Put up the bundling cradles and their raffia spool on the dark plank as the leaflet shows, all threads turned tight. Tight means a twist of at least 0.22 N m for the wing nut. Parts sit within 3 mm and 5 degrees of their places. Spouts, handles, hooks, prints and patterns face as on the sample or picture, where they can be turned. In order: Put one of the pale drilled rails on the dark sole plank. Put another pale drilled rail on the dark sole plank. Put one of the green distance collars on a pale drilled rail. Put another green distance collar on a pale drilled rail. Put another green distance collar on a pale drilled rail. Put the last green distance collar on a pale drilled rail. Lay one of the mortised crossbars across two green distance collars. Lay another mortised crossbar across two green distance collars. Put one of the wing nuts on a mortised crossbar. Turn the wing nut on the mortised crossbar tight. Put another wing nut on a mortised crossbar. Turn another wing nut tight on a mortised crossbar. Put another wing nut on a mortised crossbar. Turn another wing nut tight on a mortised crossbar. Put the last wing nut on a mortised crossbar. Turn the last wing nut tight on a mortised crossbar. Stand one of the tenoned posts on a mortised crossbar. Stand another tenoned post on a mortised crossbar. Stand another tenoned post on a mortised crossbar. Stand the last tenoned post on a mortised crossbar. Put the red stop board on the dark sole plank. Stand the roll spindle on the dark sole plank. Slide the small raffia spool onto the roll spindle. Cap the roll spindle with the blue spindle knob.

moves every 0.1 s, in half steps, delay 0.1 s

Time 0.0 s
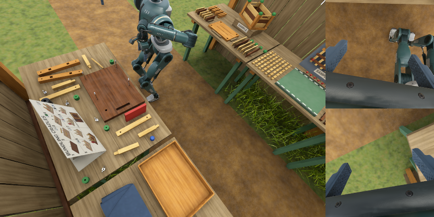C560 R392685617499600501539501408110e436634678 L491694471499600500462500592110e565648463

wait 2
R496502500499500503500
R489502501495502504500
R481504502495504507500
R473504504492506511500
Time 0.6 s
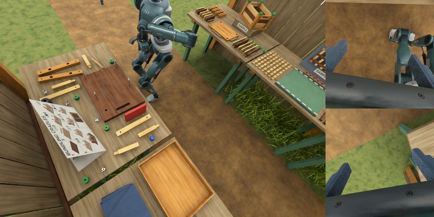C560 R391686617497600499539500408110e437634678 L491694471499600500462500592110e565648463

R467506505489508514500e509508514
R461506506486508518500e510508515
R452506506485510520500e509512518
R444506509483510524500e510518520
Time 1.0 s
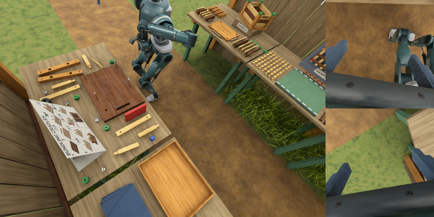C560 R382687618484598490533496406110e438637682 L491694471499600500462500592110e565648463

R439504512482510527500e511522523
R435502513481510529500e512526525
R431498513477510531500e513528527
R428498517476510534500e514532529
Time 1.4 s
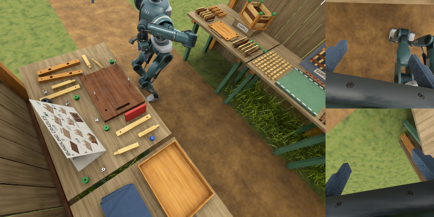C560 R370688621467592480528489405110e440640686 L491694471499600500462500592110e565648463

R427494520475510536500e514536529
R429492519474508539500e514540529
R431486518474506542500e513544527
R435484518474504543500e513548527
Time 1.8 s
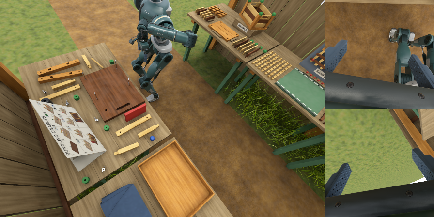C560 R353686625440572465527478406110e443650693 L491694471499600500462500592110e565648463

R441482515474502543500e512552525
R447480510473498544500e510554522
R458478505472494547500e509558518
R469474500473492549500e511564519
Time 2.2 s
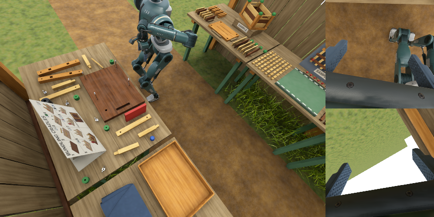C560 R343683627424547455535471411110e445658697 L491694471499600500462500592110e565648463

R481470493473488551500e510568515
R492464488478484555500e505572511
R500458487488482562500e500574504
R504454485498484561500
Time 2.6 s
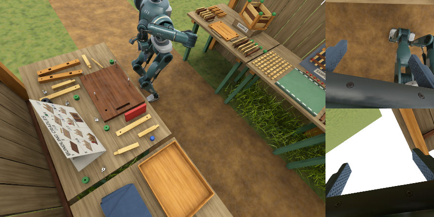C560 R340675625420503441557477421110e447675700 L491694471499600500462500592110e565648463

R506458480506488557500
R510456466512486557500
R516468455515484553500
R524468439517482554500
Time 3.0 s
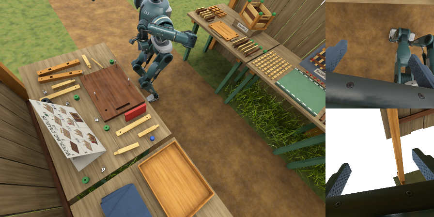C560 R342668620429479433568504427110e445683698 L491694471499600500462500592110e565649464

R532474424519480553500
R540476414520478555500
R546480407523476558500
R550482405526474558500
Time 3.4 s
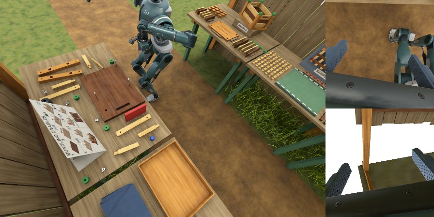C560 R351662602455465418569545443110e435692690 L491694471499600500462500592110e565649464

R548482410530476561500e453498458
R543486419531480565500e452488456
R539490425532480567500e455482457
R538498431533480564500e458478460
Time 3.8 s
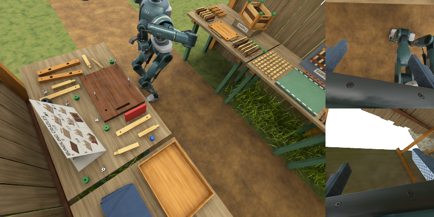C560 R359659586481469407550579464110e428692684 L491694471499600500462500592110e565648463

R534506432535480563500e457468456
R531520432538480560500e458464454
R530540428543478552500e457462448
R526562425550476544500e459460442
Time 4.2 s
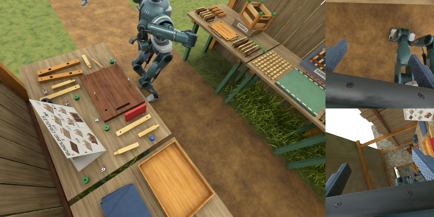C560 R366663570508497400509600498110e417684672 L491694471499600500462500592110e565648463

R522580427558476537500e461454439
R516588437563478534500e464448435
R507588454564482531500e470446434
R494580474564486531500e479440439
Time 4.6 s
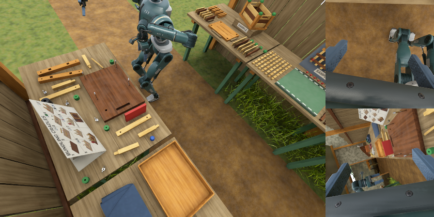C560 R370681557519542411482590539110e409674658 L491694471499600500462500592110e565648463

R483568493564490531500e486442443
R474552506562496532500e488442443
R468538517560500531500e496442451
R462524527554502529500
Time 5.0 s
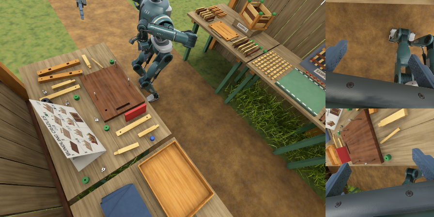C560 R366692557511576436464563569110e407665649 L491694471499600500462500592110e565648463

R458508533549504527500
R459496535546506527500
R462488536541508525500
R467482534535508523500
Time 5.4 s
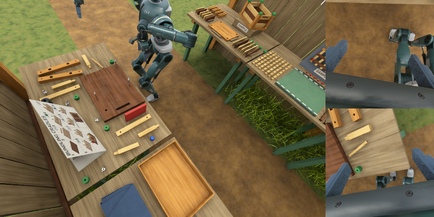C560 R357692565491595469458524587110e408653639 L491694471499600500462500592110e565648463

R471482532529508519500
R475480526523508516500
R481484520517506512500e507476488
R489488514511504510500
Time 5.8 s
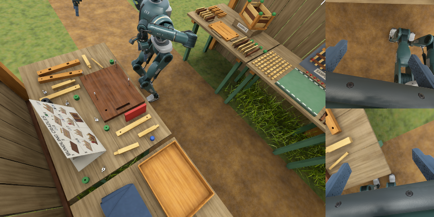C560 R351688570479597487461504592110e410647635 L491694471499600500462500592110e565648463

R495492507
R497498504503500501500
R498500501
hold
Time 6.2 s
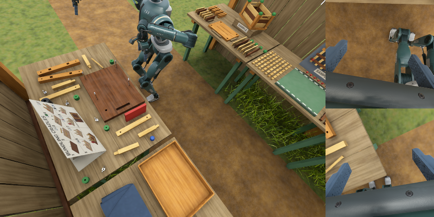C560 R351687571476597490462500592110e410646635 L491694471499600500462500592110e565648463

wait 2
B501502501
B503505502
B505509503
B507513503
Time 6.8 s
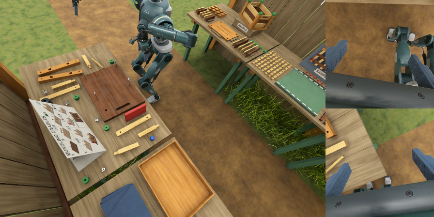C560 R350687569476597490461500592110e409646632 L491694469499600500461500592110e565648461

B509516505
B512519506
B513522507
B515526508
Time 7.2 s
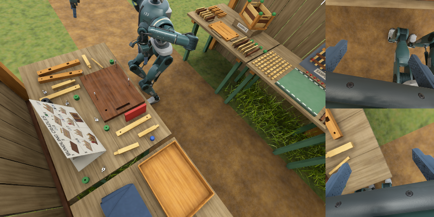C560 R350687559477597490460500592110e408646621 L492694461499600500460500592110e566648453

B516529509
B518531509
B519533510
B520535511
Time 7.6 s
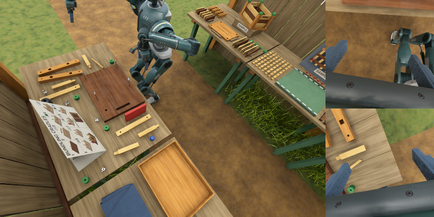C560 R349687541477597489457500591110e405646604 L493694446499600500458500591110e568648440

B520537512
B521538512
B523539512
B524540512
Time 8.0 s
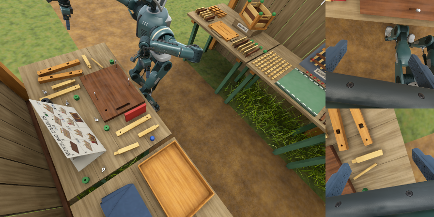C560 R348687517477597488454500589110e402646582 L496694428499600500454500589110e571648424

B523541513
B523541513
B523541513
B523541512
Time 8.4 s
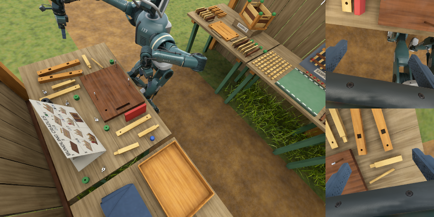C560 R349687495478597488451500587110e401646564 L499694410499600500452500588110e574648411

B522540512
B522539512
B521537512
B520535511
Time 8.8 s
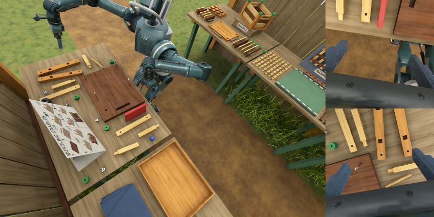C560 R350687467478597487448500585110e399646535 L504694388499600500448500586110e579648390

B519533510
B518531509
B517529509
B515526508
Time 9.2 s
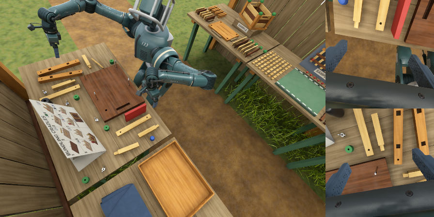C560 R351687449478597486446500584110e399646521 L507694374499600500446500584110e582648380

B513523507
B511519506
B509516506
B508513504
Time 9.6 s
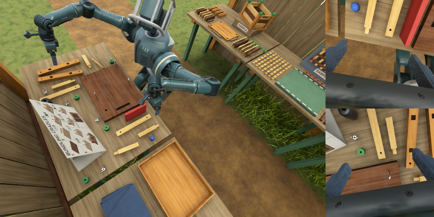C560 R353687434479597486444500583110e399646507 L510694363499600500444500583110e585648370

B506510503
B504506502
hold
hold
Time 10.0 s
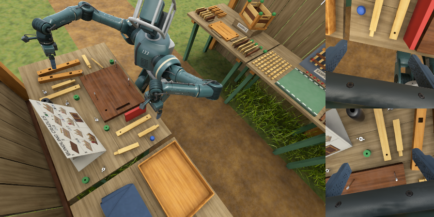C560 R354687427479597486443500582110e399646501 L512694357499600500443500582110e586648366

hold
R495512498500500500460
R490526494500500500460
R482556491500500500460
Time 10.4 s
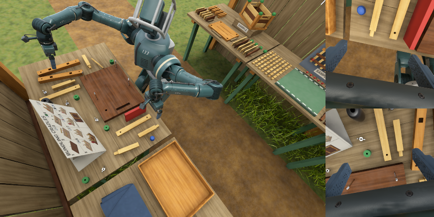C560 R353688427479597485443500582108e399646501 L512694358499600500443500582110e586648366

R478580491500500500460
R477596489500500500460
R476594487
R476594487
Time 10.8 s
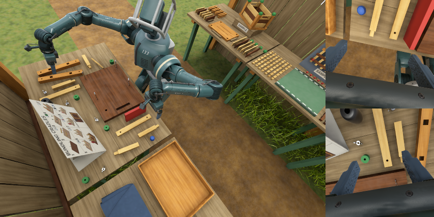C560 R349705425479597486443500582067e396656498 L512694358499600500443500582110e586648366

R474596488
R474598488
R474596488
R477594489
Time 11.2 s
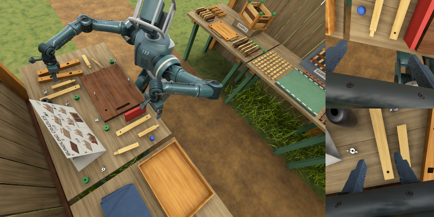C560 R344723423479597486443500582050e395664494 L512694358499600500443500582110e586648366

R477590489499502503500
R483574493
R491554495
R496528497500500500500
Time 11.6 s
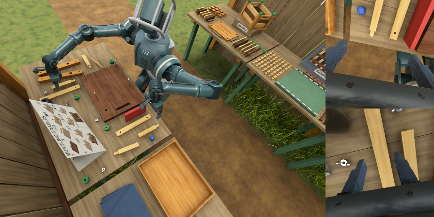C560 R340743421478597486444499583050e397676487 L512694358499600500443500582110e586648366

R499510498
hold
hold
R500516500
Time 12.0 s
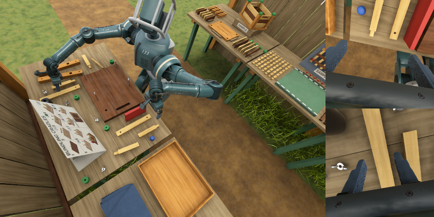C560 R339745421478597486444499583050e397677486 L512694358499600500443500582110e586648366

R500532500
R500548500
R500550500
R499550498
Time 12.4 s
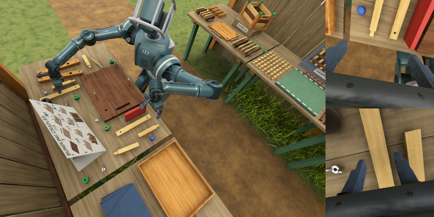C560 R339754421478597486444499583050e398682484 L512694358499600500443500582110e586648366

R499546498
R500538500
R500526500
hold
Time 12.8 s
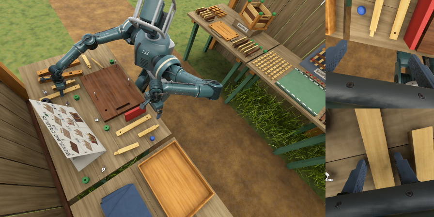C560 R339762421478597486444499583050e400687482 L512694358499600500443500582110e586648366

R500504500
hold
R500500500500500500460
R500500500500500500460
R500500500500500500460
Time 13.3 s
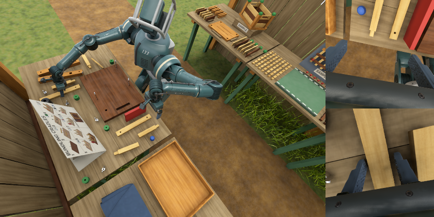C560 R339762421478597486444499583043e400687481 L512694358499600500443500582110e586648366

R500500500500500500462
hold
hold
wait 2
R500474500
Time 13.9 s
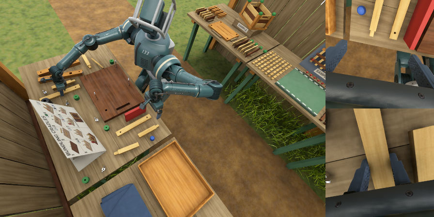C560 R339762421478597486444499583035e400687481 L512694358499600500443500582110e586648366

R500446500
R498412501
R502396499500498500500
R510386502500492500500
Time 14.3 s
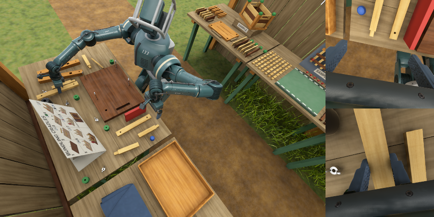C560 R339746421478597486443499582035e397678486 L512694358499600500443500582110e586648366

R524390504500482500500e489430541
R548410508500460500500e488436557
R574436511502440499500
R589468515501428497500
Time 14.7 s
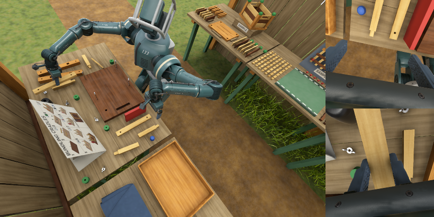C560 R346729421481596482428499569035e395668493 L512694358499600500443500582110e586648366

R595488516499424498500
R595500516499422498500
R595500516500420500500
R597502517502420499500
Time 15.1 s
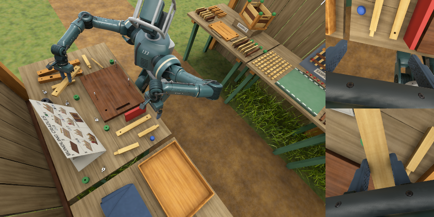C560 R368726425495597475401499515035e393665510 L512694358499600500443500582110e586648366

R597502517501422497500
R595500518501422497500
R591502518499426498500e501502520
R574508515500440500500
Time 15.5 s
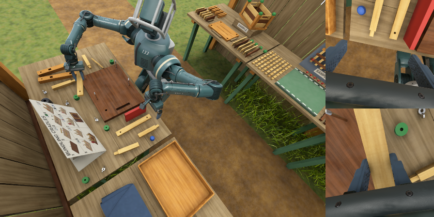C560 R385726428508597476406500466035e393666514 L512694358499600500443500582110e586648366

R553514512500458500500
R525512506502478499500
R508506503
hold
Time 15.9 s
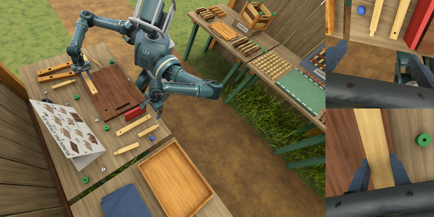C560 R394728430515597480418500443035e393667516 L512694358499600500443500582110e586648366

hold
R497510499497500499500
R496520497
R496524497
R499520498
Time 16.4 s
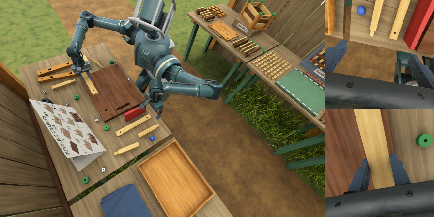C560 R394731430515597479418500443035e393669516 L512694358499600500443500582110e586648366

R502512499
R500504500
hold
hold
R500506500
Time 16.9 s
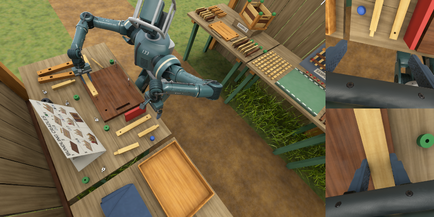C560 R394733430515597479418500443035e393669515 L512694358499600500443500582110e586648366

R500514500
R500518500
R500516500
hold
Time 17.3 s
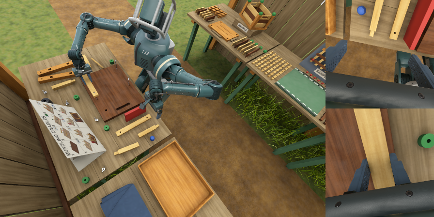C560 R394736430515597479418500443035e393671515 L512694358499600500443500582110e586648366

hold
R500500500
hold
R500502500
R500518500
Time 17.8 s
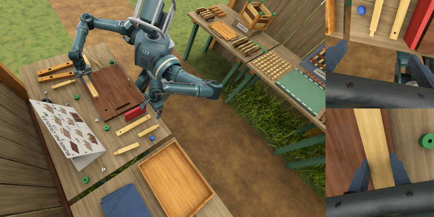C560 R394737430515597479418500443035e392671515 L512694358499600500443500582110e586648366

R500536500
R501552502
R500556500
R500554500
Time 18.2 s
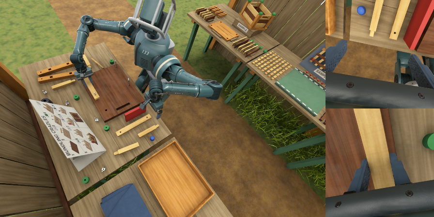C560 R394747430515597479418500443035e392676514 L512694358499600500443500582110e586648366

R500546500
R500536500
R500524500
hold
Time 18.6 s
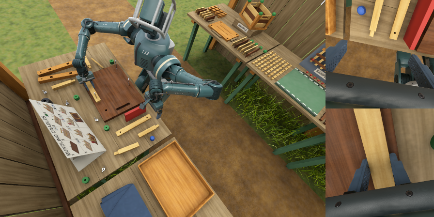C560 R394754430515597479418500443035e392679513 L512694358499600500443500582110e586648366

R500502500
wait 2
R500502500500502500512
Re500496500
hold
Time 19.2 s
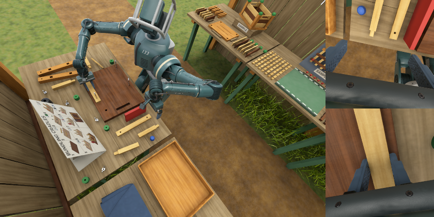C560 R394755430515597479418500443044e392679513 L512694358499600500443500582110e586648366

R500500500
hold
hold
R500482500
R502466504
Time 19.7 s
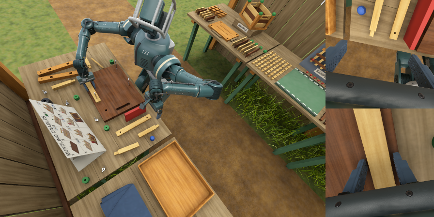C560 R394755430515597479418500443047e392679513 L512694358499600500443500582110e586648366

R511456514
R526458530
R538462546
R547470555
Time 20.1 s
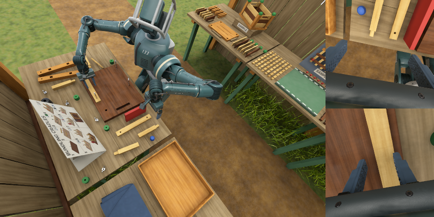C560 R397746434515597479417500444047e393674520 L512694358499600500443500582110e586648366

R541478549e508482549
R528484535
R515492517
hold
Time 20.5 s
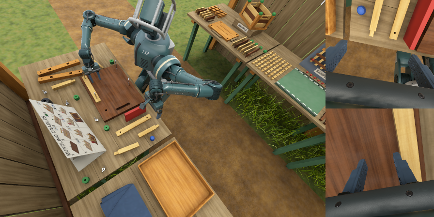C560 R405742443514597478417500444047e394672528 L512694358499600500443500582110e586649366

hold
hold
R500500500
hold
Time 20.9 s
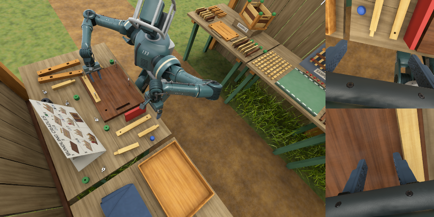C560 R405742443515597479417500444047e394672528 L512694358499600500443500582110e586649366

B500501500
B499503499
B498507498
B497510496
B496513495
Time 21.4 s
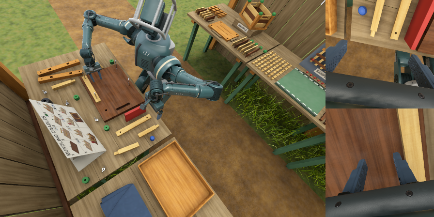C560 R407742442515597478417500444047e396672527 L513694356499600500444500583110e587649364

B494516494
B493520493
B492523491
B491526490
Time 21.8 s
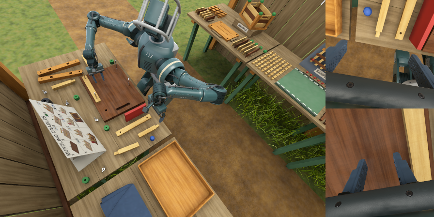C560 R413742440514597478416500446047e404672525 L517694351499600500446500584110e592649357

B491528489
B490531489
B489533488
B488535487
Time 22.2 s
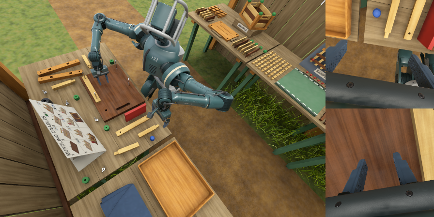C560 R423742435514597478414500449047e417672520 L524694343499600500448500586110e599649347

B488536486
B487538486
B487539486
B487540485
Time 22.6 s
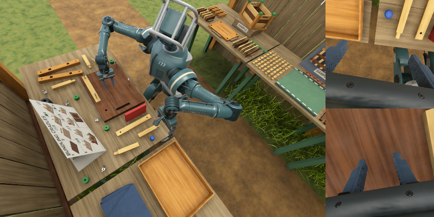C560 R433742430513597477412500452047e428672516 L531694334499600500451500587110e604649337

B487541484
B486542484
B486542485
B486541485
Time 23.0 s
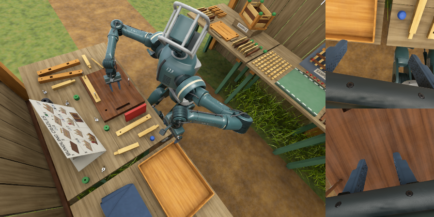C560 R445742422512597477410500456047e444672509 L539694322499600500455500589110e613649322

B487540485
B487539485
B487538486
B488537486
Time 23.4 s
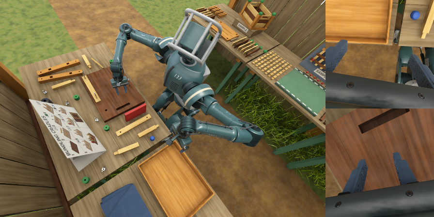C560 R459742414510597476408500460047e464672499 L547694309499600500460500592110e622649304

B488536487
B489534487
B490531488
B491529489
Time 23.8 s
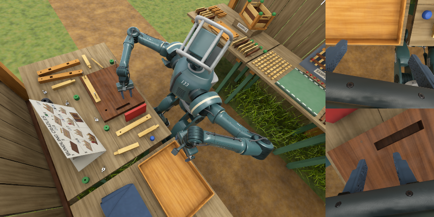C560 R468742407510597476407500463047e474672493 L553694300499600500463500593110e626649294

B491526490
B492523491
B493520493
B494518494
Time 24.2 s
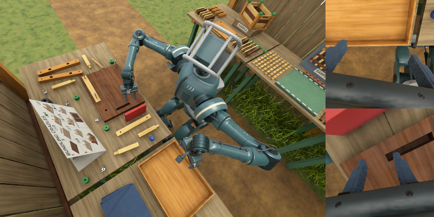C560 R475742402509597476406500466047e484672487 L557694293499600500465500594110e630649283

B495515495
B496511496
B497507497
hold
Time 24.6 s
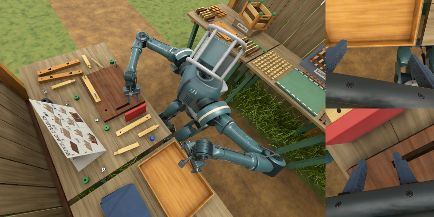C560 R479742399509597476406500467047e490672483 L559694288499600500467500594110e633649277

hold
hold
hold
hold
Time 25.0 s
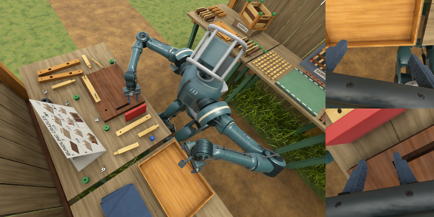C560 R479742399509597475406500467047e490672484 L559694288499600500467500594110e633649277

R499478498
R499454494500506500500
R494434474504520503500
R487432451508538503503
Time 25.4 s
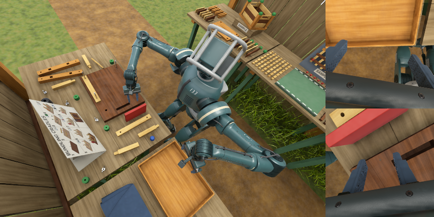C560 R478734397507597476404500473047e490669482 L559694288499600500467500594110e633649277

R481452429512554501500
R480478417513564500500
R478496413515568499500e475470383
R480500412514570498500e484474384
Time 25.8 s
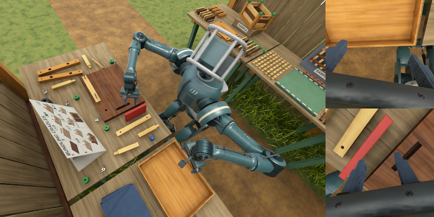C560 R474727380497599484401500515050e484662463 L559694288499600500467500594110e633649277

R481500414513570496500e492484382
R482502413511570495500e500494385
R482512413511570495500
R484526417510566493500
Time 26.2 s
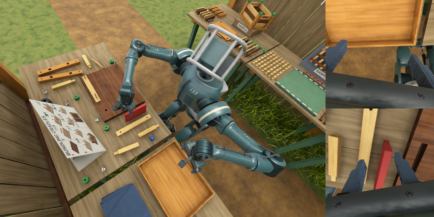C560 R471727365496600494417500556050e484660444 L559694288499600500467500594110e633649277

R487554431507554492500
R490578452505538496500
R495578476503522496500
R497560490
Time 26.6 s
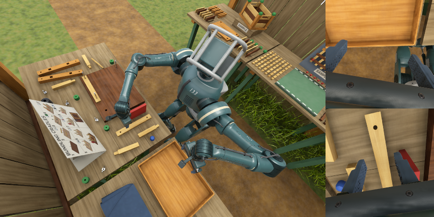C560 R468741351500600501442499582050e487669422 L559694288499600500467500594110e633649277

R499534498
hold
hold
hold
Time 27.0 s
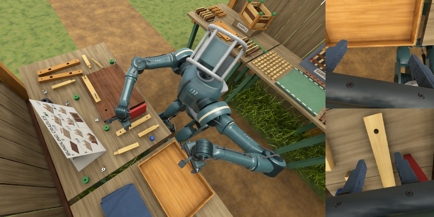C560 R468746351500600501443499582050e487672421 L559694288499600500467500594110e633649277

R498516501
R498534501
R498550501
R496552502499500503500
R499552503
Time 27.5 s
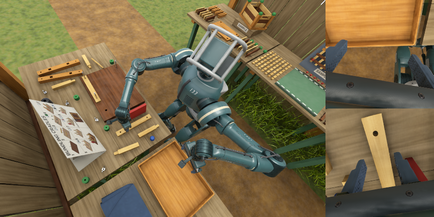C560 R468753351500600501443499582050e487677420 L559694288499600500467500594110e633649277

R500548500
R500538500
R500524500
R500512500
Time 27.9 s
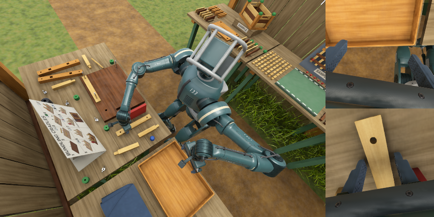C560 R468762352499600500443499582050e487681419 L559694288499600500467500594110e633649277

hold
hold
R500500500500500500460
R500500500500500500460
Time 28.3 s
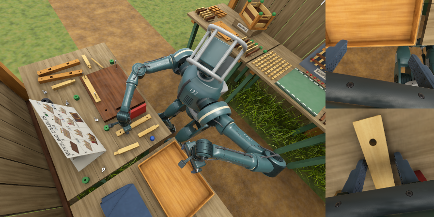C560 R468763352499600500443499582049e488681419 L559694288499600500467500594110e633649277

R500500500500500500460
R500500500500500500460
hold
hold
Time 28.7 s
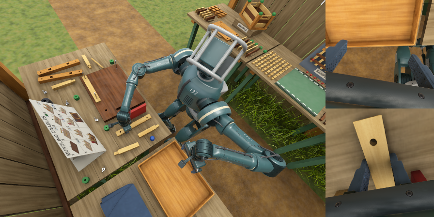C560 R468763352499600500443499582035e488681419 L559694288499600500467500594110e633649277

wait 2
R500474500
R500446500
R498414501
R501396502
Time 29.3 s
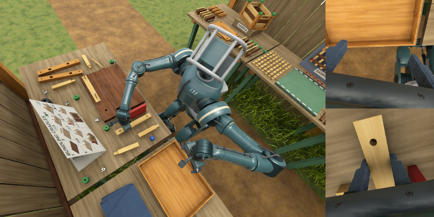C560 R468753352499600500443499582035e487676421 L559694288499600500467500594110e633649277

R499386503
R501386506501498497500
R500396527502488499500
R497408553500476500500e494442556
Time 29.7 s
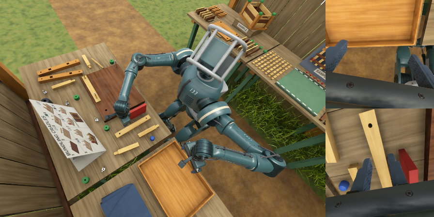C560 R468732353499600500442500581025e486666423 L559694288499600500467500594110e633649277

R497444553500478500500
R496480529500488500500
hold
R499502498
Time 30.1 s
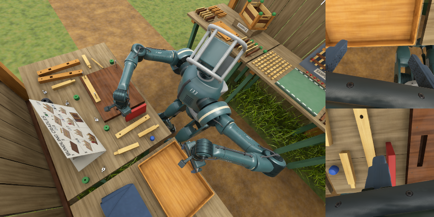C560 R467723361499600500432499573000e485658433 L559694288499600500467500594110e633649277

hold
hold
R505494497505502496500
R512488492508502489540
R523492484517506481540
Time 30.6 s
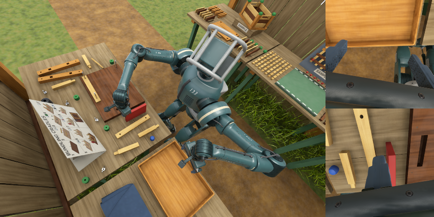C560 R467722361500600501433499574000e485658432 L559694288499600500467500594110e633649277

R532506480525508473540
R538536477525508470540
R533564482523508473532
R522584490515506481500
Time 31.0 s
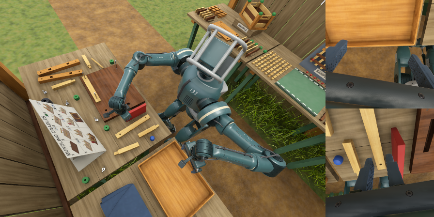C560 R473724357518597515436500577027e489663419 L559694288499600500467500594110e633649277

R510588493507502492500
R504576498
R502558499500500500500
R500532500
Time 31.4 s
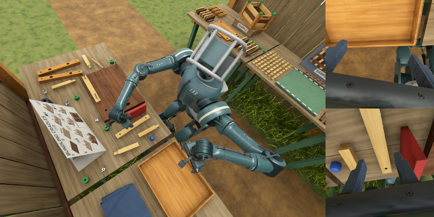C560 R477742355526594522438499578050e491676411 L559694288499600500467500594110e633649277

hold
hold
hold
R499516498
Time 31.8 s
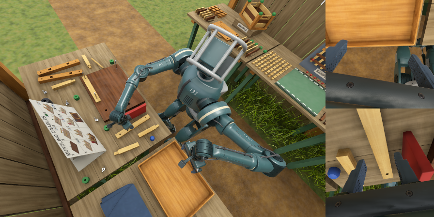C560 R477745355526594522438499578050e491677410 L559694288499600500467500594110e633649277

R499534498
R500548500
R498550501
R498550501
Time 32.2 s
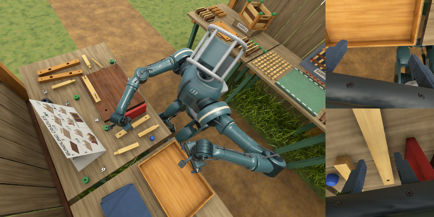C560 R477752355527594522438499578050e492681409 L559694288499600500467500594110e633649277

R500546500
R500536500
R500526500
R497512499500500500500
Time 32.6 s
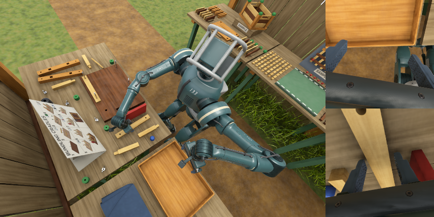C560 R476761355527594522438499578050e494687407 L559694288499600500467500594110e633649277

R500506500
hold
R500500500
hold
R500498500500500500460
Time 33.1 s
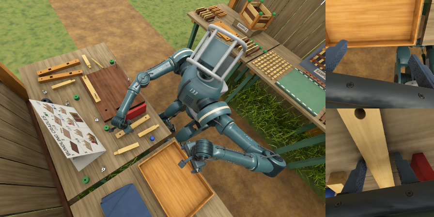C560 R476762355527594522438499578050e495688407 L559694288499600500467500594110e633649277

R500500500500500500460
R500500500500500500460
R500500500500500500461
hold
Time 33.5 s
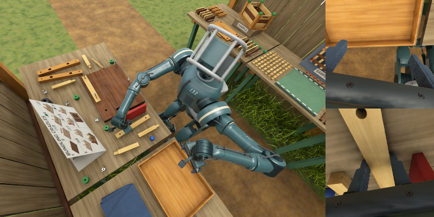C560 R476762355527594522438499578035e495688407 L559694288499600500467500594110e633649277

hold
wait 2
R500474500
R500446500
R500414500
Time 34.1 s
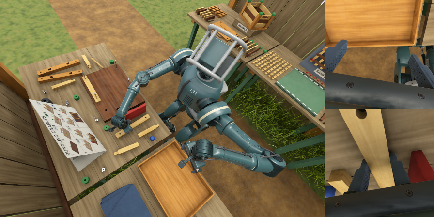C560 R476757355526594522438499578035e493684408 L559694288499600500467500594110e633649277

R501396502
R498386510502504499500
R494392525502510499500
R488412553499520498500
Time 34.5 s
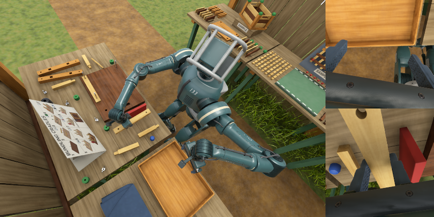C560 R476735357527594521441499580035e490672414 L559694288499600500467500594110e633649277

R483436579499530498500e467450596
R477464600500538500500
R476484607502542499500
R474496608501544497500
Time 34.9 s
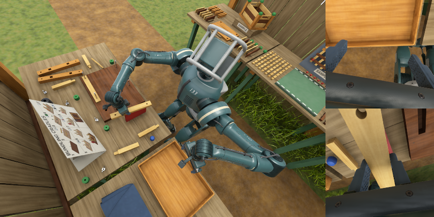C560 R471726376531594513462499593035e484664437 L559694288499600500467500594110e633649277

R473500609501544497500
R473502609500542500500
R474500608500542500500
R474498608500542500500
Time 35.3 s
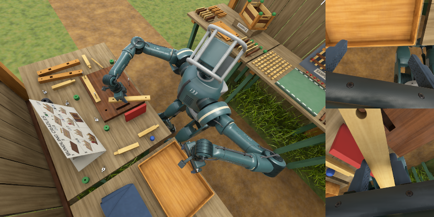C560 R467726396534594504489500599035e483663456 L559694288499600500467500594110e633649277

R473500609502542499500
R472500607502542499500e534498593
R472500607502542499500
R472498607500542500500
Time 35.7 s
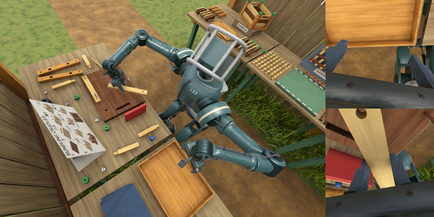C560 R461726418533594494520500598035e488664477 L559694288499600500467500594110e633649277

R473500609500542500500
R473500609500542500500
R472500607502542499500
R470500608502542499500
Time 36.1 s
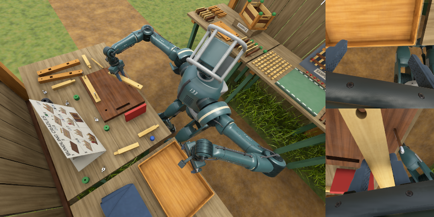C560 R456726441530594484549500587035e497666494 L559694288499600500467500594110e633649277

R470500608500542500500
R471498610500544500500
R471500605500542500500e530504530
R477506585501532502500
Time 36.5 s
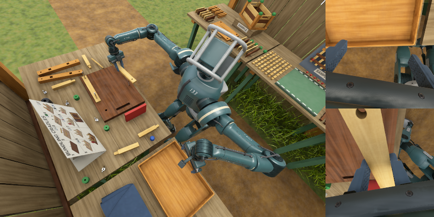C560 R449726467523594474576499565035e507669505 L559694288499600500467500594110e633649277

R483512557501522502500
R492510529
hold
R500500500500500500500
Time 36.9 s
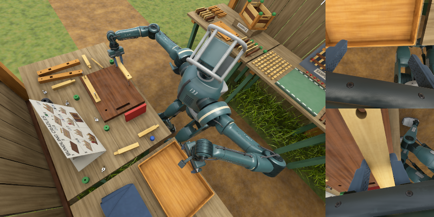C560 R447728475520594473582499557035e509669507 L559694288499600500467500594110e633649277

hold
R502502499
R501512497499500498500
R501520497
R499524498
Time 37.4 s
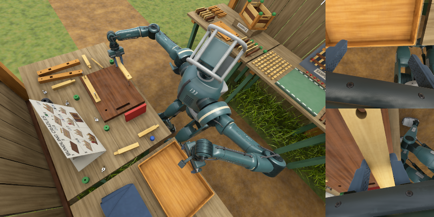C560 R447730474520594473582499557035e508670506 L559694288499600500467500594110e633649277

R500520500
R500512500
hold
hold
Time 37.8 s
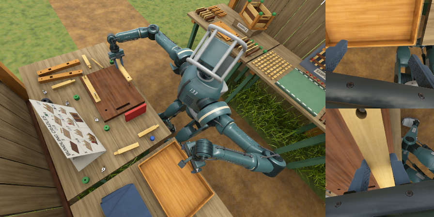C560 R447733474520594472582499557035e508671506 L559694288499600500467500594110e633649277

hold
R502506499
R502514499
R500518500
R500516500
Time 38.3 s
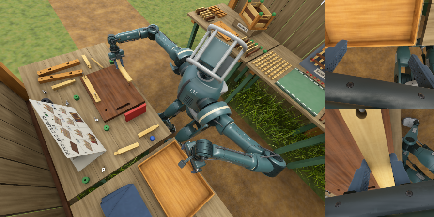C560 R447735474520594473582499557035e508671506 L559694288499600500467500594110e633649277

R500510500
hold
hold
hold
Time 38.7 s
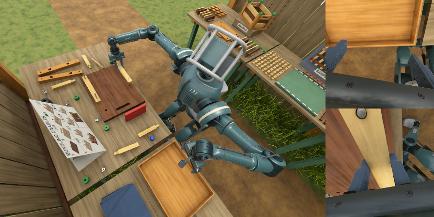C560 R447737474520594473582499557035e508672506 L559694288499600500467500594110e633649277

R501518502
R501538502
R500552500
R498554501
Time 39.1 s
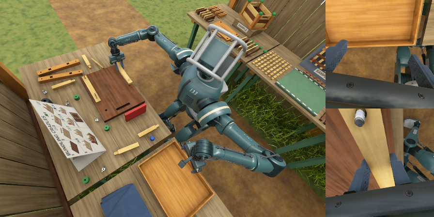C560 R447744474520594473582499557035e507673505 L559694288499600500467500594110e633649277

R498552501
R500546500
R500536500
R500524500
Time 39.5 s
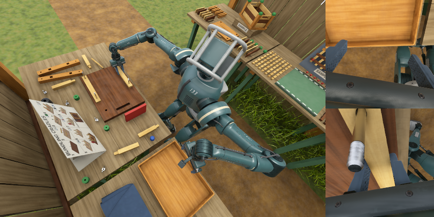C560 R447753475520594473582499557035e505676504 L559694288499600500467500594110e633649277

R500510500
R500502500
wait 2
R500502500502500499512
hold
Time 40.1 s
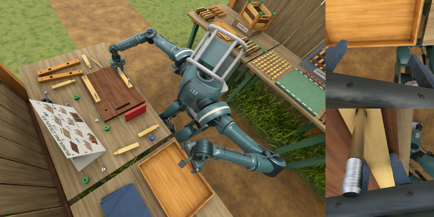C560 R447754475520594473582499557035e505677503 L559694288499600500467500594110e633649277

hold
hold
hold
hold
R500478500
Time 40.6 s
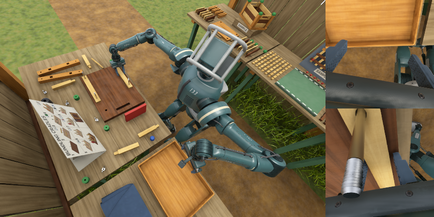C560 R447755475520594473582498557047e505677503 L559694288499600500467500594110e633649277

R500452496500498500503
R498432483501492502500e503470501
R498432463504484503500e495470494
R496456431508472507500
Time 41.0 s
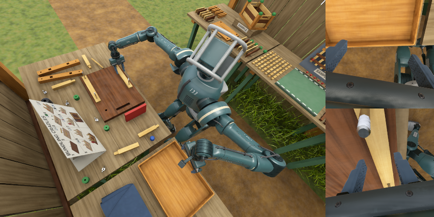C560 R447745472521594474580499560050e506674504 L559694288499600500467500594110e633649277

R492484406512460512500
R491500393513454514500
R490502392511452514500
R492502391510454515500
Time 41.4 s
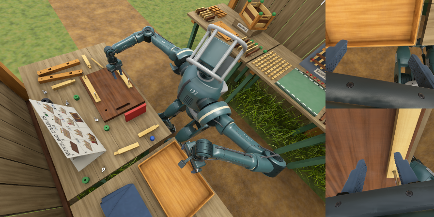C560 R445741450517598490556499583050e497669494 L559694288499600500467500594110e633649277

R491500389508454516500
R489500390506454517500e461482428
R489502390506454517500
R486500389504454518500
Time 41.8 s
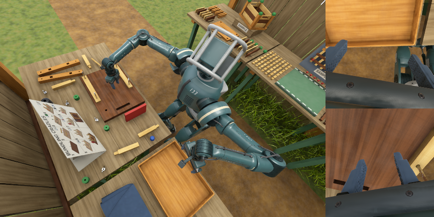C560 R443741430509600499530499595050e491667483 L559694288499600500467500594110e633649277

R488500388502454519500
R487500386501454520500
R488500388498454519500
R487500386496454520500
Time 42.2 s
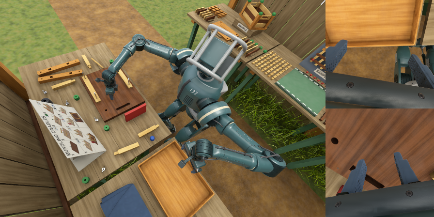C560 R440741404494600501493499600050e484666463 L559694288499600500467500594110e633649277

R487498386496454520500
R488500384495454518500
R490500383493454517500
R490500383491454518500
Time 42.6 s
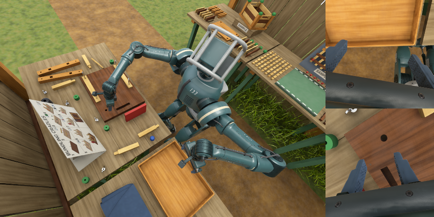C560 R437741379482598494460499592050e482669446 L559694288499600500467500594110e633649277

R490500383491454518500
R491510384490456516500
R492522395488460512500
R495540434491474509500
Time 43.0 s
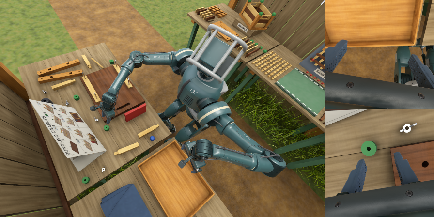C560 R435743356476595480434499575050e484674431 L559694288499600500467500594110e633649277

R496548473495488504500
R497536495
hold
hold
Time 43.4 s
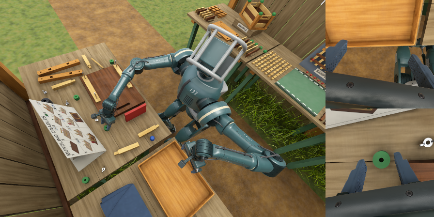C560 R435750352476594477430499571050e485679427 L559694288499600500467500594110e633649277

hold
R499516503
R499532503
R499546503
R498544501
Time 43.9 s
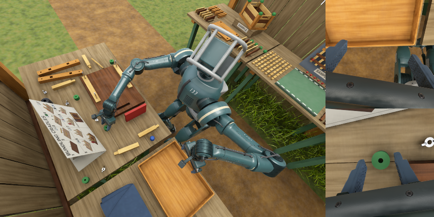C560 R435753352476594477430499571050e485681427 L559694288499600500467500594110e633649277

R500538500
R500524500
R501514502
hold
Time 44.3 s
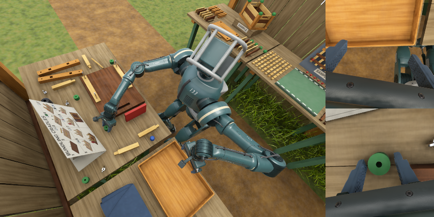C560 R435761352476594477430499571050e486686426 L559694288499600500467500594110e633649277

R500500500
R500498500498500501460
R500498500498500501460
R498500501500500500460
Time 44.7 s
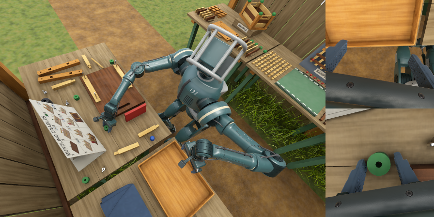C560 R435761353475594477430499571045e485686426 L559694288499600500467500594110e633649277

R500500500500500500460
hold
hold
hold
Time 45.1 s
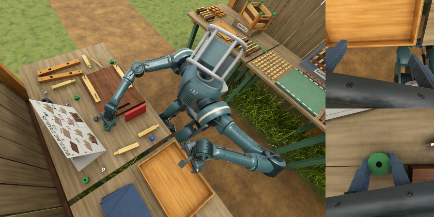C560 R435761353475594476430499571034e485686426 L559694288499600500467500594110e633649277

hold
R500476500e496478502
R500448500
R499416498
R501398502
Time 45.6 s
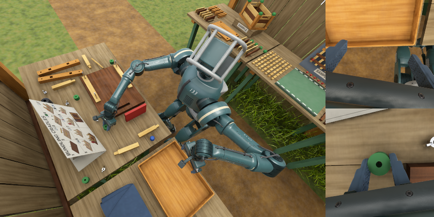C560 R435754353475594476430499571034e484679428 L559694288499600500467500594110e633649277

R499388512502506499500
R499392525502514499500
R499412554500528500500
R495434582500540500500
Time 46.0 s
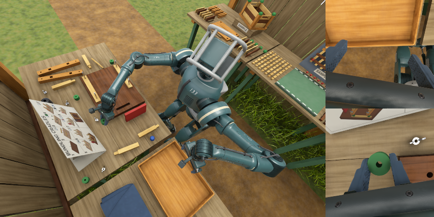C560 R435735355474594478433499574034e484669432 L559694288499600500467500594110e633649277

R495464605500550500500
R495486614499556498500
R495498618501560497500
R496500620502560499500e510476571
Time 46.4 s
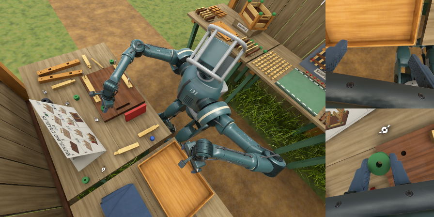C560 R434725374468594487461500592034e483660448 L559694288499600500467500594110e633649277

R498502619502560499500e513478569
R498500619500558500500e515484568
R498500619500558500500
R499500618500558500500
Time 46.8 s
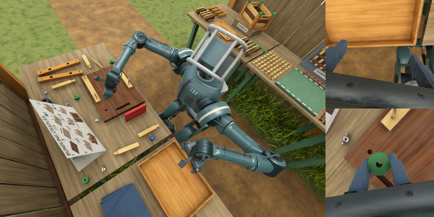C560 R433725399466594502503500600034e486656463 L559694288499600500467500594110e633649277

R499502618502560499500
R499500618502560499500
R499500618502560499500
R501500617500558500500e526498554
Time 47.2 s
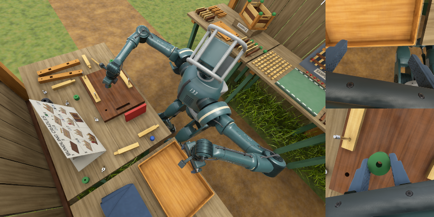C560 R433725427470594518549499587034e491656479 L559694288499600500467500594110e633649277

R501500617500558500500e527500551
R501500617500558500500
R500500615502558499500e523522547
R502500615502558499500e521528543
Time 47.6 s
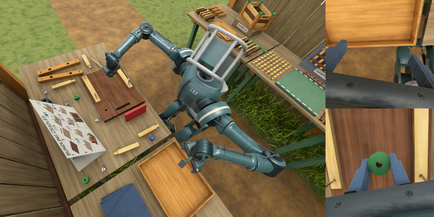C560 R434725452480594528581500559034e496658490 L559694288499600500467500594110e633649277

R502500615500558500500e524520540
R502500615500558500500
R504500614500558500500
R504502609502556499500
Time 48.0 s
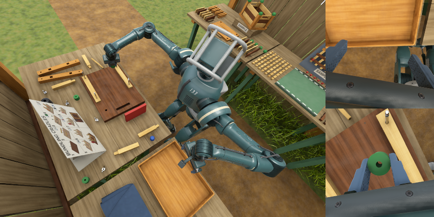C560 R434725476493594534598499521034e501662497 L559694288499600500467500594110e633649277

R502508588502546499500
R500512560502532499500
R501510529500516500500
R500504509
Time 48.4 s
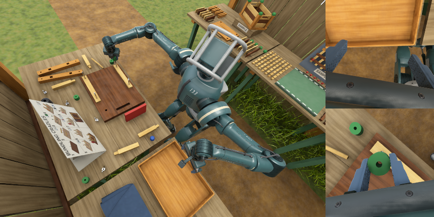C560 R435727492504594535600499491034e502664499 L559694288499600500467500594110e633649277

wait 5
R499500498
hold
hold
hold
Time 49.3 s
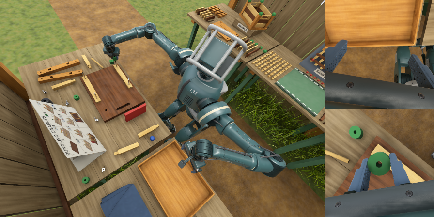C560 R435727492504594534600499491034e502664499 L559694288499600500467500594110e633649277

R502510499
R502522499
R500526500503500501500
R500522500
R500512500500500500500
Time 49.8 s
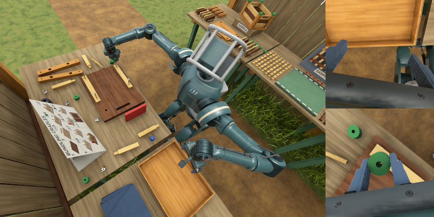C560 R435731492504593535600500490034e502666499 L559694288499600500467500594110e633649277

hold
hold
hold
R500506500
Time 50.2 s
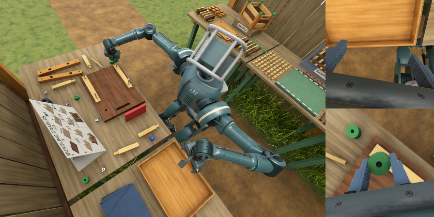C560 R435732492504594535600499490034e501666499 L559694288499600500467500594110e633649277

R500514500
R500518500
R500516500
R500510500
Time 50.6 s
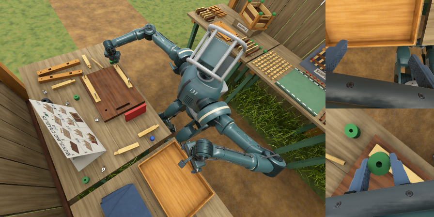C560 R435735492504594535600499490034e501667499 L559694288499600500467500594110e633649277

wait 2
R500500500
R500502500
R500516500
R500530500
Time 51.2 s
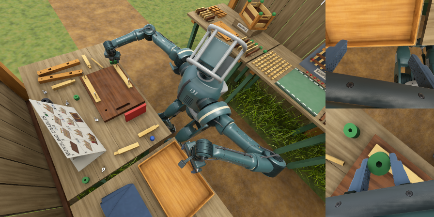C560 R435736492504594535600499491034e501667499 L559694288499600500467500594110e633649277

R500540500
R500544500
R500540500
R500532500
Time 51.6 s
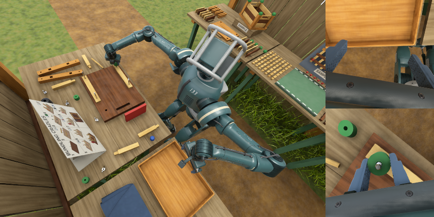C560 R435744492504593535600499491034e500670498 L559694288499600500467500594110e633649277

R500524500
R500516500
R502510499
hold
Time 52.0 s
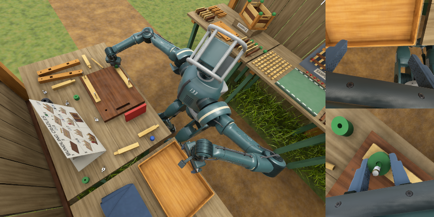C560 R435749493504593535600499490034e499672497 L559694288499600500467500594110e633649277

hold
R500504500500500500513
hold
hold
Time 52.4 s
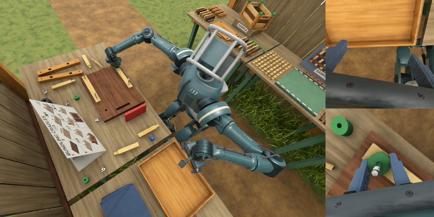C560 R435750493504593535600500491044e499672497 L559694288499600500467500594110e633649277

hold
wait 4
R501498502
hold
hold
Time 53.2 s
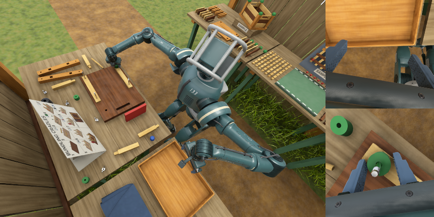C560 R435749493504593535600500491047e499672497 L559694288499600500467500594110e633649277

hold
R500480500
R500456500500500500503
R497432504500496500500
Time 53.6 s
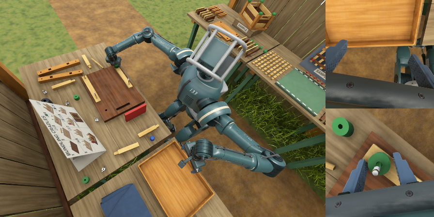C560 R435745493504593535600500491048e500670498 L559694288499600500467500594110e633649277

R493426512500490500500
R474448537500468500500
R457476563500444500500
R448498581500432500500
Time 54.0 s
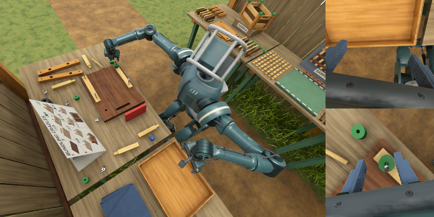C560 R432735498498594535600499506050e502668500 L559694288499600500467500594110e633649277

R447512579500430500500
R454542566500440500500
R464568551500452500500
R480572527501472502500
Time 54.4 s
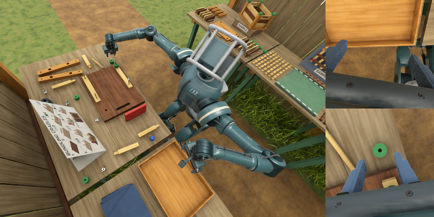C560 R421742514483594530585499552050e503672502 L559694288499600500467500594110e633649277

R492560511501488502500
R498534501
hold
hold
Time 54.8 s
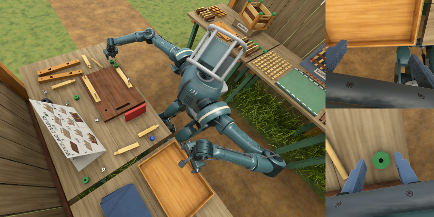C560 R420750515481594529582499557050e502675501 L559694288499600500467500594110e633649277

hold
R502518499
R501534497
R501544497
R499544498
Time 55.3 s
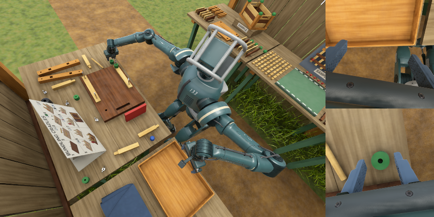C560 R420753515481594529582499557050e502677500 L559694288499600500467500594110e633649277

R500538500
R500526500
R500512500
hold
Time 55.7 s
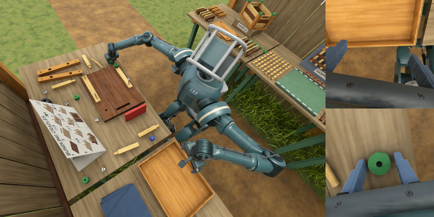C560 R420761515481594529582499557050e500680498 L559694288499600500467500594110e633649277

hold
R500500500499500498460
R500500500499500498460
R500500500500500500460
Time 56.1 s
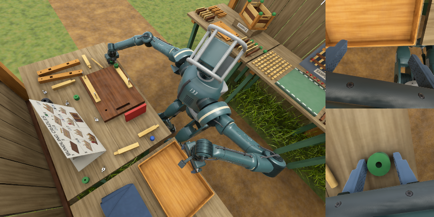C560 R420761515482594529582499557039e500680498 L559694288499600500467500594110e633649277

R500500500500500500461
hold
R499500498500500500500
hold
hold
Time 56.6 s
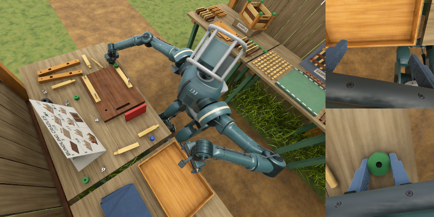C560 R420761515482594529582499557035e500680498 L559694288499600500467500594110e633649277

hold
R501476502
R501450502
R500422500
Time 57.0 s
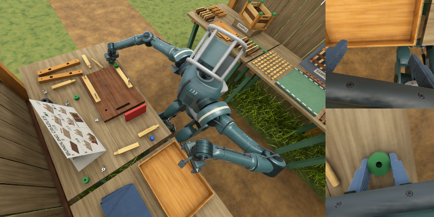C560 R420758515481594529582499557035e500680498 L559694288499600500467500594110e633649277

R501406497
R504394494e518460518
R510396489e519460517
R524410466
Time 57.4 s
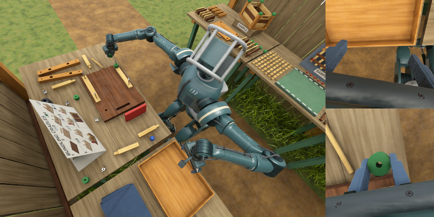C560 R421738514481594529582499557035e504673502 L559694288499600500467500594110e633649277

R537430444
R551456426
R557478417
R559494411
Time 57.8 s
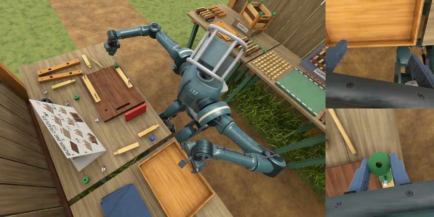C560 R431725500481594529582499557035e511668509 L559694288499600500467500594110e633649277

R560500409
R560502409
R562504408e499492498
R562504408
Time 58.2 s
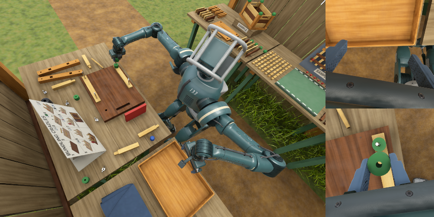C560 R443725481481594529582499557035e513668510 L559694288499600500467500594110e633649277

R560502409
R560502409
R561502410
R561502410e470482470
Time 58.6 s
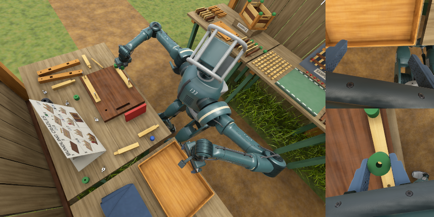C560 R455725462481594529582500557035e509666507 L559694288499600500467500594110e633649277

R558502414e468476466
R546508434500500500500
R531514454
R516514477
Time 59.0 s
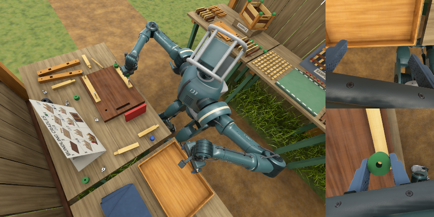C560 R465726448480594529582500557035e503663500 L559694288499600500467500594110e633649277

hold
hold
hold
R500510500
R500522500
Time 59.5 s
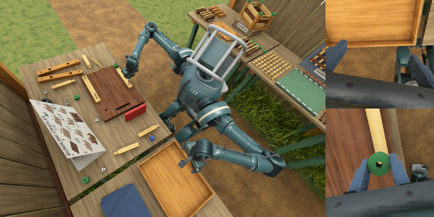C560 R465727447480594529582500557035e503663500 L559694288499600500467500594110e633649277

R500526500
R498522501
R500512500
hold
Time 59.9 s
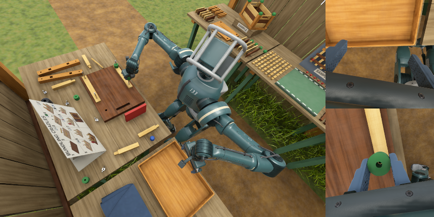C560 R465732447481594529582500557035e502665499 L559694288499600500467500594110e633649277

R499500498
hold
hold
R500506500
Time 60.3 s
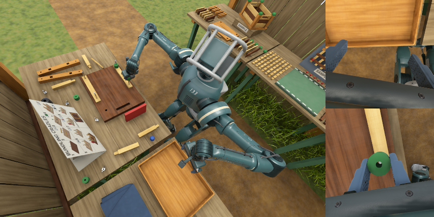C560 R465732447480594529582500557035e502665499 L559694288499600500467500594110e633649277

R500514500
R500518500
R500518500
hold
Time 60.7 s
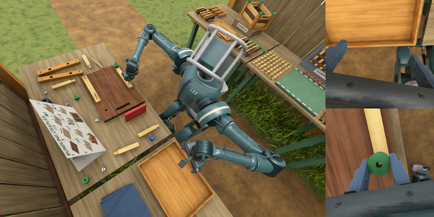C560 R465735447480594529582500557035e501666499 L559694288499600500467500594110e633649277

hold
hold
R500514500
R500530500
R500542500
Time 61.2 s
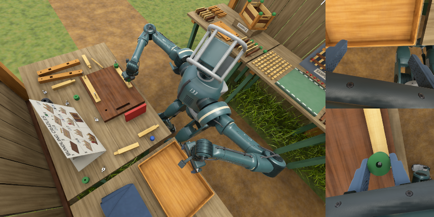C560 R465738447480594529582500557035e501667499 L559694288499600500467500594110e633649277

R500544500
R500540500
R500534500
R500524500
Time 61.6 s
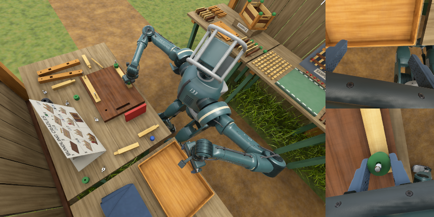C560 R465746447480594529582500557035e499670497 L559694288499600500467500594110e633649277

R500518500
hold
hold
hold
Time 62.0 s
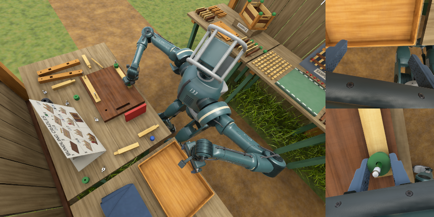C560 R465749447480594529582500557035e499670497 L559694288499600500467500594110e633649277

R500502500499500498512
Re498492496
hold
hold
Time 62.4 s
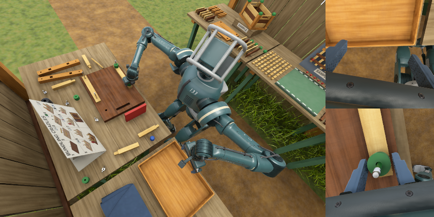C560 R465750447481594529582499557047e499669496 L559694288499600500467500594110e633649277

hold
hold
R500478500
R500454500
R500430500
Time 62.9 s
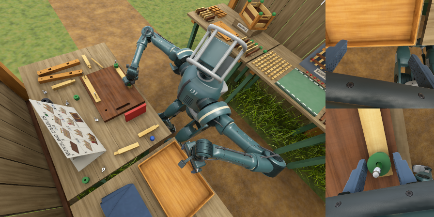C560 R465747447481594528582499557047e500668497 L559694288499600500467500594110e633649277

R500418500
R494406501500496500500
R483404502502486499500
R456420506499466498500
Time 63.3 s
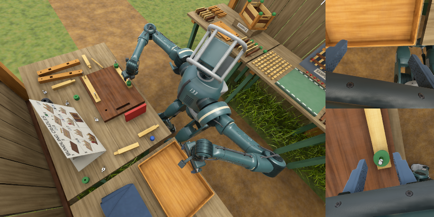C560 R465732447481594528582500558047e502665500 L559694288499600500467500594110e633649277

R430446507498446496500e515484513
R416486510498434496500
R418522509498434496500
R441562506499450498500
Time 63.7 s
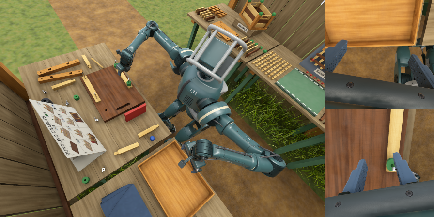C560 R450721448474595518553499585047e504663501 L559694288499600500467500594110e633649277

R464586504497470499500
R485584501500486500500
R496566500
R500536500
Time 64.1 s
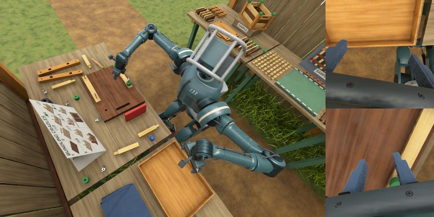C560 R443736449472595512535498594047e503668501 L559694288499600500467500594110e633649277

hold
hold
R502500499
hold
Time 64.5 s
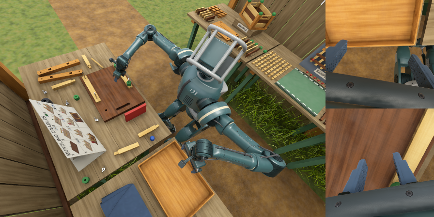C560 R444739449472595512535499594047e503669501 L559694288499600500467500594110e633649277

hold
B500501503
B501504510
B502509522
B503514534
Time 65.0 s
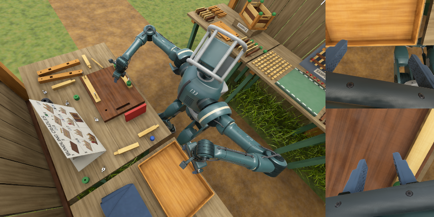C560 R442739443472595511533499595047e500669496 L562693286499600500464500593110e637649276

B504519545
B505523555
B506526564
B506528570
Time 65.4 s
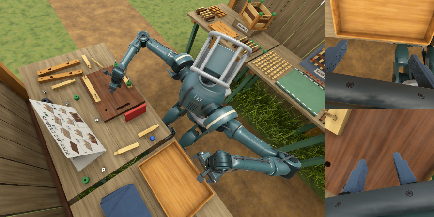C560 R439739411470595507518499598047e487669472 L581694274499600500450500587110e656649276

B506531576
B506533579
B506533581
B506533581
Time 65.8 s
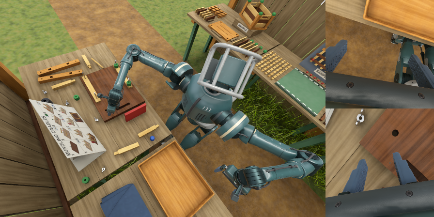C560 R443739363470595500495498600047e476669434 L612694261499600500432500573110e685649280

B506532580
B506531577
B506529571
B505526564
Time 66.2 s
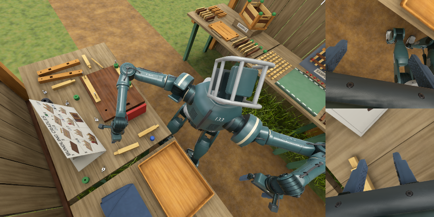C560 R457739318470595493473498596047e474668395 L645694257499600500418500557110e711649291

B505523556
B504519546
B503514535
B502509523
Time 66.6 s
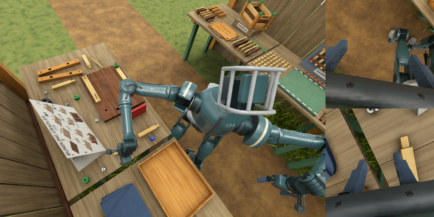C560 R471739292471595489460498592047e477668370 L666694257499600500410500544110e726649301

B501504512
hold
hold
hold
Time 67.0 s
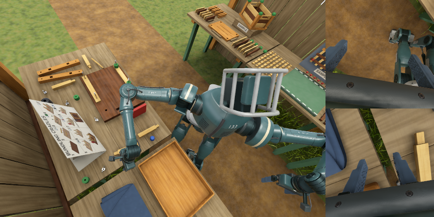C560 R473739289472595489458498591047e477669367 L668694258500600499410500543110e728649303

hold
R481496493499500503503
R457494485496500506500
R427502473494500512500
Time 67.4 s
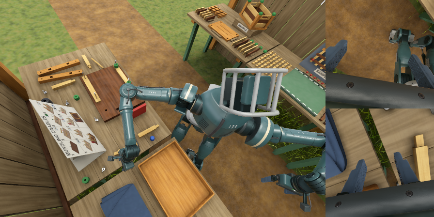C560 R470738288471595488458498591050e477669367 L668694258500600500410500543110e728649303

R405512464494500514500
R392518461492500515500
R390518460492500515500
R391518459493500517500
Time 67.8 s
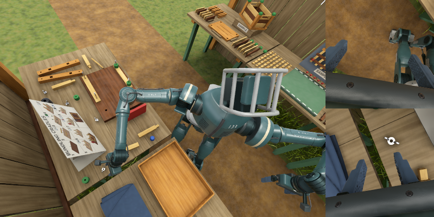C560 R451741281462591484458499591050e477670362 L668694258500600500410500543110e728649303

R391518459491500518500e508510452
R391518459491498518500
R395518462492498515500
R421524469493500512500
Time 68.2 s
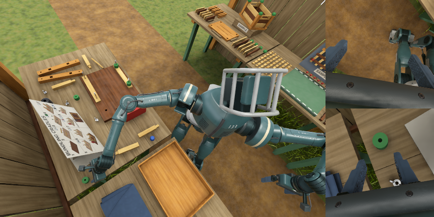C560 R426745272451585479458498591050e480675349 L668694258500600499410500543110e728649303

R448528481495500509500
R475520490
hold
hold
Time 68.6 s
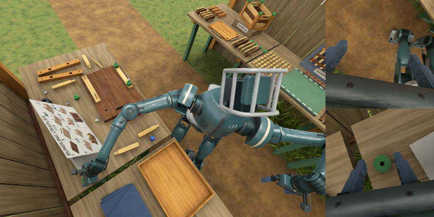C560 R419749270448582477458499591050e481679344 L668694258500600499410500543110e728649303

hold
R498516501
R496534502
R498544501
R500544500498502501500
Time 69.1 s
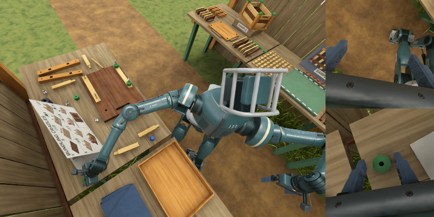C560 R418754270448582477458499591050e482682342 L668694258500600500410500543110e728649303

R500536500
R500526500
R500512500
hold
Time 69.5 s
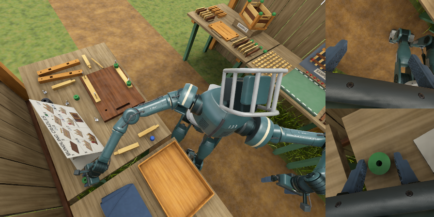C560 R418761270447582477458499591050e483685341 L668694258500600500410500543110e728649303

hold
hold
R500500500500500500460
R500500500500500500460
R500500500500500500460
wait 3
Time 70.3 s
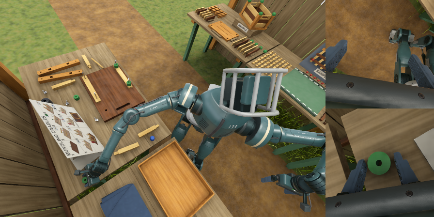C560 R418761270447582477458499591041e483685341 L668694258500600500410500543110e728649303

R500500500500500500460
hold
hold
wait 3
R502476504
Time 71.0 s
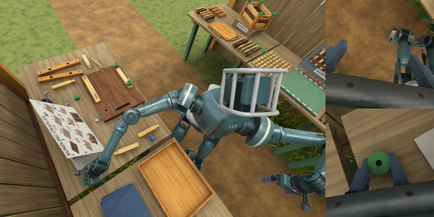C560 R418761270447582477458499591032e483685341 L668694258500600500410500543110e728649303

R509452509502504499500
R533434526502516499500
R557434544500524500500
R567432556500526500500
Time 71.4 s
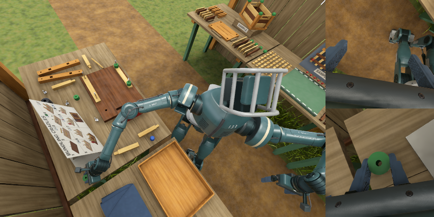C560 R423751273446582481465499594032e481679346 L668694258500600500410500543110e728649303

R566434563501520497500
R563436570504508494500e490464585
R556438575503496492500
R545444585502488490500
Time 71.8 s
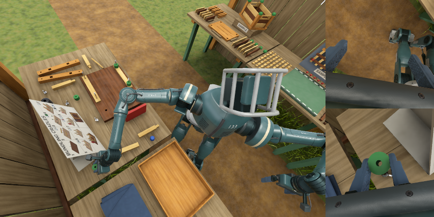C560 R436737286446583487474499597032e477670362 L668694258500600500410500543110e728649303

R529452593503488492500
R504464600503498496500
R483476606502512499500
R465484610501526502500
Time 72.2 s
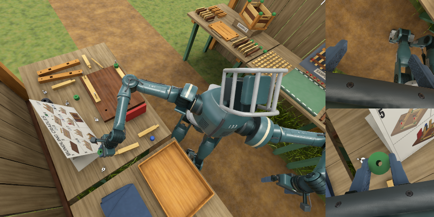C560 R440727308449585486472499596032e479673390 L668694258500600500410500543110e728649303

R457490609500532504500
R454490607499534507500
R454492607501534506500
R453492609501534506500
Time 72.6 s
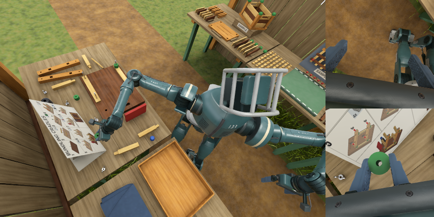C560 R432725328445583496493499600032e483678400 L668694258500600500410500543110e728649303

R456494610501534506500e527528547
R457494609501536506500e526532541
R460494610502538504500e523526533
R463496611501540502500
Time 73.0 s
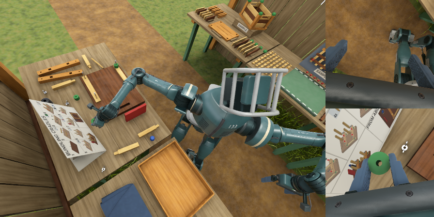C560 R422724354443581513521499598032e489685412 L668694258500600499410500543110e728649303

R468498613501540502500
R470498612501542502500
R473502613500544500500
R475502614500546500500e510510511
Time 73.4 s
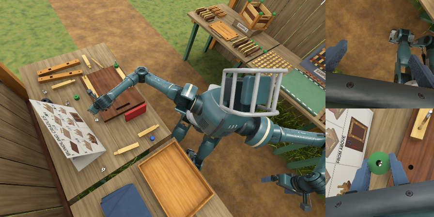C560 R416724378449581530550499587032e493687417 L668694258500600500410500543110e728649303

R477502613500546500500e508512507
R479502612499548498500e503508501
R479504608499546498500
R482510587500536500500
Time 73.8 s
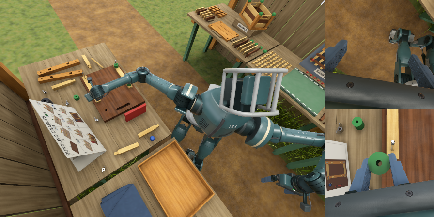C560 R411724401463582544576499565032e494688418 L668694258500600499410500543110e728649303

R488514559503524501500
R494510529
R497504508500504500500
hold
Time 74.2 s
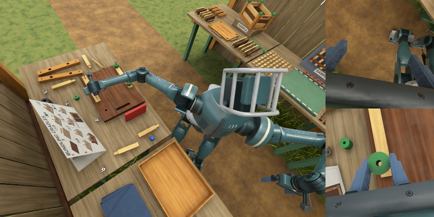C560 R410726410468581549583499556032e494687417 L668694258500600499410500543110e728649303

hold
R502512499
R502522499
R502526499
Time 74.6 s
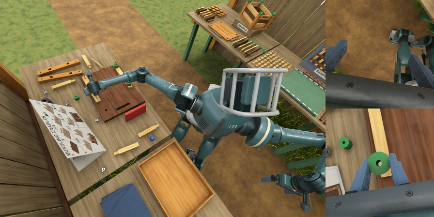C560 R410729409468581549583499556032e494687418 L668694258500600500410500543110e728649303

R502522499
R500514500
hold
R500500500
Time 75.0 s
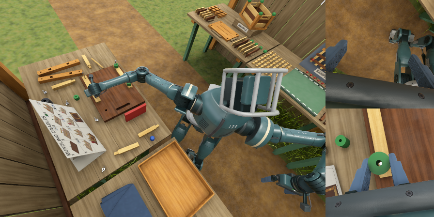C560 R410732409468581548583499556032e494687418 L668694258500600500410500543110e728649303

hold
R500500500
R500506500
R500514500
R501518502
R501516502
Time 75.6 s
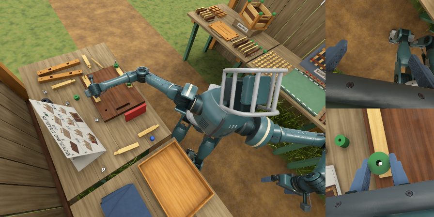C560 R410733409468581549583499556032e494688418 L668694258500600500410500543110e728649303

R500510500
hold
hold
hold
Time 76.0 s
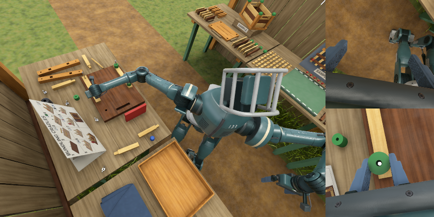C560 R410735410468581549583499556032e494688418 L668694258500600500410500543110e728649303

R500514500e499508498
R500530500e502508499
R500542500e502506499
R500544500e498502496
R500540500e496500495
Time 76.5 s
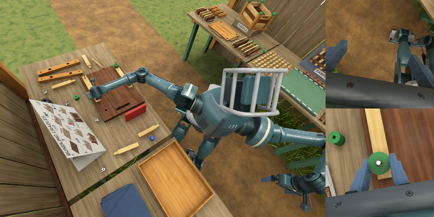C560 R410742410468581549582499557032e494689417 L668694258500600500410500543110e728649303

R500532500e496500495
R500524500502498499500e498502496
R499516498
R500508500500500500500
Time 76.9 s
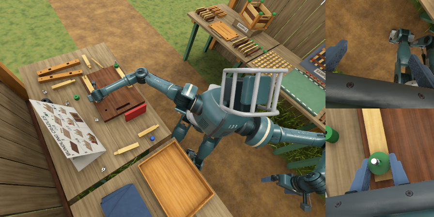C560 R410748410468581549582498557032e493689416 L668694258500600500410500543110e728649303

hold
hold
R500504500500500500515
hold
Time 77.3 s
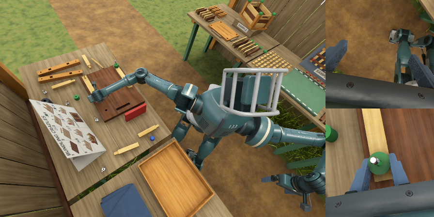C560 R410748410468581549582498557035e493689416 L668694258500600500410500543110e728649303

R500502500
hold
hold
hold
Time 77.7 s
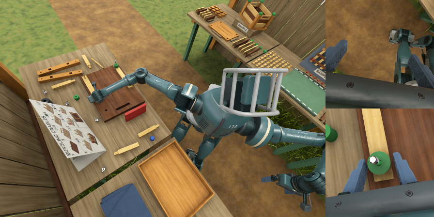C560 R410749410468581549582498557047e493689416 L668694258500600500410500543110e728649303

R500478500
R501458497500498500500
R507452481499484498500
R513458463496466495500
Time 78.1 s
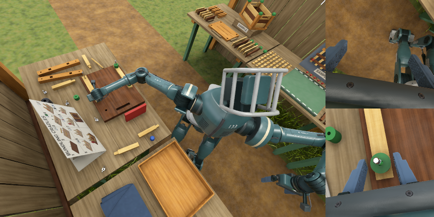C560 R411742408466581547580498560047e494689418 L668694258500600500410500543110e728649303

R521468443495450494500e531514532
R527478427494438492500e529518528
R530484419494432492500e528514526
R531484418493430490500e523510520
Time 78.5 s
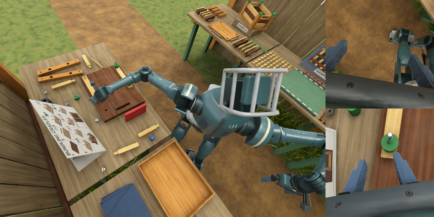C560 R415737396456585530554498584047e499691423 L668694258500600500410500543110e728649303

R534484419497430488500e516504515
R534484419497430488500e508502507
R535486421499430489500e504500503
R535484421499430489500e496496497
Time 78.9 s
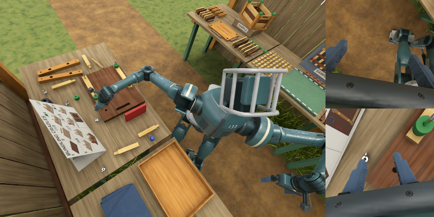C560 R422734379455589504506498600047e502692426 L668694258500600500410500543110e728649303

R538482422501430488500e489492492
R538484422503430488500e481492485
R539484424504430489500e477488480
R539484424505430491500e476488478
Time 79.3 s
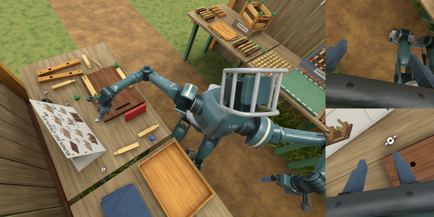C560 R430730361467593483452499587047e499690423 L668694258500600500410500543110e728649303

R539484425506430490500e471482472
R540484427507430492500e465478464
R540484427510430493500e466478463
R540482427510430493500
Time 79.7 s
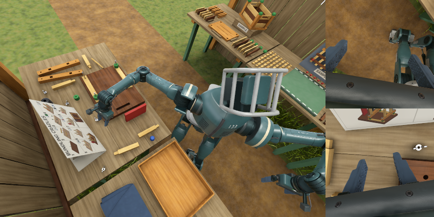C560 R438727347482595476419499558047e495687419 L668694258500600499410500543110e728649303

R539482430511430495500
R538484433510430497500
R538484433510430497500
R537482433511434499500
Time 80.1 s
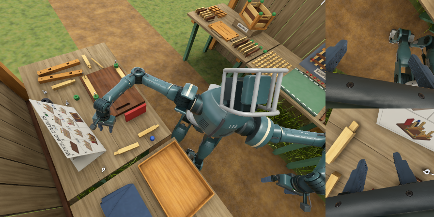C560 R447723331499598479400500505047e485679406 L668694258500600499410500543110e728649303

R529486446509446500500
R521490461505460502500
R510494480503478501500
R503498492500492500500
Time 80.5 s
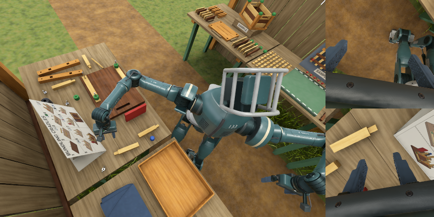C560 R451721322504599484403500475047e482675398 L668694258500600499410500543110e728649303

R500500500
hold
R500500500500500500500
hold
B499499500
B497496500
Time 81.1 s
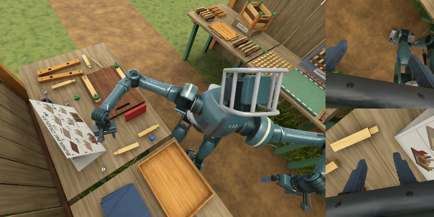C560 R451721322504599484404500474047e481675397 L668694258500600500410500543110e728649303

B494493500
B491489500
B488485499
B486481499
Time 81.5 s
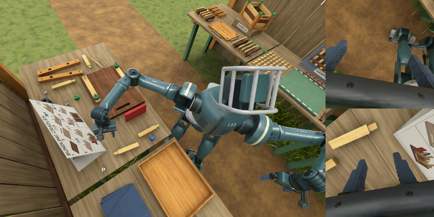C560 R450721326504599484403500474047e479675402 L666694262500600500410500543110e726649307

B483477500
B480474500
B477471500
B476469499
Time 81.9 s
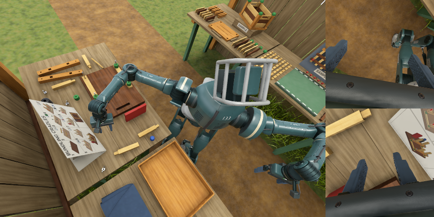C560 R444721337504599484403500474047e473675414 L661694273500600500410500543110e720649319

B474467499
B472465499
B471463500
B470461500
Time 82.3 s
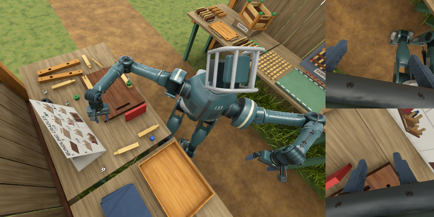C560 R437721351504599484403500474047e467675426 L653694286500600500410500543110e713649331

B469460499
B468460499
B468459499
B469460500
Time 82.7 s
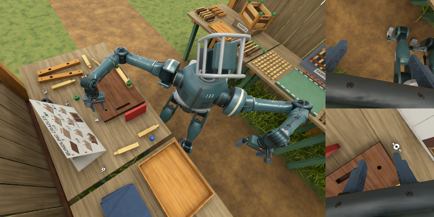C560 R427721370504599484403500474047e458675445 L644694305500600500410500543110e704649349

B470460499
B470461499
B471463499
B472465500
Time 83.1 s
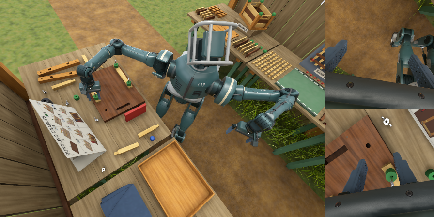C560 R417721389504599484403500475047e448675464 L634694324500600500410500543110e694649368

B474467500
R500500500 B476469500
B478472499
B480475499
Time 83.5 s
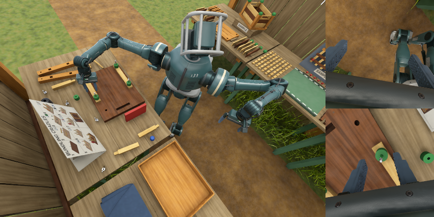C560 R409721405504599484403500475047e440675480 L626694340500600499410500543110e686649384

B483478500
B486481500
B489485500
B492490500
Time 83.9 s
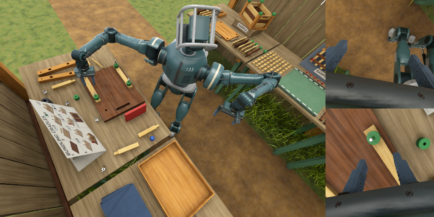C560 R404721416504599484403500475047e435675491 L620694351500600499410500543110e681649394

B495494500
B497497500
hold
hold
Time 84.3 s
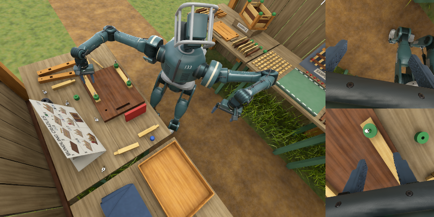C560 R402721420504599484403500475047e433675495 L618694354500600499410500543110e679649398

hold
hold
B499497500
B497493500
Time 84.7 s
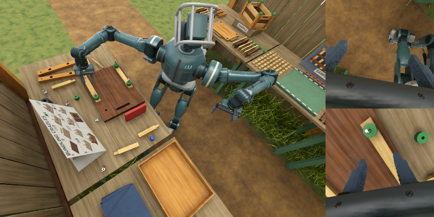C560 R402721420504599484403500475047e433675495 L618694354500600500410500543110e679649398

B496490500
B494487500
B493483500
B492480500
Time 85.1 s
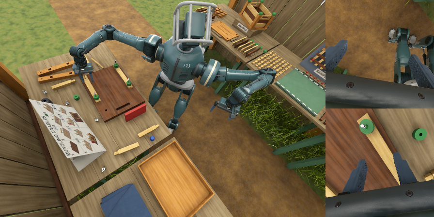C560 R399721423504599484403500475047e430675498 L616694357500600500410500543110e676649401

B491477500
B490474500
B489471500
B488469500
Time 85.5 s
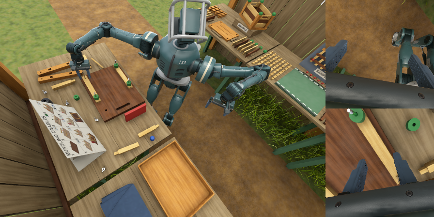C560 R392721431504599484403500475047e421675508 L608694365499600500410500543110e667649411

B487467500
B486465500
B485463500
B484462500
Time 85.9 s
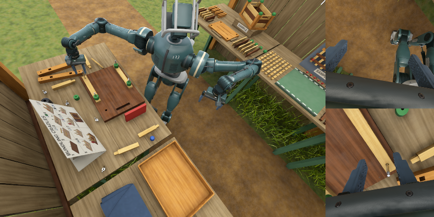C560 R381721442504599484403500475047e410675519 L597694376500600500410500543110e656649422

B484461500
B484460500
B484459500
B484459500
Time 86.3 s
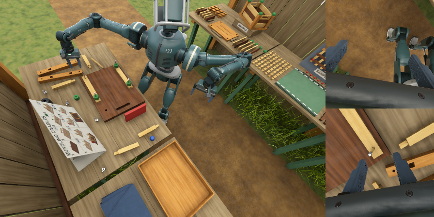C560 R369721455504599484403500475047e398675532 L585694390500600500410500543110e644649435

B484460500
B484460500
B484461500
B484461500
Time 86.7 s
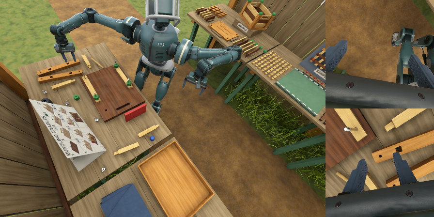C560 R357721469504599484403500475047e386675545 L573694403500600500410500543110e632649448

B485463499
B486464499
B487466500
B488469500
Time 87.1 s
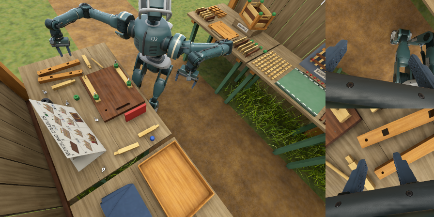C560 R347721480504599484403500475047e378675555 L563694414500600499410500544110e623649457

B489472500
B489474500
B490476500
B492479500
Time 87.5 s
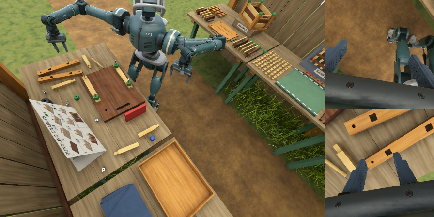C560 R337721490504599484403500475047e367675566 L553694424500600500410500544110e613649469

B493483500
B495486500
B496490500
B497493500
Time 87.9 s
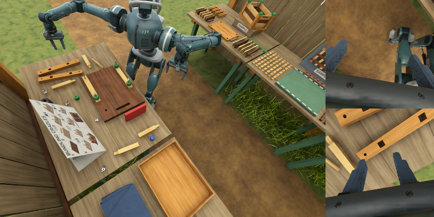C560 R332721496504599484403500475047e362675571 L548694430500600499410500544110e608649474

hold
hold
hold
hold
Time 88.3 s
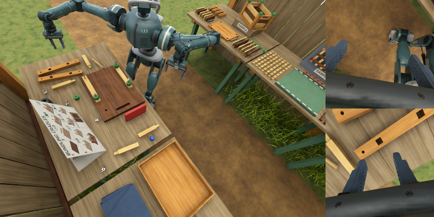C560 R331721497504599484403500475047e362675572 L547694431500600499410500544110e608649474

hold
R507498483500500500503
R516498464497500499500
R529508437
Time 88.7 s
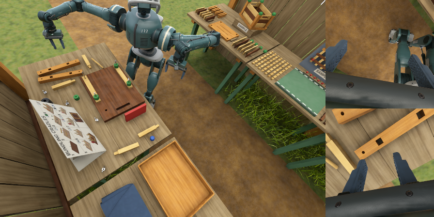C560 R331721496504599484403500475049e362675571 L547694431500600499410500544110e608649474

R539522419495500498500
R544530408
R543532406495500498500
R543532406493500499500
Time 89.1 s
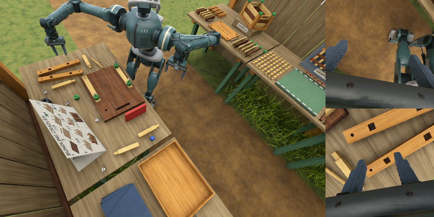C560 R340725478505598481403500475050e358671558 L547694431500600499410500544110e608649474

R541532407493500499500
R543532406493500499500e495490420
R543530406493500499500e499490420
R541530407495500498500
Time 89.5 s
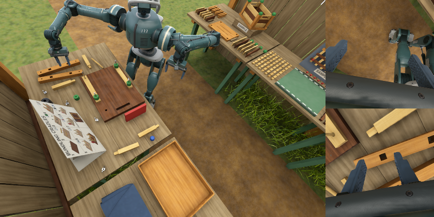C560 R349732458506597477403500475050e357669542 L547694431500600499410500544110e608649474

R541530407495500498500
R543530406493500499500
R543532406493500499500
R543532406493500499500
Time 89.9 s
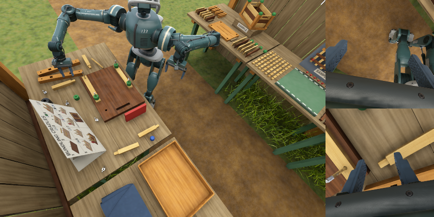C560 R357738438507596473403500475050e360671524 L547694431500600499410500544110e608649475

R543530406
R542530408496500500500
R541532411493500499500
R530534434
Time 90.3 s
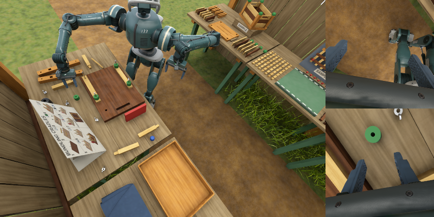C560 R366745419508595470403500474050e367676506 L547694431500600499410500544110e608649475

R518532458
R507522481
hold
hold
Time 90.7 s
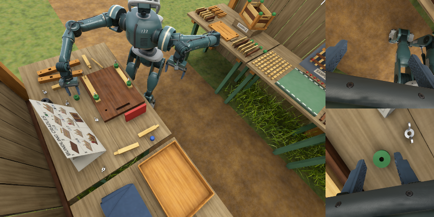C560 R370751411508595468403500474050e370679501 L547694431500600500410500544110e608649475

hold
R496514502
R496532500498500501500
R497544499
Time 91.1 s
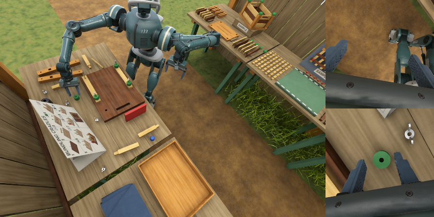C560 R370751411508594468403499474050e370679501 L547694431500600499410500544110e608649475

R500542500
R501534502
R498524501
R500514500
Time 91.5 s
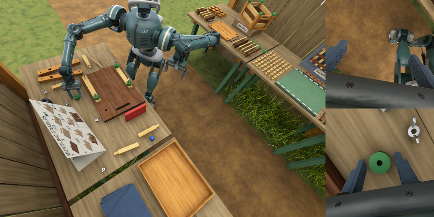C560 R369760411508594467403499474050e371684500 L547694431500600500410500544110e608649475

hold
hold
hold
R500500500500500500460
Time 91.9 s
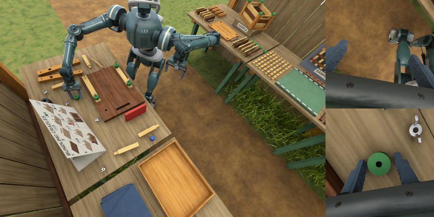C560 R369761411507594467403499474050e372685500 L547694431500600500410500544110e608649474

R500500500500500500460
R500500500500500500460
R500500500500500500465
hold
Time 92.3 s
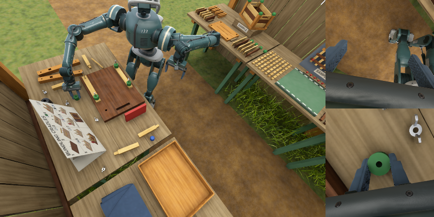C560 R369761411507594467403499474032e372685500 L547694431500600500410500544110e608649474

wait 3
R500474500e496480502
R497446499e493464508
R497414499
R501400502
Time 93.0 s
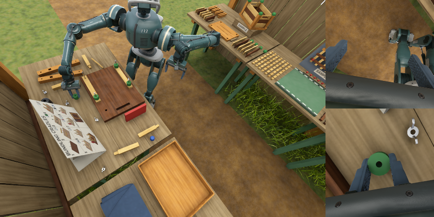C560 R369754411507594467403499474032e370679501 L547694431500600499410500544110e608649474

R503388510500498500500
R506394526502494499500
R511412555502488499500
R517436581502480499500
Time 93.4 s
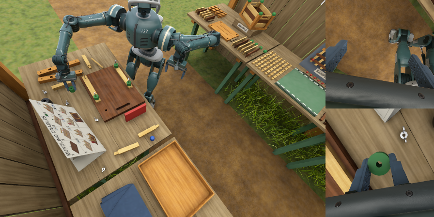C560 R370732415508594468404499472032e366668508 L547694431500600500410500544110e608649474

R522464600499474498500
R524486609499472498500e467492598
R524498613502472499500
R524502609502474499500
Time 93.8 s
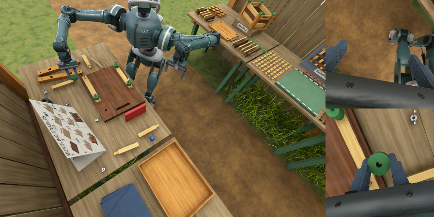C560 R375725435514594469410499456032e359666529 L547694431500600500410500544110e608649474

R520510588502478499500
R514518562502484499500
R507516532
hold
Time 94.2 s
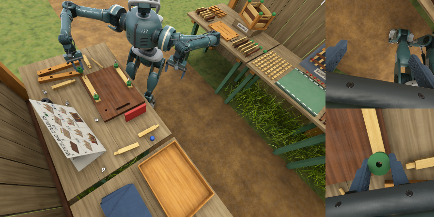C560 R378726450518594472417499444032e357668540 L547694431500600500410500544110e608649474

R501500502
hold
R500502500
R500512500
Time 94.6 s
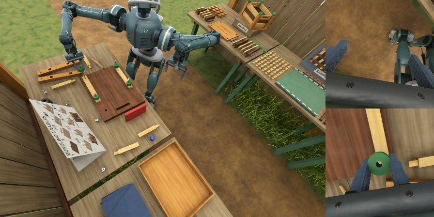C560 R378727452519594472417500444032e357669541 L547694431500600500410500544110e608649474

R500522500
R500526500
R500522500
R500512500
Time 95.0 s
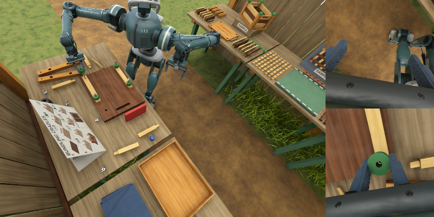C560 R378732452519594473417500444032e357670541 L547694431500600500410500544110e608649474

hold
hold
R502508499
R502516499
R500520500
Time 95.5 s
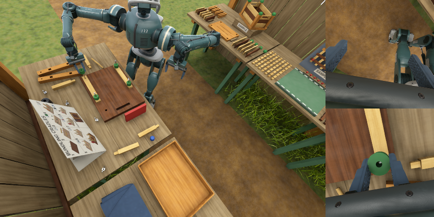C560 R378733452519594472417500444032e357670540 L547694431500600499410500544110e608649474

R500516500
R500512500
R500512500500500500500
hold
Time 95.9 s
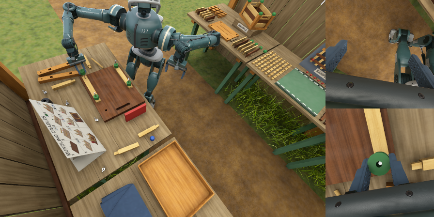C560 R379735452518594472417499444032e357671540 L547694431500600499410500544110e608649474

hold
R497508499
R497506499
R500506500
R504506503
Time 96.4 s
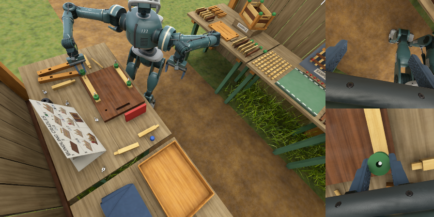C560 R379735452519594472418499443032e357671540 L547694431500600499410500544110e608649474

hold
R501506502
R499508503
R497508504
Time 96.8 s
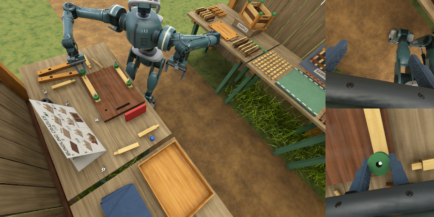C560 R379735452518594471417499444032e357671541 L547694431500600499410500544110e608649474

R500508500
R501510497
R502510499
R500512500
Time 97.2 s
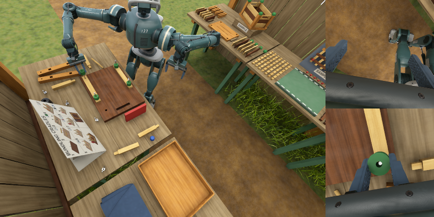C560 R379735452518594471417499444032e357671540 L547694431500600499410500544110e608649474

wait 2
R501504502
R499498503500500500500
R497496504
R496496506
hold
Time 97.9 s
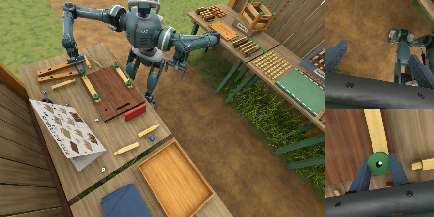C560 R378734452518594471418499443032e357671541 L547694431500600500410500544110e608649475

R498500505
Re501490502
hold
hold
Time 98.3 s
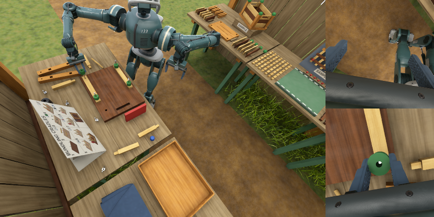C560 R378734452519594471418499443032e357671541 L547694431500600500410500544110e608649474

hold
R502500499
R505500493
R507500492
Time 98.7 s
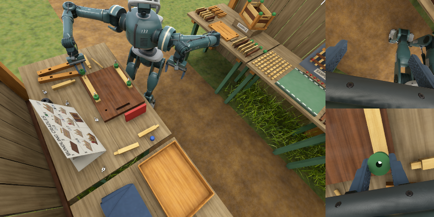C560 R378734452518594471417499444032e357670541 L547694431500600500410500544110e608649474

hold
hold
R502500499
R499500503
R496500500
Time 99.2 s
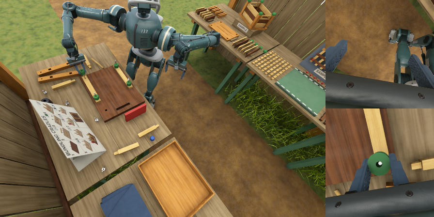C560 R379734452518594472417499444032e357670540 L547694431500600500410500544110e608649475

R495500498
R494500496
R496500497
hold
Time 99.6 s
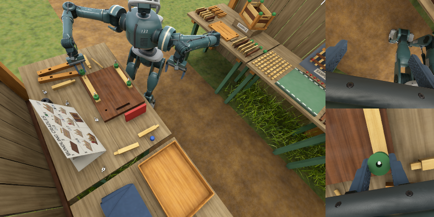C560 R378734452519594472418500443032e357670540 L547694431500600499410500544110e608649474

hold
R504500503
R508500507
hold
hold
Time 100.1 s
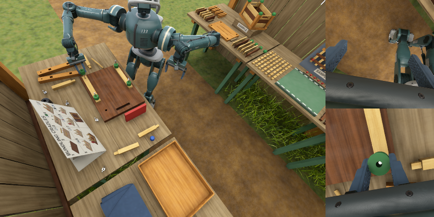C560 R379734452518594471417498444032e357670541 L547694431500600500410500544110e608649474

hold
R503500501
R500500500
R497508499
R497514499
R500512500
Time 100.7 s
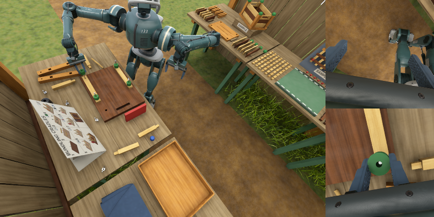C560 R378735452518594471417499444032e357671540 L547694431500600500410500544110e608649474

hold
hold
hold
R500522500
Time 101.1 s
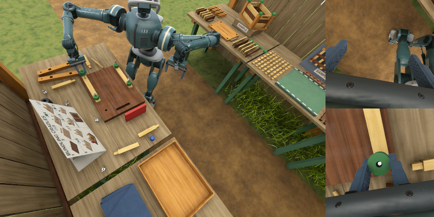C560 R378736452518594471417499444032e357671540 L547694431500600500410500544110e608649474

R500542500
R500554500
R499552498
R497542499
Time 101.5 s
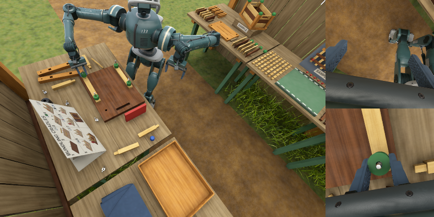C560 R379745452519594472418499443032e357674539 L547694431500600500410500544110e608649474

R498528501
R500512500
hold
R500504500502500499500
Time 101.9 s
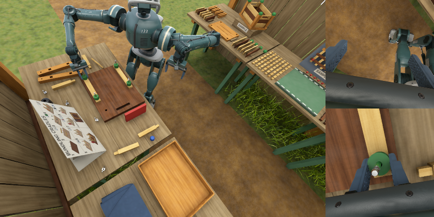C560 R378749452518594471418499443032e357675538 L547694431500600499410500544110e608649474

hold
hold
R500504500500500500515
hold
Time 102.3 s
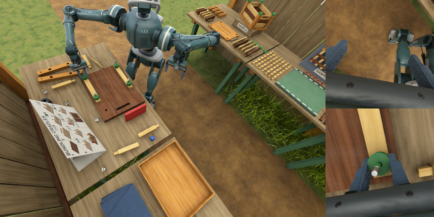C560 R378749452519594472418499443032e357675538 L547694431500600499410500544110e608649474

hold
hold
hold
hold
R500476500
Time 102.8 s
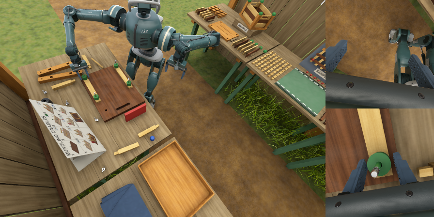C560 R378750452519594472418499443047e357675538 L547694431500600500410500544110e608649474

R500452500500500500507
R500428500
R496418502501504502500e501474511
R482408509503514501500e502470517
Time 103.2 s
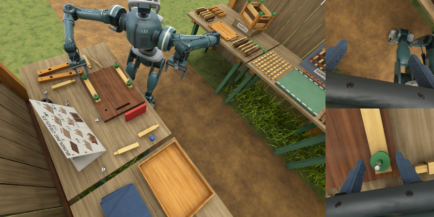C560 R378739452519594472417499444054e357671540 L547694431500600500410500544110e608649474

R464410517505526502500e502470523
R437430530511544504500
R416456538513558505500
R406480543515566504500
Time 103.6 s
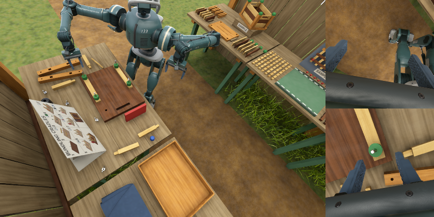C560 R369723457510596473406500465054e357667547 L547694431500600500410500544110e608649474

R403494547515570504500
R404500549516570501500
R406502550517570498500
R408502549516570497500
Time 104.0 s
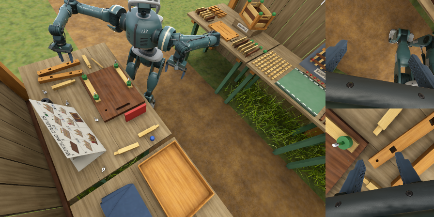C560 R349721467497598482401500514054e358668551 L547694431500600500410500544110e608649474

R408504549515570495500e500492496
R408508549514568493500
R412514547513568494500
R424542541510560493500
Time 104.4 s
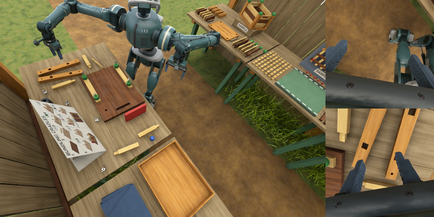C560 R330722477496600495420500560054e358667550 L547694431500600499410500544110e608649474

R438570532508548494500
R460592519505530496500
R482598509502514499500
R495586503500504500500
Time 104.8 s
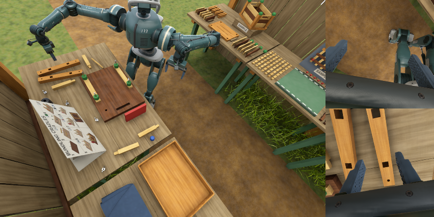C560 R319737483500600501442499581054e357672546 L547694431500600499410500544110e608649474

R498564501
R500534500500500500500
R500512500
hold
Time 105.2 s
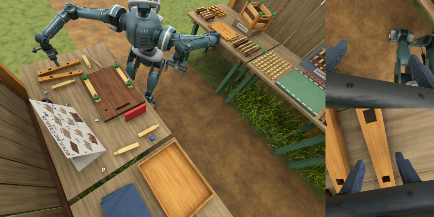C560 R318749483500600501443499582054e357674544 L547694431500600500410500544110e608649474

hold
R500518500
R500538500
R502552499
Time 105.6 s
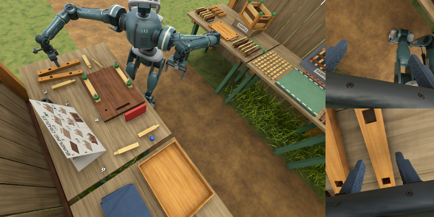C560 R318752483500600501443499582054e357675543 L547694431500600500410500544110e608649474

R502554499e499510485
R500544500
R500530500
R501516502
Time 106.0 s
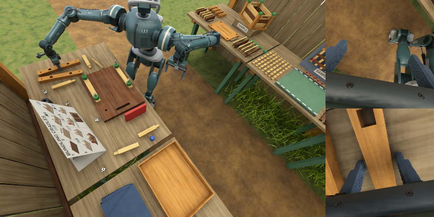C560 R318761483500600501443499582054e357677541 L547694431500600500410500544110e608649474

hold
hold
R500500500500500500460
R500500500500500500460
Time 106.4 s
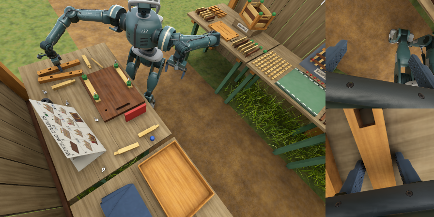C560 R318762484500600501443499582048e357678540 L547694431500600500410500544110e608649474

R500500500500500500460
R500500500500500500460
hold
hold
R500476500
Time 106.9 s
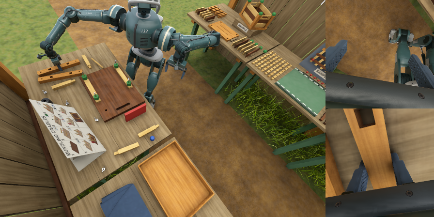C560 R318762484500600501443499582040e357678540 L547694431500600500410500544110e608649474

R500448500
R499416498
R502396499
R505386497500494500500
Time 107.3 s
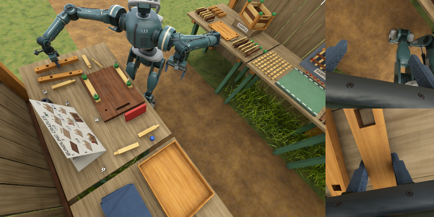C560 R318747483500600501443499582040e357673544 L547694431500600500410500544110e608649474

R515392499500484500500
R536408496500462500500
R556430493500442500500
R568460489500430500500e502488519
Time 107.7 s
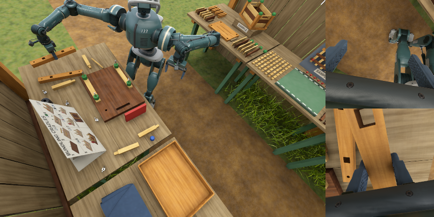C560 R323729483499600501428499570040e357670548 L547694431500600500410500544110e608649474

R571484490500428500500e502494519
R573498491502426499500e502498513
R573500491502426499500e501502511
R573500491499426498500e501500506
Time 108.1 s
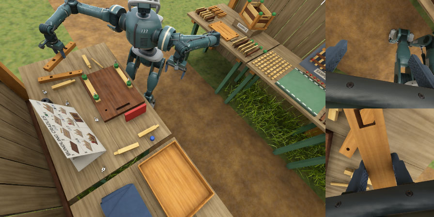C560 R338726481499600501403499524040e358668552 L547694431500600500410500544110e608649474

R573498491499426498500
R573498491500426500500
R573498489500426500500
R573500491502426499500
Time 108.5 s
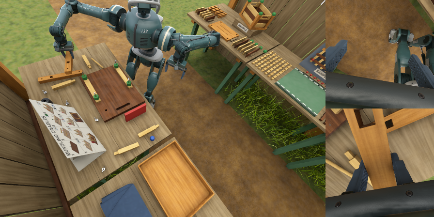C560 R354726478499600500404499470040e358668553 L547694431500600500410500544110e608649474

R573498491502426499500
R573498491500426500500
R573500489499426498500e500488478
R573500489499426498500
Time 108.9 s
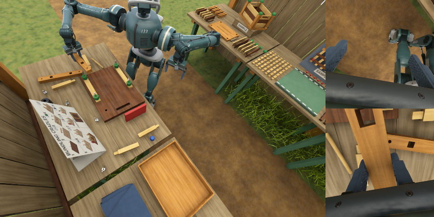C560 R371726476499600500439500421040e357667549 L547694431500600500410500544110e608649474

R573498491500426500500
R572498492500426500500
R572498492500426500500
R573498489502426499500
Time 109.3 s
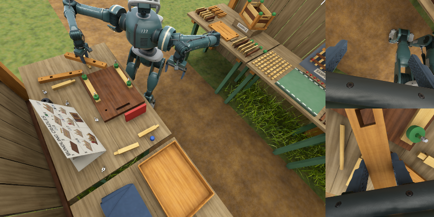C560 R386726474499600500488500401039e358666543 L547694431500600500410500544110e608649474

R573498491502426499500e503484456
R573498491499426498500e507482454
R569500491499428498500
R555508494500442500500
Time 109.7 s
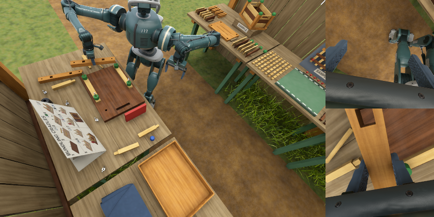C560 R401726472500600500541500409039e359663533 L547694431500600499410500544110e608649474

R539512494500460500500
R521508497500480500500
hold
R500500500
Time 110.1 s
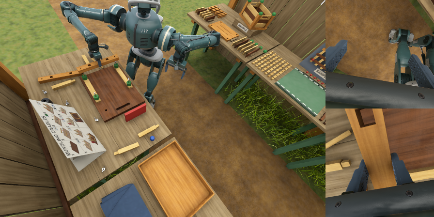C560 R406728471500600500557500418039e360663528 L547694431500600500410500544110e608649474

hold
R498500501
R498506501499502498500
R497514499496502497500
R499518498
R500518500
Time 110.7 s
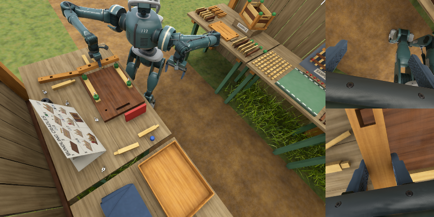C560 R406730471501600499557499418039e359664530 L547694431500600500410500544110e608649474

hold
R500502500
hold
hold
R502506499
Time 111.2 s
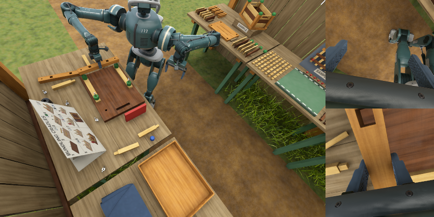C560 R406732471501600499557499418039e359665529 L547694431500600500410500544110e608649474

R502514499
R502518499
R499516498
hold
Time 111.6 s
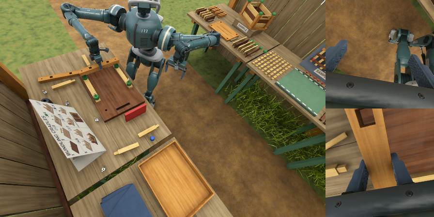C560 R406735471501600499557499418039e359666529 L547694431500600500410500544110e608649474

R500504500
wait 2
R497500499
R496500497
R500500500
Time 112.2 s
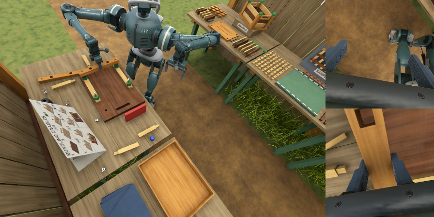C560 R406736471502600499557499418039e359667529 L547694431500600500410500544110e608649474

R504500503
R503502501
R500502500
R498502501
R497502504
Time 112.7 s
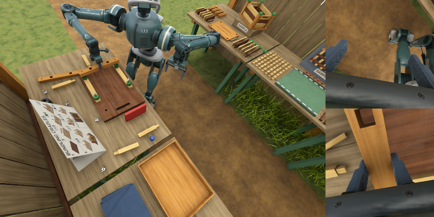C560 R406736471501600499557499418039e359667529 L547694431500600500410500544110e608649474

R500502500
R503502496
hold
R500502500
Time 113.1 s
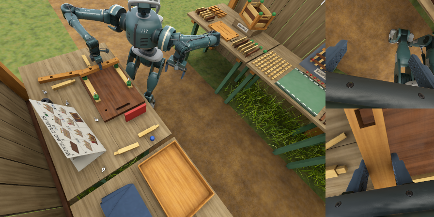C560 R406736471501600499557499418039e359667528 L547694431500600500410500544110e608649474

hold
hold
hold
R499512498496500502500e500500500
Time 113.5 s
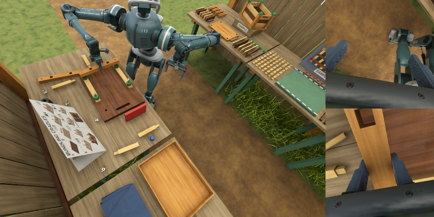C560 R406737471501600499557499418039e359667528 L547694431500600500410500544110e608649474

R499524498494500505500e502502495
R500526500
R502520499
R500510500
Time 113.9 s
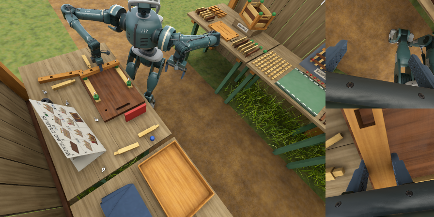C560 R406742471498600496557498418040e359668528 L547694431500600499410500544110e608649474

R500504500
hold
hold
R500504500499500498512
hold
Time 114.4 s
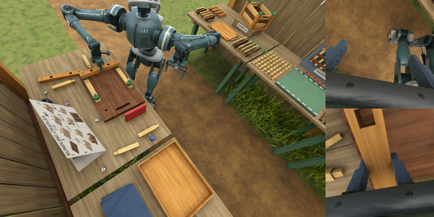C560 R406742471498600496557498418039e359668527 L547694431500600499410500544110e608649474

hold
hold
hold
hold
R500476500
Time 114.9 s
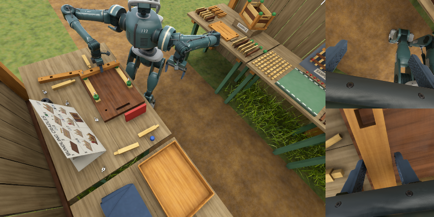C560 R406742471499600496557497418051e359669528 L547694431500600500410500544110e608649474

R499450498
R490428498500500500503
R476426496500502500500
R440450491502506499500
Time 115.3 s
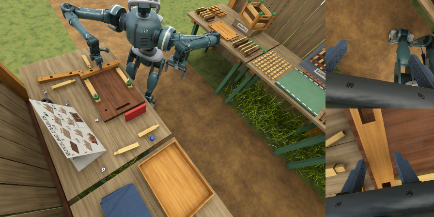C560 R405734471499600496557497418054e359666530 L547694431500600500410500544110e608649474

R407480487503508501500e495498540
R388498485503508501500
R386500484502508499500
R386502484502508499500
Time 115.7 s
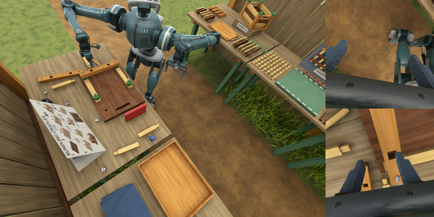C560 R385727468499600497552498415054e358665539 L547694431500600500410500544110e608649474

R388502483502508499500
R388500483501510502500
R388500483501510502500
R388500483501508502500e501498479
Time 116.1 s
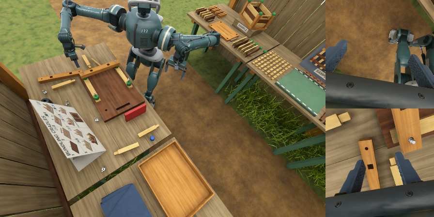C560 R362727465499600499546499411054e357667540 L547694431500600499410500544110e608649474

R388504483502508499500e503496474
R389514482500508500500e503502465
R399534484501508502500e503512456
R421564487501506502500
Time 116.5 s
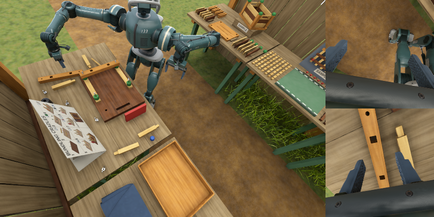C560 R341728462501600500542500409054e358667535 L547694431500600499410500544110e608649474

R446588490501504502500
R473588495
R491570495
R501538497
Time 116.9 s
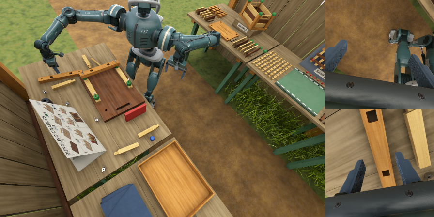C560 R329744461500600501539501408054e359673528 L547694431500600499410500544110e608649474

R502514499
hold
hold
R500518500
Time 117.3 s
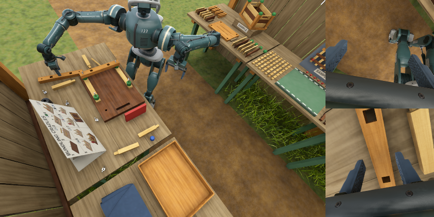C560 R329749461499600501539501408054e359675527 L547694431500600499410500544110e608649474

R498538501
R498554501
R500554500
R502544499499500498500
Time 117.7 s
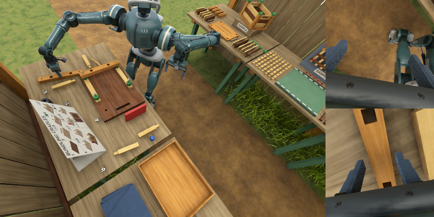C560 R329755461499600501539501408054e359678526 L547694431500600500410500544110e608649474

R500530500
R499516498
hold
hold
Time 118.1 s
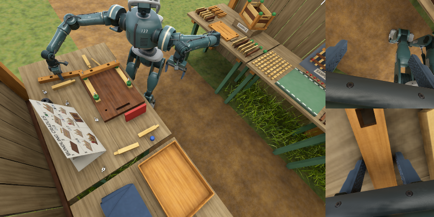C560 R329762461500600500539500408054e360681524 L547694431500600500410500544110e608649474

R500498500500500500460
R500500500500500500460
R500500500500500500460
R500500500500500500460
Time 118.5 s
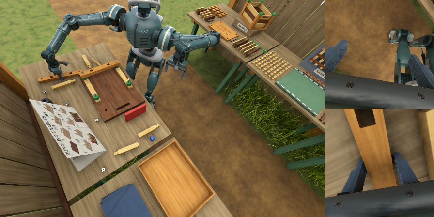C560 R329762461500600500539500408045e360681524 L547694431500600499410500544110e608649474

R500500500500500500490
R500500500500500500490
R500500500500500500490
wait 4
R500474500
R500446500
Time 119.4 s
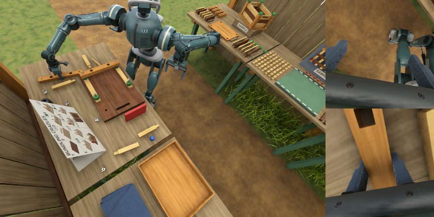C560 R329762461500600501539500408040e360681524 L547694431500600500410500544110e608649474

R500412500e495456518 Le501500502
R503394501
R510386497
R523392493
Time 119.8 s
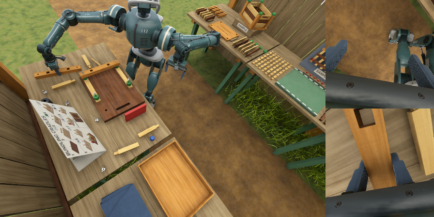C560 R329744461500600500539500408040e359672528 L547694431500600500410500544110e608649474

R552410484500498500500
R579434475500496500500
R598462468500494500500
R606484467502494499500
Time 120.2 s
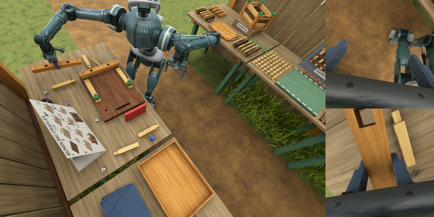C560 R339728458500600500540500408040e359667529 L547694431500600500410500544110e608649474

R610496465500494500500e507486474
R610500465500494500500e510486466
R610500467500492500500e512488461
R609500467e516488455
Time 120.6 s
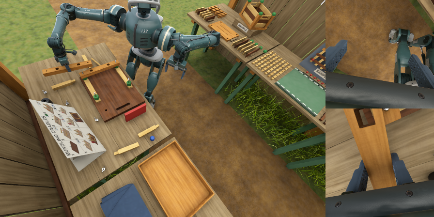C560 R364726449499600500544501410040e361664522 L547694431500600499410500544110e608649474

R610498465499494498500
R610498465499494498500
R610498465499492498500
R609498467500492500500
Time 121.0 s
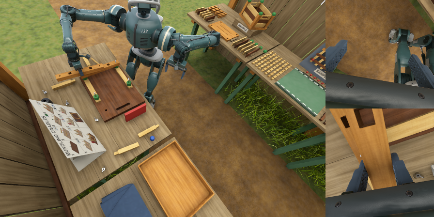C560 R387726442500600500548500412040e366662511 L547694431500600500410500544110e608649474

R609498467500494500500
R610500467500494500500e545490432
R610500465499494498500e551490431
R610498465499494498500e555492434
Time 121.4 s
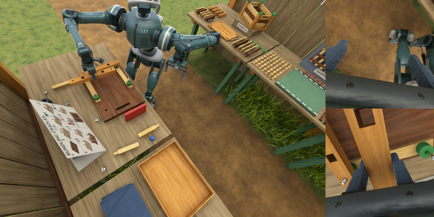C560 R407726436499600500552500414040e372661501 L547694431500600500410500544110e608649474

R608498466500494500500
R604500467500494500500
R583506473500496500500
R558512483499496498500
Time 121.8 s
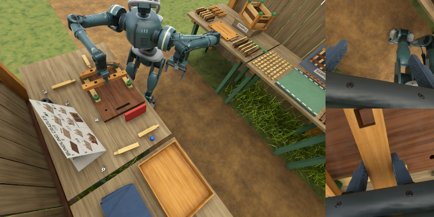C560 R429726428499600500555500417040e385660487 L547694431500600499410500544110e608649474

R527510491
hold
R500498500
hold
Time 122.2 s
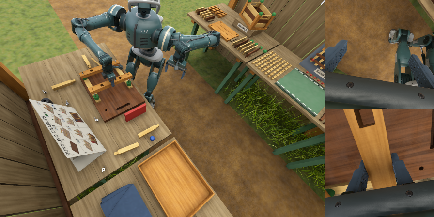C560 R437728426500600500557500418040e389662483 L547694431500600500410500544110e608649474

R500500500
R499510498
R499520498501500502500
R500524500
R500520500
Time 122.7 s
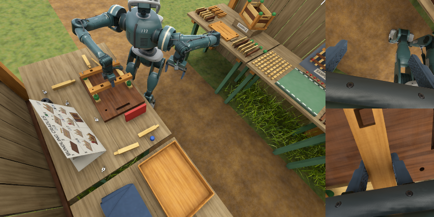C560 R437731426500600500557500418040e390663482 L547694431500600500410500544110e608649474

hold
R500502500
hold
hold
R500506500
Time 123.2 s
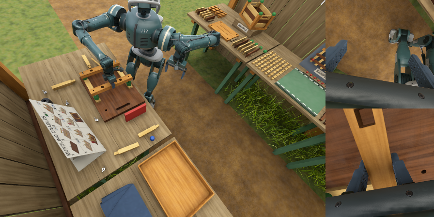C560 R437733426499600500557500418040e390664482 L547694431500600500410500544110e608649474

R500514500
R500518500
R500516500
hold
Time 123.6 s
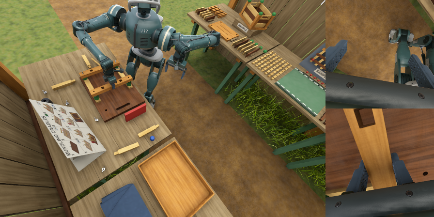C560 R437737426499600500557500418040e390666481 L547694431500600500410500544110e608649474

R500502500
hold
hold
R498514501
R498530501
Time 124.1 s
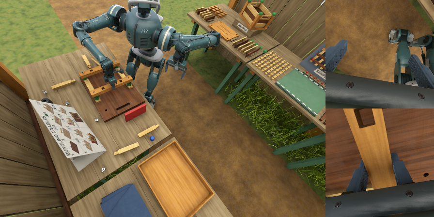C560 R437738426499600500557500418040e390666481 L547694431500600500410500544110e608649474

R500534500
R502524499
R500512500499500498500
hold
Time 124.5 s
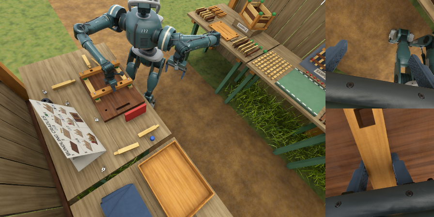C560 R437743425500600500557500418040e390669481 L547694431500600500410500544110e608649474

hold
hold
R500504500502500499511
hold
hold
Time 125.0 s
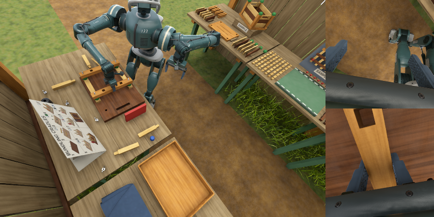C560 R437743426500600500557500418047e390670481 L547694431500600499410500544110e608649474

R501500502500500500500
hold
hold
hold
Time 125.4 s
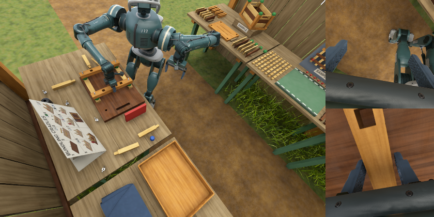C560 R437744426500600500557500418051e390670481 L547694431500600500410500544110e608649474

R500476500
R500450500e498470505
R496428500500502500500e496454511
R487424506500510500500e490456516
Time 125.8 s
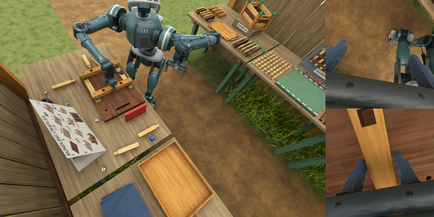C560 R437739426500600500557500418051e390667481 L547694431500600500410500544110e608649474

R456444519503534496500
R424472535503558492500
R403492543504572489500
R403498543504574489500
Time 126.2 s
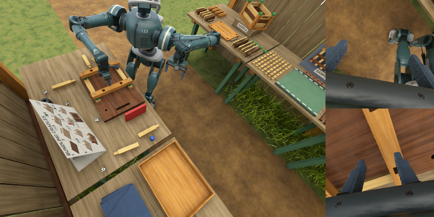C560 R428727429503600501537500407051e383661489 L547694431499600500410500544110e608649475

R405500542502574490500
R403500543500574491500
R400500542497574490500e449500591
R400500542497574490500
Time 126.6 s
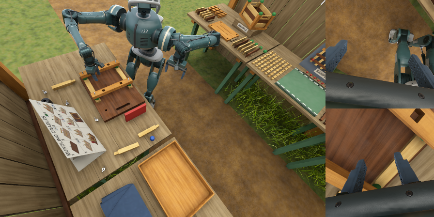C560 R408727439510599498484499401051e369662506 L547694431499600500410500544110e608649475

R402500541496572491500
R401500539496574491500
R401500539495574494500
R401500539493574495500
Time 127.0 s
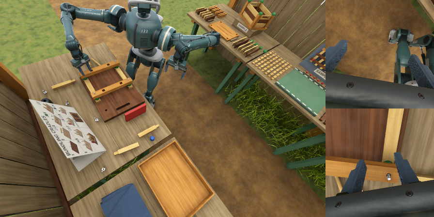C560 R387727447514598488436500423051e360663525 L547694431499600500410500544110e608649474

R402500541491572495500
R404500544491572495500e494512583
R406500545492574497500e498512574
R408498544491574500500e502514572
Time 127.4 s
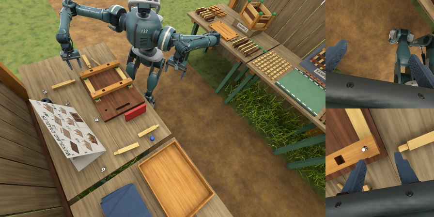C560 R364727457507597475404500473051e357667547 L547694431500600500410500544110e608649475

R410500548491574500500e505516564
R411500550489574501500
R414500553490574503500
R418498555491574504500
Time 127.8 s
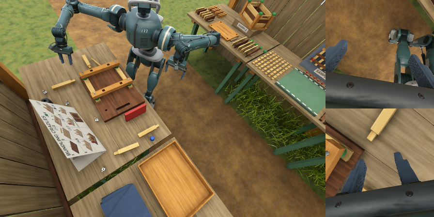C560 R346727468491595469403499526051e359671560 L547694431500600500410500544110e608649474

R421498558492574506500
R422500560492574506500
R425500561492574506500
R427498564495574507500
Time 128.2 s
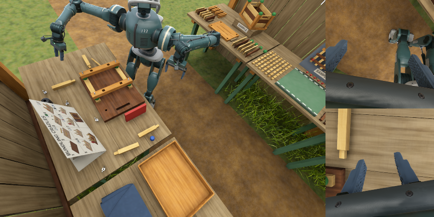C560 R329727480471592473430499572051e361674569 L547694431500600500410500544110e608649474

R429498565495576509500
R430498567496576511500
R431500569498574510500
R432500571500574509500
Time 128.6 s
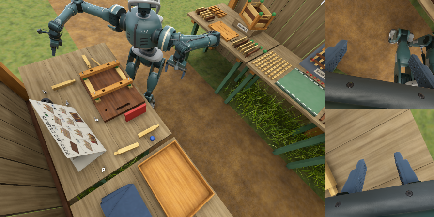C560 R316727492456589487471499596051e361675571 L547694431500600500410500544110e608649474

R434500570501574511500
R436500571501574511500
R436504571503574510500
R440518569504572509500e490486456
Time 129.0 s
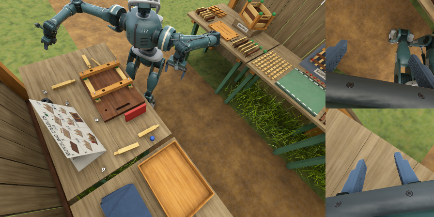C560 R302726507450585513523499597051e361675568 L547694431500600500410500544110e608649474

R450548557504562509500e489488450
R462572545503550507500
R478576528504530503500
R490564511501512502500
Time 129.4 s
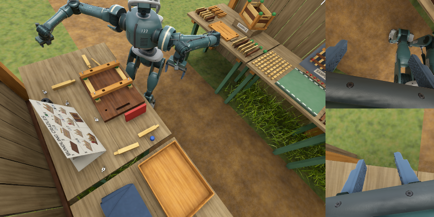C560 R292735519456582537564499577051e358673559 L547694431500600499410500544110e608649474

R498536501500502500500
R500514500
hold
hold
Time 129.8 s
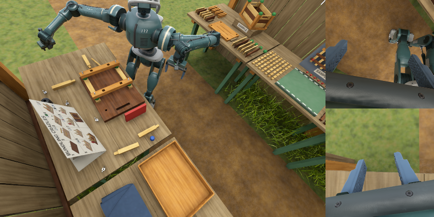C560 R291744521458581540568499573051e357675555 L547694431500600499410500544110e608649474

B500500501
B500501508
B499501520
B499502536
R502498499 B498503549
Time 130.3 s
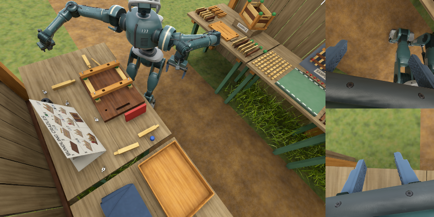C560 R291744516457581539566499575051e357675551 L550694432500600500409500541110e609649477

B497504561
B497504569
B497504575
B497504576
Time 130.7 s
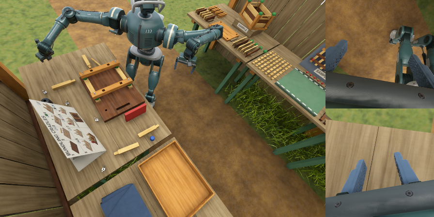C560 R300744478450581530550499586051e358675522 L570694446500600499403500523110e620649505

B497504575
B497504570
B497504562
B498503552
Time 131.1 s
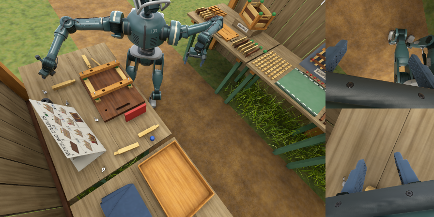C560 R315744443446581520533499594051e363675501 L586694462500600499400500504110e624649526

B498502539
B499501524
B500500510
hold
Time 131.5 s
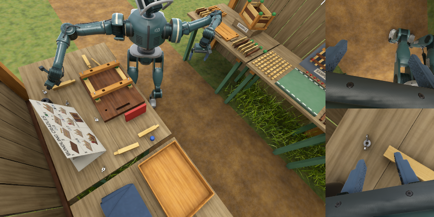C560 R328744423443581513521499598051e369675485 L595694475500600499400500492110e625649543

hold
hold
hold
hold
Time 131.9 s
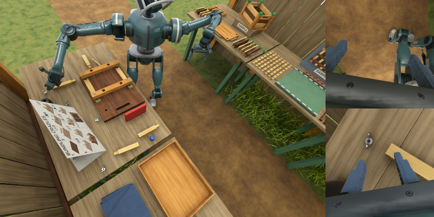C560 R328744423443581513521499598051e369675486 L595694475500600499400500492110e625649543

R497500499500500500482
R483498497
R462498496
R436512491
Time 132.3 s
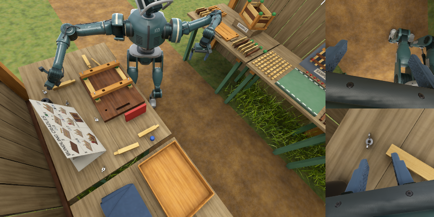C560 R326743422443581513521499598033e369675484 L595694475500600499400500492110e625649543

R419526488
R430534489
R454534493
R480522496
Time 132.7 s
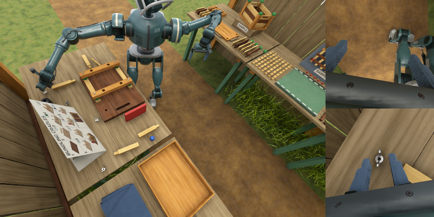C560 R313748421444581514522498598033e372678478 L595694475500600499400500492110e625649543

R495508498
hold
R500500500
R500504500500502500500
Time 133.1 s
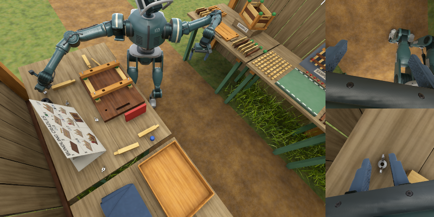C560 R310750420443581513521499598033e374680475 L595694475500600499400500492110e625649543

R498516501500510500500
R498530501500518500500
R498540501500518500500
R500542500500514500500
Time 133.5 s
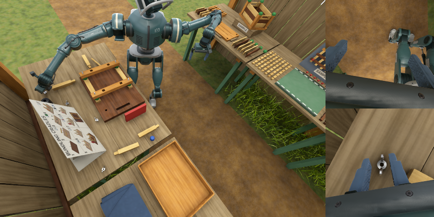C560 R310754420445581518529499596033e377683471 L595694475500600499400500492110e625649543

R501534502
R501524502
hold
R500504500
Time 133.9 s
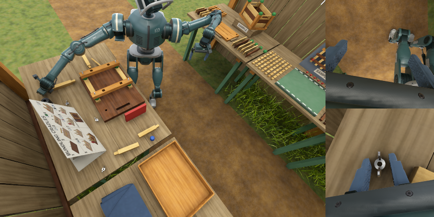C560 R310761421445581520533499594033e382690466 L595694475500600499400500492110e625649543

hold
R500500500500500500467
hold
hold
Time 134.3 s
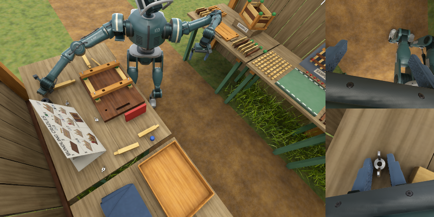C560 R310761421445581520533499594018e382690466 L595694475500600499400500492110e625649543

hold
hold
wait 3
R499476498
R500448500
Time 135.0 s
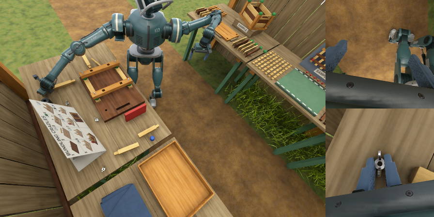C560 R310761421445581520533499594017e382689466 L595694475500600499400500492110e625649543

R500418500
R501400502
R507392501500496500500
R517396503500486500500
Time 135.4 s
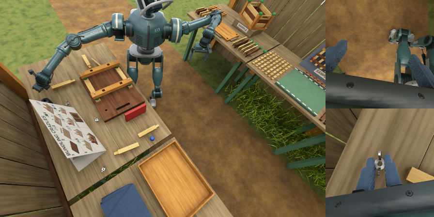C560 R310746420446581520533499594017e377680471 L595694475500600499400500492110e625649543

R535416503500472500500
R551438504500460500500
R567458505500448500500
R584478504500436500500
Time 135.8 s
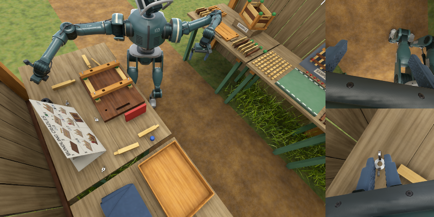C560 R317728421443582510516499599017e368672487 L595694475500600499400500492110e625649543

R596492505501428502500
R603498506501424502500
R605502507502424499500
R605502507501424497500e499538572
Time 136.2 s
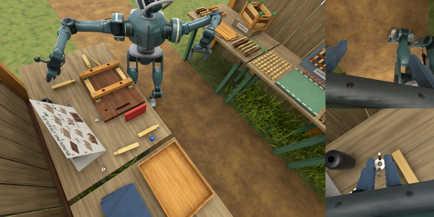C560 R338725422446581478462499592017e363679511 L595694475500600499400500492110e625649543

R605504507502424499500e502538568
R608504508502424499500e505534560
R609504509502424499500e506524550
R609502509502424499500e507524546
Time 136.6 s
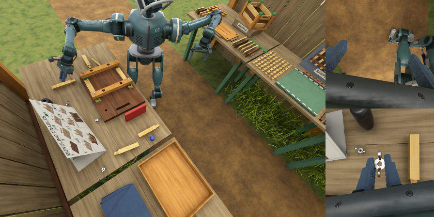C560 R357725424461582457424498565017e363685520 L595694475500600499400500492110e625649543

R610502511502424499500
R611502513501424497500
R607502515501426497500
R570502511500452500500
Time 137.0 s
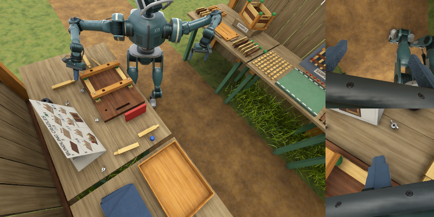C560 R380725426489582444401498516000e365688528 L595694475500600499400500492110e625649543

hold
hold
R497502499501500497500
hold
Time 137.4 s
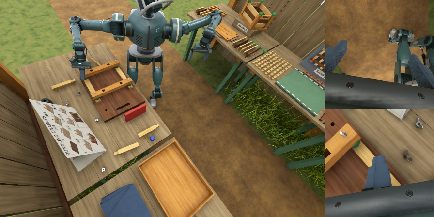C560 R389725427501582443400498495000e365688529 L595694475500600499400500492110e625649543

hold
R493506499507508501540
R487514500516518501540
R479522499526530499540
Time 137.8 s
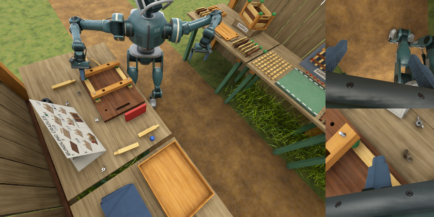C560 R388726427500584446400499499004e364686527 L595694475500600499400500492110e625649543

R475526499533538495540
R472528498537542493538
R473528500538544491500
R476528501537544489500
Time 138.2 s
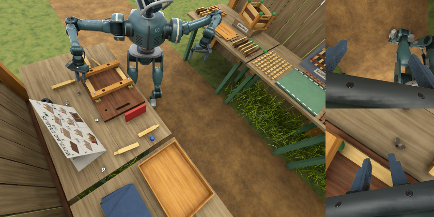C560 R382732427491594468403500525040e363680513 L595694475500600499400500492110e625649543

R478526500535542485500
R479526499534542483500
R479526499533542482500
R481526498530542479500
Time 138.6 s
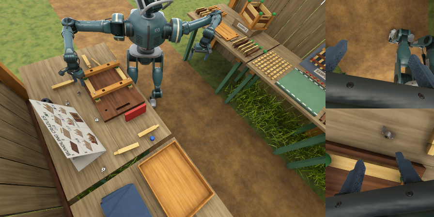C560 R378737427497600495416500554055e364675501 L595694475500600499400500492110e625649543

R482524495528542475500
R484524494527542474500
R484524494525542473500
R484522494521542470500e517496456
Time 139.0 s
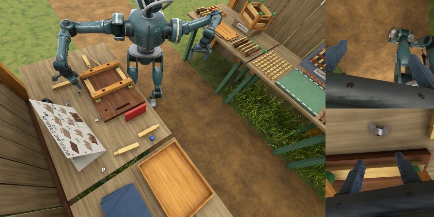C560 R374742426516598514436499577055e367674491 L595694475500600499400500492110e625649543

R485522492520542468500
R485520487515542466500
R486524489513540467500
R488526493510532475500
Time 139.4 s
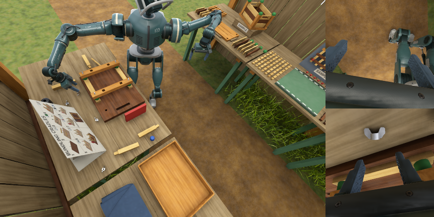C560 R372746425540590518459500591055e370675483 L595694475500600499400500492110e625649543

R495528494506520484500
R498520496
hold
hold
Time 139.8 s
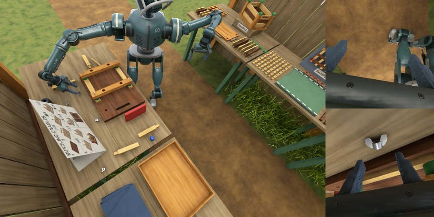C560 R370752423554583515474500597055e373679478 L595694475500600499400500492110e625649543

R498500501500502500500
hold
R500500500500500500500
R500502500
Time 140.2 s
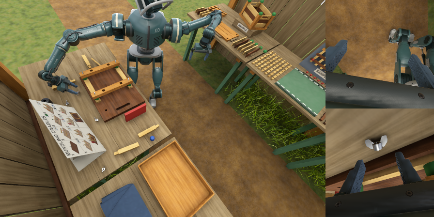C560 R370752423554583514475500597055e372679478 L595694475500600499400500492110e625649543

R503514501500498500500
R503528501500496500500
R503538501
R500540500503496501500
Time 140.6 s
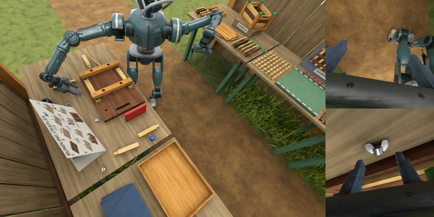C560 R370755424554583515473500596055e373681477 L595694475500600499400500492110e625649543

R500532500
R500522500500500500500
R500510500
R500504500
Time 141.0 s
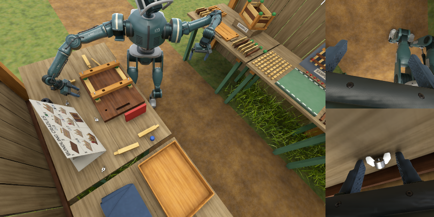C560 R370761424553583517472499596055e375684474 L595694475500600499400500492110e625649543

hold
R500500500500500500460
R500500500500500500460
R500500500500500500460
R500500500500500500460
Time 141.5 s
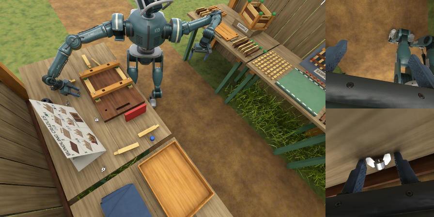C560 R370761424553583516472499596042e375685474 L595694475500600499400500492110e625649543

R500500500500500500490
R500500500500500500490
R500500500500500500490
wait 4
R500476500
R500448500
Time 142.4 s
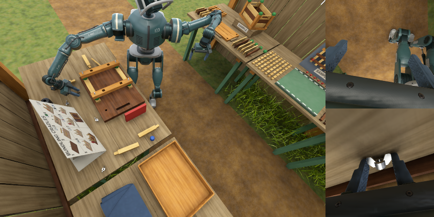C560 R370761424553583516472499596041e375684474 L595694475500600499400500492110e625649543

R500416500
R499398498499496503500
R499392494496484511500
R499404489493472521500
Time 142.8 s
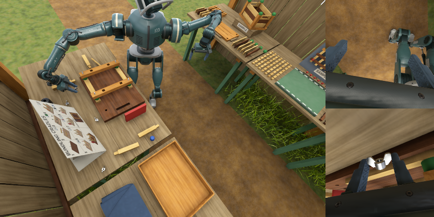C560 R370746423553584516471500596041e372678479 L595694475500600499400500492110e625649543

R500438482488462530500e499464503
R498470477484456532500e504470494
R498494472480452532500
R498502472475452532500
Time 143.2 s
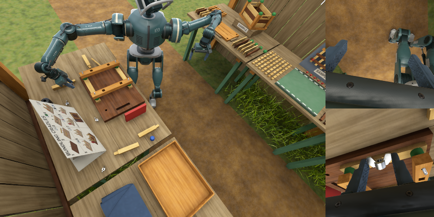C560 R370732420531593520448499586041e371670481 L595694475500600499400500492110e625649543

R499502470473452531500
R500500469471452527500
R502502468467452525500
R504500467466452521500
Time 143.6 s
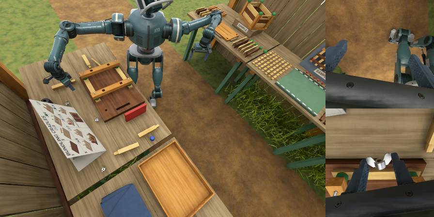C560 R370733414505600508422499562041e370669483 L595694475500600499400500492110e625649543

R506498466464452517500
R508498467463450516500
R513498472461452512500
R518498473461452508500
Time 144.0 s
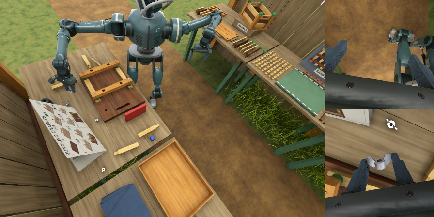C560 R371732407493598482405499531041e367671491 L595694475500600499400500492110e625649543

R523498478460452504500
R525496479461452501500
R530494483461452497500
R533494486461452492500
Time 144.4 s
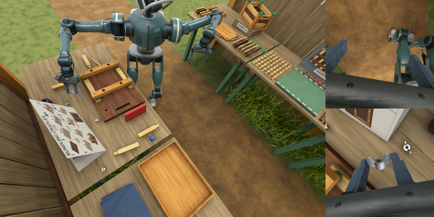C560 R375732402500589454400499497041e364675501 L595694475500600499400500492110e625649543

R538496491460450491500
R539494494461450488500
R542492500464452486500
R541492502467454483500
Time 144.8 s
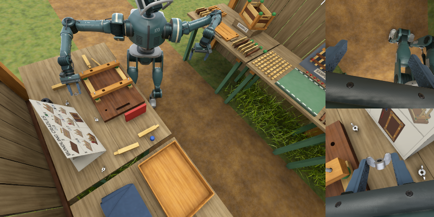C560 R383731399526572436407500462041e363678508 L595694475500600499400500492110e625649543

R545492505468456480500
R546490507469456477500
R547490510471454476500
R548488512471452472500
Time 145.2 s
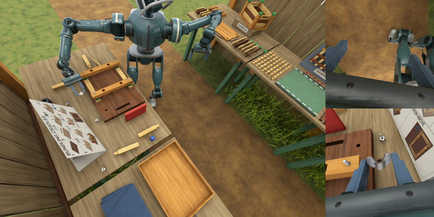C560 R392730401555552435424500435041e363679508 L595694475500600499400500492110e625649543

R549486514474450468500
R549484514475450466500e519504420 Le499500498
R547486515478452464500e526522416
R544490518484452461500e533534413
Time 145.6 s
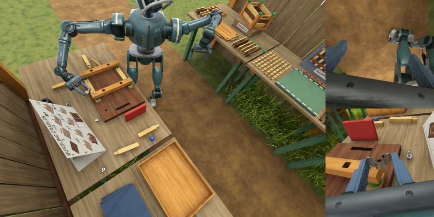C560 R403727404587522455455499411041e367679490 L595694475500600499400500492110e625649543

R537494517488458466500
R529504515492468475500
R518508509497480484500
hold
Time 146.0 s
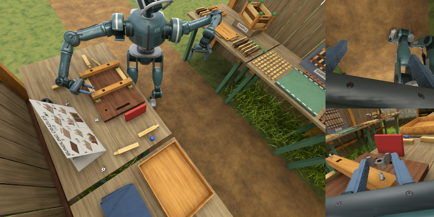C560 R410726407597501478478499403041e372684479 L595694475500600499400500492110e625649543

hold
hold
R500500500
R502510499500500504500
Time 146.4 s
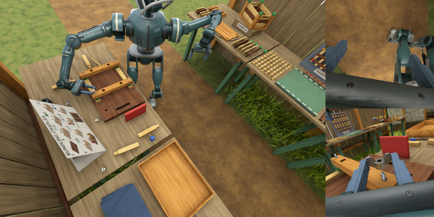C560 R410727407598497482482499402041e374686476 L595694475500600499400500492110e625649543

R503522501499500507500
R503526501
R500522500
hold
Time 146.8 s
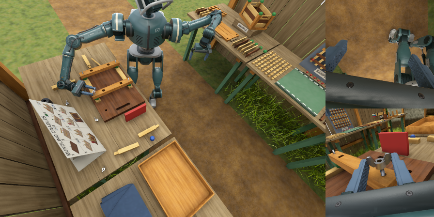C560 R411731407598500482482498402041e375687475 L595694475500600499400500492110e625649543

R500504500
hold
hold
R500504500
R500510500
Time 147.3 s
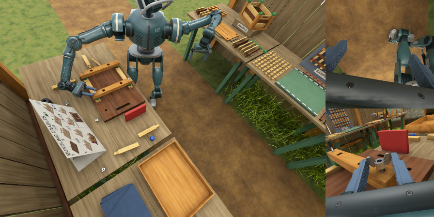C560 R411732407598501482482498402041e375688475 L595694475500600499400500492110e625649543

hold
R500504500500500500513
R500502500
hold
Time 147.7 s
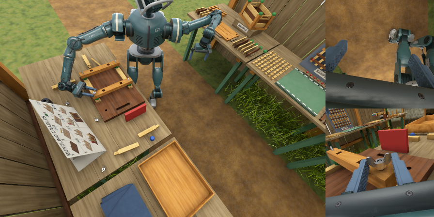C560 R411733407598500482482498402047e376689475 L595694475500600499400500492110e625649543

hold
hold
hold
R500500500503496510500
R500498500503492521500
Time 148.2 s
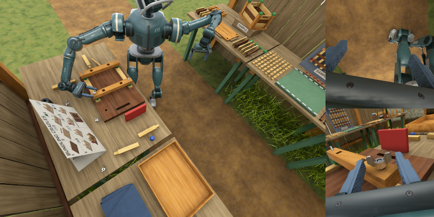C560 R411733407598501482482498402054e376689474 L595694475500600499400500492110e625649543

R500496500506486530500
R500498500506484535500
R501498502505484538500
R499498503503484539500
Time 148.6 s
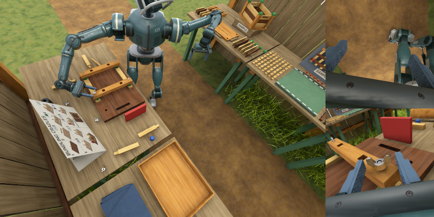C560 R411733407598520490490499400054e375684474 L595694475500600499400500492110e625649543

R498500501501482539500
R500502500499482540500
R500502500499482538500
R498500501499482538500e502480499
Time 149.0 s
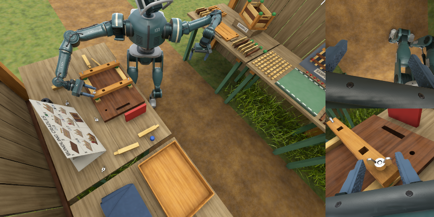C560 R411733407587549504504500400054e376675473 L595694475500600499400500492110e625649543

R498502501497484539500
R500502500494484538500
R500502500494482538500
R500502500494482538500
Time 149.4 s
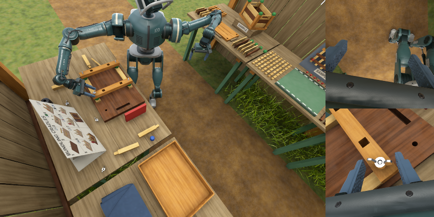C560 R410733407569571511517500401054e376671472 L595694475500600499400500492110e625649543

R498504501491482537500e502486499
R498504501490484538500
R498504501489484537500
R497502499489482537500
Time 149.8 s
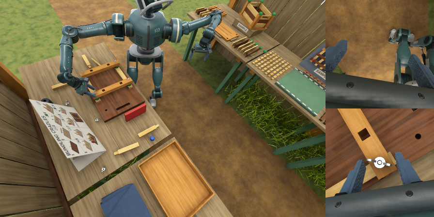C560 R410734407549586514527500404054e376668472 L595694475500600499400500492110e625649543

R499502498489482537500
R500504500486484536500e502490499
R498504501483484535500
R497502499483484535500
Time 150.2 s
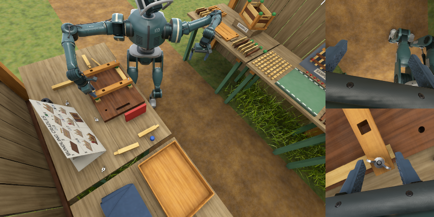C560 R410734407523597510539501408054e377665472 L595694475500600499400500492110e625649543

R499502498485486529500
R500502500489488523500
hold
R500500500498498505500
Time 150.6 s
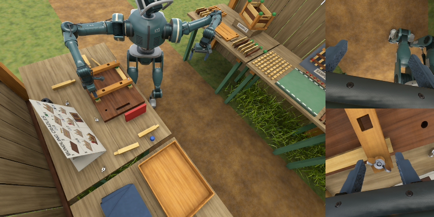C560 R410735407500600500549500413054e377663472 L595694475500600499400500492110e625649543

hold
hold
R500500500500500500460
R500500500500500500460
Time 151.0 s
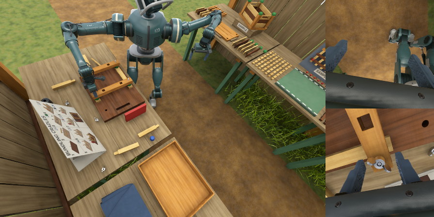C560 R410735407499600500549501413054e378662472 L595694475500600499400500492110e625649543

R500500500500500500460
R500500500500500500460
R500500500500500500465
hold
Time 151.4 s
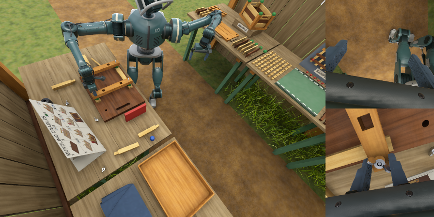C560 R409735407498600500549501413022e378662472 L595694475500600499400500492110e625649543

hold
hold
R500500500499508498500
R500500500499544498500
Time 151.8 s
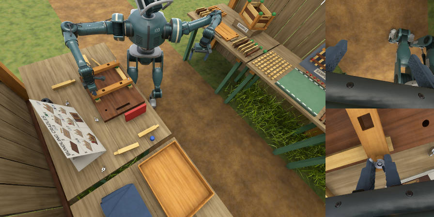C560 R409735407499600500549501413017e378662472 L595694475500600499400500492110e625649543

R502500499500586500500e499508498
R502500499500610500500
R500500500499614498500
R500500500499614498500
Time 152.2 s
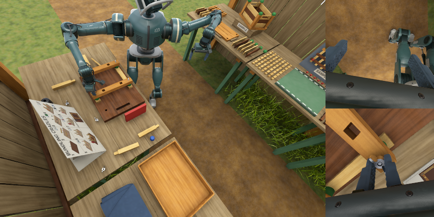C560 R409735407499600500501500400017e377664472 L595694475500600499400500492110e625649543

R500500500500606500525
R500500500500568500500
R500500500500528500500
R500500500
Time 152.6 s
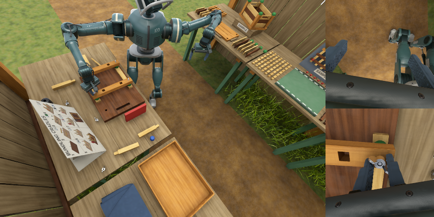C560 R409735407499600500436500423033e377664472 L595694475500600499400500492110e625649543

hold
hold
hold
hold
R512502479500490500500
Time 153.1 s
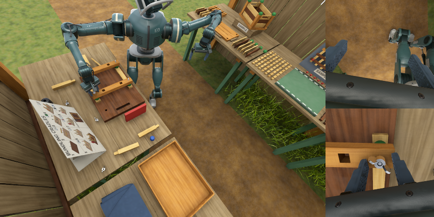C560 R409735407499600501435500424042e377664472 L595694475500600499400500492110e625649543

R520504455500478500500
R508504443500474500500
R483502446500474500500
R462500467499474498500
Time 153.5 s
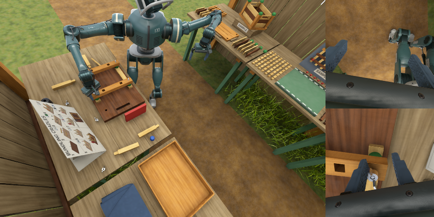C560 R410736397499600501449500414043e383664464 L595694475500600499400500492110e625649543

R453500494500474500500
R451500519500476500500e477500527
R458500532498474501500e471498536
R482500544498474501500
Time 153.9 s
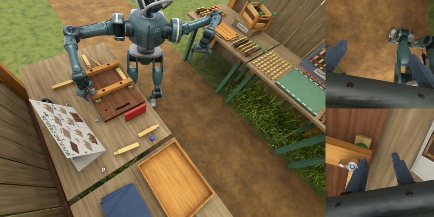C560 R401735399499600501465500406042e380665468 L595694475500600499400500492110e625649543

R511500550500474500500
R538500537502474499500
R555500518502474499500
R564500495500474500500
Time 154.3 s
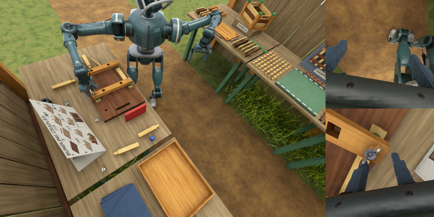C560 R407736406499600500483500401042e377665472 L595694475500600499400500492110e625649543

R562500481500474500500
R541500460500474500500
R514500447500476500500
R484500454500476500500
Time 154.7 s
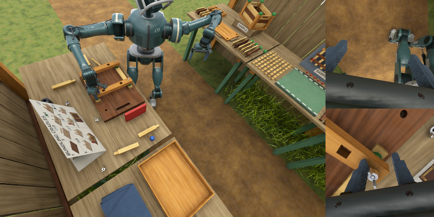C560 R415736399499600501502501400043e383664464 L595694475500600499400500492110e625649543

R463498469500474500500
R450500489500474500500e493502508
R448500503500474500500e485498519
R460500528500476500500
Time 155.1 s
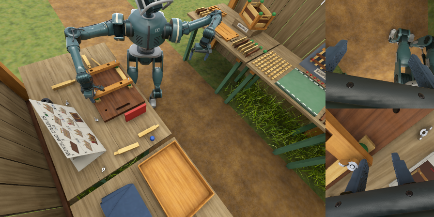C560 R408735396499600501518501402042e384665463 L595694475500600499400500492110e625649543

R481500549500474500500
R513500554498474501500
R537500544500474500500
R556500528500474500500
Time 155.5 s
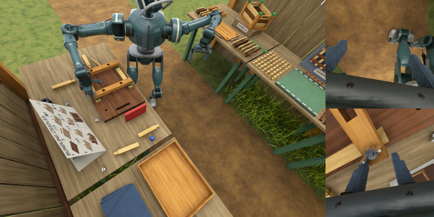C560 R407735404499600500536500407042e378665471 L595694475500600499400500492110e625649543

R561500515502474499500
R557500488500474500500
R542500462500476500500
R512500452500476500500
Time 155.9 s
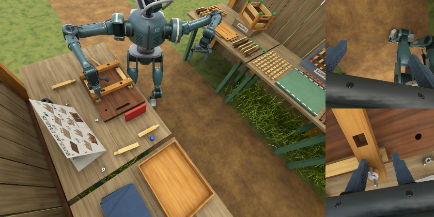C560 R418736405499600500553501415043e380665468 L595694475500600499400500492110e625649543

R484500454500474500500
R463500465500474500500
R455500475500474500500e502498499
R451500504500474500500
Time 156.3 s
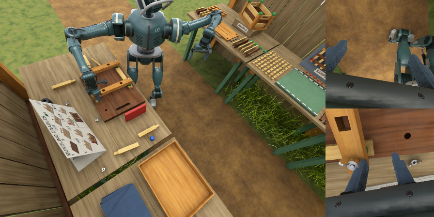C560 R414735397499600501567501426042e384665463 L595694475500600499400500492110e625649543

R458500533500474500500
R481500552500476500500
R508500558500476500500
R533500555500474500500
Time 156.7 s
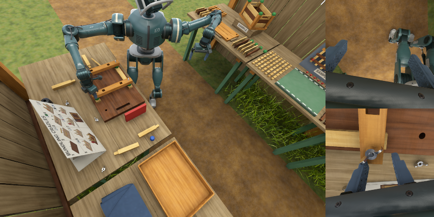C560 R409735405499600500581501441042e378666471 L595694475500600499400500492110e625649543

R544500545500474500500
R552500519500474500500
R553500490502474499500
R537500466502474499500
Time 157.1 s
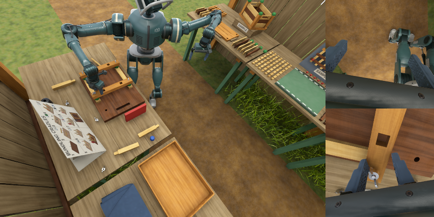C560 R417735410499600500590501456043e377666472 L595694475500600499400500492110e625649543

R513500454500474500500
R489500450500476500500
R474500455500476500500e517498481
R456500477500474500500e497500504
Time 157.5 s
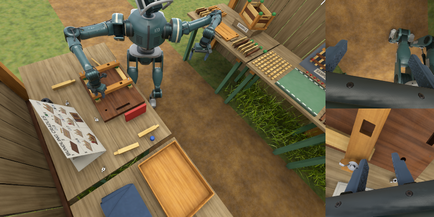C560 R419736401499600501596501473042e383666465 L595694475500600499400500492110e625649543

R447500506500474500500e480502523
R459500535498474501500e466504541
R480500550498476501500e465502546
R496500538500484500500
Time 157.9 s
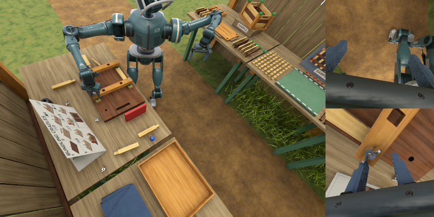C560 R411735403499600500600501491042e380666468 L595694475500600499400500492110e625649543

R500500518
hold
hold
R494500501500502500460
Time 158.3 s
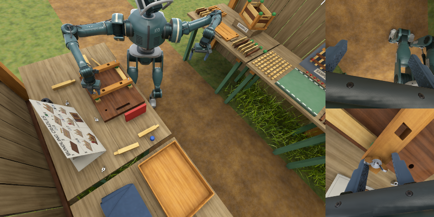C560 R411735407499600500600501496042e377666472 L595694475500600499400500492110e625649543

R488500499500500500460
R490500498500500500460
R497500499500506500500
R498500501500540500500
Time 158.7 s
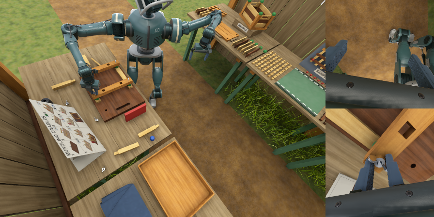C560 R409735407499600500600501495018e377666472 L595694475500600499400500492110e625649543

R500500500500574500500
R500500500500592500500
R500500500500594500500
R500500500500596500500e502494499
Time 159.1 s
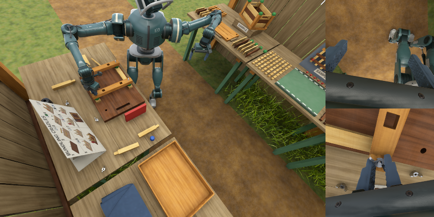C560 R409735407499600500580501440017e377667472 L595694475500600499400500492110e625649543

R500500500500590500500
R500500500500558500500
R500500500500524500500
hold
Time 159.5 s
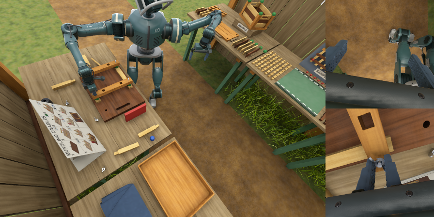C560 R409735407499600501549501413017e377666472 L595694475500600499400500492110e625649543

hold
R500500500500504500518
hold
hold
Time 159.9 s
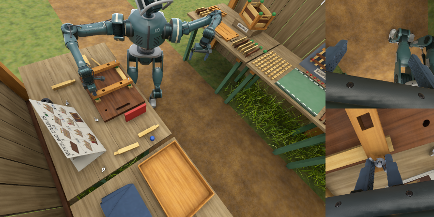C560 R409736407499600501548501412030e377666472 L595694475500600499400500492110e625649543

hold
hold
hold
R500478500
R493460499500504500500
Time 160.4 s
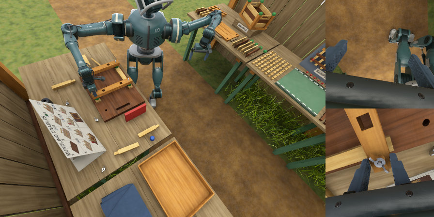C560 R409734407499600501548501412035e377665472 L595694475500600499400500492110e625649543

R463460493500518500497
R429478487500536500500
R405492484500550500500
R396498483500556500500e493498512
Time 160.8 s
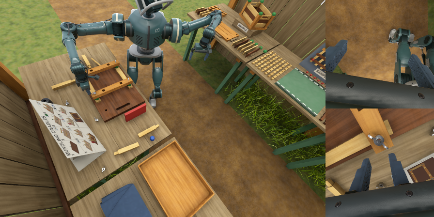C560 R397728405499600501527501404032e375665475 L595694475500600499400500492110e625649543

R394500483500556500500
R394500483500556500500
R394506483500556500500
R396510482500556500500
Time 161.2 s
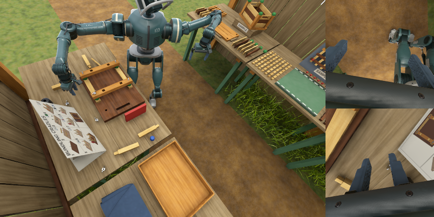C560 R375729401500600501486501401032e375666475 L595694475500600499400500492110e625649543

R405530482499552503500
R417554485499544503500
R442578490501530502500
R466592494500516500500
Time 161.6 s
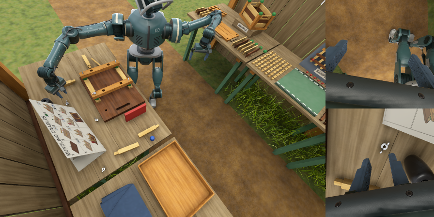C560 R357739399500600501456501410032e378671469 L595694475500600499400500492110e625649543

R488584497498506501500
R497564499498502501500
R501534497
hold
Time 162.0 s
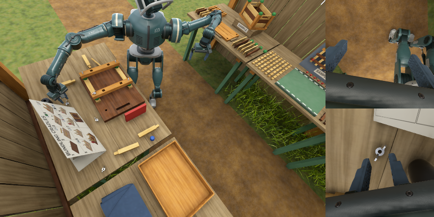C560 R356752399500600501453501412032e380677466 L595694475500600499400500492110e625649543

R500500500
hold
R500502500500502500500
R500514500500508500500
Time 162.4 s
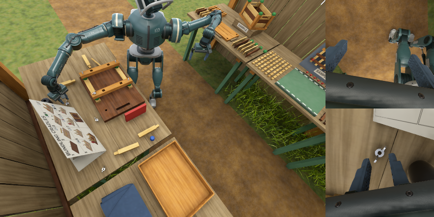C560 R356752399500600501453501412032e380678466 L595694475500600499400500492110e625649543

R500530500501516502500
R501540502501516502500
R500540500500512500500
R500532500
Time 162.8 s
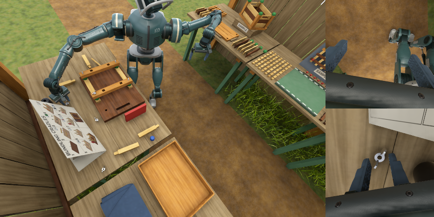C560 R356759399499600501444501417032e382681465 L595694475500600499400500492110e625649543

R500524500
R500512500
hold
hold
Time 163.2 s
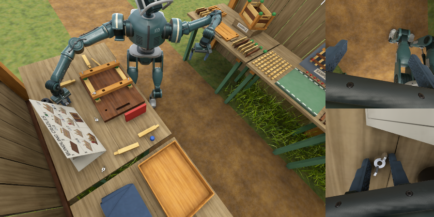C560 R356763399499600501444500417032e383683464 L595694475500600499400500492110e625649543

R500500500500502500468
hold
hold
hold
hold
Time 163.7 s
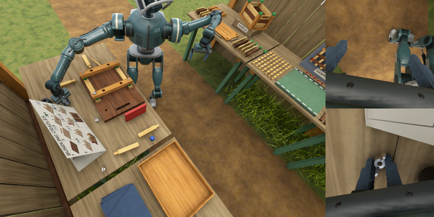C560 R356763399499600501443500418018e383683464 L595694475500600499400500492110e625649543

hold
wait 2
R500476500
R500450500
R498420501e483454515
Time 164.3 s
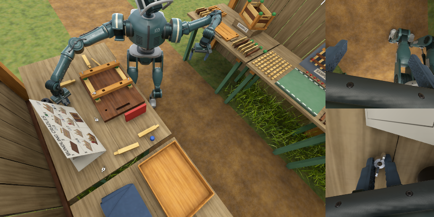C560 R356761399499600501443500418017e382682464 L595694475500600499400500492110e625649543

R501402502e485444520
R508392503e483448524
R520396508e482454527
R543410519500504500500
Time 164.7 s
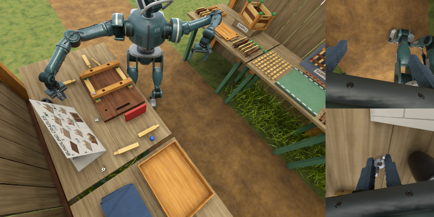C560 R356742399499600501443500418017e379672468 L595694475500600499400500492110e625649543

R566430530500506500500
R585458539502508499500
R595482541502510499500
R601496542502510499500
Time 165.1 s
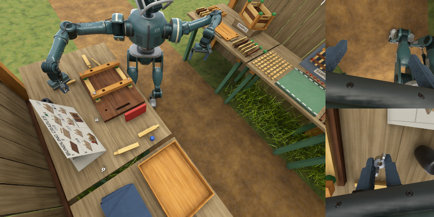C560 R369727404499600500440500420017e373666478 L595694475500600499400500492110e625649543

R601500544500510500500
R601500544500510500500
R603500543501510497500
R603500543501510497500e502492499
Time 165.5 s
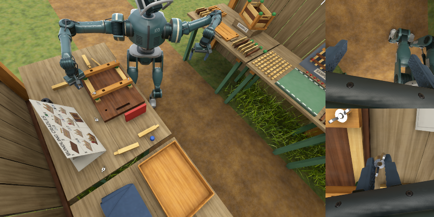C560 R389727413498600500434499425017e370666484 L595694475500600499400500492110e625649543

R601502544502510499500
R601502544502510499500
R601502544501510497500
R601500544499510498500
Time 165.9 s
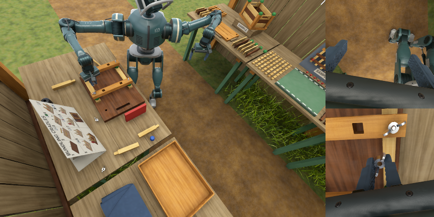C560 R411727422499600500429499430017e370665484 L595694475500600499400500492110e625649543

R603500543500510500500e521478465
R603500543502510499500e528472457
R601500542502510499500e535472452
R601500542499510498500e540472450
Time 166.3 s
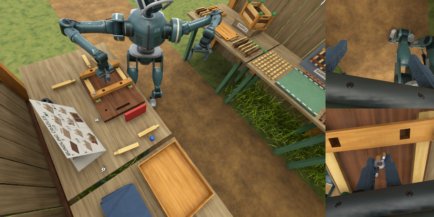C560 R435727432499600500424499435017e377660474 L595694475500600499400500492110e625649543

R601500544499510498500
R601500542500510500500
R595502541502508499500
R576508532502508499500
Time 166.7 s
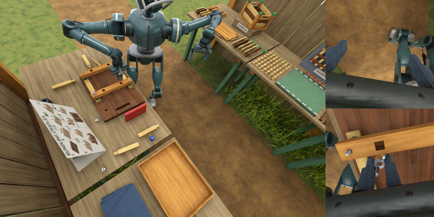C560 R456727441499600500420499441017e389654462 L595694475500600499400500492110e625649543

R552512524
R526510512
hold
hold
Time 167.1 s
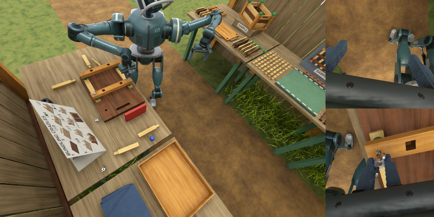C560 R465729445499600500418499443017e395653457 L595694475500600499400500492110e625649543

R499500498
hold
hold
R500512500
R502522499
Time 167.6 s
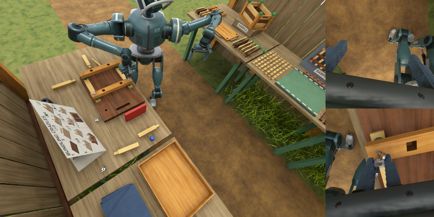C560 R465729445499600500418500443017e395654457 L595694475500600499400500492110e625649543

R502526499e505504493
R500522500
R500512500
hold
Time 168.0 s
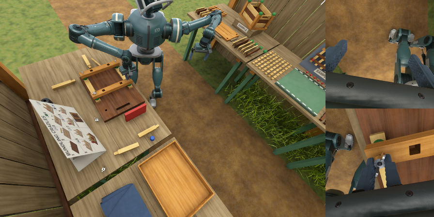C560 R465734445499600500418500443017e396655456 L595694475500600499400500492110e625649543

R500500500
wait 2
R500504500
R500508500
R500508500
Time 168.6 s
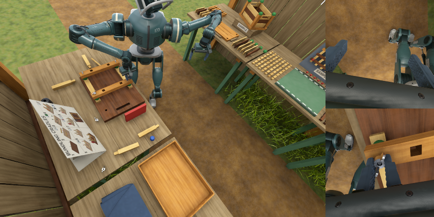C560 R465735445499600500418500443017e396655455 L595694475500600499400500492110e625649543

R500506500500508500500
R499504498500546500500
R499504498498588501500
R499504498498610501500e504492500
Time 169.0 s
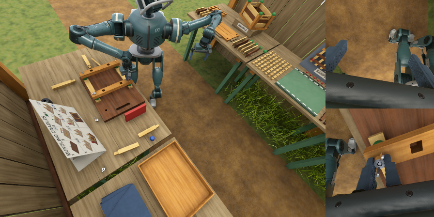C560 R466735445499600500405499470017e396656455 L595694475500600499400500492110e625649543

R500504500500614500500
R500504500500616500500
R500504500500610500525
R500504500500570500500
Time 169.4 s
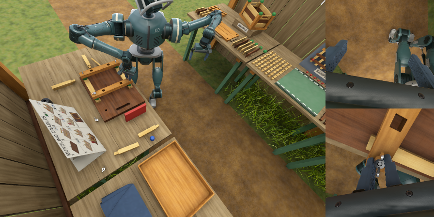C560 R465735445499600500412500547017e396654455 L595694475500600499400500492110e625649543

R500504500500528500500
hold
hold
hold
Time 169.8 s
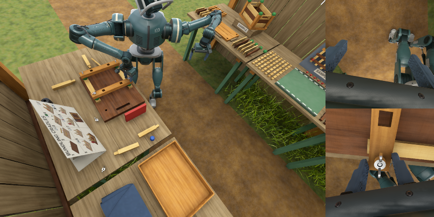C560 R466735445499600500418500558042e396655455 L595694475500600499400500492110e625649543

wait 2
R520498515500492500500e523488489
R543498526500484500500
R559500512500480500500
R556500486500480500500
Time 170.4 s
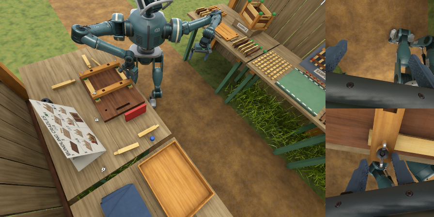C560 R473735448499600500413500550042e404653451 L595694475500600499400500492110e625649543

R532500465500480500500
R508500452499478498500
R485500450499478498500
R469500455500480500500
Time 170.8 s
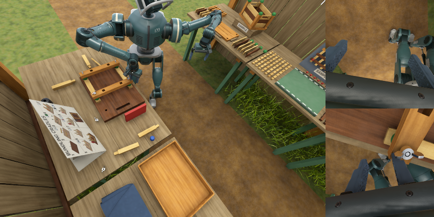C560 R476735439500600500407500536042e406654449 L595694475500600499400500492110e625649543

R455500480500480500500
R447500510500480500500
R461500539498478501500
R482500555498478501500e481492516
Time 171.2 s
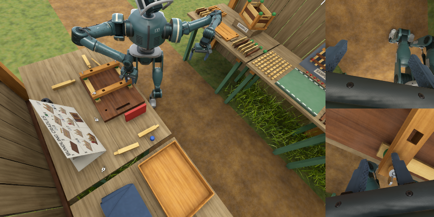C560 R467735440500600499402500522041e398656454 L595694475500600499400500492110e625649543

R505500562500480500500e504488503
R522500558503480501500
R541500538501480502500
R554500511500480500500
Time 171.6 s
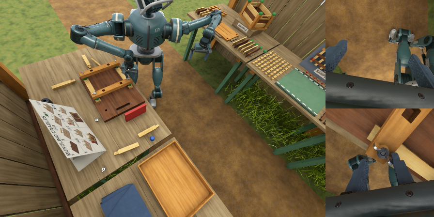C560 R471735450499600499400499507042e401654452 L595694475500600499400500492110e625649543

R547500482500480500500
R529500459502478499500
R508500447502478499500
R491500449499480498500
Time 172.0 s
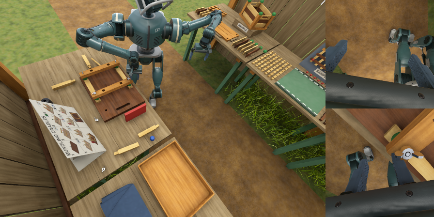C560 R477735444499600500400499492042e407655448 L595694475500600499400500492110e625649543

R467500465499480498500
R449500487500480500500
R448500516498480501500e452498530
R460500542498478501500e462494527
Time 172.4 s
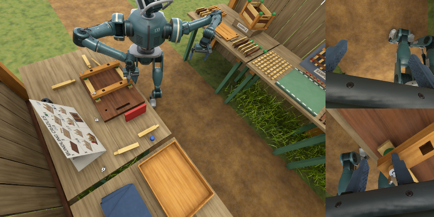C560 R469735441500600500403500478041e399656453 L595694475500600499400500492110e625649543

R477500558500478500500e476494520
R494500561501480502500e490496507
R521500552501480502500e518494487
R543500535500480500500e544494472
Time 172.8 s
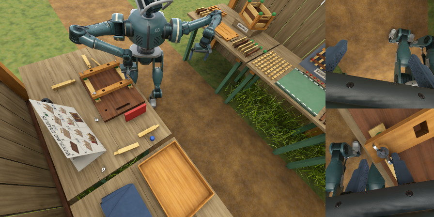C560 R468735452499600499407499463042e398655454 L595694475500600499400500492110e625649543

R551500504502480499500e550496469
R544500476502480499500e541500475
R530500457500478500500
R515500448500478500500
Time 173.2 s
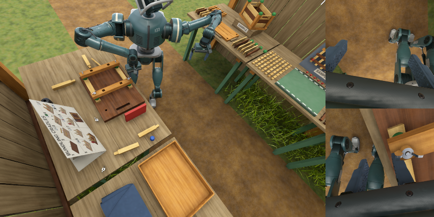C560 R476735451499600500413499451042e405654450 L595694475500600499400500492110e625649543

R488500452500478500500
R461500465500480500500
R446500493499480498500
R445500520499480498500
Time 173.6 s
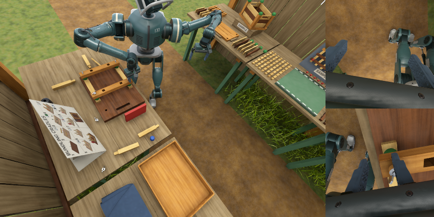C560 R471735443500600500422500437041e400657452 L595694475500600499400500492110e625649543

R454500542500480500500
R466500554501480502500
R496500555501478502500e500490504
R524500549500478500500
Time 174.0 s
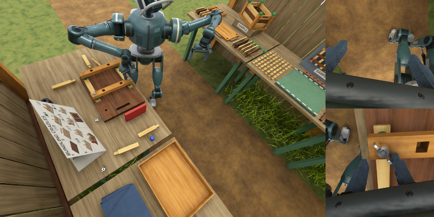C560 R464735452500600500433500426042e393657457 L595694475500600499400500492110e625649543

R543500526500480500500
R550500498500480500500
R547500473500480500500
R536500460500480500500
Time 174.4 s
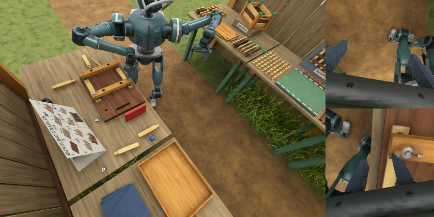C560 R472735454499600499443499418042e401655452 L595694475500600499400500492110e625649543

R510500451499478498500
R479500452500478500500
R456500473500480500500
R447500497500482500500
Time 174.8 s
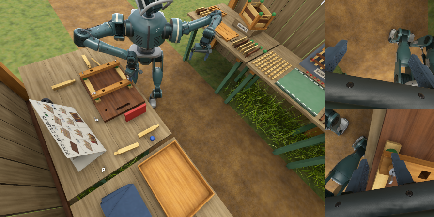C560 R471735445500600500458500409042e400657452 L595694475500600499400500492110e625649543

R461500508500488500500
hold
hold
hold
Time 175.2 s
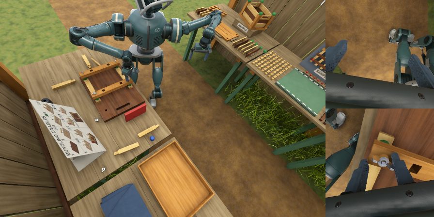C560 R466735446500600500463500407042e395658455 L595694475500600499400500492110e625649543

R497500495500500500460
R495500489500500500460
R496502491500500500461
R499502498500506500500e504492500
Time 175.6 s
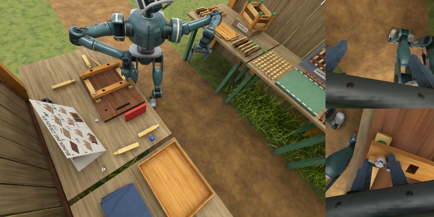C560 R465735445500600500463500407025e395658455 L595694475500600499400500492110e625649543

R500500500500538500500
R500500500500574500500
R500500500500592500500
R500500500500596500500
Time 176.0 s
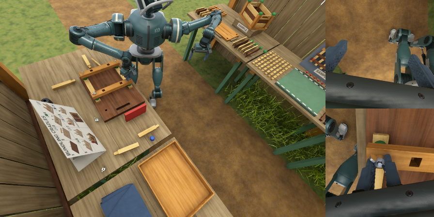C560 R465735445500600500428500431017e395657455 L595694475500600499400500492110e625649543

R500500500500596500500e503492501
R500500500500590500500
R500500500500558500500
hold
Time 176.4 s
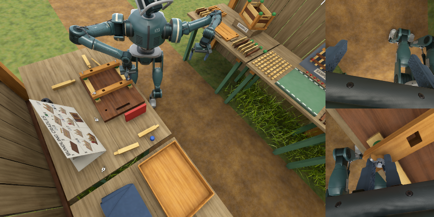C560 R465735445500600500402500480017e395656455 L595694475500600499400500492110e625649543

hold
hold
R500500500500540500500
R500500500500574500500
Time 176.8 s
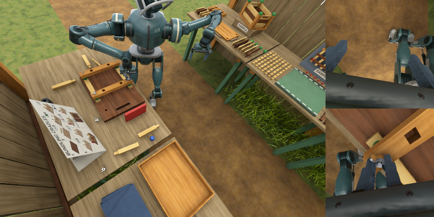C560 R465735445500600500400500494017e395656455 L595694475500600499400500492110e625649543

R500500500500562500500
hold
hold
hold
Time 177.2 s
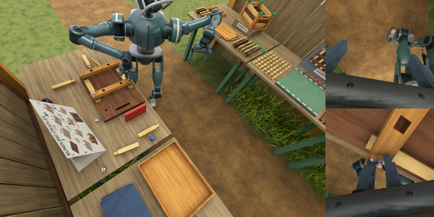C560 R465735445500600500402500521017e395656455 L595694475500600499400500492110e625649543

R500500500500530500500
R500500500500560500500e503490501
R500500500500574500500
R500500500500570500500
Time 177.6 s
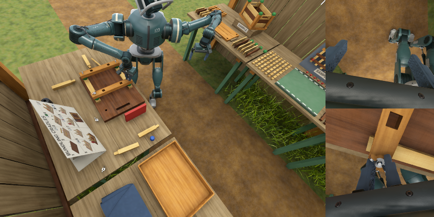C560 R466735445500600500411500546017e396656455 L595694475500600499400500492110e625649543

R500500500500546500500
hold
hold
hold
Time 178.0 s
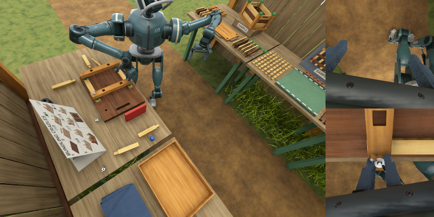C560 R466735445500600500426500567017e396655455 L595694475500600499400500492110e625649543

R500500500500502500531
hold
hold
hold
hold
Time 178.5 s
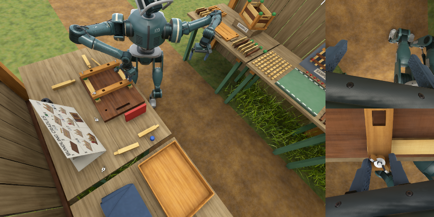C560 R466735445500600500427500568041e396655455 L595694475500600499400500492110e625649543

hold
R500498500500476500500
R500498500500432500500
R500500500500400500500e502500499
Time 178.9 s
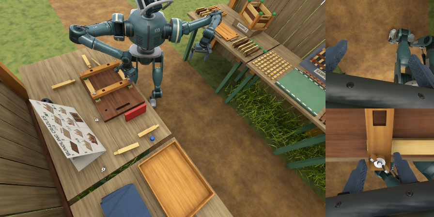C560 R466735445500600500423500564048e396655455 L595694475500600499400500492110e625649543

R500502500500386500500
R500500500500384500500
R500500500500386500500
R498500501500386500500e498502501
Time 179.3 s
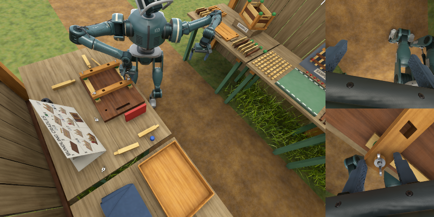C560 R466735445500600500402500482048e395657455 L595694475500600499400500492110e625649543

R500500500500386500500
R500500500500386500500
R500500500500384500500e500502500
R500500500500384500500
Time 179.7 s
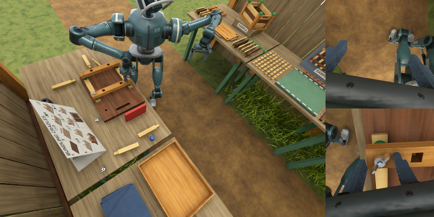C560 R465735445499600500446500416048e395657455 L595694475500600499400500492110e625649543

R500500500500386500500
R500500500500386500500
R500500500500384500500e500500500
R500500500500410500500
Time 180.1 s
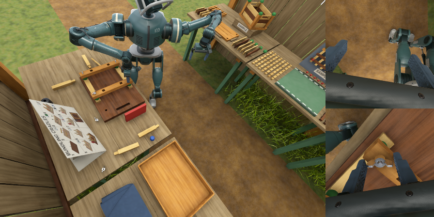C560 R465735445499600500515500401048e395658455 L595694475500600499400500492110e625649543

R500500500500454500500
hold
hold
R500500500500500500460
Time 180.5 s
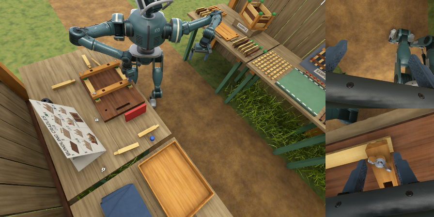C560 R465735445500600499553500415048e395658455 L595694475500600499400500492110e625649543

R500500500500500500460
R500500500500500500460
R500500500500500500467
hold
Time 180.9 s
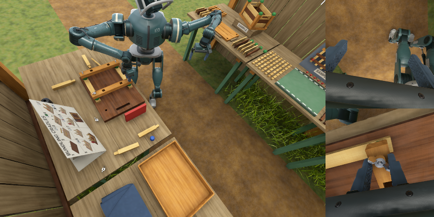C560 R465735445500600499554500416024e395658455 L595694475500600499400500492110e625649543

hold
R500500500500506500500
R500500500500528500500
R500500500500552500500
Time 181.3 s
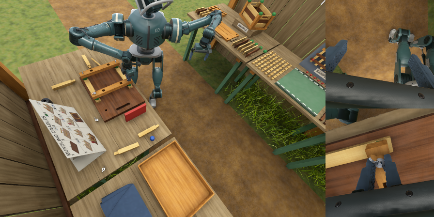C560 R466735445500600499552500415018e395658455 L595694475500600499400500492110e625649543

R500500500500566500500
R500500500500564500500
R500500500500544500500
R500500500500524500500
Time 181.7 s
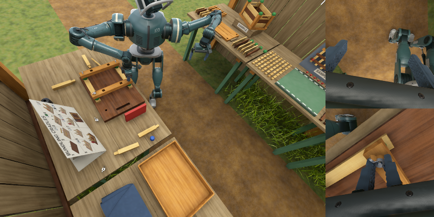C560 R465735445499600499517499402018e395659455 L595694475500600499400500492110e625649543

hold
hold
R500500500500510500518
hold
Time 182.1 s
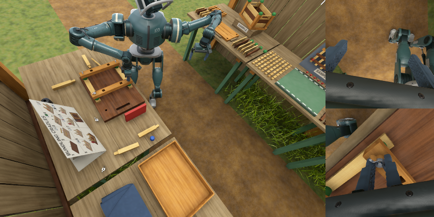C560 R465735445499600499514499401018e395659455 L595694475500600499400500492110e625649543

hold
hold
hold
hold
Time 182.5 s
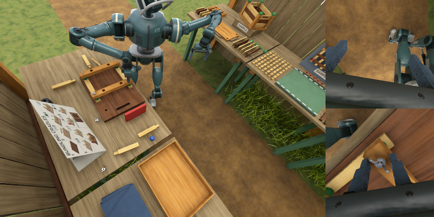C560 R465735445499600499511500401036e395659455 L595694475500600499400500492110e625649543

R500476500e496486506
R497452499500502500500e494472514
R483436493500510500500
R463438483500522500500
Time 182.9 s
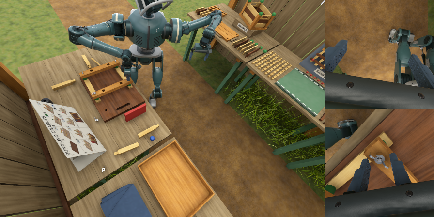C560 R465729445499600499509499400036e393654458 L595694475500600499400500492110e625649543

R433460468500540500500
R412486456500556500500
R401500452502564499500
R398500449500564500500e451522555
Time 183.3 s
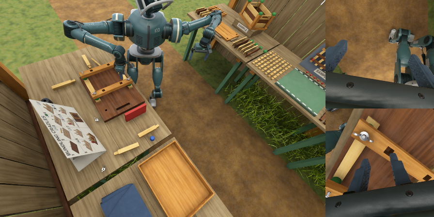C560 R450722437500600500477500403036e381657469 L595694475500600499400500492110e625649543

R399500451501564502500e458516551
R399500451499564503500e466516545
R400500450500562500500
R400500449500562500500
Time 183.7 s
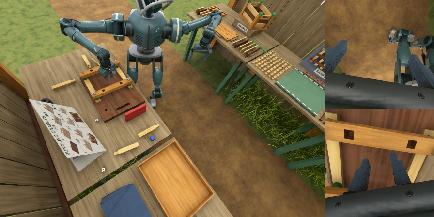C560 R429722427500600500436500423036e374661479 L595694475500600499400500492110e625649543

R400500449501564502500
R400500450499564503500
R400500450499562503500
R400502450498562501500e500500500
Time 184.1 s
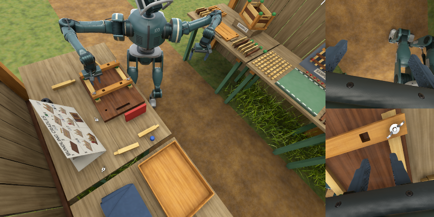C560 R408722417500600501409500460036e371664482 L595694475500600499400500492110e625649543

R400508450500562500500e504498494
R403518451498560501500e507502483
R418546460499552503500e509508478
R438570468499540503500
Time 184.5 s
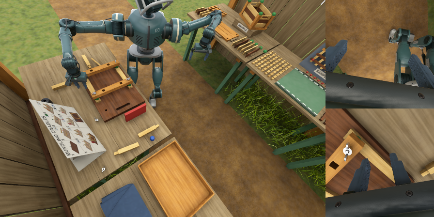C560 R390724408500600501400500497036e372664480 L595694475500600499400500492110e625649543

R464574480500524500500
R484562490500510500500
R496536497498502501500
R500514500
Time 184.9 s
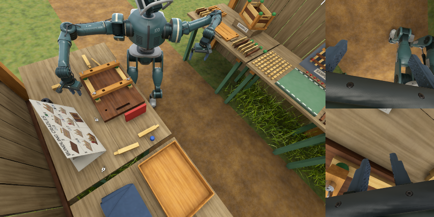C560 R380738404500600502402499518036e374667476 L595694475500600499400500492110e625649543

hold
hold
B502501500
B508506500
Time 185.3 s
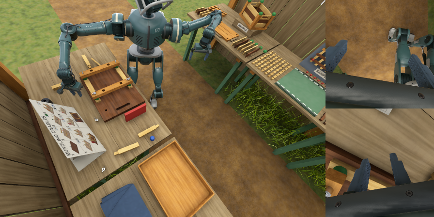C560 R380739404499600501402499518036e374668476 L595694475500600499400500492110e625649543

B516512500
B525519499
B533524499
B540529499
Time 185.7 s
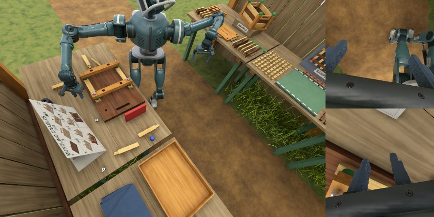C560 R385739399499600500402499518036e378668471 L600694469500600499400500492110e630649537

B544533500
B548536499
B549537499
B549536499
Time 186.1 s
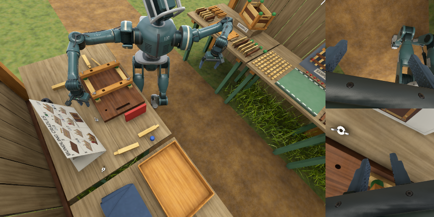C560 R402739380499600501402499518036e397668450 L617694450500600499400500492110e649649515

B547534500
B544532499
B539529499
B532524499
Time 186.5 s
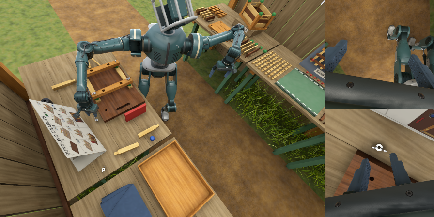C560 R417739362499600501402499518036e412668433 L632694431500600499400500493110e664649498

B524518500
B516512500
B508506500
B507503500
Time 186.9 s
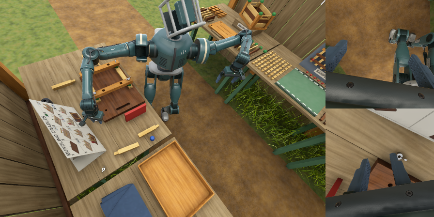C560 R425739353499600501402499518036e419668426 L640694422500600500400500493110e671649491

B513506500
B525511500
B538517500
B548521499
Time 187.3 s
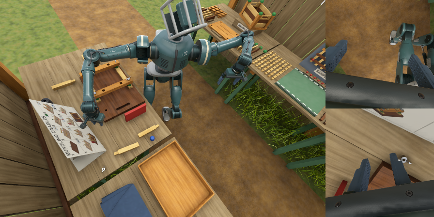C560 R428739347499600500402499518036e423668417 L643693416500600499400500493110e675649482

B555524499
B559526499
B561527500
B561527500
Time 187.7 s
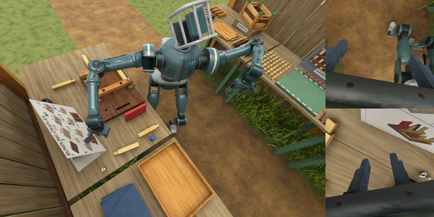C560 R440739325499600501402499518036e436668394 L655694394500600499400500493110e688649458

B558525500
B553523499
B545520499
B536516500
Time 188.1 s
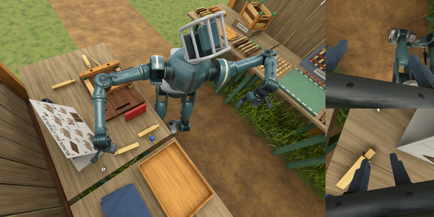C560 R452739302499600501402499519036e447668373 L667694370500600500400500493110e699649437

B524511500
B513505500
hold
hold
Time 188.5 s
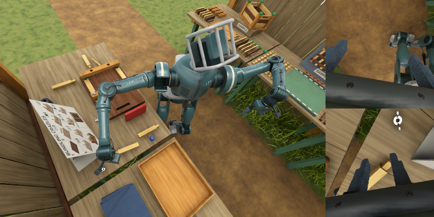C560 R457739293499600501402499519036e451668366 L672694362500600500400500493110e703649430

hold
hold
hold
hold
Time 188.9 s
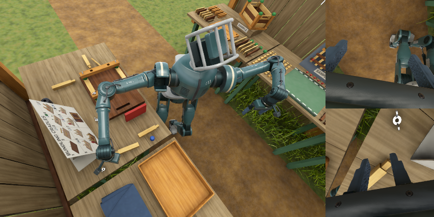C560 R456739294499600501402499519036e450668366 L672694362500600499400500493110e703649430

R497500499500500500497
R485504492
R469514482
R447534468
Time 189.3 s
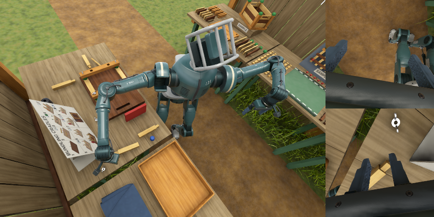C560 R454740293499600501402499519033e451668366 L672694362500600499400500493110e703649430

R434552461500498500500
R444558467
R465550479
R484528490
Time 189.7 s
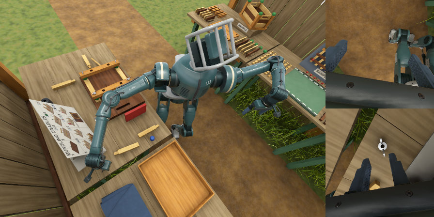C560 R443750286499600501402499518033e456673357 L672694362500600499400500493110e703649430

R494510496
hold
hold
R499514498
R499530498500502500500
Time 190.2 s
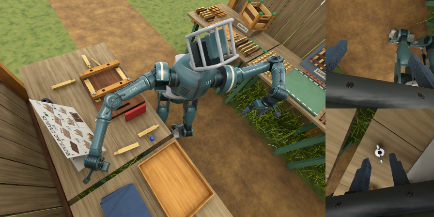C560 R442752286499600501402499518033e458675355 L672694362500600499400500493110e703649430

R499542498500504500500
R499540498
R498534501
R500524500
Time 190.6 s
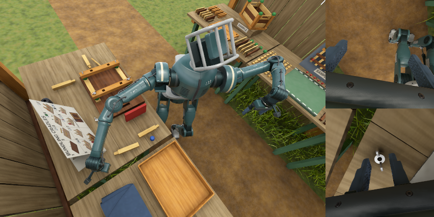C560 R441760285499600501402499519033e460679353 L672694362500600499400500493110e703649430

R500512500
hold
hold
R500500500500500500467
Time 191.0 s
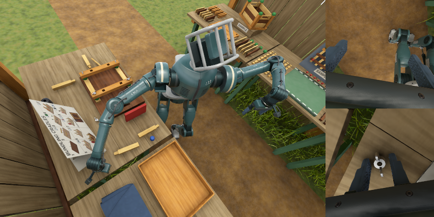C560 R441763285499600501402499519033e460681352 L672694362500600499400500493110e703649430

hold
hold
hold
hold
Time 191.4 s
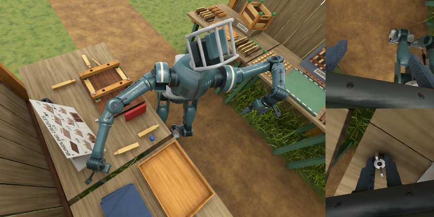C560 R441763285499600501402499519018e460681352 L672694362500600499400500493110e703649430

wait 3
R500476500
R500448500
R500418500
R499400503
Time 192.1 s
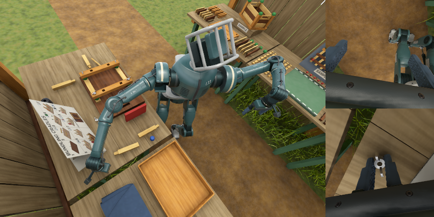C560 R441756285499600501402499519018e458676354 L672694362500600499400500493110e703649430

R499390507500502500500e483448524
R497392517500508500500e480452532
R494408543500518500500e467460551
R487428571502528499500e455478582
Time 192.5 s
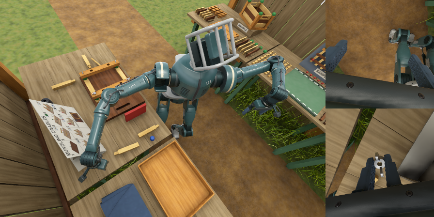C560 R441736287499600500402499522018e455668359 L672694362500600499400500493110e703649430

R483456593502534499500
R482480604502540499500
R482496609502544499500
R482500611500544500500
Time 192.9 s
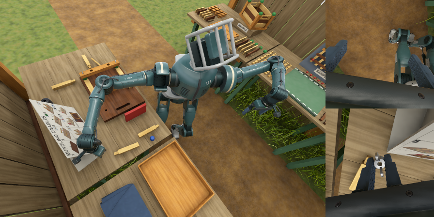C560 R438726304499600501410499544018e445668378 L672694362500600499400500493110e703649430

R482500611500544500500
R481500612502544499500
R480500610502544499500e501570595
R481502612502544499500e510564593
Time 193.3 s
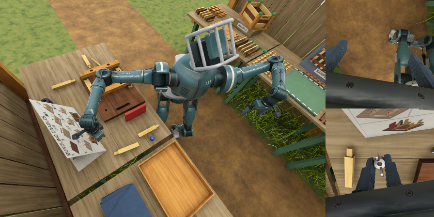C560 R434726330499600500431499572018e440684406 L672694362500600499400500493110e703649430

R481504612502544499500e515544595
R479502612502544499500e519518600
R481500612502542499500e524500600
R482504609502542499500e529484601
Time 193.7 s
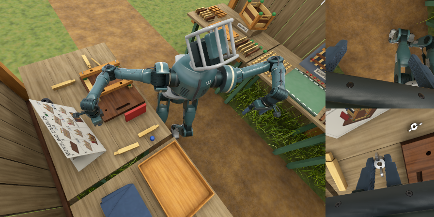C560 R430726353500600500457500590018e444690426 L672694362500600499400500493110e703649430

R483526602502540499500e534470597
R484546586500534500500e536466587
R491556555500520500500e526484554
R495554527500510500500e514502524
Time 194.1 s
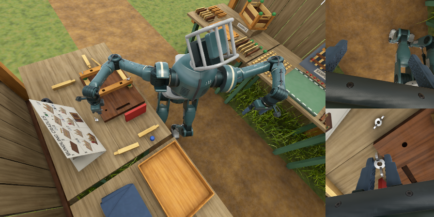C560 R427732372500600501482499598018e451685443 L672694362500600499400500493110e703649430

R498534505
R498514501
hold
hold
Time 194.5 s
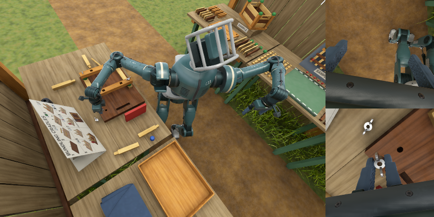C560 R427738374500600501484499599018e451685444 L672694362500600499400500493110e703650430

R500496500e499496498 L500496500e498492501
R502482499e499484498 L500482500e498478501
R502464499e499468498 L500466500e500464500
R500452500e499454498 L500452500e500456500
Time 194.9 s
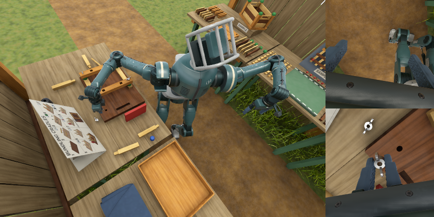C560 R427734374500600501484499599018e451682444 L672690362500600499400500493110e703646430

R500448500e499452498 L500448500e499454498
R500450500e499456498 L500450500e500456500
R500458500e500458500 L500458500e500456500
R500472500e500460500 L500472500e501460502
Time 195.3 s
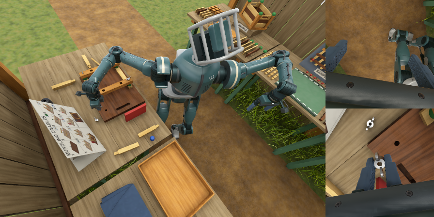C560 R427725374500600501484499599018e451675444 L672681362500600499400500493110e702638430

R500488500 L500488500
hold
hold
hold
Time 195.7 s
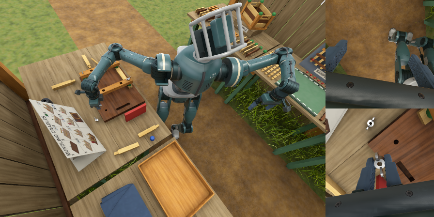C560 R427723374500600501484499599018e451670444 L672678362500600499400500493110e703633430

hold
B500500499
B499500492
B499500481
B500499469
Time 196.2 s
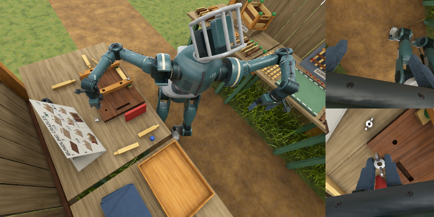C560 R426722376500600501486499599018e452670445 L671678361500600499400500494110e703633429

B500499458
B500499447
B499500438
B499500431
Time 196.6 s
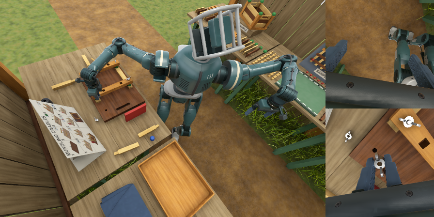C560 R421722396500600501498499600018e455670459 L662678349500600499400500507110e702633415

B499499425
B500499421
B500499419
B499499418
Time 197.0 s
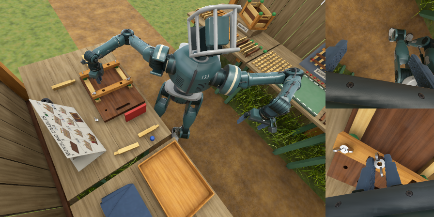C560 R419723435500600501523499597018e469670490 L641678329500600500405500532110e695633380

B499499420
B499499424
B500499429
B500499436
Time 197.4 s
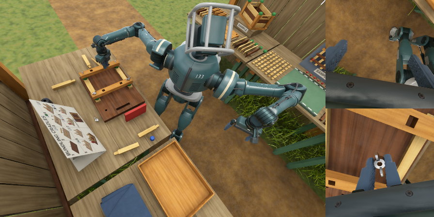C560 R426722469500600501544499590018e486670512 L618678317500600500415500552110e683633355

B499500444
B499500454
B500500465
R500498500502500499500 B500499477
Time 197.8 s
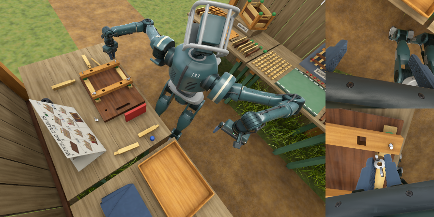C560 R433722488500600500556499583018e497670521 L604678313500600500422500563110e674633343

B500500490
R500500500
hold
hold
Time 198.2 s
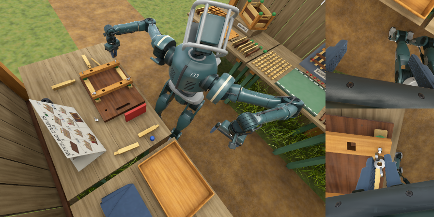C560 R435722492501600501558499582018e501670524 L601678312499600500424500565110e671633339

hold
hold
hold
R502512499
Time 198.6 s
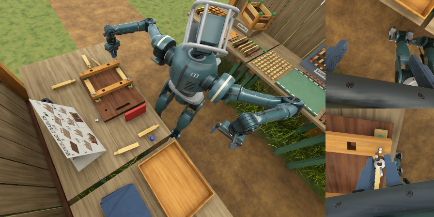C560 R435722492501600501558498582018e501670524 L601678312499600500424500565110e671633339

R503524501
R503530501
R501528502498500501500
R500518500
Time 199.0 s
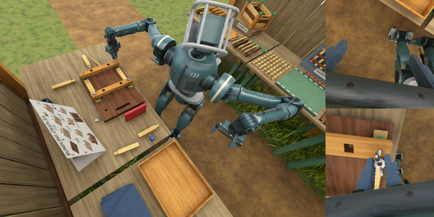C560 R435727492501600501558499582018e501670524 L601678312499600500424500565110e671633339

R500506500
hold
hold
R500512500
R501522502
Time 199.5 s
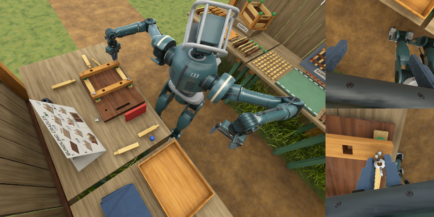C560 R435729492500600501558499582018e502670525 L601678312499600500424500565110e671633339

R500526500e499510498
R500520500
R500512500
hold
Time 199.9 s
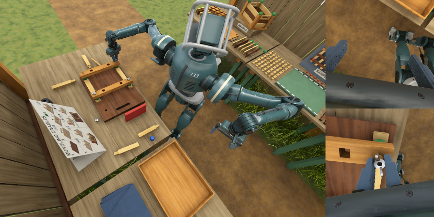C560 R435734492501600501558499582018e502671524 L601678312499600500424500565110e671633339

hold
hold
R500504500
R500508500
R500508500
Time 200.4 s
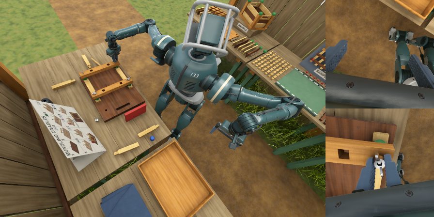C560 R435734492500600500558499582018e502671524 L601678312499600500424500565110e671633339

R500504500502508499500
R501502502502546499500e500504500
R501502502500586500500e504516498
R501502502500608500500
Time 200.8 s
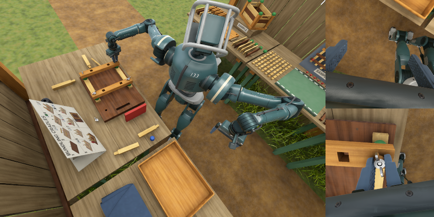C560 R435735492500600501573499568018e502673524 L601678312499600500424500565110e671633339

R501502502500614500500e501514497
R501502502500614500500
R501502502500608500524e503518496
R501502502500570500500
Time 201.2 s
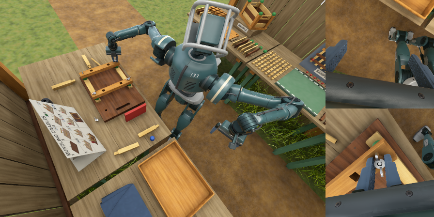C560 R435735492500600501600500495018e502675524 L601678311499600500424500565110e671633339

hold
hold
hold
hold
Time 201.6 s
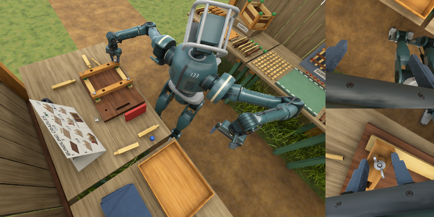C560 R435735492500600501596500474042e502676524 L601678312499600500424500565110e671633339

hold
hold
R482500477500494500500
R465500459500488500500
R449500469500484500500
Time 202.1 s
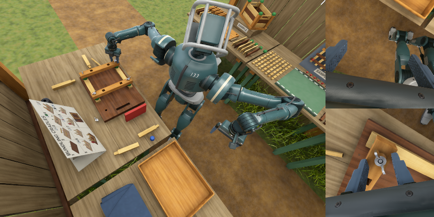C560 R433735489500600501597500477042e501676523 L601678312499600500424500565110e671633338

R443500497500484500500e452498483
R458500527500484500500
R478500546500484500500
R500500555500484500500
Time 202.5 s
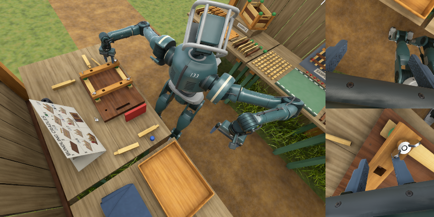C560 R423735491501600501599499489042e491674520 L601678311499600500424500565110e671633339

R516500552500484500500
R540500532500484500500e547506515
R554500505500484500500e552508515
R548500475501484502500e536504509
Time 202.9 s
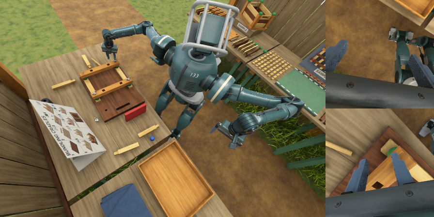C560 R430735498501600500600499501041e500675523 L601678312500600500424500565110e671633339

R531500454500484500500e508498503
R511500439500484500500e482498495
R494500436499484498500e464496491
R468498453500484500500e450496484
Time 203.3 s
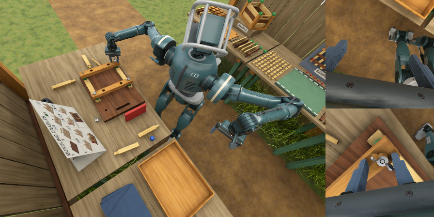C560 R433735487500600501599500512042e498675523 L601678312499600500424500565110e671633339

R449500478500486500500e447494481
R449500509500486500500e463494487
R463500534500484500500e484496494
R481500553500484500500e508502503
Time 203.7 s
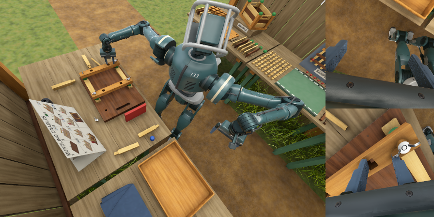C560 R425735486501600501598499522042e491674520 L601678311499600500424500565110e671633339

R498500556500484500500
R526500545500484500500
R549500523501484502500
R554500492501484502500
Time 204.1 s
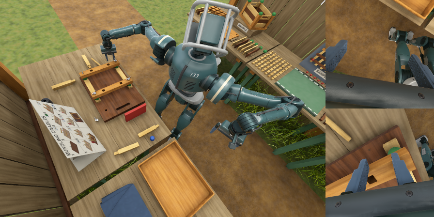C560 R427735495501600501594499533041e494674522 L601678312500600500424500565110e671633339

R546500467500484500500e526502507
R529500446499484498500e503504501
R515500439499484498500e481504493
R486498444500484500500
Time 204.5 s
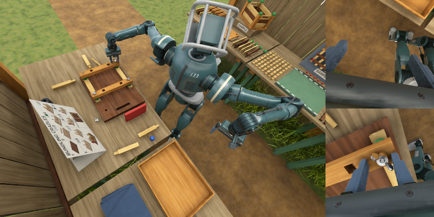C560 R435735487500600501589499545042e499674523 L601678312499600500424500565110e671633338

R459500462500484500500
R447500492500484500500
R452500521500486500500
R465500543500486500500e494504496
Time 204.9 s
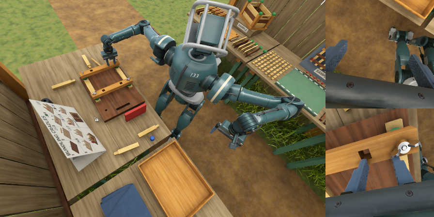C560 R426735484501600501584499555042e490672520 L601678311499600500424500565110e671633339

R481500552498484501500e508504503
R508500549500484500500e530502512
R539500539501484502500e549500519
R554500511501484502500e550504516
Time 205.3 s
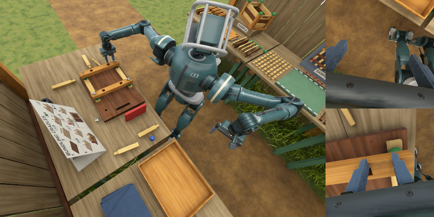C560 R427735493500600501577499564041e495673522 L601678311500600500424500565110e671633339

R555500485500484500500e539500512
R547500459500484500500e520498506
R535500448502484499500e503500501
R506500444500484500500e473502491
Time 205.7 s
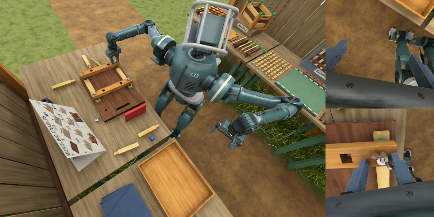C560 R437735487500600501569499572042e501673524 L601678312499600500424500565110e671633338

R474500450499484498500e450500484
R453500476499486498500
R448500503500484500500
R452498525498484501500
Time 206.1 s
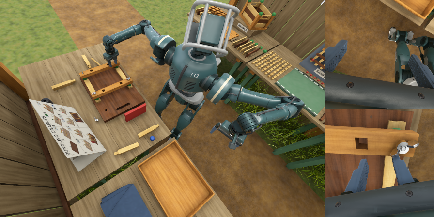C560 R429735482501600501560498580042e492672521 L601678311499600500424500565110e671633339

R464500540498484501500
R491500551501484502500
R524500549501484502500e543508515
R546500527501484502500
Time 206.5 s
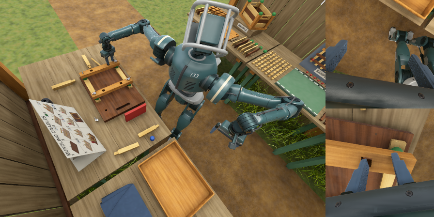C560 R427735490500600501551499586041e494672522 L601678311500600500424500565110e671633339

R552500502500486500500
R537502493
hold
R504500498
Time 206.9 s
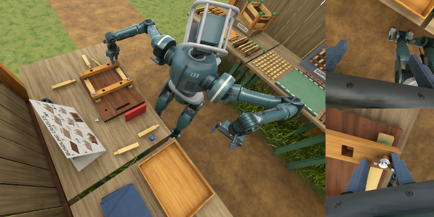C560 R434735491500600501545499589042e500672524 L601678312499600500424500565110e671633338

hold
hold
R501500497500498500500
R503500501500498500460
R507500505500500500460
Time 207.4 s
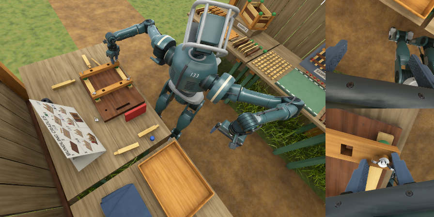C560 R434735490500600501545499590042e500672524 L601678312499600500424500565110e671633338

R507500510500502500460
R504500505500500500500
R500500500500520500500e502510499
R500500500500556500500
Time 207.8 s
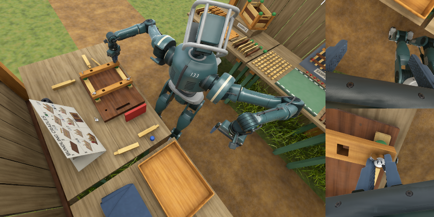C560 R435735492500600501549499587017e502672524 L601678312499600500424500565110e671633339

R500500500500586500500e502510499
R500500500499596498500e502510499
R500500500499596498500e501516497
R500500500500596500500
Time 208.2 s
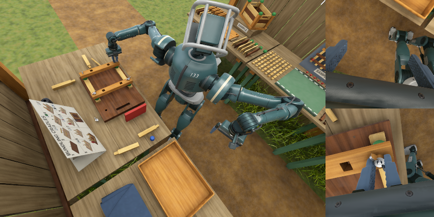C560 R435735492500600501591499541017e502675524 L601678312499600500424500565110e671633339

R500500500500576500500e504514498
R500500500500540500500
hold
hold
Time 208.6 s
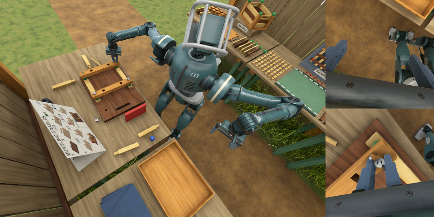C560 R435735492500600501600500509017e502677524 L601678312499600500424500565110e671633339

R502500499500502500518
hold
hold
hold
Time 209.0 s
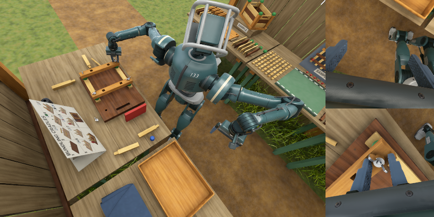C560 R435735492500600501600500508034e502677524 L601678312499600500424500565110e671633338

hold
hold
R498476501
R497454499
R497436484500498500497
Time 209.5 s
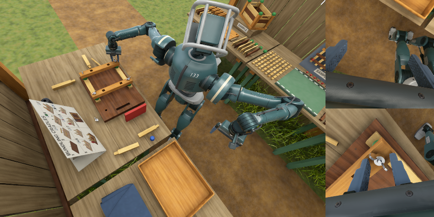C560 R435731492500600501600500508035e502675524 L601678312499600500424500565110e671633339

R495436462500496500500e472492493
R489458432500490500500e454494487
R485484405500486500500e434492479
R484500392499484498500e424488472
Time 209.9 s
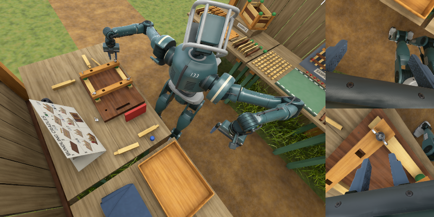C560 R433722479500600501599500514032e494673521 L601678312499600500424500565110e671633338

R483500391499484498500e419482466
R483500391500482500500e419474461
R484500390500482500500e417474451
R484500390498484501500e421474447
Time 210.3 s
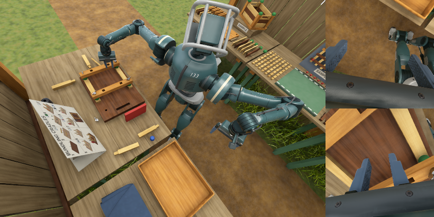C560 R429722456500600501596499526032e476669513 L601678312499600500424500565110e671633338

R483500391498484501500
R485500392500482500500
R484500390500482500500
R484500390497484499500
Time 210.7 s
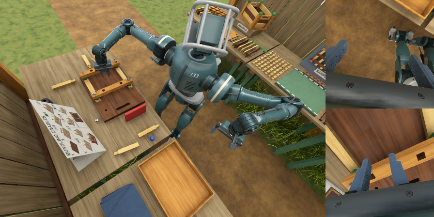C560 R426722436500600501593500537032e464664503 L601678312499600500424500565110e671633339

R484500392497484499500
R483500391498484501500
R483500391500482500500e454472400
R484498390500482500500e462474398
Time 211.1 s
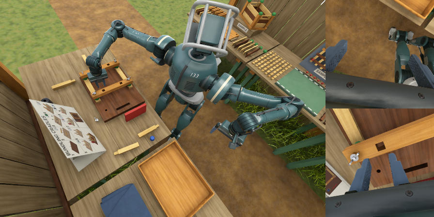C560 R422722410501600501587499549032e449656478 L601678312500600500424500565110e671633339

R484498392499484503500e470480397
R484500392498484501500e478486395
R484502392498484501500e485490392
R484510392500484500500
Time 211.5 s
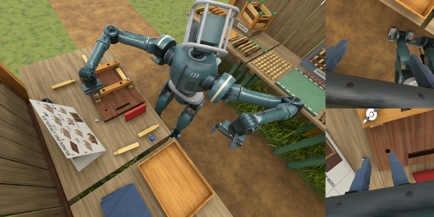C560 R419722387500600501581499559032e444652456 L601678312499600500424500565110e671633339

R484526399500484500500
R487554418498486501500
R490580438498490501500
R493598468
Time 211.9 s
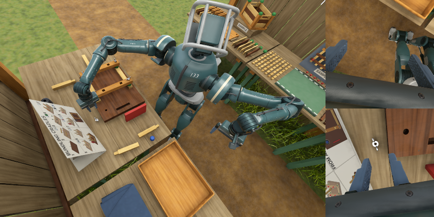C560 R416732370500600501575499567032e445658435 L601678312499600500424500565110e671633338

R496604487
R498590501
R501566502
R500536500
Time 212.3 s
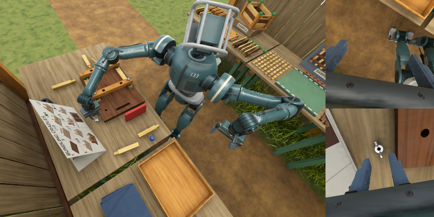C560 R416749368500600501574499567032e446666430 L601678312500600500424500565110e671633339

R498512501
hold
hold
R498514501501490502500
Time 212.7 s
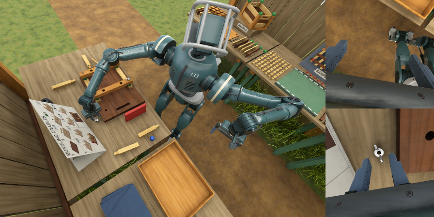C560 R416752368500600501574500567032e446668430 L601678312499600500424500565110e671633339

R498530501501482502500
R498542501500480500500
R498542501500486500500
R498534501500492500500
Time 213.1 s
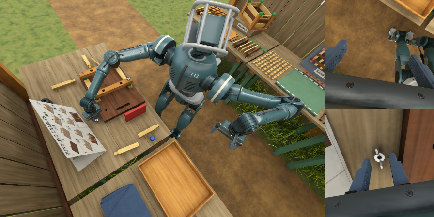C560 R415760368500600501566500575032e448673428 L601678312499600500424500565110e671633338

R500524500
hold
R500504500
hold
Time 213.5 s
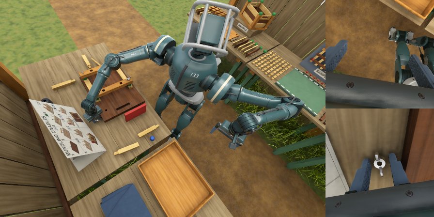C560 R415763368500600501565499576032e448675426 L601678312499600500424500565110e671633338

R500500500500500500468
hold
hold
hold
hold
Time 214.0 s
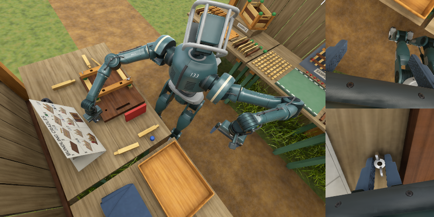C560 R415763368500600501565499576018e448675426 L601678312499600500424500565110e671633338

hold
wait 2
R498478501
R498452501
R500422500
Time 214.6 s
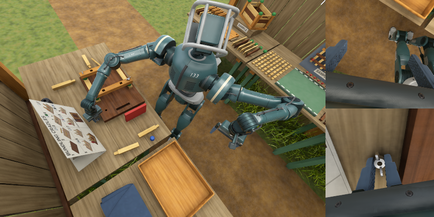C560 R415758368500600501565500576018e447672428 L601678311499600500424500565110e671633338

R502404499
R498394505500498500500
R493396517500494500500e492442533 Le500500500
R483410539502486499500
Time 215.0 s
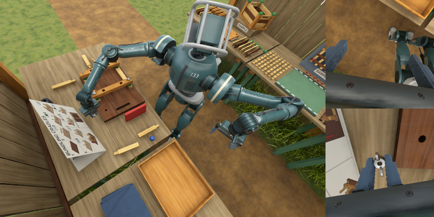C560 R414737369499600500563500577019e445661434 L601678312499600500424500565110e671633338

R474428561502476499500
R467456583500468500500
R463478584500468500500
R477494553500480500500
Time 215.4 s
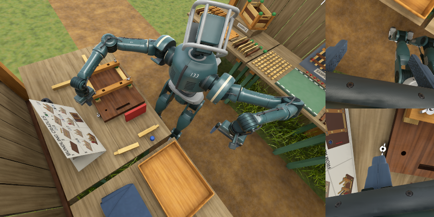C560 R408727385499600501547500588000e443656449 L601678312499600500424500565110e671633338

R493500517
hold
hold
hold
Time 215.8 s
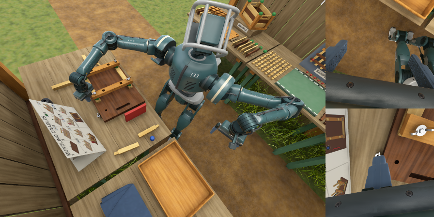C560 R407727387499600501544500590000e443656450 L601678311499600500424500565110e671633338

R505512496500484500540
R510524489500468500540
R517538481500448500540
R521548474500436500540
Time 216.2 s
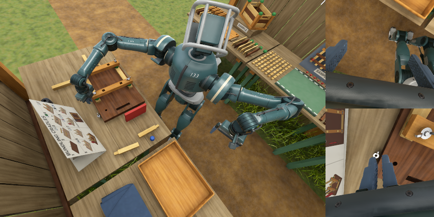C560 R409731385499600500524500597019e443658449 L601678312499600500424500565110e671633338

R523554473500428500534
R523554473500428500500
R523554473500428500500
R523552473500432500500
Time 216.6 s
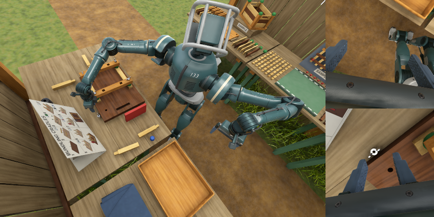C560 R413741380500600501479499598051e443662445 L601678312499600500424500565110e671633338

R517550481500448500500
R510544489500466500500
R505528496500484500500
hold
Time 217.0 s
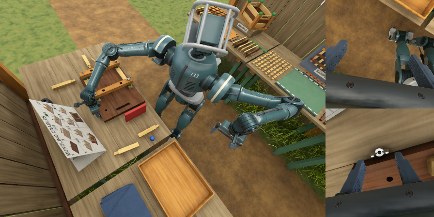C560 R416751376500600501448499585053e444667440 L601678312499600500424500565110e671633338

hold
hold
R500516500500498500500
R500532500
R502544499500498500500
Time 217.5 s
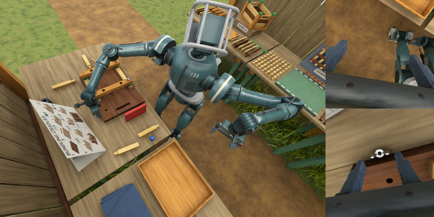C560 R416753377500600501447499585053e445669438 L601678312499600500424500565110e671633339

R499544498498498501500
R500538500
R500526500
R500512500
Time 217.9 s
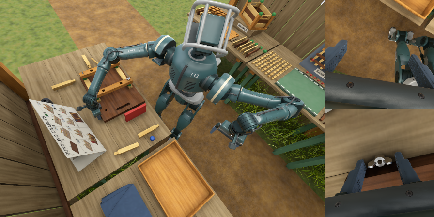C560 R416762377499600501446499584053e445673436 L601678312499600500424500565110e671633338

R500504500
hold
R500500500500500500460
R500500500500500500460
R500500500500500500460
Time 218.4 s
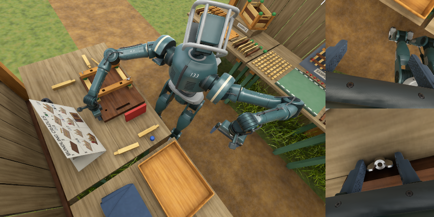C560 R416763376499600500446499584048e446674436 L601678312499600500424500565110e671633338

R500500500500500500460
R500500500502500499490
R500500500502500499490
R500500500500500500490
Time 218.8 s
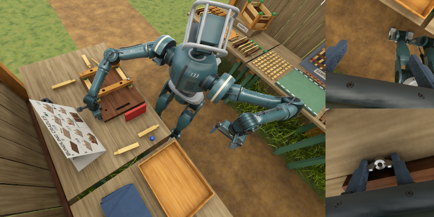C560 R416763376500600501446499584041e446674436 L601678312499600500424500565110e671633338

hold
hold
hold
hold
R500476500e496482506
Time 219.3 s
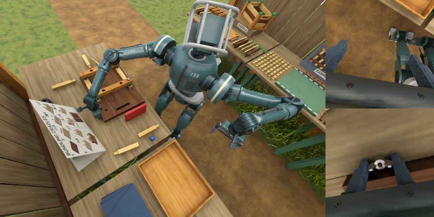C560 R416763376500600501446499584041e446674436 L601678312499600500424500565110e671633338

R500448500e493466512
R500418500e491452518
R500402500e493450521
R498390501
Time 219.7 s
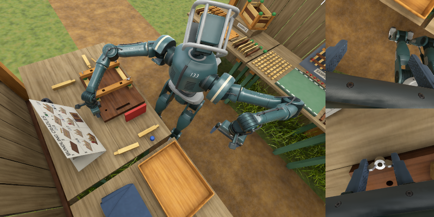C560 R416748376499600501446499584041e444665440 L601678311500600500424500565110e671633338

R498390505
R490396520500504500500
R481406538500508500500
R469432564502512499500
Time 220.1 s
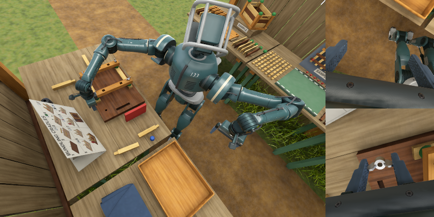C560 R415728379499600500448499585041e443658445 L601678311499600500424500565110e671633338

R459458584502514499500
R453482596500516500500
R450494600500518500500
R450500600500518500500
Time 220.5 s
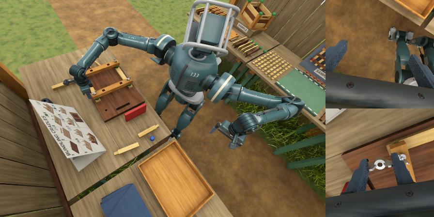C560 R407720396500600501457499590041e444655458 L601678312499600500424500565110e671633338

R450500600500518500500
R452500599500518500500
R450500600500518500500
R450500600502518499500
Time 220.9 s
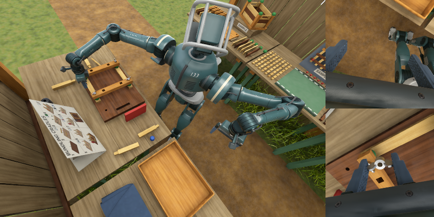C560 R397720417500600500469500595041e446656471 L601678312499600500424500565110e671633338

R450500600502518499500
R451500597500518500500
R452502599501518502500
R453510596501518502500
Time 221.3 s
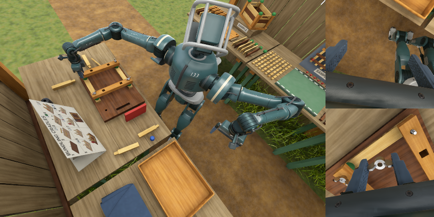C560 R385720441500600501483499599041e449658479 L601678312499600500424500565110e671633338

R456520588500516500500
R471536559500512500500
R486544527
R496532506
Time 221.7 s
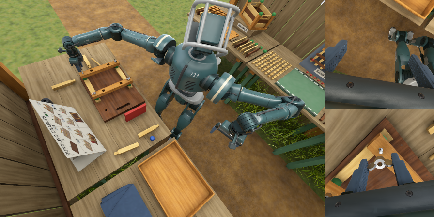C560 R379726454501600501492499600041e449659479 L601678312499600500424500565110e671633338

R498512501
hold
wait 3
R501510497
R501522497
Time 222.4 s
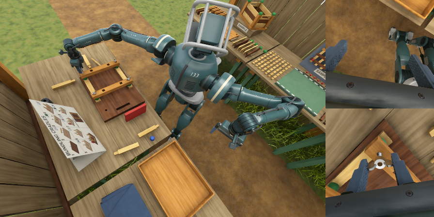C560 R379729454500600501492499600041e448661478 L601678312499600500424500565110e671633338

R501526497
R500522500
R500512500
R500504500
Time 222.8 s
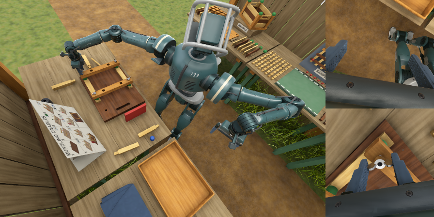C560 R379733454500600501492499600041e448662477 L601678312499600500424500565110e671633338

hold
hold
R500506500
R500510500
hold
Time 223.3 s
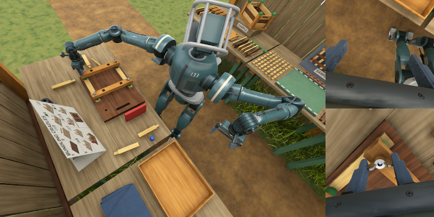C560 R379734454500600501492499600041e448662477 L601678312499600500424500565110e671633338

R500504500500500500511
hold
hold
R500500500
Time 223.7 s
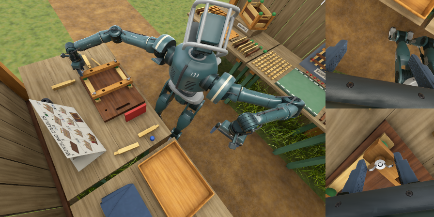C560 R379735454500600501492499600052e448662476 L601678312499600500424500565110e671633338

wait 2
R500500500500460500500
R500500500500418500500
R500500500500400500500
R500500500500406500500
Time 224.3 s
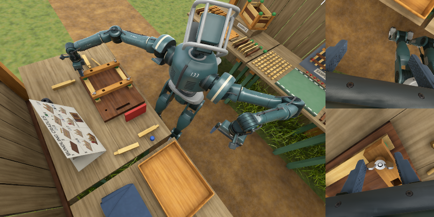C560 R379735454500600501465499594052e448663476 L601678312499600500424500565110e671633338

R500500500500438500500
hold
R500500500500496500500
hold
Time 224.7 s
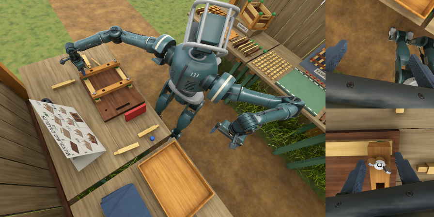C560 R379735454500600501427499569052e448663476 L601678312499600500424500565110e671633338

R500500500500500500460
R503500501500500500460
R503500501500500500460
R501500502500500500460
R500500500500508500467
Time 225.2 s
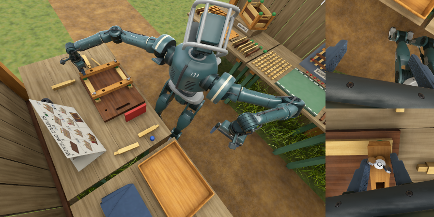C560 R379735454500600501427499569029e448663477 L601678312499600500424500565110e671633338

R500500500500546500500
R500500500500586500500
R500500500500608500500
R500500500500614500500
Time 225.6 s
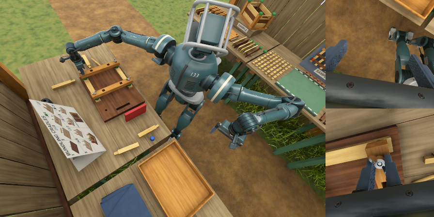C560 R379735454500600501460499592017e448663477 L601678312499600500424500565110e671633338

R500500500500614500500e500494500
R500500500500606500525
R500500500500568500500
R500500500500528500500
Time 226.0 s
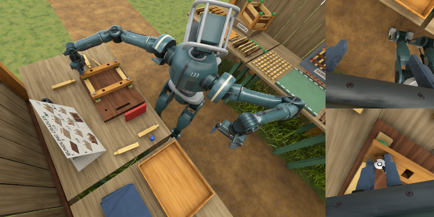C560 R379735454500600501535499594027e448662477 L601678311499600500424500565110e671633338

hold
hold
hold
hold
hold
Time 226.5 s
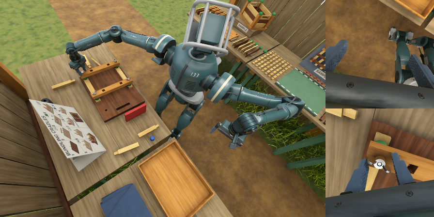C560 R379735454500600501540499592042e448662477 L601678312499600500424500565110e671633338

R520500481500490500500
R535502463500480500500
R524502448500474500500
R499500443500474500500
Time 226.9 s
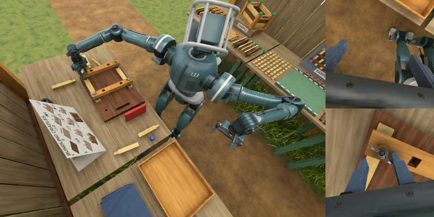C560 R384735448500600501529499596043e449662479 L601678312499600500424500565110e671633338

R472500456500474500500
R456500479500474500500
R448500503500474500500
R452500516500474500500
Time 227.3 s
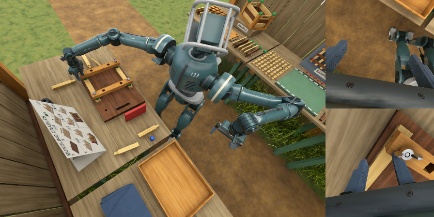C560 R378735442500600502513498599043e446663470 L601678311499600500424500565110e671633338

R472502538500476500500
R497502553500476500500
R523500553501474502500
R546500535501474502500
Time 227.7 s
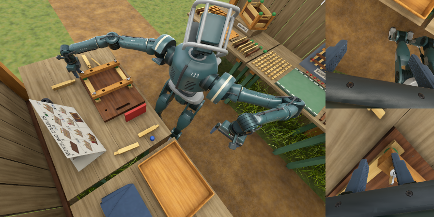C560 R375735451500600502492499600042e446665468 L601678311499600500424500565110e671633338

R563500516500474500500
R564500500499476498500
R550498476500476500500
R528500453500476500500
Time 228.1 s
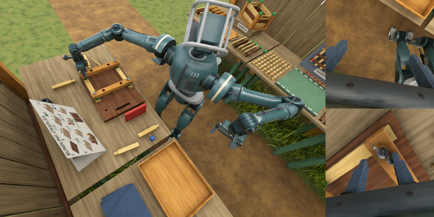C560 R386735451500600502475498597043e451662483 L601678312499600500424500565110e671633338

R500500449499474498500
R475500457499474498500
R456500473500474500500e473502435
R449500487500474500500
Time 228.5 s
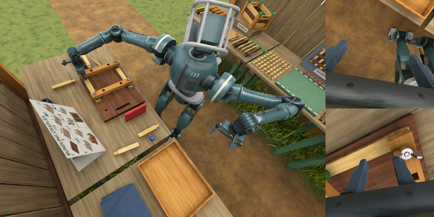C560 R384735443501600502460499591043e449663478 L601678312499600500424500565110e671633338

R455498517500474500500
R470500543500476500500
R497500557501476502500
R524500555501474502500
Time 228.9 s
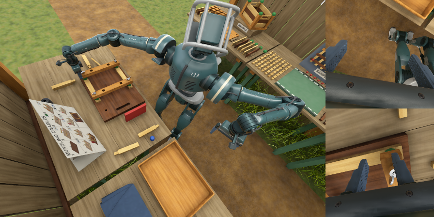C560 R377735449501600501442499581042e446663471 L601678311499600500424500565110e671633338

R545500547500474500500
R554500534500476500500
R555500504500476500500
R550500474500474500500
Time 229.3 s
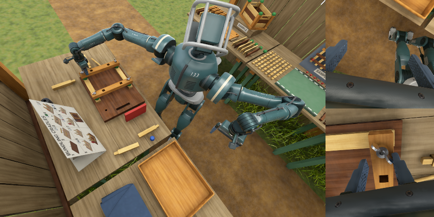C560 R387735455500600501428499569043e452662486 L601678312499600500424500565110e671633338

R526500457499474498500
R499500452499476498500
R476500454500476500500
R464500462500474500500
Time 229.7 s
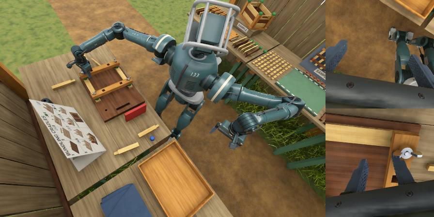C560 R388735447500600502417499555042e450662483 L601678312499600500424500565110e671633338

R454500487500474500500
R452500521500474500500
R469500546500474500500
R493500559500474500500
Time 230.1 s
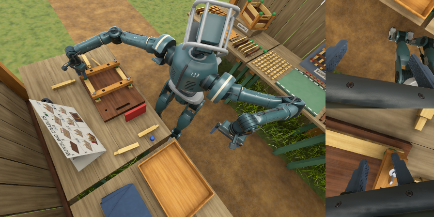C560 R380735447500600501409500541042e447663475 L601678311499600500424500565110e671633338

R515500564500476500500
R531500559501476502500
R546502535500476500500
R555500504500474500500
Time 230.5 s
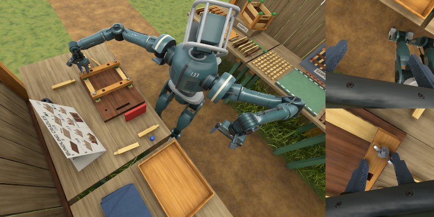C560 R385735459500600501402500521043e452662486 L601678312499600500424500565110e671633338

R544500476502474499500
R524500457502476499500
R501500446499476498500
R486500449499474498500
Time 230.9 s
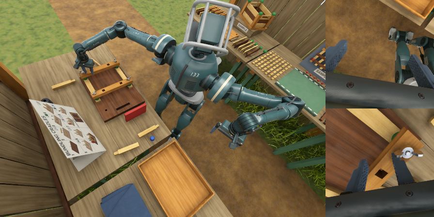C560 R391735454500600502400500506043e454662489 L601678312499600500424500565110e671633338

R464500466500474500500
R448500494500474500500e475498448
R453500523498474501500e486498467
R469498542498476501500
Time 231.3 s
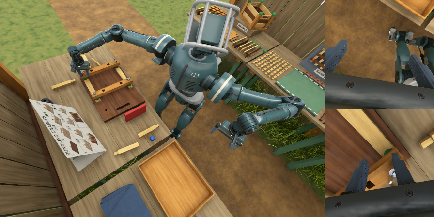C560 R383735449501600501401501484042e449662478 L601678311499600500424500565110e671633338

R487500537500486500500
R494500520
hold
hold
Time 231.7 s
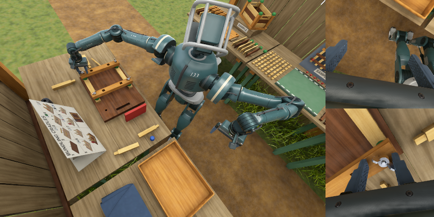C560 R381735454501600501402501478043e449662479 L601678311499600500424500565110e671633338

R494500501500500500460
R488500499500500500460
R492500497500500500461
R497500499500506500500
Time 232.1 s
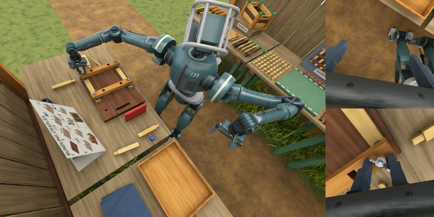C560 R379735454501600501402501478025e448663477 L601678312500600500424500565110e671633338

R500500500500538500500
R501500502503574501500
R500500500503592501500
R500500500500596500500
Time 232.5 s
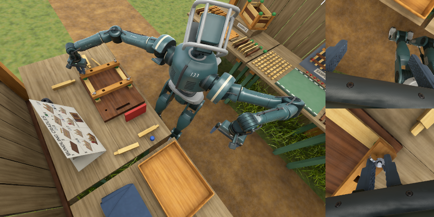C560 R379735454500600502402500521017e448663477 L601678312499600500424500565110e671633338

R500500500500596500500
R500500500500590500500
R500500500500558500500
R498500501500524500500
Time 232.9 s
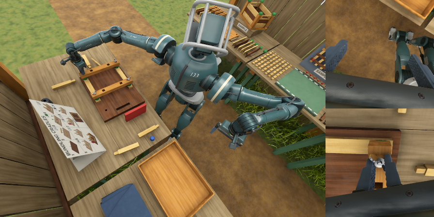C560 R379735454501600501427499569017e448663476 L601678312499600500424500565110e671633338

hold
hold
R501500502500504500519
hold
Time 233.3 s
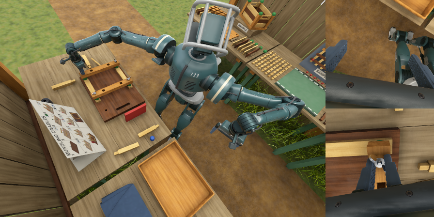C560 R379735454501600501430499571017e448663476 L601678312499600500424500565110e671633338

R500500500
hold
hold
hold
R500478500
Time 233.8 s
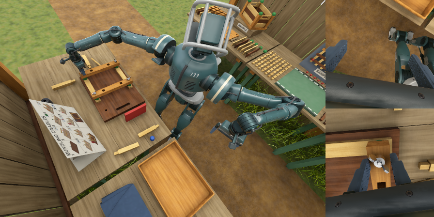C560 R379735454501600501431499573036e448663476 L601678312499600500424500565110e671633338

R505458496498496501506
R531460472495478504500
R560478449493460508500
R579492433488448508500
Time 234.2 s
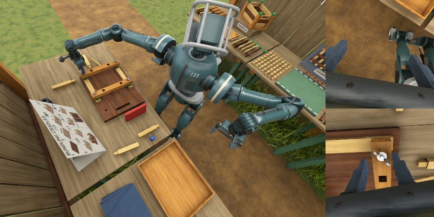C560 R383729450499600499424499565042e451661484 L601678312500600500424500565110e671633338

R584498426486444507500
R588500424486442507500
R590500423487440504500
R590500423486440502500
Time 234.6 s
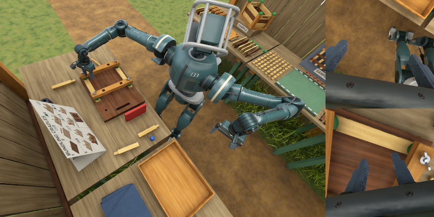C560 R398728437495599490407499536042e455661492 L601678312500600500424500565110e671633338

R591500422485442501500
R592500424484442499500
R590500425483442497500
R590500425484442494500
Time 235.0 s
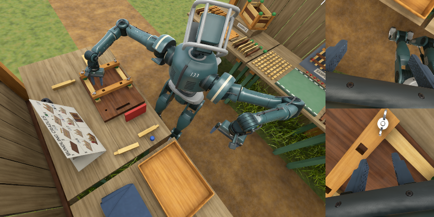C560 R417728421500598479400499494042e457661494 L601678312500600500424500565110e671633338

R593500426484442494500
R593500426486442494500e480496468 Le500500500
R594498428487442491500
R592496429487442491500
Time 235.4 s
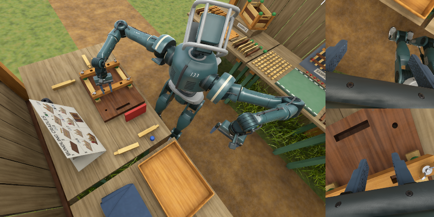C560 R438728404517594471414500449042e453661487 L601678312500600500424500565110e671633338

R596500431488442488500
R596498431489444487500
R593498431491444486500
R594498432491442486500e473504407
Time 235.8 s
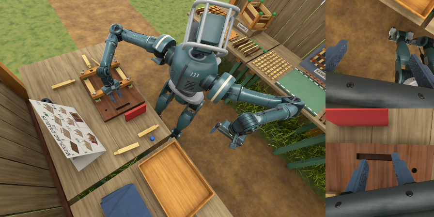C560 R458728389536590475442500418042e447662473 L601678312500600500424500565110e671633338

R592498433493442486500
R591498436495444485500
R592498438497444484500
R592498438497444484500
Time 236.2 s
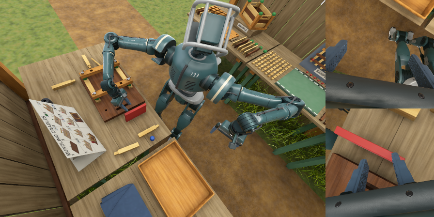C560 R477728375553584490480501402042e443665450 L601678312500600500424500565110e671633338

R591498436499442485500e515518366
R589498437502442486500e529516362
R588500438502444486500e544522361
R583518442504446485500e559534369
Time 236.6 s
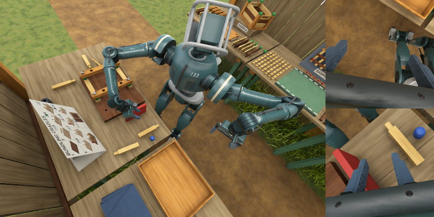C560 R494727363561578511517501401042e447667429 L601678312500600500424500565110e671633338

R575542448505452487500e571540377
R555570462505464491500
R533588477502478495500
R515586490499490498500
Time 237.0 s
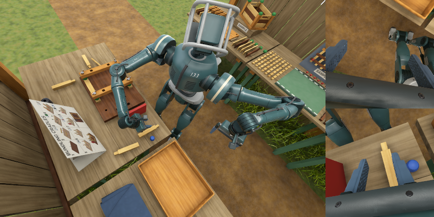C560 R509735353560572535549501413042e460676404 L601678311499600500424500565110e671633338

R505568496
R499538498
hold
hold
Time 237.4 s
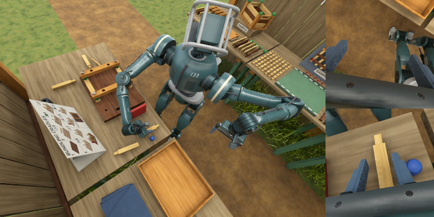C560 R511749352559571538553500415042e467684400 L601678312500600500424500565110e671633338

hold
R500516500500498500500
R502534499
R503546501
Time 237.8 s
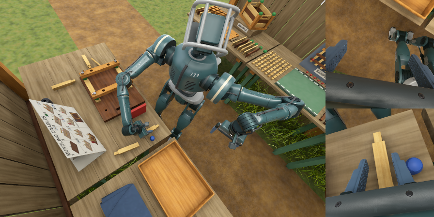C560 R511753352559571538554500416042e468685399 L601678312499600500424500565110e671633338

R500546500
R500538500
R500526500
R500514500
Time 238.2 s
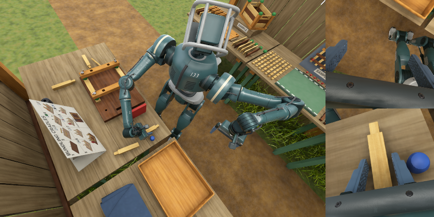C560 R511760352559571538554500416042e471689398 L601678312499600500424500565110e671633338

hold
hold
R500500500500500500460
R500500500500500500460
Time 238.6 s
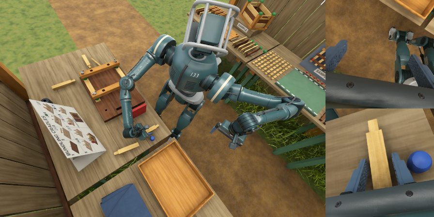C560 R511761352559571538554500416039e472690398 L601678312499600500424500565110e671633338

R500500500500500500461
hold
hold
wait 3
R500476500
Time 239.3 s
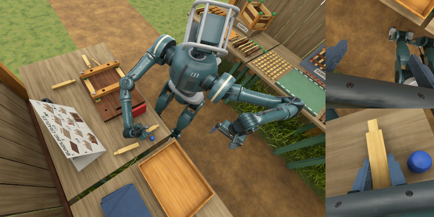C560 R511761352559571538554500416027e472690398 L601678312499600500424500565110e671633338

R500450500
R499420498
R500402500e467444509
R500388500e467434509
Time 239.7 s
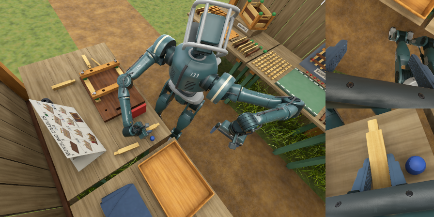C560 R511749351559571538554500416027e466682400 L601678312499600500424500565110e671633338

R499388503
R495390504501500502500
R487396511498500505500
R466410525491500513500
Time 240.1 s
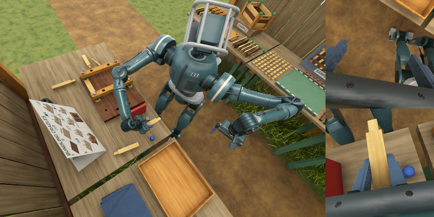C560 R511729352559572538554501416027e461673402 L601678312499600500424500565110e671633338

R443428543484500523500
R425458556480498532500
R413484564478498537500e455446591
R410500566476498538500
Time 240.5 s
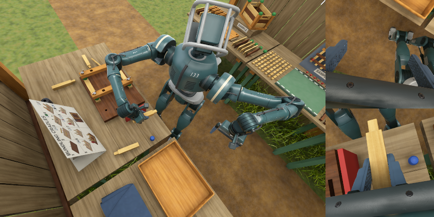C560 R498714361543586528554500416027e450657419 L601678312499600500424500565110e671633338

R408502567476498538500
R408502567476498538500
R406502568474500539500
R407502565474500539500e490488618
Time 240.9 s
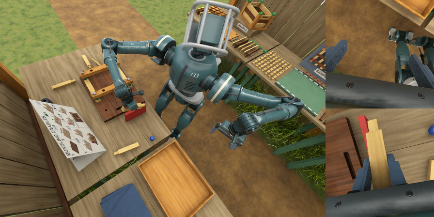C560 R481714373521597514555500416027e445653436 L601678312499600500424500565110e671633338

R408502567475498541500e499496618
R408500567477498540500e509502620
R408498567476498538500
R407496565474500539500
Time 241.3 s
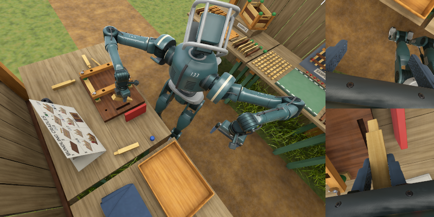C560 R462714387492600496555501417027e444652461 L601678311499600500424500565110e671633338

R407496565474500539500
R408496567474500539500
R408494567474498539500
R408492567475498541500
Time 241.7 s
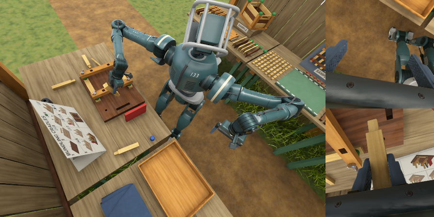C560 R440713403463590476556501417027e457660494 L601678312499600500424500565110e671633338

R411494565474500539500
R431502551479500530500
R453508536485500520500
R476508518494500512500e524512517
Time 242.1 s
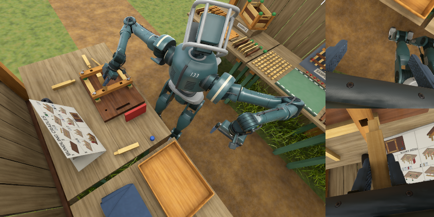C560 R425713414444575463556501417027e469662508 L601678312499600500424500565110e671633338

Re508508507
hold
hold
R501508497499500498500
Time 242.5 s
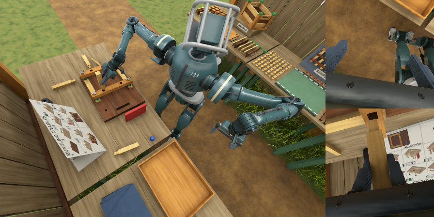C560 R422714417441571461556502417027e472664510 L601678312499600500424500565110e671633338

R500518496
R499524498499500498500
R500520500
R500518500
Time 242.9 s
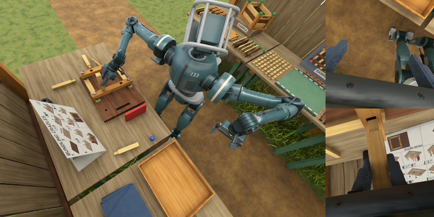C560 R422718416442571461556501417027e471663509 L601678311499600500424500565110e671633338

R502516499
R502516499
hold
hold
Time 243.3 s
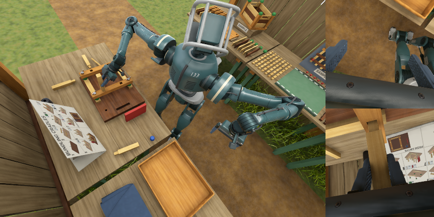C560 R422719416441570461557502418027e470663509 L601678312499600500424500565110e671633338

R500524500502500495500
R503534501501500493500
R503542501501500493500
R503548501503500492500
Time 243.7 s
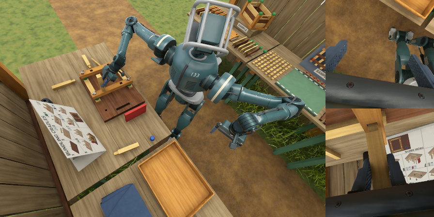C560 R422720416441570461557502418027e470663508 L602678312499600500424500565110e671633338

R503550501
R503548501
R503538501
hold
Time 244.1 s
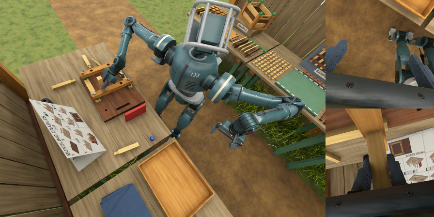C560 R422725416441570461557502418027e468662507 L602678312499600500424500565110e671633338

hold
R504530503
R503516501502500495500
R503504501500500496500
R503500501
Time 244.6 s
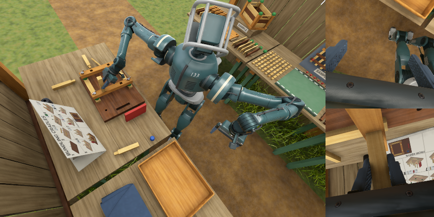C560 R422725416441570461557502418027e469663507 L601678312499600500424500565110e671633338

hold
R503500501499500498500
hold
hold
R503500501500500500512
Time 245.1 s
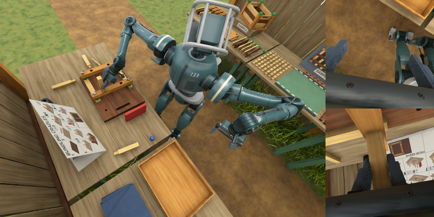C560 R422725416441571461557501418027e469663508 L601678311500600500424500565110e671633338

hold
hold
hold
hold
hold
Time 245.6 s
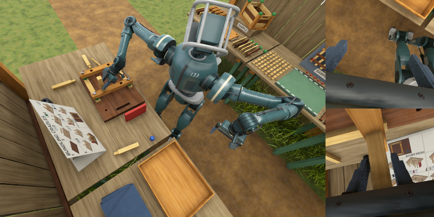C560 R423725416441571461557501418039e469663508 L601678312499600500424500565110e671633338

R513484509
R528466517501502497500e532510525
R538456519503506496500
R540458509504514494503
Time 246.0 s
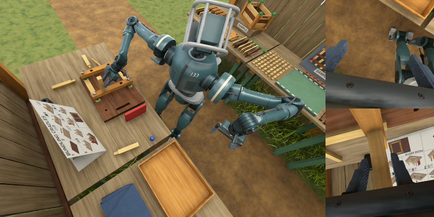C560 R427719419442572462555501417039e474664512 L601678312499600500424500565110e671633338

R536478483508534485500
R530496457511552477500
R528504442509560473500
R531504440508562471500
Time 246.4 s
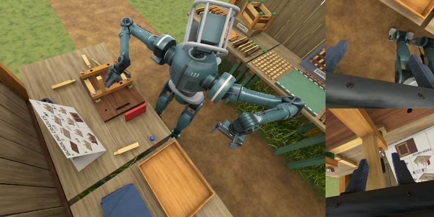C560 R434716412444581485526500404042e457660494 L601678311500600500424500565110e671633338

R536502441506564471500
R535502439501564470500
R536504436497562470500e467478387
R537504433492562470500
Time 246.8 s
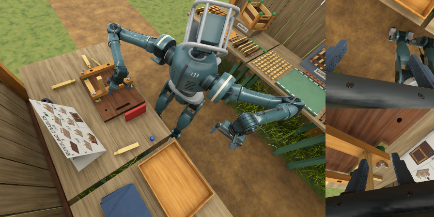C560 R441717399461592508481500402042e445655467 L601678311500600500424500565110e671633338

R537502433491562471500
R536504432487564473500
R535504430483564475500
R536502427482562477500
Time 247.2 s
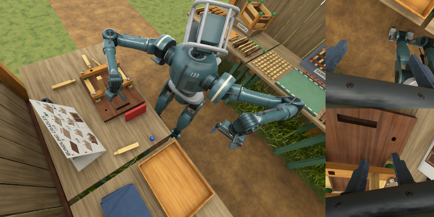C560 R448717387482597513444500417042e444654454 L601678312500600500424500565110e671633338

R536500427479562479500
R533500426475562481500
R530502425472562484500
R530500423472562489500e502504472
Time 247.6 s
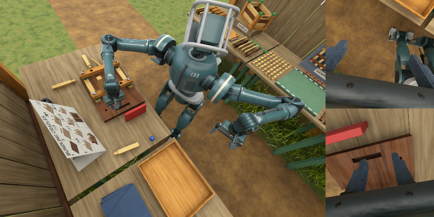C560 R456718369501600499411500454042e444657444 L601678312500600500424500565110e671633338

R529500422471562492500
R527498423471562494500
R525498423470564497500
R525498423469564500500
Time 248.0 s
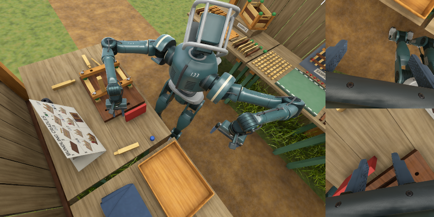C560 R461718355500598480400499492042e444658439 L601678312499600500424500565110e671633338

R523498424470562503500
R522496425470562506500
R520496426471564509500
R518498427473564513500
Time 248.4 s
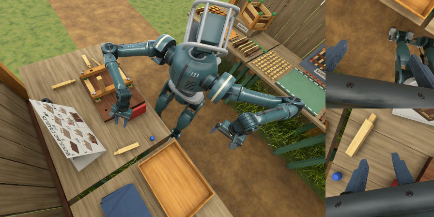C560 R465717339484591463407499537042e446660430 L601678312499600500424500565110e671633338

R516496428475564517500e536504409
R515498430476564518500e551506398
R516510432477564522500e565514391
R517530439482560522500
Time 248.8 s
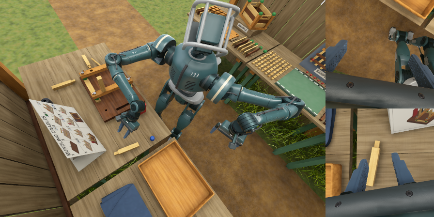C560 R469716324455581461433499574042e453661412 L601678312500600500424500565110e671633338

R513562454487548520500
R508588470491532513500
R505608487495516507500
R500610496499506503500
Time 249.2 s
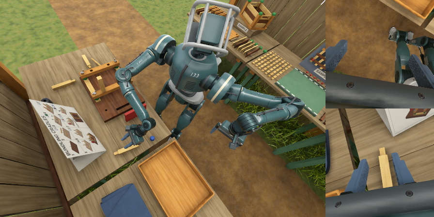C560 R472730315435571471458499591042e468670394 L601678311500600500424500565110e671633338

R500596500
R499570503
R501538502
hold
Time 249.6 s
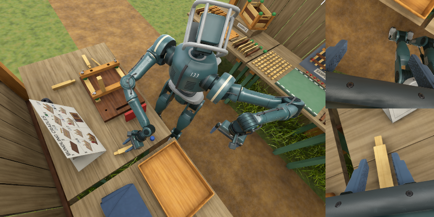C560 R472748315434570472460499591042e474681392 L601678311499600500424500565110e671633338

hold
R500500500
R500504500
R498518501
R501534502
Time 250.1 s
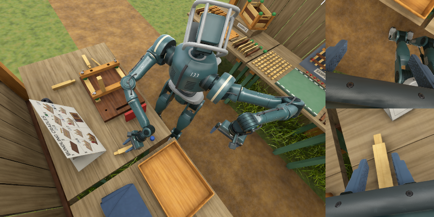C560 R471750315435570472459499591042e475682392 L601678312499600500424500565110e671633338

R501544502
R502546499
R500540500
R500528500
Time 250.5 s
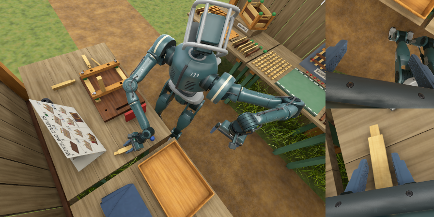C560 R472759315435570472459499591042e478687391 L601678312499600500424500565110e671633338

R501514502
hold
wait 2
R499500498500498500460
R499500498500498500460
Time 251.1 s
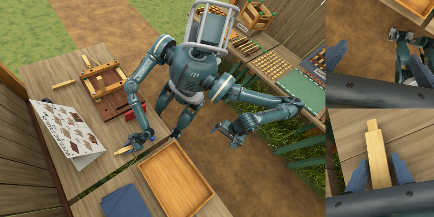C560 R472761316435570472459499591042e478688392 L601678312499600500424500565110e671633338

R500500500500500500460
hold
hold
hold
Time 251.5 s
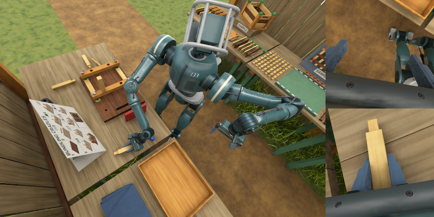C560 R472761316435570472459499591027e478688392 L601678312499600500424500565110e671633338

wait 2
R500474500
R500446500
R497414499
R498396501e468438502
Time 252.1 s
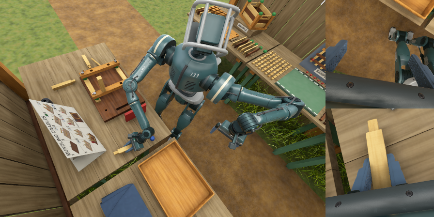C560 R472756315435570471459499591027e476686392 L601678311499600500424500565110e671633338

R500384500e470434503
R501386502e474434506
R498388510501504497500
R494392525503508492500
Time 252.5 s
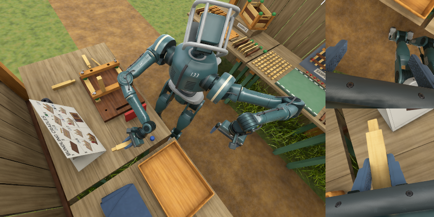C560 R472733316435570471459499591027e470673393 L601678312499600500424500565110e671633338

R491414555507518483500
R485438585509526473500
R482468604510532466500
R481490616509536460500
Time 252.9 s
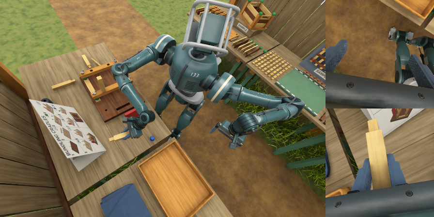C560 R470715326441578481469500595027e462663399 L601678311499600500424500565110e671633338

R482504620509538458500
R482508620506538457500e449504596
R484508619504538458500e453492605
R486506618501538457500e458496620
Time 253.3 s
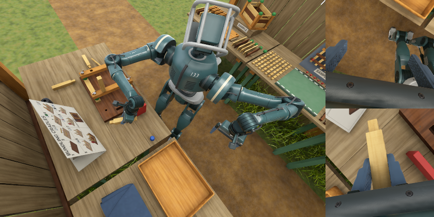C560 R466713350463593497494501600027e451665417 L601678311499600500424500565110e671633338

R487504615497538457500
R486506613494538456500
R485504612493538457500
R485502612489538459500
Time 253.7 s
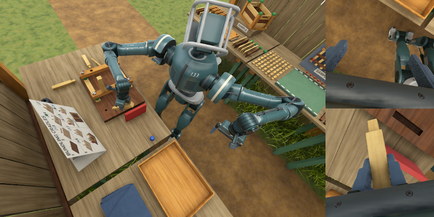C560 R464714374492600501521501598027e444665444 L601678312499600500424500565110e671633338

R486500609487538460500
R485500607484536461500
R483498606482536462500
R482498604478536464500
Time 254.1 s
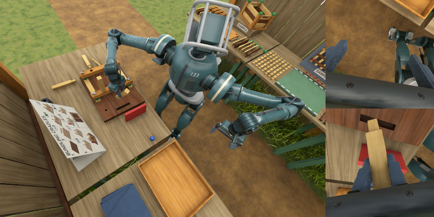C560 R460714396520597489546500589027e448665477 L601678312499600500424500565110e671633338

R481496603476538465500
R479496603475538467500
R477496604473536471500
R477496600472534474500e592466571
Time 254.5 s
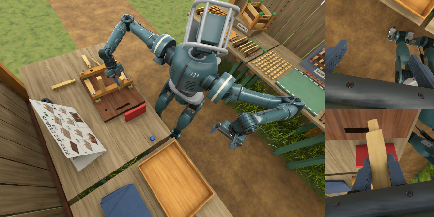C560 R456713421538584462570500571027e471653509 L601678312499600500424500565110e671633338

R482502578476528478500e570484548
R488508553484520485500
R493510528492510493500
hold
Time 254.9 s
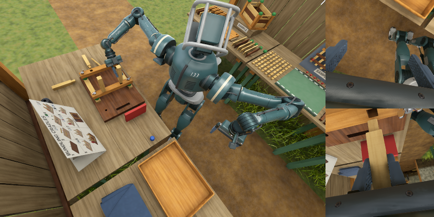C560 R453714436540572443582500557027e482650516 L601678312499600500424500565110e671633338

hold
hold
R499508498
R501518497
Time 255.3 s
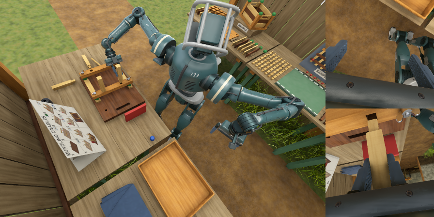C560 R453715436540571443582500557027e482650516 L601678312499600500424500565110e671633338

R501520497500498500500
R500518500
R500516500
R500516500
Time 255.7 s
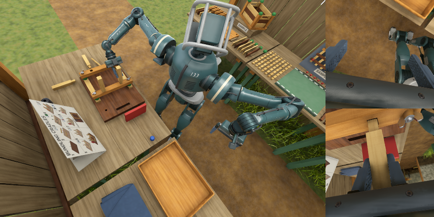C560 R453718436541571443582500558027e480651515 L601678312499600500424500565110e671633338

R500514500501500502500
hold
hold
R500520500
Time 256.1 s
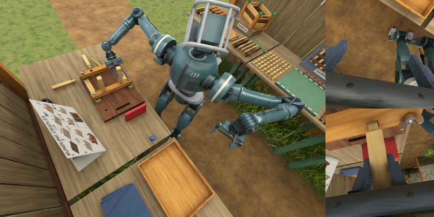C560 R453719436540571443582500558027e480651515 L601678312499600500424500565110e671633338

R498530501504500503500
R498538501
R498542501
R498544501504502503500
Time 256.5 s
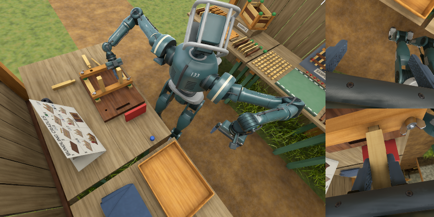C560 R453722436540572443582500558027e479651515 L602678311499600500424500565110e671633338

R499540503
R499532503504500503500
hold
hold
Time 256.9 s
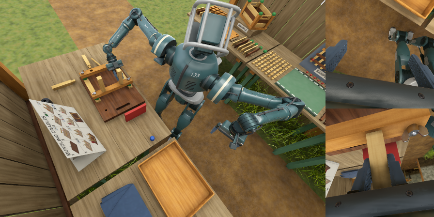C560 R453725436540572443582500557028e478651514 L602678311499600500424500565110e671633338

R498520501
R498508501503500501500
R500494500500500500500
R500492500
hold
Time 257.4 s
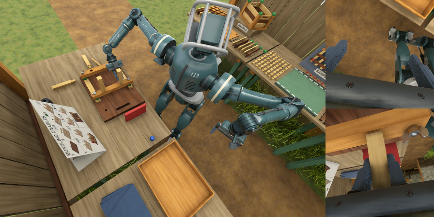C560 R453725436540572443582500557027e478651514 L601678311499600500424500565110e671633338

hold
hold
R500496500500500500512
R500498500
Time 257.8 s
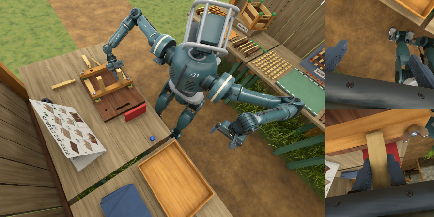C560 R453725436540572443582500557032e478651514 L601678312500600500424500565110e671633338

R501504502
hold
hold
hold
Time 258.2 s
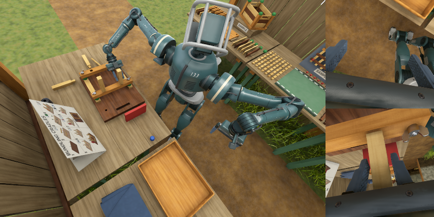C560 R453725436540572443582500557039e478651514 L601678312499600500424500565110e671633338

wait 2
R491484513e510504506
R481464529e520500513
R473448540e525494515
R474438539e521494512
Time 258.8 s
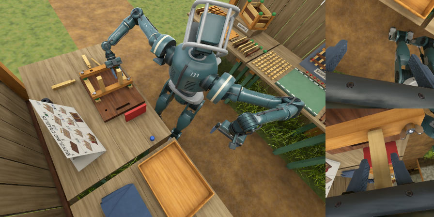C560 R450719441540572443582500557039e481651516 L601678312499600500424500565110e671633338

R483420524
R494404510
R501412502
R500432500
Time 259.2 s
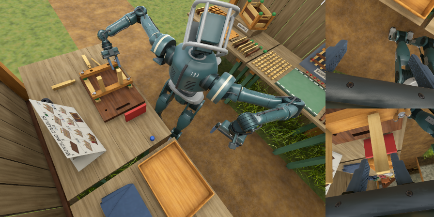C560 R447701444539572443582500557039e486649518 L601678312499600500424500565110e671633338

R499462498
R500488500500500500500
hold
hold
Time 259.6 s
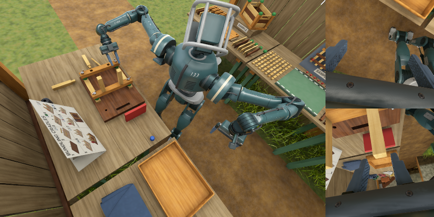C560 R447696444539572443582500557039e486648518 L601678312499600500424500565110e671633338

R499500498
hold
B500499501
B499496503
B497490506
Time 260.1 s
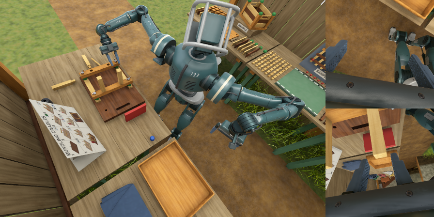C560 R447696444539572443582500557039e486648518 L601678312499600500424500565110e671633338

B495485510
B494480513
B493475516
B491471518
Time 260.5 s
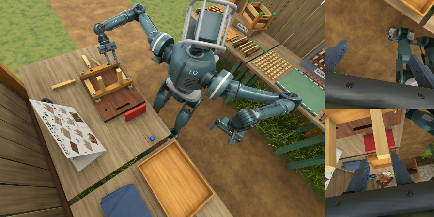C560 R443696446541572444580500560039e478648522 L601678318499600500422500562110e669633349

B490468520
B490465522
B490463524
B489462525
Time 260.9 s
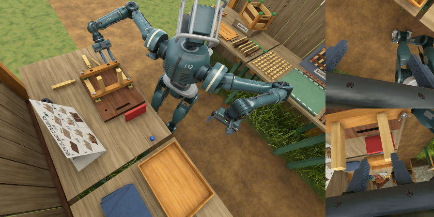C560 R434696450544572447576500564039e463648528 L599678332499600500418500558110e665633368

B489462525
B489462524
B489462524
B489464523
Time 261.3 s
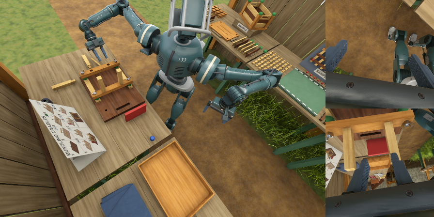C560 R422696453548572450572500570039e446648534 L596678348499600500414500552110e660633388

B490466522
B491470520
B492473517
B493478514
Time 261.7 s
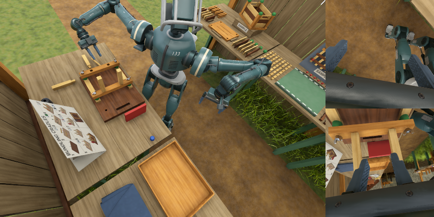C560 R413696456551572453567500574039e432648538 L592678362500600499411500546110e654633405

B495482512
B496487509
B498492505
hold
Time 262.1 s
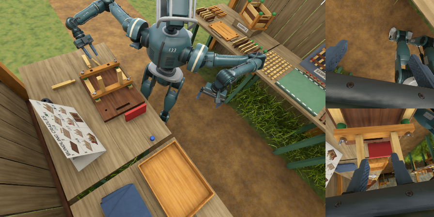C560 R408696457553572455565500576039e426648539 L590678368500600499410500543110e651633412

hold
R485506496504490505503
R466518494507478510500
R442544490511464519500
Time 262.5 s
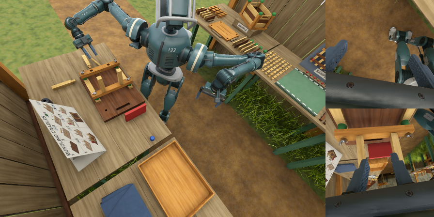C560 R407697457553573457563500578041e425648538 L590678368500600499410500543110e651633412

R426566489514454524500
R418576486514448529500
R413578485512448530500
R410578484509448533500
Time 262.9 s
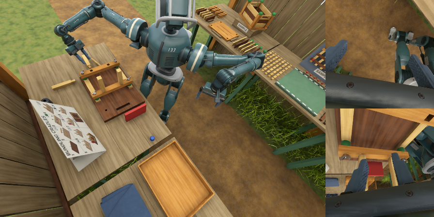C560 R390710454549585483532500595042e409656519 L590678368500600499410500543110e651633412

R410576484507448532500
R410576484503446534500
R409576482499446534500
R407576478497448535500
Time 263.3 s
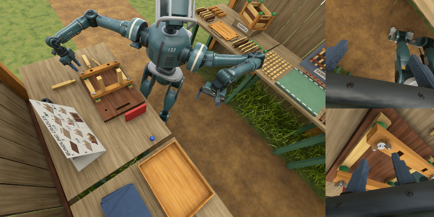C560 R374724452535594501500499600042e404662507 L590678368500600499410500543110e651633412

R407576478494448534500
R406574476490446534500
R411572476488448530500
R433564481489462523500
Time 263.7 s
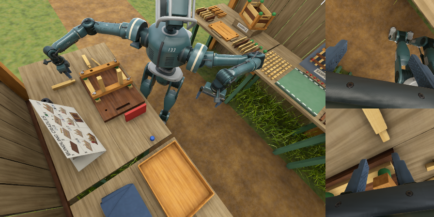C560 R355739447511599506462499593042e401668495 L590678368500600499410500543110e651633412

R456554488494476514500
R478530495495488509500
hold
hold
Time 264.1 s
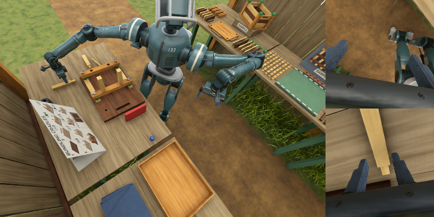C560 R345750444500600501444499583042e401673489 L590678368500600500410500543110e651633412

R500500500
hold
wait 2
R499500498
hold
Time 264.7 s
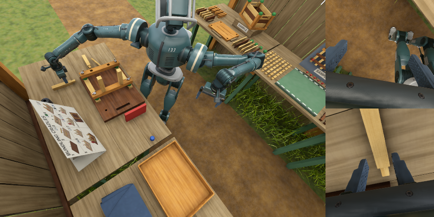C560 R345750445499600501444499583042e401673489 L590678368500600499410500543110e651633412

hold
R500500500
hold
R498510501
R497526504502502499500
R498540505
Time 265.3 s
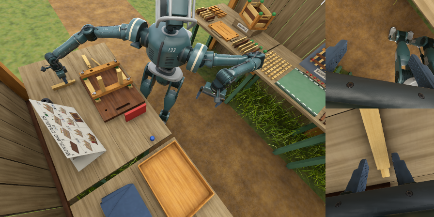C560 R345751444499600501445499583042e401674488 L590678368500600499410500543110e651633412

R501548502
R500544500
R500534500
R500520500
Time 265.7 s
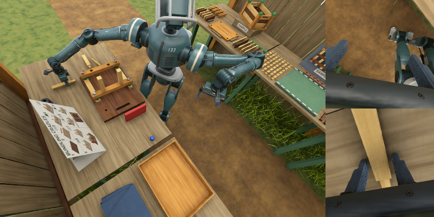C560 R345761445500600502445498584042e402679484 L590678368500600500410500543110e651633412

hold
hold
R498498501501500502460
R500500500500500500460
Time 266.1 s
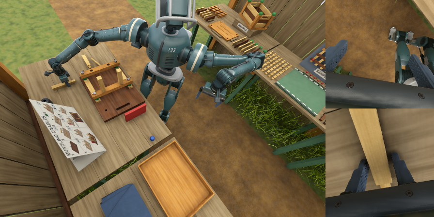C560 R345762445499600502445498584040e402679484 L590678368500600499410500543110e651633412

R500500500500500500460
hold
hold
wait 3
R500476500
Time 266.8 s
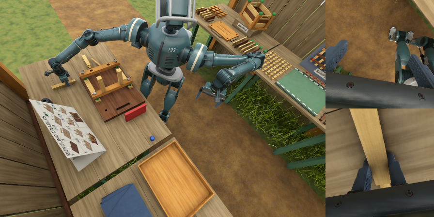C560 R345762445499600502445498584027e402679484 L590678368500600500410500543110e651633412

R500450500e496466524
R500418500
R500400500
R500390500
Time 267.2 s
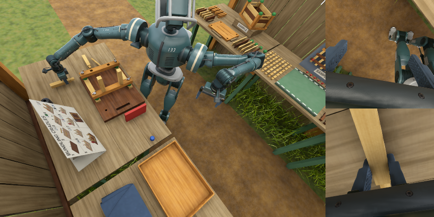C560 R345750445499600502445498584027e401672489 L590678368500600500410500543110e651633412

R501388502498498501500
R505390502495494504500
R509396505492486511500
R520420508485474519500
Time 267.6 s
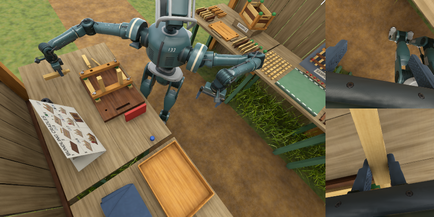C560 R345730445498600501444498583027e401666495 L590678368500600500410500543110e651633412

R529446510477464527500
R537472511472458529500
R538488510468458526500
R539496508467458523500e551466587
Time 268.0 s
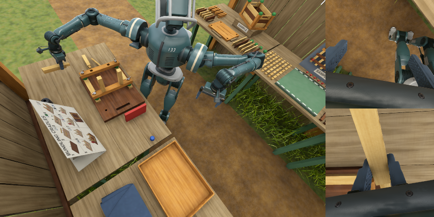C560 R351717447480596481424498565027e409656519 L590678368500600500410500543110e651633412

R541496507466458521500e553474577
R542496509462458518500e550488567
R543494510461458516500
R543494510460458513500
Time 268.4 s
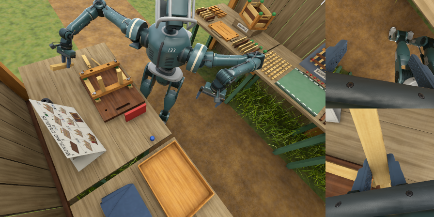C560 R359717449477586455409498542027e417652530 L590678368500600500410500543110e651633412

R545494510461456510500
R545494511460456508500
R547492510458458505500e536576529
R552490511459456502500
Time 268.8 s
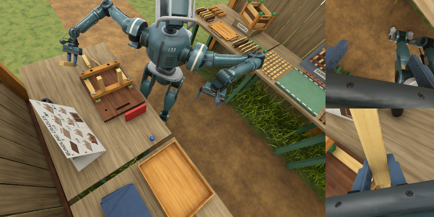C560 R368716451490568427401499514027e426658540 L590678368500600500410500543110e651633412

R552490511458456500500
R552490515458456496500
R551488518458458491500
R552488519459458489500
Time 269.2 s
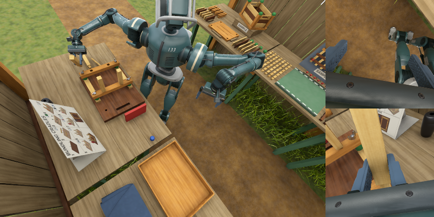C560 R381714454519539410402500479027e431675542 L590678368500600500410500543110e651633412

R552490519461458488500
R552498521464456484500e475538467
R548508521467460483500
R532528516478472486500
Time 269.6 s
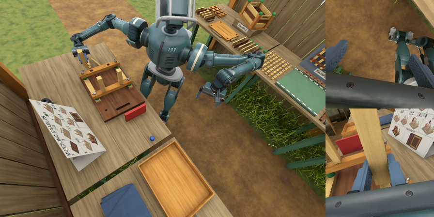C560 R390713457545514412411500454027e428681538 L590678368500600499410500543110e651633412

R515542508490486494500e498548472
R505532502e507546483
hold
R502502499500500500500
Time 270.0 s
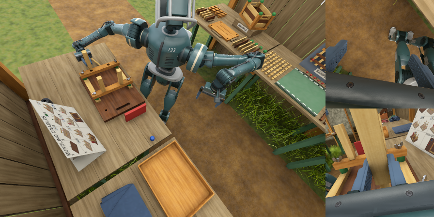C560 R395719459557501418418500443027e427690532 L590678368500600500410500543110e651633412

hold
hold
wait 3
R499498503
hold
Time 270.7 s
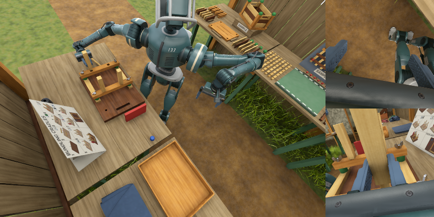C560 R395719459557501418418500443027e427691532 L590678368500600500410500543110e651633412

hold
hold
R499508498e504514494
R499518498e510530489
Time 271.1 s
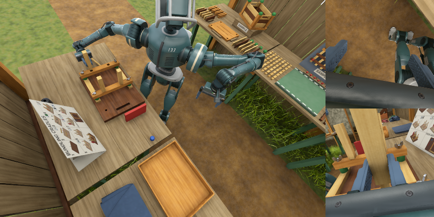C560 R395719460557501418418500443027e427691532 L590678368500600500410500543110e651633412

R499522498e511534486
R500520500e510528489
R502516499e508524489
R500516500e506520490
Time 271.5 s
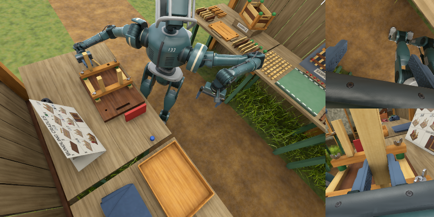C560 R395723459557500418418500443027e429697530 L590678368500600499410500543110e651633412

Re505514493
hold
hold
hold
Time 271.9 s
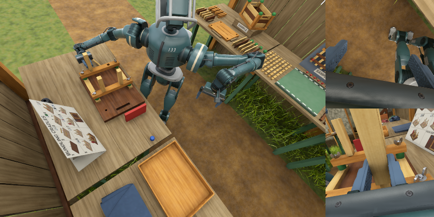C560 R395724459557500418418500443027e430699528 L590678368499600499410500543110e651633412

R502522499504500500500
R502532499505500502500e506518490
R500538500e508526485
R500542500505502502500e510528484
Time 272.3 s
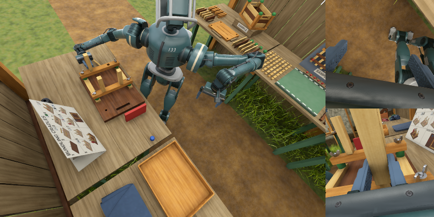C560 R395726459557501418418500443027e430702526 L591678368499600499410500543110e651633412

R500544500e508524485
R500542500e506522484
R500532500e504514489
R500530500
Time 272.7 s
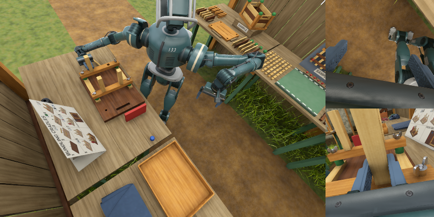C560 R395729459557500418418499443028e431705524 L591678369499600499410500543110e651633412

hold
R500524500
R500510500504500500500
R500498500502500499500
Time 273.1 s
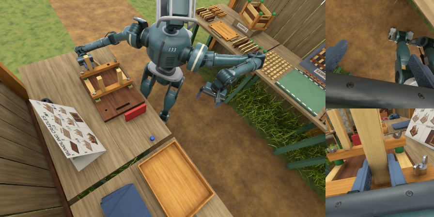C560 R395730459557501418418500443027e431706524 L591678368499600499410500543110e651633412

R500494500501500497500
hold
hold
R502504499501500502500
R502514499
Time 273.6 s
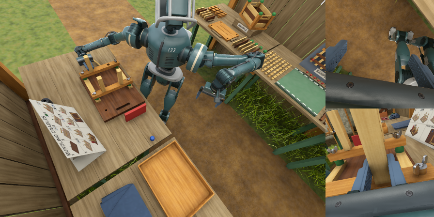C560 R395730459557501418418501443027e432706524 L590678368500600500410500543110e651633412

R502524499504500503500
R502532499
hold
R502534499
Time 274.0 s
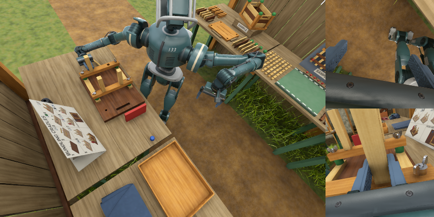C560 R395730459557501418418500443028e431706523 L591678369499600499410500543110e651633412

hold
R500526500
R500512500503502501500
R500500500502502499500
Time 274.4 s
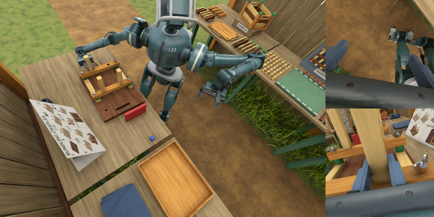C560 R395731459557501418418500442027e431706523 L591678369499600499410500543110e651633412

R500498500
hold
hold
R500496500
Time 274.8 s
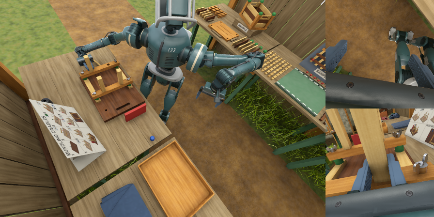C560 R395731459557501418418500443027e432706524 L590678368500600500410500543110e651633412

R500496500499500498500
hold
hold
R500498500500500500512
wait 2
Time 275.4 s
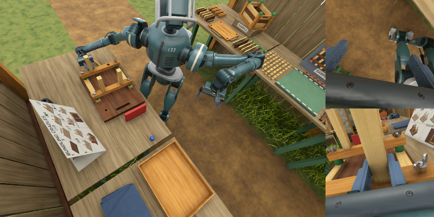C560 R395730459557501418418500443036e431706524 L590678368500600499410500543110e651633412

hold
hold
hold
hold
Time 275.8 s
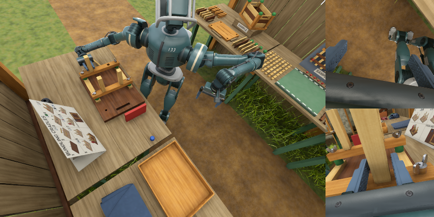C560 R395730459557501418418500443039e432706524 L590678368500600499410500543110e651633412

hold
R490490516
R477484535
R468486549507500505500
R466498554514500511503
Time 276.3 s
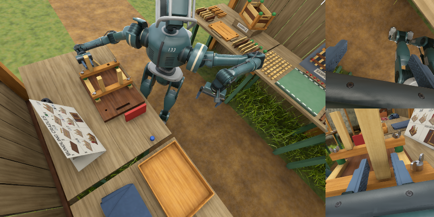C560 R391728465557503418418500443039e429702525 L590678368500600500410500543110e651633412

R466514559527500518500
R467528560536500525500
R469534560541500529500
R467536560543502528500
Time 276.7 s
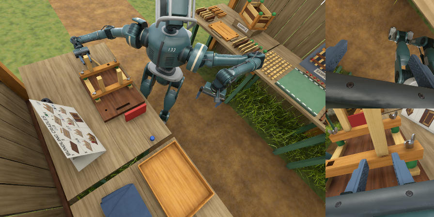C560 R385732476555526421418500443042e426696527 L590678368500600500410500543110e651633412

R468536562543502528500
R466534563542502526500
R466534563540500527500e502470517
R464534564543500528500e503474516
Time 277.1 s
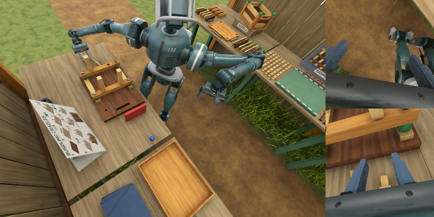C560 R377740491544562435417501444042e425685533 L590678368500600499410500543110e651633412

R464534564543502528500
R466532563539502526500
R474534548529500519500
R482534531520500513500
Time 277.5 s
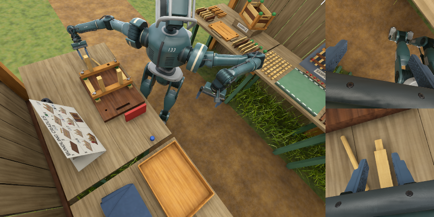C560 R370746504531584455417501445042e425680535 L590678368500600499410500543110e651633412

R492524515510500506500
R498510505504500503500
hold
hold
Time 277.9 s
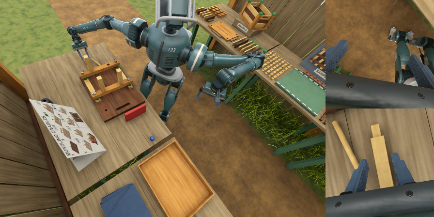C560 R369749506528587459417501445042e425680535 L590678368500600499410500543110e651633412

R499516498
R499534498500502500500
R499546498
R500548500
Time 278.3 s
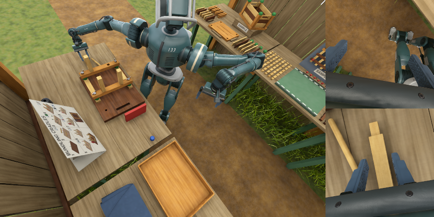C560 R369755505528587459416501445042e424682533 L590678368500600500410500543110e651633412

R500540500e497526484
R500528500e498526487
R500514500e501518493
Re503510496
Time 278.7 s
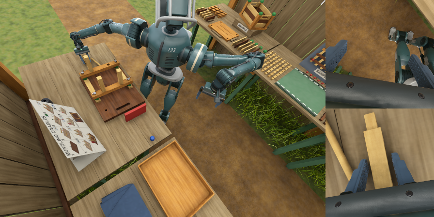C560 R369761505528586459416501445042e424686531 L590678368500600499410500543110e651633412

hold
hold
hold
R500500500502500499460
R500500500502500499460
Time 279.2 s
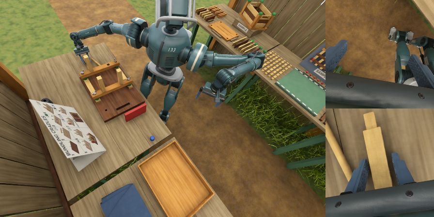C560 R369761505528587459416501445042e424687531 L590678368500600499410500543110e651633412

R500500500500500500460
R500500500500500500467
hold
hold
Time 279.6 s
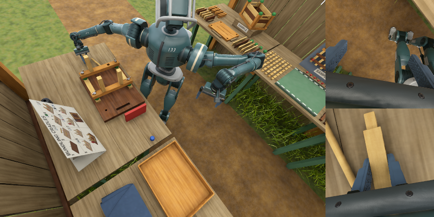C560 R369762505528587459416502445027e424687530 L590678368500600499410500543110e651633412

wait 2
R500478500
R500450500
R502420499
R502402499e517468530
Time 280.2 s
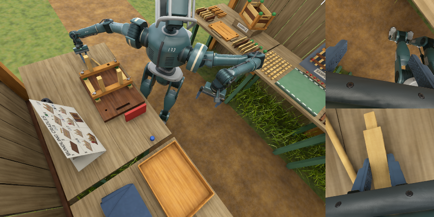C560 R369757505528587459416502445027e424685533 L590678368500600499410500543110e651633412

R500392500e517472525
R500390500
R502390499500504500500
R506394495504512503500
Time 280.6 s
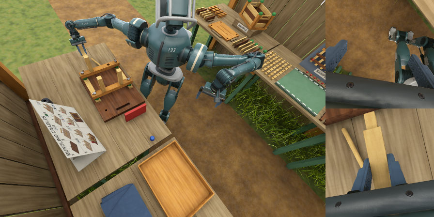C560 R369735506528587459416501446027e427678538 L590678368500600499410500543110e651633412

R514412493514530506500e535488532
R521432492522546509500e549496536
R525462492524556508500e552500535
R526486490526558507500e545494529
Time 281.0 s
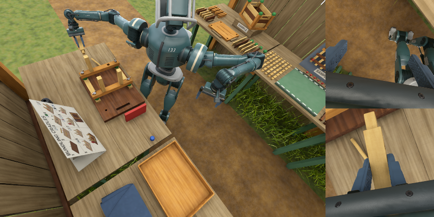C560 R371717504516592464407501463027e434675544 L590678368500600500410500543110e651633412

R529502491529558504500e535490523
R530502492530560501500e523484516
R532502493530560497500e508482507
R534500492528560493500e496478502
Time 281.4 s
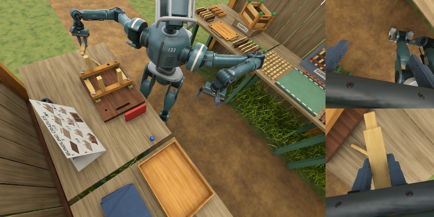C560 R378715502498599483400500510027e442671550 L590678368500600500410500543110e651633412

R534502492529558491500e488480497
R536500492528560489500e479472493
R538500491526560485500e473454491
R540498492524560482500e469446486
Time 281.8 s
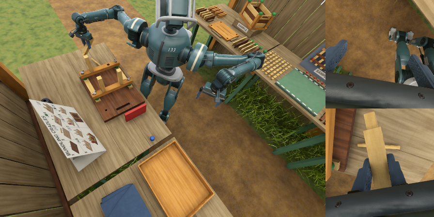C560 R385715501502600504413500550027e438665549 L590678368500600499410500543110e651633412

R542498491524560480500e469446482 Le501498502
R541500489521558479500e471450481
R542498486517558476500e472452478
R541496484515560475500e478464482
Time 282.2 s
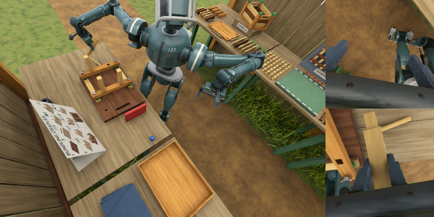C560 R392715499517597515437499578027e434657546 L590678368500600499410500543110e651633412

R541496484513560472500e481482485
R542496482510560471500
R542496482506560471500
R541496480504558471500
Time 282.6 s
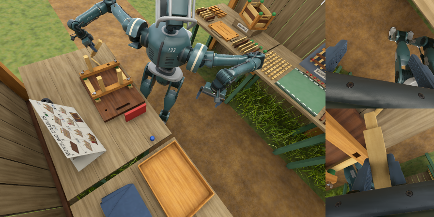C560 R401714495541590511476499597027e430652543 L590678368500600499410500543110e651633412

R541496478501558470500
R540496476497560470500e521506516
R539496475492560470500e531508523
R536494474491558471500e536504525
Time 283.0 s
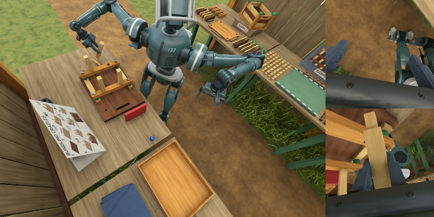C560 R411713490561578486524499597027e434652546 L590678368500600500410500543110e651633412

R534494475489558472500e542506526
R533494473485558474500e556508533
R532494474482558477500e566514535
R528494475481556478500
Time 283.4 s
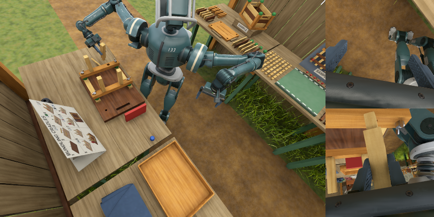C560 R418712485561563453562499579027e444654552 L590678368500600499410500543110e651633412

R521500479483546484500
R514510487489532490500
R505508493494516496500
R502504499497504499500
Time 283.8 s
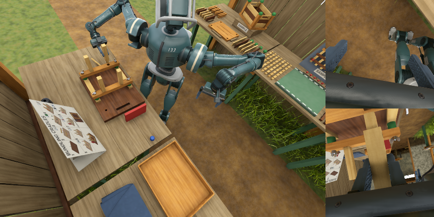C560 R422713481550552431581499559027e453656555 L590678368500600499410500543110e651633412

hold
hold
R500510500
R500518500e489496496
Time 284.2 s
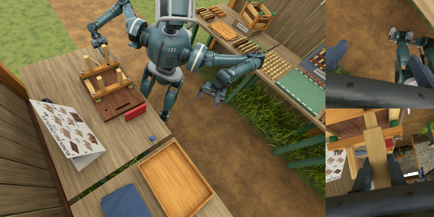C560 R422713481549551429582500557027e454656556 L590678368500600500410500543110e651633412

R500522500e487492495
R500520500e487488495
R498518501
R498514501
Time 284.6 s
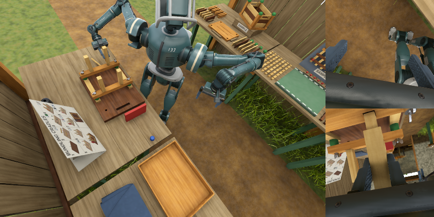C560 R422718481549551429582500557027e451655555 L590678368500600499410500543110e651633412

R500514500
hold
R500508500
hold
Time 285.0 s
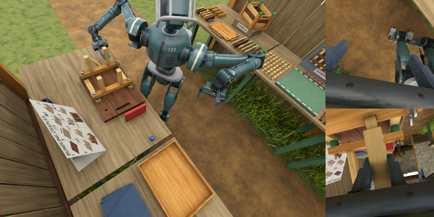C560 R422719481550550429582500557027e450655554 L590678368499600499410500543110e651633412

R500510500
R500516500
R500526500504500503500
R500532500
R500536500
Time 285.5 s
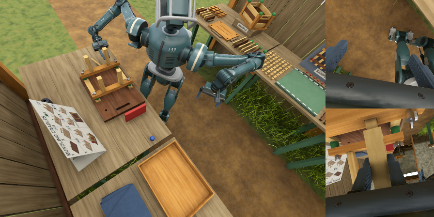C560 R422721481549551429582500557027e450656554 L590678368499600499410500543110e651633412

R498536501
R498534501505500502500
hold
hold
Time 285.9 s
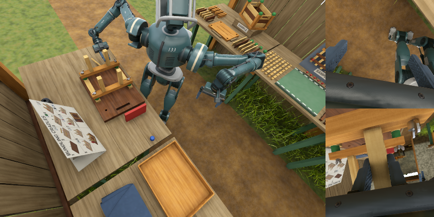C560 R422724481550551429582500557027e448657554 L591678368499600499410500543110e651633412

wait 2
R500508500501500502500
R500500500500500500500e505504502
R500498500e505504502
hold
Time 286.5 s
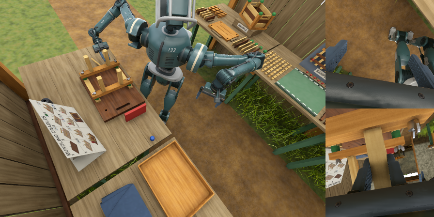C560 R422724481550551430582500557027e449657554 L590678368500600500410500543110e651633412

hold
hold
R500504500501500502500
R498512501503500501500
R498518501504500503500
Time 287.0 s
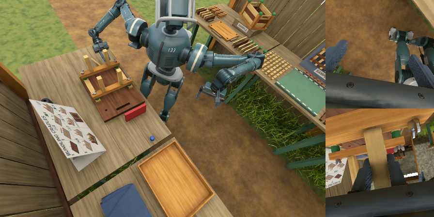C560 R422724481550551430582500557027e448657554 L590678368500600499410500543110e651633412

R499526503
R499526503506500504500
hold
hold
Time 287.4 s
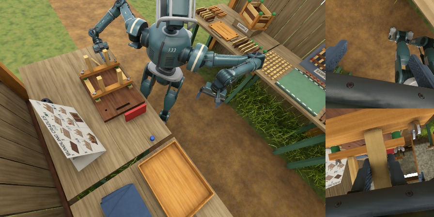C560 R422725481550551430582500558028e448657554 L591678368499600500410500543110e651633412

R498520501
R498510501503500501500
R500500500500500500500
R500496500
hold
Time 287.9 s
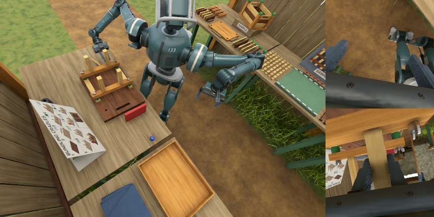C560 R422725481550552430582500558027e448657554 L590678368500600499410500543110e651633412

hold
hold
R500496500499500498512
hold
R499500503
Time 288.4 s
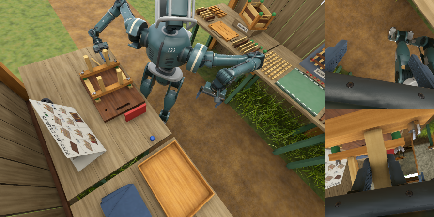C560 R422724481550551430582500558032e448657554 L590678368500600499410500543110e651633412

hold
hold
hold
R488488517
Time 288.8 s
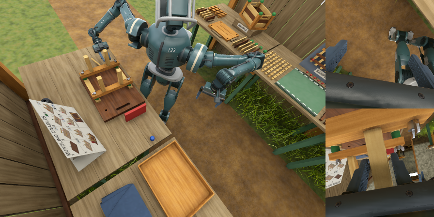C560 R422724481550551430582500558039e448657554 L590678368500600499410500543110e651633412

R476478534501502502500e511496504
R460476542508506507500e516486506
R451478537514512511493e510478502
R445472529525520515500e517458503
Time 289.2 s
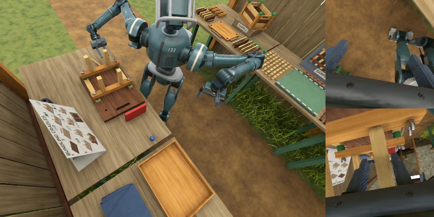C560 R416720487546555430583500555039e450655554 L590678369500600499410500543110e651633412

R447458519530524516500
R470428508
R497402499501502502500e527460500
R522388494488490493500e526480503
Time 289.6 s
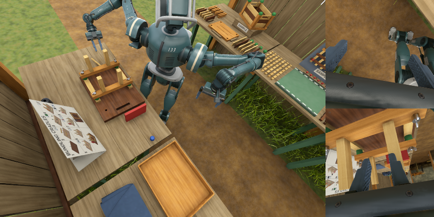C560 R408708491533569435589500545032e453645554 L590678368500600499410500543110e651633412

R533386491481484489500e519488502
R540390476478480486500e507494501
R541404460478476486500
R538446433483472488500
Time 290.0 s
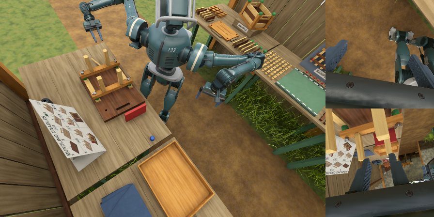C560 R415683486546556432583500556032e457641554 L590678368500600499410500543110e651633412

R533488408489472492500
R531514394497474499500
R528522393505476506500e418510464
R529518395513476514500e417504458
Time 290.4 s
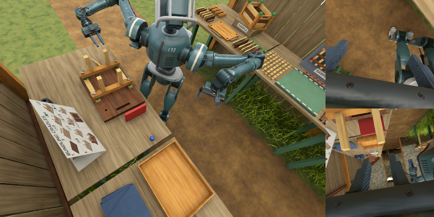C560 R421683468559553439572500569032e447642551 L590678368500600499410500543110e651633412

R530510397519476522500e415500448
R534504399522476527500e411502434
R539500401522472532500e401518419
R545500405521466534500
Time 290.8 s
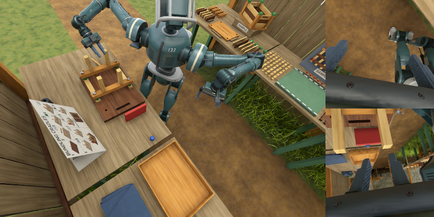C560 R427685447558570459558500581032e429642540 L590678368500600499410500543110e651633412

R549502412519460535500
R548504421514460533500
R547502428510462531500
R548502430508460530500e449586320
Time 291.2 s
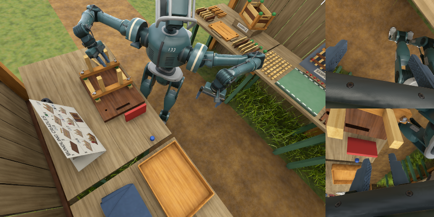C560 R437685429547587484533500594032e407655514 L590678368500600499410500543110e651633412

R553502421506456535500e473556302
R559504416504452540500e496514304
R563510419502452541500e513478329
R562520426499456543500e525452359
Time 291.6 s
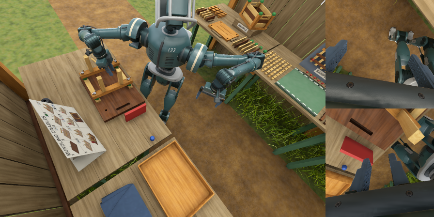C560 R450686410522598501498500600032e401665466 L590678368500600499410500543110e651633412

R563532432494460543500e534442381 Le500502500
R565544442490462545500e543434395
R568558452489468545500e550438402
R569566460486472545500e566440402
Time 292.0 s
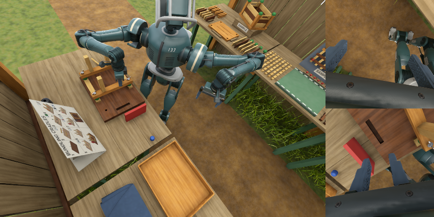C560 R463695398489599497471499596032e410653443 L590678368500600499410500543110e651633412

R568572465483476544500e576460401
R569574469481478543500e595472398
R570576471479478544500e610486398
R571574468477478544500e630498402
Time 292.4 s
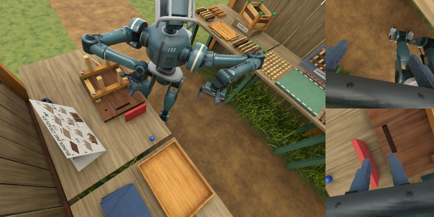C560 R476708391463591483458499591032e423647427 L590678368500600499410500543110e651634412

R574572469476478543500e638522413 Le499494503
R565568473477480535500e628536434
R547558482484486523500
R526542490491492513500
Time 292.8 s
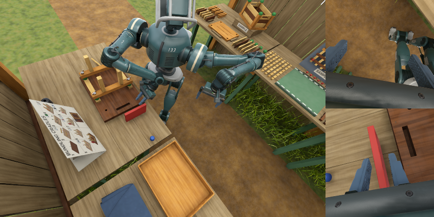C560 R490724385442572462445499583032e455652408 L590678368500600499410500543110e651633412

R511522495
hold
hold
hold
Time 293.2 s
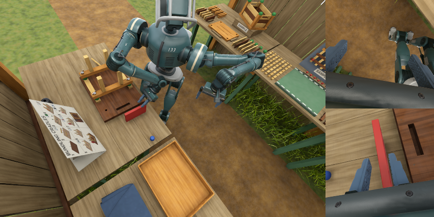C560 R492727384441570460443500583032e458654407 L590678368500600499410500543110e651633412

R499516503
R500534504501498497500
R500548504
R498552501
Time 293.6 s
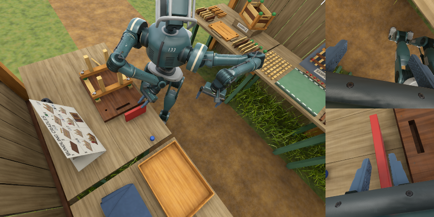C560 R492731385442571460443500582032e458656406 L590678368500600499410500543110e651633412

R500554500
R500550500
R500538500
R500526500
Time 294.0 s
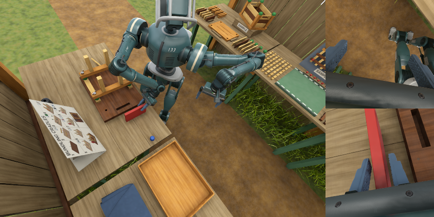C560 R491742385442571460443500582032e460663406 L590678368500600499410500543110e651633412

R502514499
hold
hold
R498498501500500500468
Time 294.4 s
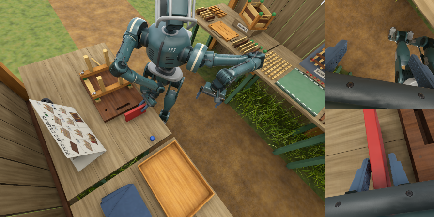C560 R492744385442571459443500582032e460665406 L590678368500600499410500543110e651633412

hold
hold
hold
hold
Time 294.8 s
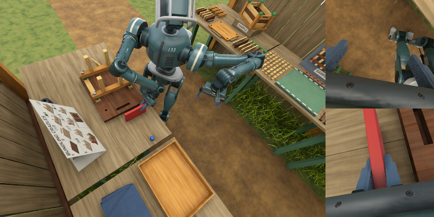C560 R491744385442571459443500582018e460665406 L590678368500600500410500543110e651633412

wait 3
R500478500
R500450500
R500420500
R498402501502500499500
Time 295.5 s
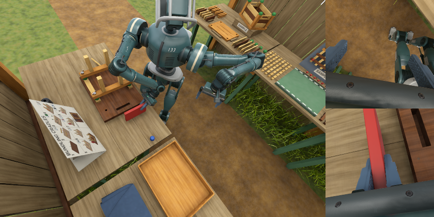C560 R491740385442571460443500582018e459662406 L590678368500600500410500543110e651633412

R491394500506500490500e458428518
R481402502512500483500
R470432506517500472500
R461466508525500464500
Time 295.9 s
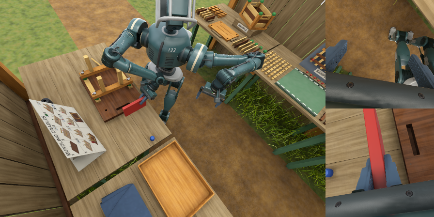C560 R489717385449578464443500582018e444647412 L590678368500600500410500543110e651633412

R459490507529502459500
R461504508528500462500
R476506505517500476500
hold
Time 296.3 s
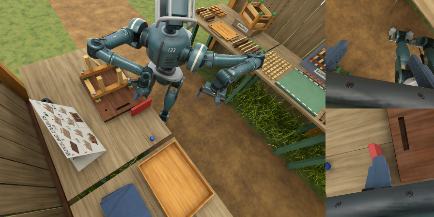C560 R481715387473594481443500582000e426649424 L590678368500600500410500543110e651633412

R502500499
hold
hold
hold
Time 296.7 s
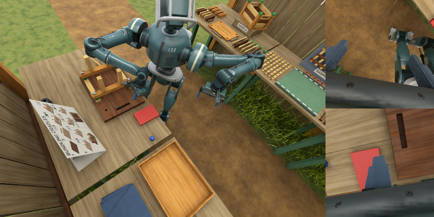C560 R481715387474595482443500582000e426649424 L590678368500600499410500543110e651633412

R502518490503500496540
R503538479505500491540
R501560466509502487540
R503574456512502483540
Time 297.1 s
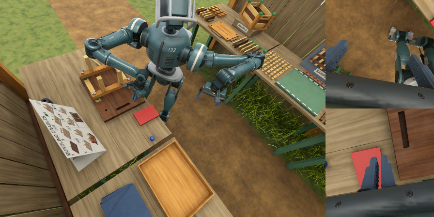C560 R481719385477596484443500582011e426652423 L590678368500600499410500543110e651633412

R506582453513500480540
R505584451513500480500
R505584451513502480500
R505582455511502481500
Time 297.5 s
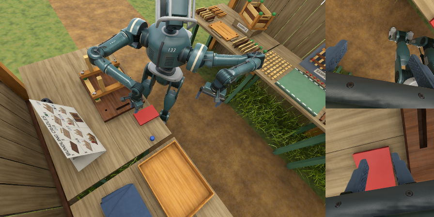C560 R481738374490599495444499583051e429666421 L590678368500600499410500543110e651633412

R504568467506502486500
R502550481503500492500
R502528490
hold
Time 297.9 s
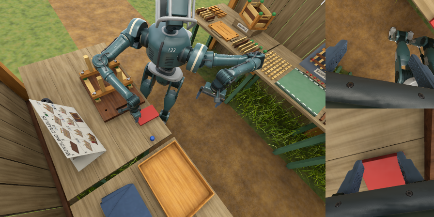C560 R482751369499600500444499583060e433674420 L590678368500600499410500543110e651633412

R500500500500500500500
hold
R500502500
R500518500
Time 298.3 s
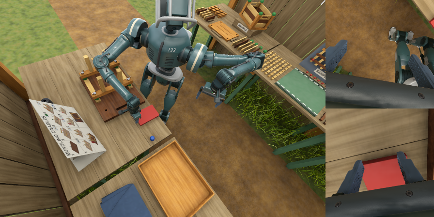C560 R482751368499600500444499583060e433674420 L590678368500600499410500543110e651633412

R500536500
R498546501
R500542500
R507532505502500499500
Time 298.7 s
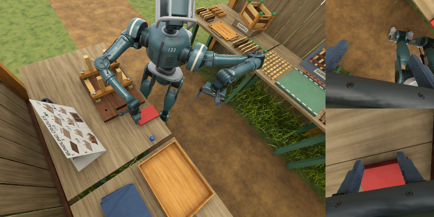C560 R482759368499600500444499583060e434679420 L590678368500600500410500543110e651633412

R513520509
R520510513
R523502516
R526500516e505494496
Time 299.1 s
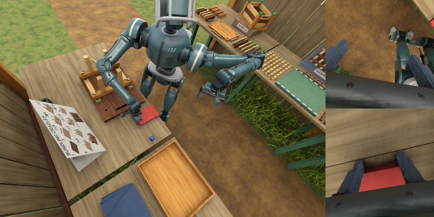C560 R485762370499600501444499583060e436680419 L590678368500600500410500543110e651633412

R527500518
R527500518
R527500518
R526500516
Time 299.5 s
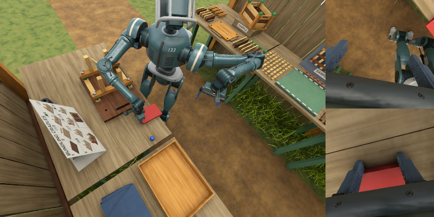C560 R489762373499600501444499583060e437680418 L590678368500600500410500543110e651633412

R523500516
R514500511
hold
hold
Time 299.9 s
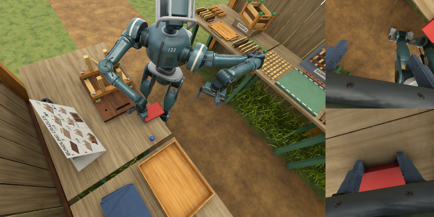C560 R494762376499600500444499583060e438680418 L590678368500600500410500543110e651633412

hold
hold
R496482495
R489460492
R489440490
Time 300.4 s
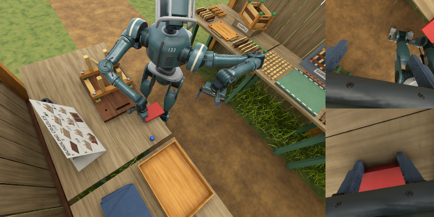C560 R493760376499600501444499583060e437678418 L590678368500600500410500543110e651633412

R491428495
R496412497
R499402498
R499398498
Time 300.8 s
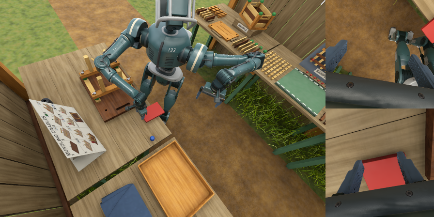C560 R492744375500600500444499583060e434669418 L590678368500600500410500543110e651633412

R500400500
R500418500
R500440500
R500468500
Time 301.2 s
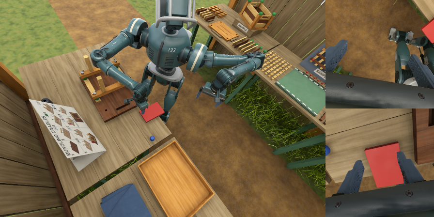C560 R492726375500600500444499583060e432662418 L590678368500600499410500543110e651633412

hold
hold
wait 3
R502502499
hold
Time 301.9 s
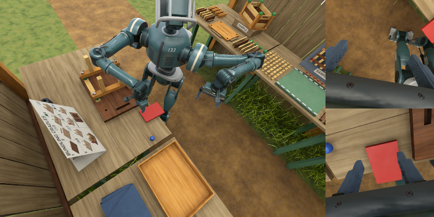C560 R492722375500600501444499583060e432660418 L590678368500600500410500543110e651633412

hold
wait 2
B500502499
B500506497
B500509494
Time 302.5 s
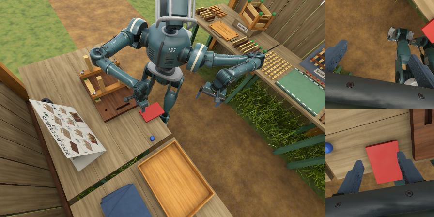C560 R492722375500600501445499583060e433660418 L590678368500600499410500543110e651633411

B501511493
B501514491
B501517490
B500520488
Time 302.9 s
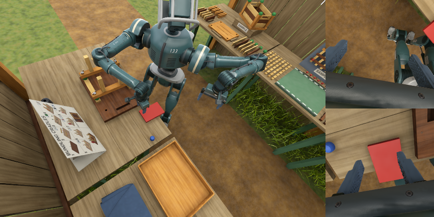C560 R495722373500600501446499584060e437660418 L592678364500600499411500545110e655633406

B501522487
B501524485
B501526483
B501529482
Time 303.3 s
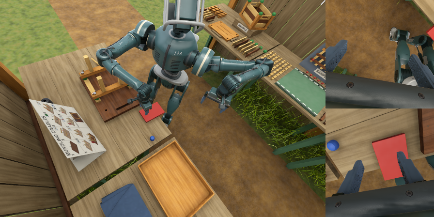C560 R499722370500600501450499587060e443660418 L597678358500600500413500549110e661633396

B502531481
B502533480
B502535478
B502536477
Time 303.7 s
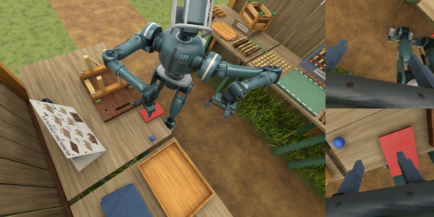C560 R505722366500600501455499589060e453660416 L602678348500600500416500554110e668633382

B502537477
B502538476
B502540476
B502541475
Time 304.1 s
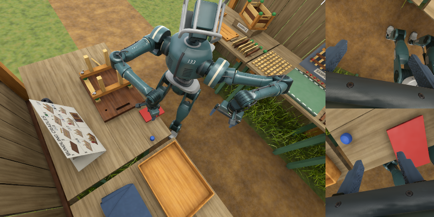C560 R512722361500600501461499592060e463660414 L607678336500600500420500560110e676633365

B502541475
B502541474
B502541474
B502542474
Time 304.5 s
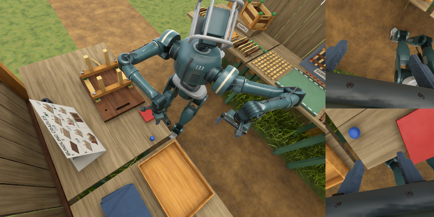C560 R519722354500600501468499595060e474660412 L612678323500600500424500565110e683633347

B502542474
B502541475
B502540475
B502539476
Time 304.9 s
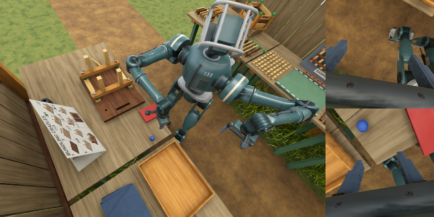C560 R526722347500600501475499597060e485660408 L617678309499600500429500571110e689633328

B502538476
B502537477
B502536478
B502534479
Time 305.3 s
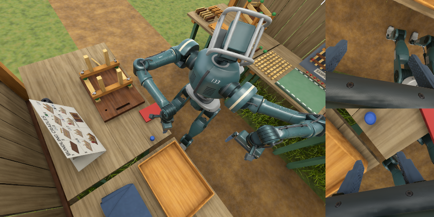C560 R532722341500600501482499598060e495660404 L619678296499600500434500575110e692633310

B502532480
B501530481
B501529482
B501527484
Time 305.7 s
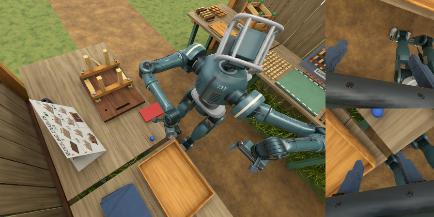C560 R536722334500600501488499599060e503660400 L621678285499600500439500579110e695633295

B501524485
B501521487
B501518488
B501516490
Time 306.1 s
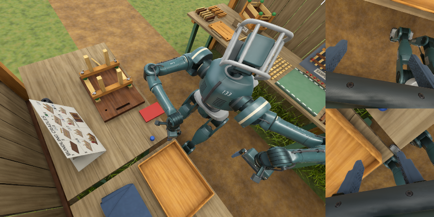C560 R539722330500600501492499600060e508660397 L622678277499600500442500582110e696633285

B500514492
B500511494
B500508495
B501505497
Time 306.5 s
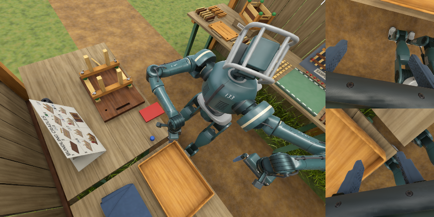C560 R541722327500600501494499600060e511660395 L622678273499600500444500583110e696633280

hold
hold
hold
R499500494488500493486
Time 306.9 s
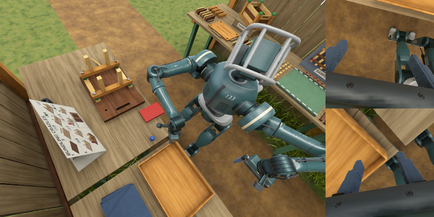C560 R541722327500600501494499600060e511660395 L622678272499600500444500583110e696633279

R498502487473502486500
R498504483461504479500
R499504480451506473500
R498502481446508471500
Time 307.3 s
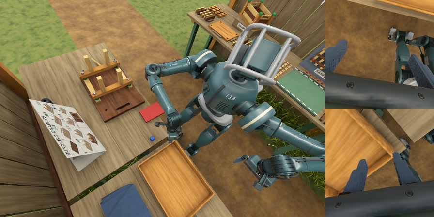C560 R540723324511597480497520598046e507667407 L622678272499600500444500583110e696633279

R496498487445508469500
R497496493445510469500
R496494500445512469500
R497490508444514467500
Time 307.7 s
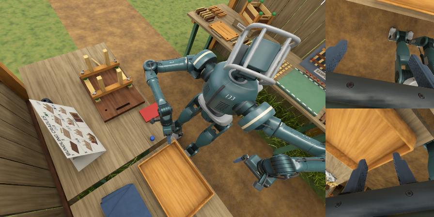C560 R540723322526581448509552585046e506676423 L622678272499600500444500583110e696633279

R497488512446514466500e526552599
R495486522446516466500e535550594
R494484529449518467500
R493488537457518470500
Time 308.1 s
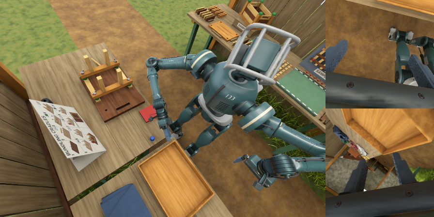C560 R539721326535543417535577554046e514691448 L622678272499600500444500583110e696633279

R491490537464518475500
R494490538467516478500
R494490547470516479500
R496492555472518478500
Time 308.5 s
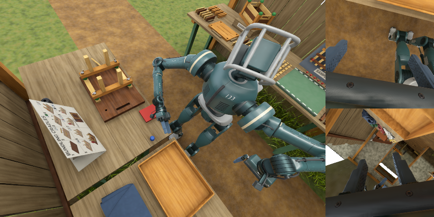C560 R538719333530517406552579531046e525702458 L622678272499600500444500583110e696633279

R494492561473520480500
R493494572473522480500
R493496586475524481500
R493502597481526483500
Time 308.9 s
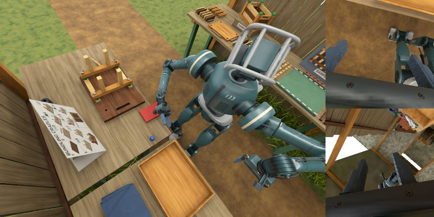C560 R537717348515492401568573505046e555714474 L622678272499600500444500583110e696633279

R494506603485528487500
R495512609490528494500
R498518610498528501500
R499526607503528507500
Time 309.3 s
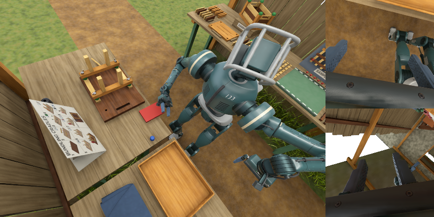C560 R536718367497483401572568487046e575712483 L622678272499600500444500583110e696633279

R500534605509528514500
R501542604515530522500
R501552599522530532500
R502562592528526540500
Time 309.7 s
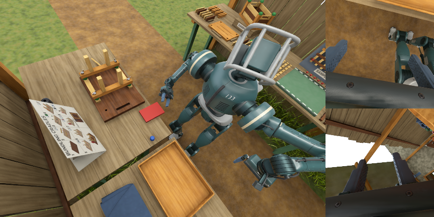C560 R535725392476490403559578477046e604701489 L622678272499600500444500583110e696633279

R503570581531524545500
R504572567532522549500
R503574552533518551500
R503568539532512547500
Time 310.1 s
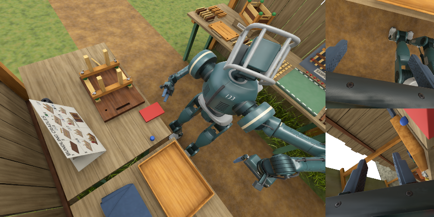C560 R536737406463499407531594487046e615700484 L622678272499600500444500583110e696633279

R503554525525508539500
R502536514517504525500
R501518506508502512500
hold
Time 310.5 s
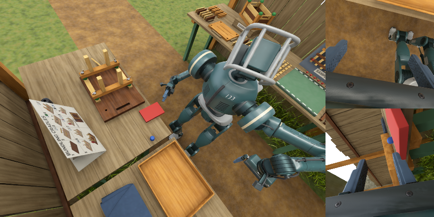C560 R537749413457505410502600504046e621705476 L622678272499600500444500583110e696633279

hold
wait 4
R498498501
hold
hold
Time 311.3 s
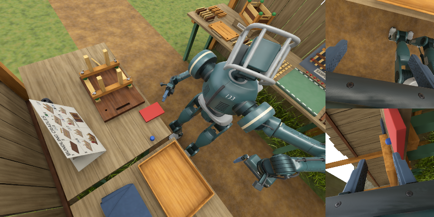C560 R536749413457505410502600504046e621705477 L622678272499600500444500583110e696633279

hold
R500518500
R499534498
R498544496
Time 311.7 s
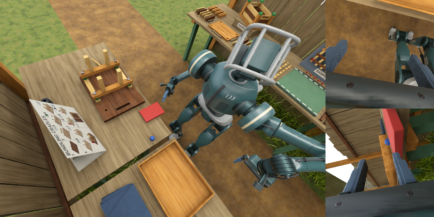C560 R536753413457505410502600504046e620707475 L622678272499600500444500583110e696633279

R497544493498500501500
R492538484
R485530474496502502500
R481518465
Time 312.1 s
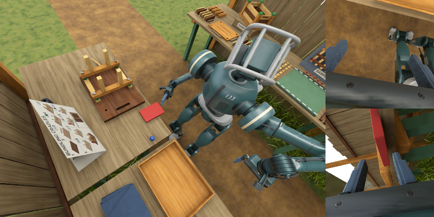C560 R535760410457503410501600503046e616713471 L622678272499600500444500583110e696633279

R479506461
R478498459498500501500
R479498457
R478498459
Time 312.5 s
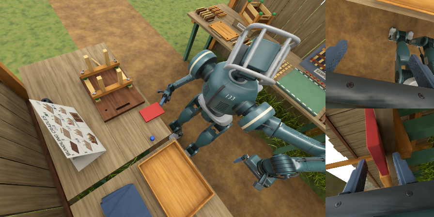C560 R531761402456501410500600501046e614716469 L622678272499600500444500583110e696633279

R481498465
R490500478
hold
hold
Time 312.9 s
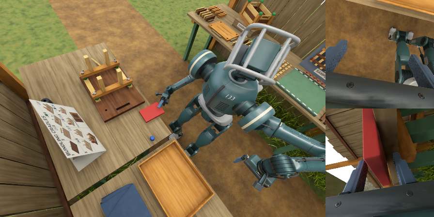C560 R528761396456501410500600501046e611720466 L622678272499600500444500583110e696633279

R501500502500500500460
R501500502500500500460
R500500500500500500460
R500500500501500502465
hold
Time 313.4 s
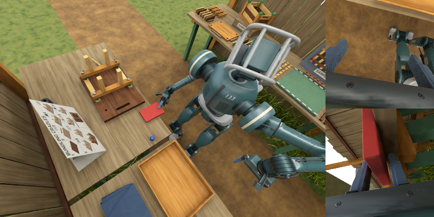C560 R528761396456501410500600501026e611719467 L622678272499600500444500583110e696633279

R498500501500500500500
hold
R500498500
hold
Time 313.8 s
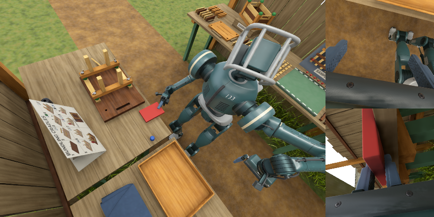C560 R528761396456501410499600501018e611720467 L622678272499600500444500583110e696633279

hold
hold
R498478486499500498500
R497456470497498495500
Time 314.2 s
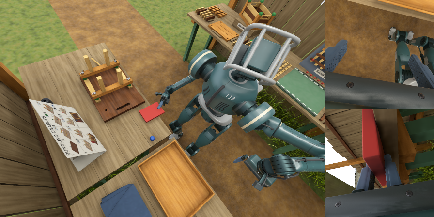C560 R528760396456502410501600502018e611719467 L622678272499600500444500583110e696633279

R496430451495494489500
R495416438491488482500
R491406431488482475500
R490408429485476469500
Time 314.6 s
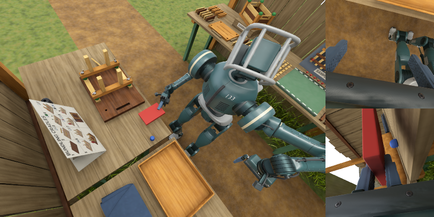C560 R526746385461503408511599498018e607717473 L622678272499600500444500583110e696633279

R492414428489468468500
R492420428493460468500
R493430435500456473500
R492440442507454479500
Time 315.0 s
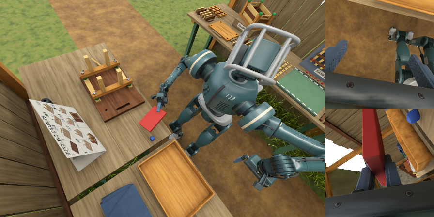C560 R524728369489505401536593501018e570709485 L622678272499600500444500583110e696633279

R493450448515454486500
R492458455522456491500e363440473
R492466466528460498500e392454461
R493474472534462501500e409464455
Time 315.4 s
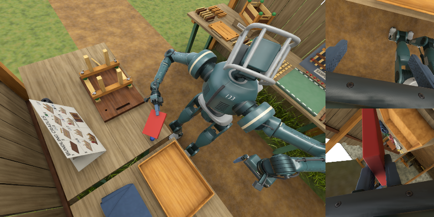C560 R523719359521520404539588527018e540697480 L622678272499600500444500583110e696633279

R493480477537464502500e422472449
R493482481538466504500
R493486486538470506500
R494488487541474507500
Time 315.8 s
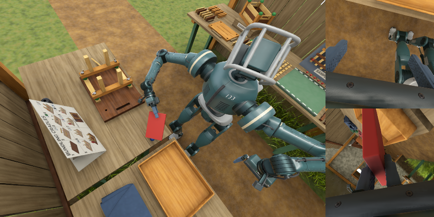C560 R521716356542546422527576559018e526692468 L622678272499600500444500583110e696633279

R496490491541476507500
R496490495544476508500
R497492499546478507500
R499492503546480507500
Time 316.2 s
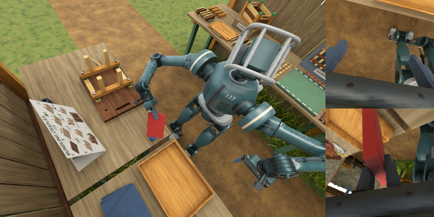C560 R520714355550570449512553584018e515689453 L622678272499600500444500583110e696633279

R501494506546482507500
R500494509547484506500e469466426
R504496513547486506500
R508496521547486506500
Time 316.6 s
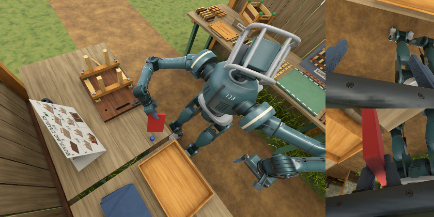C560 R520713356552583478501525597018e510685441 L622678272499600500444500583110e696633279

R516496528538488506500e486470462
R518496529526494503500e489468487
R513498523513498500500e495480503
hold
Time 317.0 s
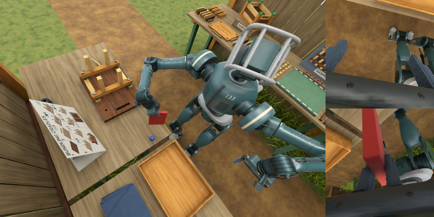C560 R524712362550587503494500600018e507678433 L622678272499600500444500583110e696633278

hold
R501498497500498500500
hold
hold
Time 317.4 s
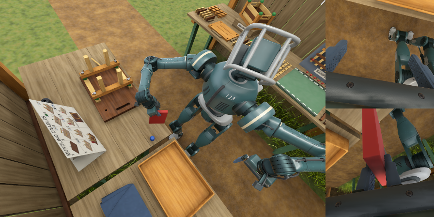C560 R524712362550587504493499600018e507677432 L622678272499600500444500583110e696633279

hold
B500499501
B500496502
B500493504
B500490506
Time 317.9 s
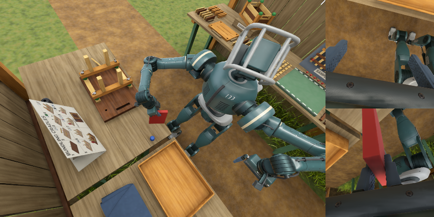C560 R523712362550587504492499600018e506677433 L622678273499600500444500583110e696633280

B499487508
B499484510
B499482511
B500479513
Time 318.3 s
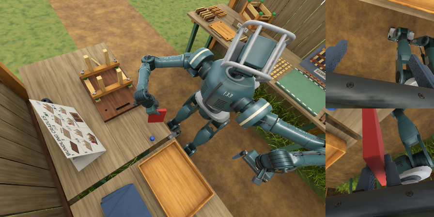C560 R521712365549587505490500599018e503677434 L622678277499600500442500581110e696633285

B500477514
B500474516
B499472517
B499470519
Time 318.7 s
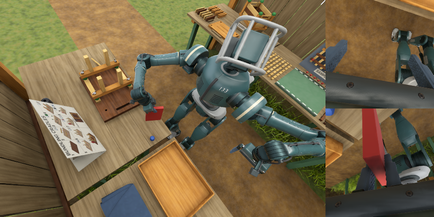C560 R516712369549587508485499599018e493677438 L621678287499600500438500578110e694633299

B499468520
B499466521
B499464522
B499463523
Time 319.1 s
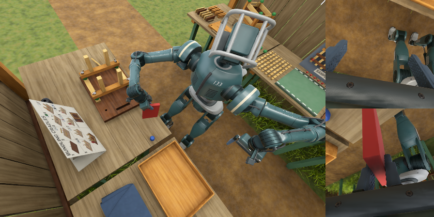C560 R509712374549587511479500598018e483677442 L619678298499600500433500575110e692633316

B500462523
B500461524
B499460525
B499459526
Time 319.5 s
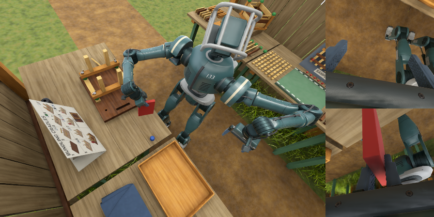C560 R502712379548587514473500596018e473677444 L616678310499600500429500570110e688633329

B499459525
B500458526
B499458526
B499458526
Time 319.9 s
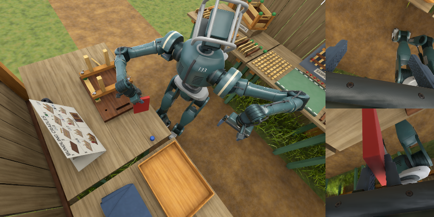C560 R494712384547587517466500594018e460677447 L612678324499600500424500565110e683633348

B499459525
B500460525
B500460524
B499461524
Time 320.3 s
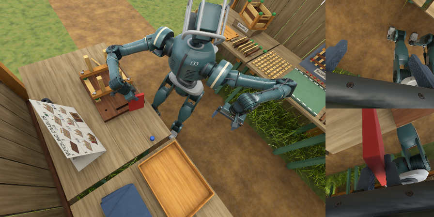C560 R483712389545587521458500591018e443677449 L607678339499600500419500558110e674633371

B499462523
B499464522
B499466521
B499468520
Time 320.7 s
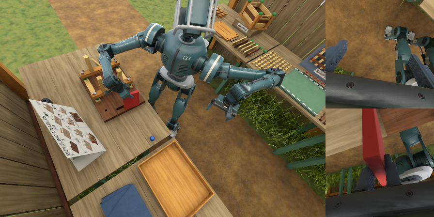C560 R476712393544587524453500588018e433677450 L602678349500600499416500554110e668633384

B499469519
B500471518
B500473517
B500476515
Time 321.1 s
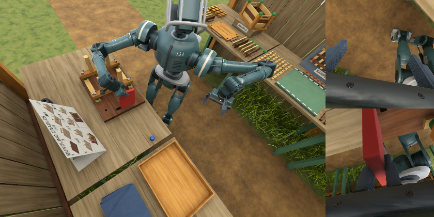C560 R469712395543587526448500586018e423677450 L597678359500600499413500549110e661633397

B499478513
B499481512
B499484510
B500486509
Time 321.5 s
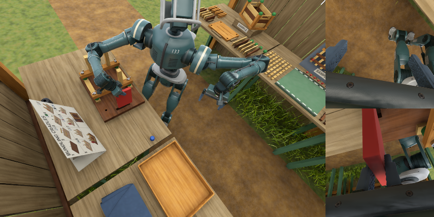C560 R463712397541587528445500583018e414677450 L593678366500600499411500545110e655633408

B500489507
B500492505
B499495503
hold
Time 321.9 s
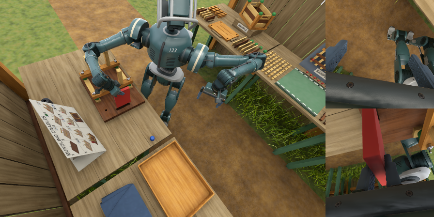C560 R461712397541587528444500583018e411677450 L591678368500600499410500544110e652633411

hold
hold
hold
hold
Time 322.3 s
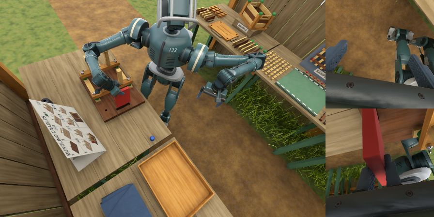C560 R461712397541587528444500583018e411677450 L591678368500600500410500544110e652633412

R497510499
R495522498
R494530496
R494528496
R495526498498498501500
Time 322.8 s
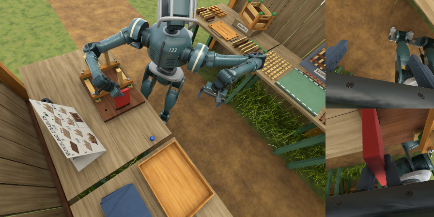C560 R460717397541587528444500583018e411680450 L591678368500600500410500544110e652633412

R497522499
R497518499
R500516500
R500510500
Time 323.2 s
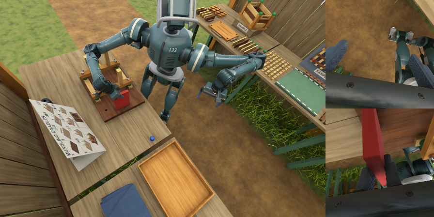C560 R460721396540587528443500582018e411681451 L591678368500600500410500544110e652633412

hold
hold
hold
R500510500
R500522500
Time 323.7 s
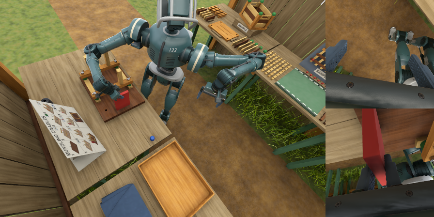C560 R460723396540587528443500582018e412681451 L591678368500600500410500544110e652633412

R500526500
R500518500
R500510500
hold
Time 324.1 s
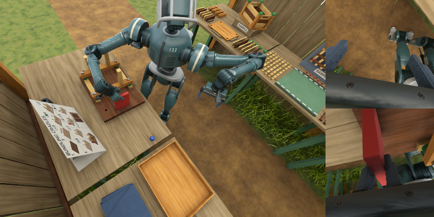C560 R460727396540587528443500582018e412683451 L591678368500600500410500544110e652633412

hold
hold
R498504501500500500511
hold
hold
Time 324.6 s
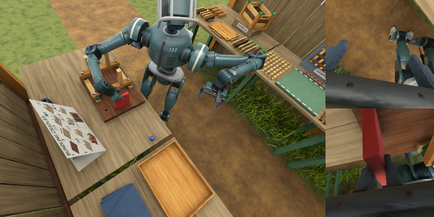C560 R460728397540587528443500582026e412683451 L591678368500600499410500544110e652633412

R500500500
hold
hold
hold
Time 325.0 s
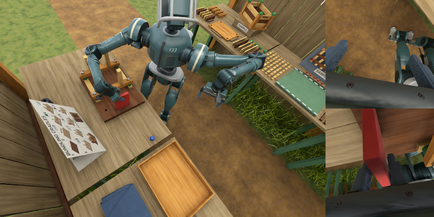C560 R460728397540587528443500582029e412683451 L591678368500600499410500544110e652633412

R500476500
R500452500
R500432500
R499424503
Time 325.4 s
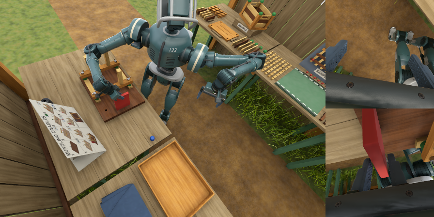C560 R460719396540587528443500582029e411680450 L591678368500600499410500544110e652633412

R489416519497492504500e483442506
R474420539494482510500e474420524
R455446564486470518500e468430553
R442478582481460520500e469448577
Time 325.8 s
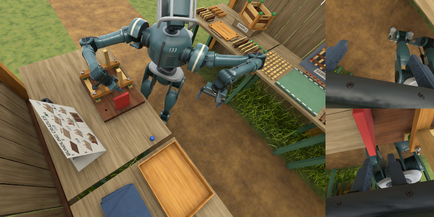C560 R456705402534590528436500577029e408670452 L591678368500600500410500544110e652633412

R435496591479456521500e470468599
R435500591476456518500e477478613
R435502591475456517500
R437502590474456515500
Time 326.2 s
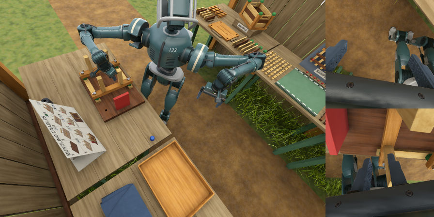C560 R443704420513597519416501554029e402662472 L591678368500600500410500544110e652633412

R439502590473456513500
R440502587470456512500
R440500587469456510500
R441498589470454506500
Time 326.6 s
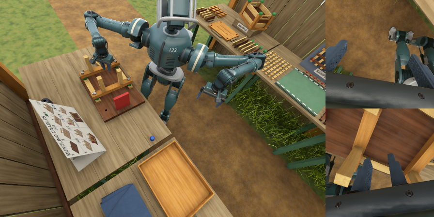C560 R430704439500600500403500525029e405660504 L591678368500600500410500544110e652633412

R443498590470454503500
R445498589470456501500
R444498587468456498500e634508620
R445498589467454496500
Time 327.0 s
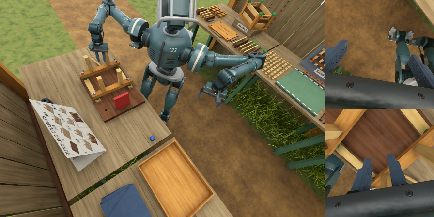C560 R417703460503597476401501489029e434656545 L592678368499600500410500544110e652633412

R445498589469454495500
R448498590470454492500
R451498591471454490500e530536512
R451498592472454487500e504534500
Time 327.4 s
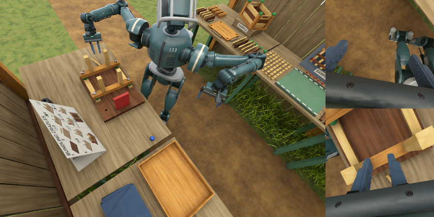C560 R406703479520588458409501458029e449662554 L592678368499600500410500544110e652633412

R451500592474454484500e480522490
R452508590476454483500e460498482
R457530581479458484500e451474477
R465556570484466485500e444462472
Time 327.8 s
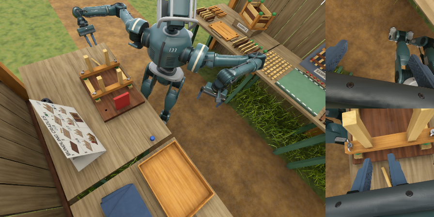C560 R398704495542577452424500435029e445665552 L591678368500600500410500544110e652634412

R476584547491476491500e452484470
R487602524497486495500e461514474
R495610509
R499610503
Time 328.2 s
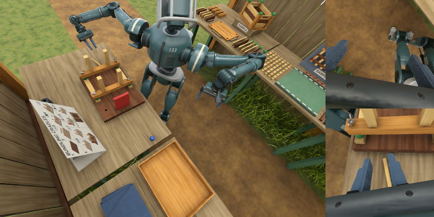C560 R394722504554571454435501424029e435662546 L591678368500600499410500544110e652633412

R500610500501500502500
R500608500
R500590500e477532476
R500566500e484532481
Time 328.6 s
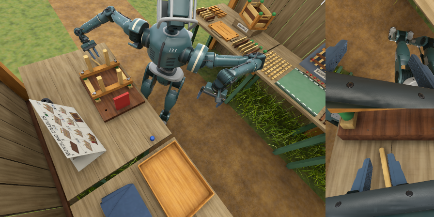C560 R394744504554571454435501424029e429668541 L591678368500600500410500544110e652634412

R500536500e490518489
hold
hold
hold
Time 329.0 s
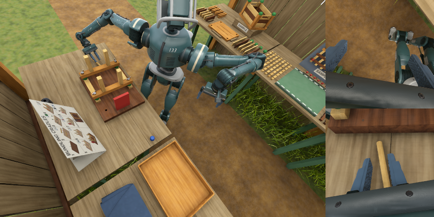C560 R394751504554571455435501424029e427672539 L591678368500600500410500544110e652634412

R500514500
R499530498
R497538499e493530486
R497538499e512560492
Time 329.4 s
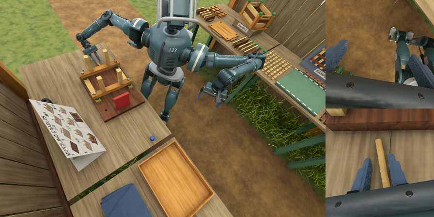C560 R394755504554571455435501424029e426673538 L591678368500600500410500544110e652634412

R500532500e521566497
R502524499e518552496
R500512500e509530496
Re504516498
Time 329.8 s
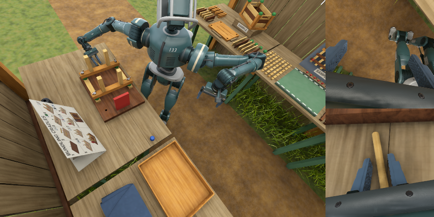C560 R394761504554571454435501424029e429685536 L591678368500600500410500544110e652633412

hold
hold
hold
R500500500500500500471
hold
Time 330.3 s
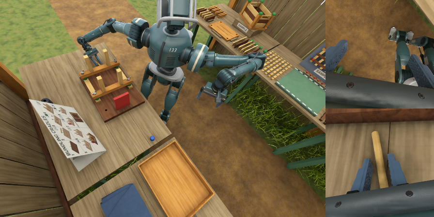C560 R394761504554571455435501424028e430686536 L591678368500600500410500544110e652633412

Re504510498
hold
hold
hold
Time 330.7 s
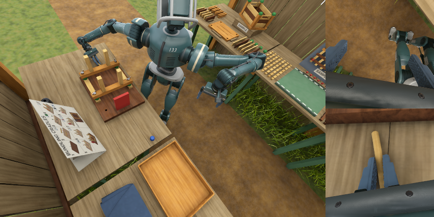C560 R394761504554571455435501424012e431688536 L591678368500600500410500544110e652633412

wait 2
R496478497500502500500
R485456492504504503500
R456452473509514509500
R425458454514526515500
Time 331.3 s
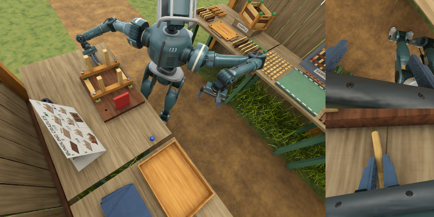C560 R390755502550574455432501427012e430684537 L592678368500600499410500544110e652633412

R406464443519532517500e474480484
R404464444522534518500
R404464444522534518500
R405464446523532516500
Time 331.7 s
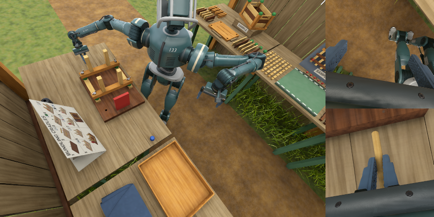C560 R373748491532584457418501443012e425680534 L591678368500600499410500544110e652634412

R406464443525532515500
R413464440527530514500
R431466431529524515500
R454470418531516514500
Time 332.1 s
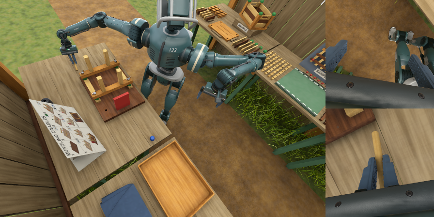C560 R353740477512595471407501464012e413668521 L591678368500600499410500544110e652633412

R488478406530504512500
R517486403529492510500
R539492406526484512500
R547494408523480511500e484486452 Le499500498
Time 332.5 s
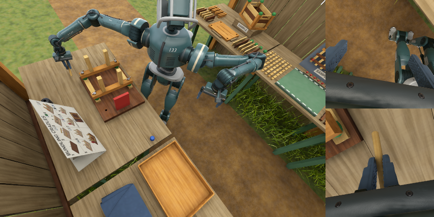C560 R354736458504600492408500461012e406660509 L591678368500600499410500544110e652633412

R552496410522480509500e483490446
R556498409522480509500e482488435
R555492407520482513500e484484430
R558490412520484513500e487488426
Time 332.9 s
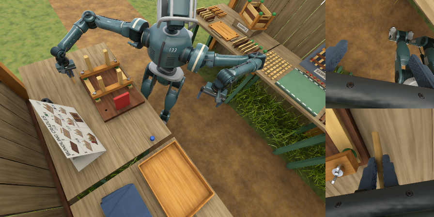C560 R365735439496600507414500448012e403657496 L591678368500600500410500544110e652633412

R560488413519486511500e491488422
R561488415519488511500e496482413
R562486417517490512500
R565484419517490512500
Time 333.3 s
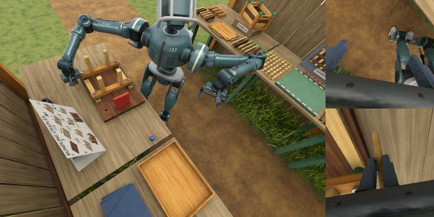C560 R376733423487598518419500441012e402655483 L591678368500600499410500544110e652633412

R567482419517492512500
R567482419515494513500
R567482419515494513500
R568484420515494513500e540490390
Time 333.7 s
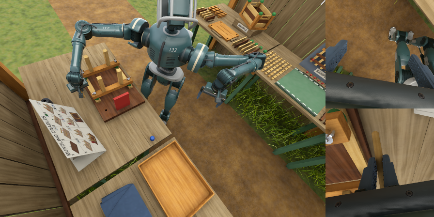C560 R390729406477593528422500437012e404652463 L591678368500600499410500544110e652633412

R573490425518496514500
R579496433519498515500
R588510448519502517500
R594520461522506518500
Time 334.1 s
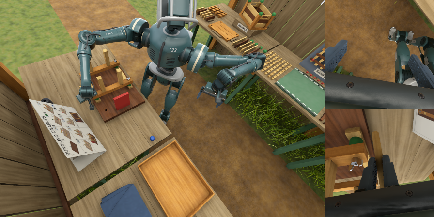C560 R408728389466585541423500436012e418653435 L591678368500600499410500544110e652634412

R598532477523510520500e578530413
R593536486522512518500e581534423
R574536493518510514500
R551532495512508507500
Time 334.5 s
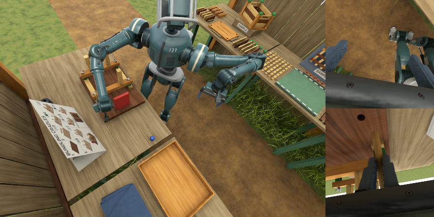C560 R427735386459572556419500442012e434660419 L592678368500600500410500544110e652634412

R524522499
hold
R500500500
hold
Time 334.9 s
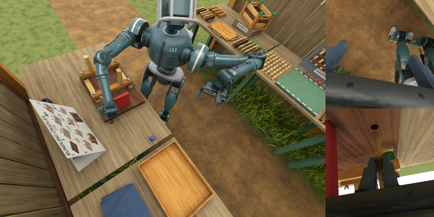C560 R430738385460570558418500443012e437663417 L591678368500600499410500544110e652634412

R500500500
R497510499
R497518499
R497522499
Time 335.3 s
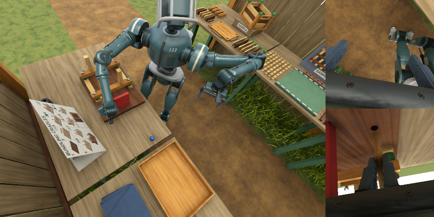C560 R429739385460570558418500443012e437663417 L591678368500600499410500544110e652634412

R499518498
R500518500
R500516500
R500514500
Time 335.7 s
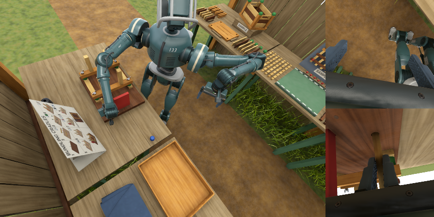C560 R429742385459570559418500443012e438666417 L592678369500600499410500544110e652634412

hold
hold
hold
R499520498496500497500
R501532497494500496500
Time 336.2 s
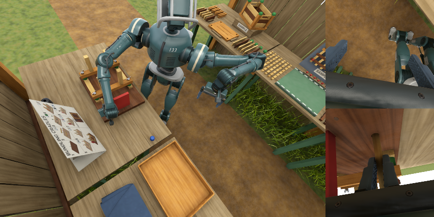C560 R429743385459570559418500443012e439667417 L592678369499600499410500544110e652634411

R501538497
R501540497494498496500
R501542497
R501540497
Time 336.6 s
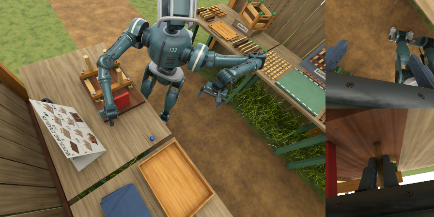C560 R429748385460571558418499443012e439670416 L592678369499600499410500544110e652634411

R502530499496500495500
hold
hold
R502524499
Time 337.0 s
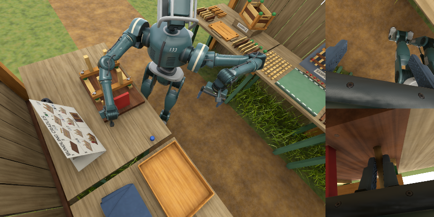C560 R429749385460571558417499444012e440671416 L592678369499600499410500544110e652634411

R500512500498498496500
R500498500501498497500
R500496500
R500496500500500500500
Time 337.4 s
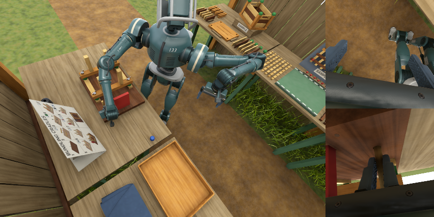C560 R429749385460571558418500443012e439671416 L591678368500600500410500544110e652634412

hold
hold
R502504499499500498500
R502514499496500497500
R502524499493500495500
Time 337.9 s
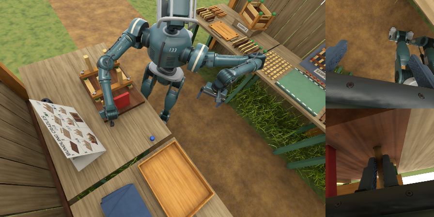C560 R429749385460571558418500443012e439670416 L591678368500600500410500544110e652634412

R501534497490500494500
hold
R502534499
hold
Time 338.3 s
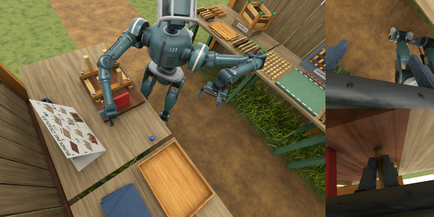C560 R429749385461573556418499443012e439671417 L592678369499600499410500544110e652634412

R502526499
R500512500499498498500
R500500500502498499500
R500496500
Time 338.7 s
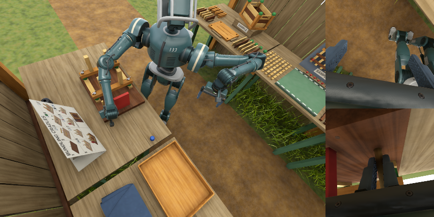C560 R429750385460572556418499443012e439671417 L592678369499600499410500544110e652634412

hold
hold
R500496500501500502500
R500496500503500501512
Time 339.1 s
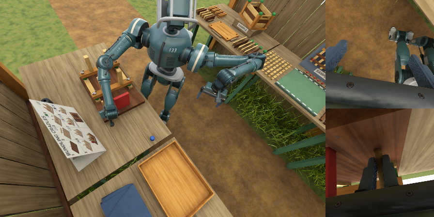C560 R429750385461573556418500443012e438670417 L591678368500600500410500544110e652634412

hold
hold
hold
hold
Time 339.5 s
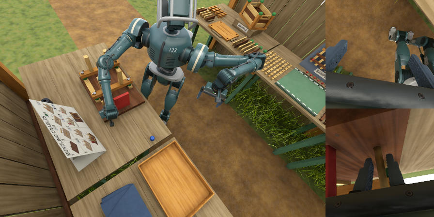C560 R429749385460572557418500443024e439670417 L592678368500600500410500544110e652634412

hold
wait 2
R510484489
R516470472497502499540
R505466451485512492540
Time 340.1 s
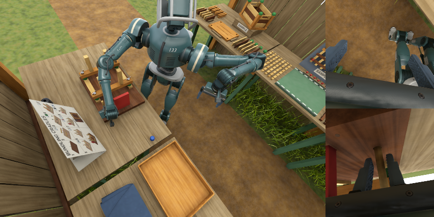C560 R430748385460572557418500443024e439670416 L591678368500600499410500544110e652634412

R484472439472520484540
R463476442464528482535
R451478455462534481500
R439480474461540483500
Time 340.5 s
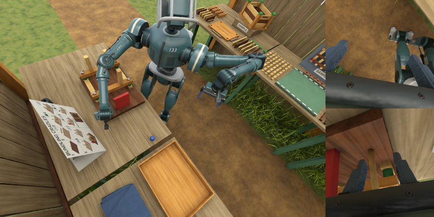C560 R426741372477586546410499457056e437666418 L591678368500600500410500544110e652634412

R430482494461542488500
R421482516463546491500
R415482530463548493500
R410482539463550498500
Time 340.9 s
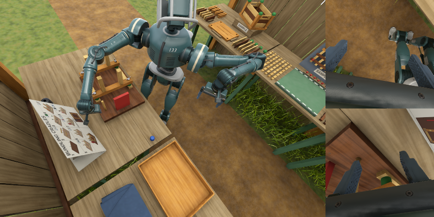C560 R411737373496597525401499487069e420661432 L591678368500600500410500544110e652634412

R408480540464550500500e432474602
R406480541464550504500
R404480540466550508500
R402480541466550512500
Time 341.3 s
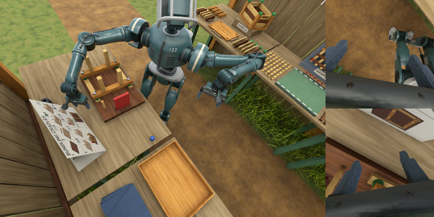C560 R392733381499600499403499524069e407657454 L591678368499600500410500544110e652633412

R400478542467550514500
R399478544468550516500
R397478545471552518500
R397478543473552522500
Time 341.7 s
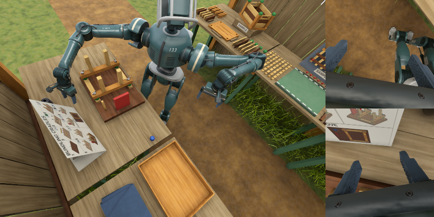C560 R371729390484596479418499557069e402656472 L591678368500600500410500544110e652633412

R395478540475550526500
R391486524479548526500
R390496502484544523500e504504471
R396510473489534519500e508512425
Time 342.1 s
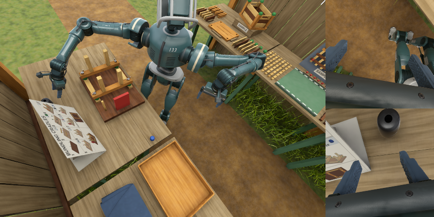C560 R349725397459587473443499582069e402657475 L591678369500600499410500544110e652633412

R408518453493526512500e517524394
R436530455497516508500e525538404
R463532469498508505500e520538426
R483522484499504503500
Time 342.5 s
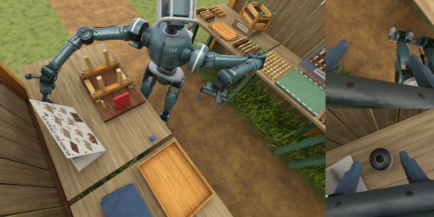C560 R333728390449583477457499590069e405661460 L591678368500600499410500544110e652634412

hold
hold
hold
R500522500
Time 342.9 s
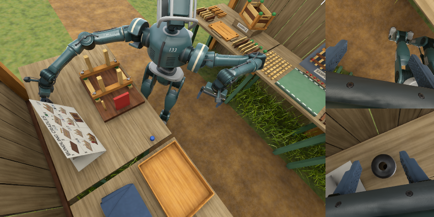C560 R331731388447582477459499591069e407664455 L591678368500600500410500544110e652633411

R500546500
R500562500
R498560501
R500550500
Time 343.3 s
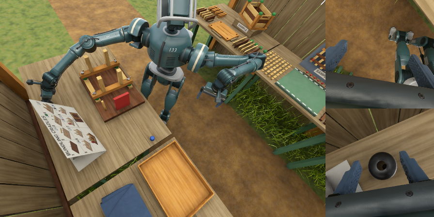C560 R331740388447582477459498591069e409671451 L591678368500600500410500544110e652633412

R500536500
R500518500
hold
hold
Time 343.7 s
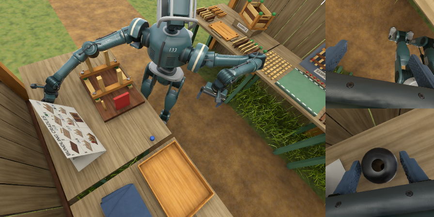C560 R331747388447582477459498591069e411675449 L591678368500600499410500544110e652633412

hold
R500500500500500500460
R500500500500500500460
R500500500500500500460
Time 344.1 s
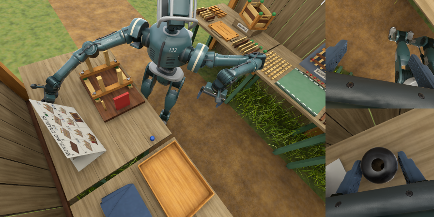C560 R331747388447582477459498591058e411675449 L591678368500600500410500544110e652633411

R500500500500500500460
R500500500500500500490
R500500500500500500490
R500500500500500500490
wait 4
R500476500
R500446500
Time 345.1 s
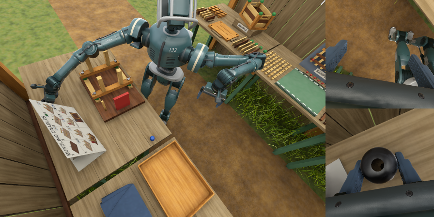C560 R331745388447582477459498591055e410674450 L591678368500600500410500544110e652633412

R498412501
R501396502
R500386500
R504386500500498500500
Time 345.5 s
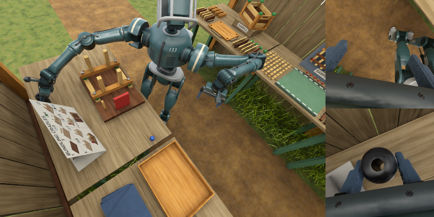C560 R331725388447582477459499591055e406661457 L591678368500600500410500544110e652633411

R516388497500488500500
R533396495500474500500
R563418492500454500500
R590446490500436500500
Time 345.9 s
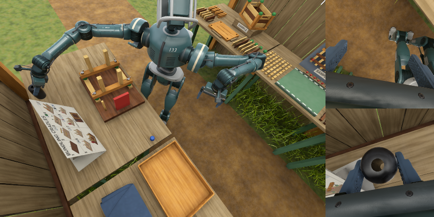C560 R338704387452582468443499582055e403652468 L591678368500600500410500544110e652633411

R606476489500426500500
R610494489501422497500e496504566
R612502488501422497500e499504549
R615502489500422500500
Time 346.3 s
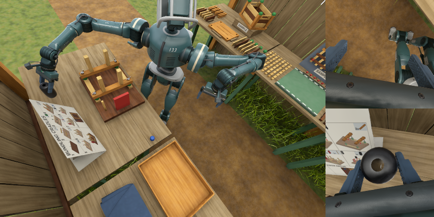C560 R360701385476582449409499541055e402652482 L591678368500600500410500544110e652634411

R616500491500422500500
R615502493499422498500
R614502496499422498500
R615504498502422499500
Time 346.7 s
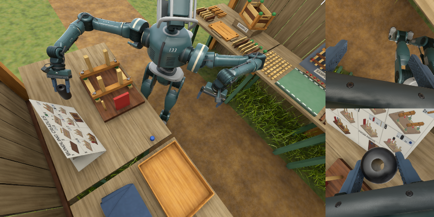C560 R383701383506582443401499487055e402654486 L591678368500600500410500544110e652634411

R615502498502422499500
R615502498501422497500
R612502501499422498500e500494464
R610500502500422500500e502494453
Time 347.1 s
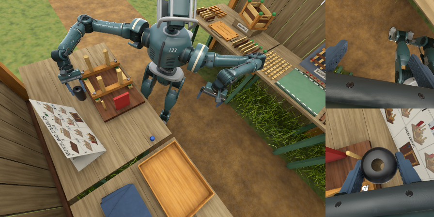C560 R407701383536582456423500436055e402654481 L591678368500600500410500544110e652634411

R608498503500422500500e503498447
R603502506500426500500e505500442
R580508506499440498500
R555514504500458500500
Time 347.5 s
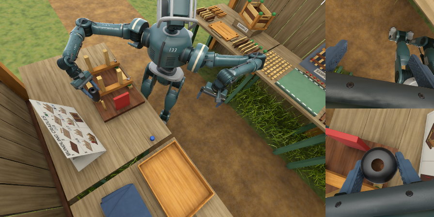C560 R428702384553582480464500407055e403654470 L591678368500600500410500544110e652634411

R528510502500478500500
R510504502
hold
hold
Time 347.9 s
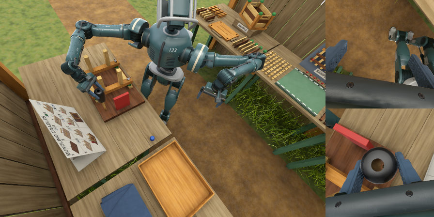C560 R431703384555582485474500403055e403655467 L591678368500600500410500544110e652634411

R499512498
R499522498
R500526500502500499500
R500520500
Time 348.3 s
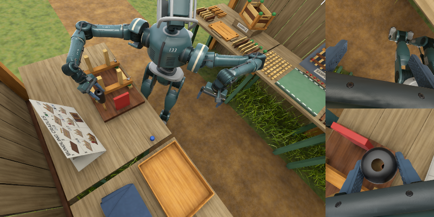C560 R431707384555582485474500404055e403656467 L591678368500600500410500544110e652634411

R500512500
hold
hold
R500520500
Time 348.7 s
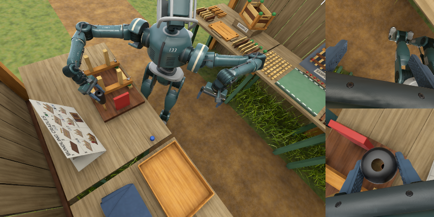C560 R431708384555582486474501404055e403656467 L591678368500600500410500544110e652634411

R500540500
R499554503
R499556503
R501560502
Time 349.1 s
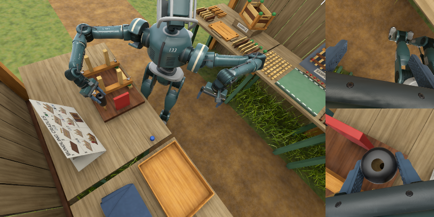C560 R431718385555582486474501404055e403660466 L591678368500600500410500544110e652634411

R501560502
R501560502
R499558503e503518492
R499554503e503516492
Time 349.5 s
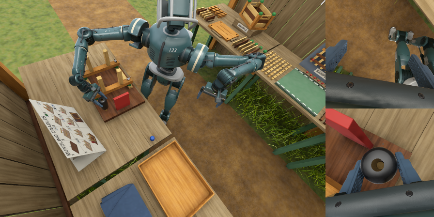C560 R431731385555582486474501403055e404665465 L591678368500600500410500544110e652634411

R499548503e503512492
R500538500e504516494
R502524499e503512496
R500514500e501504497
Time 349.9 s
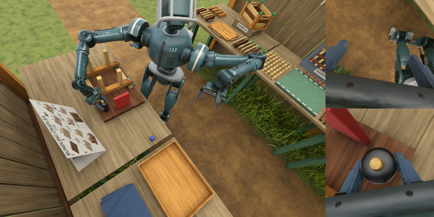C560 R431739385555582486474501403055e404668463 L591678368500600500410500544110e652633411

hold
hold
hold
R500502500500500500511
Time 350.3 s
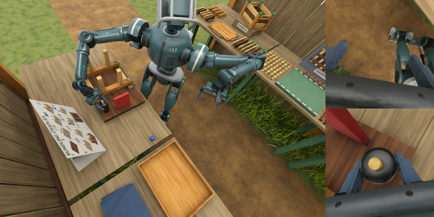C560 R431739385555582485474500403055e404668463 L591678368500600499410500544110e652634411

hold
hold
hold
hold
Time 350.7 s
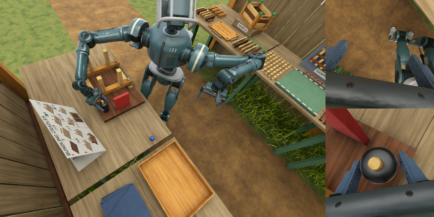C560 R431740385555582486474500403066e404668463 L591678368500600499410500544110e652634411

hold
R500476500
R500452500
R500432500
R502422499500500500482
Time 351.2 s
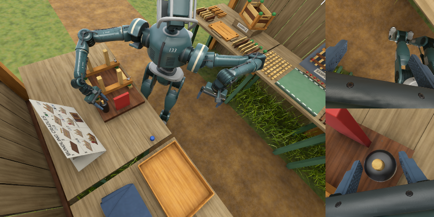C560 R431733385555582485474500404066e404666464 L591678368500600499410500544110e652634411

R509408496
R521402488500502500500
R545416474500506500500
R568436461500508500500e508470470
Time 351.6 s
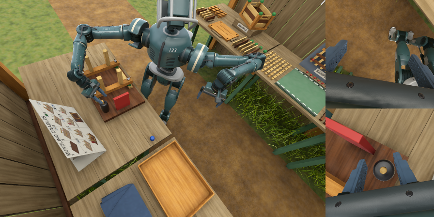C560 R436713382554582484471500404048e403658465 L591678369500600499410500544110e652634411

R586464452502510499500e513474454
R594484446500510500500
R597498444500512500500
R596498442500512500500
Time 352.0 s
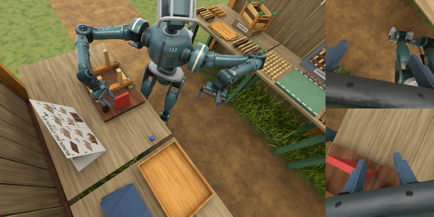C560 R454708371553583480464500407048e407654454 L591678368500600500410500544110e652634411

R596498445499512498500
R596500445499512498500e538484431
R596500445500512500500
R595500443498510501500
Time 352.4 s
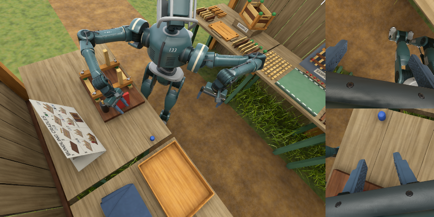C560 R472708361552582476458500409048e412653444 L591678368500600499410500544110e652634411

R595500443498510501500
R596500445500512500500
R596498445500512500500
R595500443497512499500
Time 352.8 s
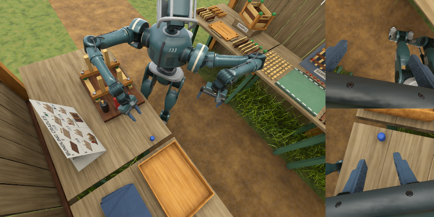C560 R495708348549583472450500414048e427650425 L591678368500600499410500544110e652634411

R593510444497512499500
R588526448500512500500
R573554458500508500500
R554582469500506500500e560538464
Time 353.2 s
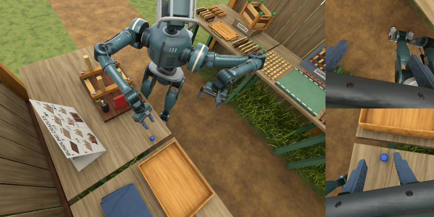C560 R513713337547582468443500418048e444652414 L592678368500600499410500544110e652634411

R529602482
R512608492
R500612500
R498608501
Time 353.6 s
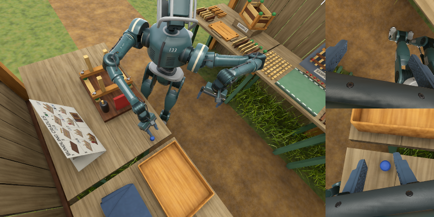C560 R517735335546582467442500418048e450664410 L591678368500600500410500544110e652634411

R498590501
R500566500498502501500
R500536500
hold
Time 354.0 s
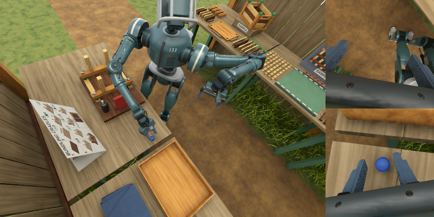C560 R517749335546582467442499419048e453673410 L591678368500600499410500544110e652634411

R497500499500500500500
hold
hold
R498518501
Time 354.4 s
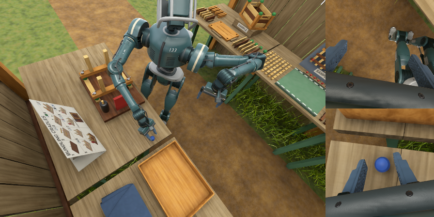C560 R517749335546582467442499419048e453674410 L591678368500600499410500544110e652634411

R498536501
R500546500
R500546500
R500538500
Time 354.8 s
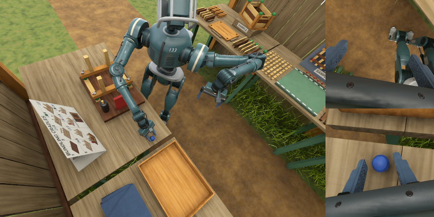C560 R516757335546582467442499419048e455679411 L591678368500600500410500544110e652634411

R500528500
hold
R500504500
R500500500
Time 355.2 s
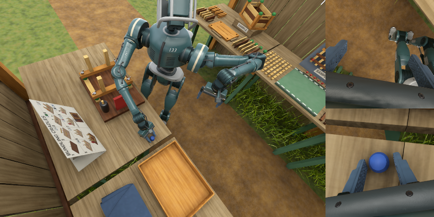C560 R516762335546582467442499419048e457683412 L591678368500600499410500544110e652634411

R500500500500500500460
R500500500500500500460
R500500500500500500460
R500500500500500500464
hold
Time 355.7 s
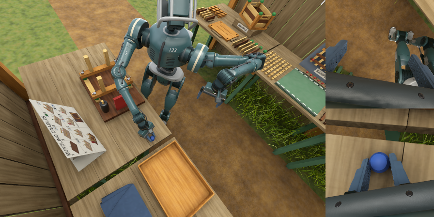C560 R516762335546582467442499419033e457683412 L591678368500600500410500544110e652634411

hold
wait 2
R500478500
R500450500
R499420498
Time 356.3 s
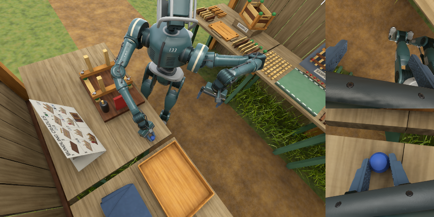C560 R516757335546582467442499419033e455680411 L591678368500600500410500544110e652634411

R500404500
R500394500
R499392503
R492394506502504499500e474420506
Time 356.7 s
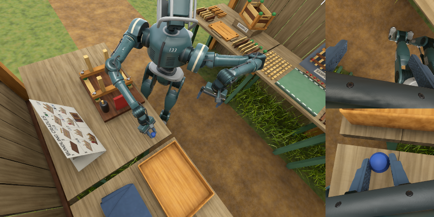C560 R516738335546582466442499419033e451669411 L591678368500600500410500544110e652634411

R478400510500512500500
R453416523500528500500
R431438536500540500500
R413464544502550499500
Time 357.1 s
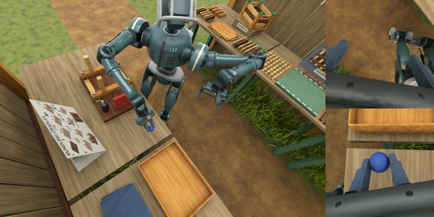C560 R510719338541582460431499428033e444651413 L591678368499600500410500544110e653633411

R405486551502554499500
R401498552502556499500e461440552
R401500552502558499500e440488556
R399502553502560499500e432508557
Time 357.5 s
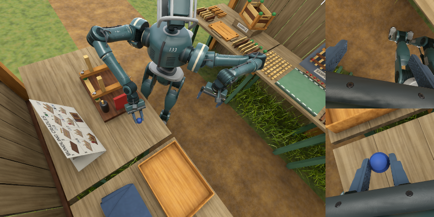C560 R487716350521582447407499463033e432633427 L592678368500600500410500544110e652634411

R399500553500560500500e444502554
R399500553500558500500e452500552
R399500553500558500500e456502552
R398500556501558502500e458508551
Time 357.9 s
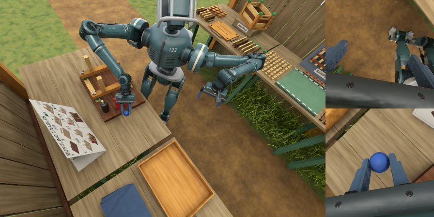C560 R466715361498582442400500504033e421634438 L592678368500600500410500544110e652634411

R399502558501558502500e454522556
R399502558500558500500e458526556
R399502558502558499500
R400500560502558499500
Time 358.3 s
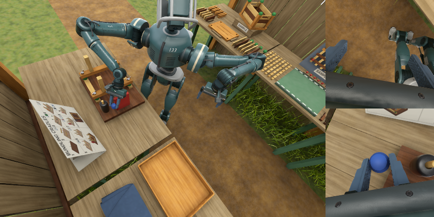C560 R445715373475582448410500544033e412638450 L591678368500600499410500544110e652634411

R405500557501554502500e470526552
R424508546501542502500e475532541
R449514532501530502500e486520522
R475512517500516500500
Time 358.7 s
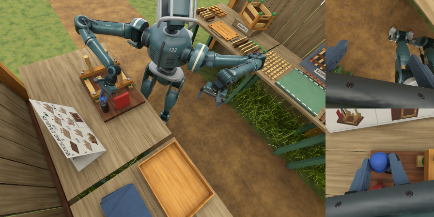C560 R430716383461582458427500568033e408642458 L591678369500600500410500544110e652634411

hold
hold
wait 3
R499510498
R499520498501500502500
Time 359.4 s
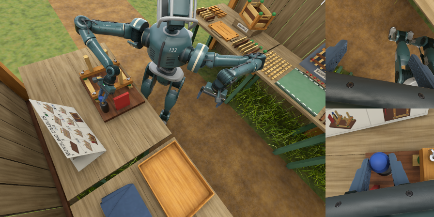C560 R428717384459582460430500571033e407643459 L591678368500600499410500544110e652634411

R500522500
R500518500
R500518500
R500516500
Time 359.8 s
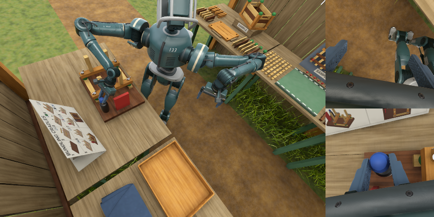C560 R428722384458581460430499571033e407645457 L591678368500600499410500544110e652634411

R500512500
R500510500
hold
hold
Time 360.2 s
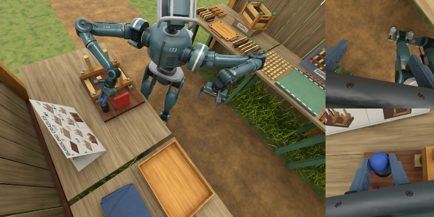C560 R428723384458581460430499571033e407646457 L592678369500600499410500544110e652634411

R499516503
R501522506503500496500
R501528506
R500530504
R499524503
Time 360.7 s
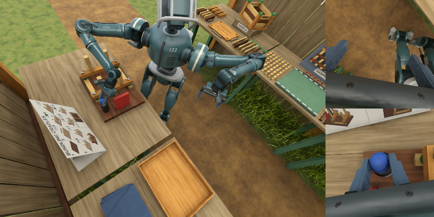C560 R429724384458581460430499571033e407647457 L592678369500600499410500544110e652634411

hold
hold
R499518503
R499510503
R499500503502500499500e501492502
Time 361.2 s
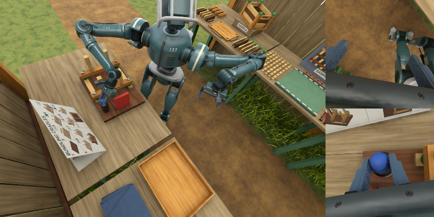C560 R429725384458581460430499571033e407647457 L592678369499600499410500544110e652634411

R499498503 Le499494503
hold
hold
hold
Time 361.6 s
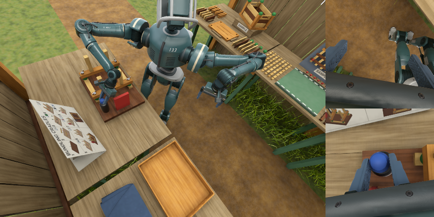C560 R429725385458582460430499571033e407646457 L591678368500600499410500544110e652633412

R500498500500500500512
hold
hold
hold
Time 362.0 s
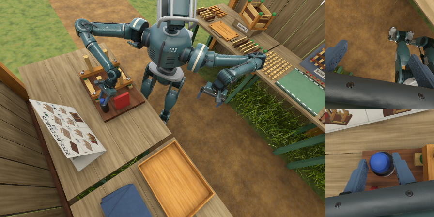C560 R429725385458582460430499571045e407646457 L591678368500600500410500544110e652633412

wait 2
R505482506
R510458511
R509432509
R504418505
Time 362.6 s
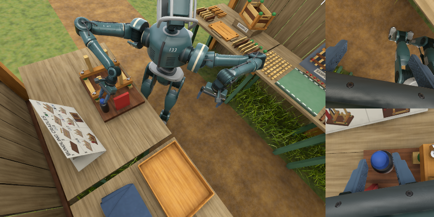C560 R430719386458582460430499571045e407645458 L591678368500600500410500544110e652633412

R503424501e505462520
R500442500
R500468500
R500488500
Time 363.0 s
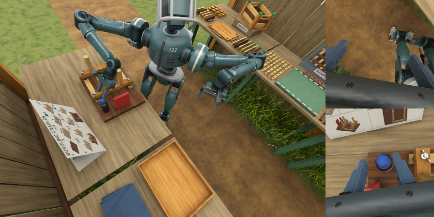C560 R430704386459582460430499571045e407637463 L592678368500600500410500544110e652633412

hold
hold
hold
hold
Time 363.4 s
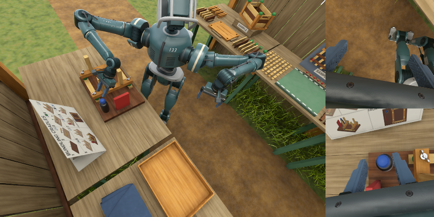C560 R430704386458582460430499571045e407637463 L591678368500600500410500544110e652633412

hold
hold
hold
hold
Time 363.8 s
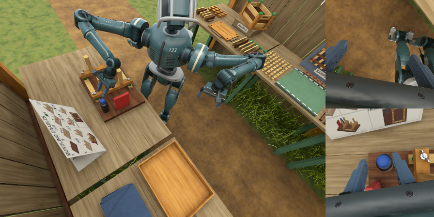C560 R430704386458582460430499571045e407637463 L591678368500600500410500544110e652633412

done
